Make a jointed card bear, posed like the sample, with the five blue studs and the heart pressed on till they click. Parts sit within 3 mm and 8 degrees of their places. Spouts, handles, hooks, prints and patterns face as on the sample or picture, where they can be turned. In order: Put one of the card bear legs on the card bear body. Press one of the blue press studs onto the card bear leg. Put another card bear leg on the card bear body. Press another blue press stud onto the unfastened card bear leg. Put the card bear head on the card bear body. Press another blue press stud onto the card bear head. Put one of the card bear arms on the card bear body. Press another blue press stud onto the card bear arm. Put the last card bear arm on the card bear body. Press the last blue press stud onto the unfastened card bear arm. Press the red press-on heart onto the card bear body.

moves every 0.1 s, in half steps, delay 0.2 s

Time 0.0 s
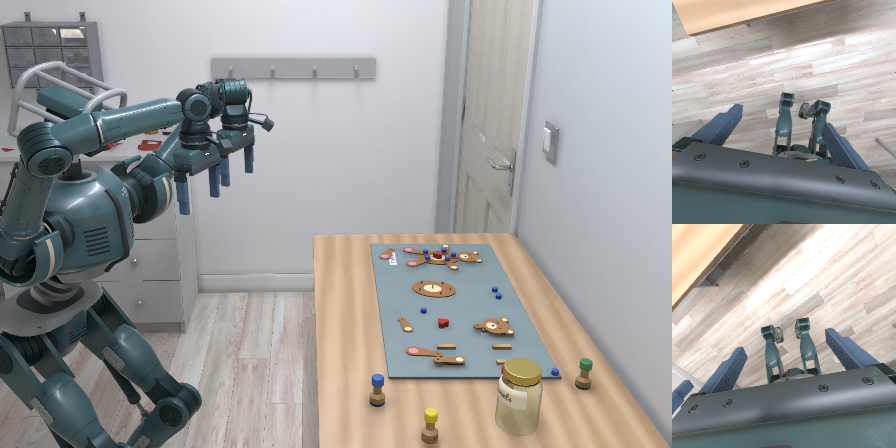C521 R429629606500600500462500407110e364589572 L440637672500600500462499407110e413599741

hold
R500498500 L500498500
R500490500e500490500 L500490500e500490500
R500478500e500478500 L500478500e500478500
R500468500e500466500 L500468500e500466500
R500460500e500460500 L500460500e500460500
R500452500e501458502 L500452500e499456498
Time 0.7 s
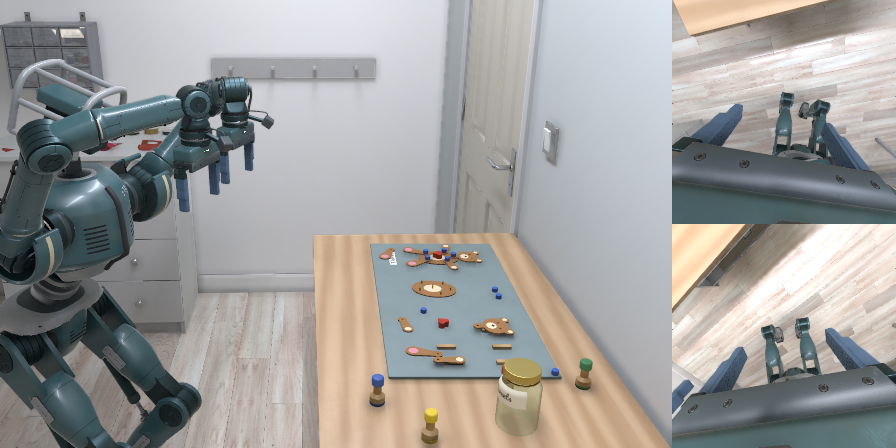C521 R429627606500600500462500407110e364587573 L440634672500600499462499407110e413597741

R500448500e501458504 L500448500e499456498
R500454500e501458502 L500452500e499458498
R500460500e500458500 L500458500e500460500
R500460500e500460500 L500460500e500460500
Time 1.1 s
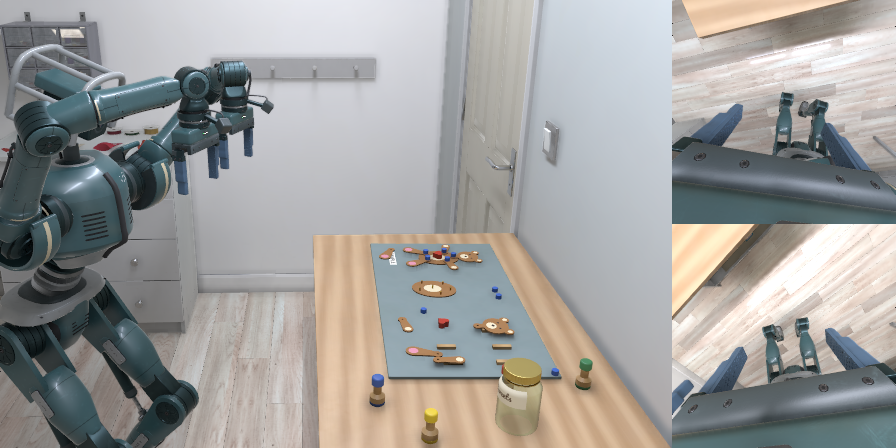C521 R429616606500600500462500407110e364578573 L440624672500600500462499407110e413588740

R500460500e500460500 L500462500e500460500
R500460500e500460500 L500462500e500460500
R500462500e500460500 L500462500e500460500
R500460500e500460500 L500458500e500460500
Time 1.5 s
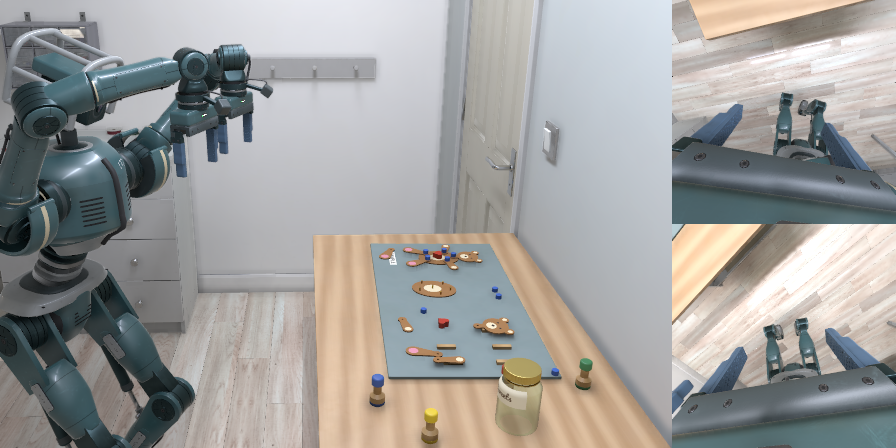C521 R429607606500600500462500407110e364569573 L440615672500600500462500407110e413579740

R500462500e500460500 L500460500e500460500
R500462500e499460498 L500462500e501460502
R500462500e501460497 L500462500e501460502
R500460500e500460500 L500460500e500458500
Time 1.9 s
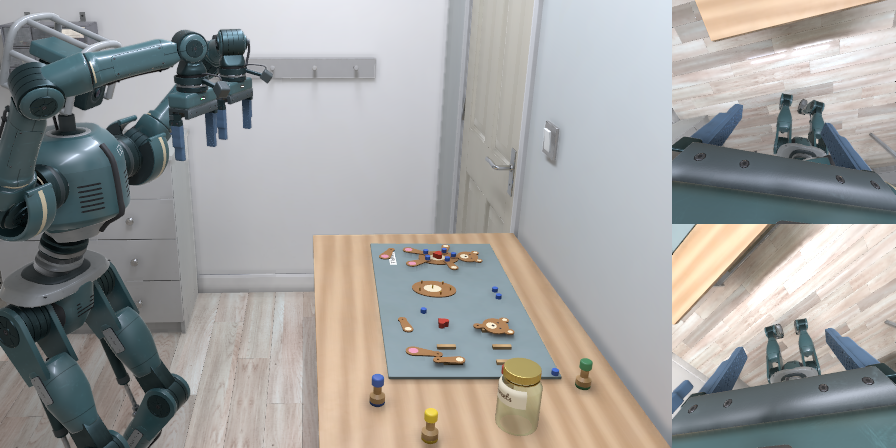C521 R429599606500600500462500407110e364560573 L440606672500600499462499407110e413570740

R500458500e500460500 L500460500e500460500
R500460500e500460500 L500460500e500460500
R500460500e500460500 L500460500e500460500
R500460500e500460500 L500460500e500460500
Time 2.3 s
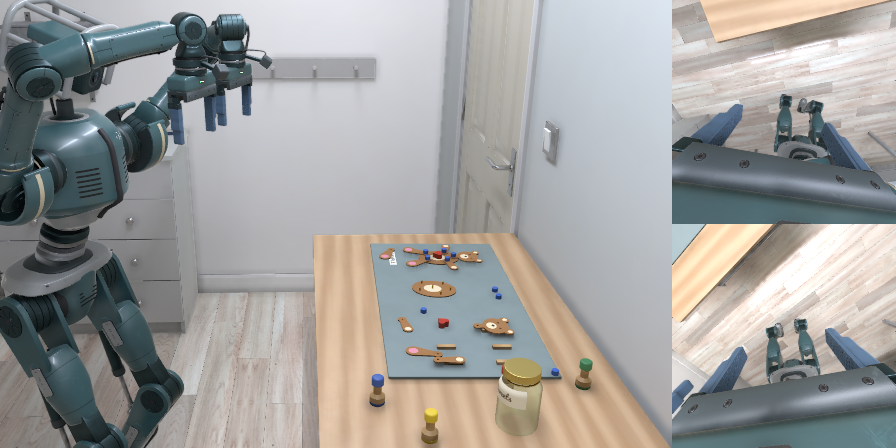C521 R429590606500600500462500407110e364551573 L440597672500600500462499407110e413561740

R500460500e500460500 L500460500e500460500
R500460500e500460500 L500460500e500460500
R500464500e500460500 L500462500e500460500
R500470500e499460498 L500470500e501462502
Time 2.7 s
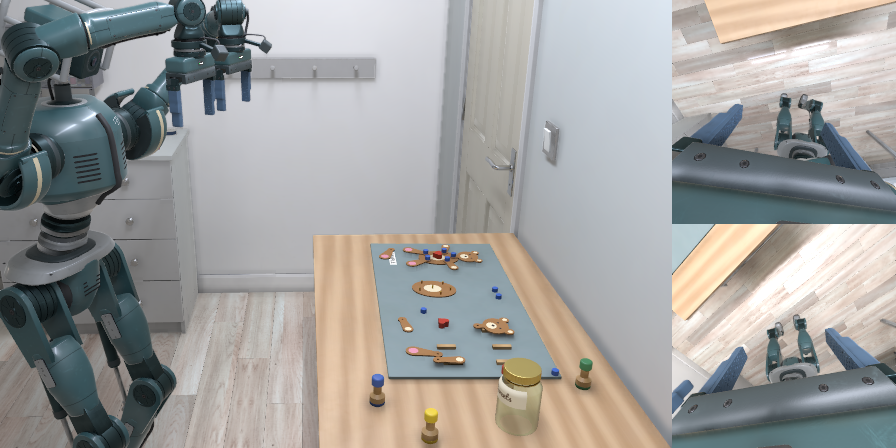C521 R429581606500600500462500407110e364542573 L440589672500600500462499407110e413552740

R500478500e499468496 L500480500e501470504
Re499484498 L500490500
hold
hold
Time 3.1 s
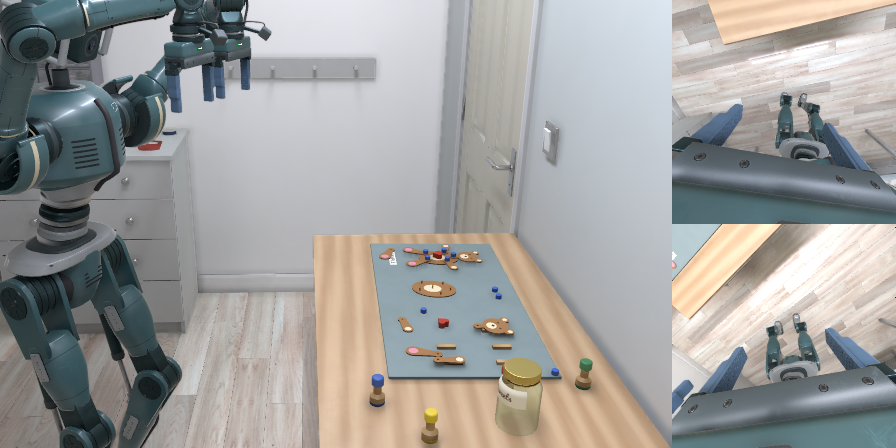C521 R429574606500600500462500407110e364534573 L440582672500600500462500407110e413544741

hold
hold
B501500501
B504498506
B510494515
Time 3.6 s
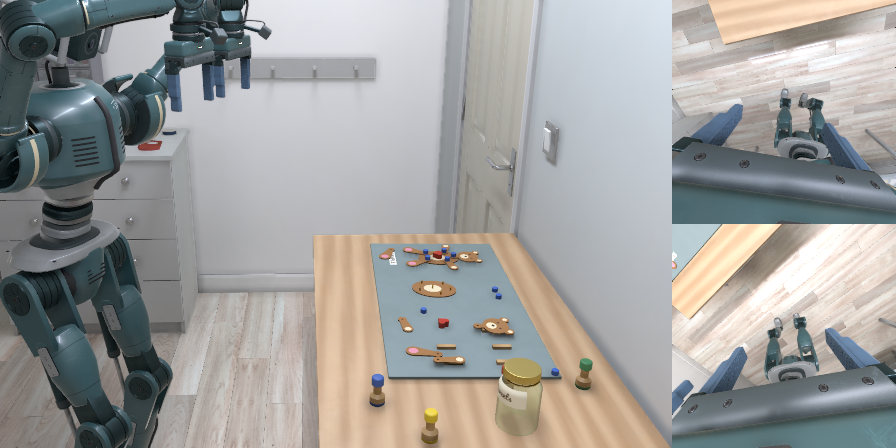C521 R429574606500600500462500407110e364534572 L440582672500600500462499407110e413544741

B518490525
B525487534
B531484543
B537481551
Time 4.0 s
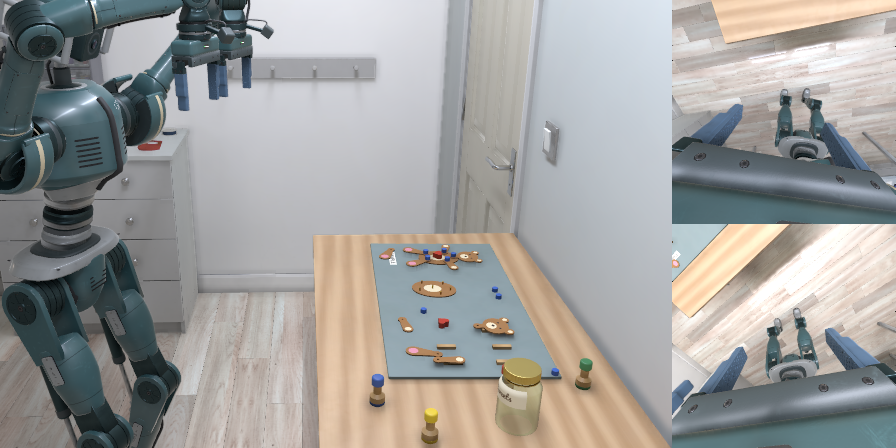C521 R434574607501600500466500406110e370534570 L442581673500600499466499406110e413544740

B542478558
B546477564
B550476569
B554474573
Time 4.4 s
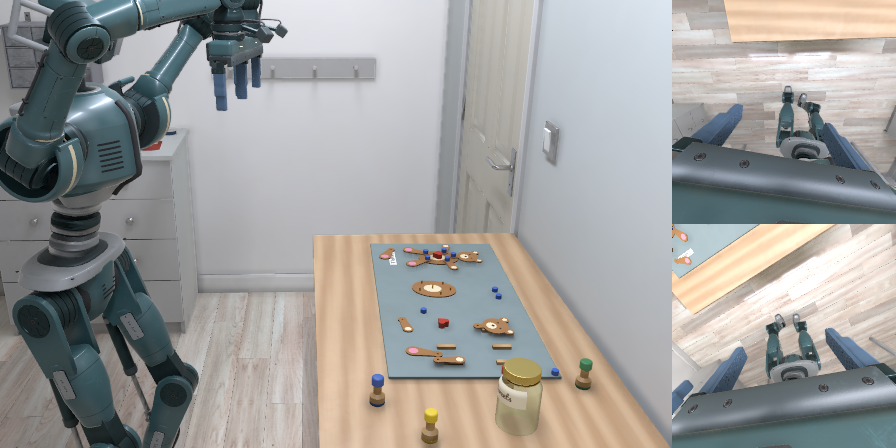C521 R452574609500600500481500402110e395534563 L450582676500600499481499402110e411544738

B556473577
B558472580
B559472582
B559472581
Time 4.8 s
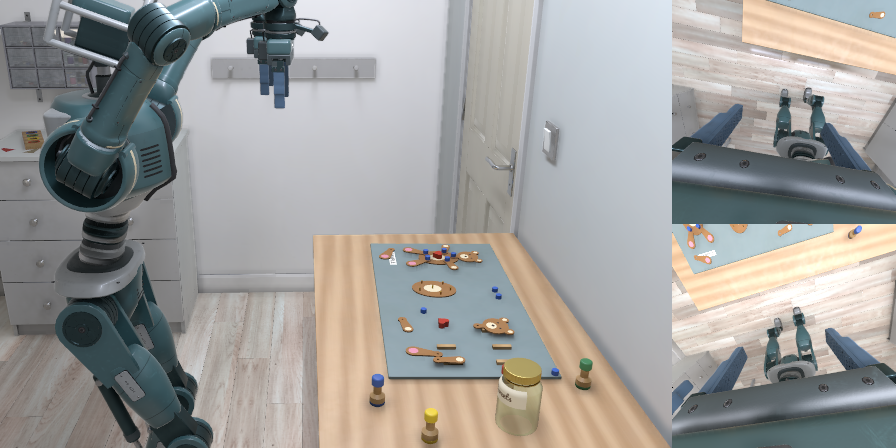C521 R478574617500600500503500400110e431534560 L462582682500600499503499400110e410544734

B558472579
B557473578
B554474574
B550476569
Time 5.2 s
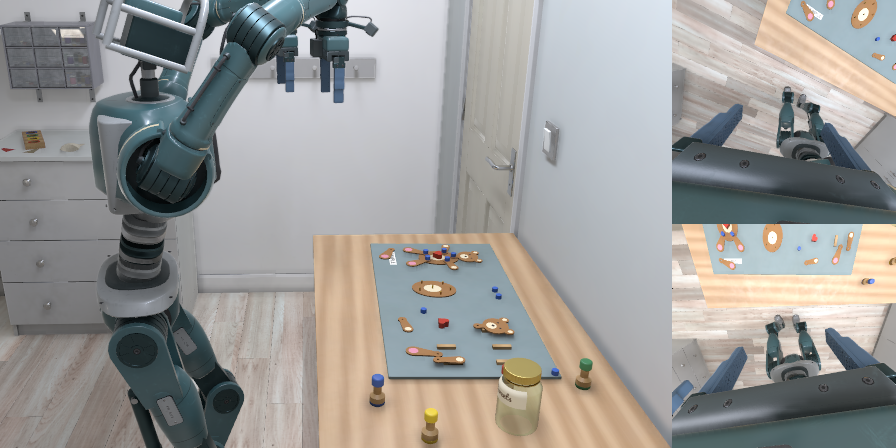C521 R504574632500600500527500404110e472534566 L472582691500600499527499404110e409544729

B546477564
B542479558
B536481551
B530484542
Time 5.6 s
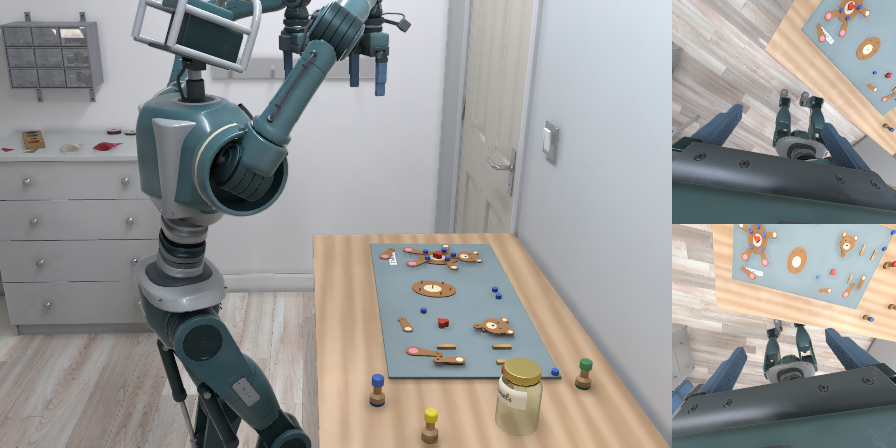C521 R523574650500600500547500412110e506534579 L479582702500600499547499412110e409544725

B524487534
B517491525
B511494515
B505498506
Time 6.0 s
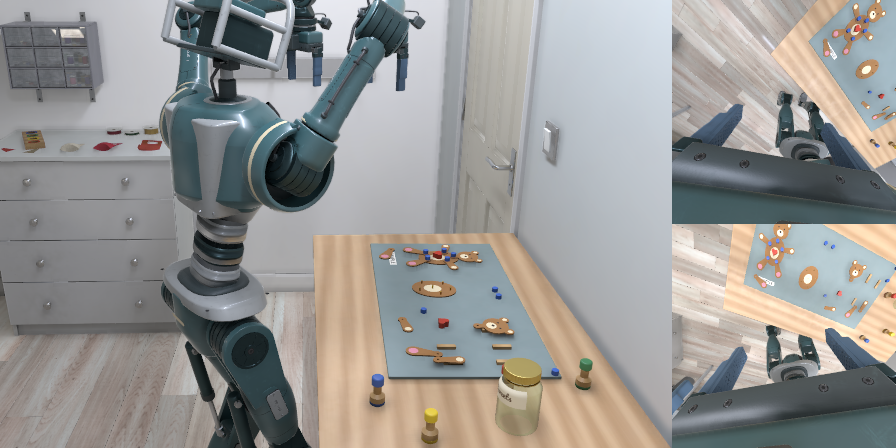C521 R532574664500600500558500419110e525534591 L482582709500600500558499419110e410544722

hold
hold
hold
hold
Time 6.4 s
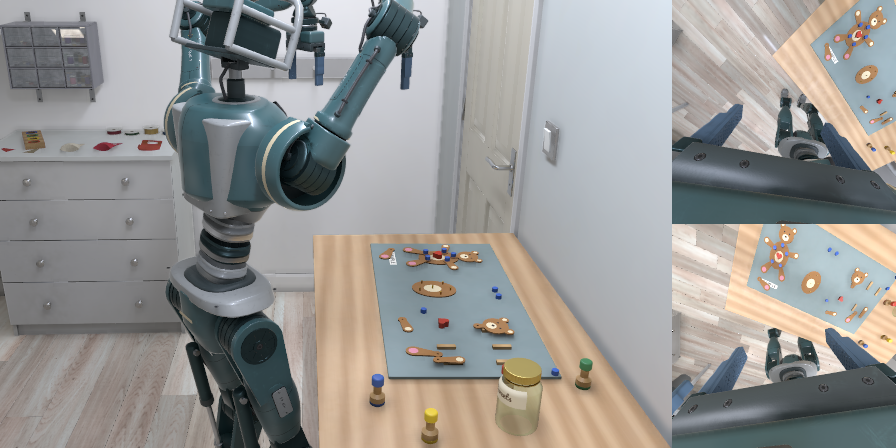C521 R534574667500600500560500420110e529534594 L483582710500600500560500420110e410544722

hold
hold
R495502504503502501500
R491506511504504507500
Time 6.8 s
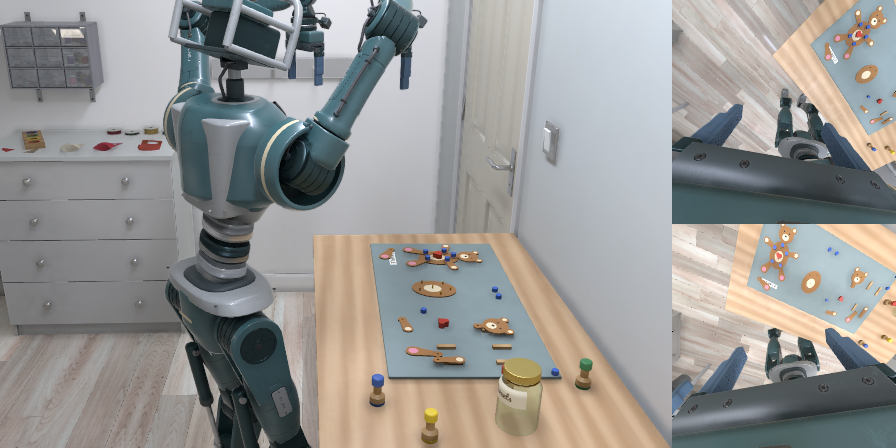C521 R534574667500600500560500420110e529534593 L483582710500600500560500420110e410544722

R487510517508508512500
R483512524511512515500
R474512529515516520500
R465514536517522526500
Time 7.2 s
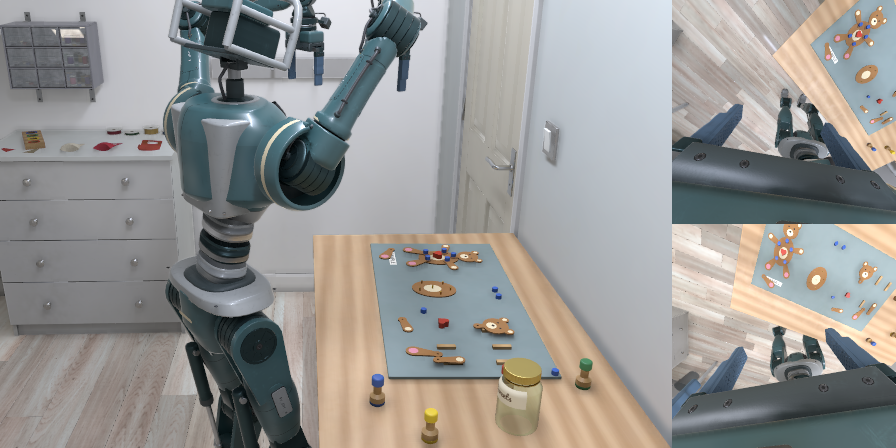C521 R532575669495600504557506418110e530535594 L482582710500600500560499420110e410544722

R461512542519526532500
R456506548519530540500
R453498549519536546500
R451490551517540553500
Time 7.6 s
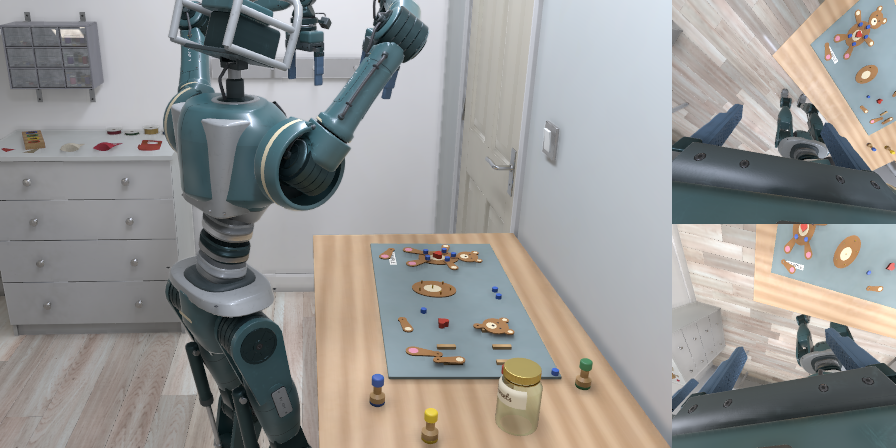C521 R525578677479596518541526413110e534538593 L482582710500600500560499420110e410544722

R451482551513544561500e538534494
R454472554509548568500e542540495
R465460553503552577500e541540491
R476448550500554586500e538540488
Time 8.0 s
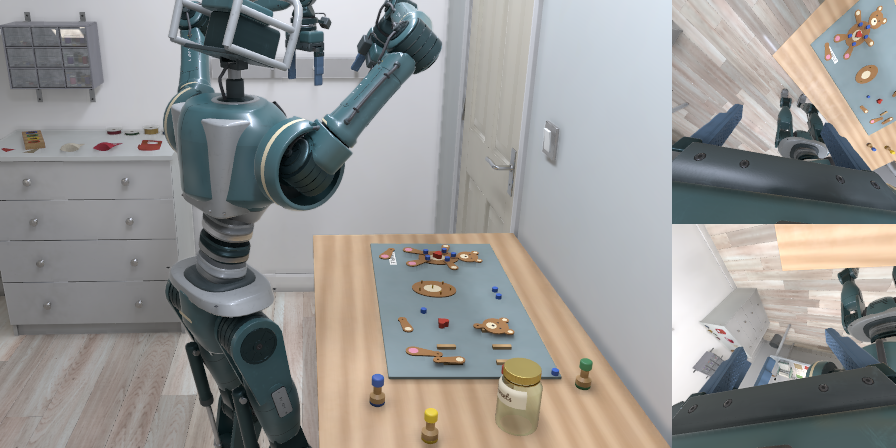C521 R514576688452578539500545411110e541543592 L482582710500600500560499420110e410544722

R492440549494556594500e539546485
R512438544488556600500e539550485
R534440542482556609500e537550484
R555446535478552614500e536552480
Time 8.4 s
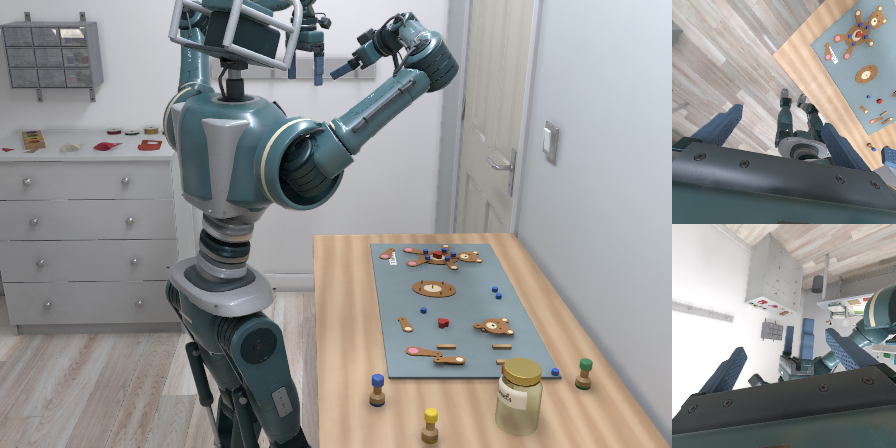C521 R509566699435542563441525423110e549552590 L482582710500600500560499420110e410544722

R574456529474550617500e534556481
R595474522472550622500
R610496515473548626500
R619520506472546629500
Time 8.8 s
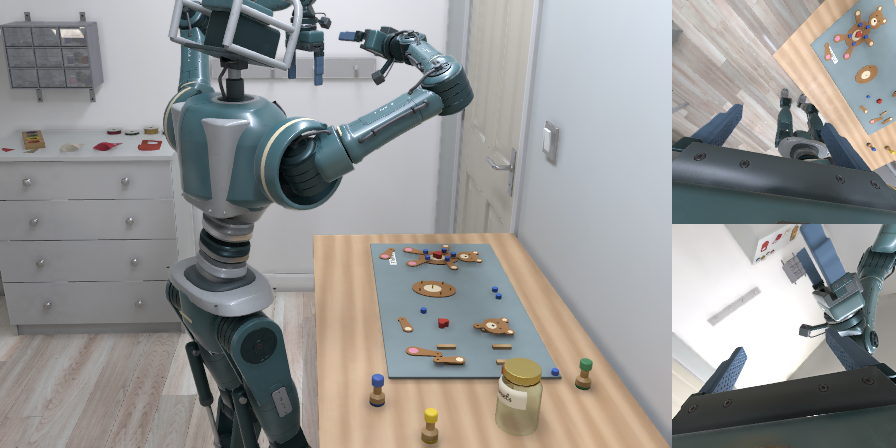C521 R520554707448501585425452455110e557563586 L482582710500600500560499420110e410544722

R622546495472544629500
R618568483474544628500e518554471
R612592470475546626500e514550470
R600608458476548621500e511550469
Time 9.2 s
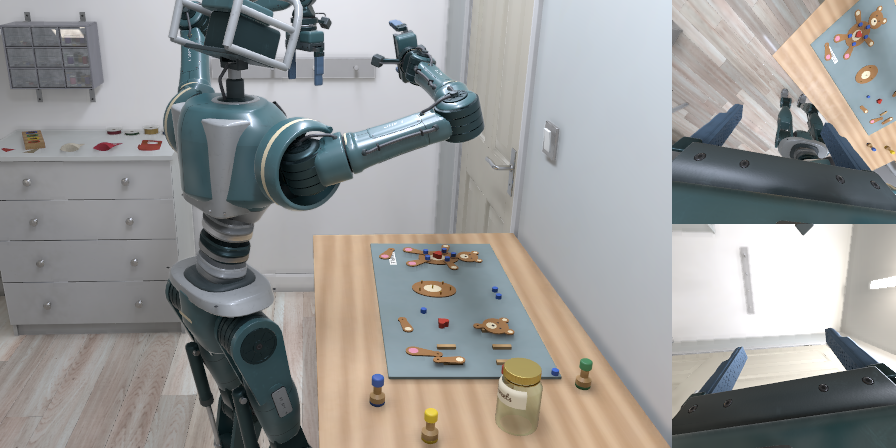C521 R545558708488489599492401488110e563576581 L482582710500600500560499420110e410544722

R587626445474550617500e509550468
R575638432475552613500e506548465
R560648420476556608500e503550463
R545652406474562603500e500548466
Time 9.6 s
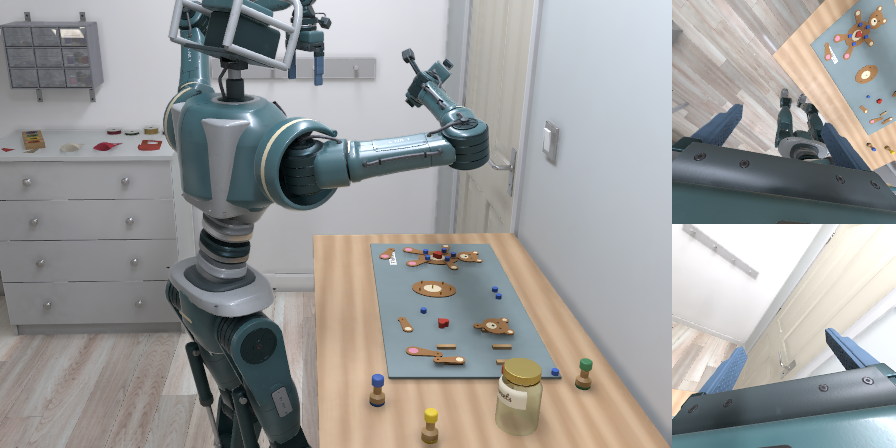C521 R567581699524514596573432491110e565587574 L482582710500600500560499420110e410544722

R530652396472564595500e499544463
R515642388470564585500e495540464
R501630384468564577500e493538464
R488614384467562567500e492530469
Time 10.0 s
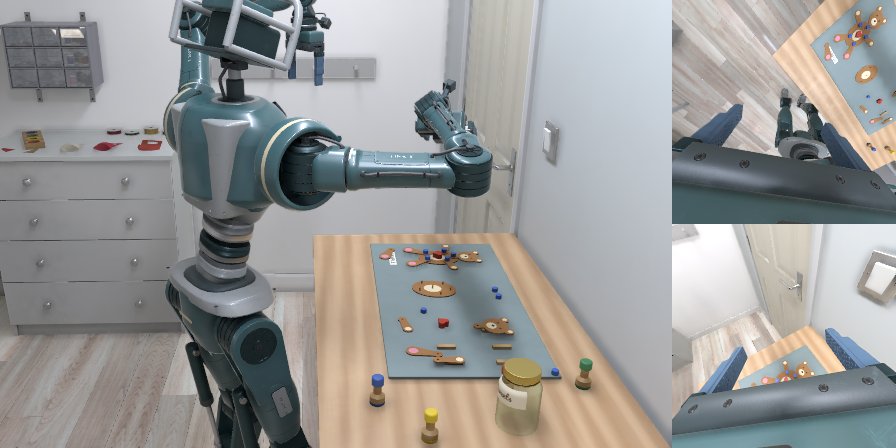C521 R577614679536555575591496458110e565597565 L482582710500600500560499420110e410544722

R481598387468558558500e490526470
R474584391468554550500e490526468
R470566398467550542500e490520470
R466552408469544535500e491514480
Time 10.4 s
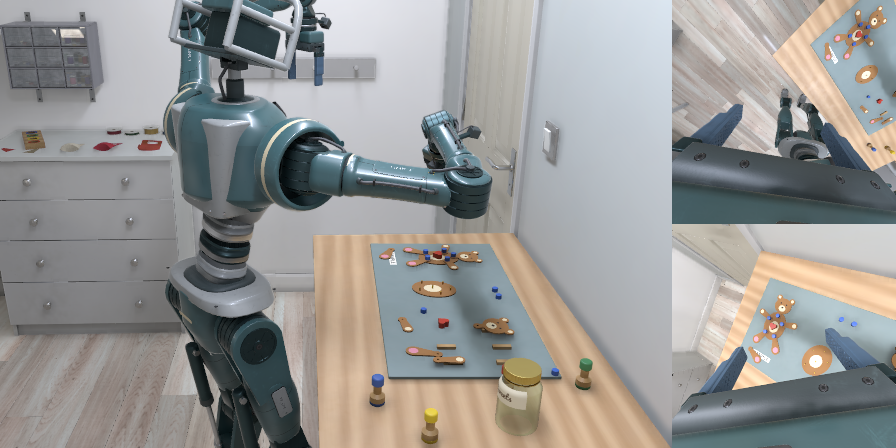C521 R575639654526586543556522420110e563605557 L482582710500600500560499420110e410544722

R470540419471538528500e492514482
R474530431476530522500e492512482
R477522442478524517500e493510485
R479516454481520514500
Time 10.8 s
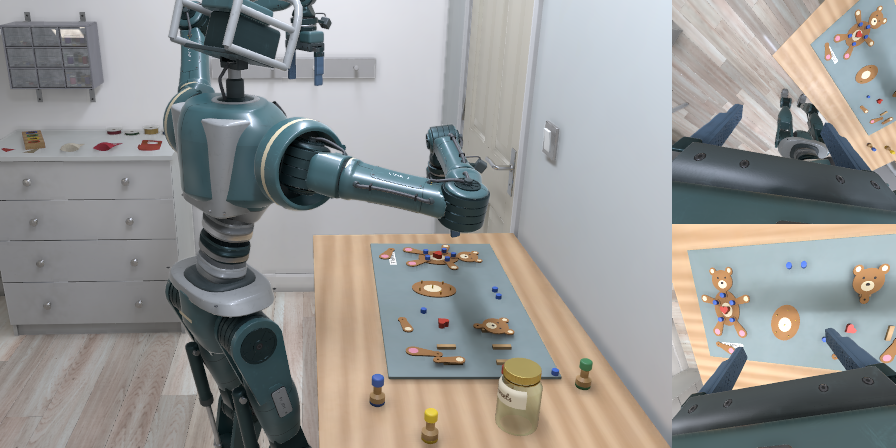C521 R569650635512598518524515404110e561609551 L482582710500600500560499420110e410544722

R485510467487514511500
R491506478491510505500
hold
hold
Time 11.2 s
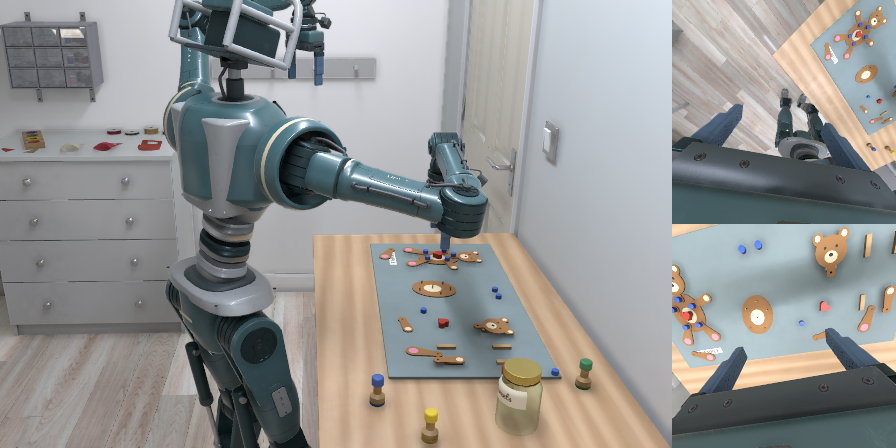C521 R564655623501600502504502400110e560610548 L482582710500600500560499420110e410544722

R500500500500498500460
R498504494500488500460
R495508485500476500460
R492514475500462500460
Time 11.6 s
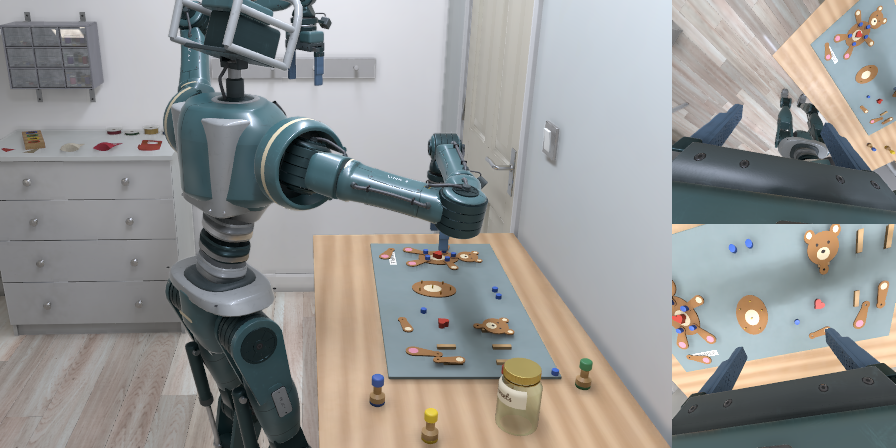C521 R563655622500600500502500400109e560610548 L482582710500600500560499420110e410544722

R490518468500448500460
R485524459501432502465
R482528451501420502500
R483530447502414499500
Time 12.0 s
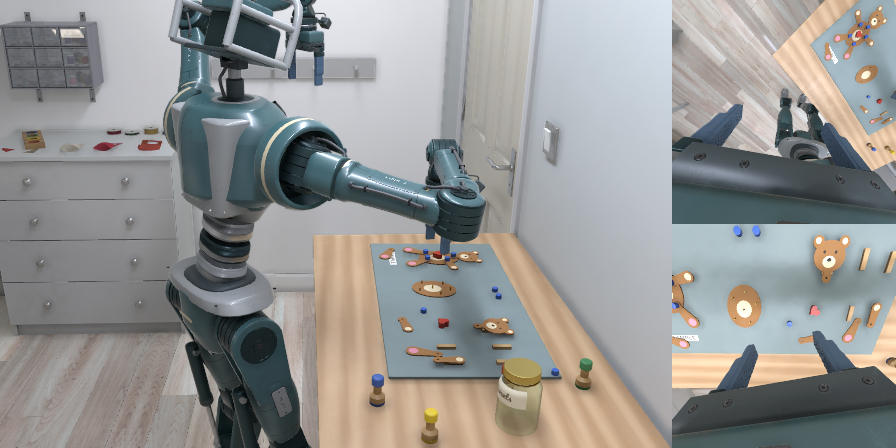C521 R561658617500600500529499404073e558610543 L482582710500600500560499420110e410544722

R483530447502414499500
R481532447500414500500
R481532447500414500500
R483532447500412500500
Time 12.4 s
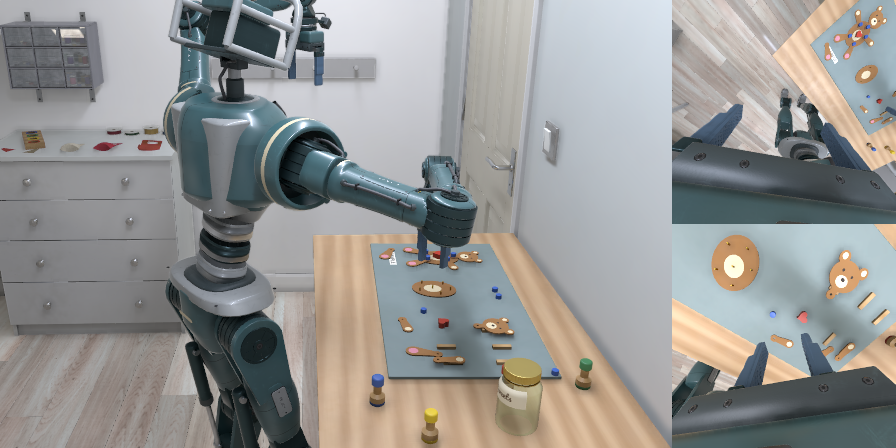C521 R558665606500600500580500440047e551607531 L482582710500600500560499420110e410544722

R483530447500412500500
R481532447500414500500
R481532447500414500500
R482532449502414499500
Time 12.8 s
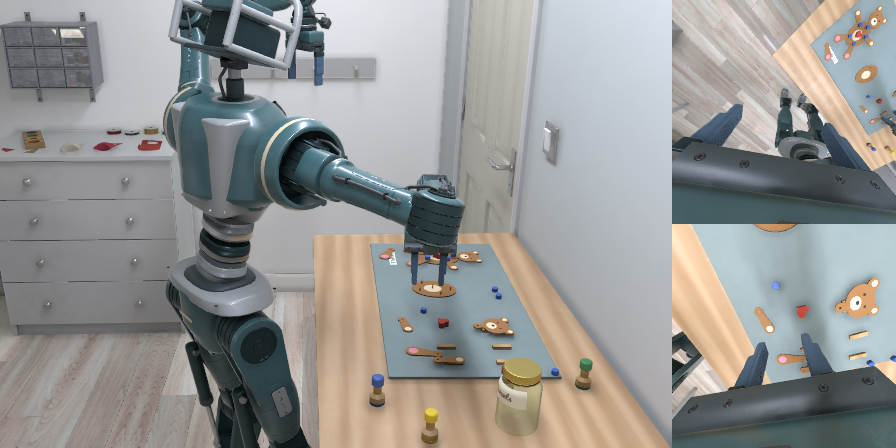C521 R554671594500600500600500500047e543603521 L482582710500600500560499420110e410544722

R484534449502414499500
R483536447500412500500
R482534449500416500500e470480478
R483532455500426500500e473484481
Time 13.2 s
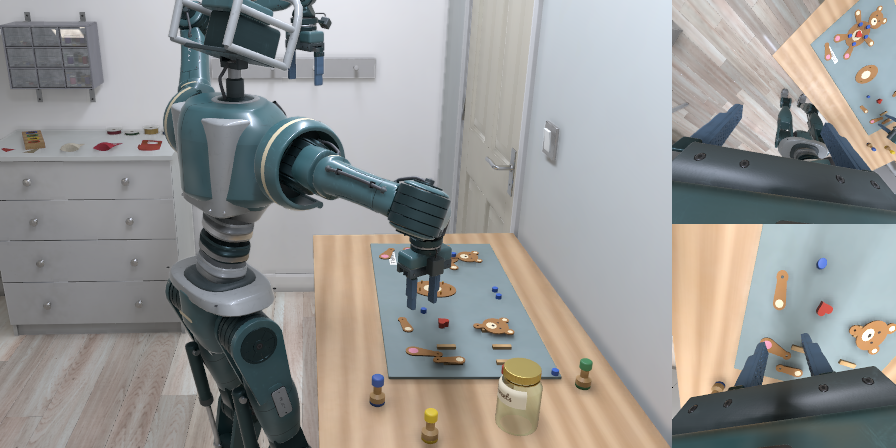C521 R550679583500600500580500560047e536596514 L482582710500600500560499420110e410544722

R488528464502440499500e482484491
R491524473500458500500
R495518485499474498500
R498510492500488500500
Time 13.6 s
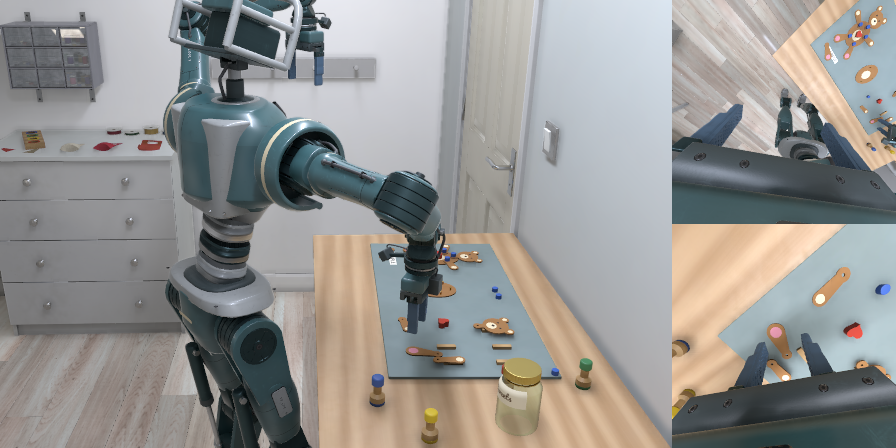C521 R546686573500600500536500593047e530592511 L482581710500600500560499420110e410544722

hold
hold
hold
R501522497500500500495
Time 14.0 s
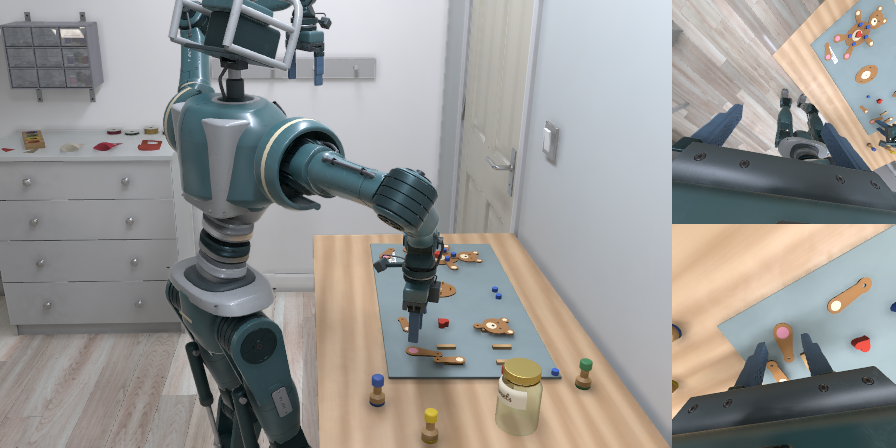C521 R546688570500600500524500597047e530591511 L482582710500600500560500420110e410544722

R501542496
R501542496
R499532498
R500522500499502498500
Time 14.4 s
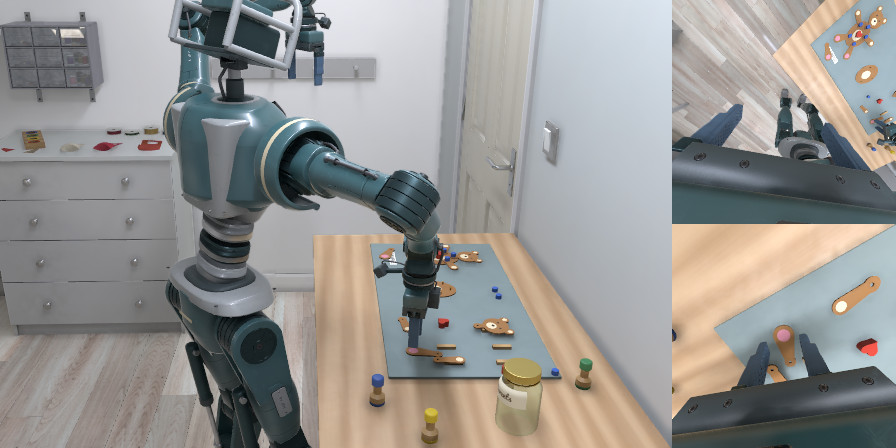C521 R546691570500600500524500597043e532593512 L482582710500600500560499420110e410544722

R500516500
R500508500
hold
hold
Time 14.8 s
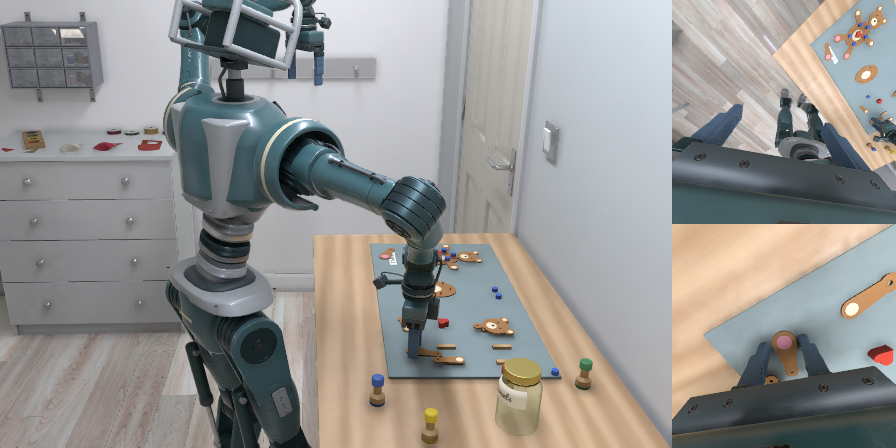C521 R546698570500600500525500597042e534596513 L482582710500600500560499420110e410544722

R500504500
R500506500
R500508500
hold
hold
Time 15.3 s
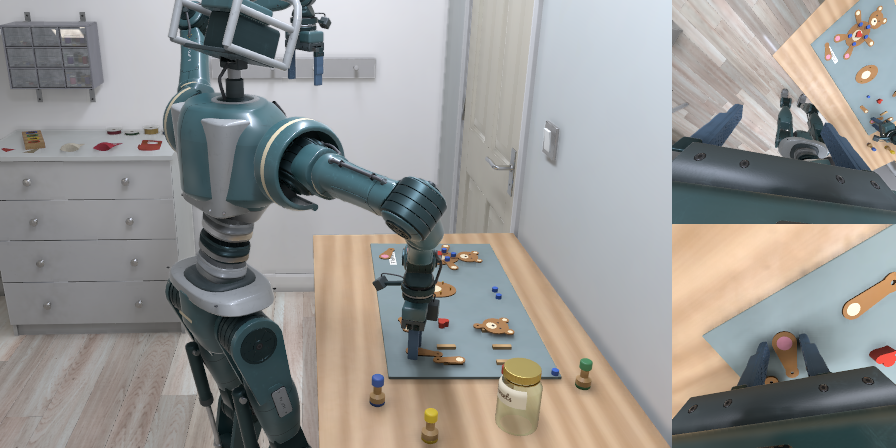C521 R546698570501600499525500597042e534596513 L482582710500600500560499420110e410544722

R500504500501500502490
R500502500
hold
R500500500500500500497
hold
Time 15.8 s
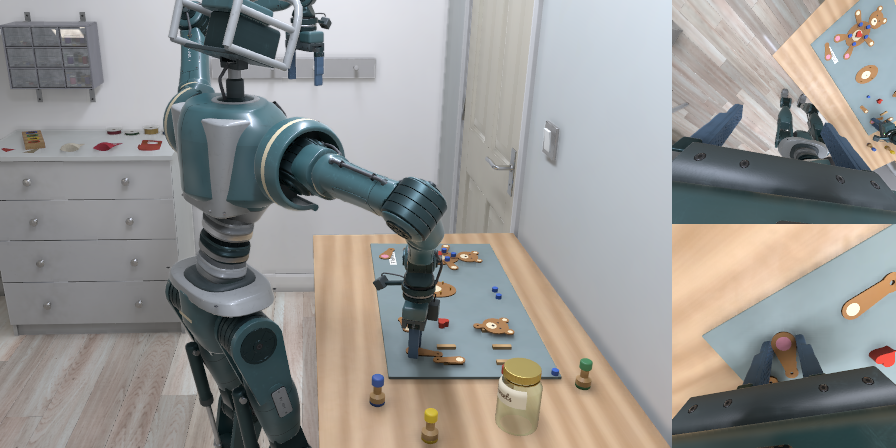C521 R546698570500600500525500597033e534596513 L482582710500600500560499420110e410544722

hold
R500500500500500500490
hold
R500500500500500500504
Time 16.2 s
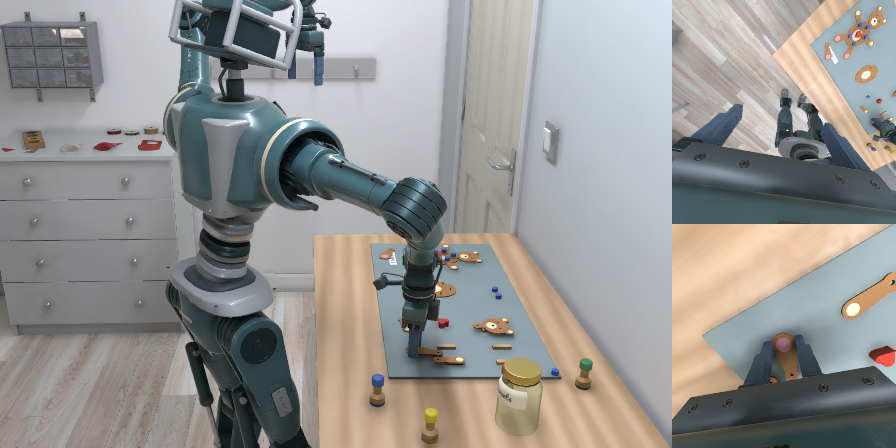C521 R546698570500600500525500597030e534596513 L482582710500600500560499420110e410544722

hold
hold
hold
R498500501
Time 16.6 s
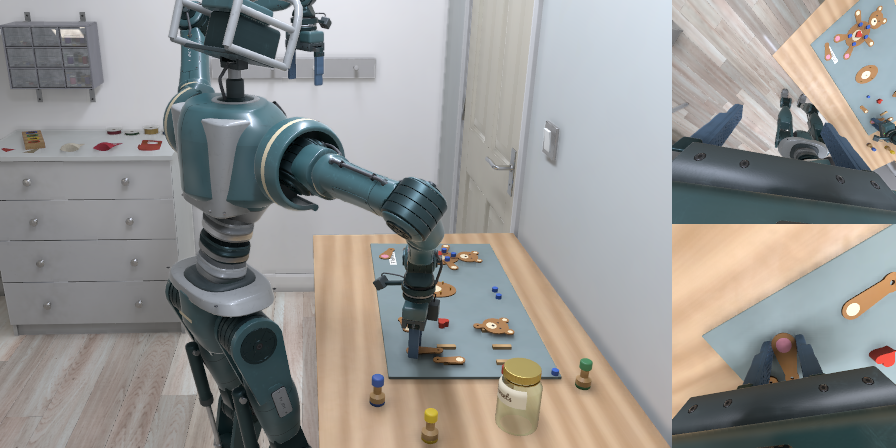C521 R546698570500600500525500597033e534596513 L482582710500600500560499420110e410544722

hold
hold
hold
R499486504
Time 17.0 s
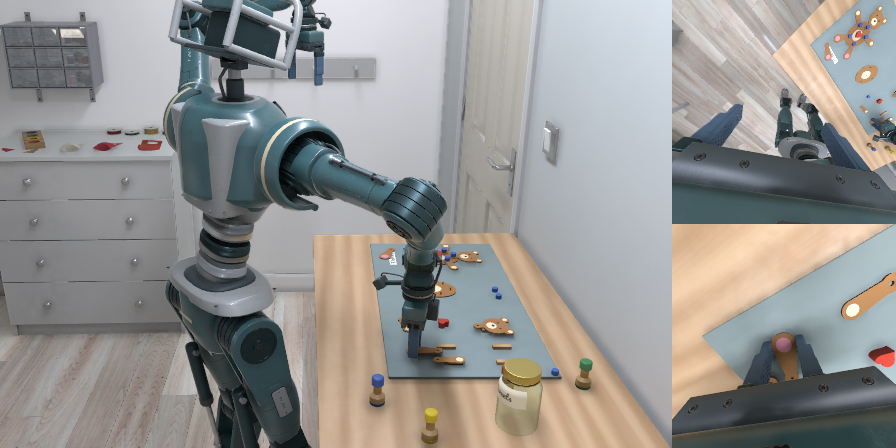C521 R546698570500600500525500597033e534596513 L482582710500600500560499420110e410544722

R500472515500502500500
R504466539500506500500
R506466565500512500500
R509468594500516500500
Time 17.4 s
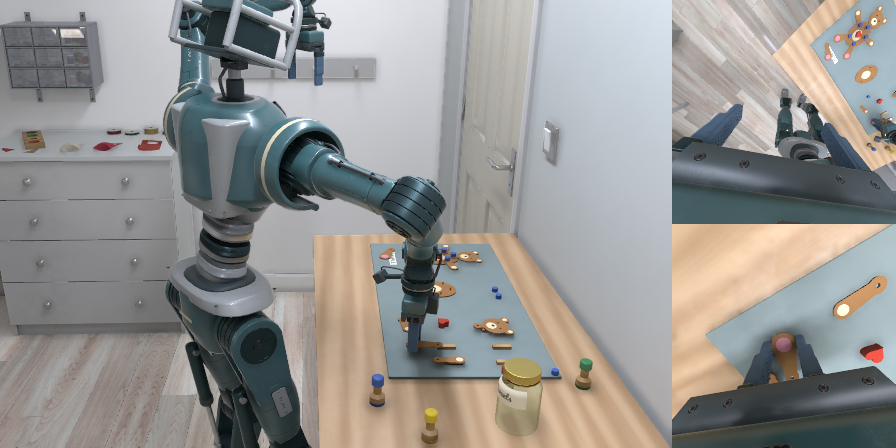C521 R546694572500600500526500596033e534596513 L482582710500600500560499420110e410544722

R509474613500518500500
R507482620500520500500
R508488623500522500500
R510494623500522500500
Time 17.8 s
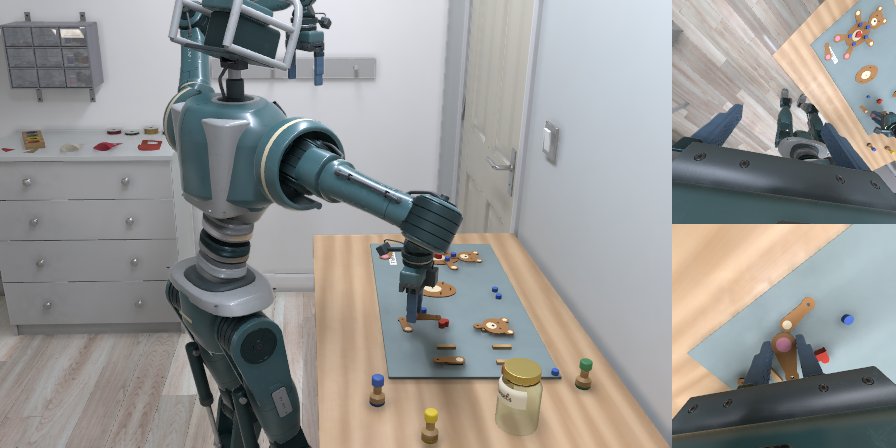C521 R547688593500600500538500593033e543606521 L482582710500600500560500420110e410544722

R509498625500522500500e551554614
R508502623500520500500
R508504623500520500500
R508508623502520499500
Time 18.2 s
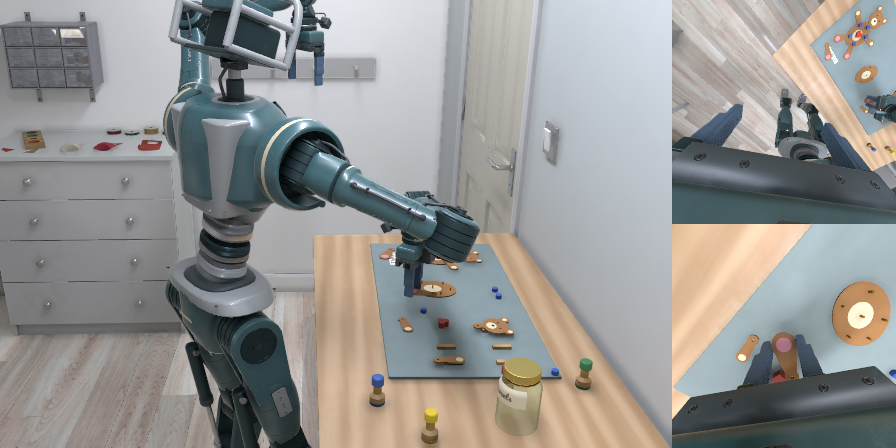C521 R549687620500600500553500585033e555620544 L483582710500600500560500420110e410544722

R507512620502520499500
R506516603502518499500
R506518584502514499500
R505520555502508499500
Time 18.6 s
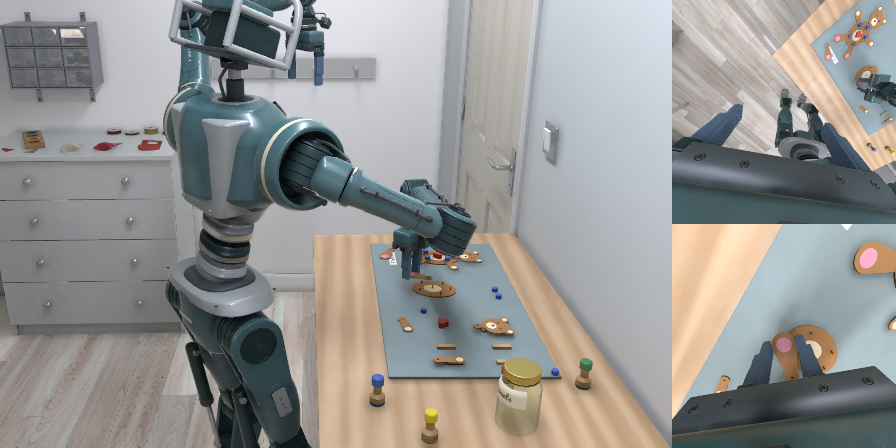C521 R551690646499600500565501576033e559628570 L482582710500600500560500420110e410544722

R503518530500506500500
R502512512
hold
hold
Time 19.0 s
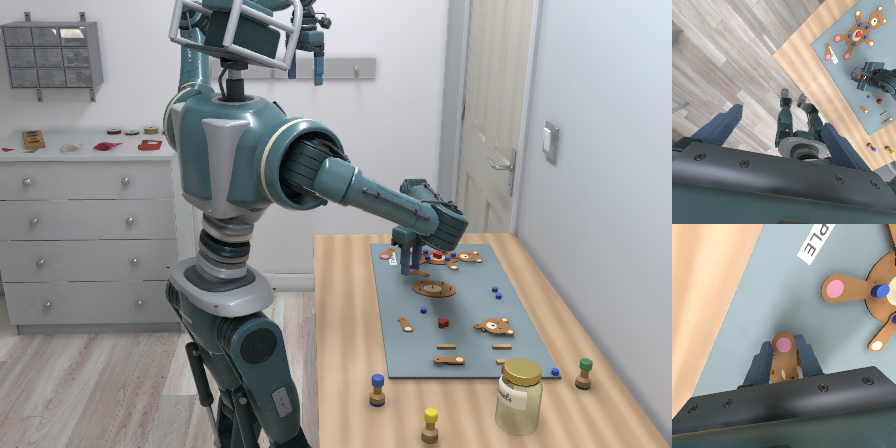C521 R552693657499600500570501572033e558632583 L482582710500600500560500420110e410544722

R499500498
hold
hold
R493504504
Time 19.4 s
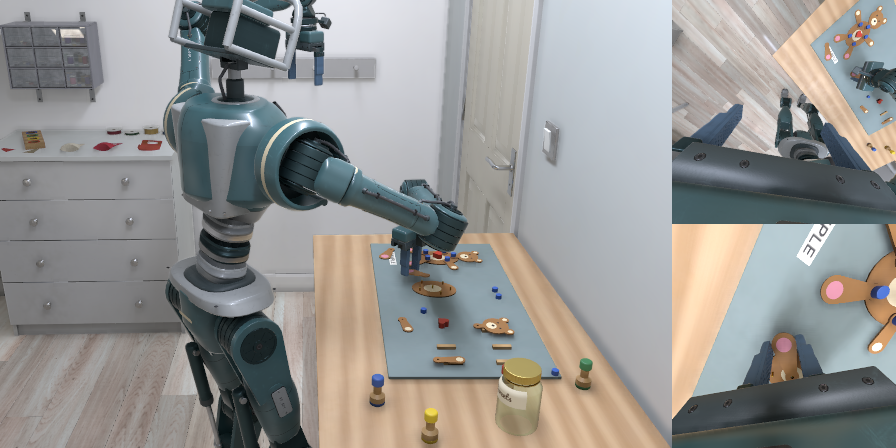C521 R552694657500600500570500571033e558632583 L482582710500600500560499420110e410544722

R487508511
R488508510
R495506504
R498506501
R500506500
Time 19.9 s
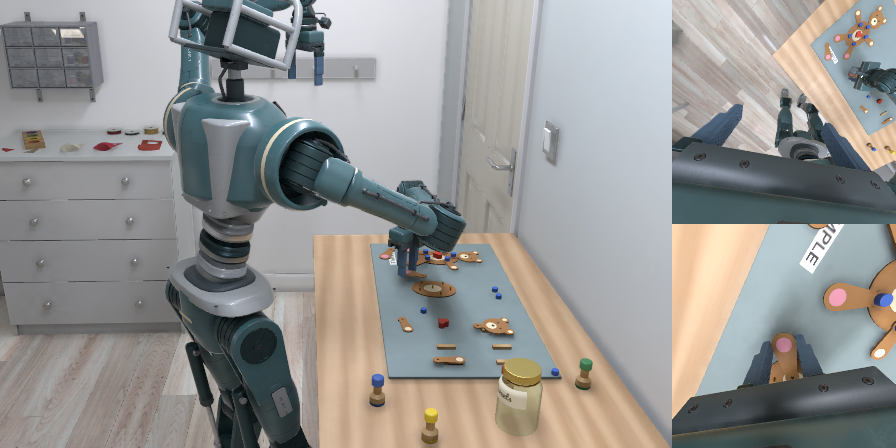C521 R550695658499600500570501571033e557633585 L482582710500600500560499420110e410544722

R500504500
R499504498
hold
R502504499
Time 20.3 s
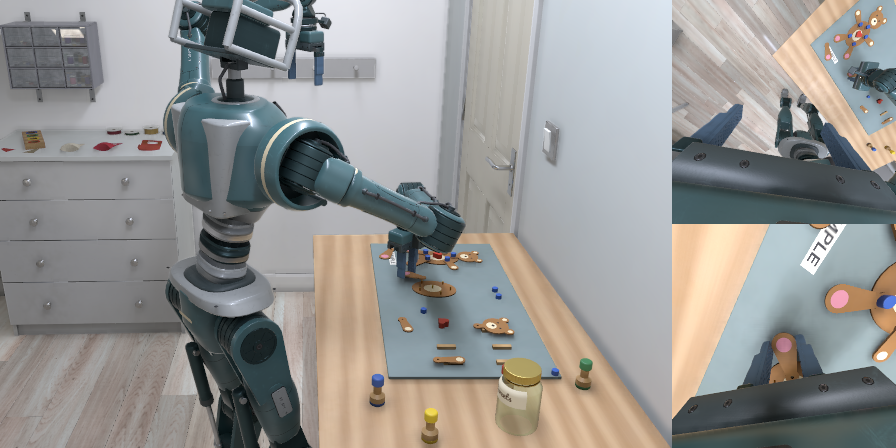C521 R550696658500600500570500571033e557633585 L482582710500600500560499420110e410544722

R503504501
R501504502
R500506500
R500508500
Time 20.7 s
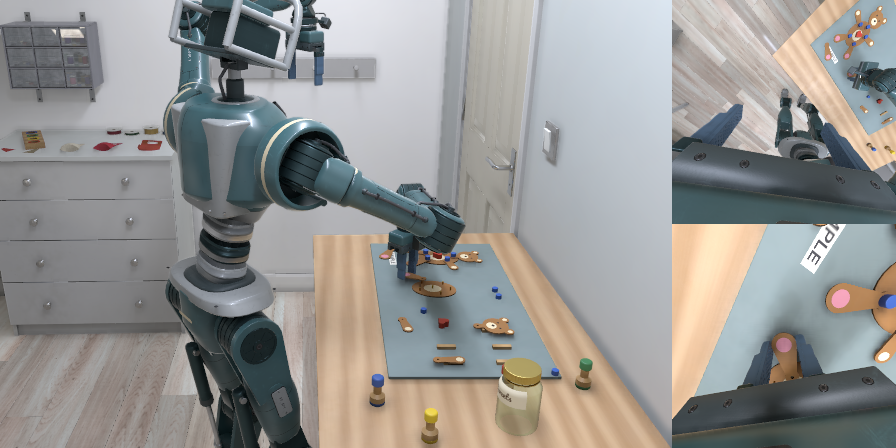C521 R550697658500600500570500571033e557634585 L482582710500600500560499420110e410544722

R500506500
hold
hold
R498500501500500500508
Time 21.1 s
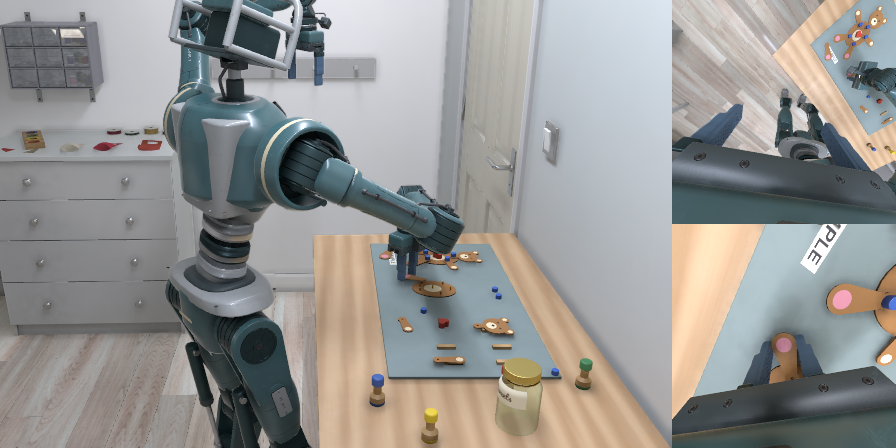C521 R550698658500600500570500571033e556634585 L482582710500600500560499420110e410544722

hold
R500500500
hold
hold
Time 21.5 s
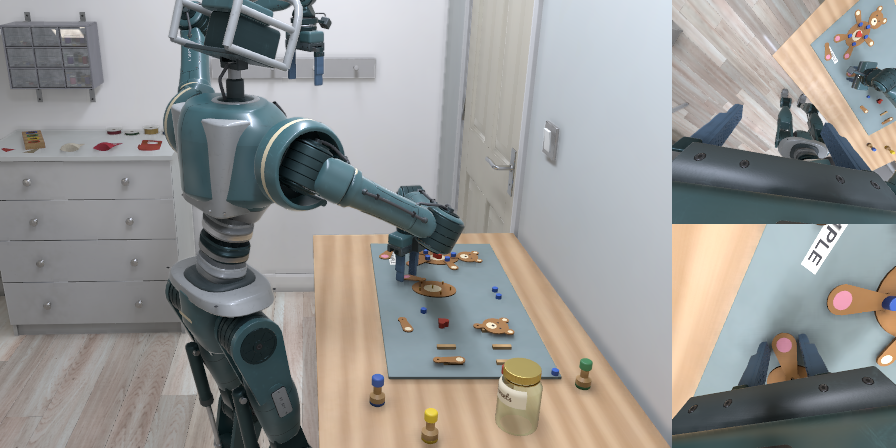C521 R550698659500600500570500571041e556634585 L482582710500600500560499420110e410544722

hold
R501486496
R502470487500496500487
R506458467500488500500
R509456443502478499500
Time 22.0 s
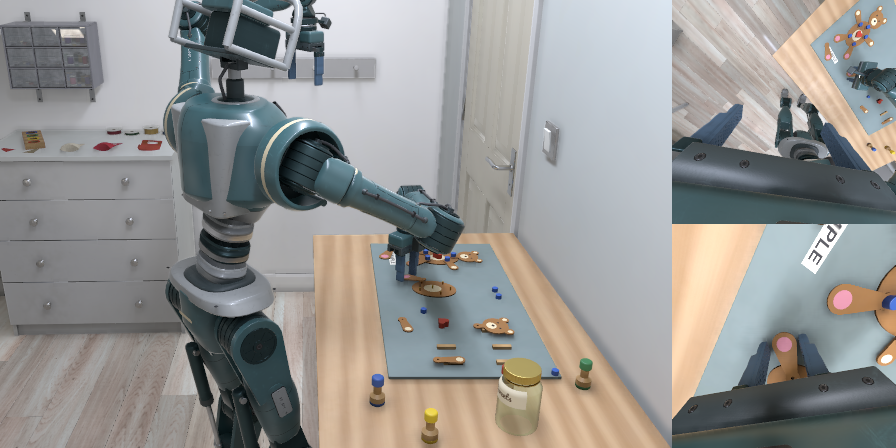C521 R550697658500600500570500571041e556634584 L482582710500600500560499420110e410544722

R512466414502468499500
R515478390500460500500
R517492381498456501500
R517502383498456501500
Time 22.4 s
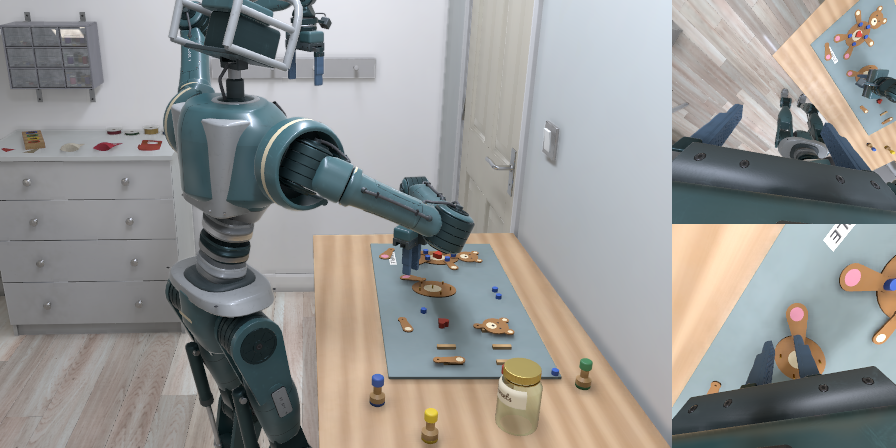C521 R552688646500600501558499581028e559628572 L482582710500600500560499420110e410544722

R514510399500462500500e482462405
R512516419500470500500
R508518447500480500500
R505518469500488500500
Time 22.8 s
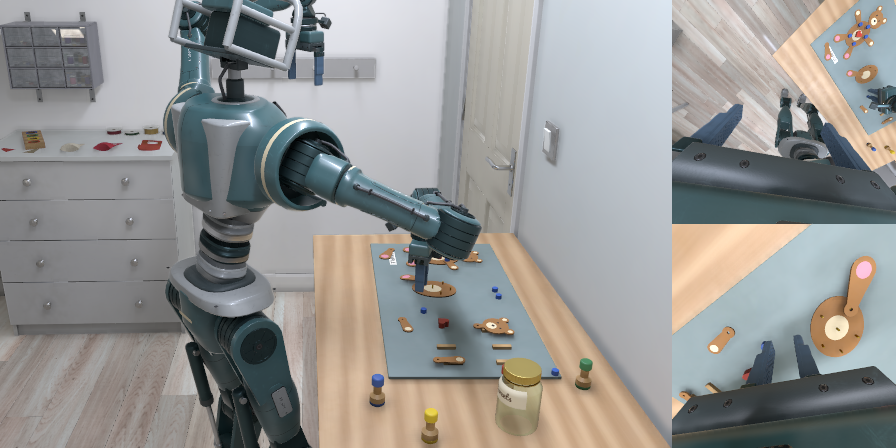C521 R555688622500600500530500595028e557621548 L482582710500600500560499420110e410544722

R504510486
hold
hold
hold
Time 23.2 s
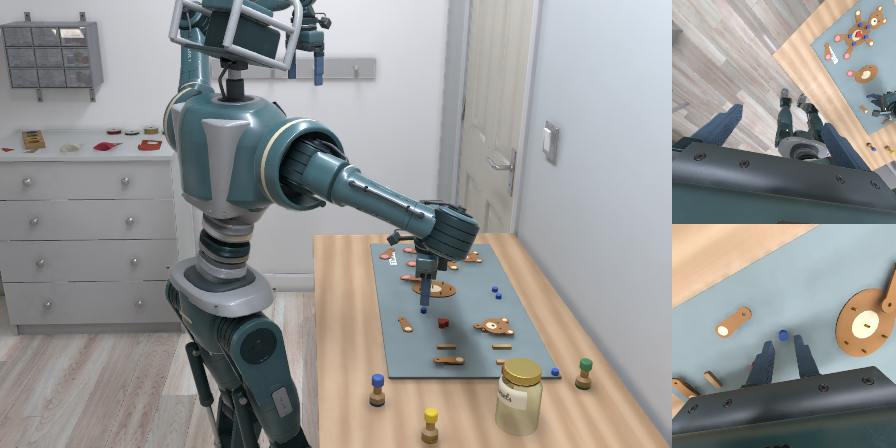C521 R556691613500600501519499598028e555618541 L482582710500600500560499420110e410544722

R496512501498500501495
R496524501
R496528501500500500500
R500526500
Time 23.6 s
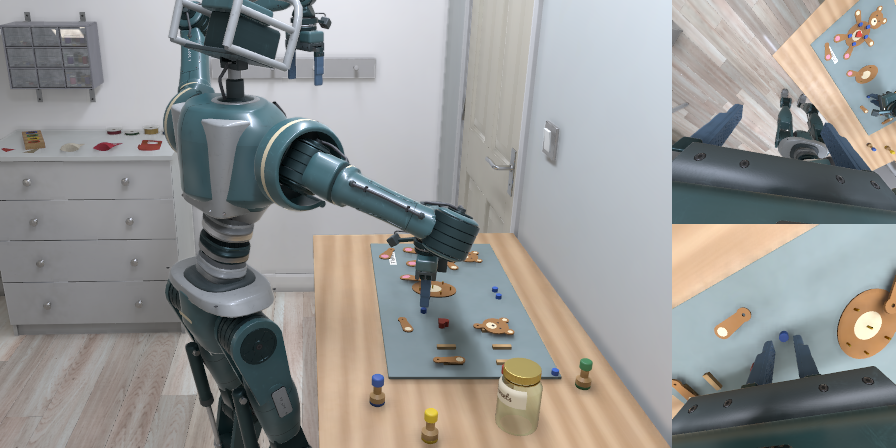C521 R556692613500600500520500598027e555619541 L482582710500600500560499420110e410544722

R500518500
R500510500
hold
hold
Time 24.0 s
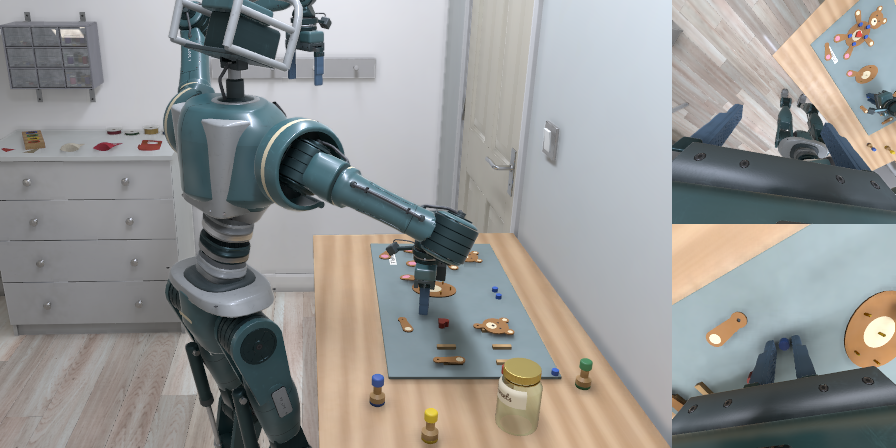C521 R556698613500600500520500598023e554621542 L482582710500600500560500420110e410544722

R500500500500500500477
hold
hold
hold
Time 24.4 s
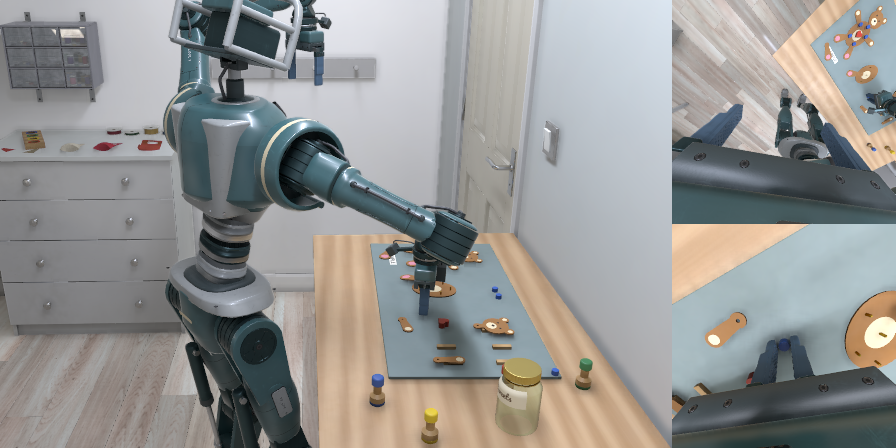C521 R556698613500600500520500598015e554621542 L482582710500600500560499420110e410544722

hold
hold
R501486502
R501472508500496500500
R502460525500488500500
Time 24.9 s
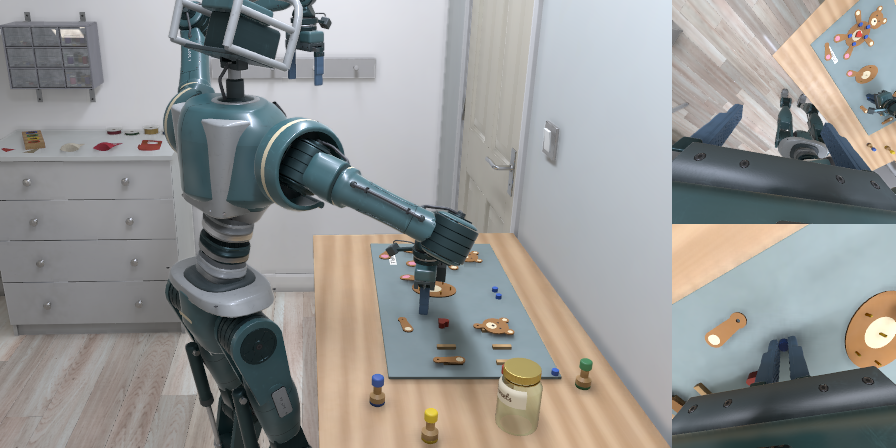C521 R556698613500600500520500598013e554621542 L482582710500600500560499420110e410544722

R501456544500480500500
R505462570500468500500
R507474594500458500500
R508492604500452500500
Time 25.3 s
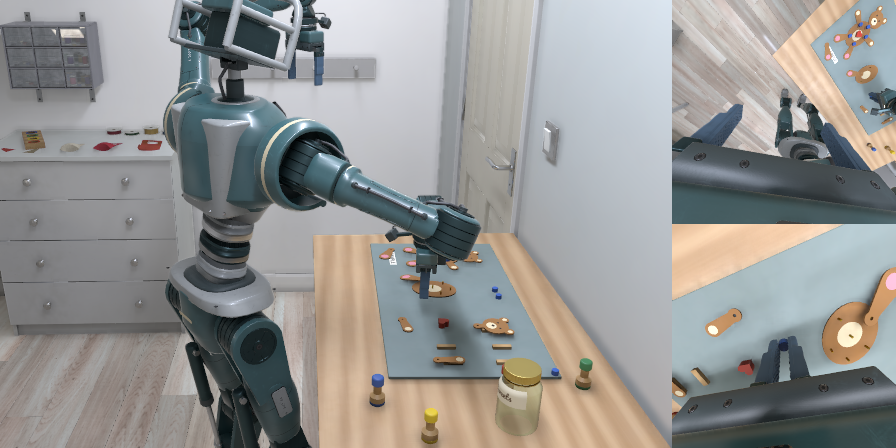C521 R556689620500600500508500600013e556620546 L482582710500600500560500420110e410544722

R508506603500454500500
R505518587502460499500
R505524568502470499500
R503526541501482497500e499506542
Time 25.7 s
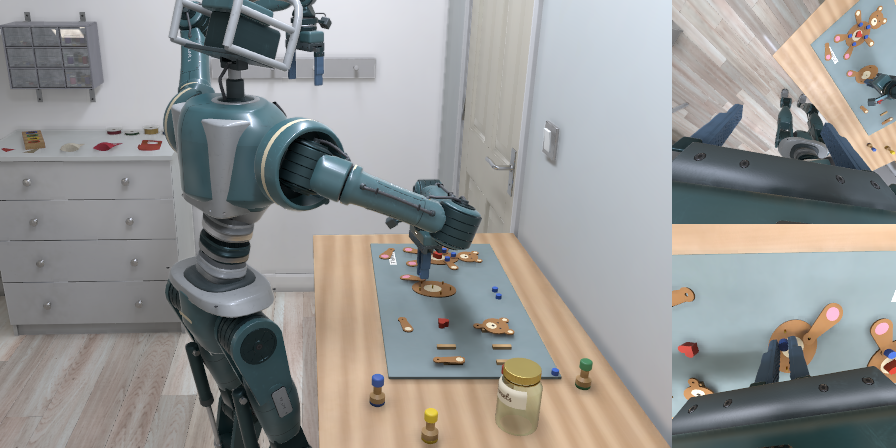C521 R558688642499600499475500597013e561624566 L482582710500600500560500420110e410544722

R502522520501490497500
R502512508
hold
hold
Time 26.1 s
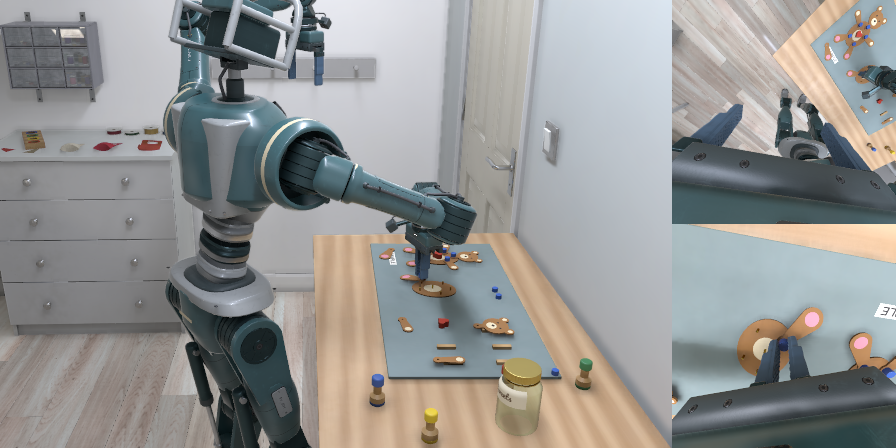C521 R559693650500600500462500593013e561626577 L482582710500600500560500420110e410544722

R499504498
R501508497
R501512497
R502512499
R500508500
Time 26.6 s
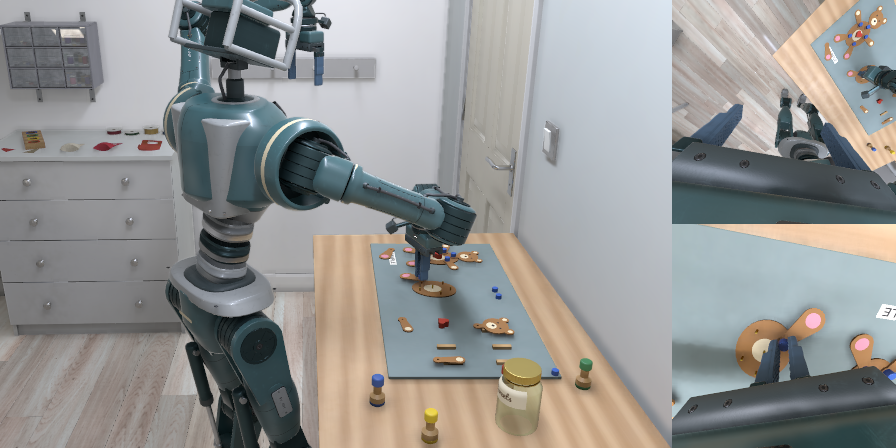C521 R559694650500600500462500593013e560626577 L482582710500600500560499420110e410544722

hold
hold
hold
hold
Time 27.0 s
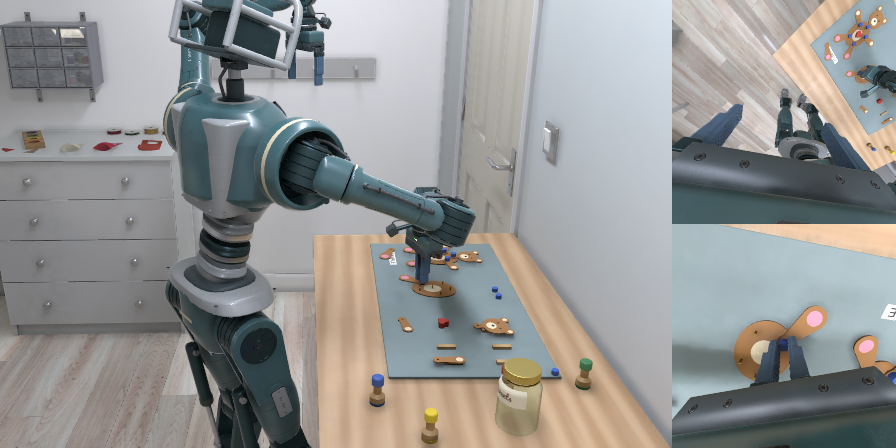C521 R559696650500600500462500593013e560627577 L482582710500600500560499420110e410544722

R500514500
R500528500
R499536498
R500542500
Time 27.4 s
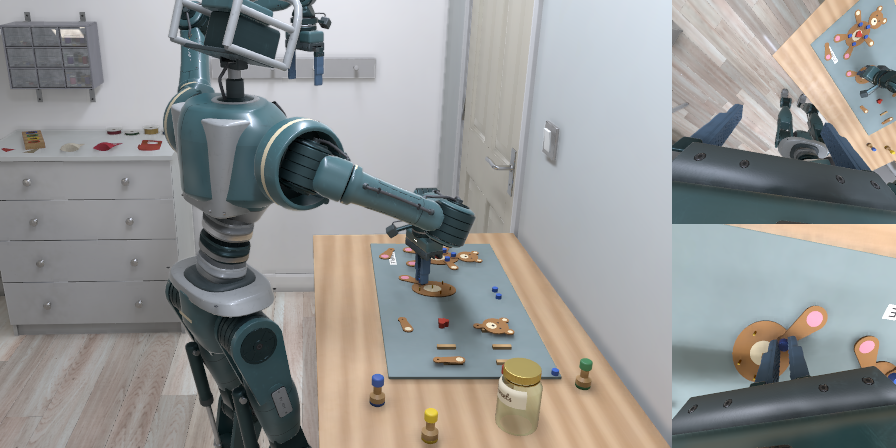C521 R559697650501600500463500593013e560627577 L482581710500600500560499420110e410544722

R499544498
hold
hold
hold
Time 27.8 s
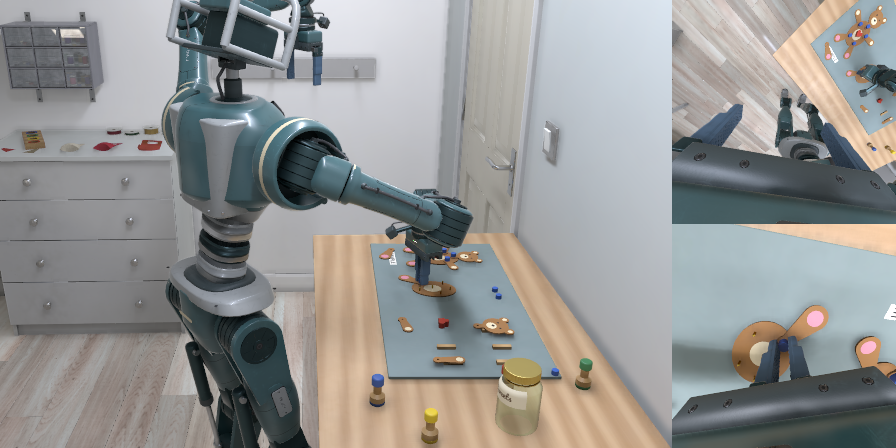C521 R559697650501600500463500593013e560628577 L482581710501600500560499420110e410544722

hold
hold
R499526498
R499512498
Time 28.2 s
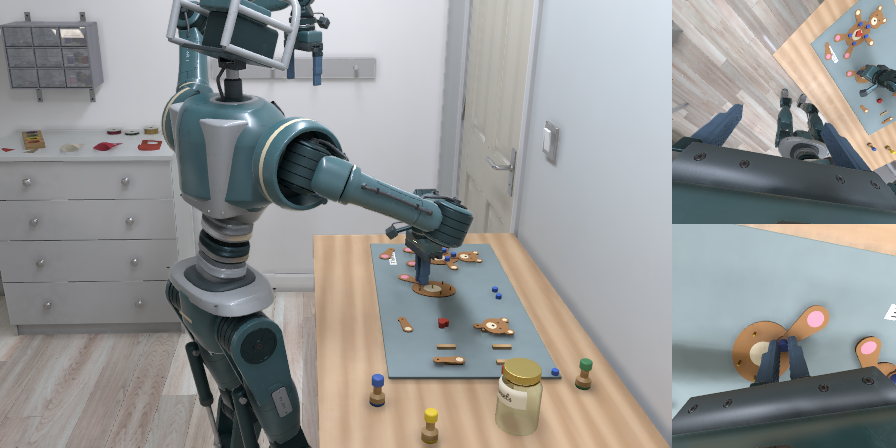C521 R559697650501600500462500593013e560628577 L482581710501600500560499420110e410544722

R499502498
R497494499
hold
R500496500
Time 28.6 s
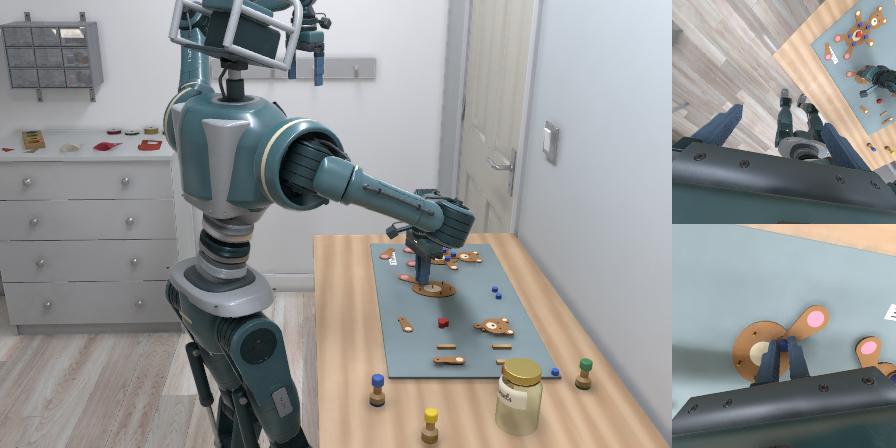C521 R559697650501600500462500593013e560628577 L483582710500600500560499420110e410544722

hold
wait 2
R500502500
R500504500500500500510
R500504500500500500507
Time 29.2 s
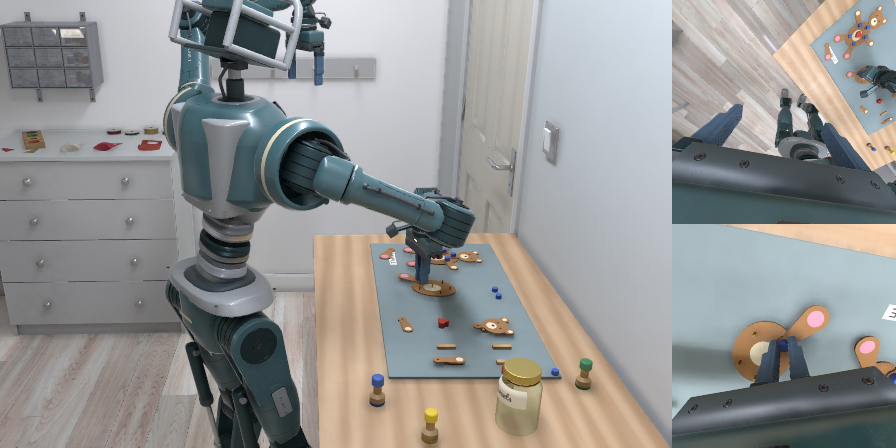C521 R559696650500600500462500593013e560627577 L482581710500600500560500420110e410544722

hold
hold
hold
hold
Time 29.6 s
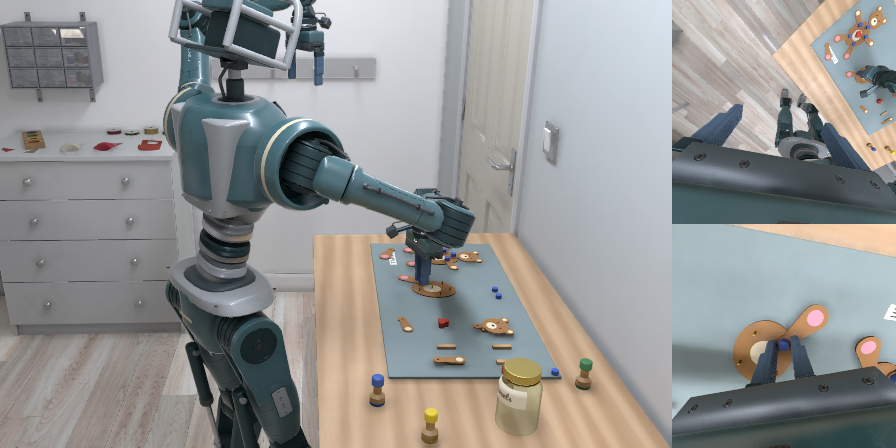C521 R559697650500600500462500593020e560627577 L482582710500600500560499420110e410544722

R497486505500498500500
R495470512500494500527
R485458532500484500500
R473460555500470500500
R462468584500456500500
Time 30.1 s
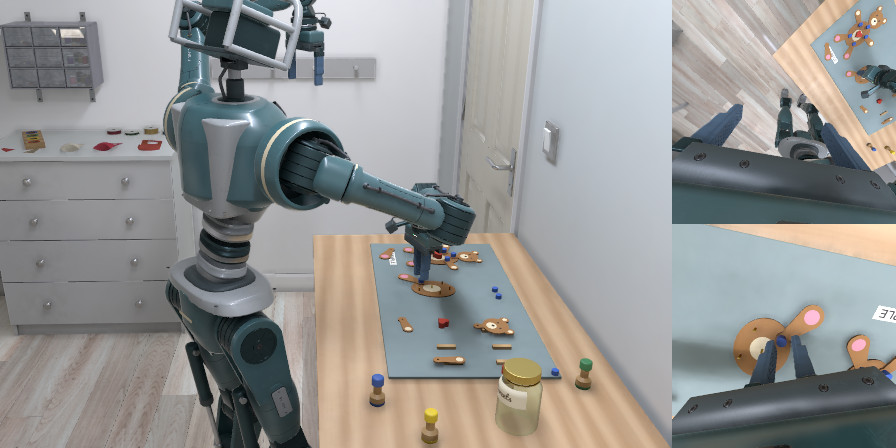C521 R558693652501600500459500591026e560626578 L482582710500600500560500420110e410544722

R455482603498446501500
R448494613500442500500
R449504611500442500500
R456512594502450499500
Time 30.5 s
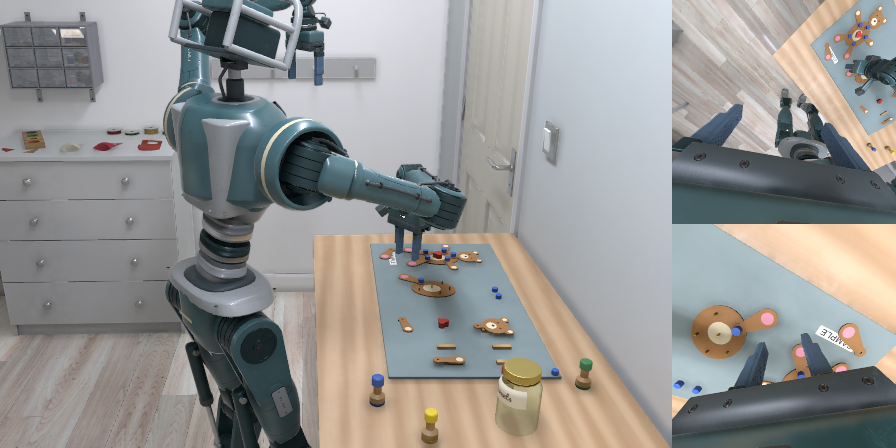C521 R549687671500600500431500572047e559624594 L482582710500600500560500420110e410544722

R466516576502460499500
R478518551502474499500
R486518530502484499500
R495512512
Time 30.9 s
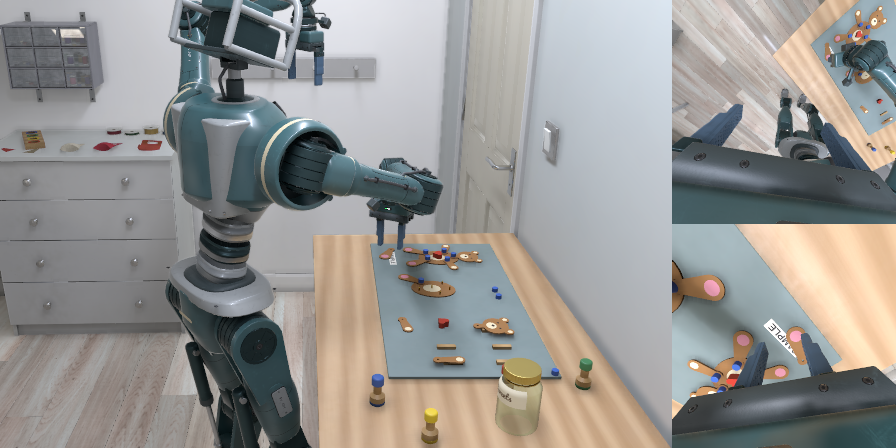C521 R541689690500600500410500544047e549624615 L482582710500600500560500420110e410544722

R499504504
hold
hold
R497516503500500500492e496500506
R493532504
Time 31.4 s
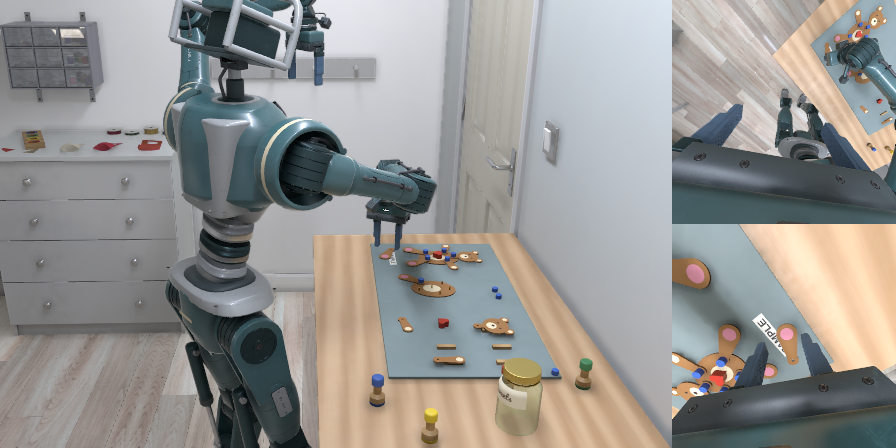C521 R540691693500600500408500540047e546625619 L482582710500600500560500420110e410544722

R495534504
R499528503
R500518500
R500510500500502500500
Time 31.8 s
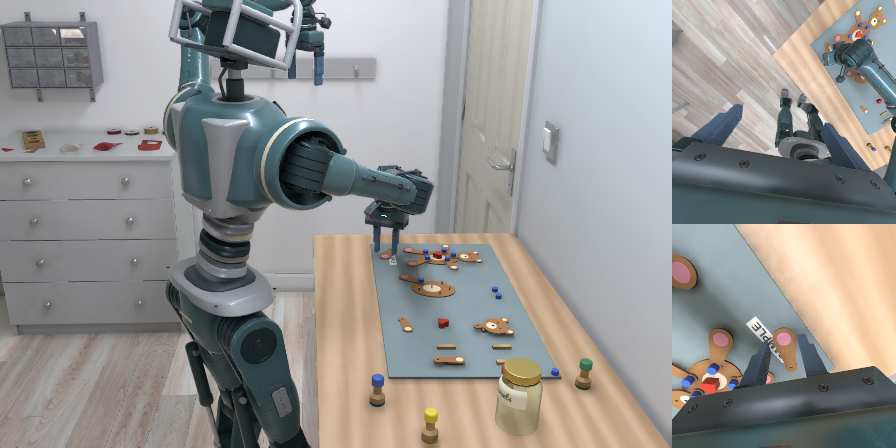C521 R539697693500600500408500540039e545627620 L482582710500600500560499420110e410544722

R500506500
hold
hold
R500504500501500502492
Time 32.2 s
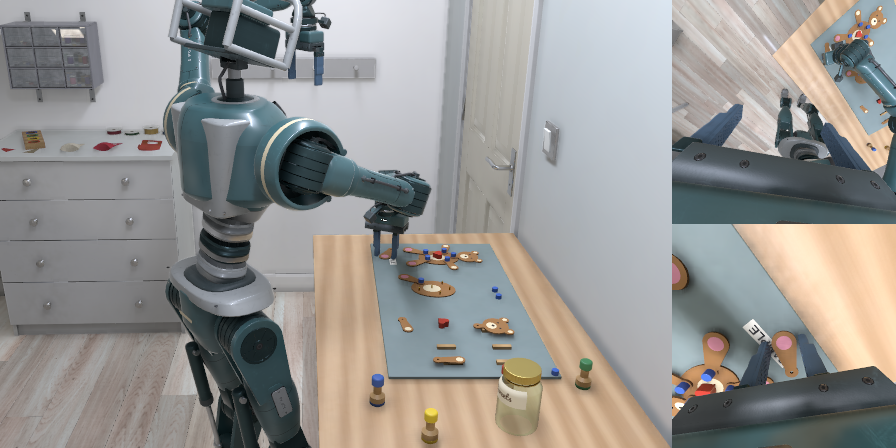C521 R539699693500600500409500541039e544628621 L482581710500600500560499420110e410544722

hold
hold
hold
hold
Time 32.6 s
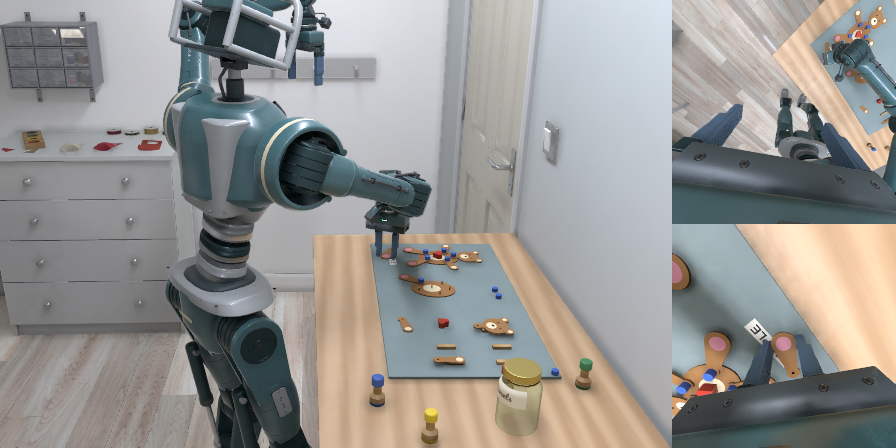C521 R539699693500600500409500541033e544628621 L483582710500600500560500420110e410544722

hold
R497490497501502502500
R496474489501504502500
R504460467500514500500
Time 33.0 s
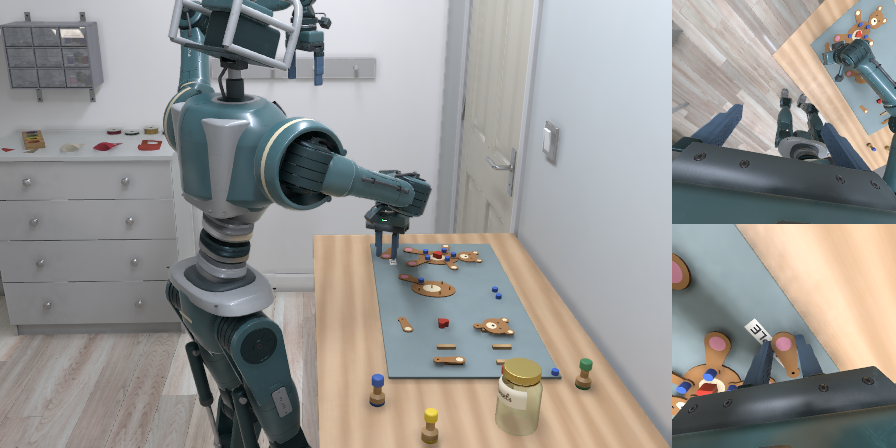C521 R539699693500600500409500541033e544628621 L482582710500600500560500420110e410544722

R509458443500526500500
R512466414500540500500
R514476393498550501500
R515488384498554501500
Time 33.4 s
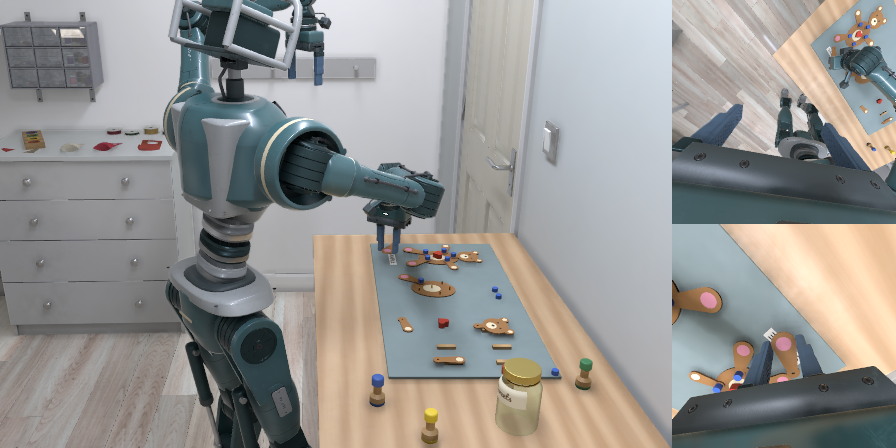C521 R540691684500600500416500554033e550626613 L482582710500600500560499420110e410544722

R515496382500554500500e532498385
R515506382499554503500
R513514384499554503500
R512520400498546501500
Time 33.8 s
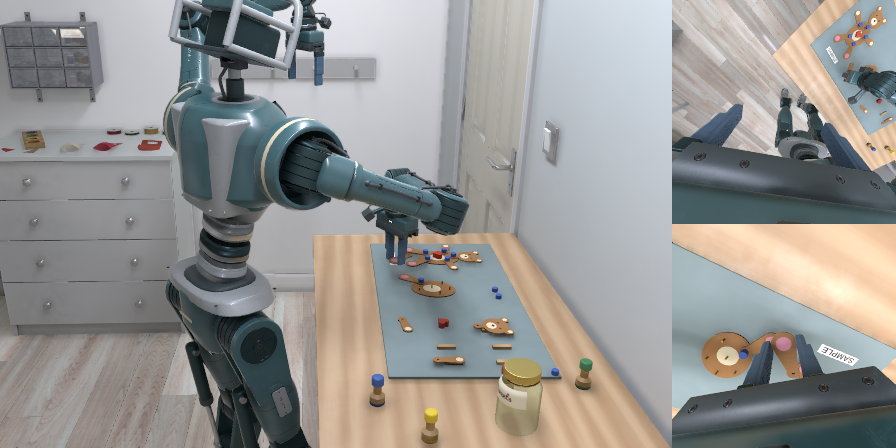C521 R543688659501600501443500582033e559626590 L482582710500600500560499420110e410544722

R509522422498536501500
R507524449498524501500
R504522472500512500500
R501514489500504500500
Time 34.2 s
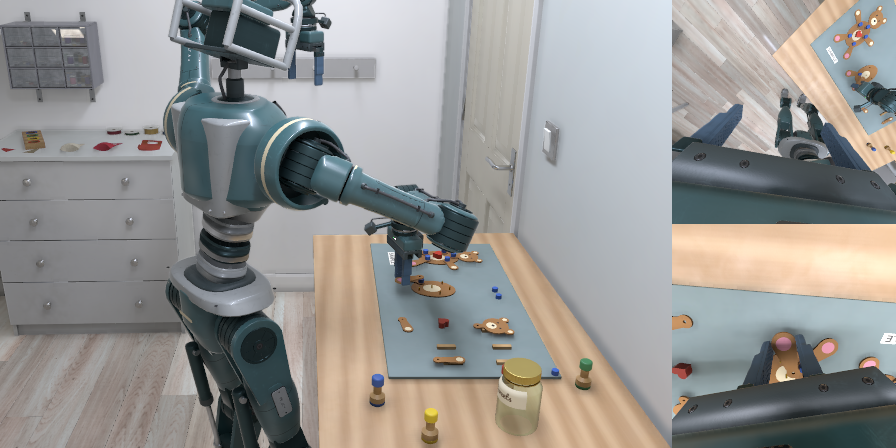C521 R545692639500600500472500596033e560626568 L482582710500600500560499420110e410544722

hold
hold
hold
R496500499500502500500
R491500499500504500500
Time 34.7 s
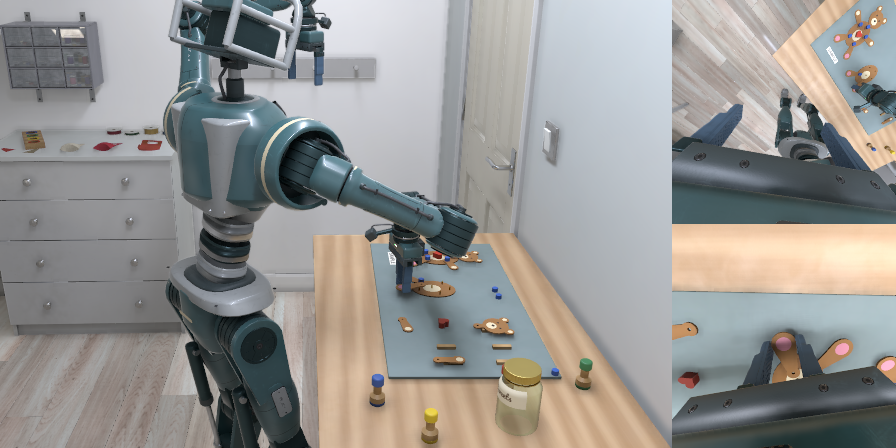C521 R546695637500600500475500597033e559627565 L482582710500600500560499420110e410544722

R493504498
R496506499
R497506499
R497506499
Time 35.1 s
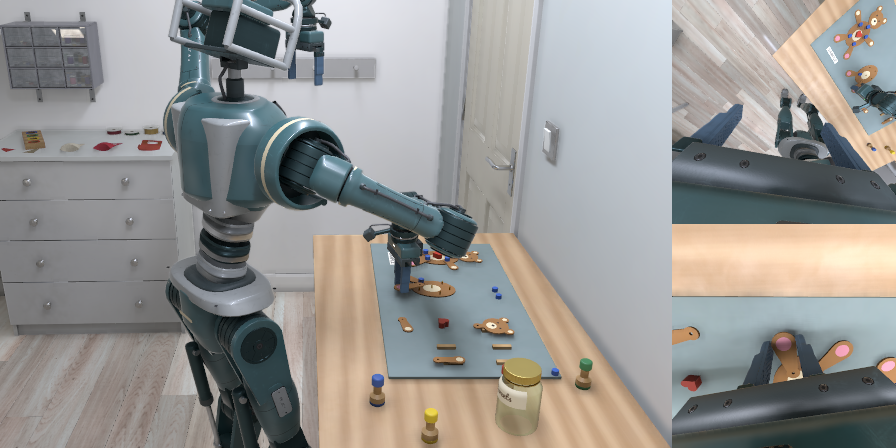C521 R544695637500600500476500597033e559627565 L482582710500600500560499420110e410544722

R500504500
R502504499
R503504501
hold
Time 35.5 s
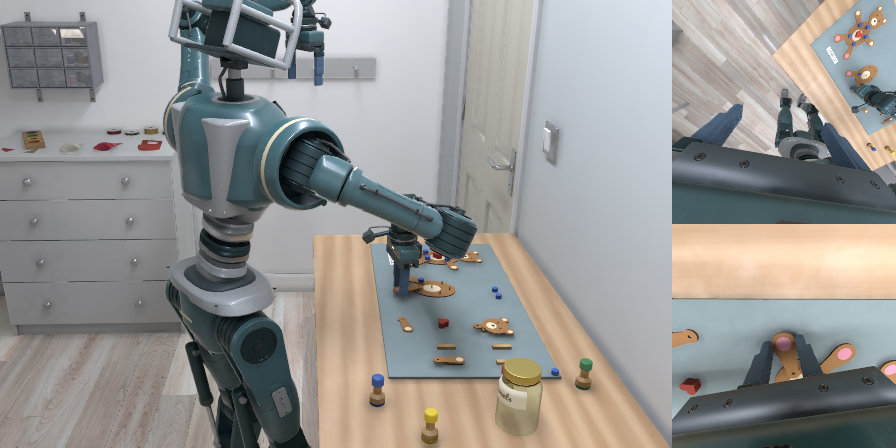C521 R544696637500600500476500597033e559628565 L482582710500600500560499420110e410544722

R499504503
hold
R500506500
R499508498
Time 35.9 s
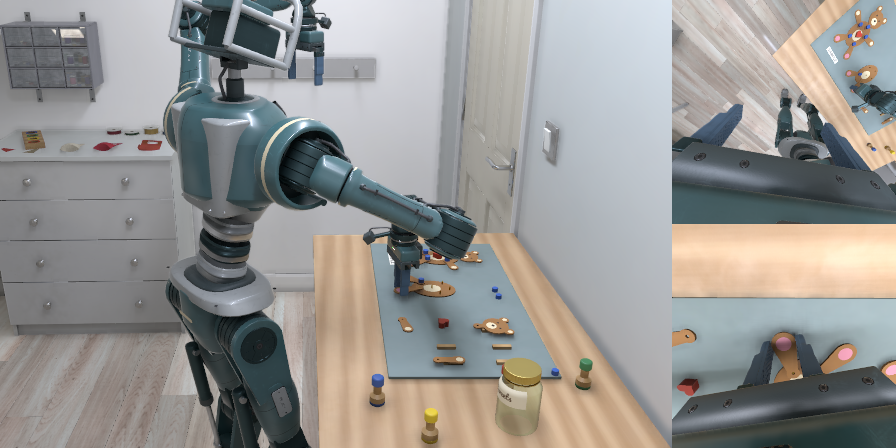C521 R544697637500600500476500597033e559628565 L482582710500600500560499420110e410544722

R499506498
R500502500
hold
hold
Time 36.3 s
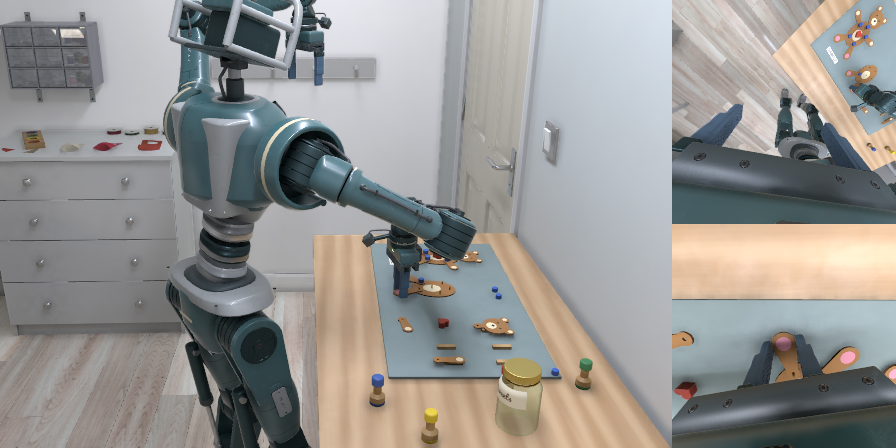C521 R544698637500600500476500597033e558629565 L482582710500600500560499420110e410544722

R500500500500500500508
hold
hold
hold
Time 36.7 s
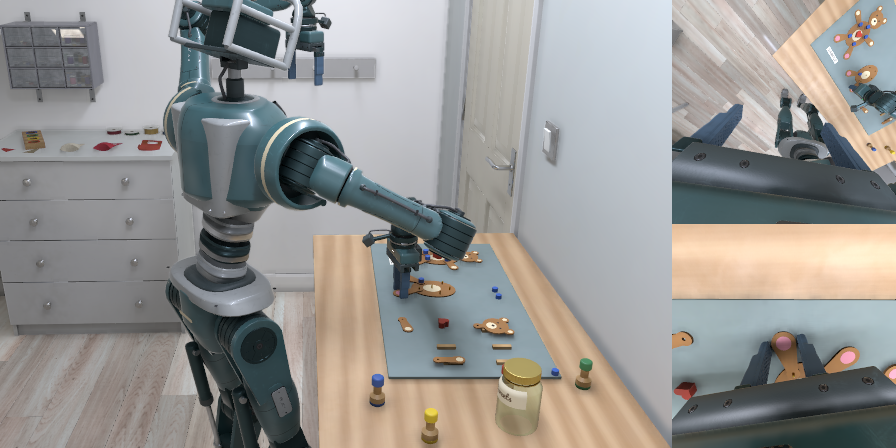C521 R544698637500600500476500597041e558629565 L482582710500600500560499420110e410544722

hold
hold
hold
R506486500500504500500
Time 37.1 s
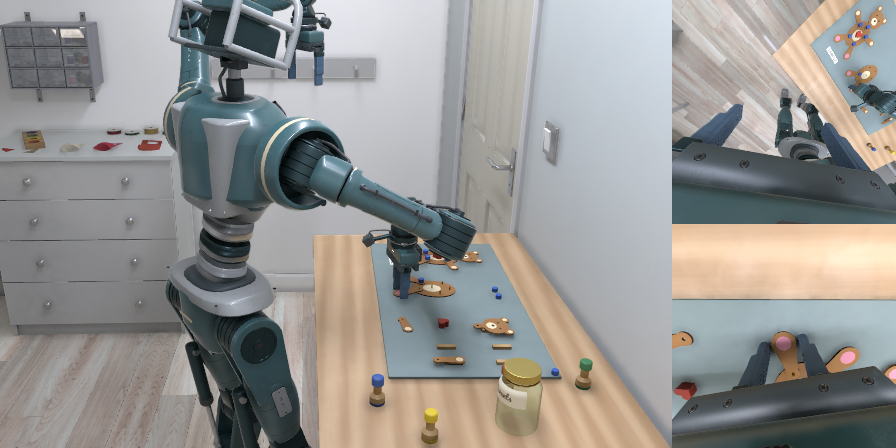C521 R544698637500600500476500597041e558629565 L482582710500600500560499420110e410544722

R515470501500508500487
R537460503500516500500
R560462504498528501500
R592466506498542501500
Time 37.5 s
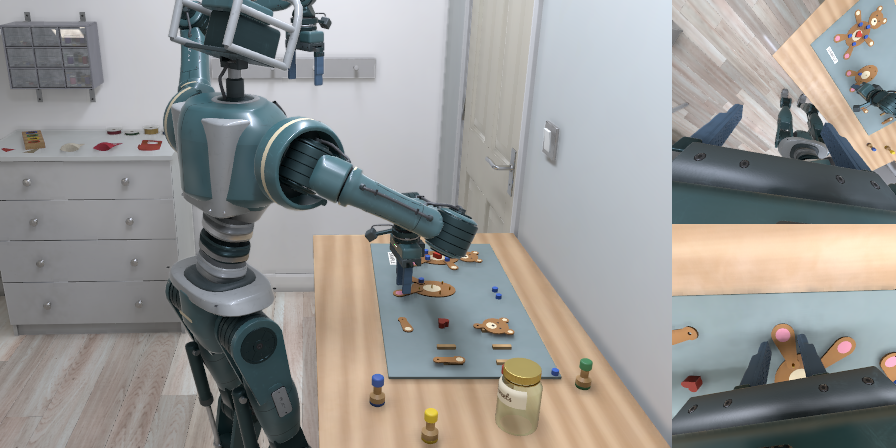C521 R546694637500600500481500598034e559627565 L482582710500600500560499420110e410544722

R612474508500552500500
R621484510500556500500
R621494510500556500500
R625502510500558500500
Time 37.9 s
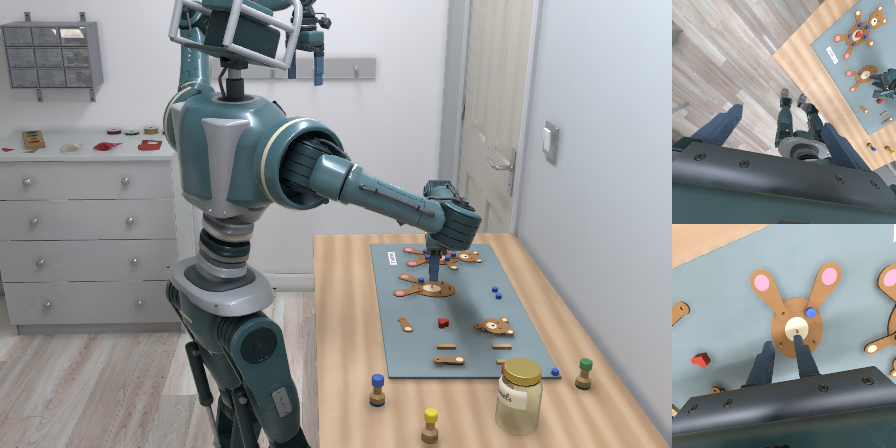C521 R567687638500600500514500599028e561623565 L482582710500600500560499420110e410544722

R621506510500556500500
R604512509499548498500e503496549
R584514507499538498500e503492549
R558516505499526498500e498502539
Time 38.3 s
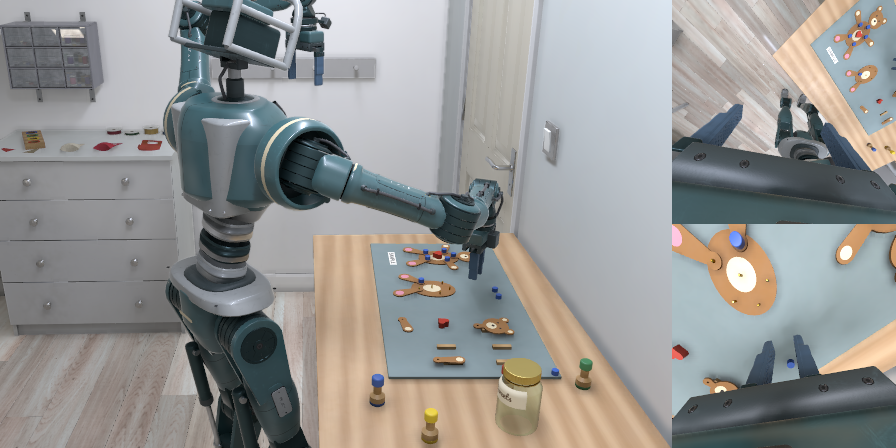C521 R593688640499600500553501585028e561623572 L483582710500600500560500420110e410544722

R535514504501516497500e497504524
R513510502
R504504501499502498500
hold
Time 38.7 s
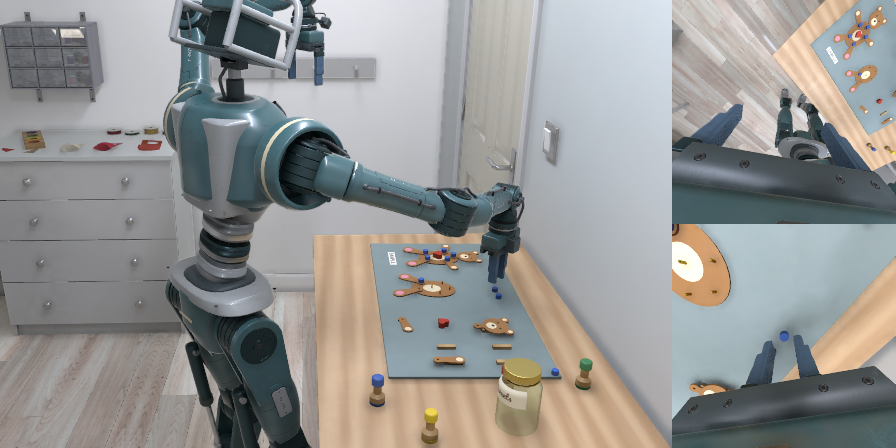C521 R604691641499600500567500574028e561623581 L482582710500600500560499420110e410544722

hold
R497510499500498500495
R497522497
R499530498
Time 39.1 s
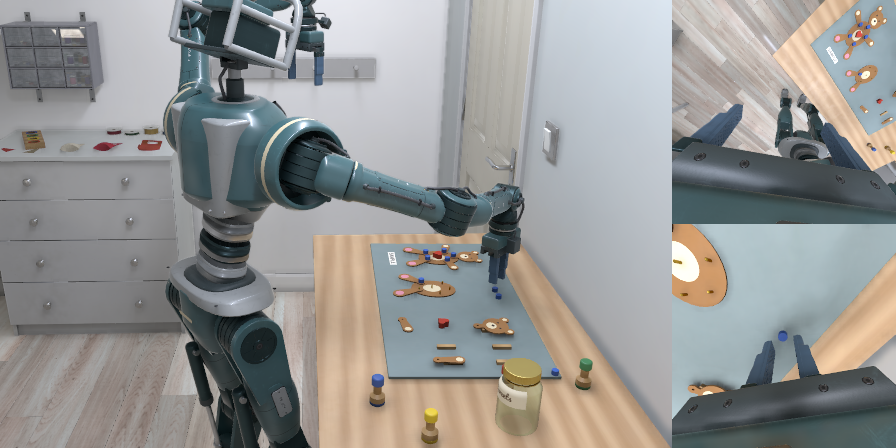C521 R604691641500600500567500574027e561623582 L482582710500600500560499420110e410544722

R500526500
R500518500
R500510500
R500504500
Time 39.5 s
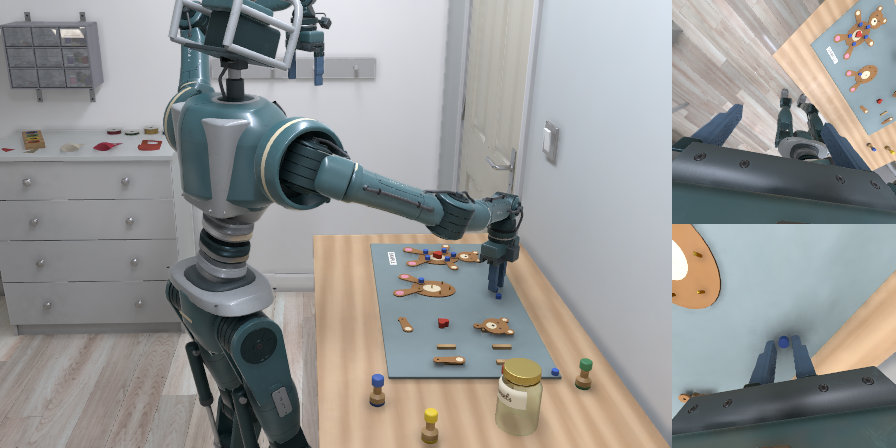C521 R604697641500600500567500574023e561625582 L482582710500600500560499420110e410544722

R500502500
R500500500500500500477
hold
hold
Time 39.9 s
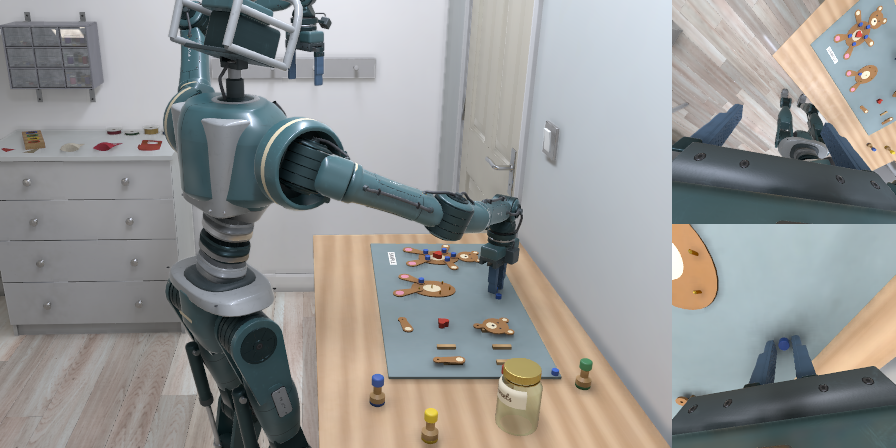C521 R604698641500600500567500574023e560626583 L482582710500600500560499420110e410544722

hold
hold
hold
R498488501500502500500
R491474499500504500500
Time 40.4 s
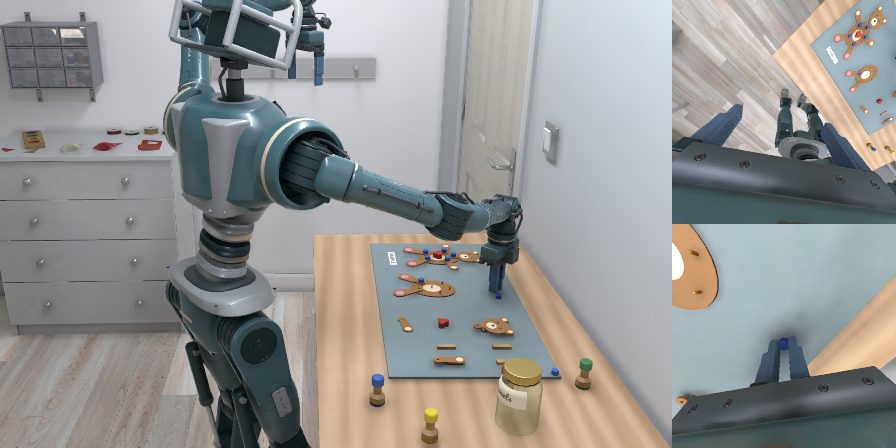C521 R604698641500600500567500574013e560626583 L482582710500600500560499420110e410544722

R476462497500510500500
R455460498500516500500
R430464497500526500500
R409474498500534500500
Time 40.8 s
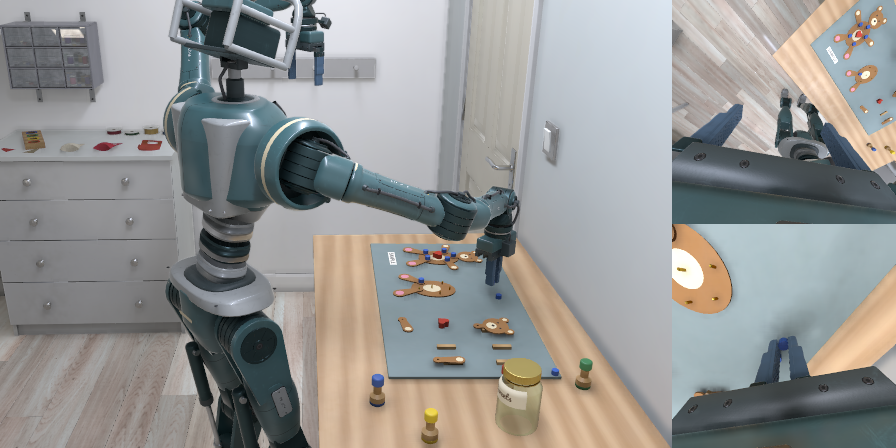C521 R600692641500600500571500570013e561624579 L482582710500600500560499420110e410544722

R399484499499538503500
R396494497499538503500e495506472
R396506497499538503500e495510477
R399514499501538502500
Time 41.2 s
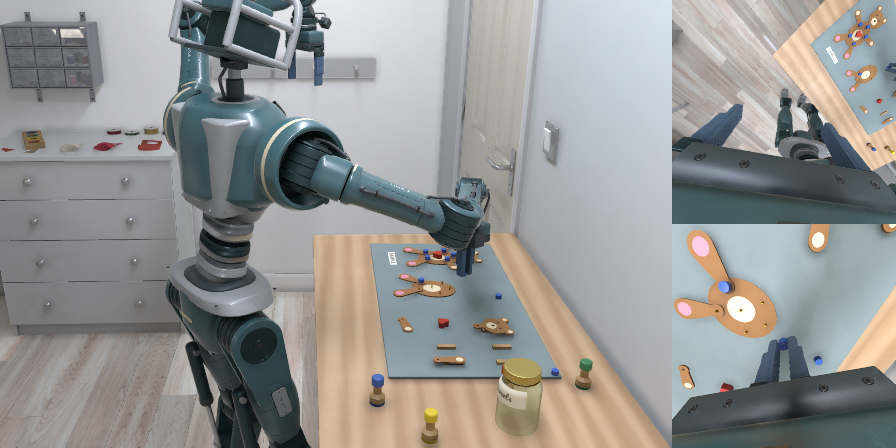C521 R581687640501600500586499551013e561624570 L482582710500600500560499420110e410544722

R415520498501534502500
R433522500499526503500
R456524501498516501500
R477520501500508500500
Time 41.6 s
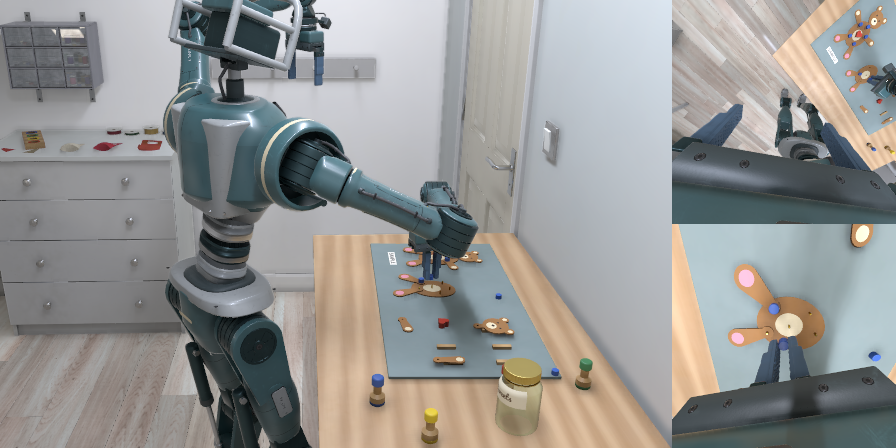C521 R561690640500600500596500527013e559627566 L482582710500600500560499420110e410544722

R492512501
hold
hold
hold
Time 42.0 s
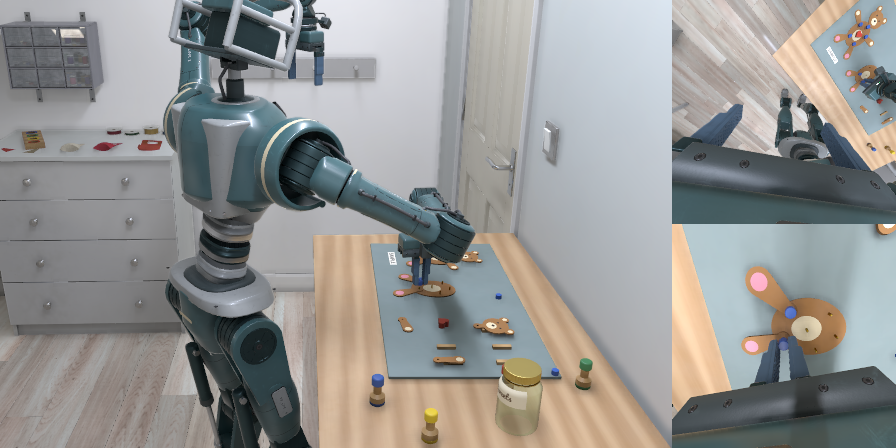C521 R556693640500600500598500521013e558630566 L482582710500600500560500420110e410544722

R500502500
R500506500
R498512501
R500514500
R500508500
hold
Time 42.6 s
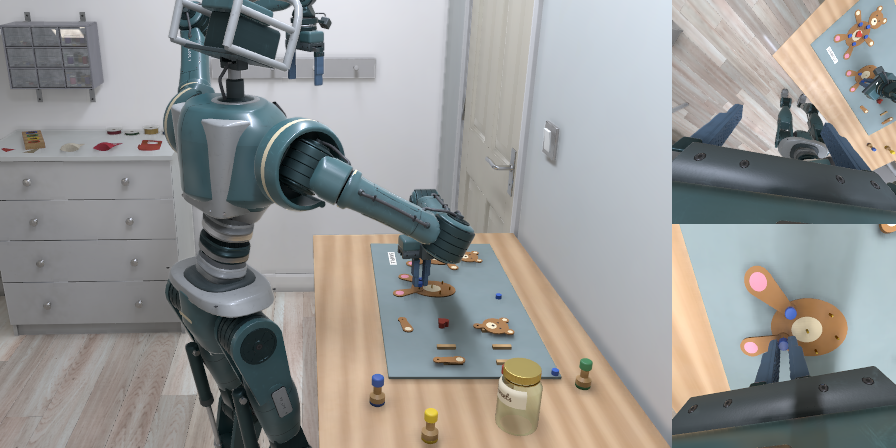C521 R556695640500600500598500521013e558631566 L482582710500600500560499420110e410544722

hold
hold
R500514500
R500528500
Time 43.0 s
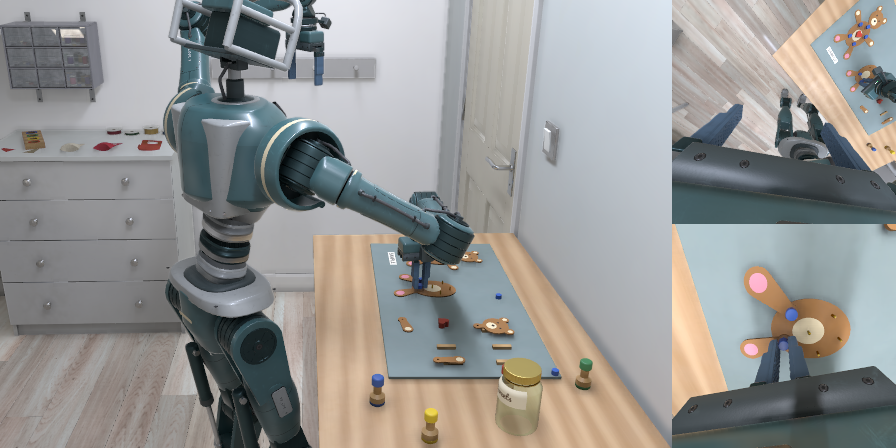C521 R556696640500600500598500522013e558631566 L482582710500600500560499420110e410544722

R500534500
R499542498
R499544498
hold
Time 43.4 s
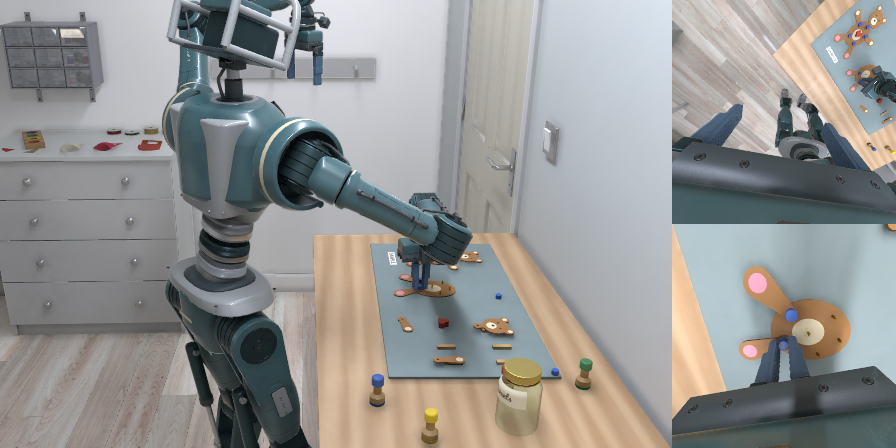C521 R556696640501600501598499521013e557632567 L482581710501600500560499420110e410544722

hold
R499526498
R499512498
R499502498
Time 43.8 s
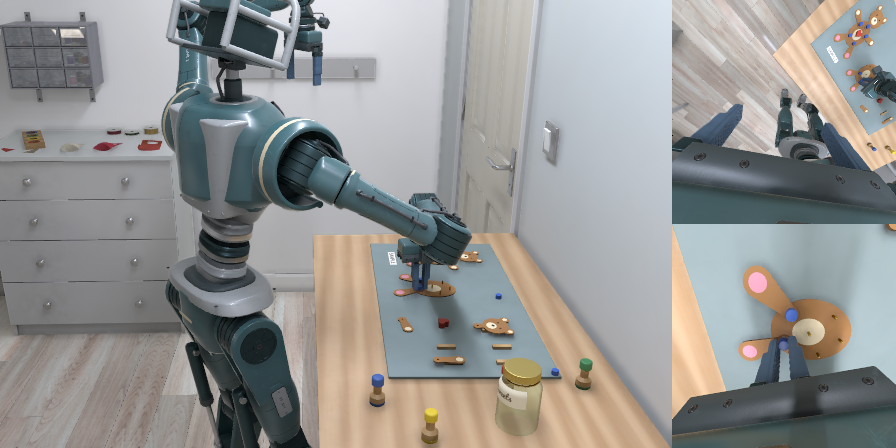C521 R556697640501600501598499522013e557632567 L482582710501600500560499420110e410544722

R499496498
R499494498
hold
hold
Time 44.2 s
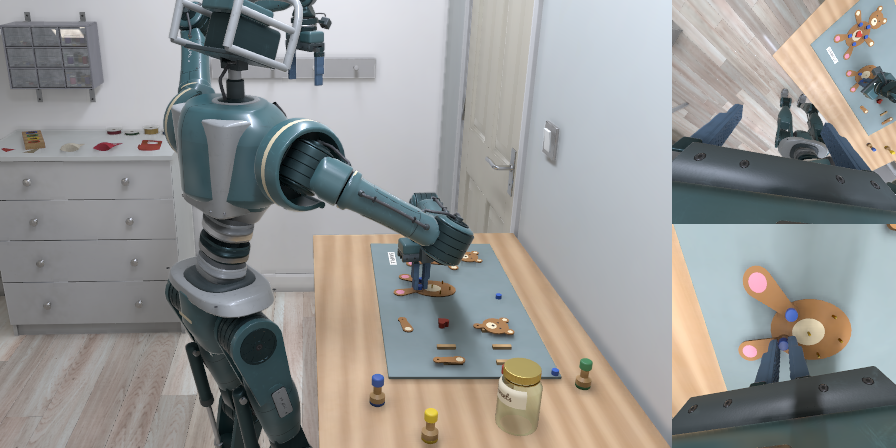C521 R556696640500600500598500522013e558632566 L483582710500600500560499420110e410544722

hold
R501502502
R501504502500500500510
R498504501500500500507
hold
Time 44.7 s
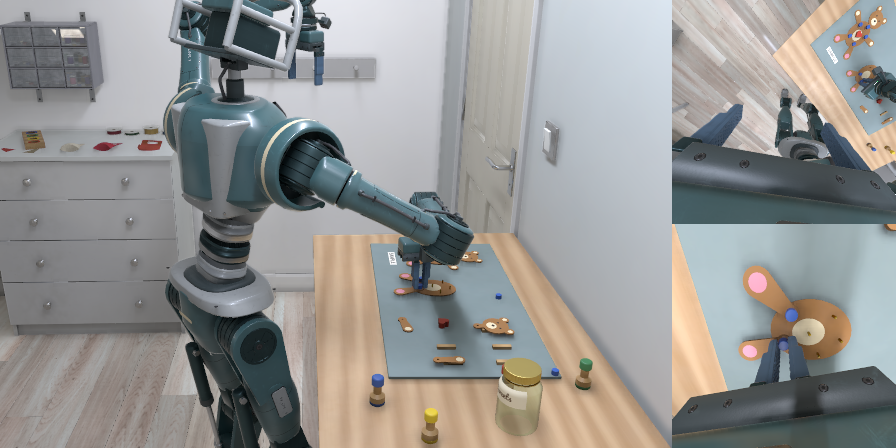C521 R556696640500600500598500522014e558632566 L482581710500600500560500420110e410544722

hold
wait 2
R504486494500506500500
R508472487500514500514
R517464474500530500500
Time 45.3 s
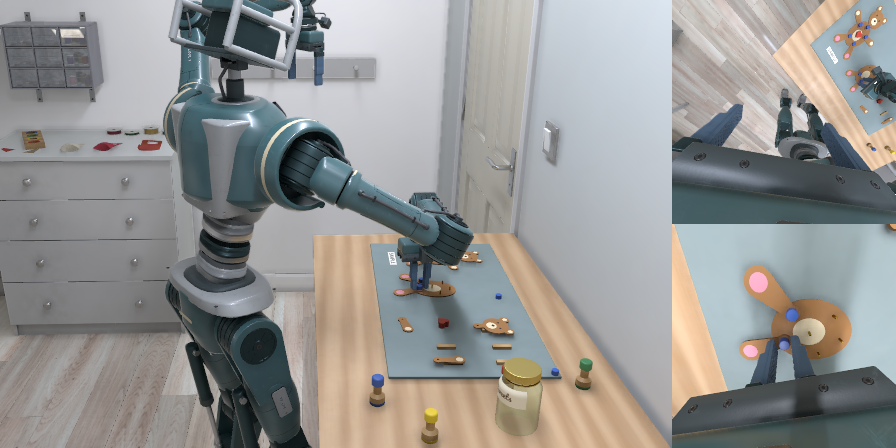C521 R556696640500600500598500522020e557632566 L482582710500600500560499420110e410544722

R526466456500548500500
R535474438500566500500
R542482428498578501500e491474433
R545488425499582503500e489470432
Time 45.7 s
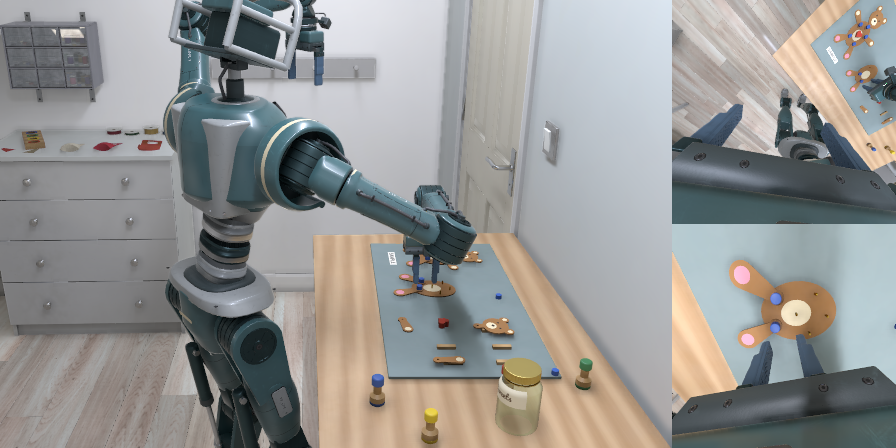C521 R560689635500600500600500500034e558629560 L482582710500600500560499420110e410544722

R545494425501584502500
R545500423500584500500
R545502425498584501500
R545508425498584501500
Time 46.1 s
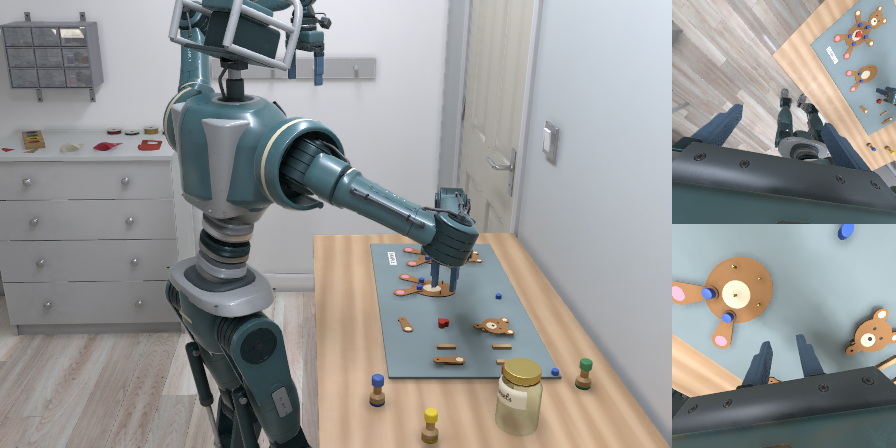C521 R569686618500600500582501443034e555623546 L482582710500600500560499420110e410544722

R544512427500580500500
R538514435500570500500
R531514446500558500500
R520514464498540501500
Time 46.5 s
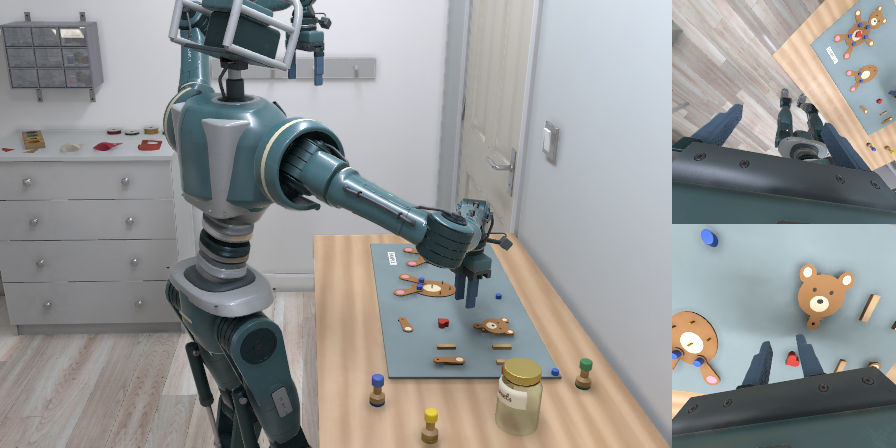C521 R579688602500600500533500406034e551618534 L482582710500600500560499420110e410544722

R512514479498524501500
R505510490500512500500
hold
hold
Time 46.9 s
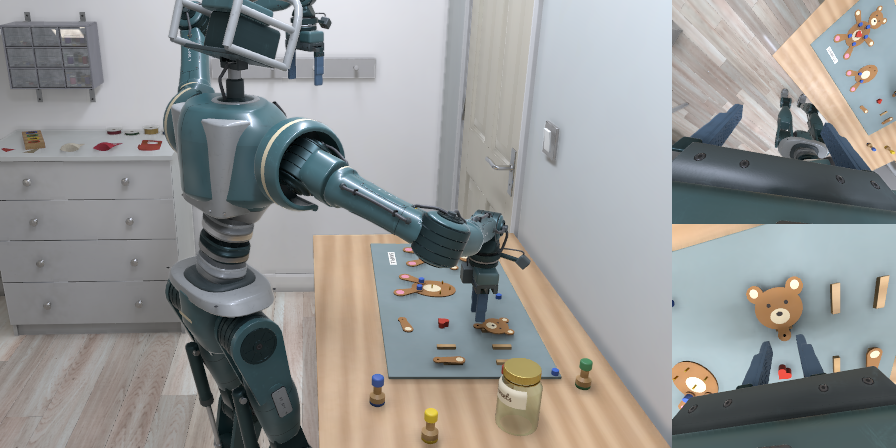C521 R583691594500600500501500400034e549617531 L482582710500600500560499420110e410544722

hold
R497508503500496500492
R496518506500494500500
R495526504
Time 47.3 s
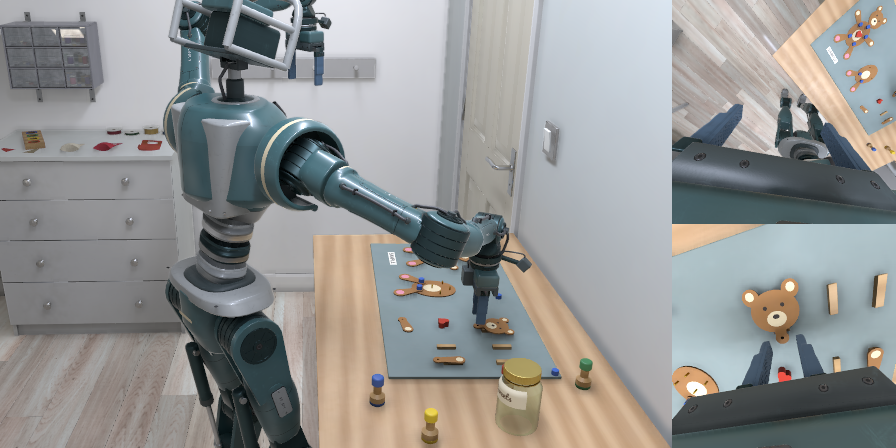C521 R584691593500600500499500400034e548616530 L482582710500600500560499420110e410544722

R496526501
R500518500
R502510499
hold
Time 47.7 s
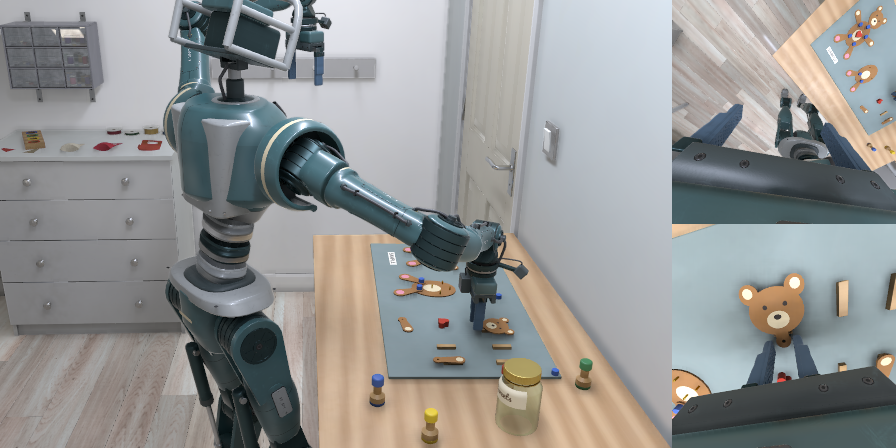C521 R583696594500600500502500400026e548618531 L482582710500600500560499420110e410544722

hold
R500500500500500500492
hold
hold
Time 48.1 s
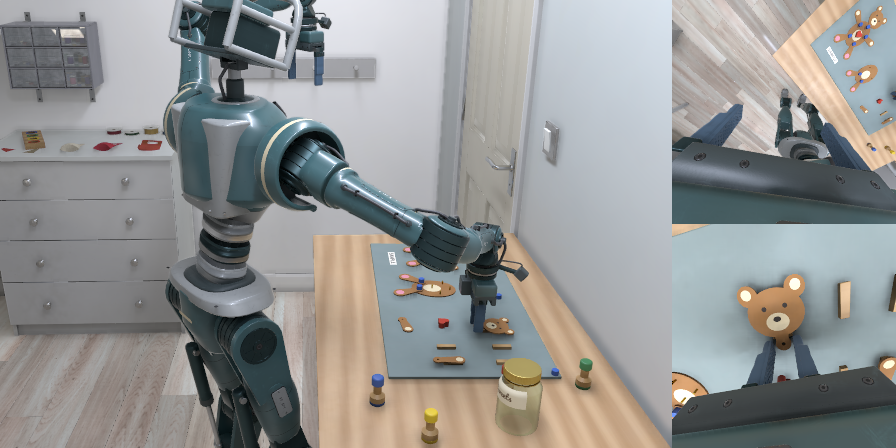C521 R583697594500600500502500400025e548619532 L482582710500600500560499420110e410544722

hold
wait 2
R499486503
R497474509
R496464527500504500500
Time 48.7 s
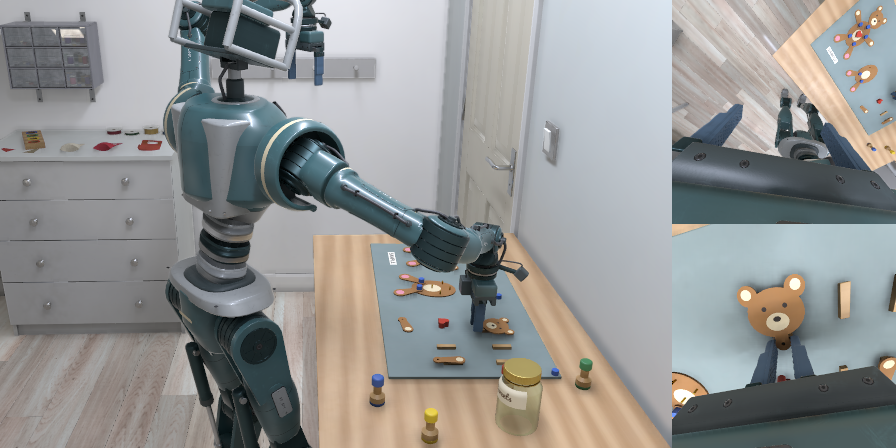C521 R583697594500600500502500400020e548619532 L482582710500600500560499420110e410544722

R492462547500508500500
R487466571500510500500e525512545
R483476591500512500500e528524562
R480488601500514500500
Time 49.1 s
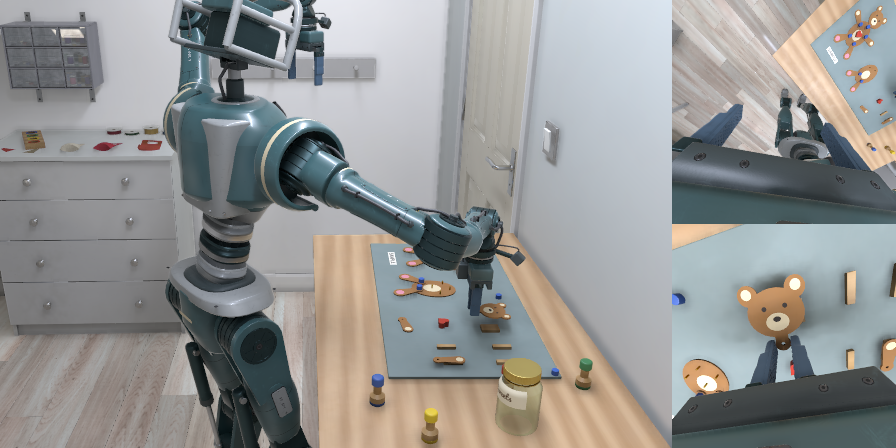C521 R582689601500600500497500400020e550619534 L482582710500600500560500420110e410544722

R480500603500514500500
R482508600500514500500
R480514597500514500500
R482522583500512500500
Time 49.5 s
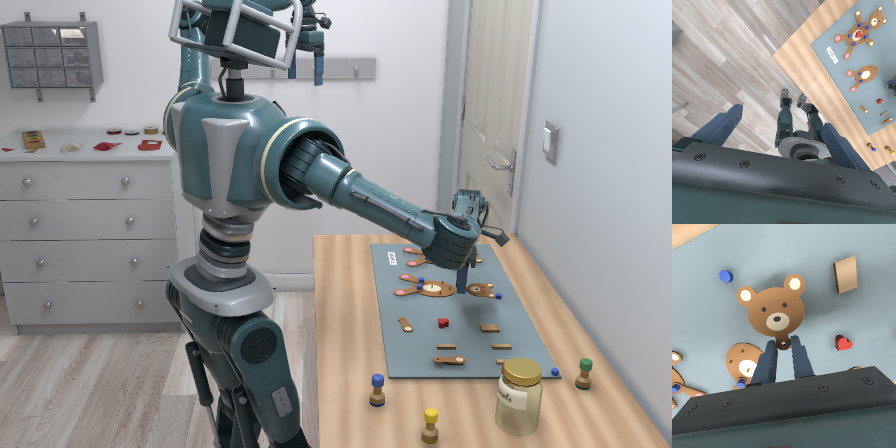C521 R578687623500600500487500401020e556626549 L482582710500600500560500420110e410544722

R488526567500510500500
R492524540500506500500
R496520520
R498512507
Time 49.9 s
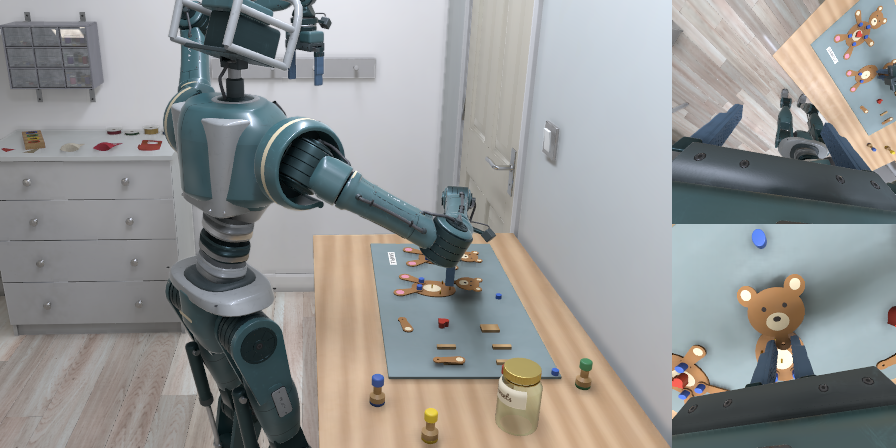C521 R574692639499600500479500402020e557632566 L482582710500600500560500420110e410544722

hold
R500500500
hold
R502502499
R504506501500502500500
R507510502
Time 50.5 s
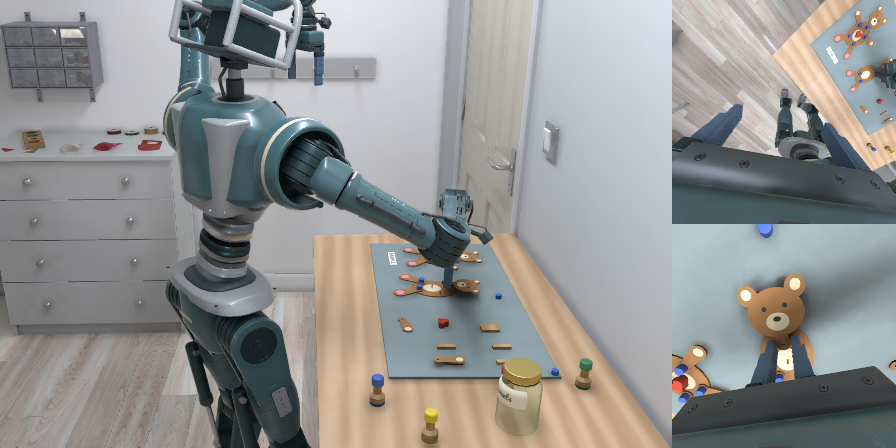C521 R574694641500600500479500402020e556634569 L482582710500600500560499420110e410544722

R505510503500502500500
R503506501
R500504500
hold
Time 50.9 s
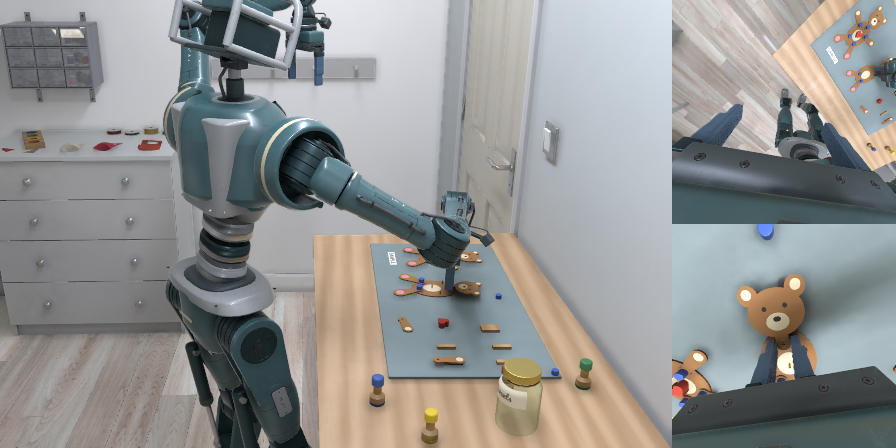C521 R575696641500600500477500403020e556635570 L482582710500600500560499420110e410544722

hold
R498502501
hold
R499502498
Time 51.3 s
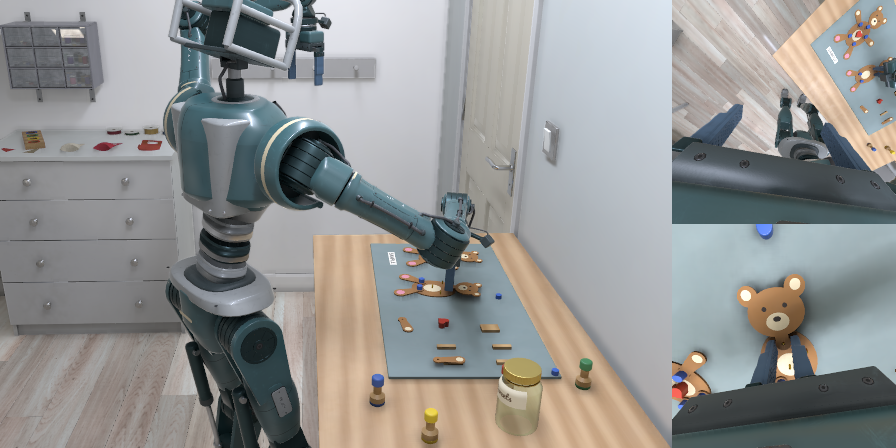C521 R575697641500600500477500403020e556635570 L482582710500600500560499420110e410544722

R502506499
R502510499
hold
hold
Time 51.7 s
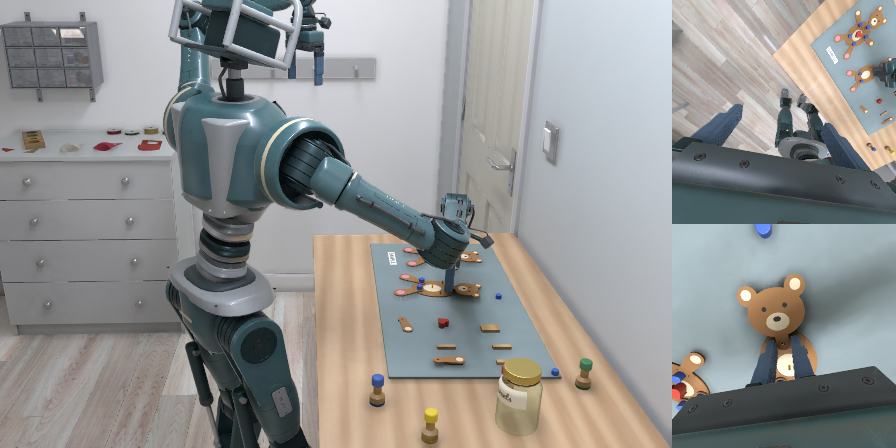C521 R575697641500600500477500403020e556635569 L482582710500600500560499420110e410544722

R498502501
R498502501500500500508
hold
R500502500
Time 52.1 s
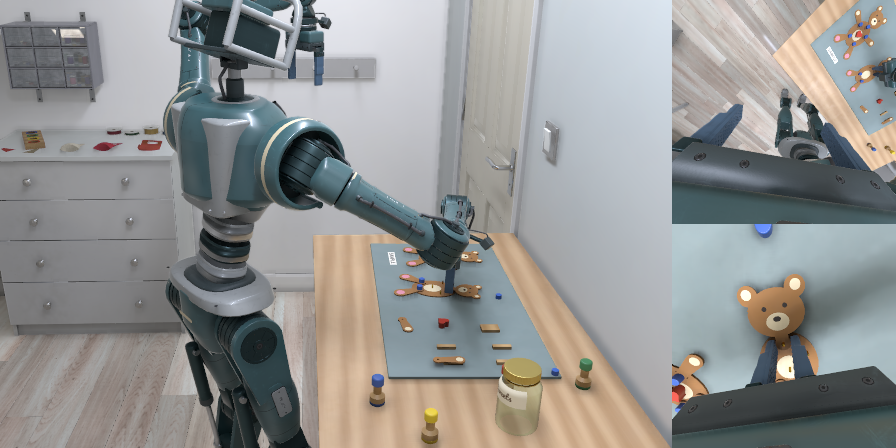C521 R575698641500600500477500403020e556635570 L482582710500600500560499420110e410544722

hold
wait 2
R504486499
R510470497
R527456491502498499500
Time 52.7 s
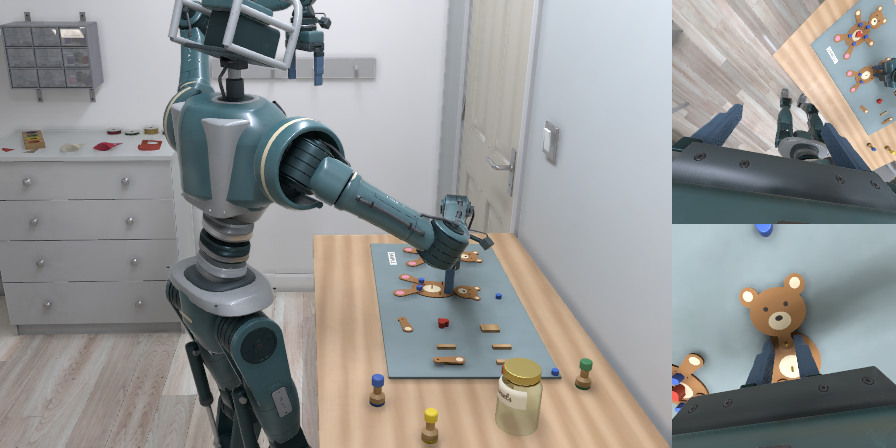C521 R575698641500600500477500403028e556635570 L482582710500600500560499420110e410544722

R549452482500496500500e516468491
R579464473500494500500
R599482468500494500500
R597500469500494500500
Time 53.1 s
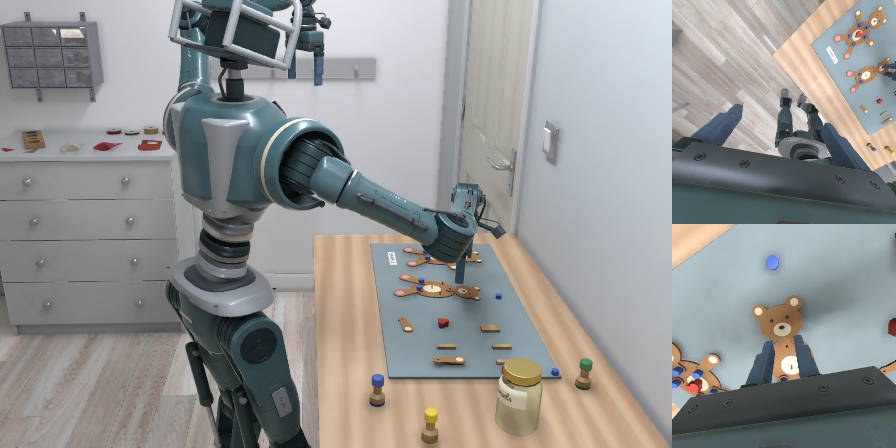C521 R583689639500600500479500402028e558631568 L482582710500600500560499420110e410544722

R578514475500494500500
R551520482499496498500
R529518491
R511512496
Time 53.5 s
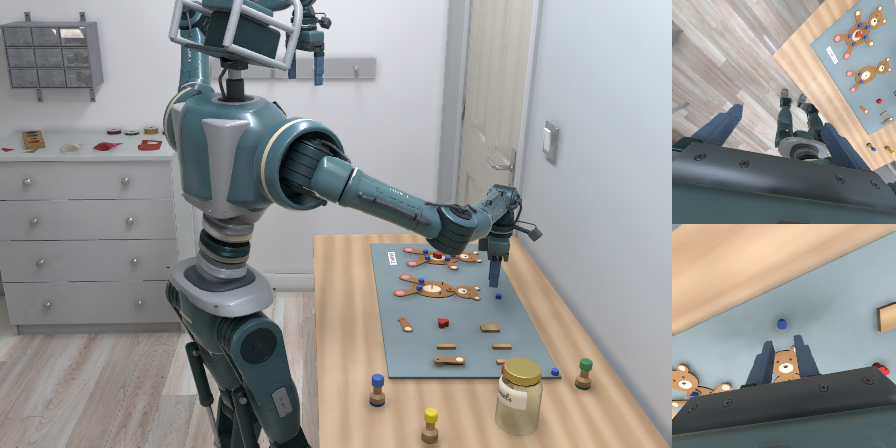C521 R601689632499600500483500401028e560628570 L483582710500600500560499420110e410544722

hold
hold
hold
R503512501500498500495
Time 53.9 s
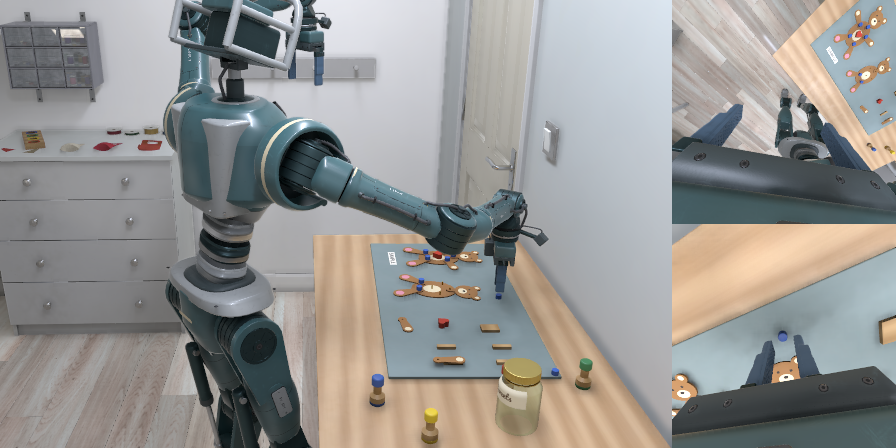C521 R604691631500600500484500401028e560628572 L482582710500600500560499420110e410544722

R503524503
R501528504
R498526501
R500520500
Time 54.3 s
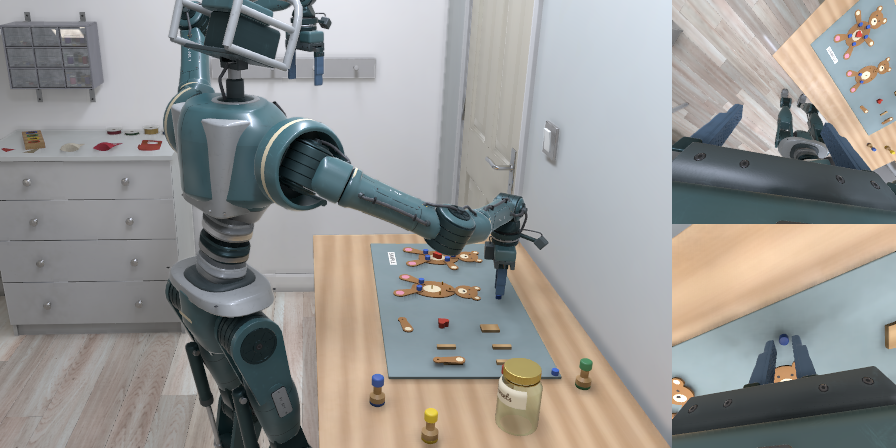C521 R604695632500600500485500401023e559629573 L482582710500600500560500420110e410544722

R500510500
R500504500
R500502500500500500477
hold
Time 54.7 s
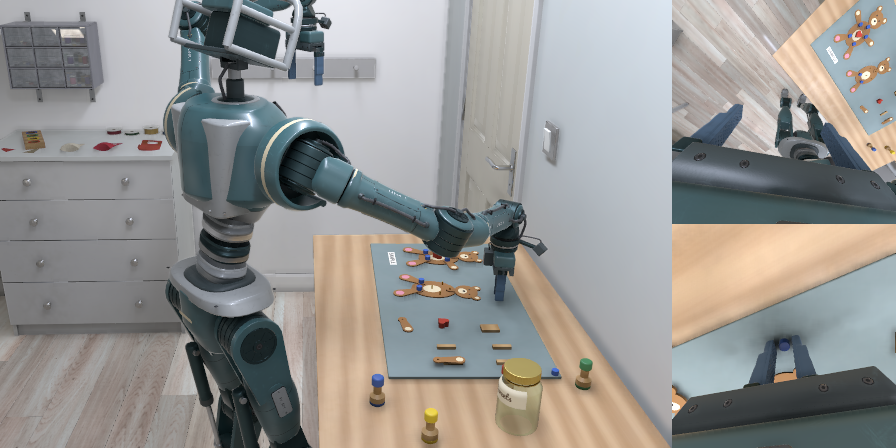C521 R604698632500600500485500401023e559630574 L482582710500600500560499420110e410544722

hold
hold
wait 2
R498484501
R492466502
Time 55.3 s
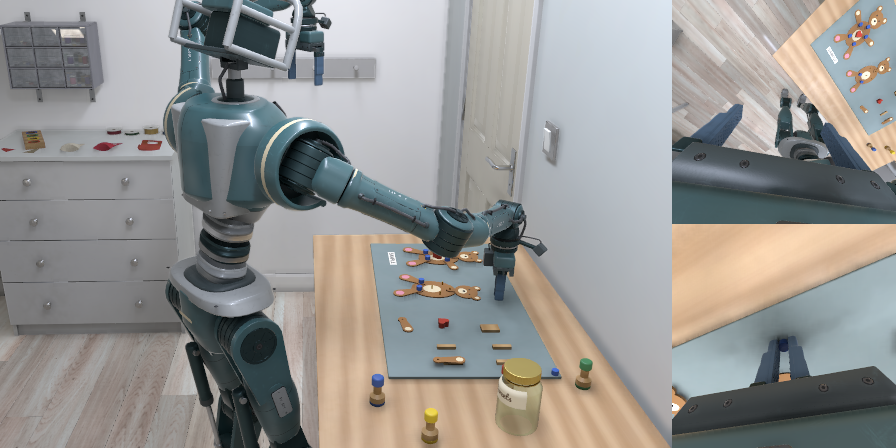C521 R604698632500600500485500401014e559631574 L482582710500600500560499420110e410544722

R473454509500498500500
R450452514e505484475
R420466526500494500500
R399486532501492502500
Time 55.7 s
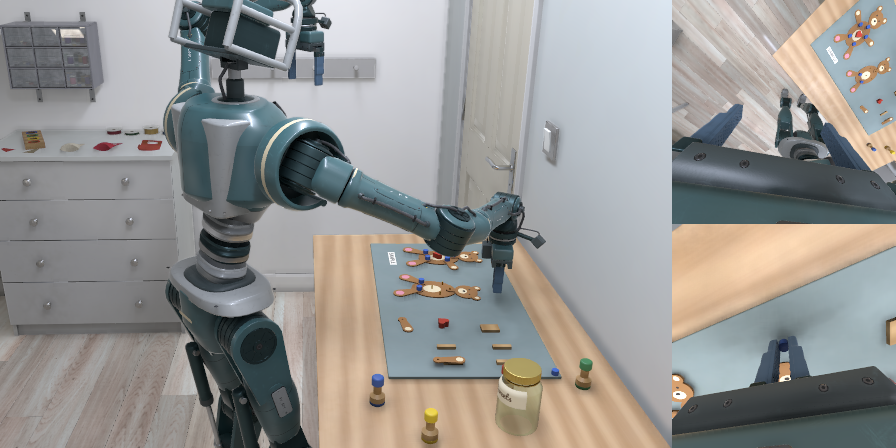C521 R601692633500600500485500401014e559629572 L483582710500600500560499420110e410544722

R404508529501494502500
R426522524501496502500
R452528515
R475526508500498500500
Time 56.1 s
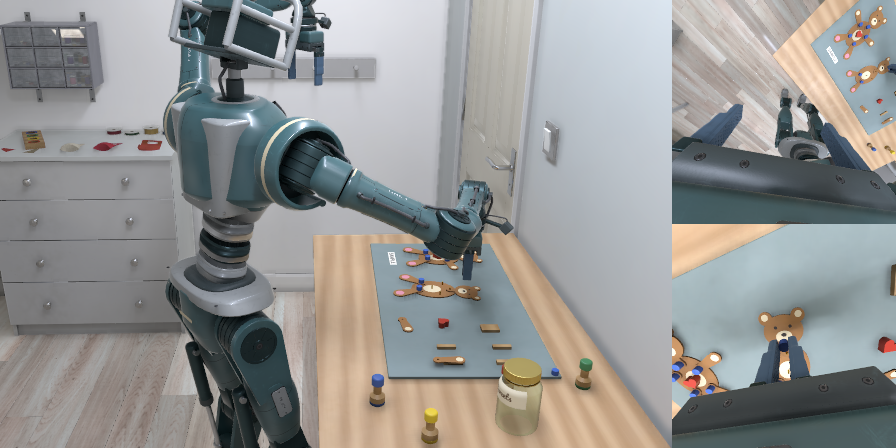C521 R583688639500600500490500401014e558630568 L482582710500600500560499420110e410544722

R490516503
hold
hold
R499506498
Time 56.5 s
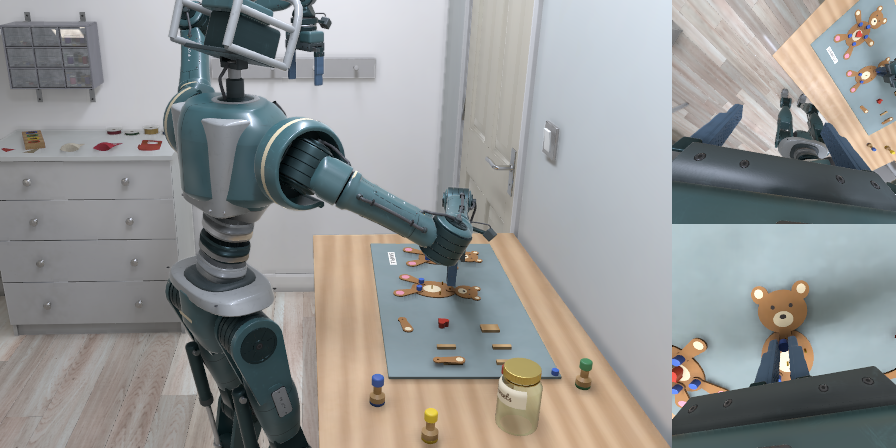C521 R576693641500600500491500400014e557633569 L482582710500600500560499420110e410544722

R498510494
R498514494
R499512498
R498508501
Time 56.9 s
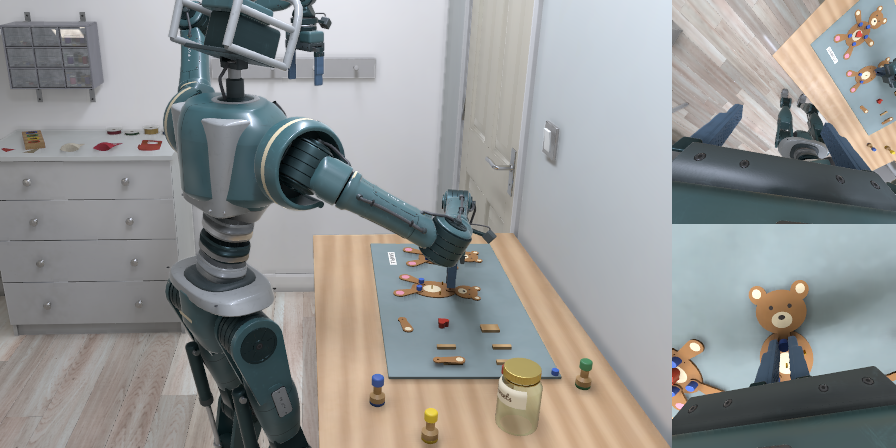C521 R576695640500600500491500400014e557633568 L482582710500600500560499420110e410544722

hold
hold
hold
R501516502
R501530502
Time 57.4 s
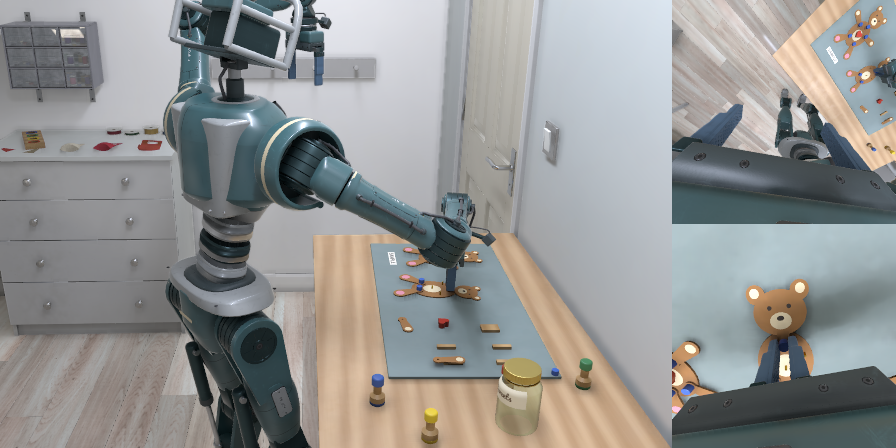C521 R575696640500600500491500400014e556634568 L482582710500600500560499420110e410544722

R500538500
R499546498
R500548500
hold
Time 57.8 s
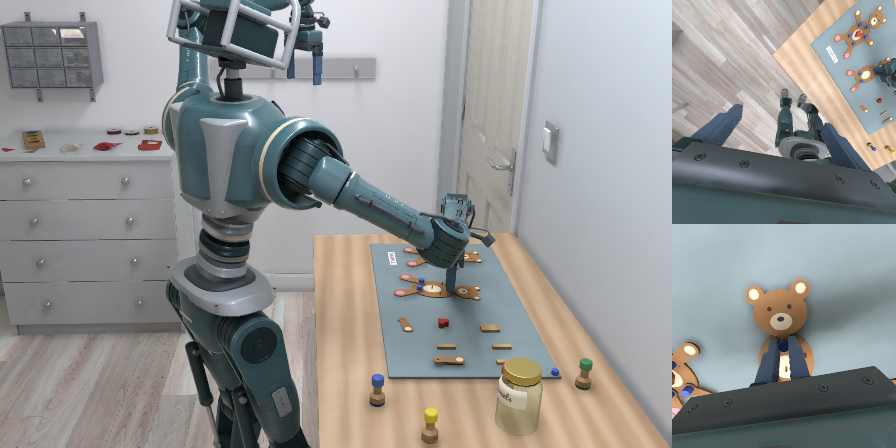C521 R575697640501600501491501400014e556634569 L482581710501600500560499420110e410544722

hold
R499530498
R499514498
R499504498e504494499
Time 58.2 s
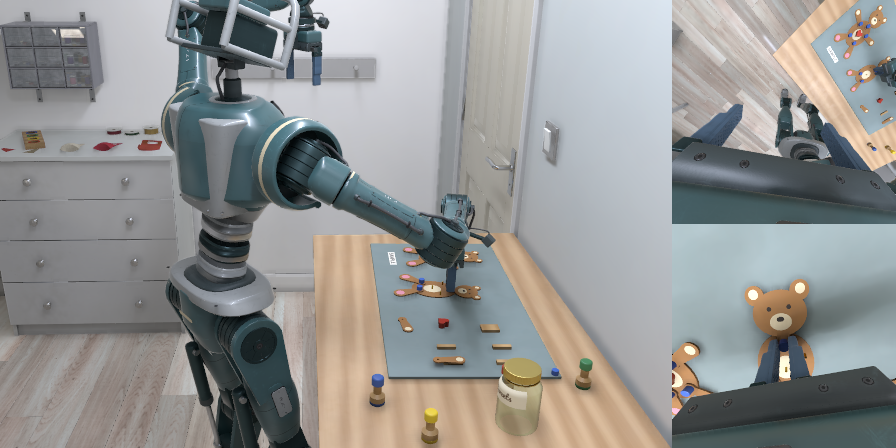C521 R575697640501600501491501400014e556635569 L481581710501600500560499420110e410544722

R499496498
R499494498
R500496500
hold
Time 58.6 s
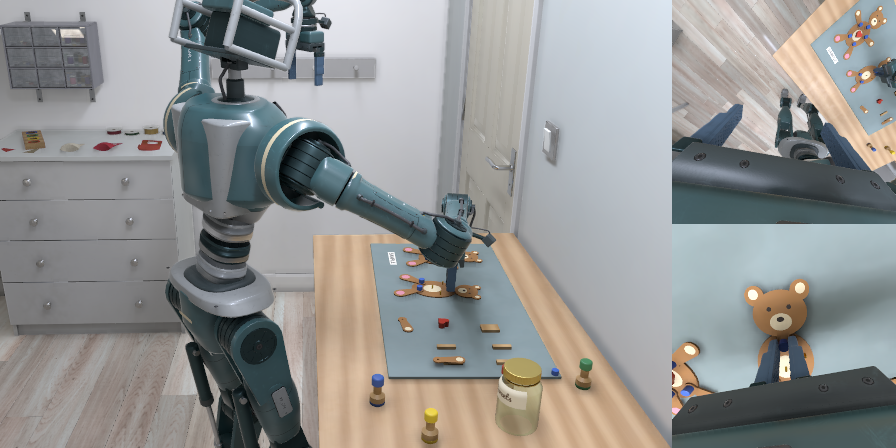C521 R575696640500600500491500400014e557634568 L483582710500600500560499420110e410544722

hold
R500502500
R500504500500500500510
R500504500500500500507
hold
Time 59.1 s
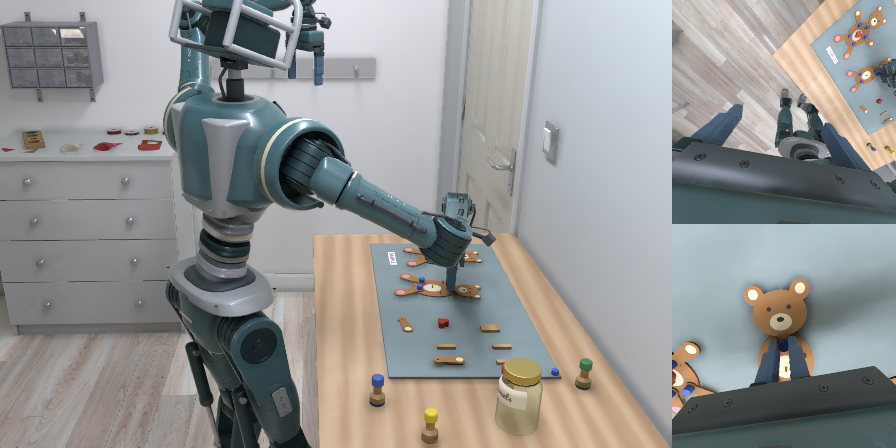C521 R576696640500600500491500400014e557633568 L482581710500600500560500420110e410544722

hold
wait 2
R498488494
R497474484500500500517
R497466463
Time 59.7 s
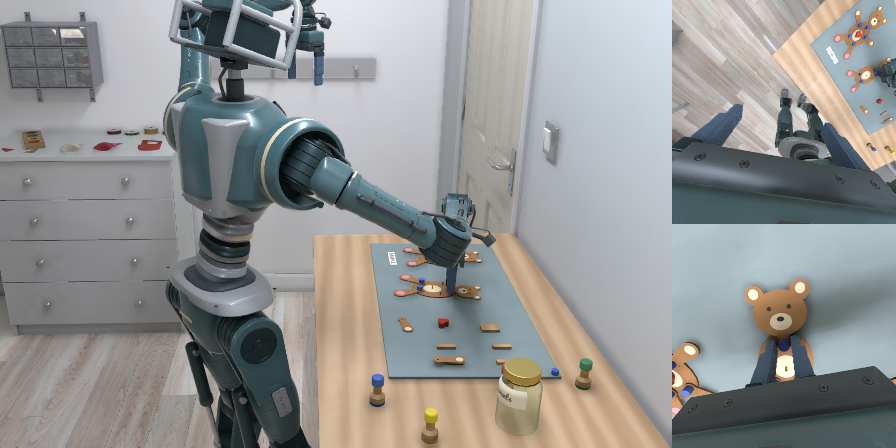C521 R575697640500600500491500400021e557634568 L482582710500600500560499420110e410544722

R496466440500498500500
R492472415
R487478395498496501500
R487486387498496501500
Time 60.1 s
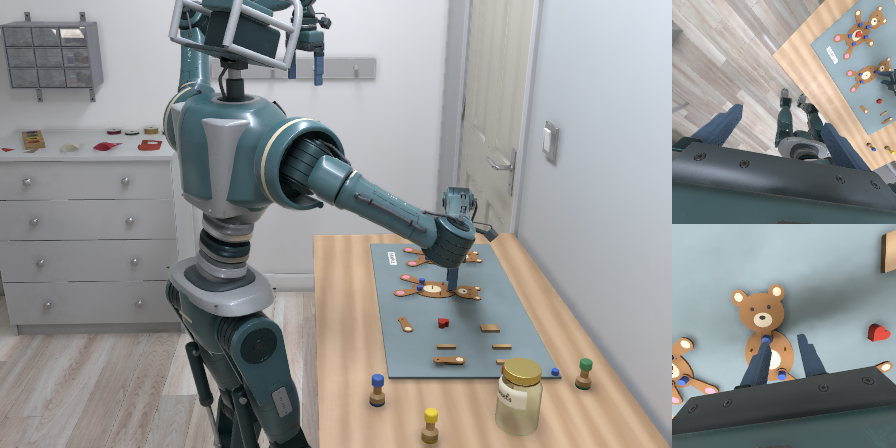C521 R574689631500600501492501400038e557630560 L482582710500600500560499420110e410544722

R487492387501496502500
R486496385501496502500
R487500387500496500500
R487504387500496500500
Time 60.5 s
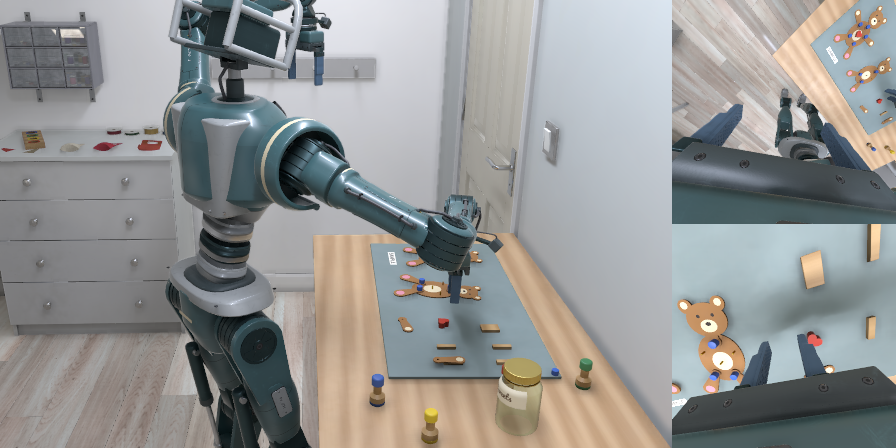C521 R572686606500600500495500400038e552621538 L482582710500600500560499420110e410544722

R487506387
R489508386498496501500
R488512389
R488512403500496500500
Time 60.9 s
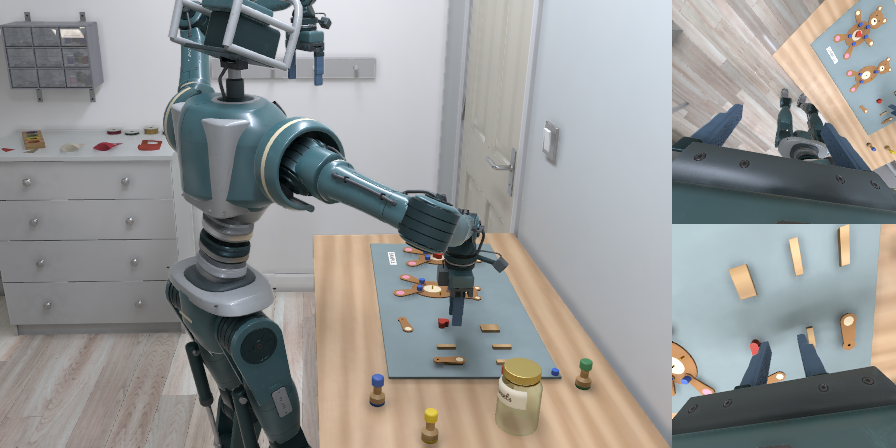C521 R569687581500600500498500400038e542605520 L482582710500600500560499420110e410544722

R492514421
R496514447
R497514470
R500508485
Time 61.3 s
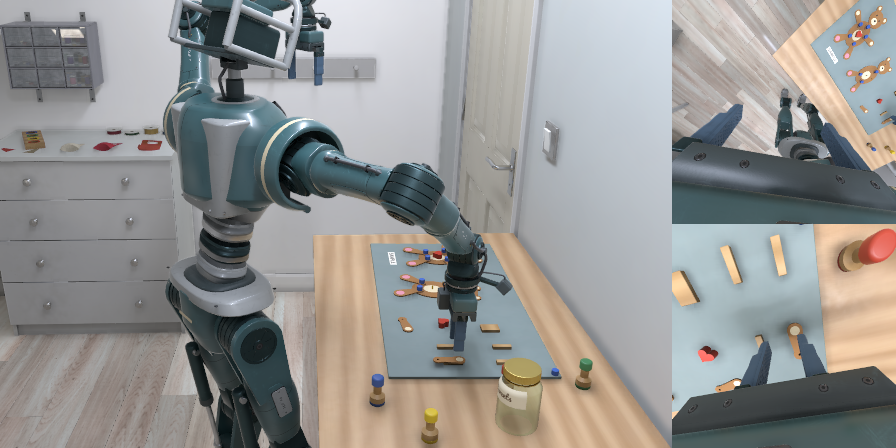C521 R566690562500600500500500400038e533590513 L482582710500600500560499420110e410544722

hold
hold
hold
R503508501500498500492
R506516500
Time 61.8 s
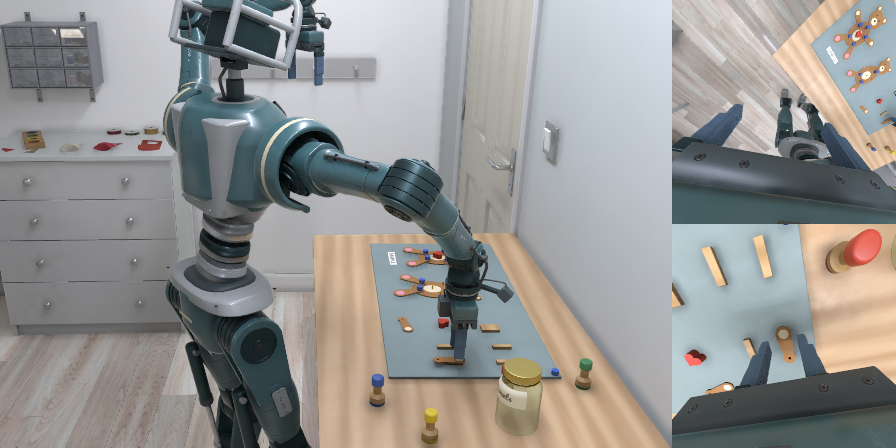C521 R566691559500600500500500400038e532588513 L482582710500600500560499420110e410544722

R504524499
R502526499
R500518500
R500510500
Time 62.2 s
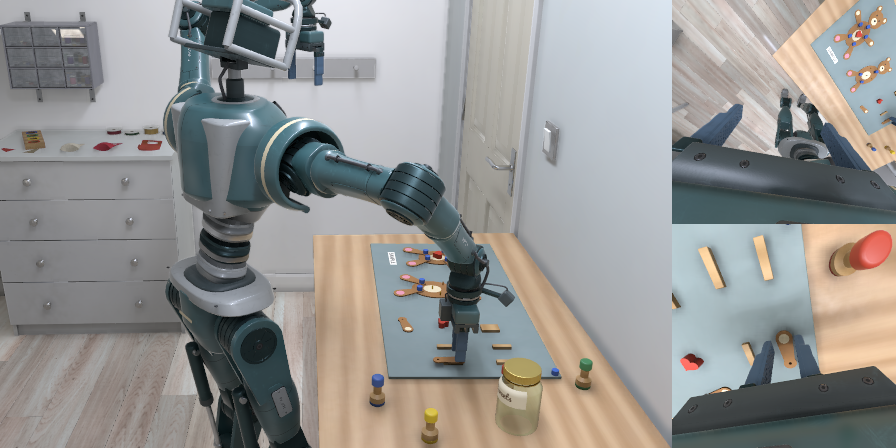C521 R567694559500600500501500400030e534590513 L482582710500600500560499420110e410544722

R500504500
hold
R500500500500500500493
hold
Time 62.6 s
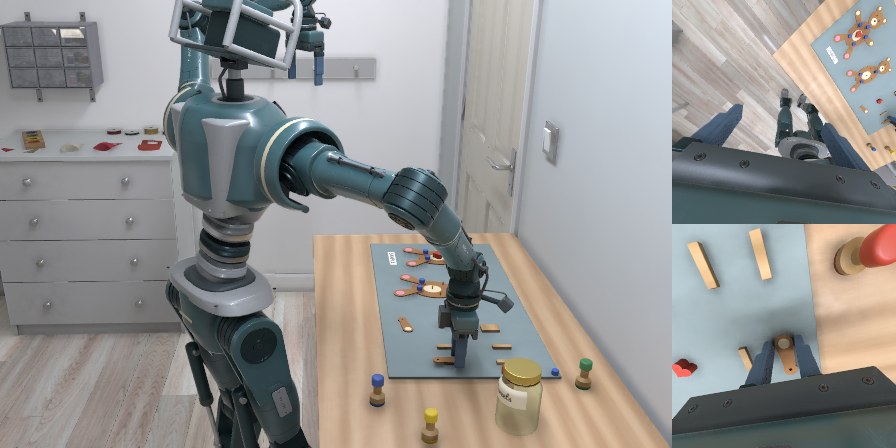C521 R567697559500600500501500400030e534592514 L482582710500600500560499420110e410544722

hold
hold
hold
hold
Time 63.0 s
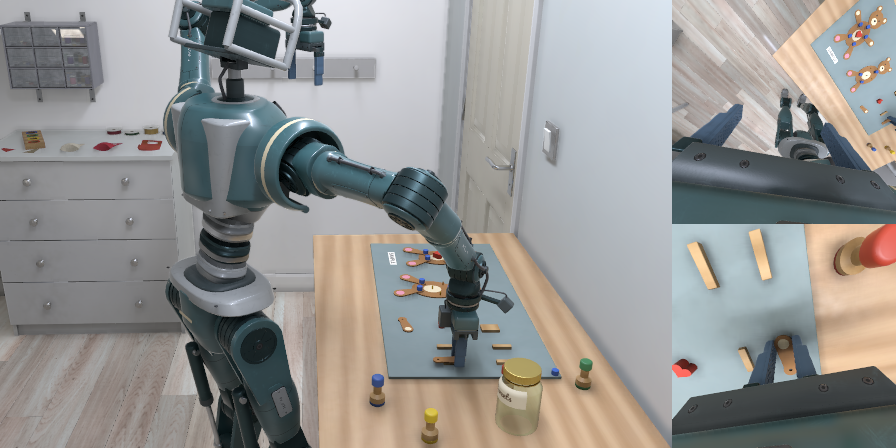C521 R567697559500600500501500400024e534592514 L482582710500600500560499420110e410544722

R501486508500498500500
R502472518500494500500
R505466541500488500500
R507468563500480500500
R510474591500472500500
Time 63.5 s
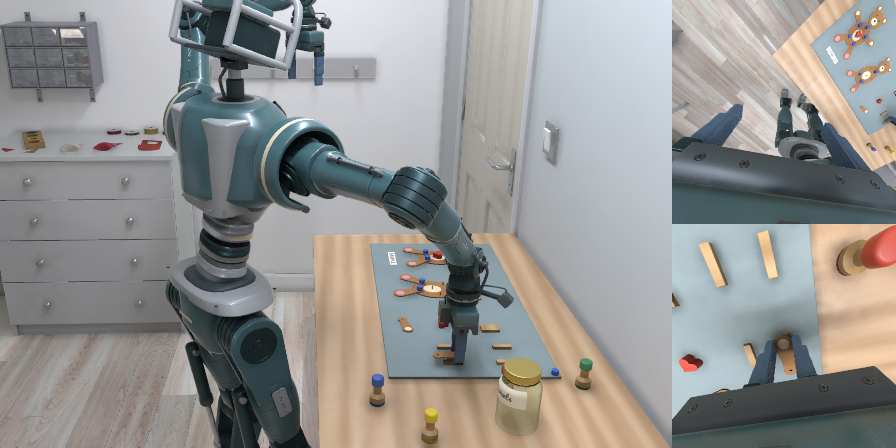C521 R567694561500600500503500400024e534591513 L482582710500600500560500420110e410544722

R512480611500466500500
R513486620500464500500
R514490622500462500500e554582569
R514494622500462500500
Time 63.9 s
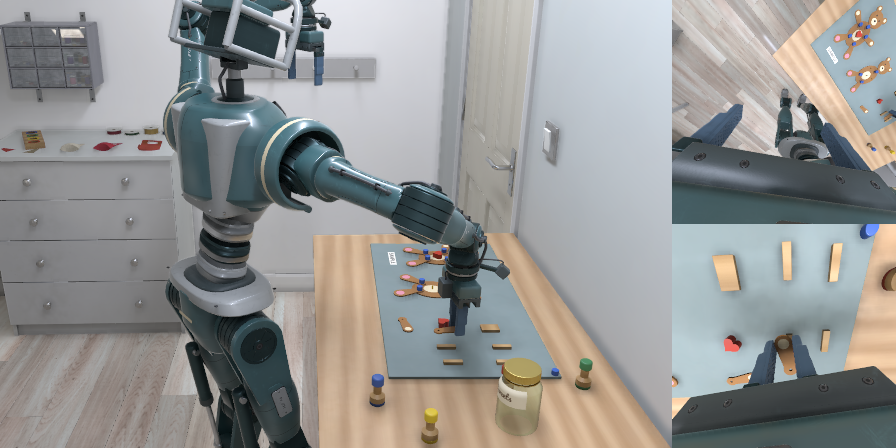C521 R569688579500600500522500403024e540602518 L482582710500600500560500420110e410544722

R514498622502464499500
R511502618500464500500
R511504618499464498500
R512506622502464499500
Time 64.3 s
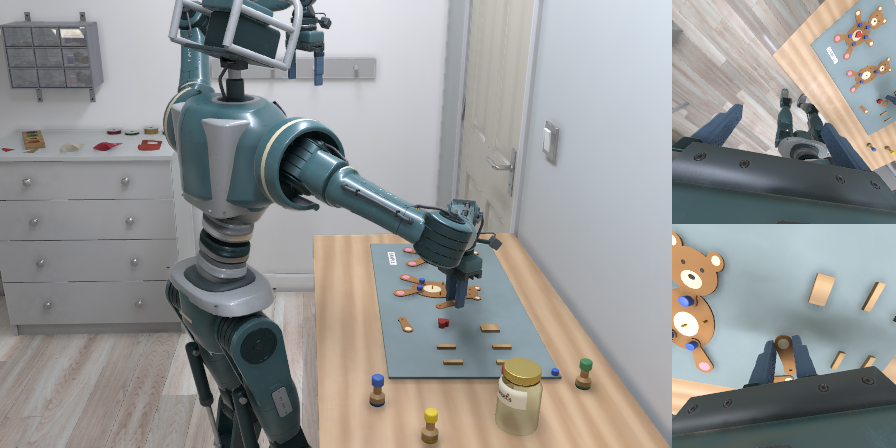C521 R572687606500600500548500413024e551619535 L482582710500600500560500420110e410544722

R511510620502464499500
R511512620500464500500
R512516616500464500500
R511518601501468497500
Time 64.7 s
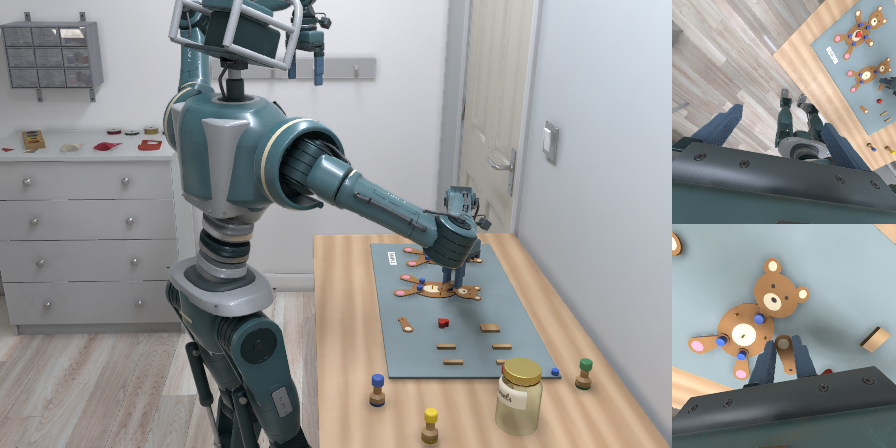C521 R575688632500600500570500429024e557629559 L482582710500600500560500420110e410544722

R507520580501476497500
R504520553502484499500
R503518530502492499500
R504510513502496499500
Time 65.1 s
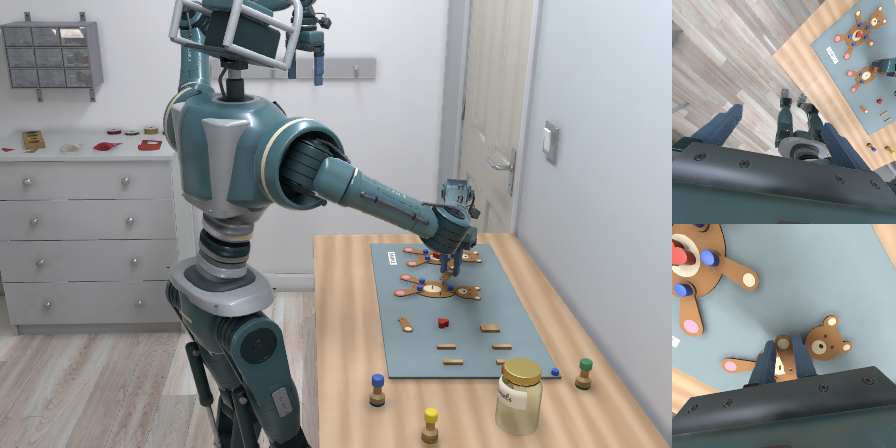C521 R577692654500600499585500447024e558632582 L482582710500600500560500420110e410544722

R501504504
hold
hold
R501504497500504500500
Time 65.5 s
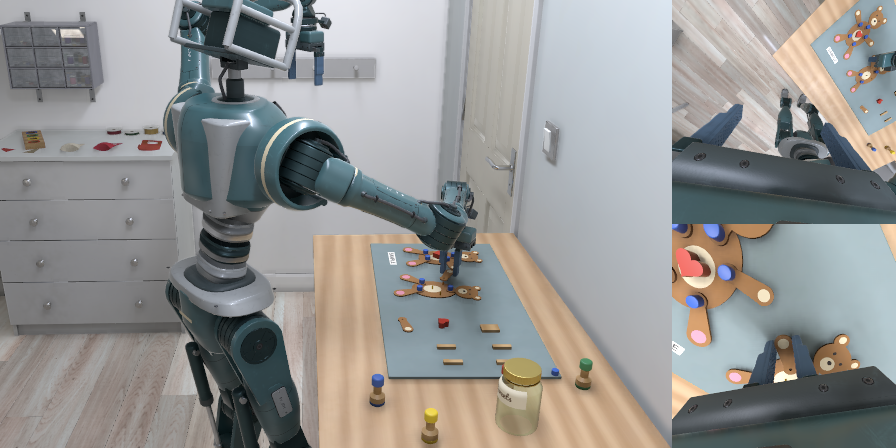C521 R577695658500600500587500451024e557632586 L482582710500600500560500420110e410544722

R501506496500506500500
R501506496
R500506500500502500500
hold
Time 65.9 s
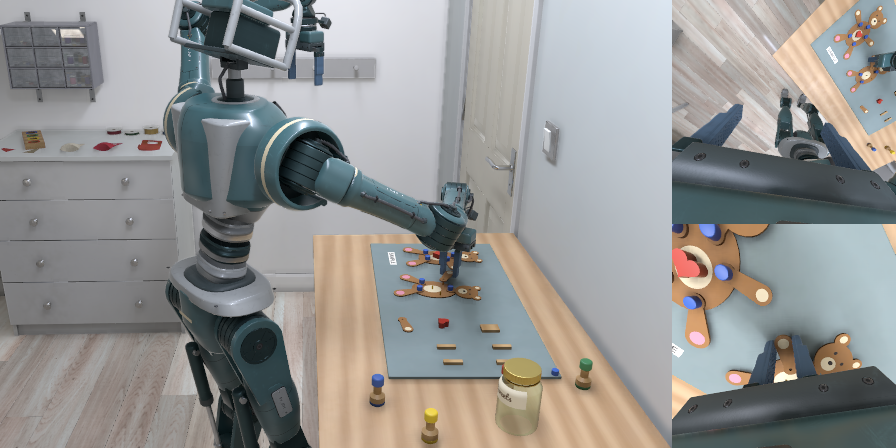C521 R577696657500600500586500449024e557633586 L482582710500600500560499420110e410544722

R498504501
R499504498
R499504498
R501504497
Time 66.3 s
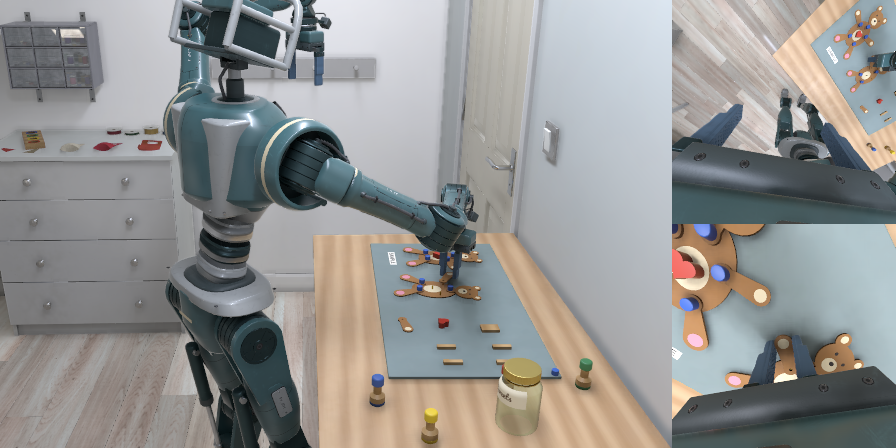C521 R577696657500600500586500448024e556633586 L482582710500600500560499420110e410544722

R502504499
R500508500
R499510503
hold
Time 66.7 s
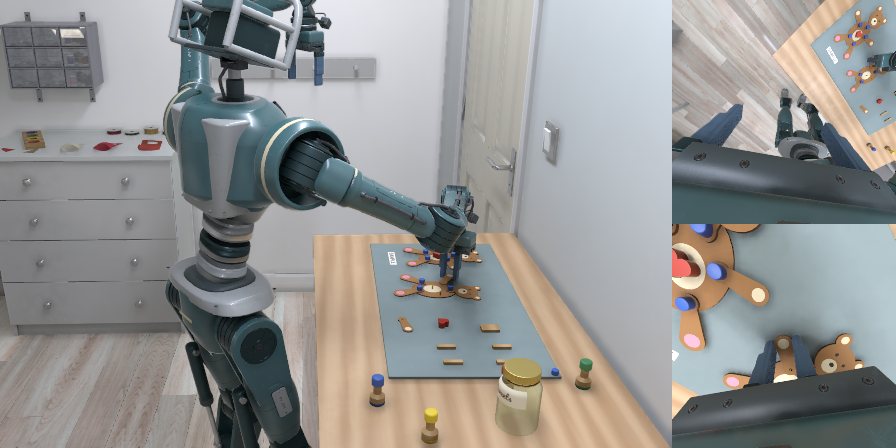C521 R578697657500600500586500448024e556634586 L482582710500600500560499420110e410544722

hold
hold
R500500500500500500508
hold
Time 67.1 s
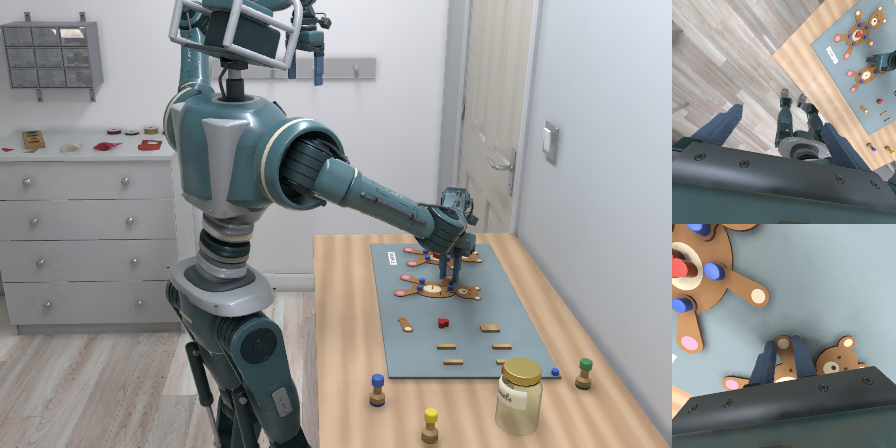C521 R577699657500600500586500448024e556634586 L482582710500600500560499420110e410544722

hold
hold
hold
hold
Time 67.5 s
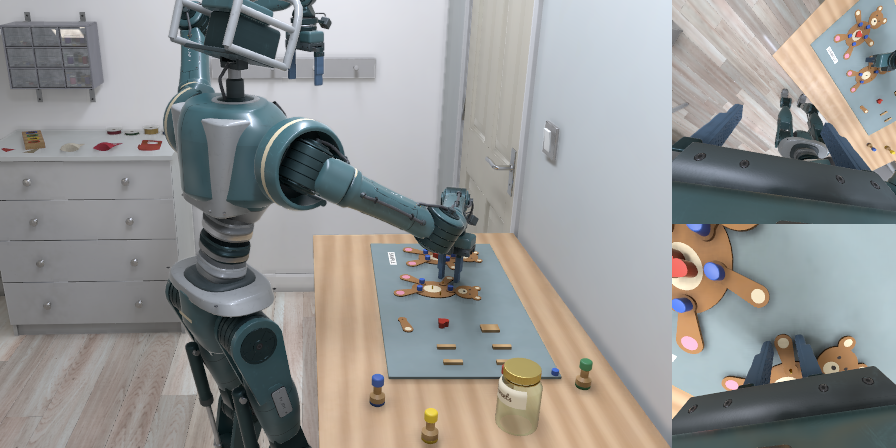C521 R577699657500600500586500448032e556634586 L482582710500600500560499420110e410544722

R502486493500502500500
R503474482500506500496
R509468462500514500500e514482458
R512468438500524500500
R519472414500534500500
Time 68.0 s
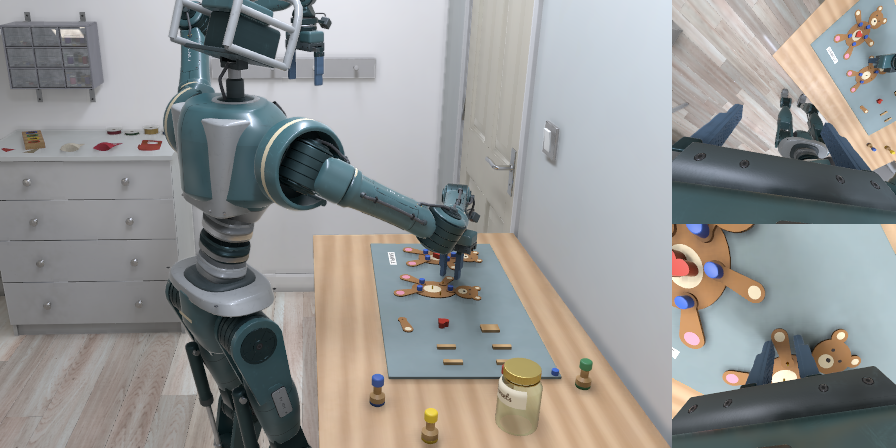C521 R578695655500600500584500446028e557633584 L482582710500600500560499420110e410544722

R522478397498540501500
R525482387499542503500
R525486387501544502500
R523492388500544500500
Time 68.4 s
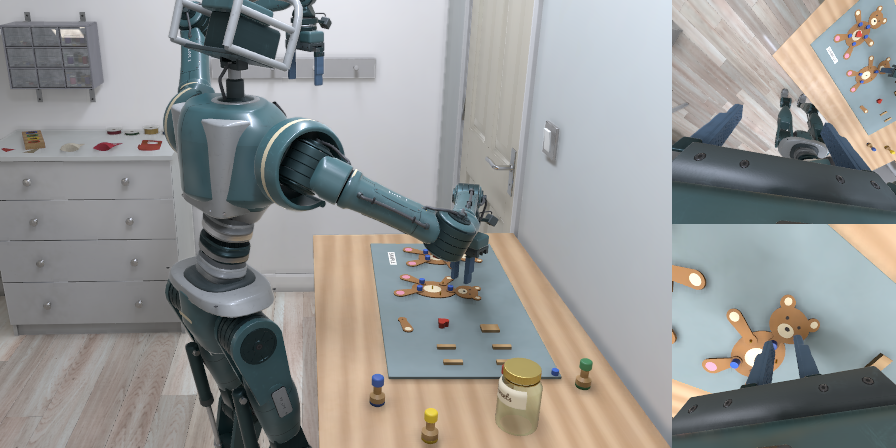C521 R582689635500600500567500426028e559630567 L482582710500600500560499420110e410544722

R523494388498544501500
R523496388498544501500
R525498387500544500500e473456421
R524500385500542500500e469450424
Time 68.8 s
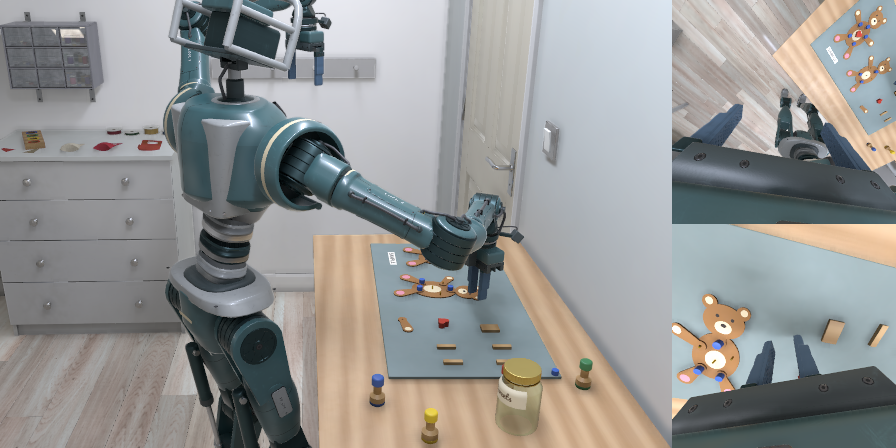C521 R587687610500600500539500408028e555625546 L482582710500600500560499420110e410544722

R524502385501544502500
R524504385501544502500
R525504387498544501500
R523508388498544501500
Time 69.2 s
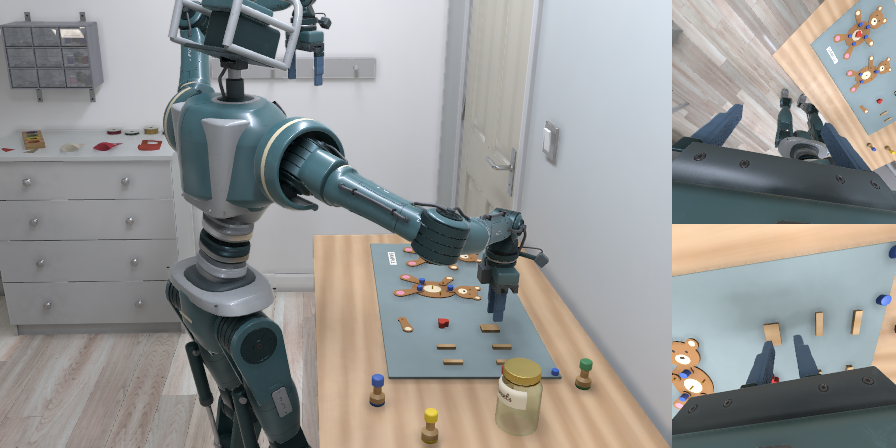C521 R592687585500600501506501400028e548615530 L482582710500600500560499420110e410544722

R524510390500542500500
R520510403500536500500
R515510422500530500500
R511512448500520500500
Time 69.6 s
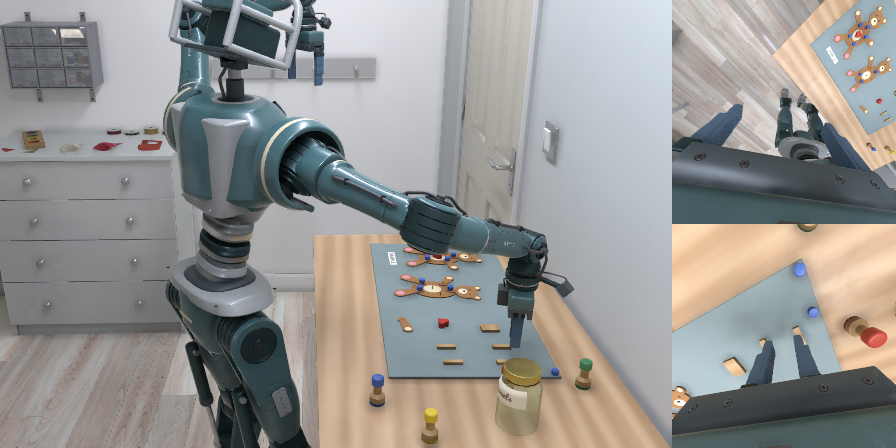C521 R597688561500600500475500403028e542606520 L482582710500600500560499420110e410544722

R507512468498512501500
R503506484498506501500
R501502496
hold
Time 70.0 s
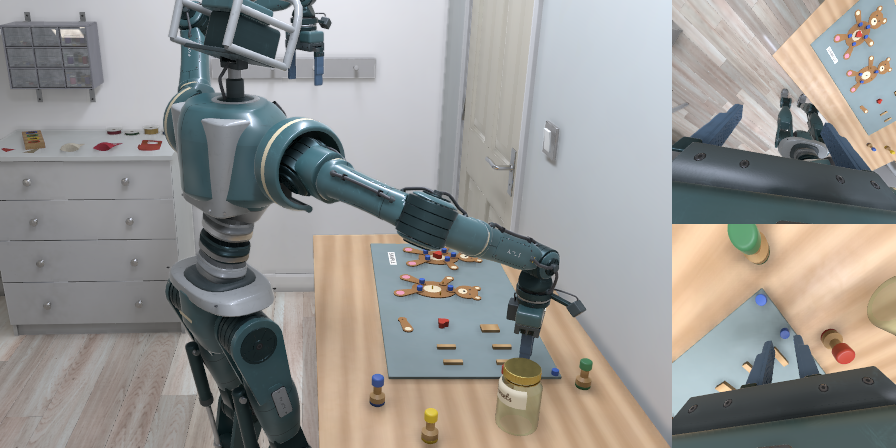C521 R599691551500600500462500408028e540603518 L482582710500600500560499420110e410544722

hold
R504512499500500500495
R506524498
R502530499
R500528500
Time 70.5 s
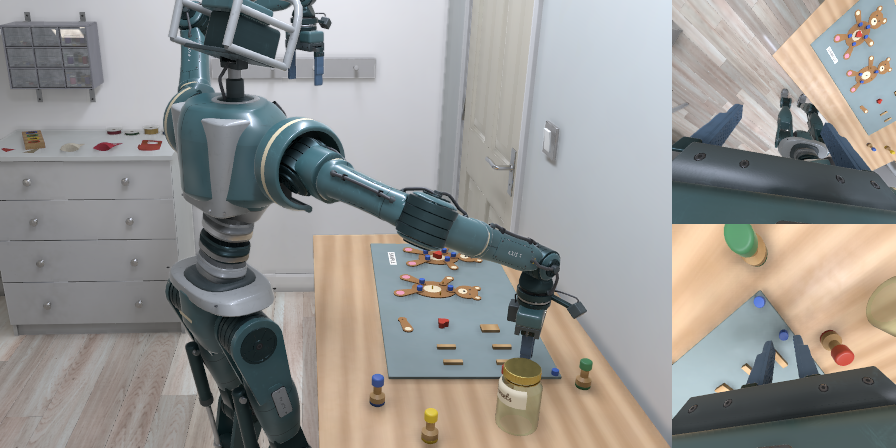C521 R600692550500600500461500408023e541604519 L482582710500600500560499420110e410544722

R500518500
R500510500
hold
hold
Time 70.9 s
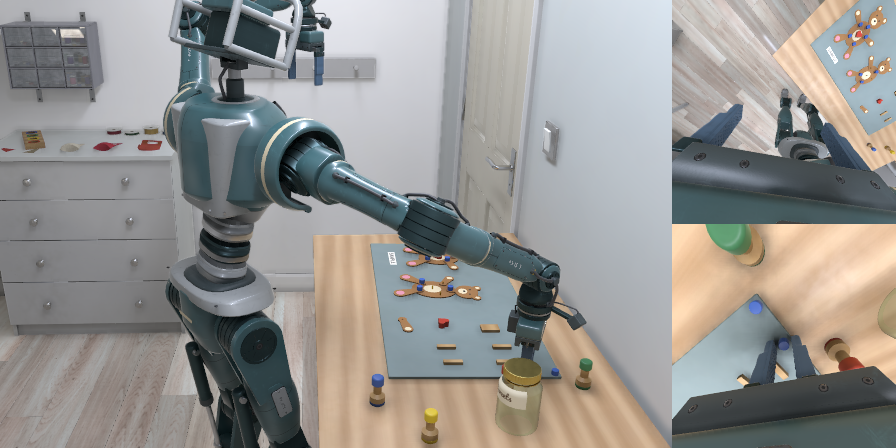C521 R600697550500600500461500408023e542607520 L482582710500600500560499420110e410544722

R500500500500500500477
hold
hold
hold
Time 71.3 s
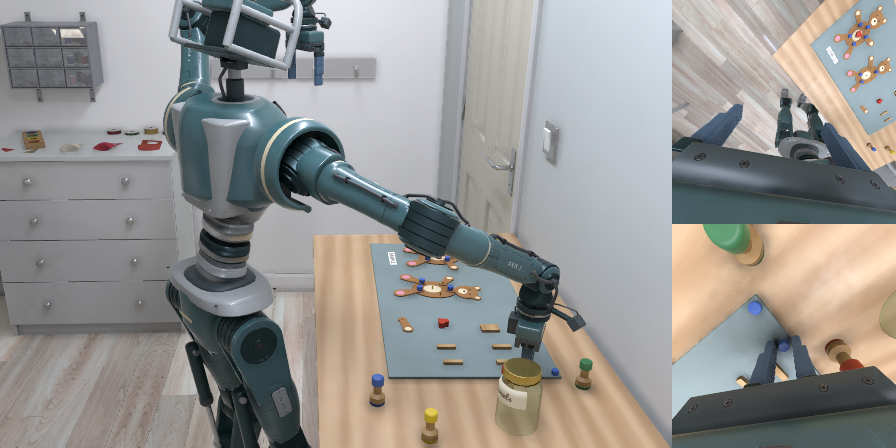C521 R600698550500600500461500408019e542607520 L482582710500600500560499420110e410544722

hold
hold
R498486507
R495472518
R489466539
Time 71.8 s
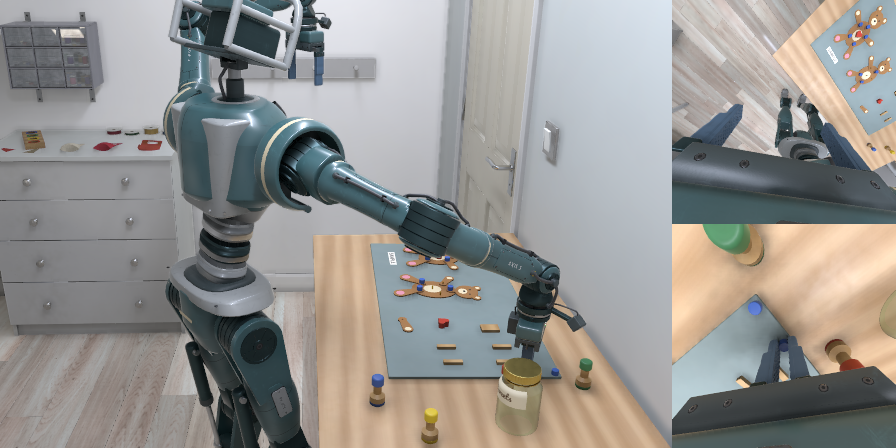C521 R600698550500600500461500408013e542607520 L482582710500600500560499420110e410544722

R480466563
R474470590
R470476608
R466482618
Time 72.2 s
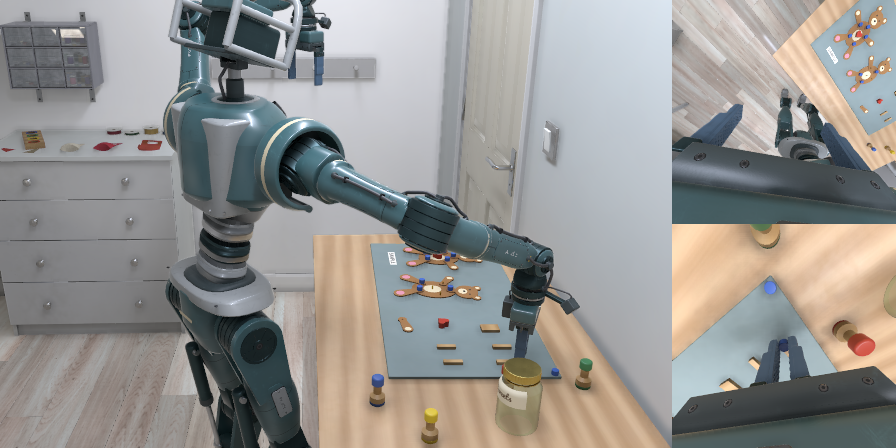C521 R597691558500600500461500408013e542605520 L482582710500600500560500420110e410544722

R465488620500502500500e527538540
R465492620
R466496618
R466500618
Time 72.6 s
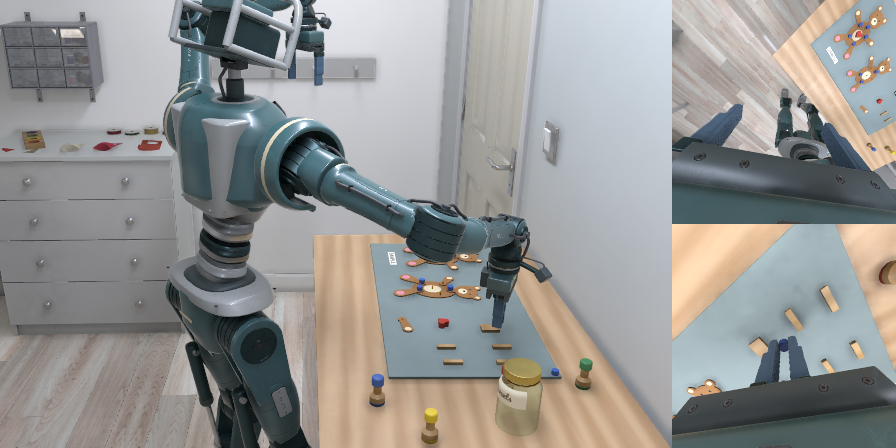C521 R590687583500600500461500408013e546613526 L482582710500600500560500420110e410544722

R465502620
R464504618500502500500
R465506620
R465510620e519534599
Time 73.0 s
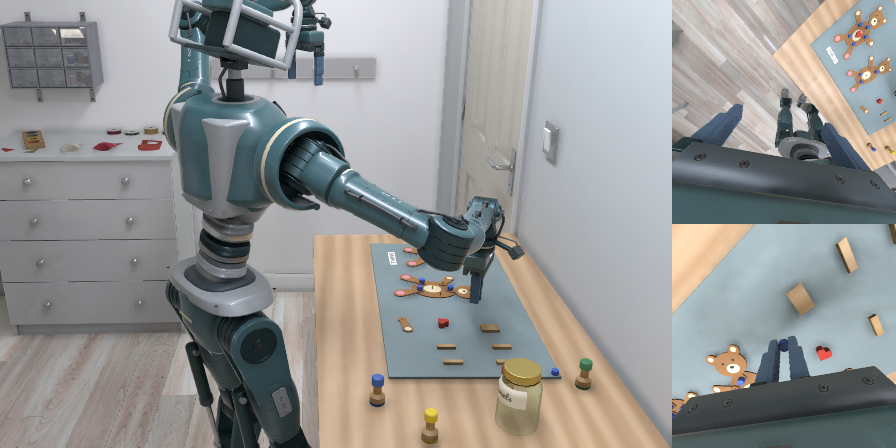C521 R583687609500600500460500408013e553623542 L482582710500600500560500420110e410544722

R468514615e513526599
R470516598
R475516579
R485518553
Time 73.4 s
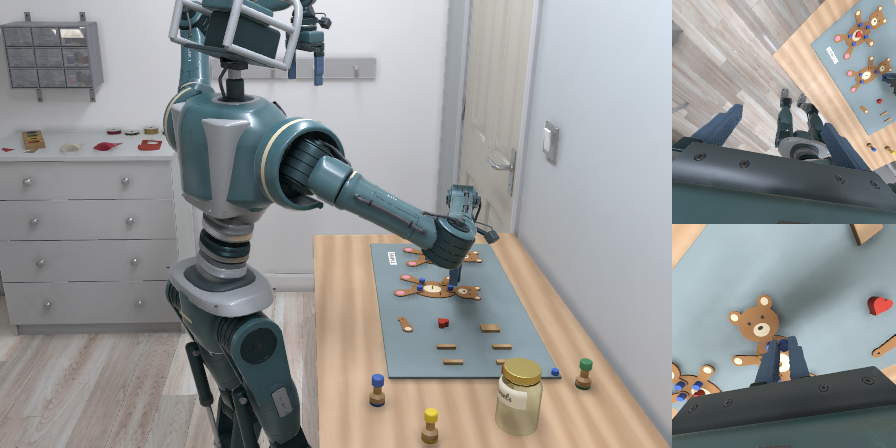C521 R576689632500600500459500409013e557631563 L482582710500600500560500420110e410544722

R491516532
R496510514
R499504503500502500500
hold
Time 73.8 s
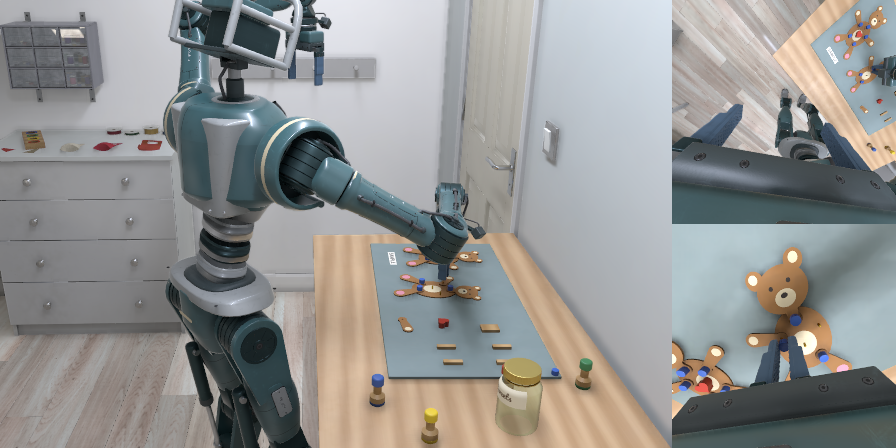C521 R572693648500600500459500409013e556635575 L482582710500600500560500420110e410544722

R499500498500500500500
R500502500
R502506499
R503510497
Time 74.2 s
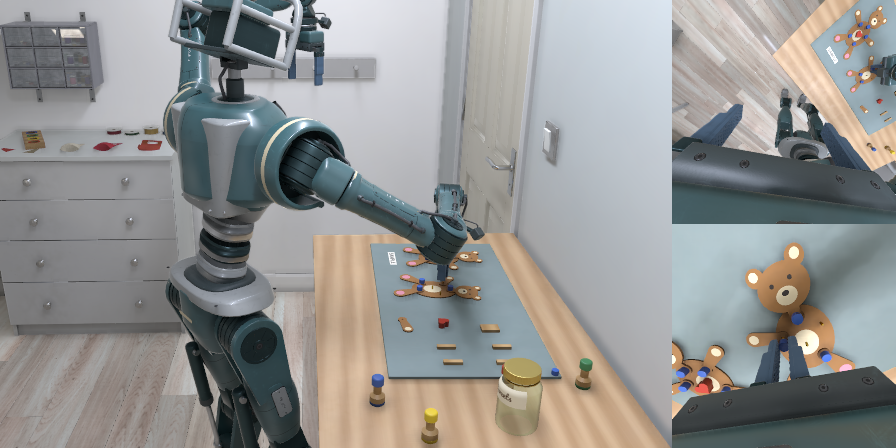C521 R572693648500600500459500409013e556635575 L482582710500600500560499420110e410544722

R503512497
R501512497
R500508500
hold
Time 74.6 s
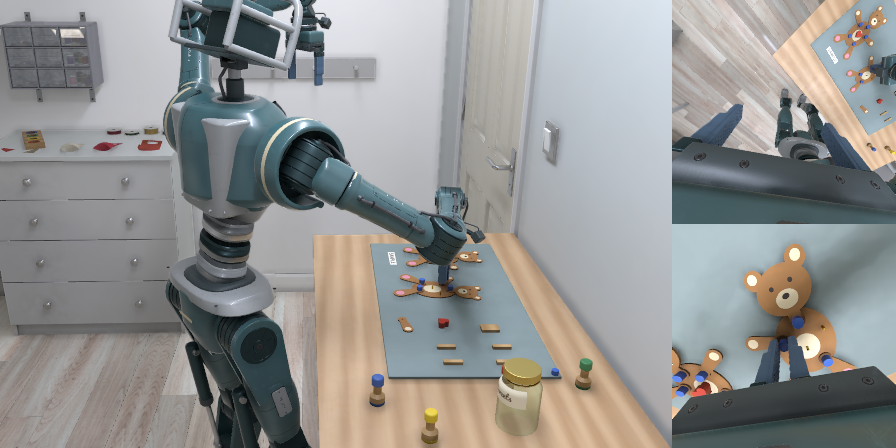C521 R572695648500600500459500409013e556636575 L482582710500600500560499420110e410544722

hold
hold
hold
R500516500
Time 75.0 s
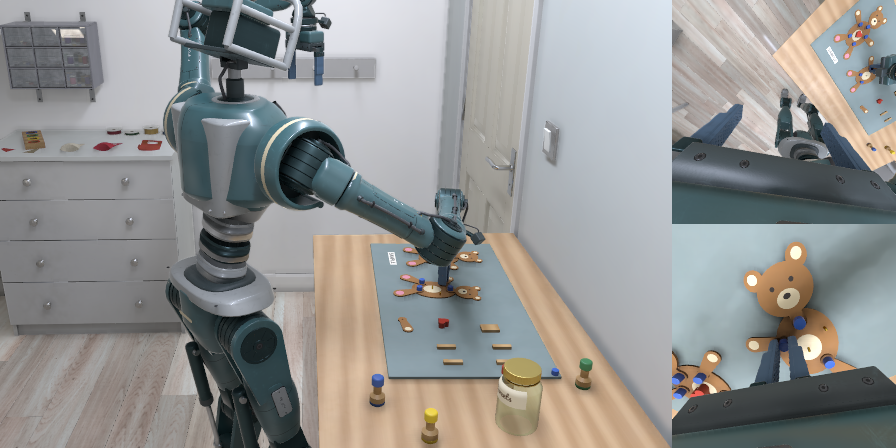C521 R572696648500600500459500409013e556636575 L482582710500600500560499420110e410544722

R500530500
R499540498
R499548498
R499548498
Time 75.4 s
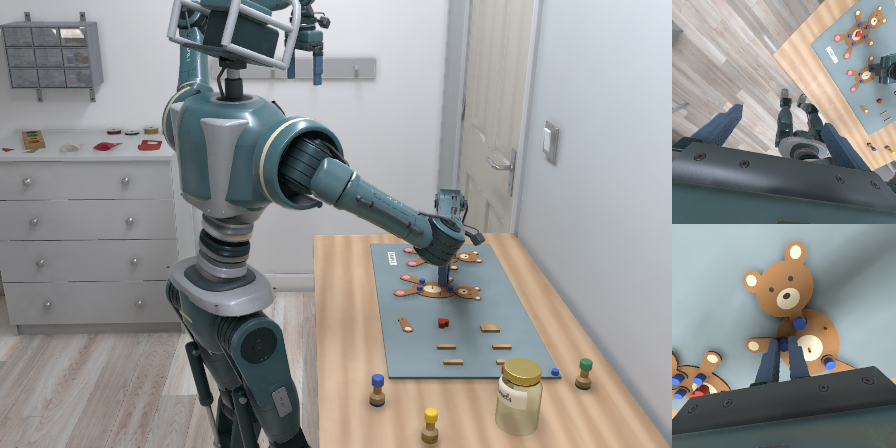C521 R572697648500600500459501409013e555636576 L482581710501600500560499420110e410544722

hold
hold
hold
R499530498
R499514498
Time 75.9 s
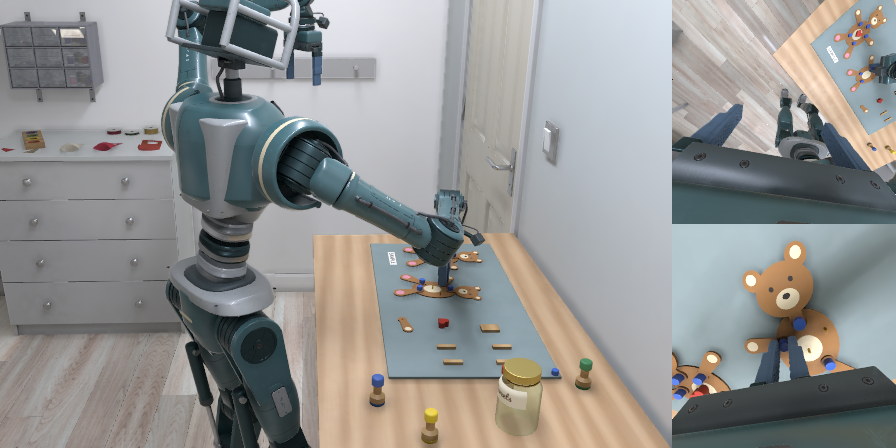C521 R572697648501600501459501409013e555637576 L481581710501600500560499420110e410544722

R499502498
R499496498
R499494498
hold
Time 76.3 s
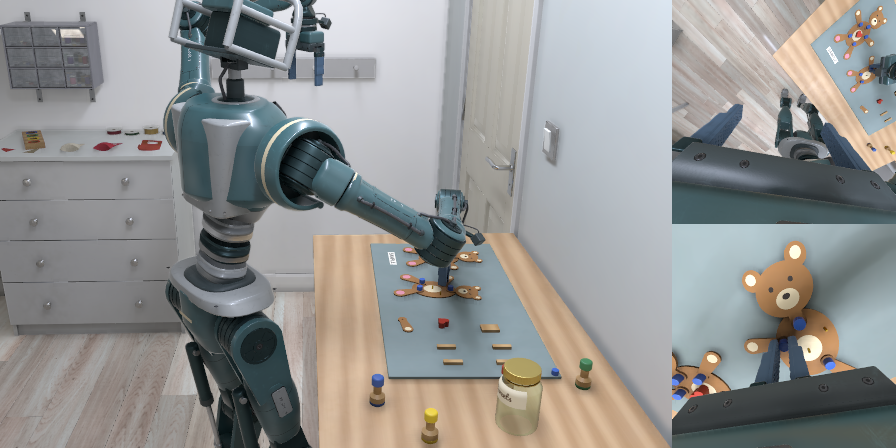C521 R572697648500600500459500409013e555637576 L483582710500600500560499420110e410544722

hold
hold
R500502500
R500504500500500500510
R500504500500500500507
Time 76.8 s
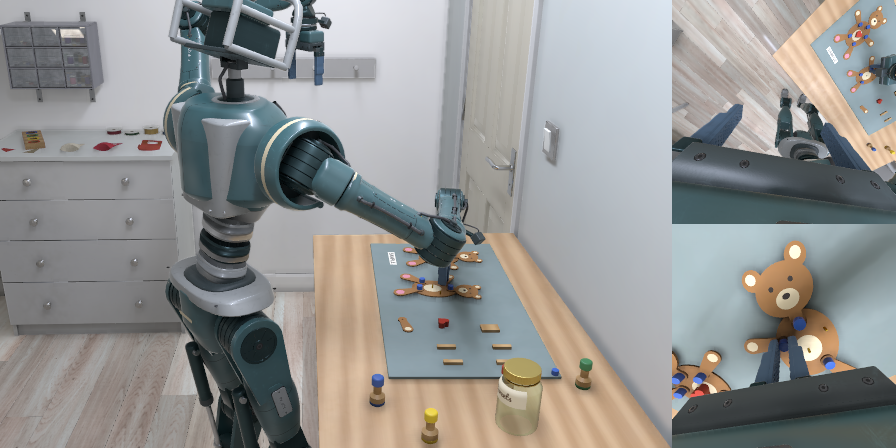C521 R572696648500600500459500409013e555636575 L482581710500600500560500420110e410544722

hold
hold
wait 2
R498486494500502500500
R494472487500506500518
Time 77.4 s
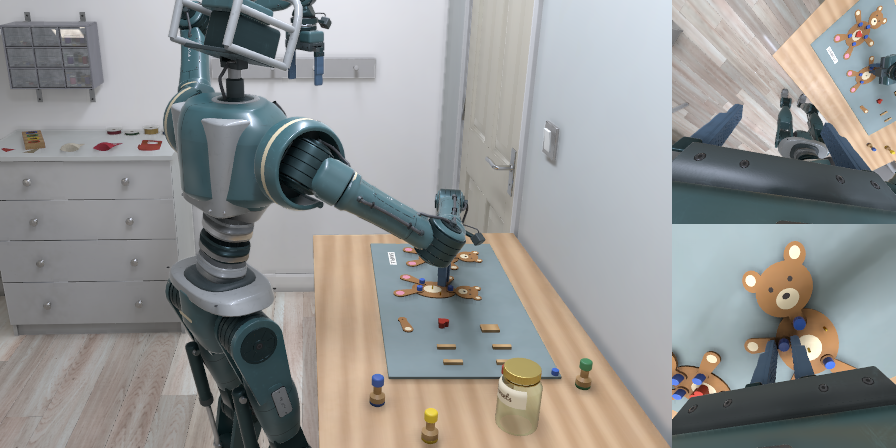C521 R572697648500600500459500409020e555637575 L482582710500600500560499420110e410544722

R483464468500518500500e507484462
R471464442500530500500
R459470417500542500500
R449480399498552501500
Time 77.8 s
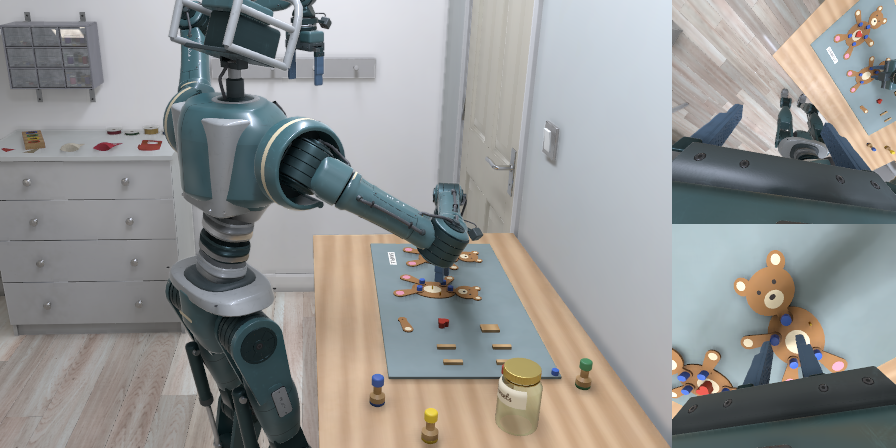C521 R570690643500600500450500413037e556635571 L482582710500600500560499420110e410544722

R446490391499556503500
R443498388501558502500
R444506390501558502500
R444512392499556503500e466436400
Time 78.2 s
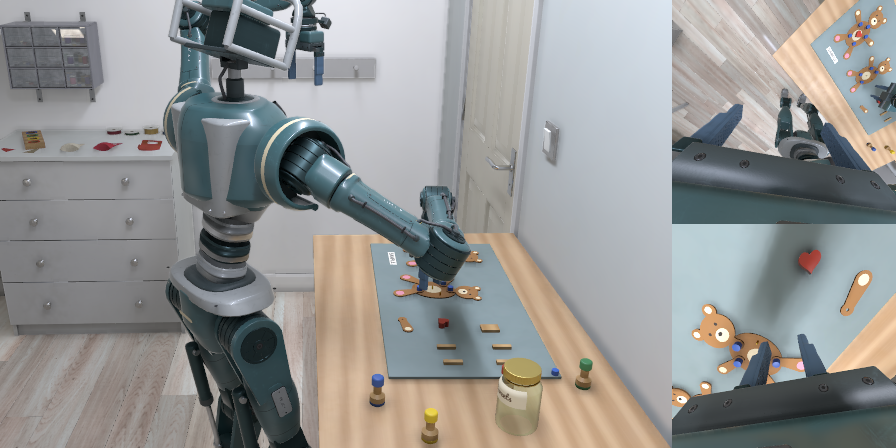C521 R559686621500600500421501438038e553632550 L482582710500600499560499420110e410544722

R454514408499548503500e468436420
R462516428498540501500e473446441
R473518450498528501500
R486516469500516500500
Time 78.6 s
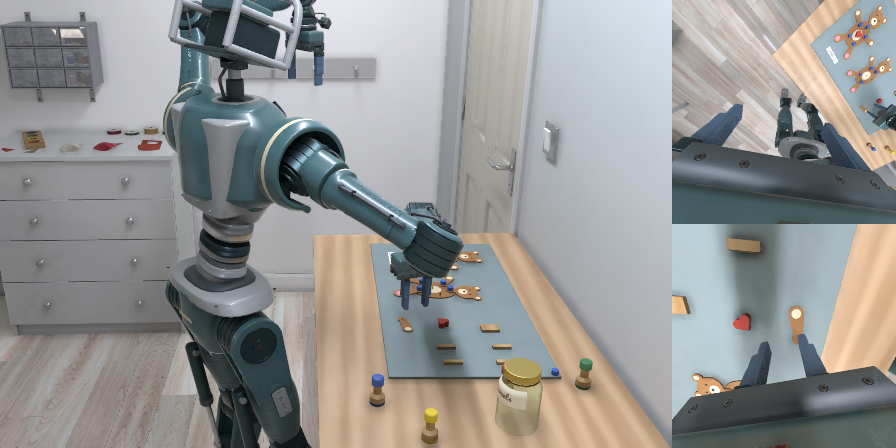C521 R548689600500600501404500472038e545620528 L482582710500600500560499420110e410544722

R494510487
R499504496
hold
hold
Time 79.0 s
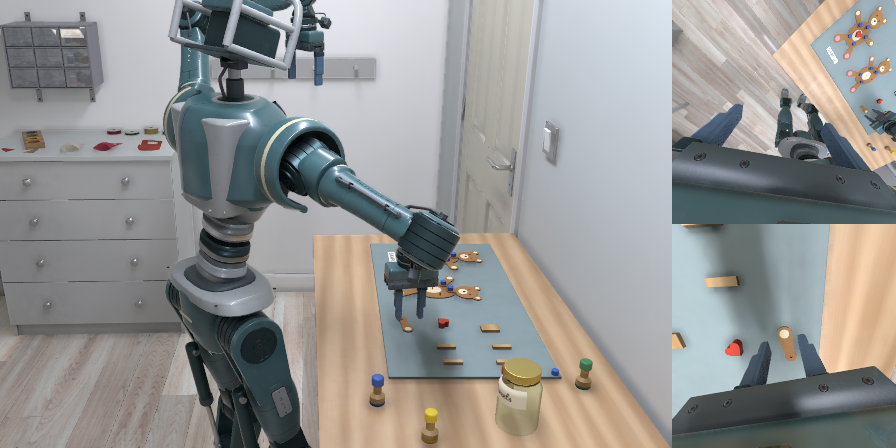C521 R545691594500600500402501483038e542614522 L482582710500600500560499420110e410544722

R500514500498498501492
R498528501500494500500
R498532501
R500528500500498500500
R500520500
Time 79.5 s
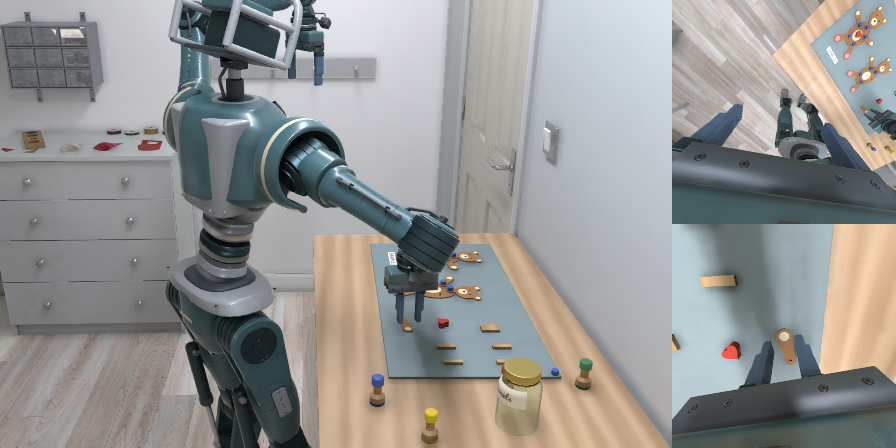C521 R545694594500600500402500481030e542616523 L482582710500600500560499420110e410544722

R500510500
R500504500
R500502500500500500492
hold
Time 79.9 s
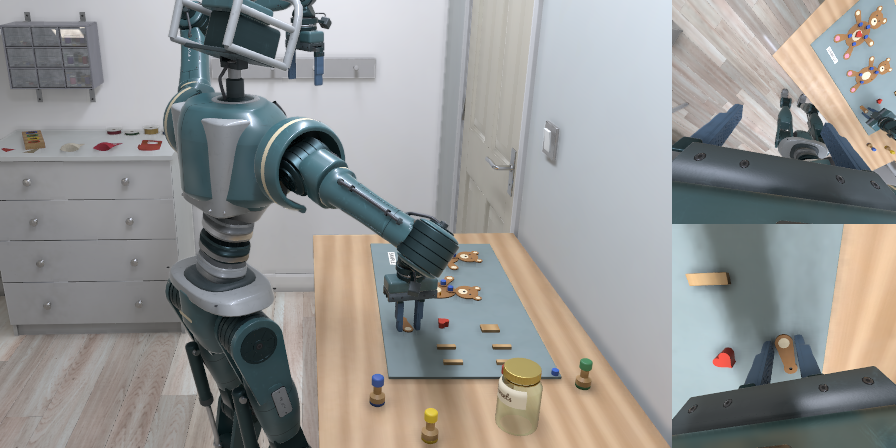C521 R545699594500600500402500480030e542618524 L482582710500600500560499420110e410544722

hold
hold
hold
hold
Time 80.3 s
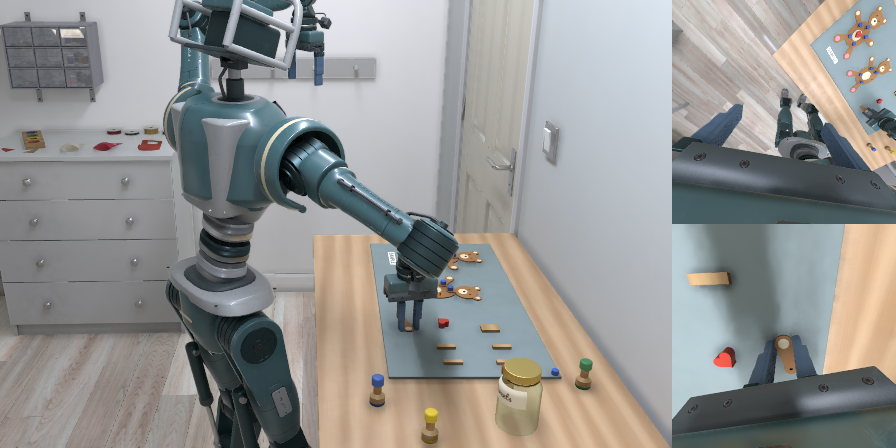C521 R545699594501600500402501480024e542618524 L482582710500600500560499420110e410544722

R501488502
R504474507501502502500
R517460520500506500500
R529456537500508500500
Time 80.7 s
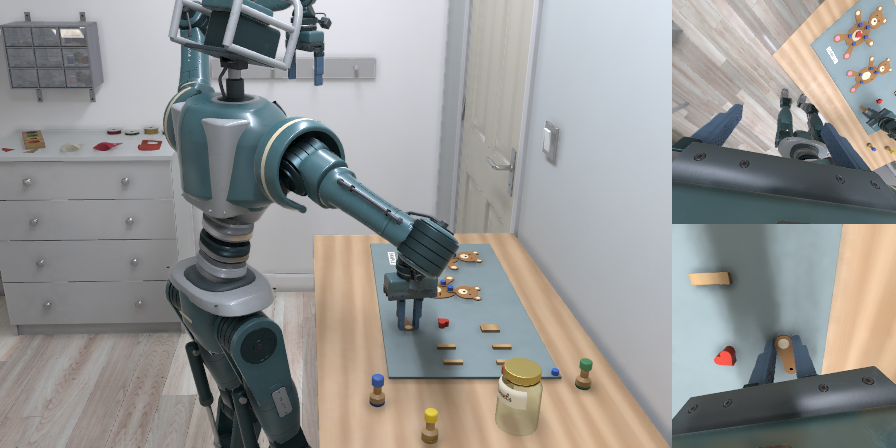C521 R545697594500600500402500480024e542618524 L482582710500600500560499420110e410544722

R544464559500512500500
R560476577500518500500
R567492586500520500500
R565506584500520500500e521566586
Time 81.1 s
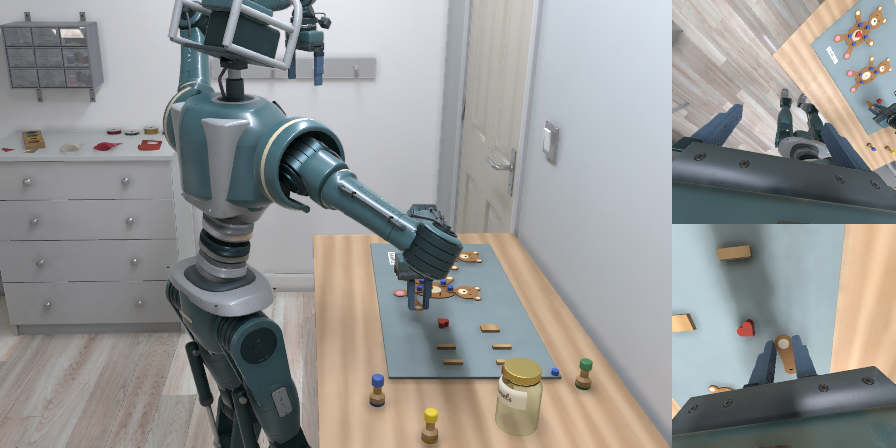C521 R553689604500600500401500488024e545621528 L482582710500600500560500420110e410544722

R555516573500518500500e512556578
R541524556500514500500
R527526533499508498500
R514524517
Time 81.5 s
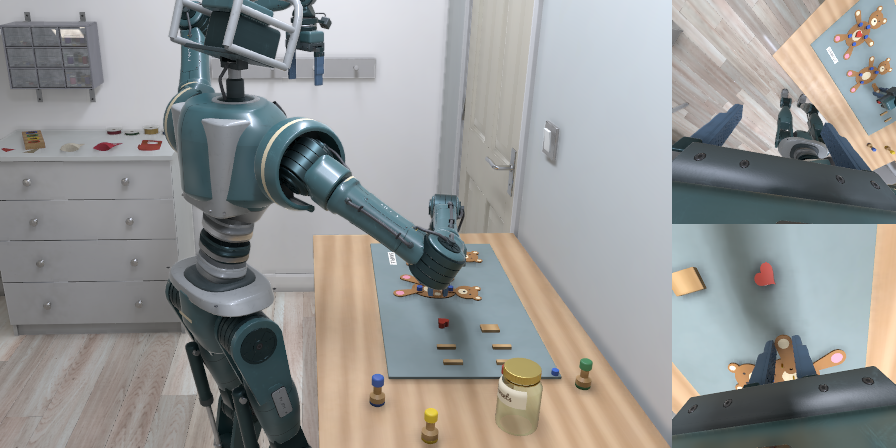C521 R565690621499600500400499502024e550634546 L483581710500600500560500420110e410544722

R506514506
hold
hold
hold
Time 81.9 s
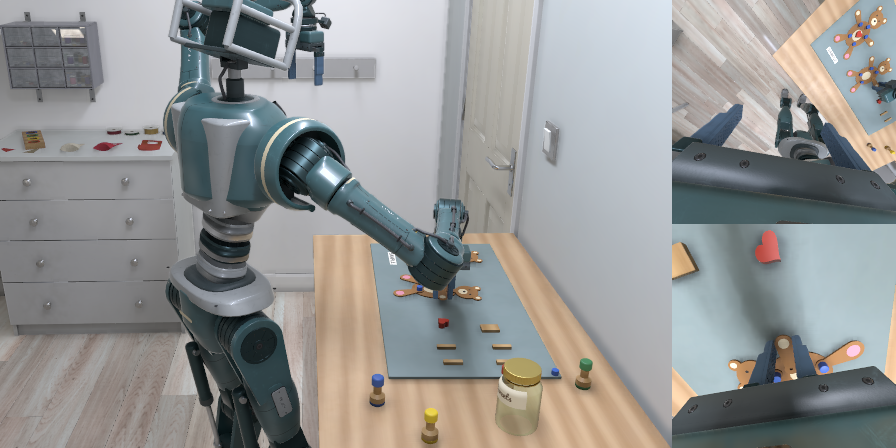C521 R568695624500600500400500504024e550638552 L482582710500600500560500420110e410544722

R501500496500502500500
R499500492
R500504494
R499506498
R500506500
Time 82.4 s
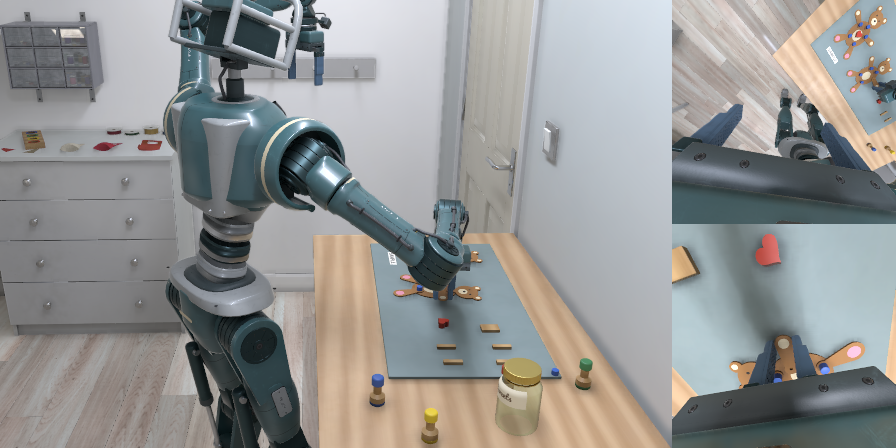C521 R568695623500600500400500505024e550637551 L482582710500600500560499420110e410544722

R499506498
R502504499
R502504499
R501504502
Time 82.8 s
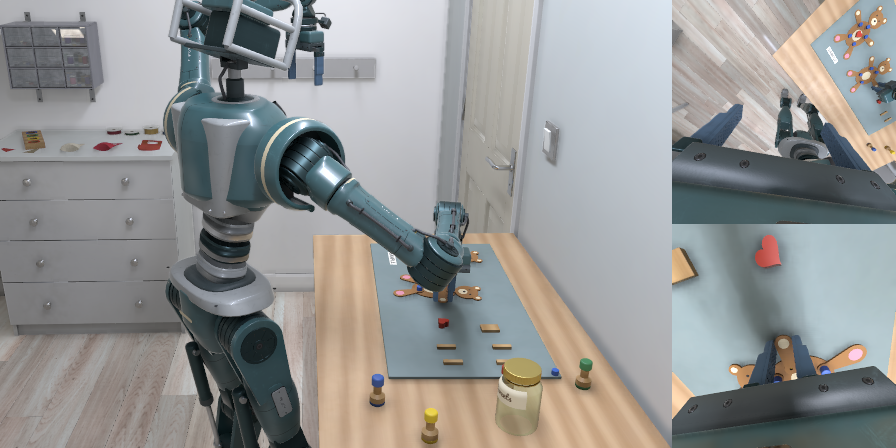C521 R568696623500600500400500505024e550638551 L482582710500600500560499420110e410544722

R499504503
R498504501
R497504499
R499506498
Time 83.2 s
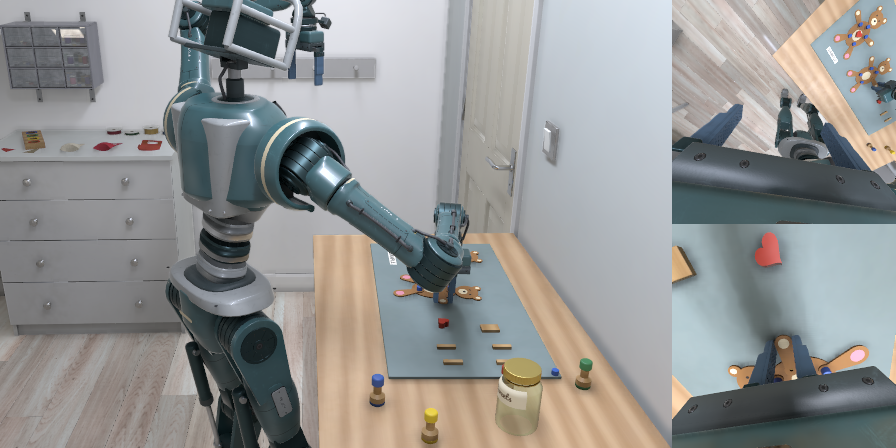C521 R568697623500600500400500505024e550638551 L482582710500600500560499420110e410544722

R500508500
R500506500
hold
hold
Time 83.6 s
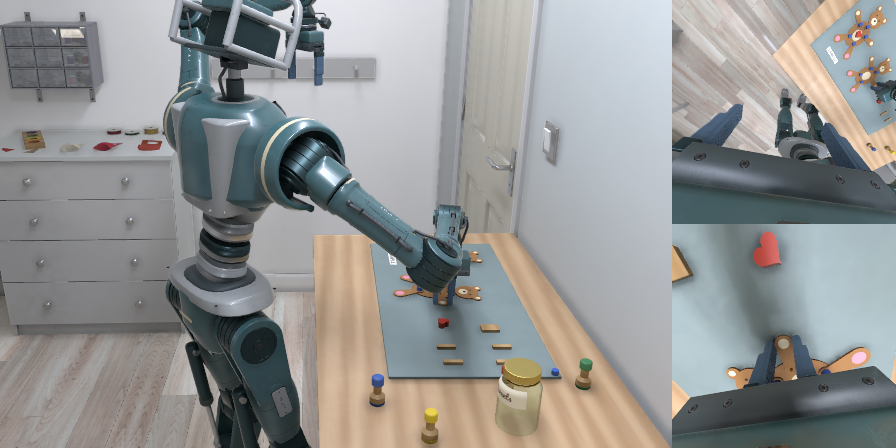C521 R568698623500600500400500505024e549639551 L482582710500600500560499420110e410544722

R500500500500500500508
hold
hold
hold
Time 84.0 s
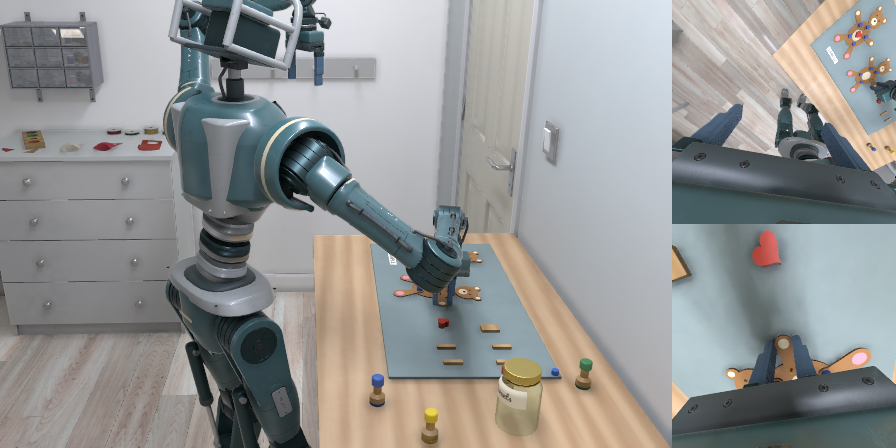C521 R568698623500600500400500505024e549639551 L482582710500600500560499420110e410544722

hold
hold
R504486494
R510472486500496500496
R523466466500492500500
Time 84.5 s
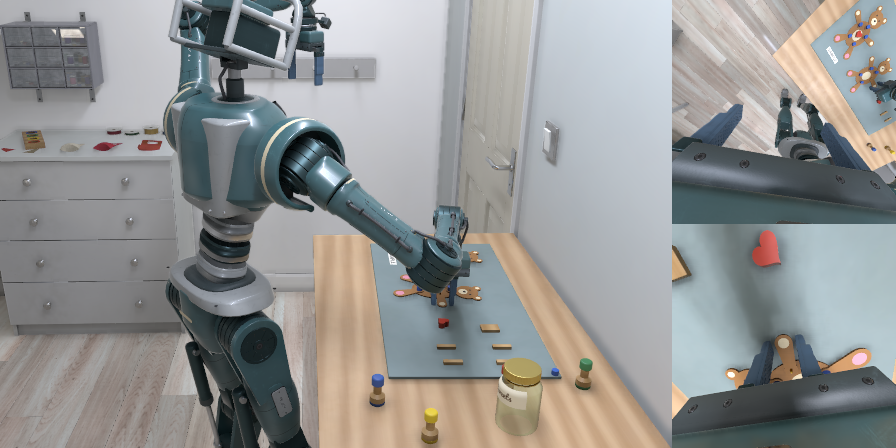C521 R568698623500600500400500505032e549639551 L482582710500600500560499420110e410544722

R535466445500488500500
R549470423500484500500
R559476408500480500500
R566484397500478500500
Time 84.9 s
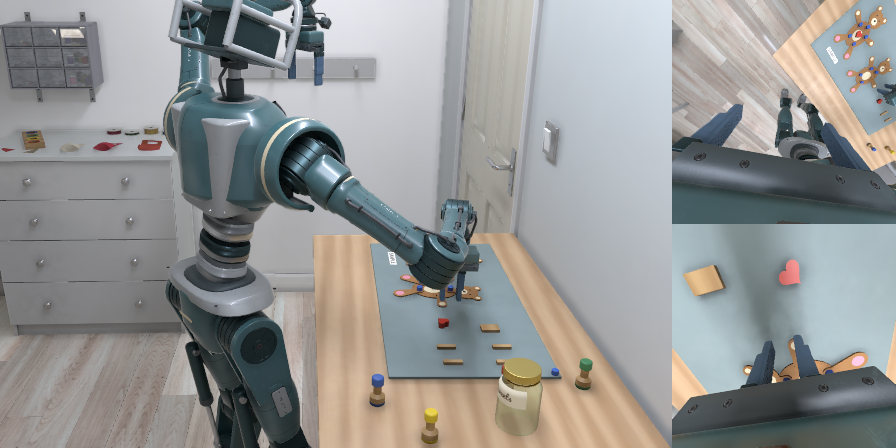C521 R573691616500600500400500500028e550633545 L482582710500600500560499420110e410544722

R567488395502476499500
R565494395500476500500
R566498397500476500500
R568500397500478500500
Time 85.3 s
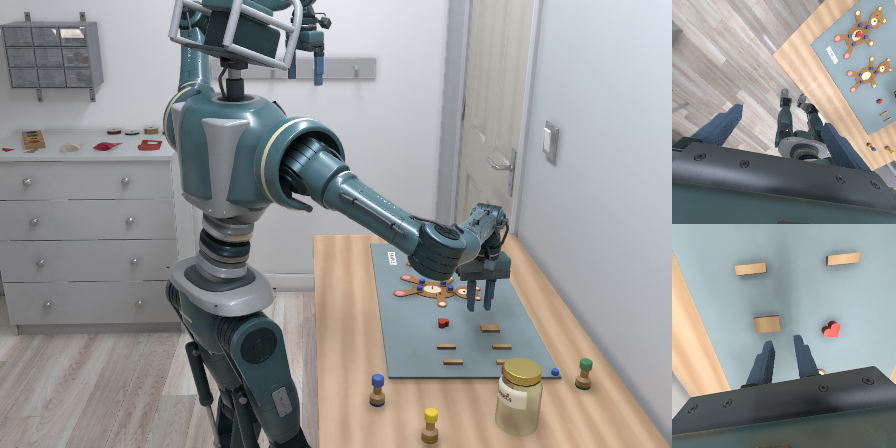C521 R586687595500600500401500483028e547622532 L482582710500600500560499420110e410544722

R568502397500478500500
R566508397500476500500
R565510400499476498500
R556512413499480498500e506498504
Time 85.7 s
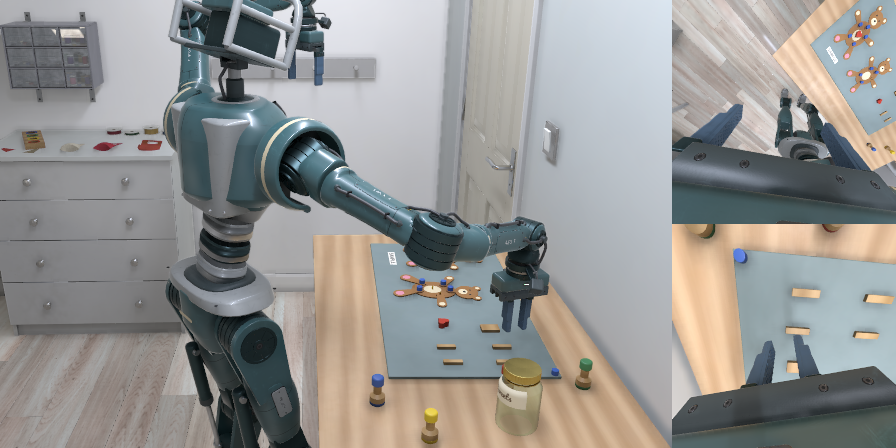C521 R601687572499600500406500467028e545615525 L482582710500600500560499420110e410544722

R545512431500484500500
R532512454499488498500
R519514473499492498500
R508508487
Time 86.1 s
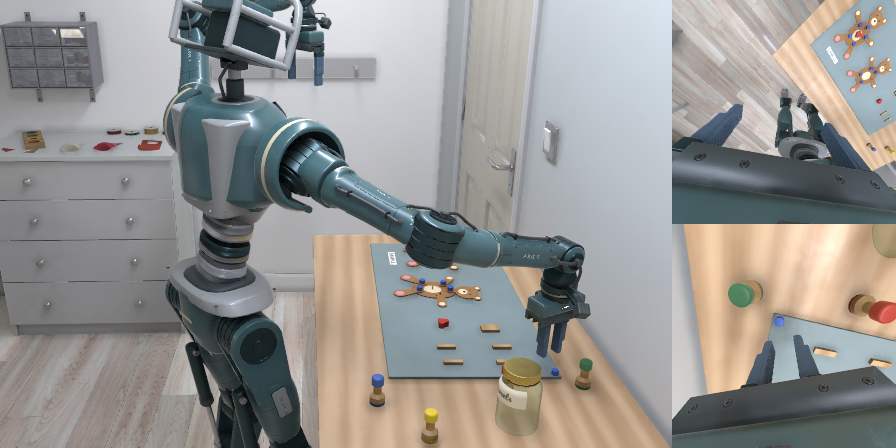C521 R613689553499600500411500454028e546615526 L482582710500600500560499420110e410544722

hold
hold
hold
R498512501500500500495
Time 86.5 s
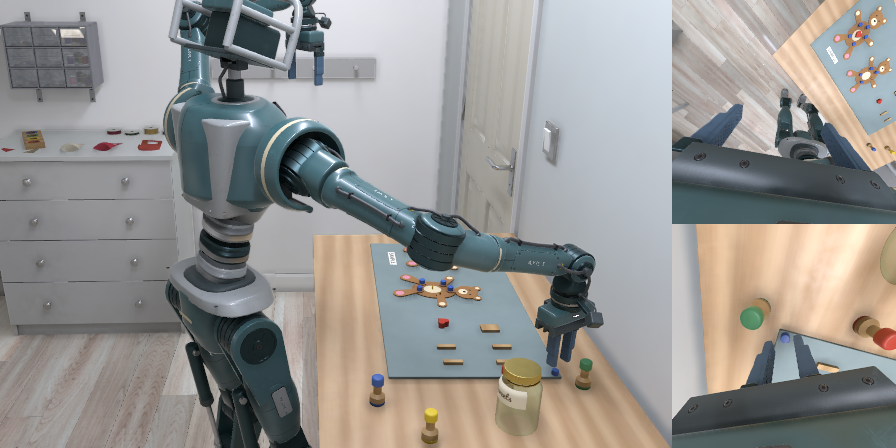C521 R615691549500600500413500450028e546616527 L482582710500600500560499420110e410544722

R496524501
R497530503
R498528501
R498520501
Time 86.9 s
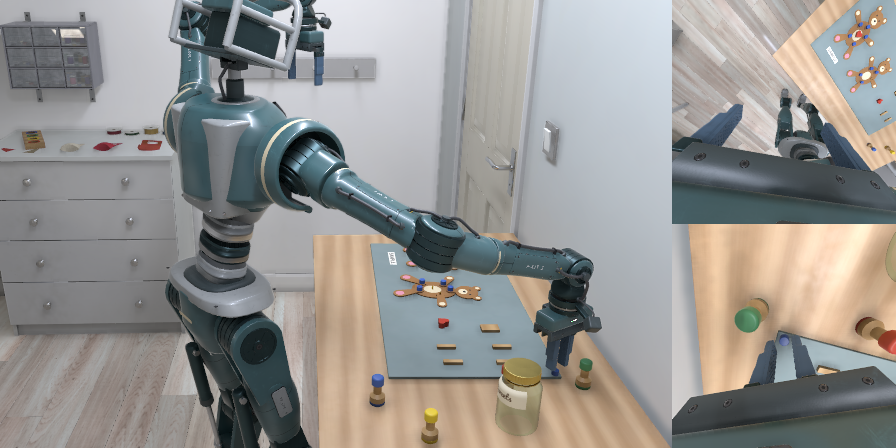C521 R615694549500600500413500450023e546617528 L482582710500600500560499420110e410544722

R500510500
hold
hold
R501500502500500500477
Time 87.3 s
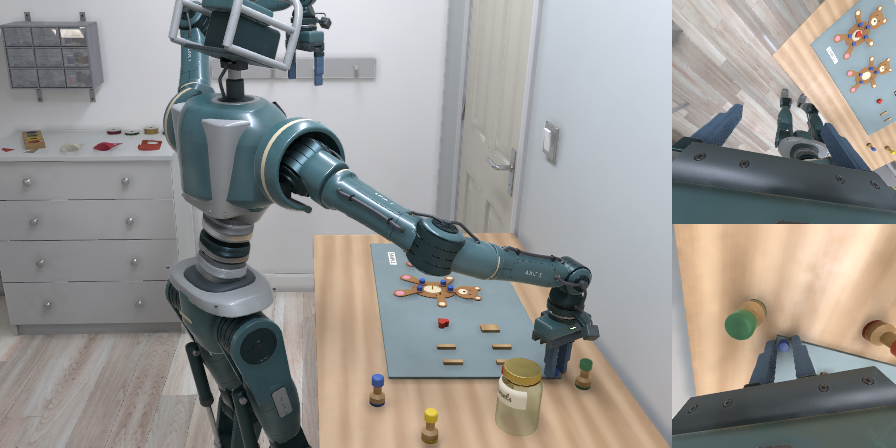C521 R615698549500600500413500450023e546619529 L482582710500600500560499420110e410544722

hold
R500500500
hold
hold
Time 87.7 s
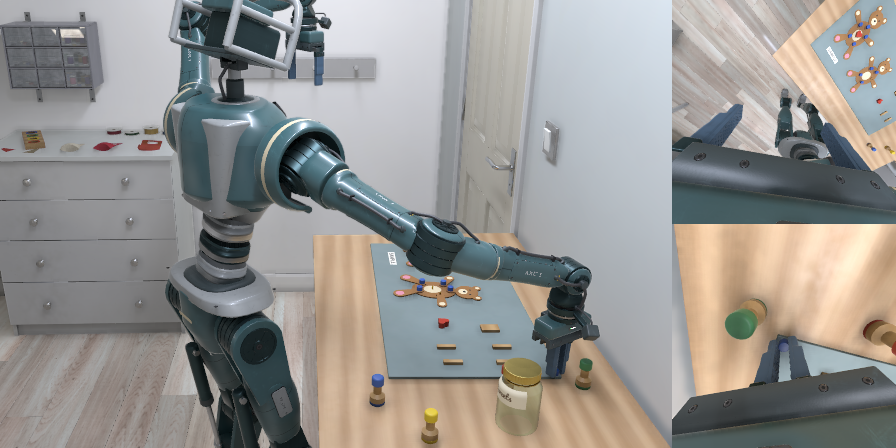C521 R615698549500600500413500450014e546620529 L482582710500600500560499420110e410544722

hold
R497488505
R492474513
R481466533500502500500
R469466554
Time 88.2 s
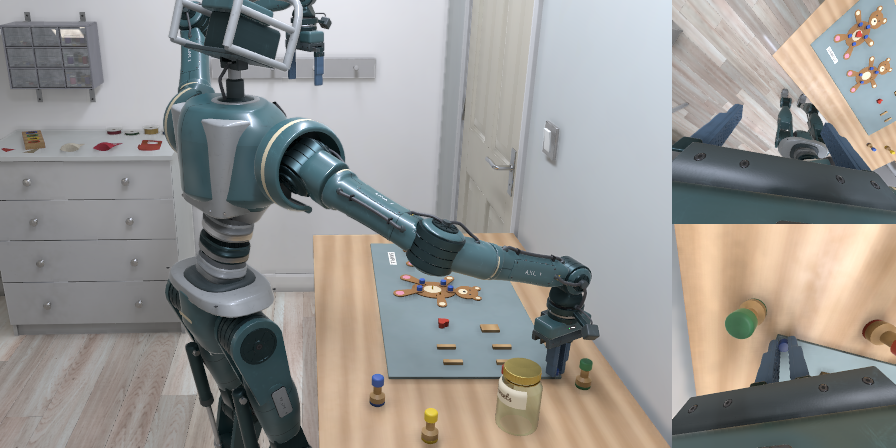C521 R614697550500600500413500450013e546619529 L483582710500600500560500420110e410544722

R457470577501504502500
R448474592501504502500
R444482600500504500500
R443486604500504500500
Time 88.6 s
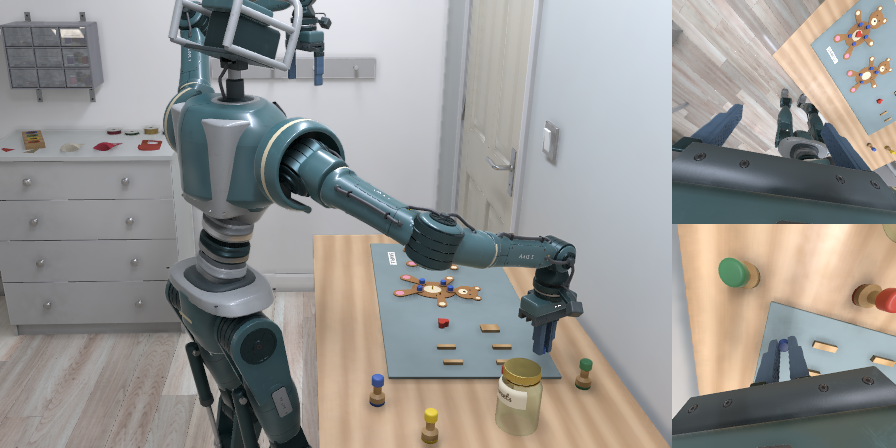C521 R608690561500600500412500452013e545615526 L482582710500600500560500420110e410544722

R442492602501506502500
R442496602501506502500
R442500602500504500500
R442502602500504500500e520534548
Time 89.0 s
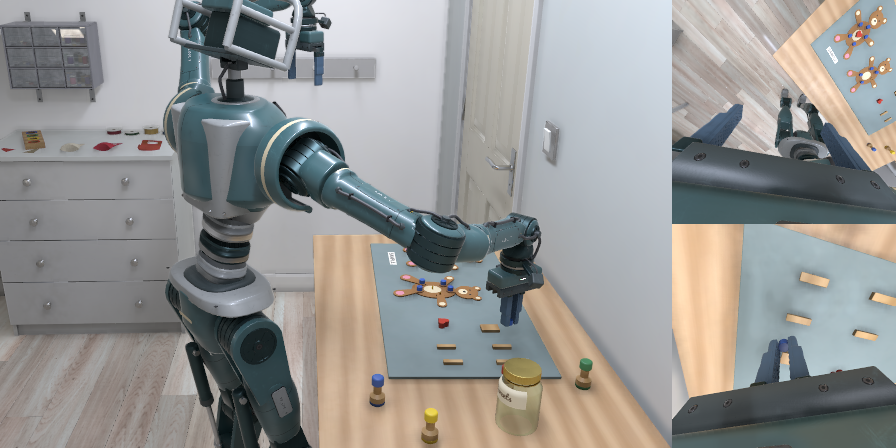C521 R596687583500600500411500455013e547618529 L482582710500600500560500420110e410544722

R442504602500504500500
R444506602500504500500
R442510602501504502500
R444512600501506502500
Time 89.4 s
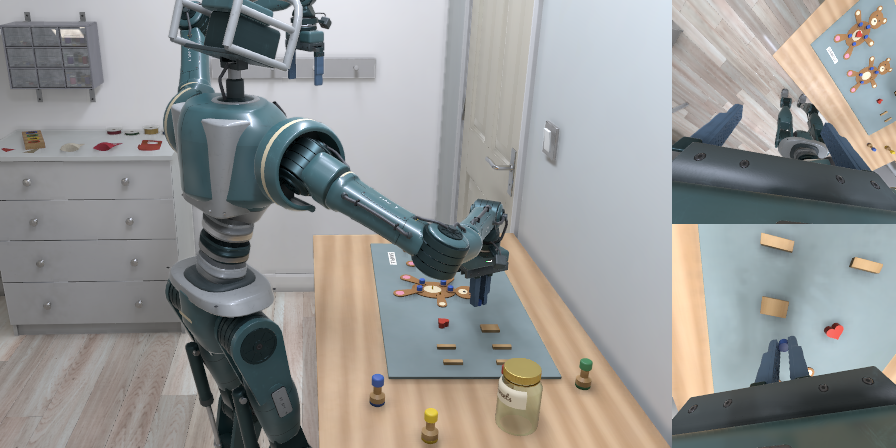C521 R584687605500600500409500458013e550626539 L482582710500600500560500420110e410544722

R452516587500504500500
R463518568
R474518544500502500500
R485518524
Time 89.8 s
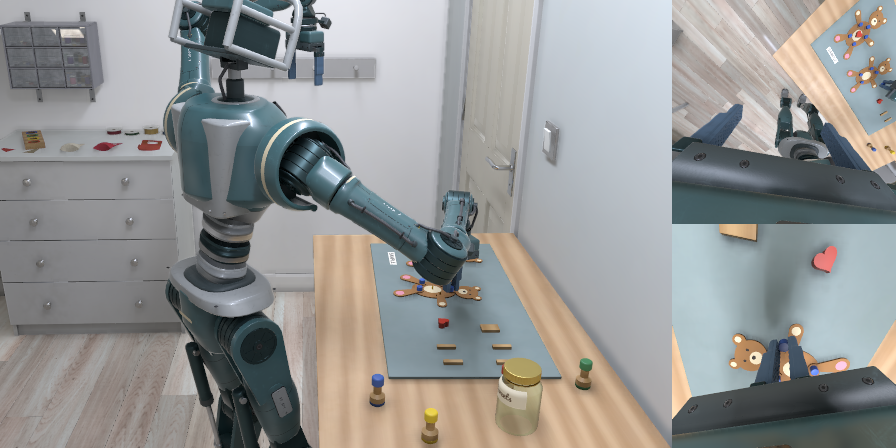C521 R572690627500600500408500461013e552636555 L482582710500600500560500420110e410544722

R493512511
hold
R500500500
hold
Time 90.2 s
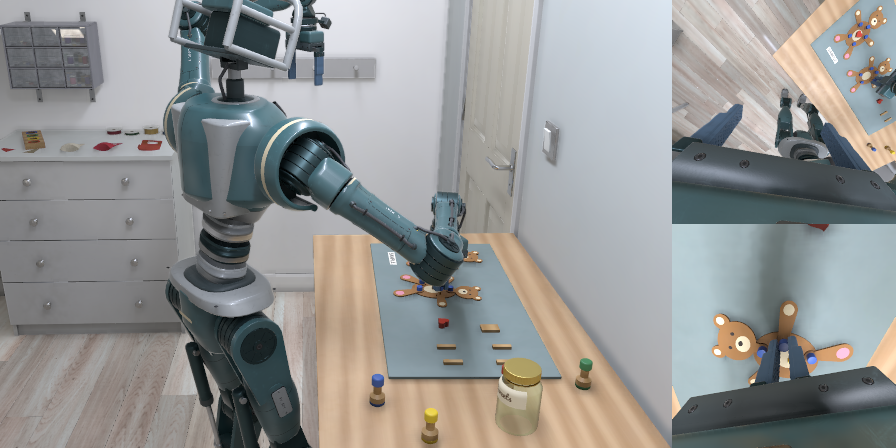C521 R568693633500600500407500462013e552640561 L482582710500600500560500420110e410544722

hold
R503502501
R503506503
R501510502
R500512500
R500510500
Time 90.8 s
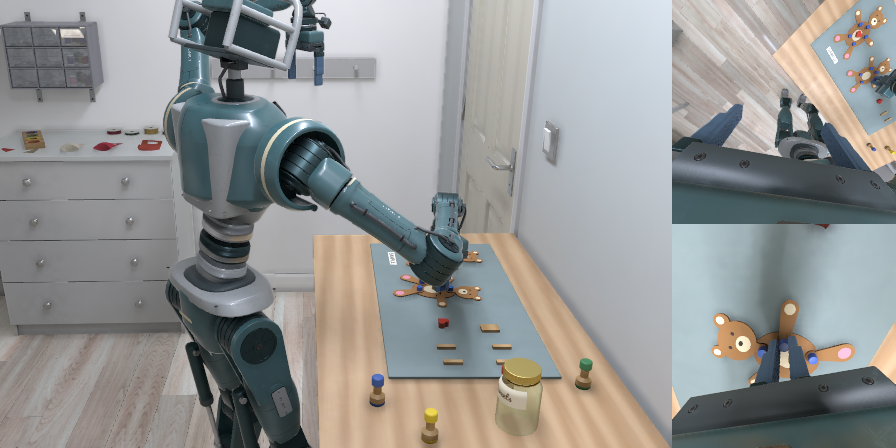C521 R568694634500600500407500462013e552640561 L482582710500600500560499420110e410544722

hold
hold
hold
hold
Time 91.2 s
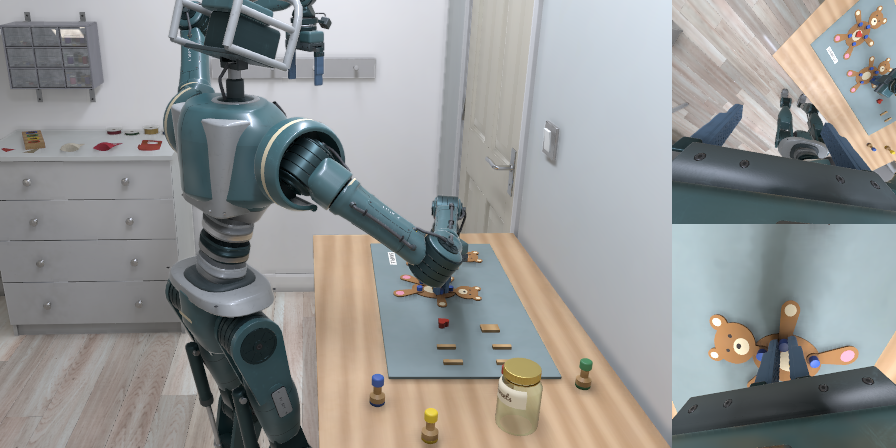C521 R568696634500600500407500462013e551641561 L482582710500600500560499420110e410544722

R500514500
R500528500
R500532500
R500542500
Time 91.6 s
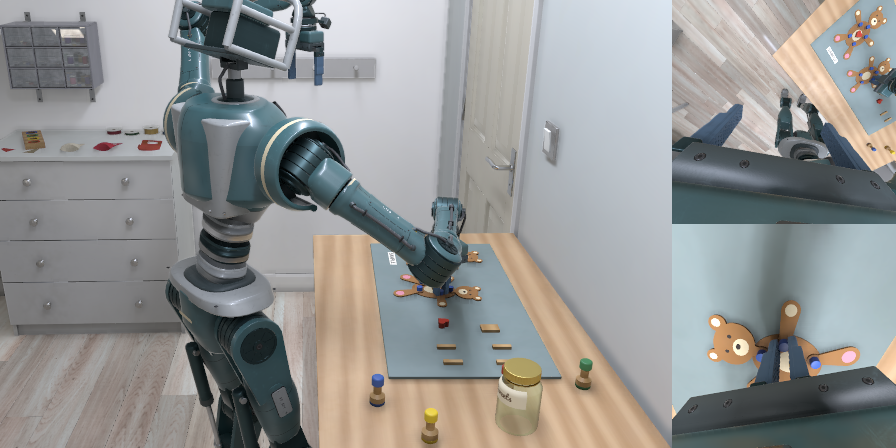C521 R568697634500600500407500462013e551641561 L482581710500600500560499420110e410544722

R499544498
hold
hold
R499526498
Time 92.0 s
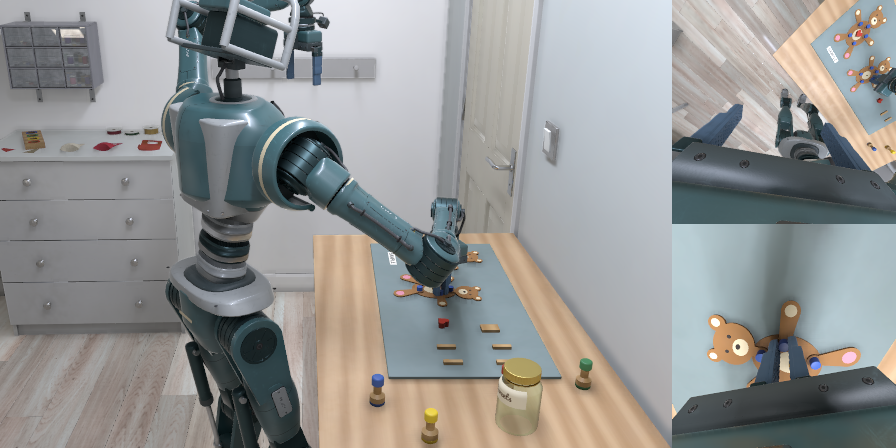C521 R568697634501600500408501462013e551641561 L481581710501600500560499420110e410544722

R499512498
R499502498e503494497
R499494498
hold
R500496500
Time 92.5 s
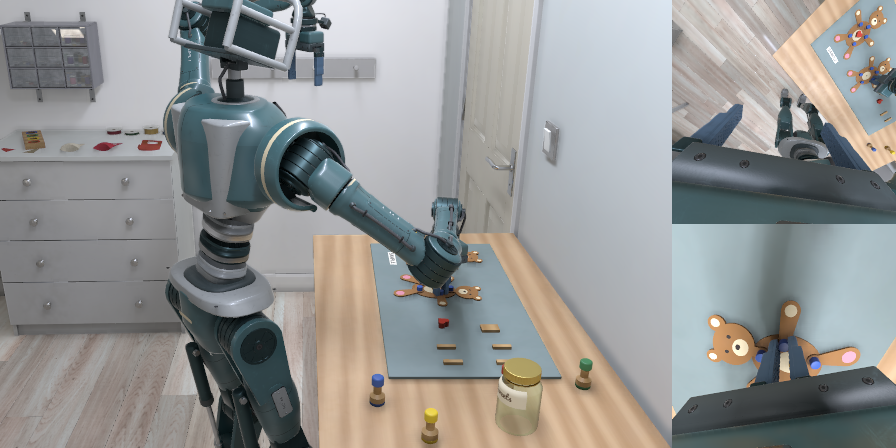C521 R568697634500600500408500462013e551641561 L483582710500600500560499420110e410544722

hold
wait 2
R500502500
R500504500500500500510
R500504500500500500507
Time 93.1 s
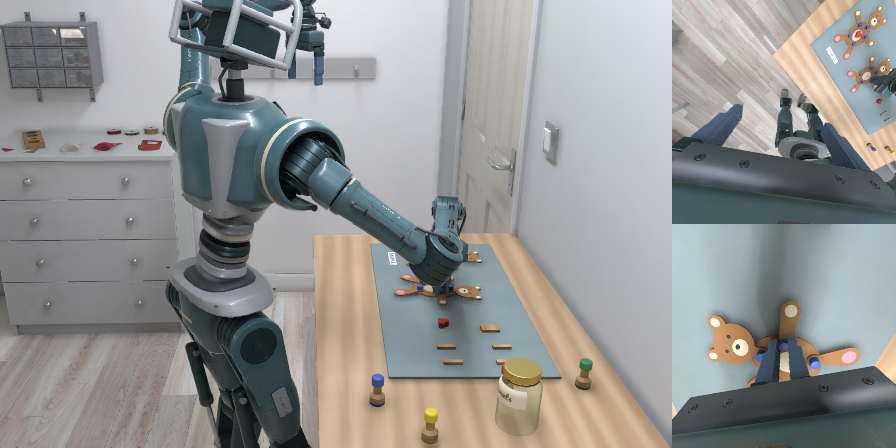C521 R568696634500600500407500462013e552640561 L482581710500600500560500420110e410544722

hold
hold
hold
hold
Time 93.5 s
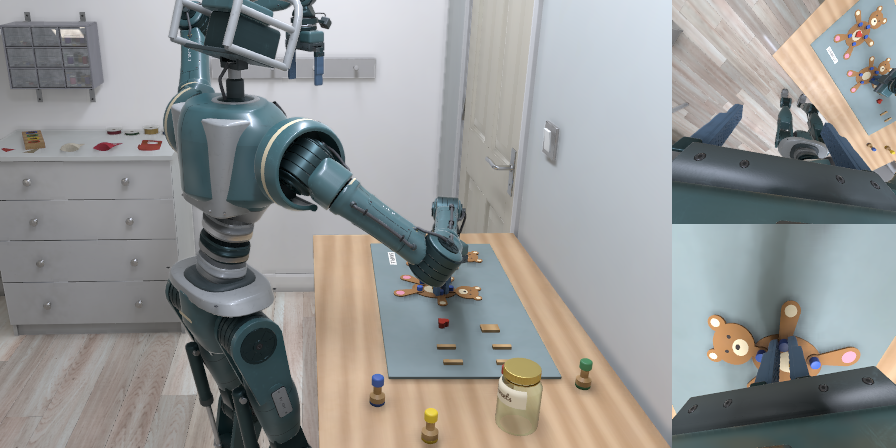C521 R568697634500600500407500462013e551640561 L482582710500600500560499420110e410544722

hold
hold
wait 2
R499488498
R499474492500498500521
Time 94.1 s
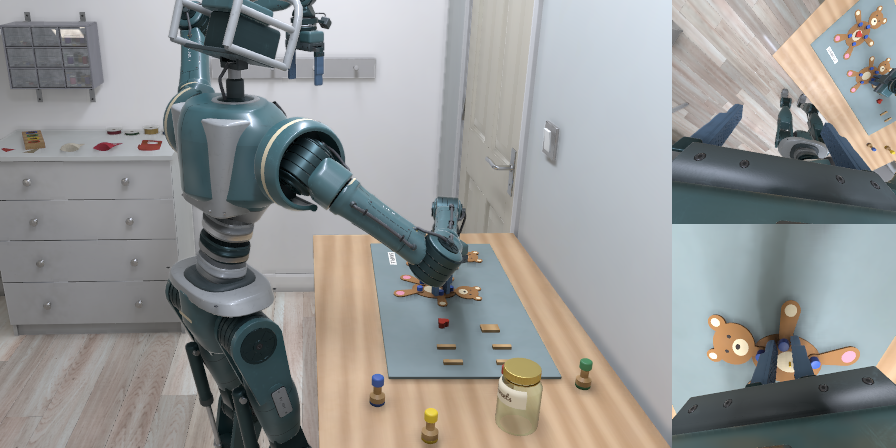C521 R568697634500600500407500462020e551640561 L482582710500600500560499420110e410544722

R499462477500494500500
R497460457500490500500
R493468431500486500500
R493478412500480500500
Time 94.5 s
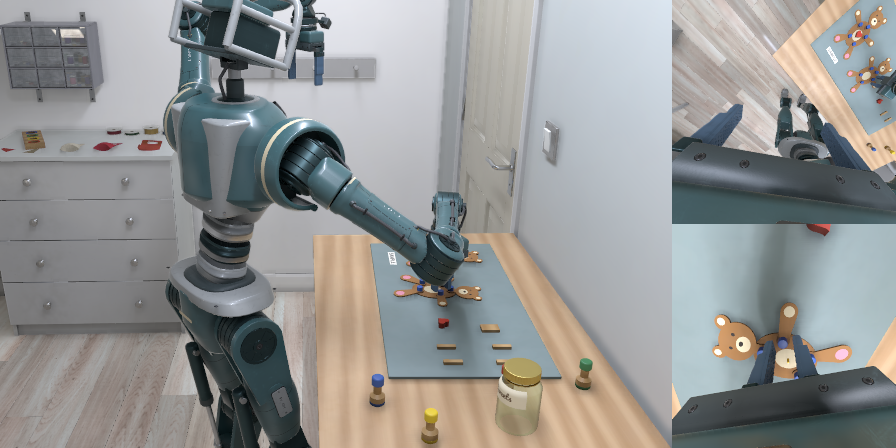C521 R568693632500600500408500461025e552638559 L482582710500600500560499420110e410544722

R492492402500478500500
R490504404500478500500
R492514416501480502500
R494518435501484502500
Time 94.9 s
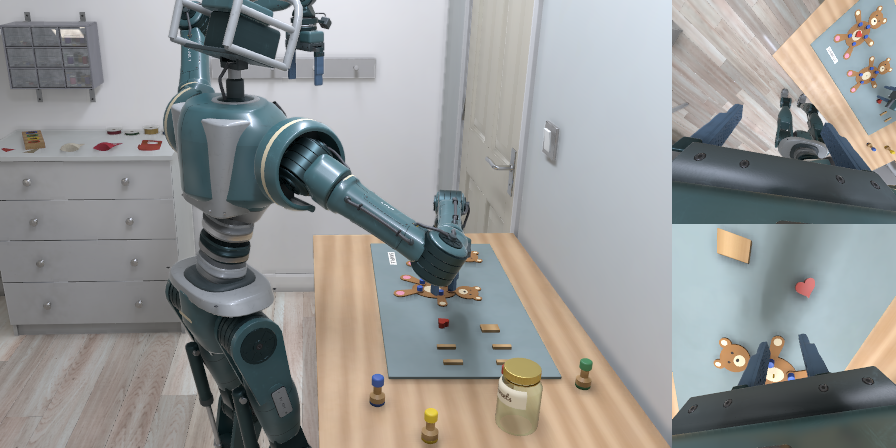C521 R567686617501600500413501450041e550630541 L482582710500600500560499420110e410544722

R497518457500490500500
R498516475
R499510490498498501500
hold
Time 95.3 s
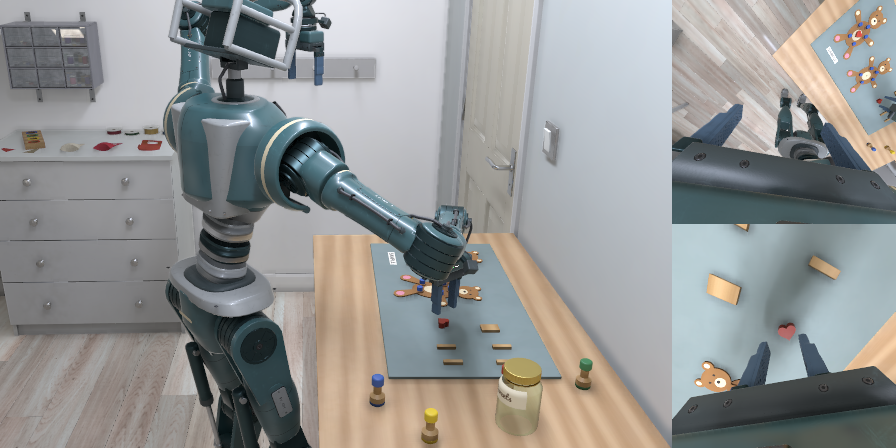C521 R565690599500600501421501438041e545621528 L482582710500600500560499420110e410544722

hold
hold
R498512501500500500495
R496524501
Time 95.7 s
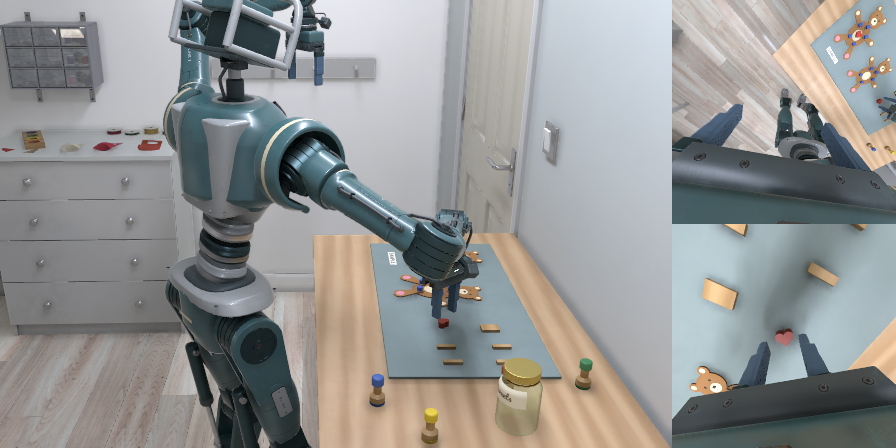C521 R565691598500600500422500437041e545621528 L482582710500600500560499420110e410544722

R498528501500502500500
R500526500
R500518500
R501510502
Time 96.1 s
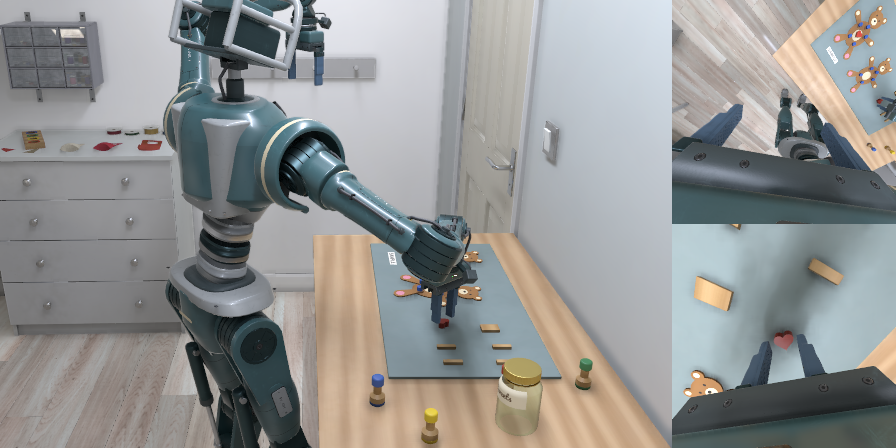C521 R565695598500600500422500438036e545622528 L482582710500600500560499420110e410544722

R500504500
R500502500
R500500500
R500500500500500500464
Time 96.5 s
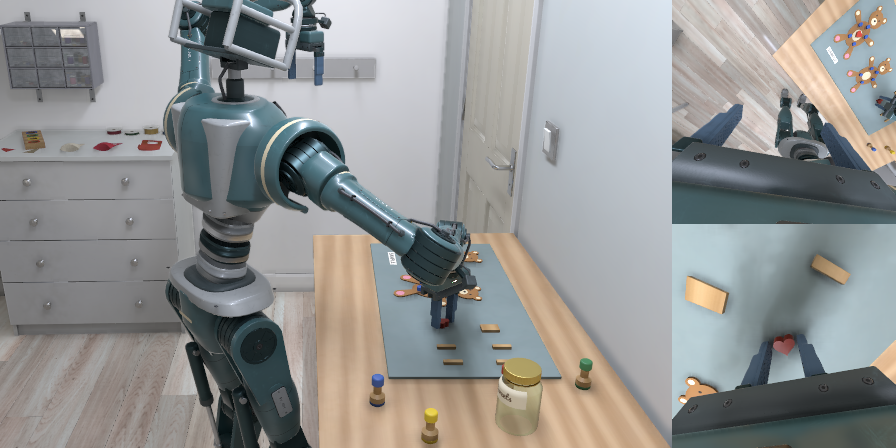C521 R565698598500600500422500438036e544624529 L482582710500600500560499420110e410544722

hold
hold
hold
hold
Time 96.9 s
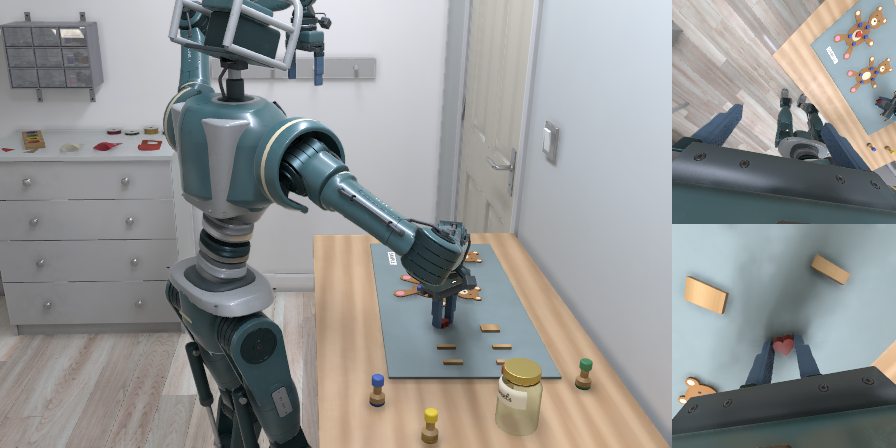C521 R565698598500600500422500438027e544624529 L482582710500600500560499420110e410544722

hold
R499484504500498500500
R499468511500494500500
R502458531500486500500e516496518
R501458554500478500500e523516539
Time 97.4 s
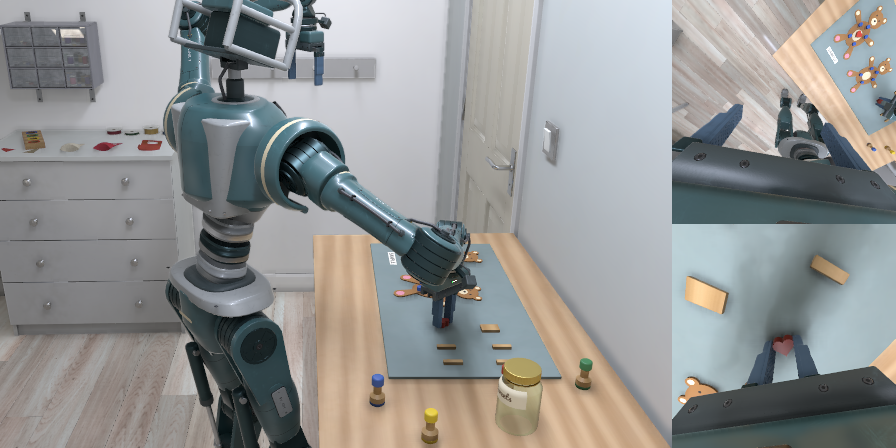C521 R565697598500600500422500437026e545624529 L482582710500600500560500420110e410544722

R500464586500466500500e528540569
R499478609500456500500
R500492620500452500500
R500506618502452499500
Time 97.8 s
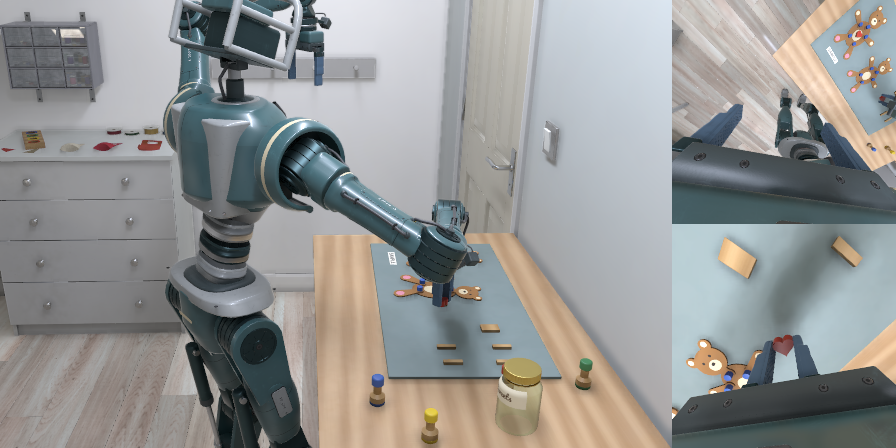C521 R565688610500600500433500426026e549627537 L482582710500600500560500420110e410544722

R501516601502458499500
R500522580501466497500
R501524550502480499500
R500522525502490499500
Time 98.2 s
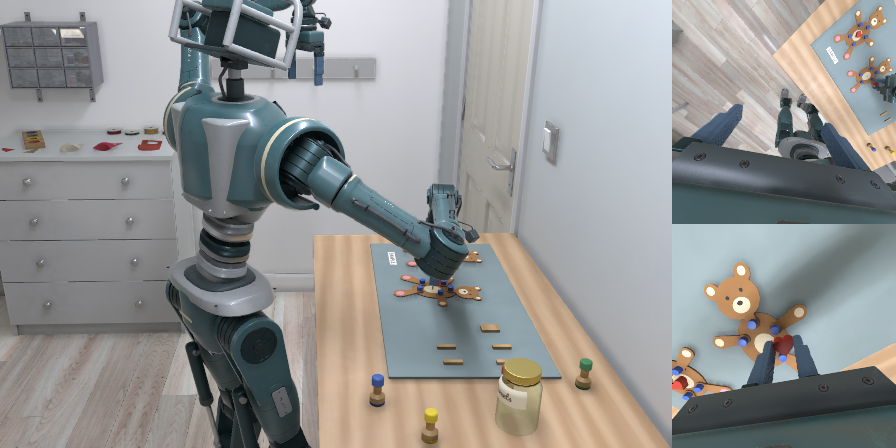C521 R565689634499600500462500407026e554636561 L482582710500600500560500420110e410544722

R499514509500496500500
R499506503
hold
hold
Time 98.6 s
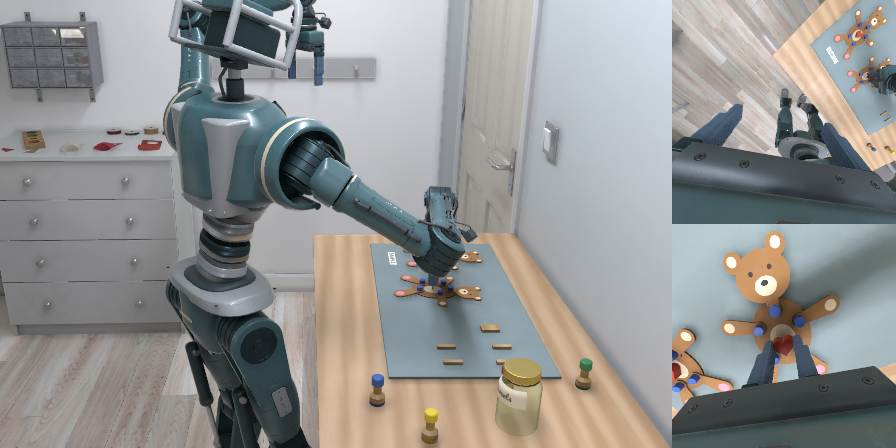C521 R565693642500600500473500404026e554638568 L482582710500600500560500420110e410544722

R502504499
R503508501500502500500
R501512502
R500514500
hold
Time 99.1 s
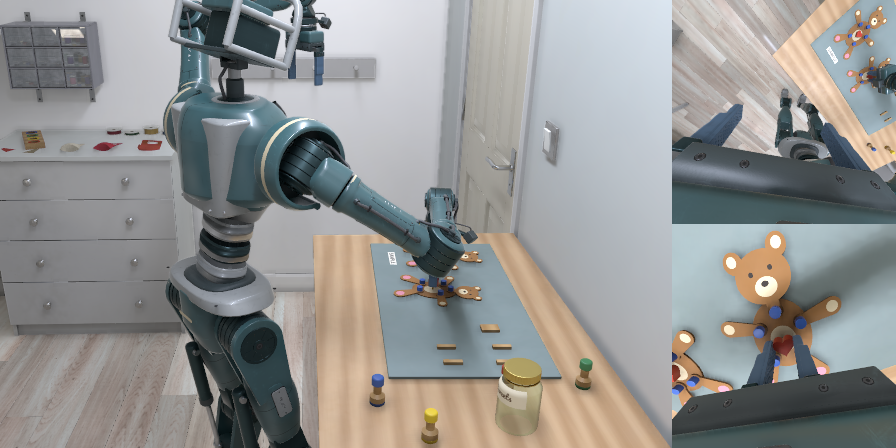C521 R565694642500600500472500404026e554639568 L482582710500600500560499420110e410544722

R500502500
hold
hold
R500518500
R500536500
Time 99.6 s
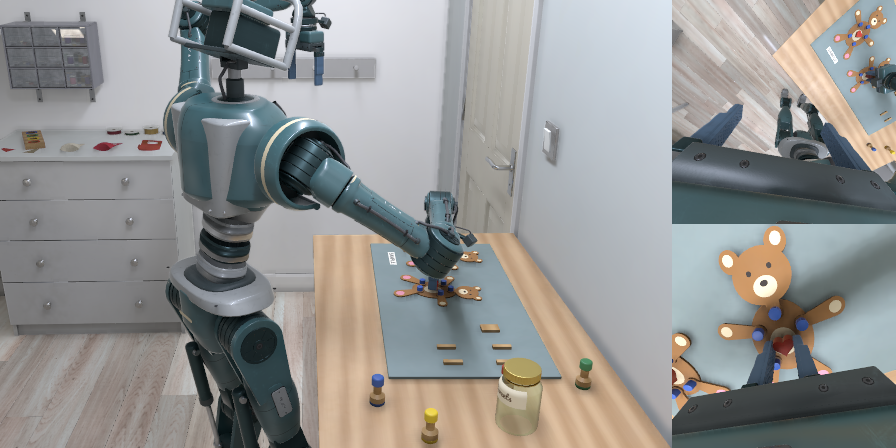C521 R565696642500600500472500404026e553639568 L482582710500600500560499420110e410544722

R500536500
R499544498
R497546499
hold
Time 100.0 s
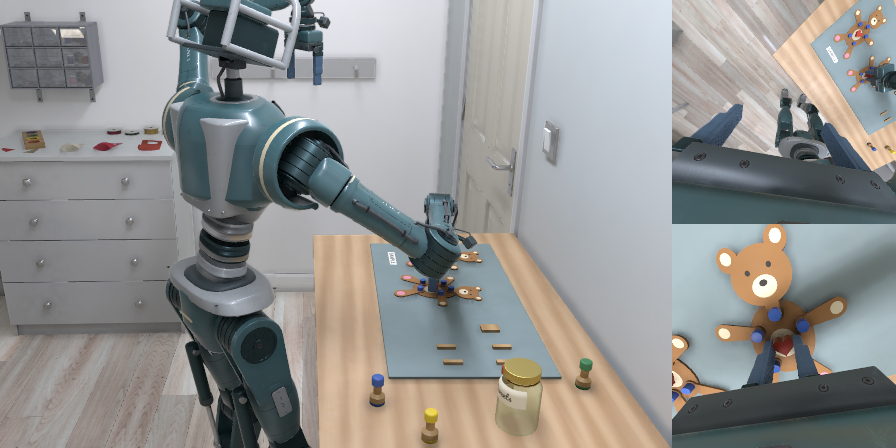C521 R565697642500600500472500404026e553640569 L482581710501600500560499420110e410544722

hold
hold
R497528499
R497514499
R497502499
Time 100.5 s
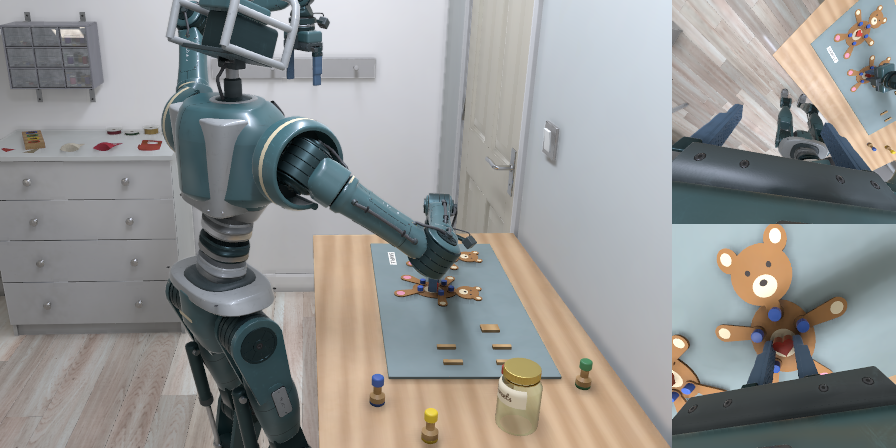C521 R565697642501600500472500404026e553640569 L481581710501600500560499420110e410544722

R497496499e504492494
R497494499
hold
hold
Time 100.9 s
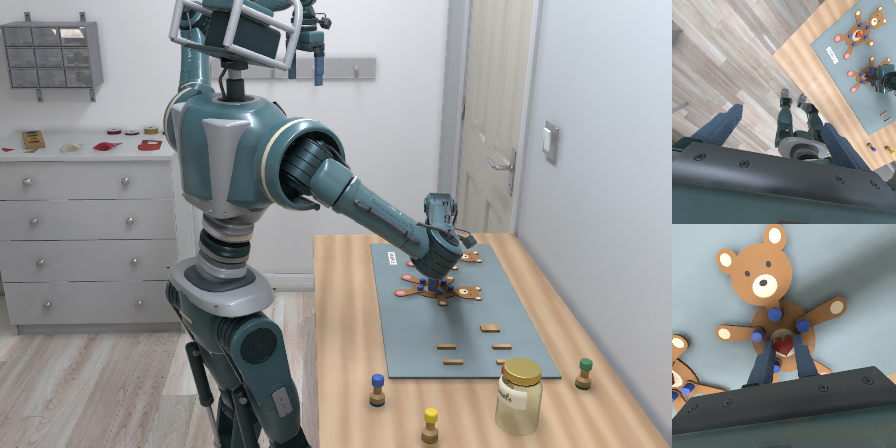C521 R565697642500600500472500404026e553640569 L483582710500600500560499420110e410544722

R502500499
hold
hold
hold
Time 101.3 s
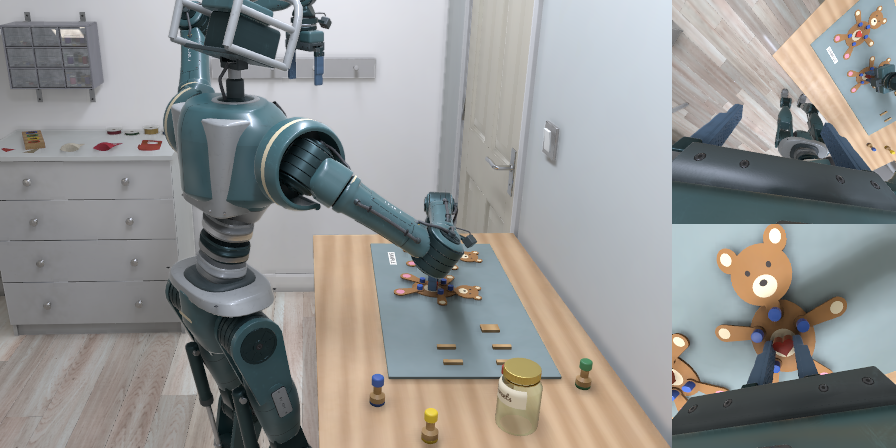C521 R565697642500600500472500404026e553639568 L482581710500600500560500420110e410544722

R500502500
R500504500500500500510
R500504500500500500507
hold
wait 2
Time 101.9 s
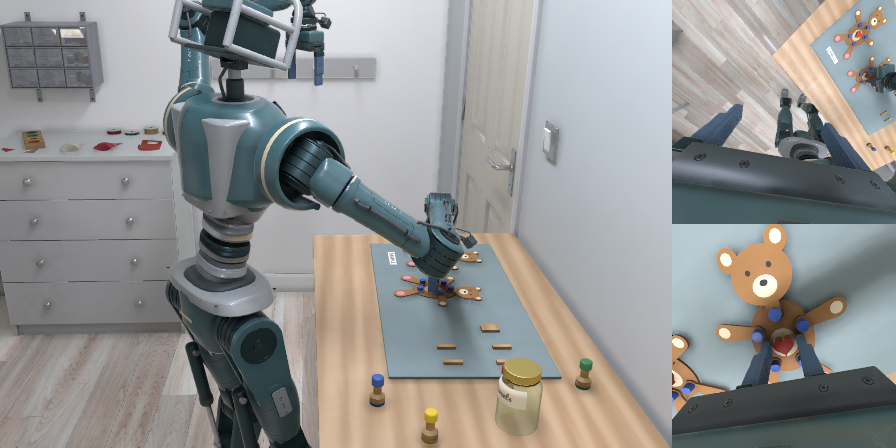C521 R565697642500600500472500404035e553639568 L482582710500600500560499420110e410544722

hold
R500490500
R504476499500500500540
R518464496500500500540
R531460492500500500540
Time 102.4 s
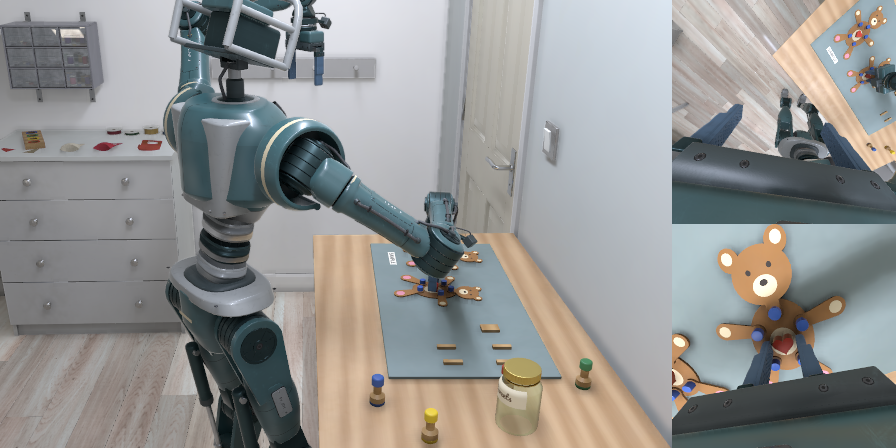C521 R565696642500600500472500404033e553639568 L482582710500600500560499420110e410544722

R555468487500500500540
R574482481500498500500
R572498481
R556512486
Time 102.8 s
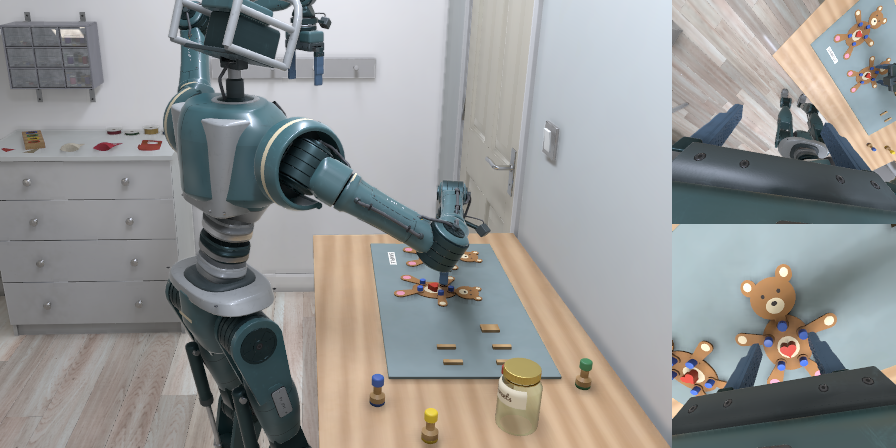C521 R574688640500600500472500404069e556635567 L482582710500600500560499420110e410544722

R536520493
R520518496
R508510498
R502504499
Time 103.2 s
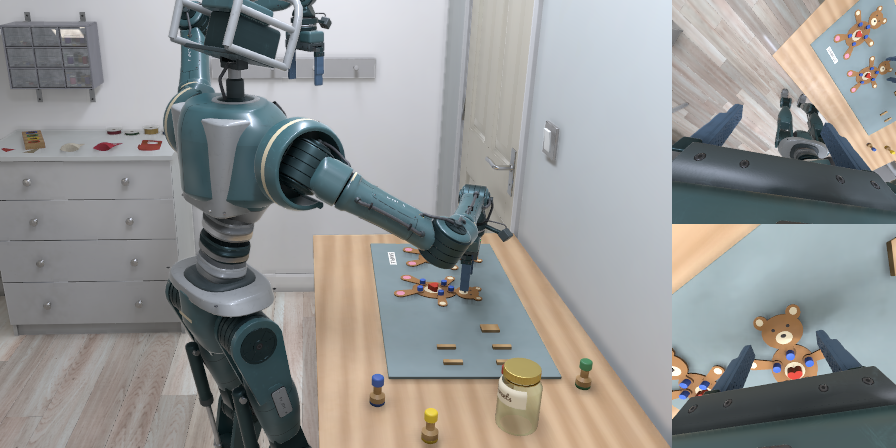C521 R585691637500600500472500404087e557634568 L482582710500600500560499420110e410544722

hold
hold
R499514496500500500497
R498526494
R498530494
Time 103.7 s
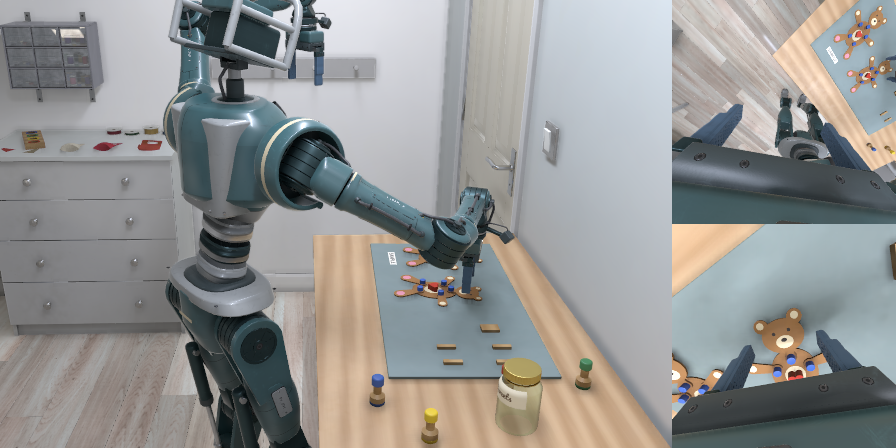C521 R586692637500600500473500404086e556634568 L482582710500600500560499420110e410544722

R497526499
R500518500
R500510500
hold
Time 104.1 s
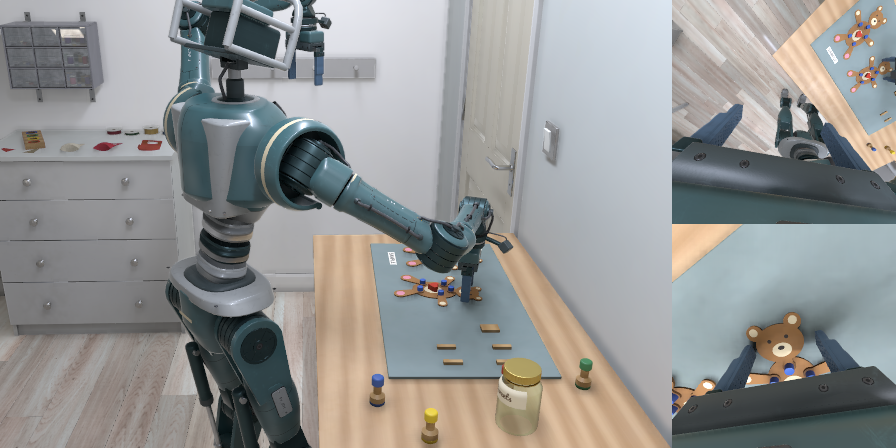C521 R585698636500600500473500404084e555636568 L482582710500600500560499420110e410544722

R500502500
R501500502500500500484
hold
R500500500
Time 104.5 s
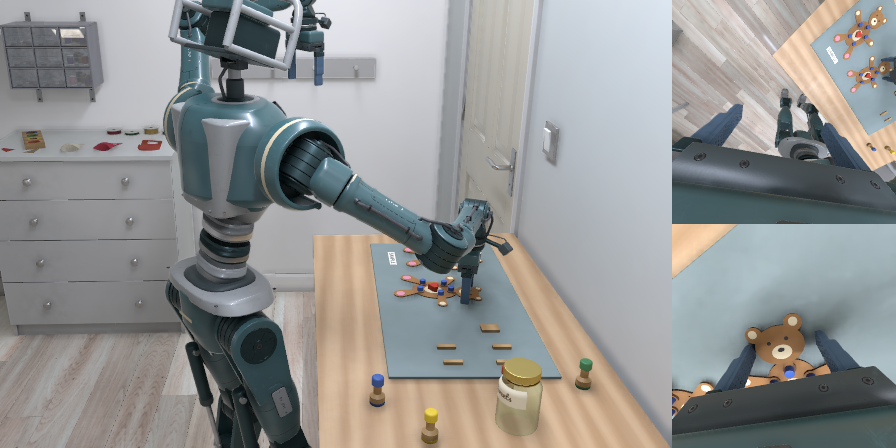C521 R585699636500600500473500404083e555637568 L482582710500600500560499420110e410544722

hold
hold
hold
R500500500500500500506
hold
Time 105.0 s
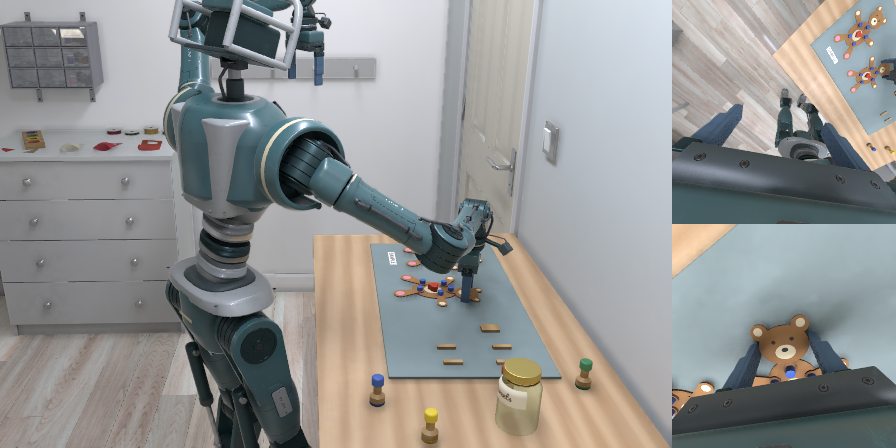C521 R585699636500600500473500404068e555637568 L482582710500600500560499420110e410544722

R500498500
hold
hold
hold
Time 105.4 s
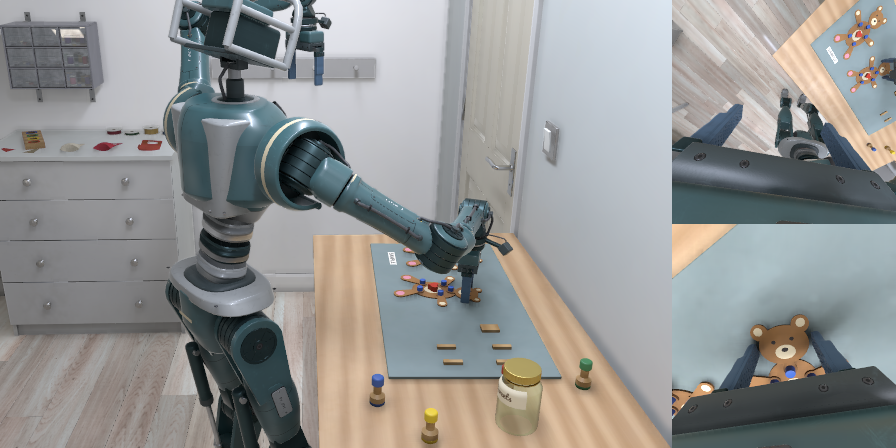C521 R585699636500600500473500404074e555637568 L482582710500600500560499420110e410544722

R500484500
R496466501500500500497
R489444504e512476492
R477428505
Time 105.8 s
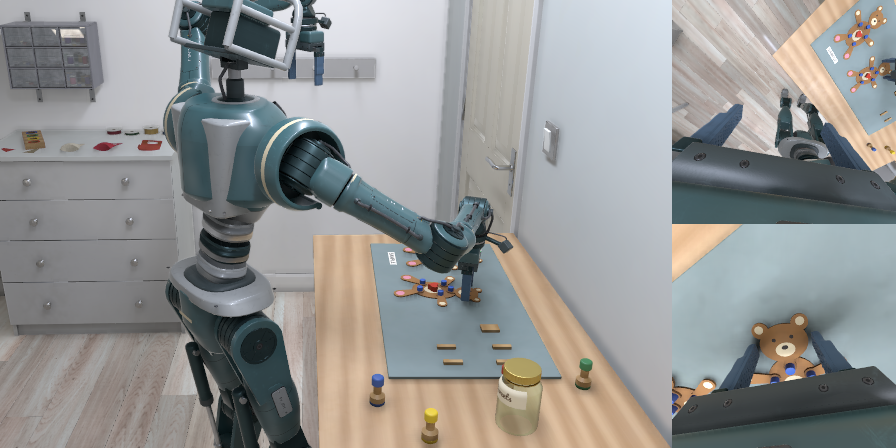C521 R585696636500600500473500404072e555636568 L483582710500600500560499420110e410544722

R456412512
R440406517
R438418518
R444438516
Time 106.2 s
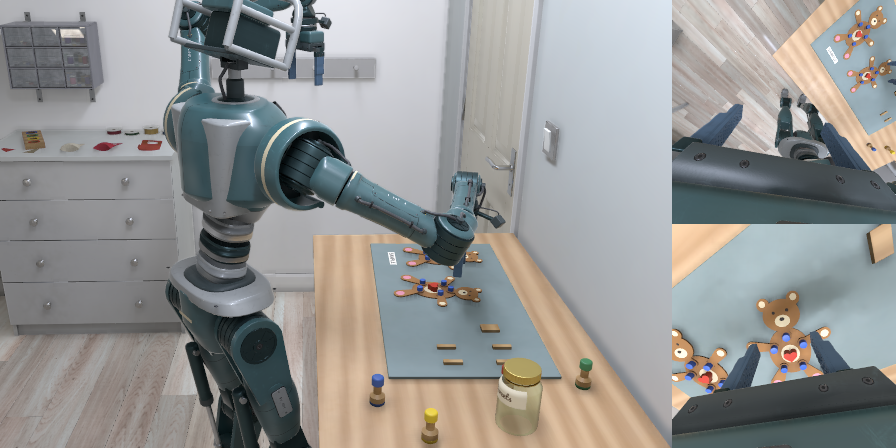C521 R578679638500600500473500404071e558631566 L483582710500600500560499420110e410544722

R457460511
R471476509e507486508
R487488504
R496496501
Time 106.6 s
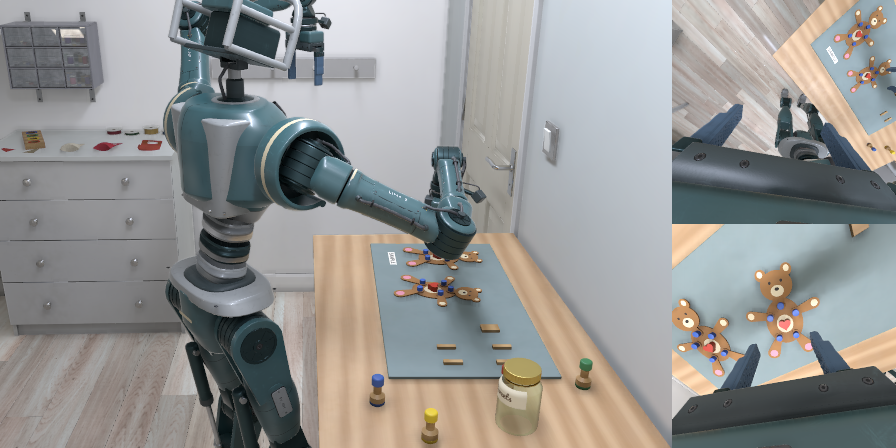C521 R567667641500600500472500404071e559629568 L482582710500600500560499420110e410544722

hold
hold
hold
hold
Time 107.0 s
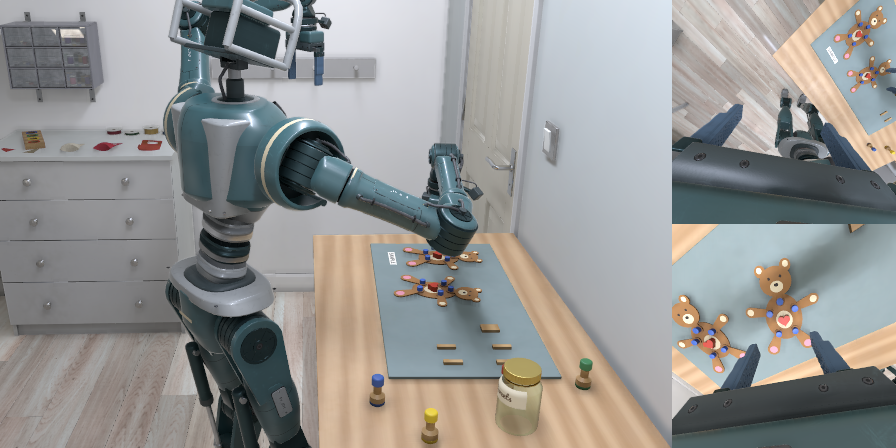C521 R566666642500600500472500404071e560627569 L482582710500600500560500420110e410544722

hold
hold
hold
hold
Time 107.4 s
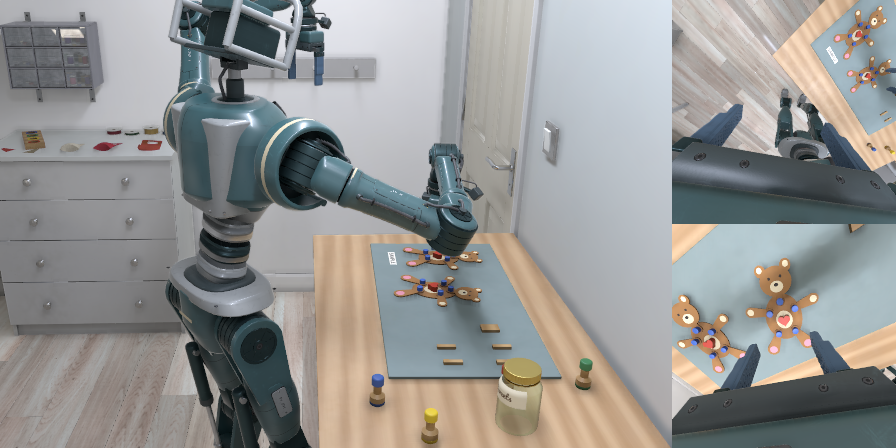C521 R566666642500600500472500404071e560627569 L482582710500600500560499420110e410544722

done
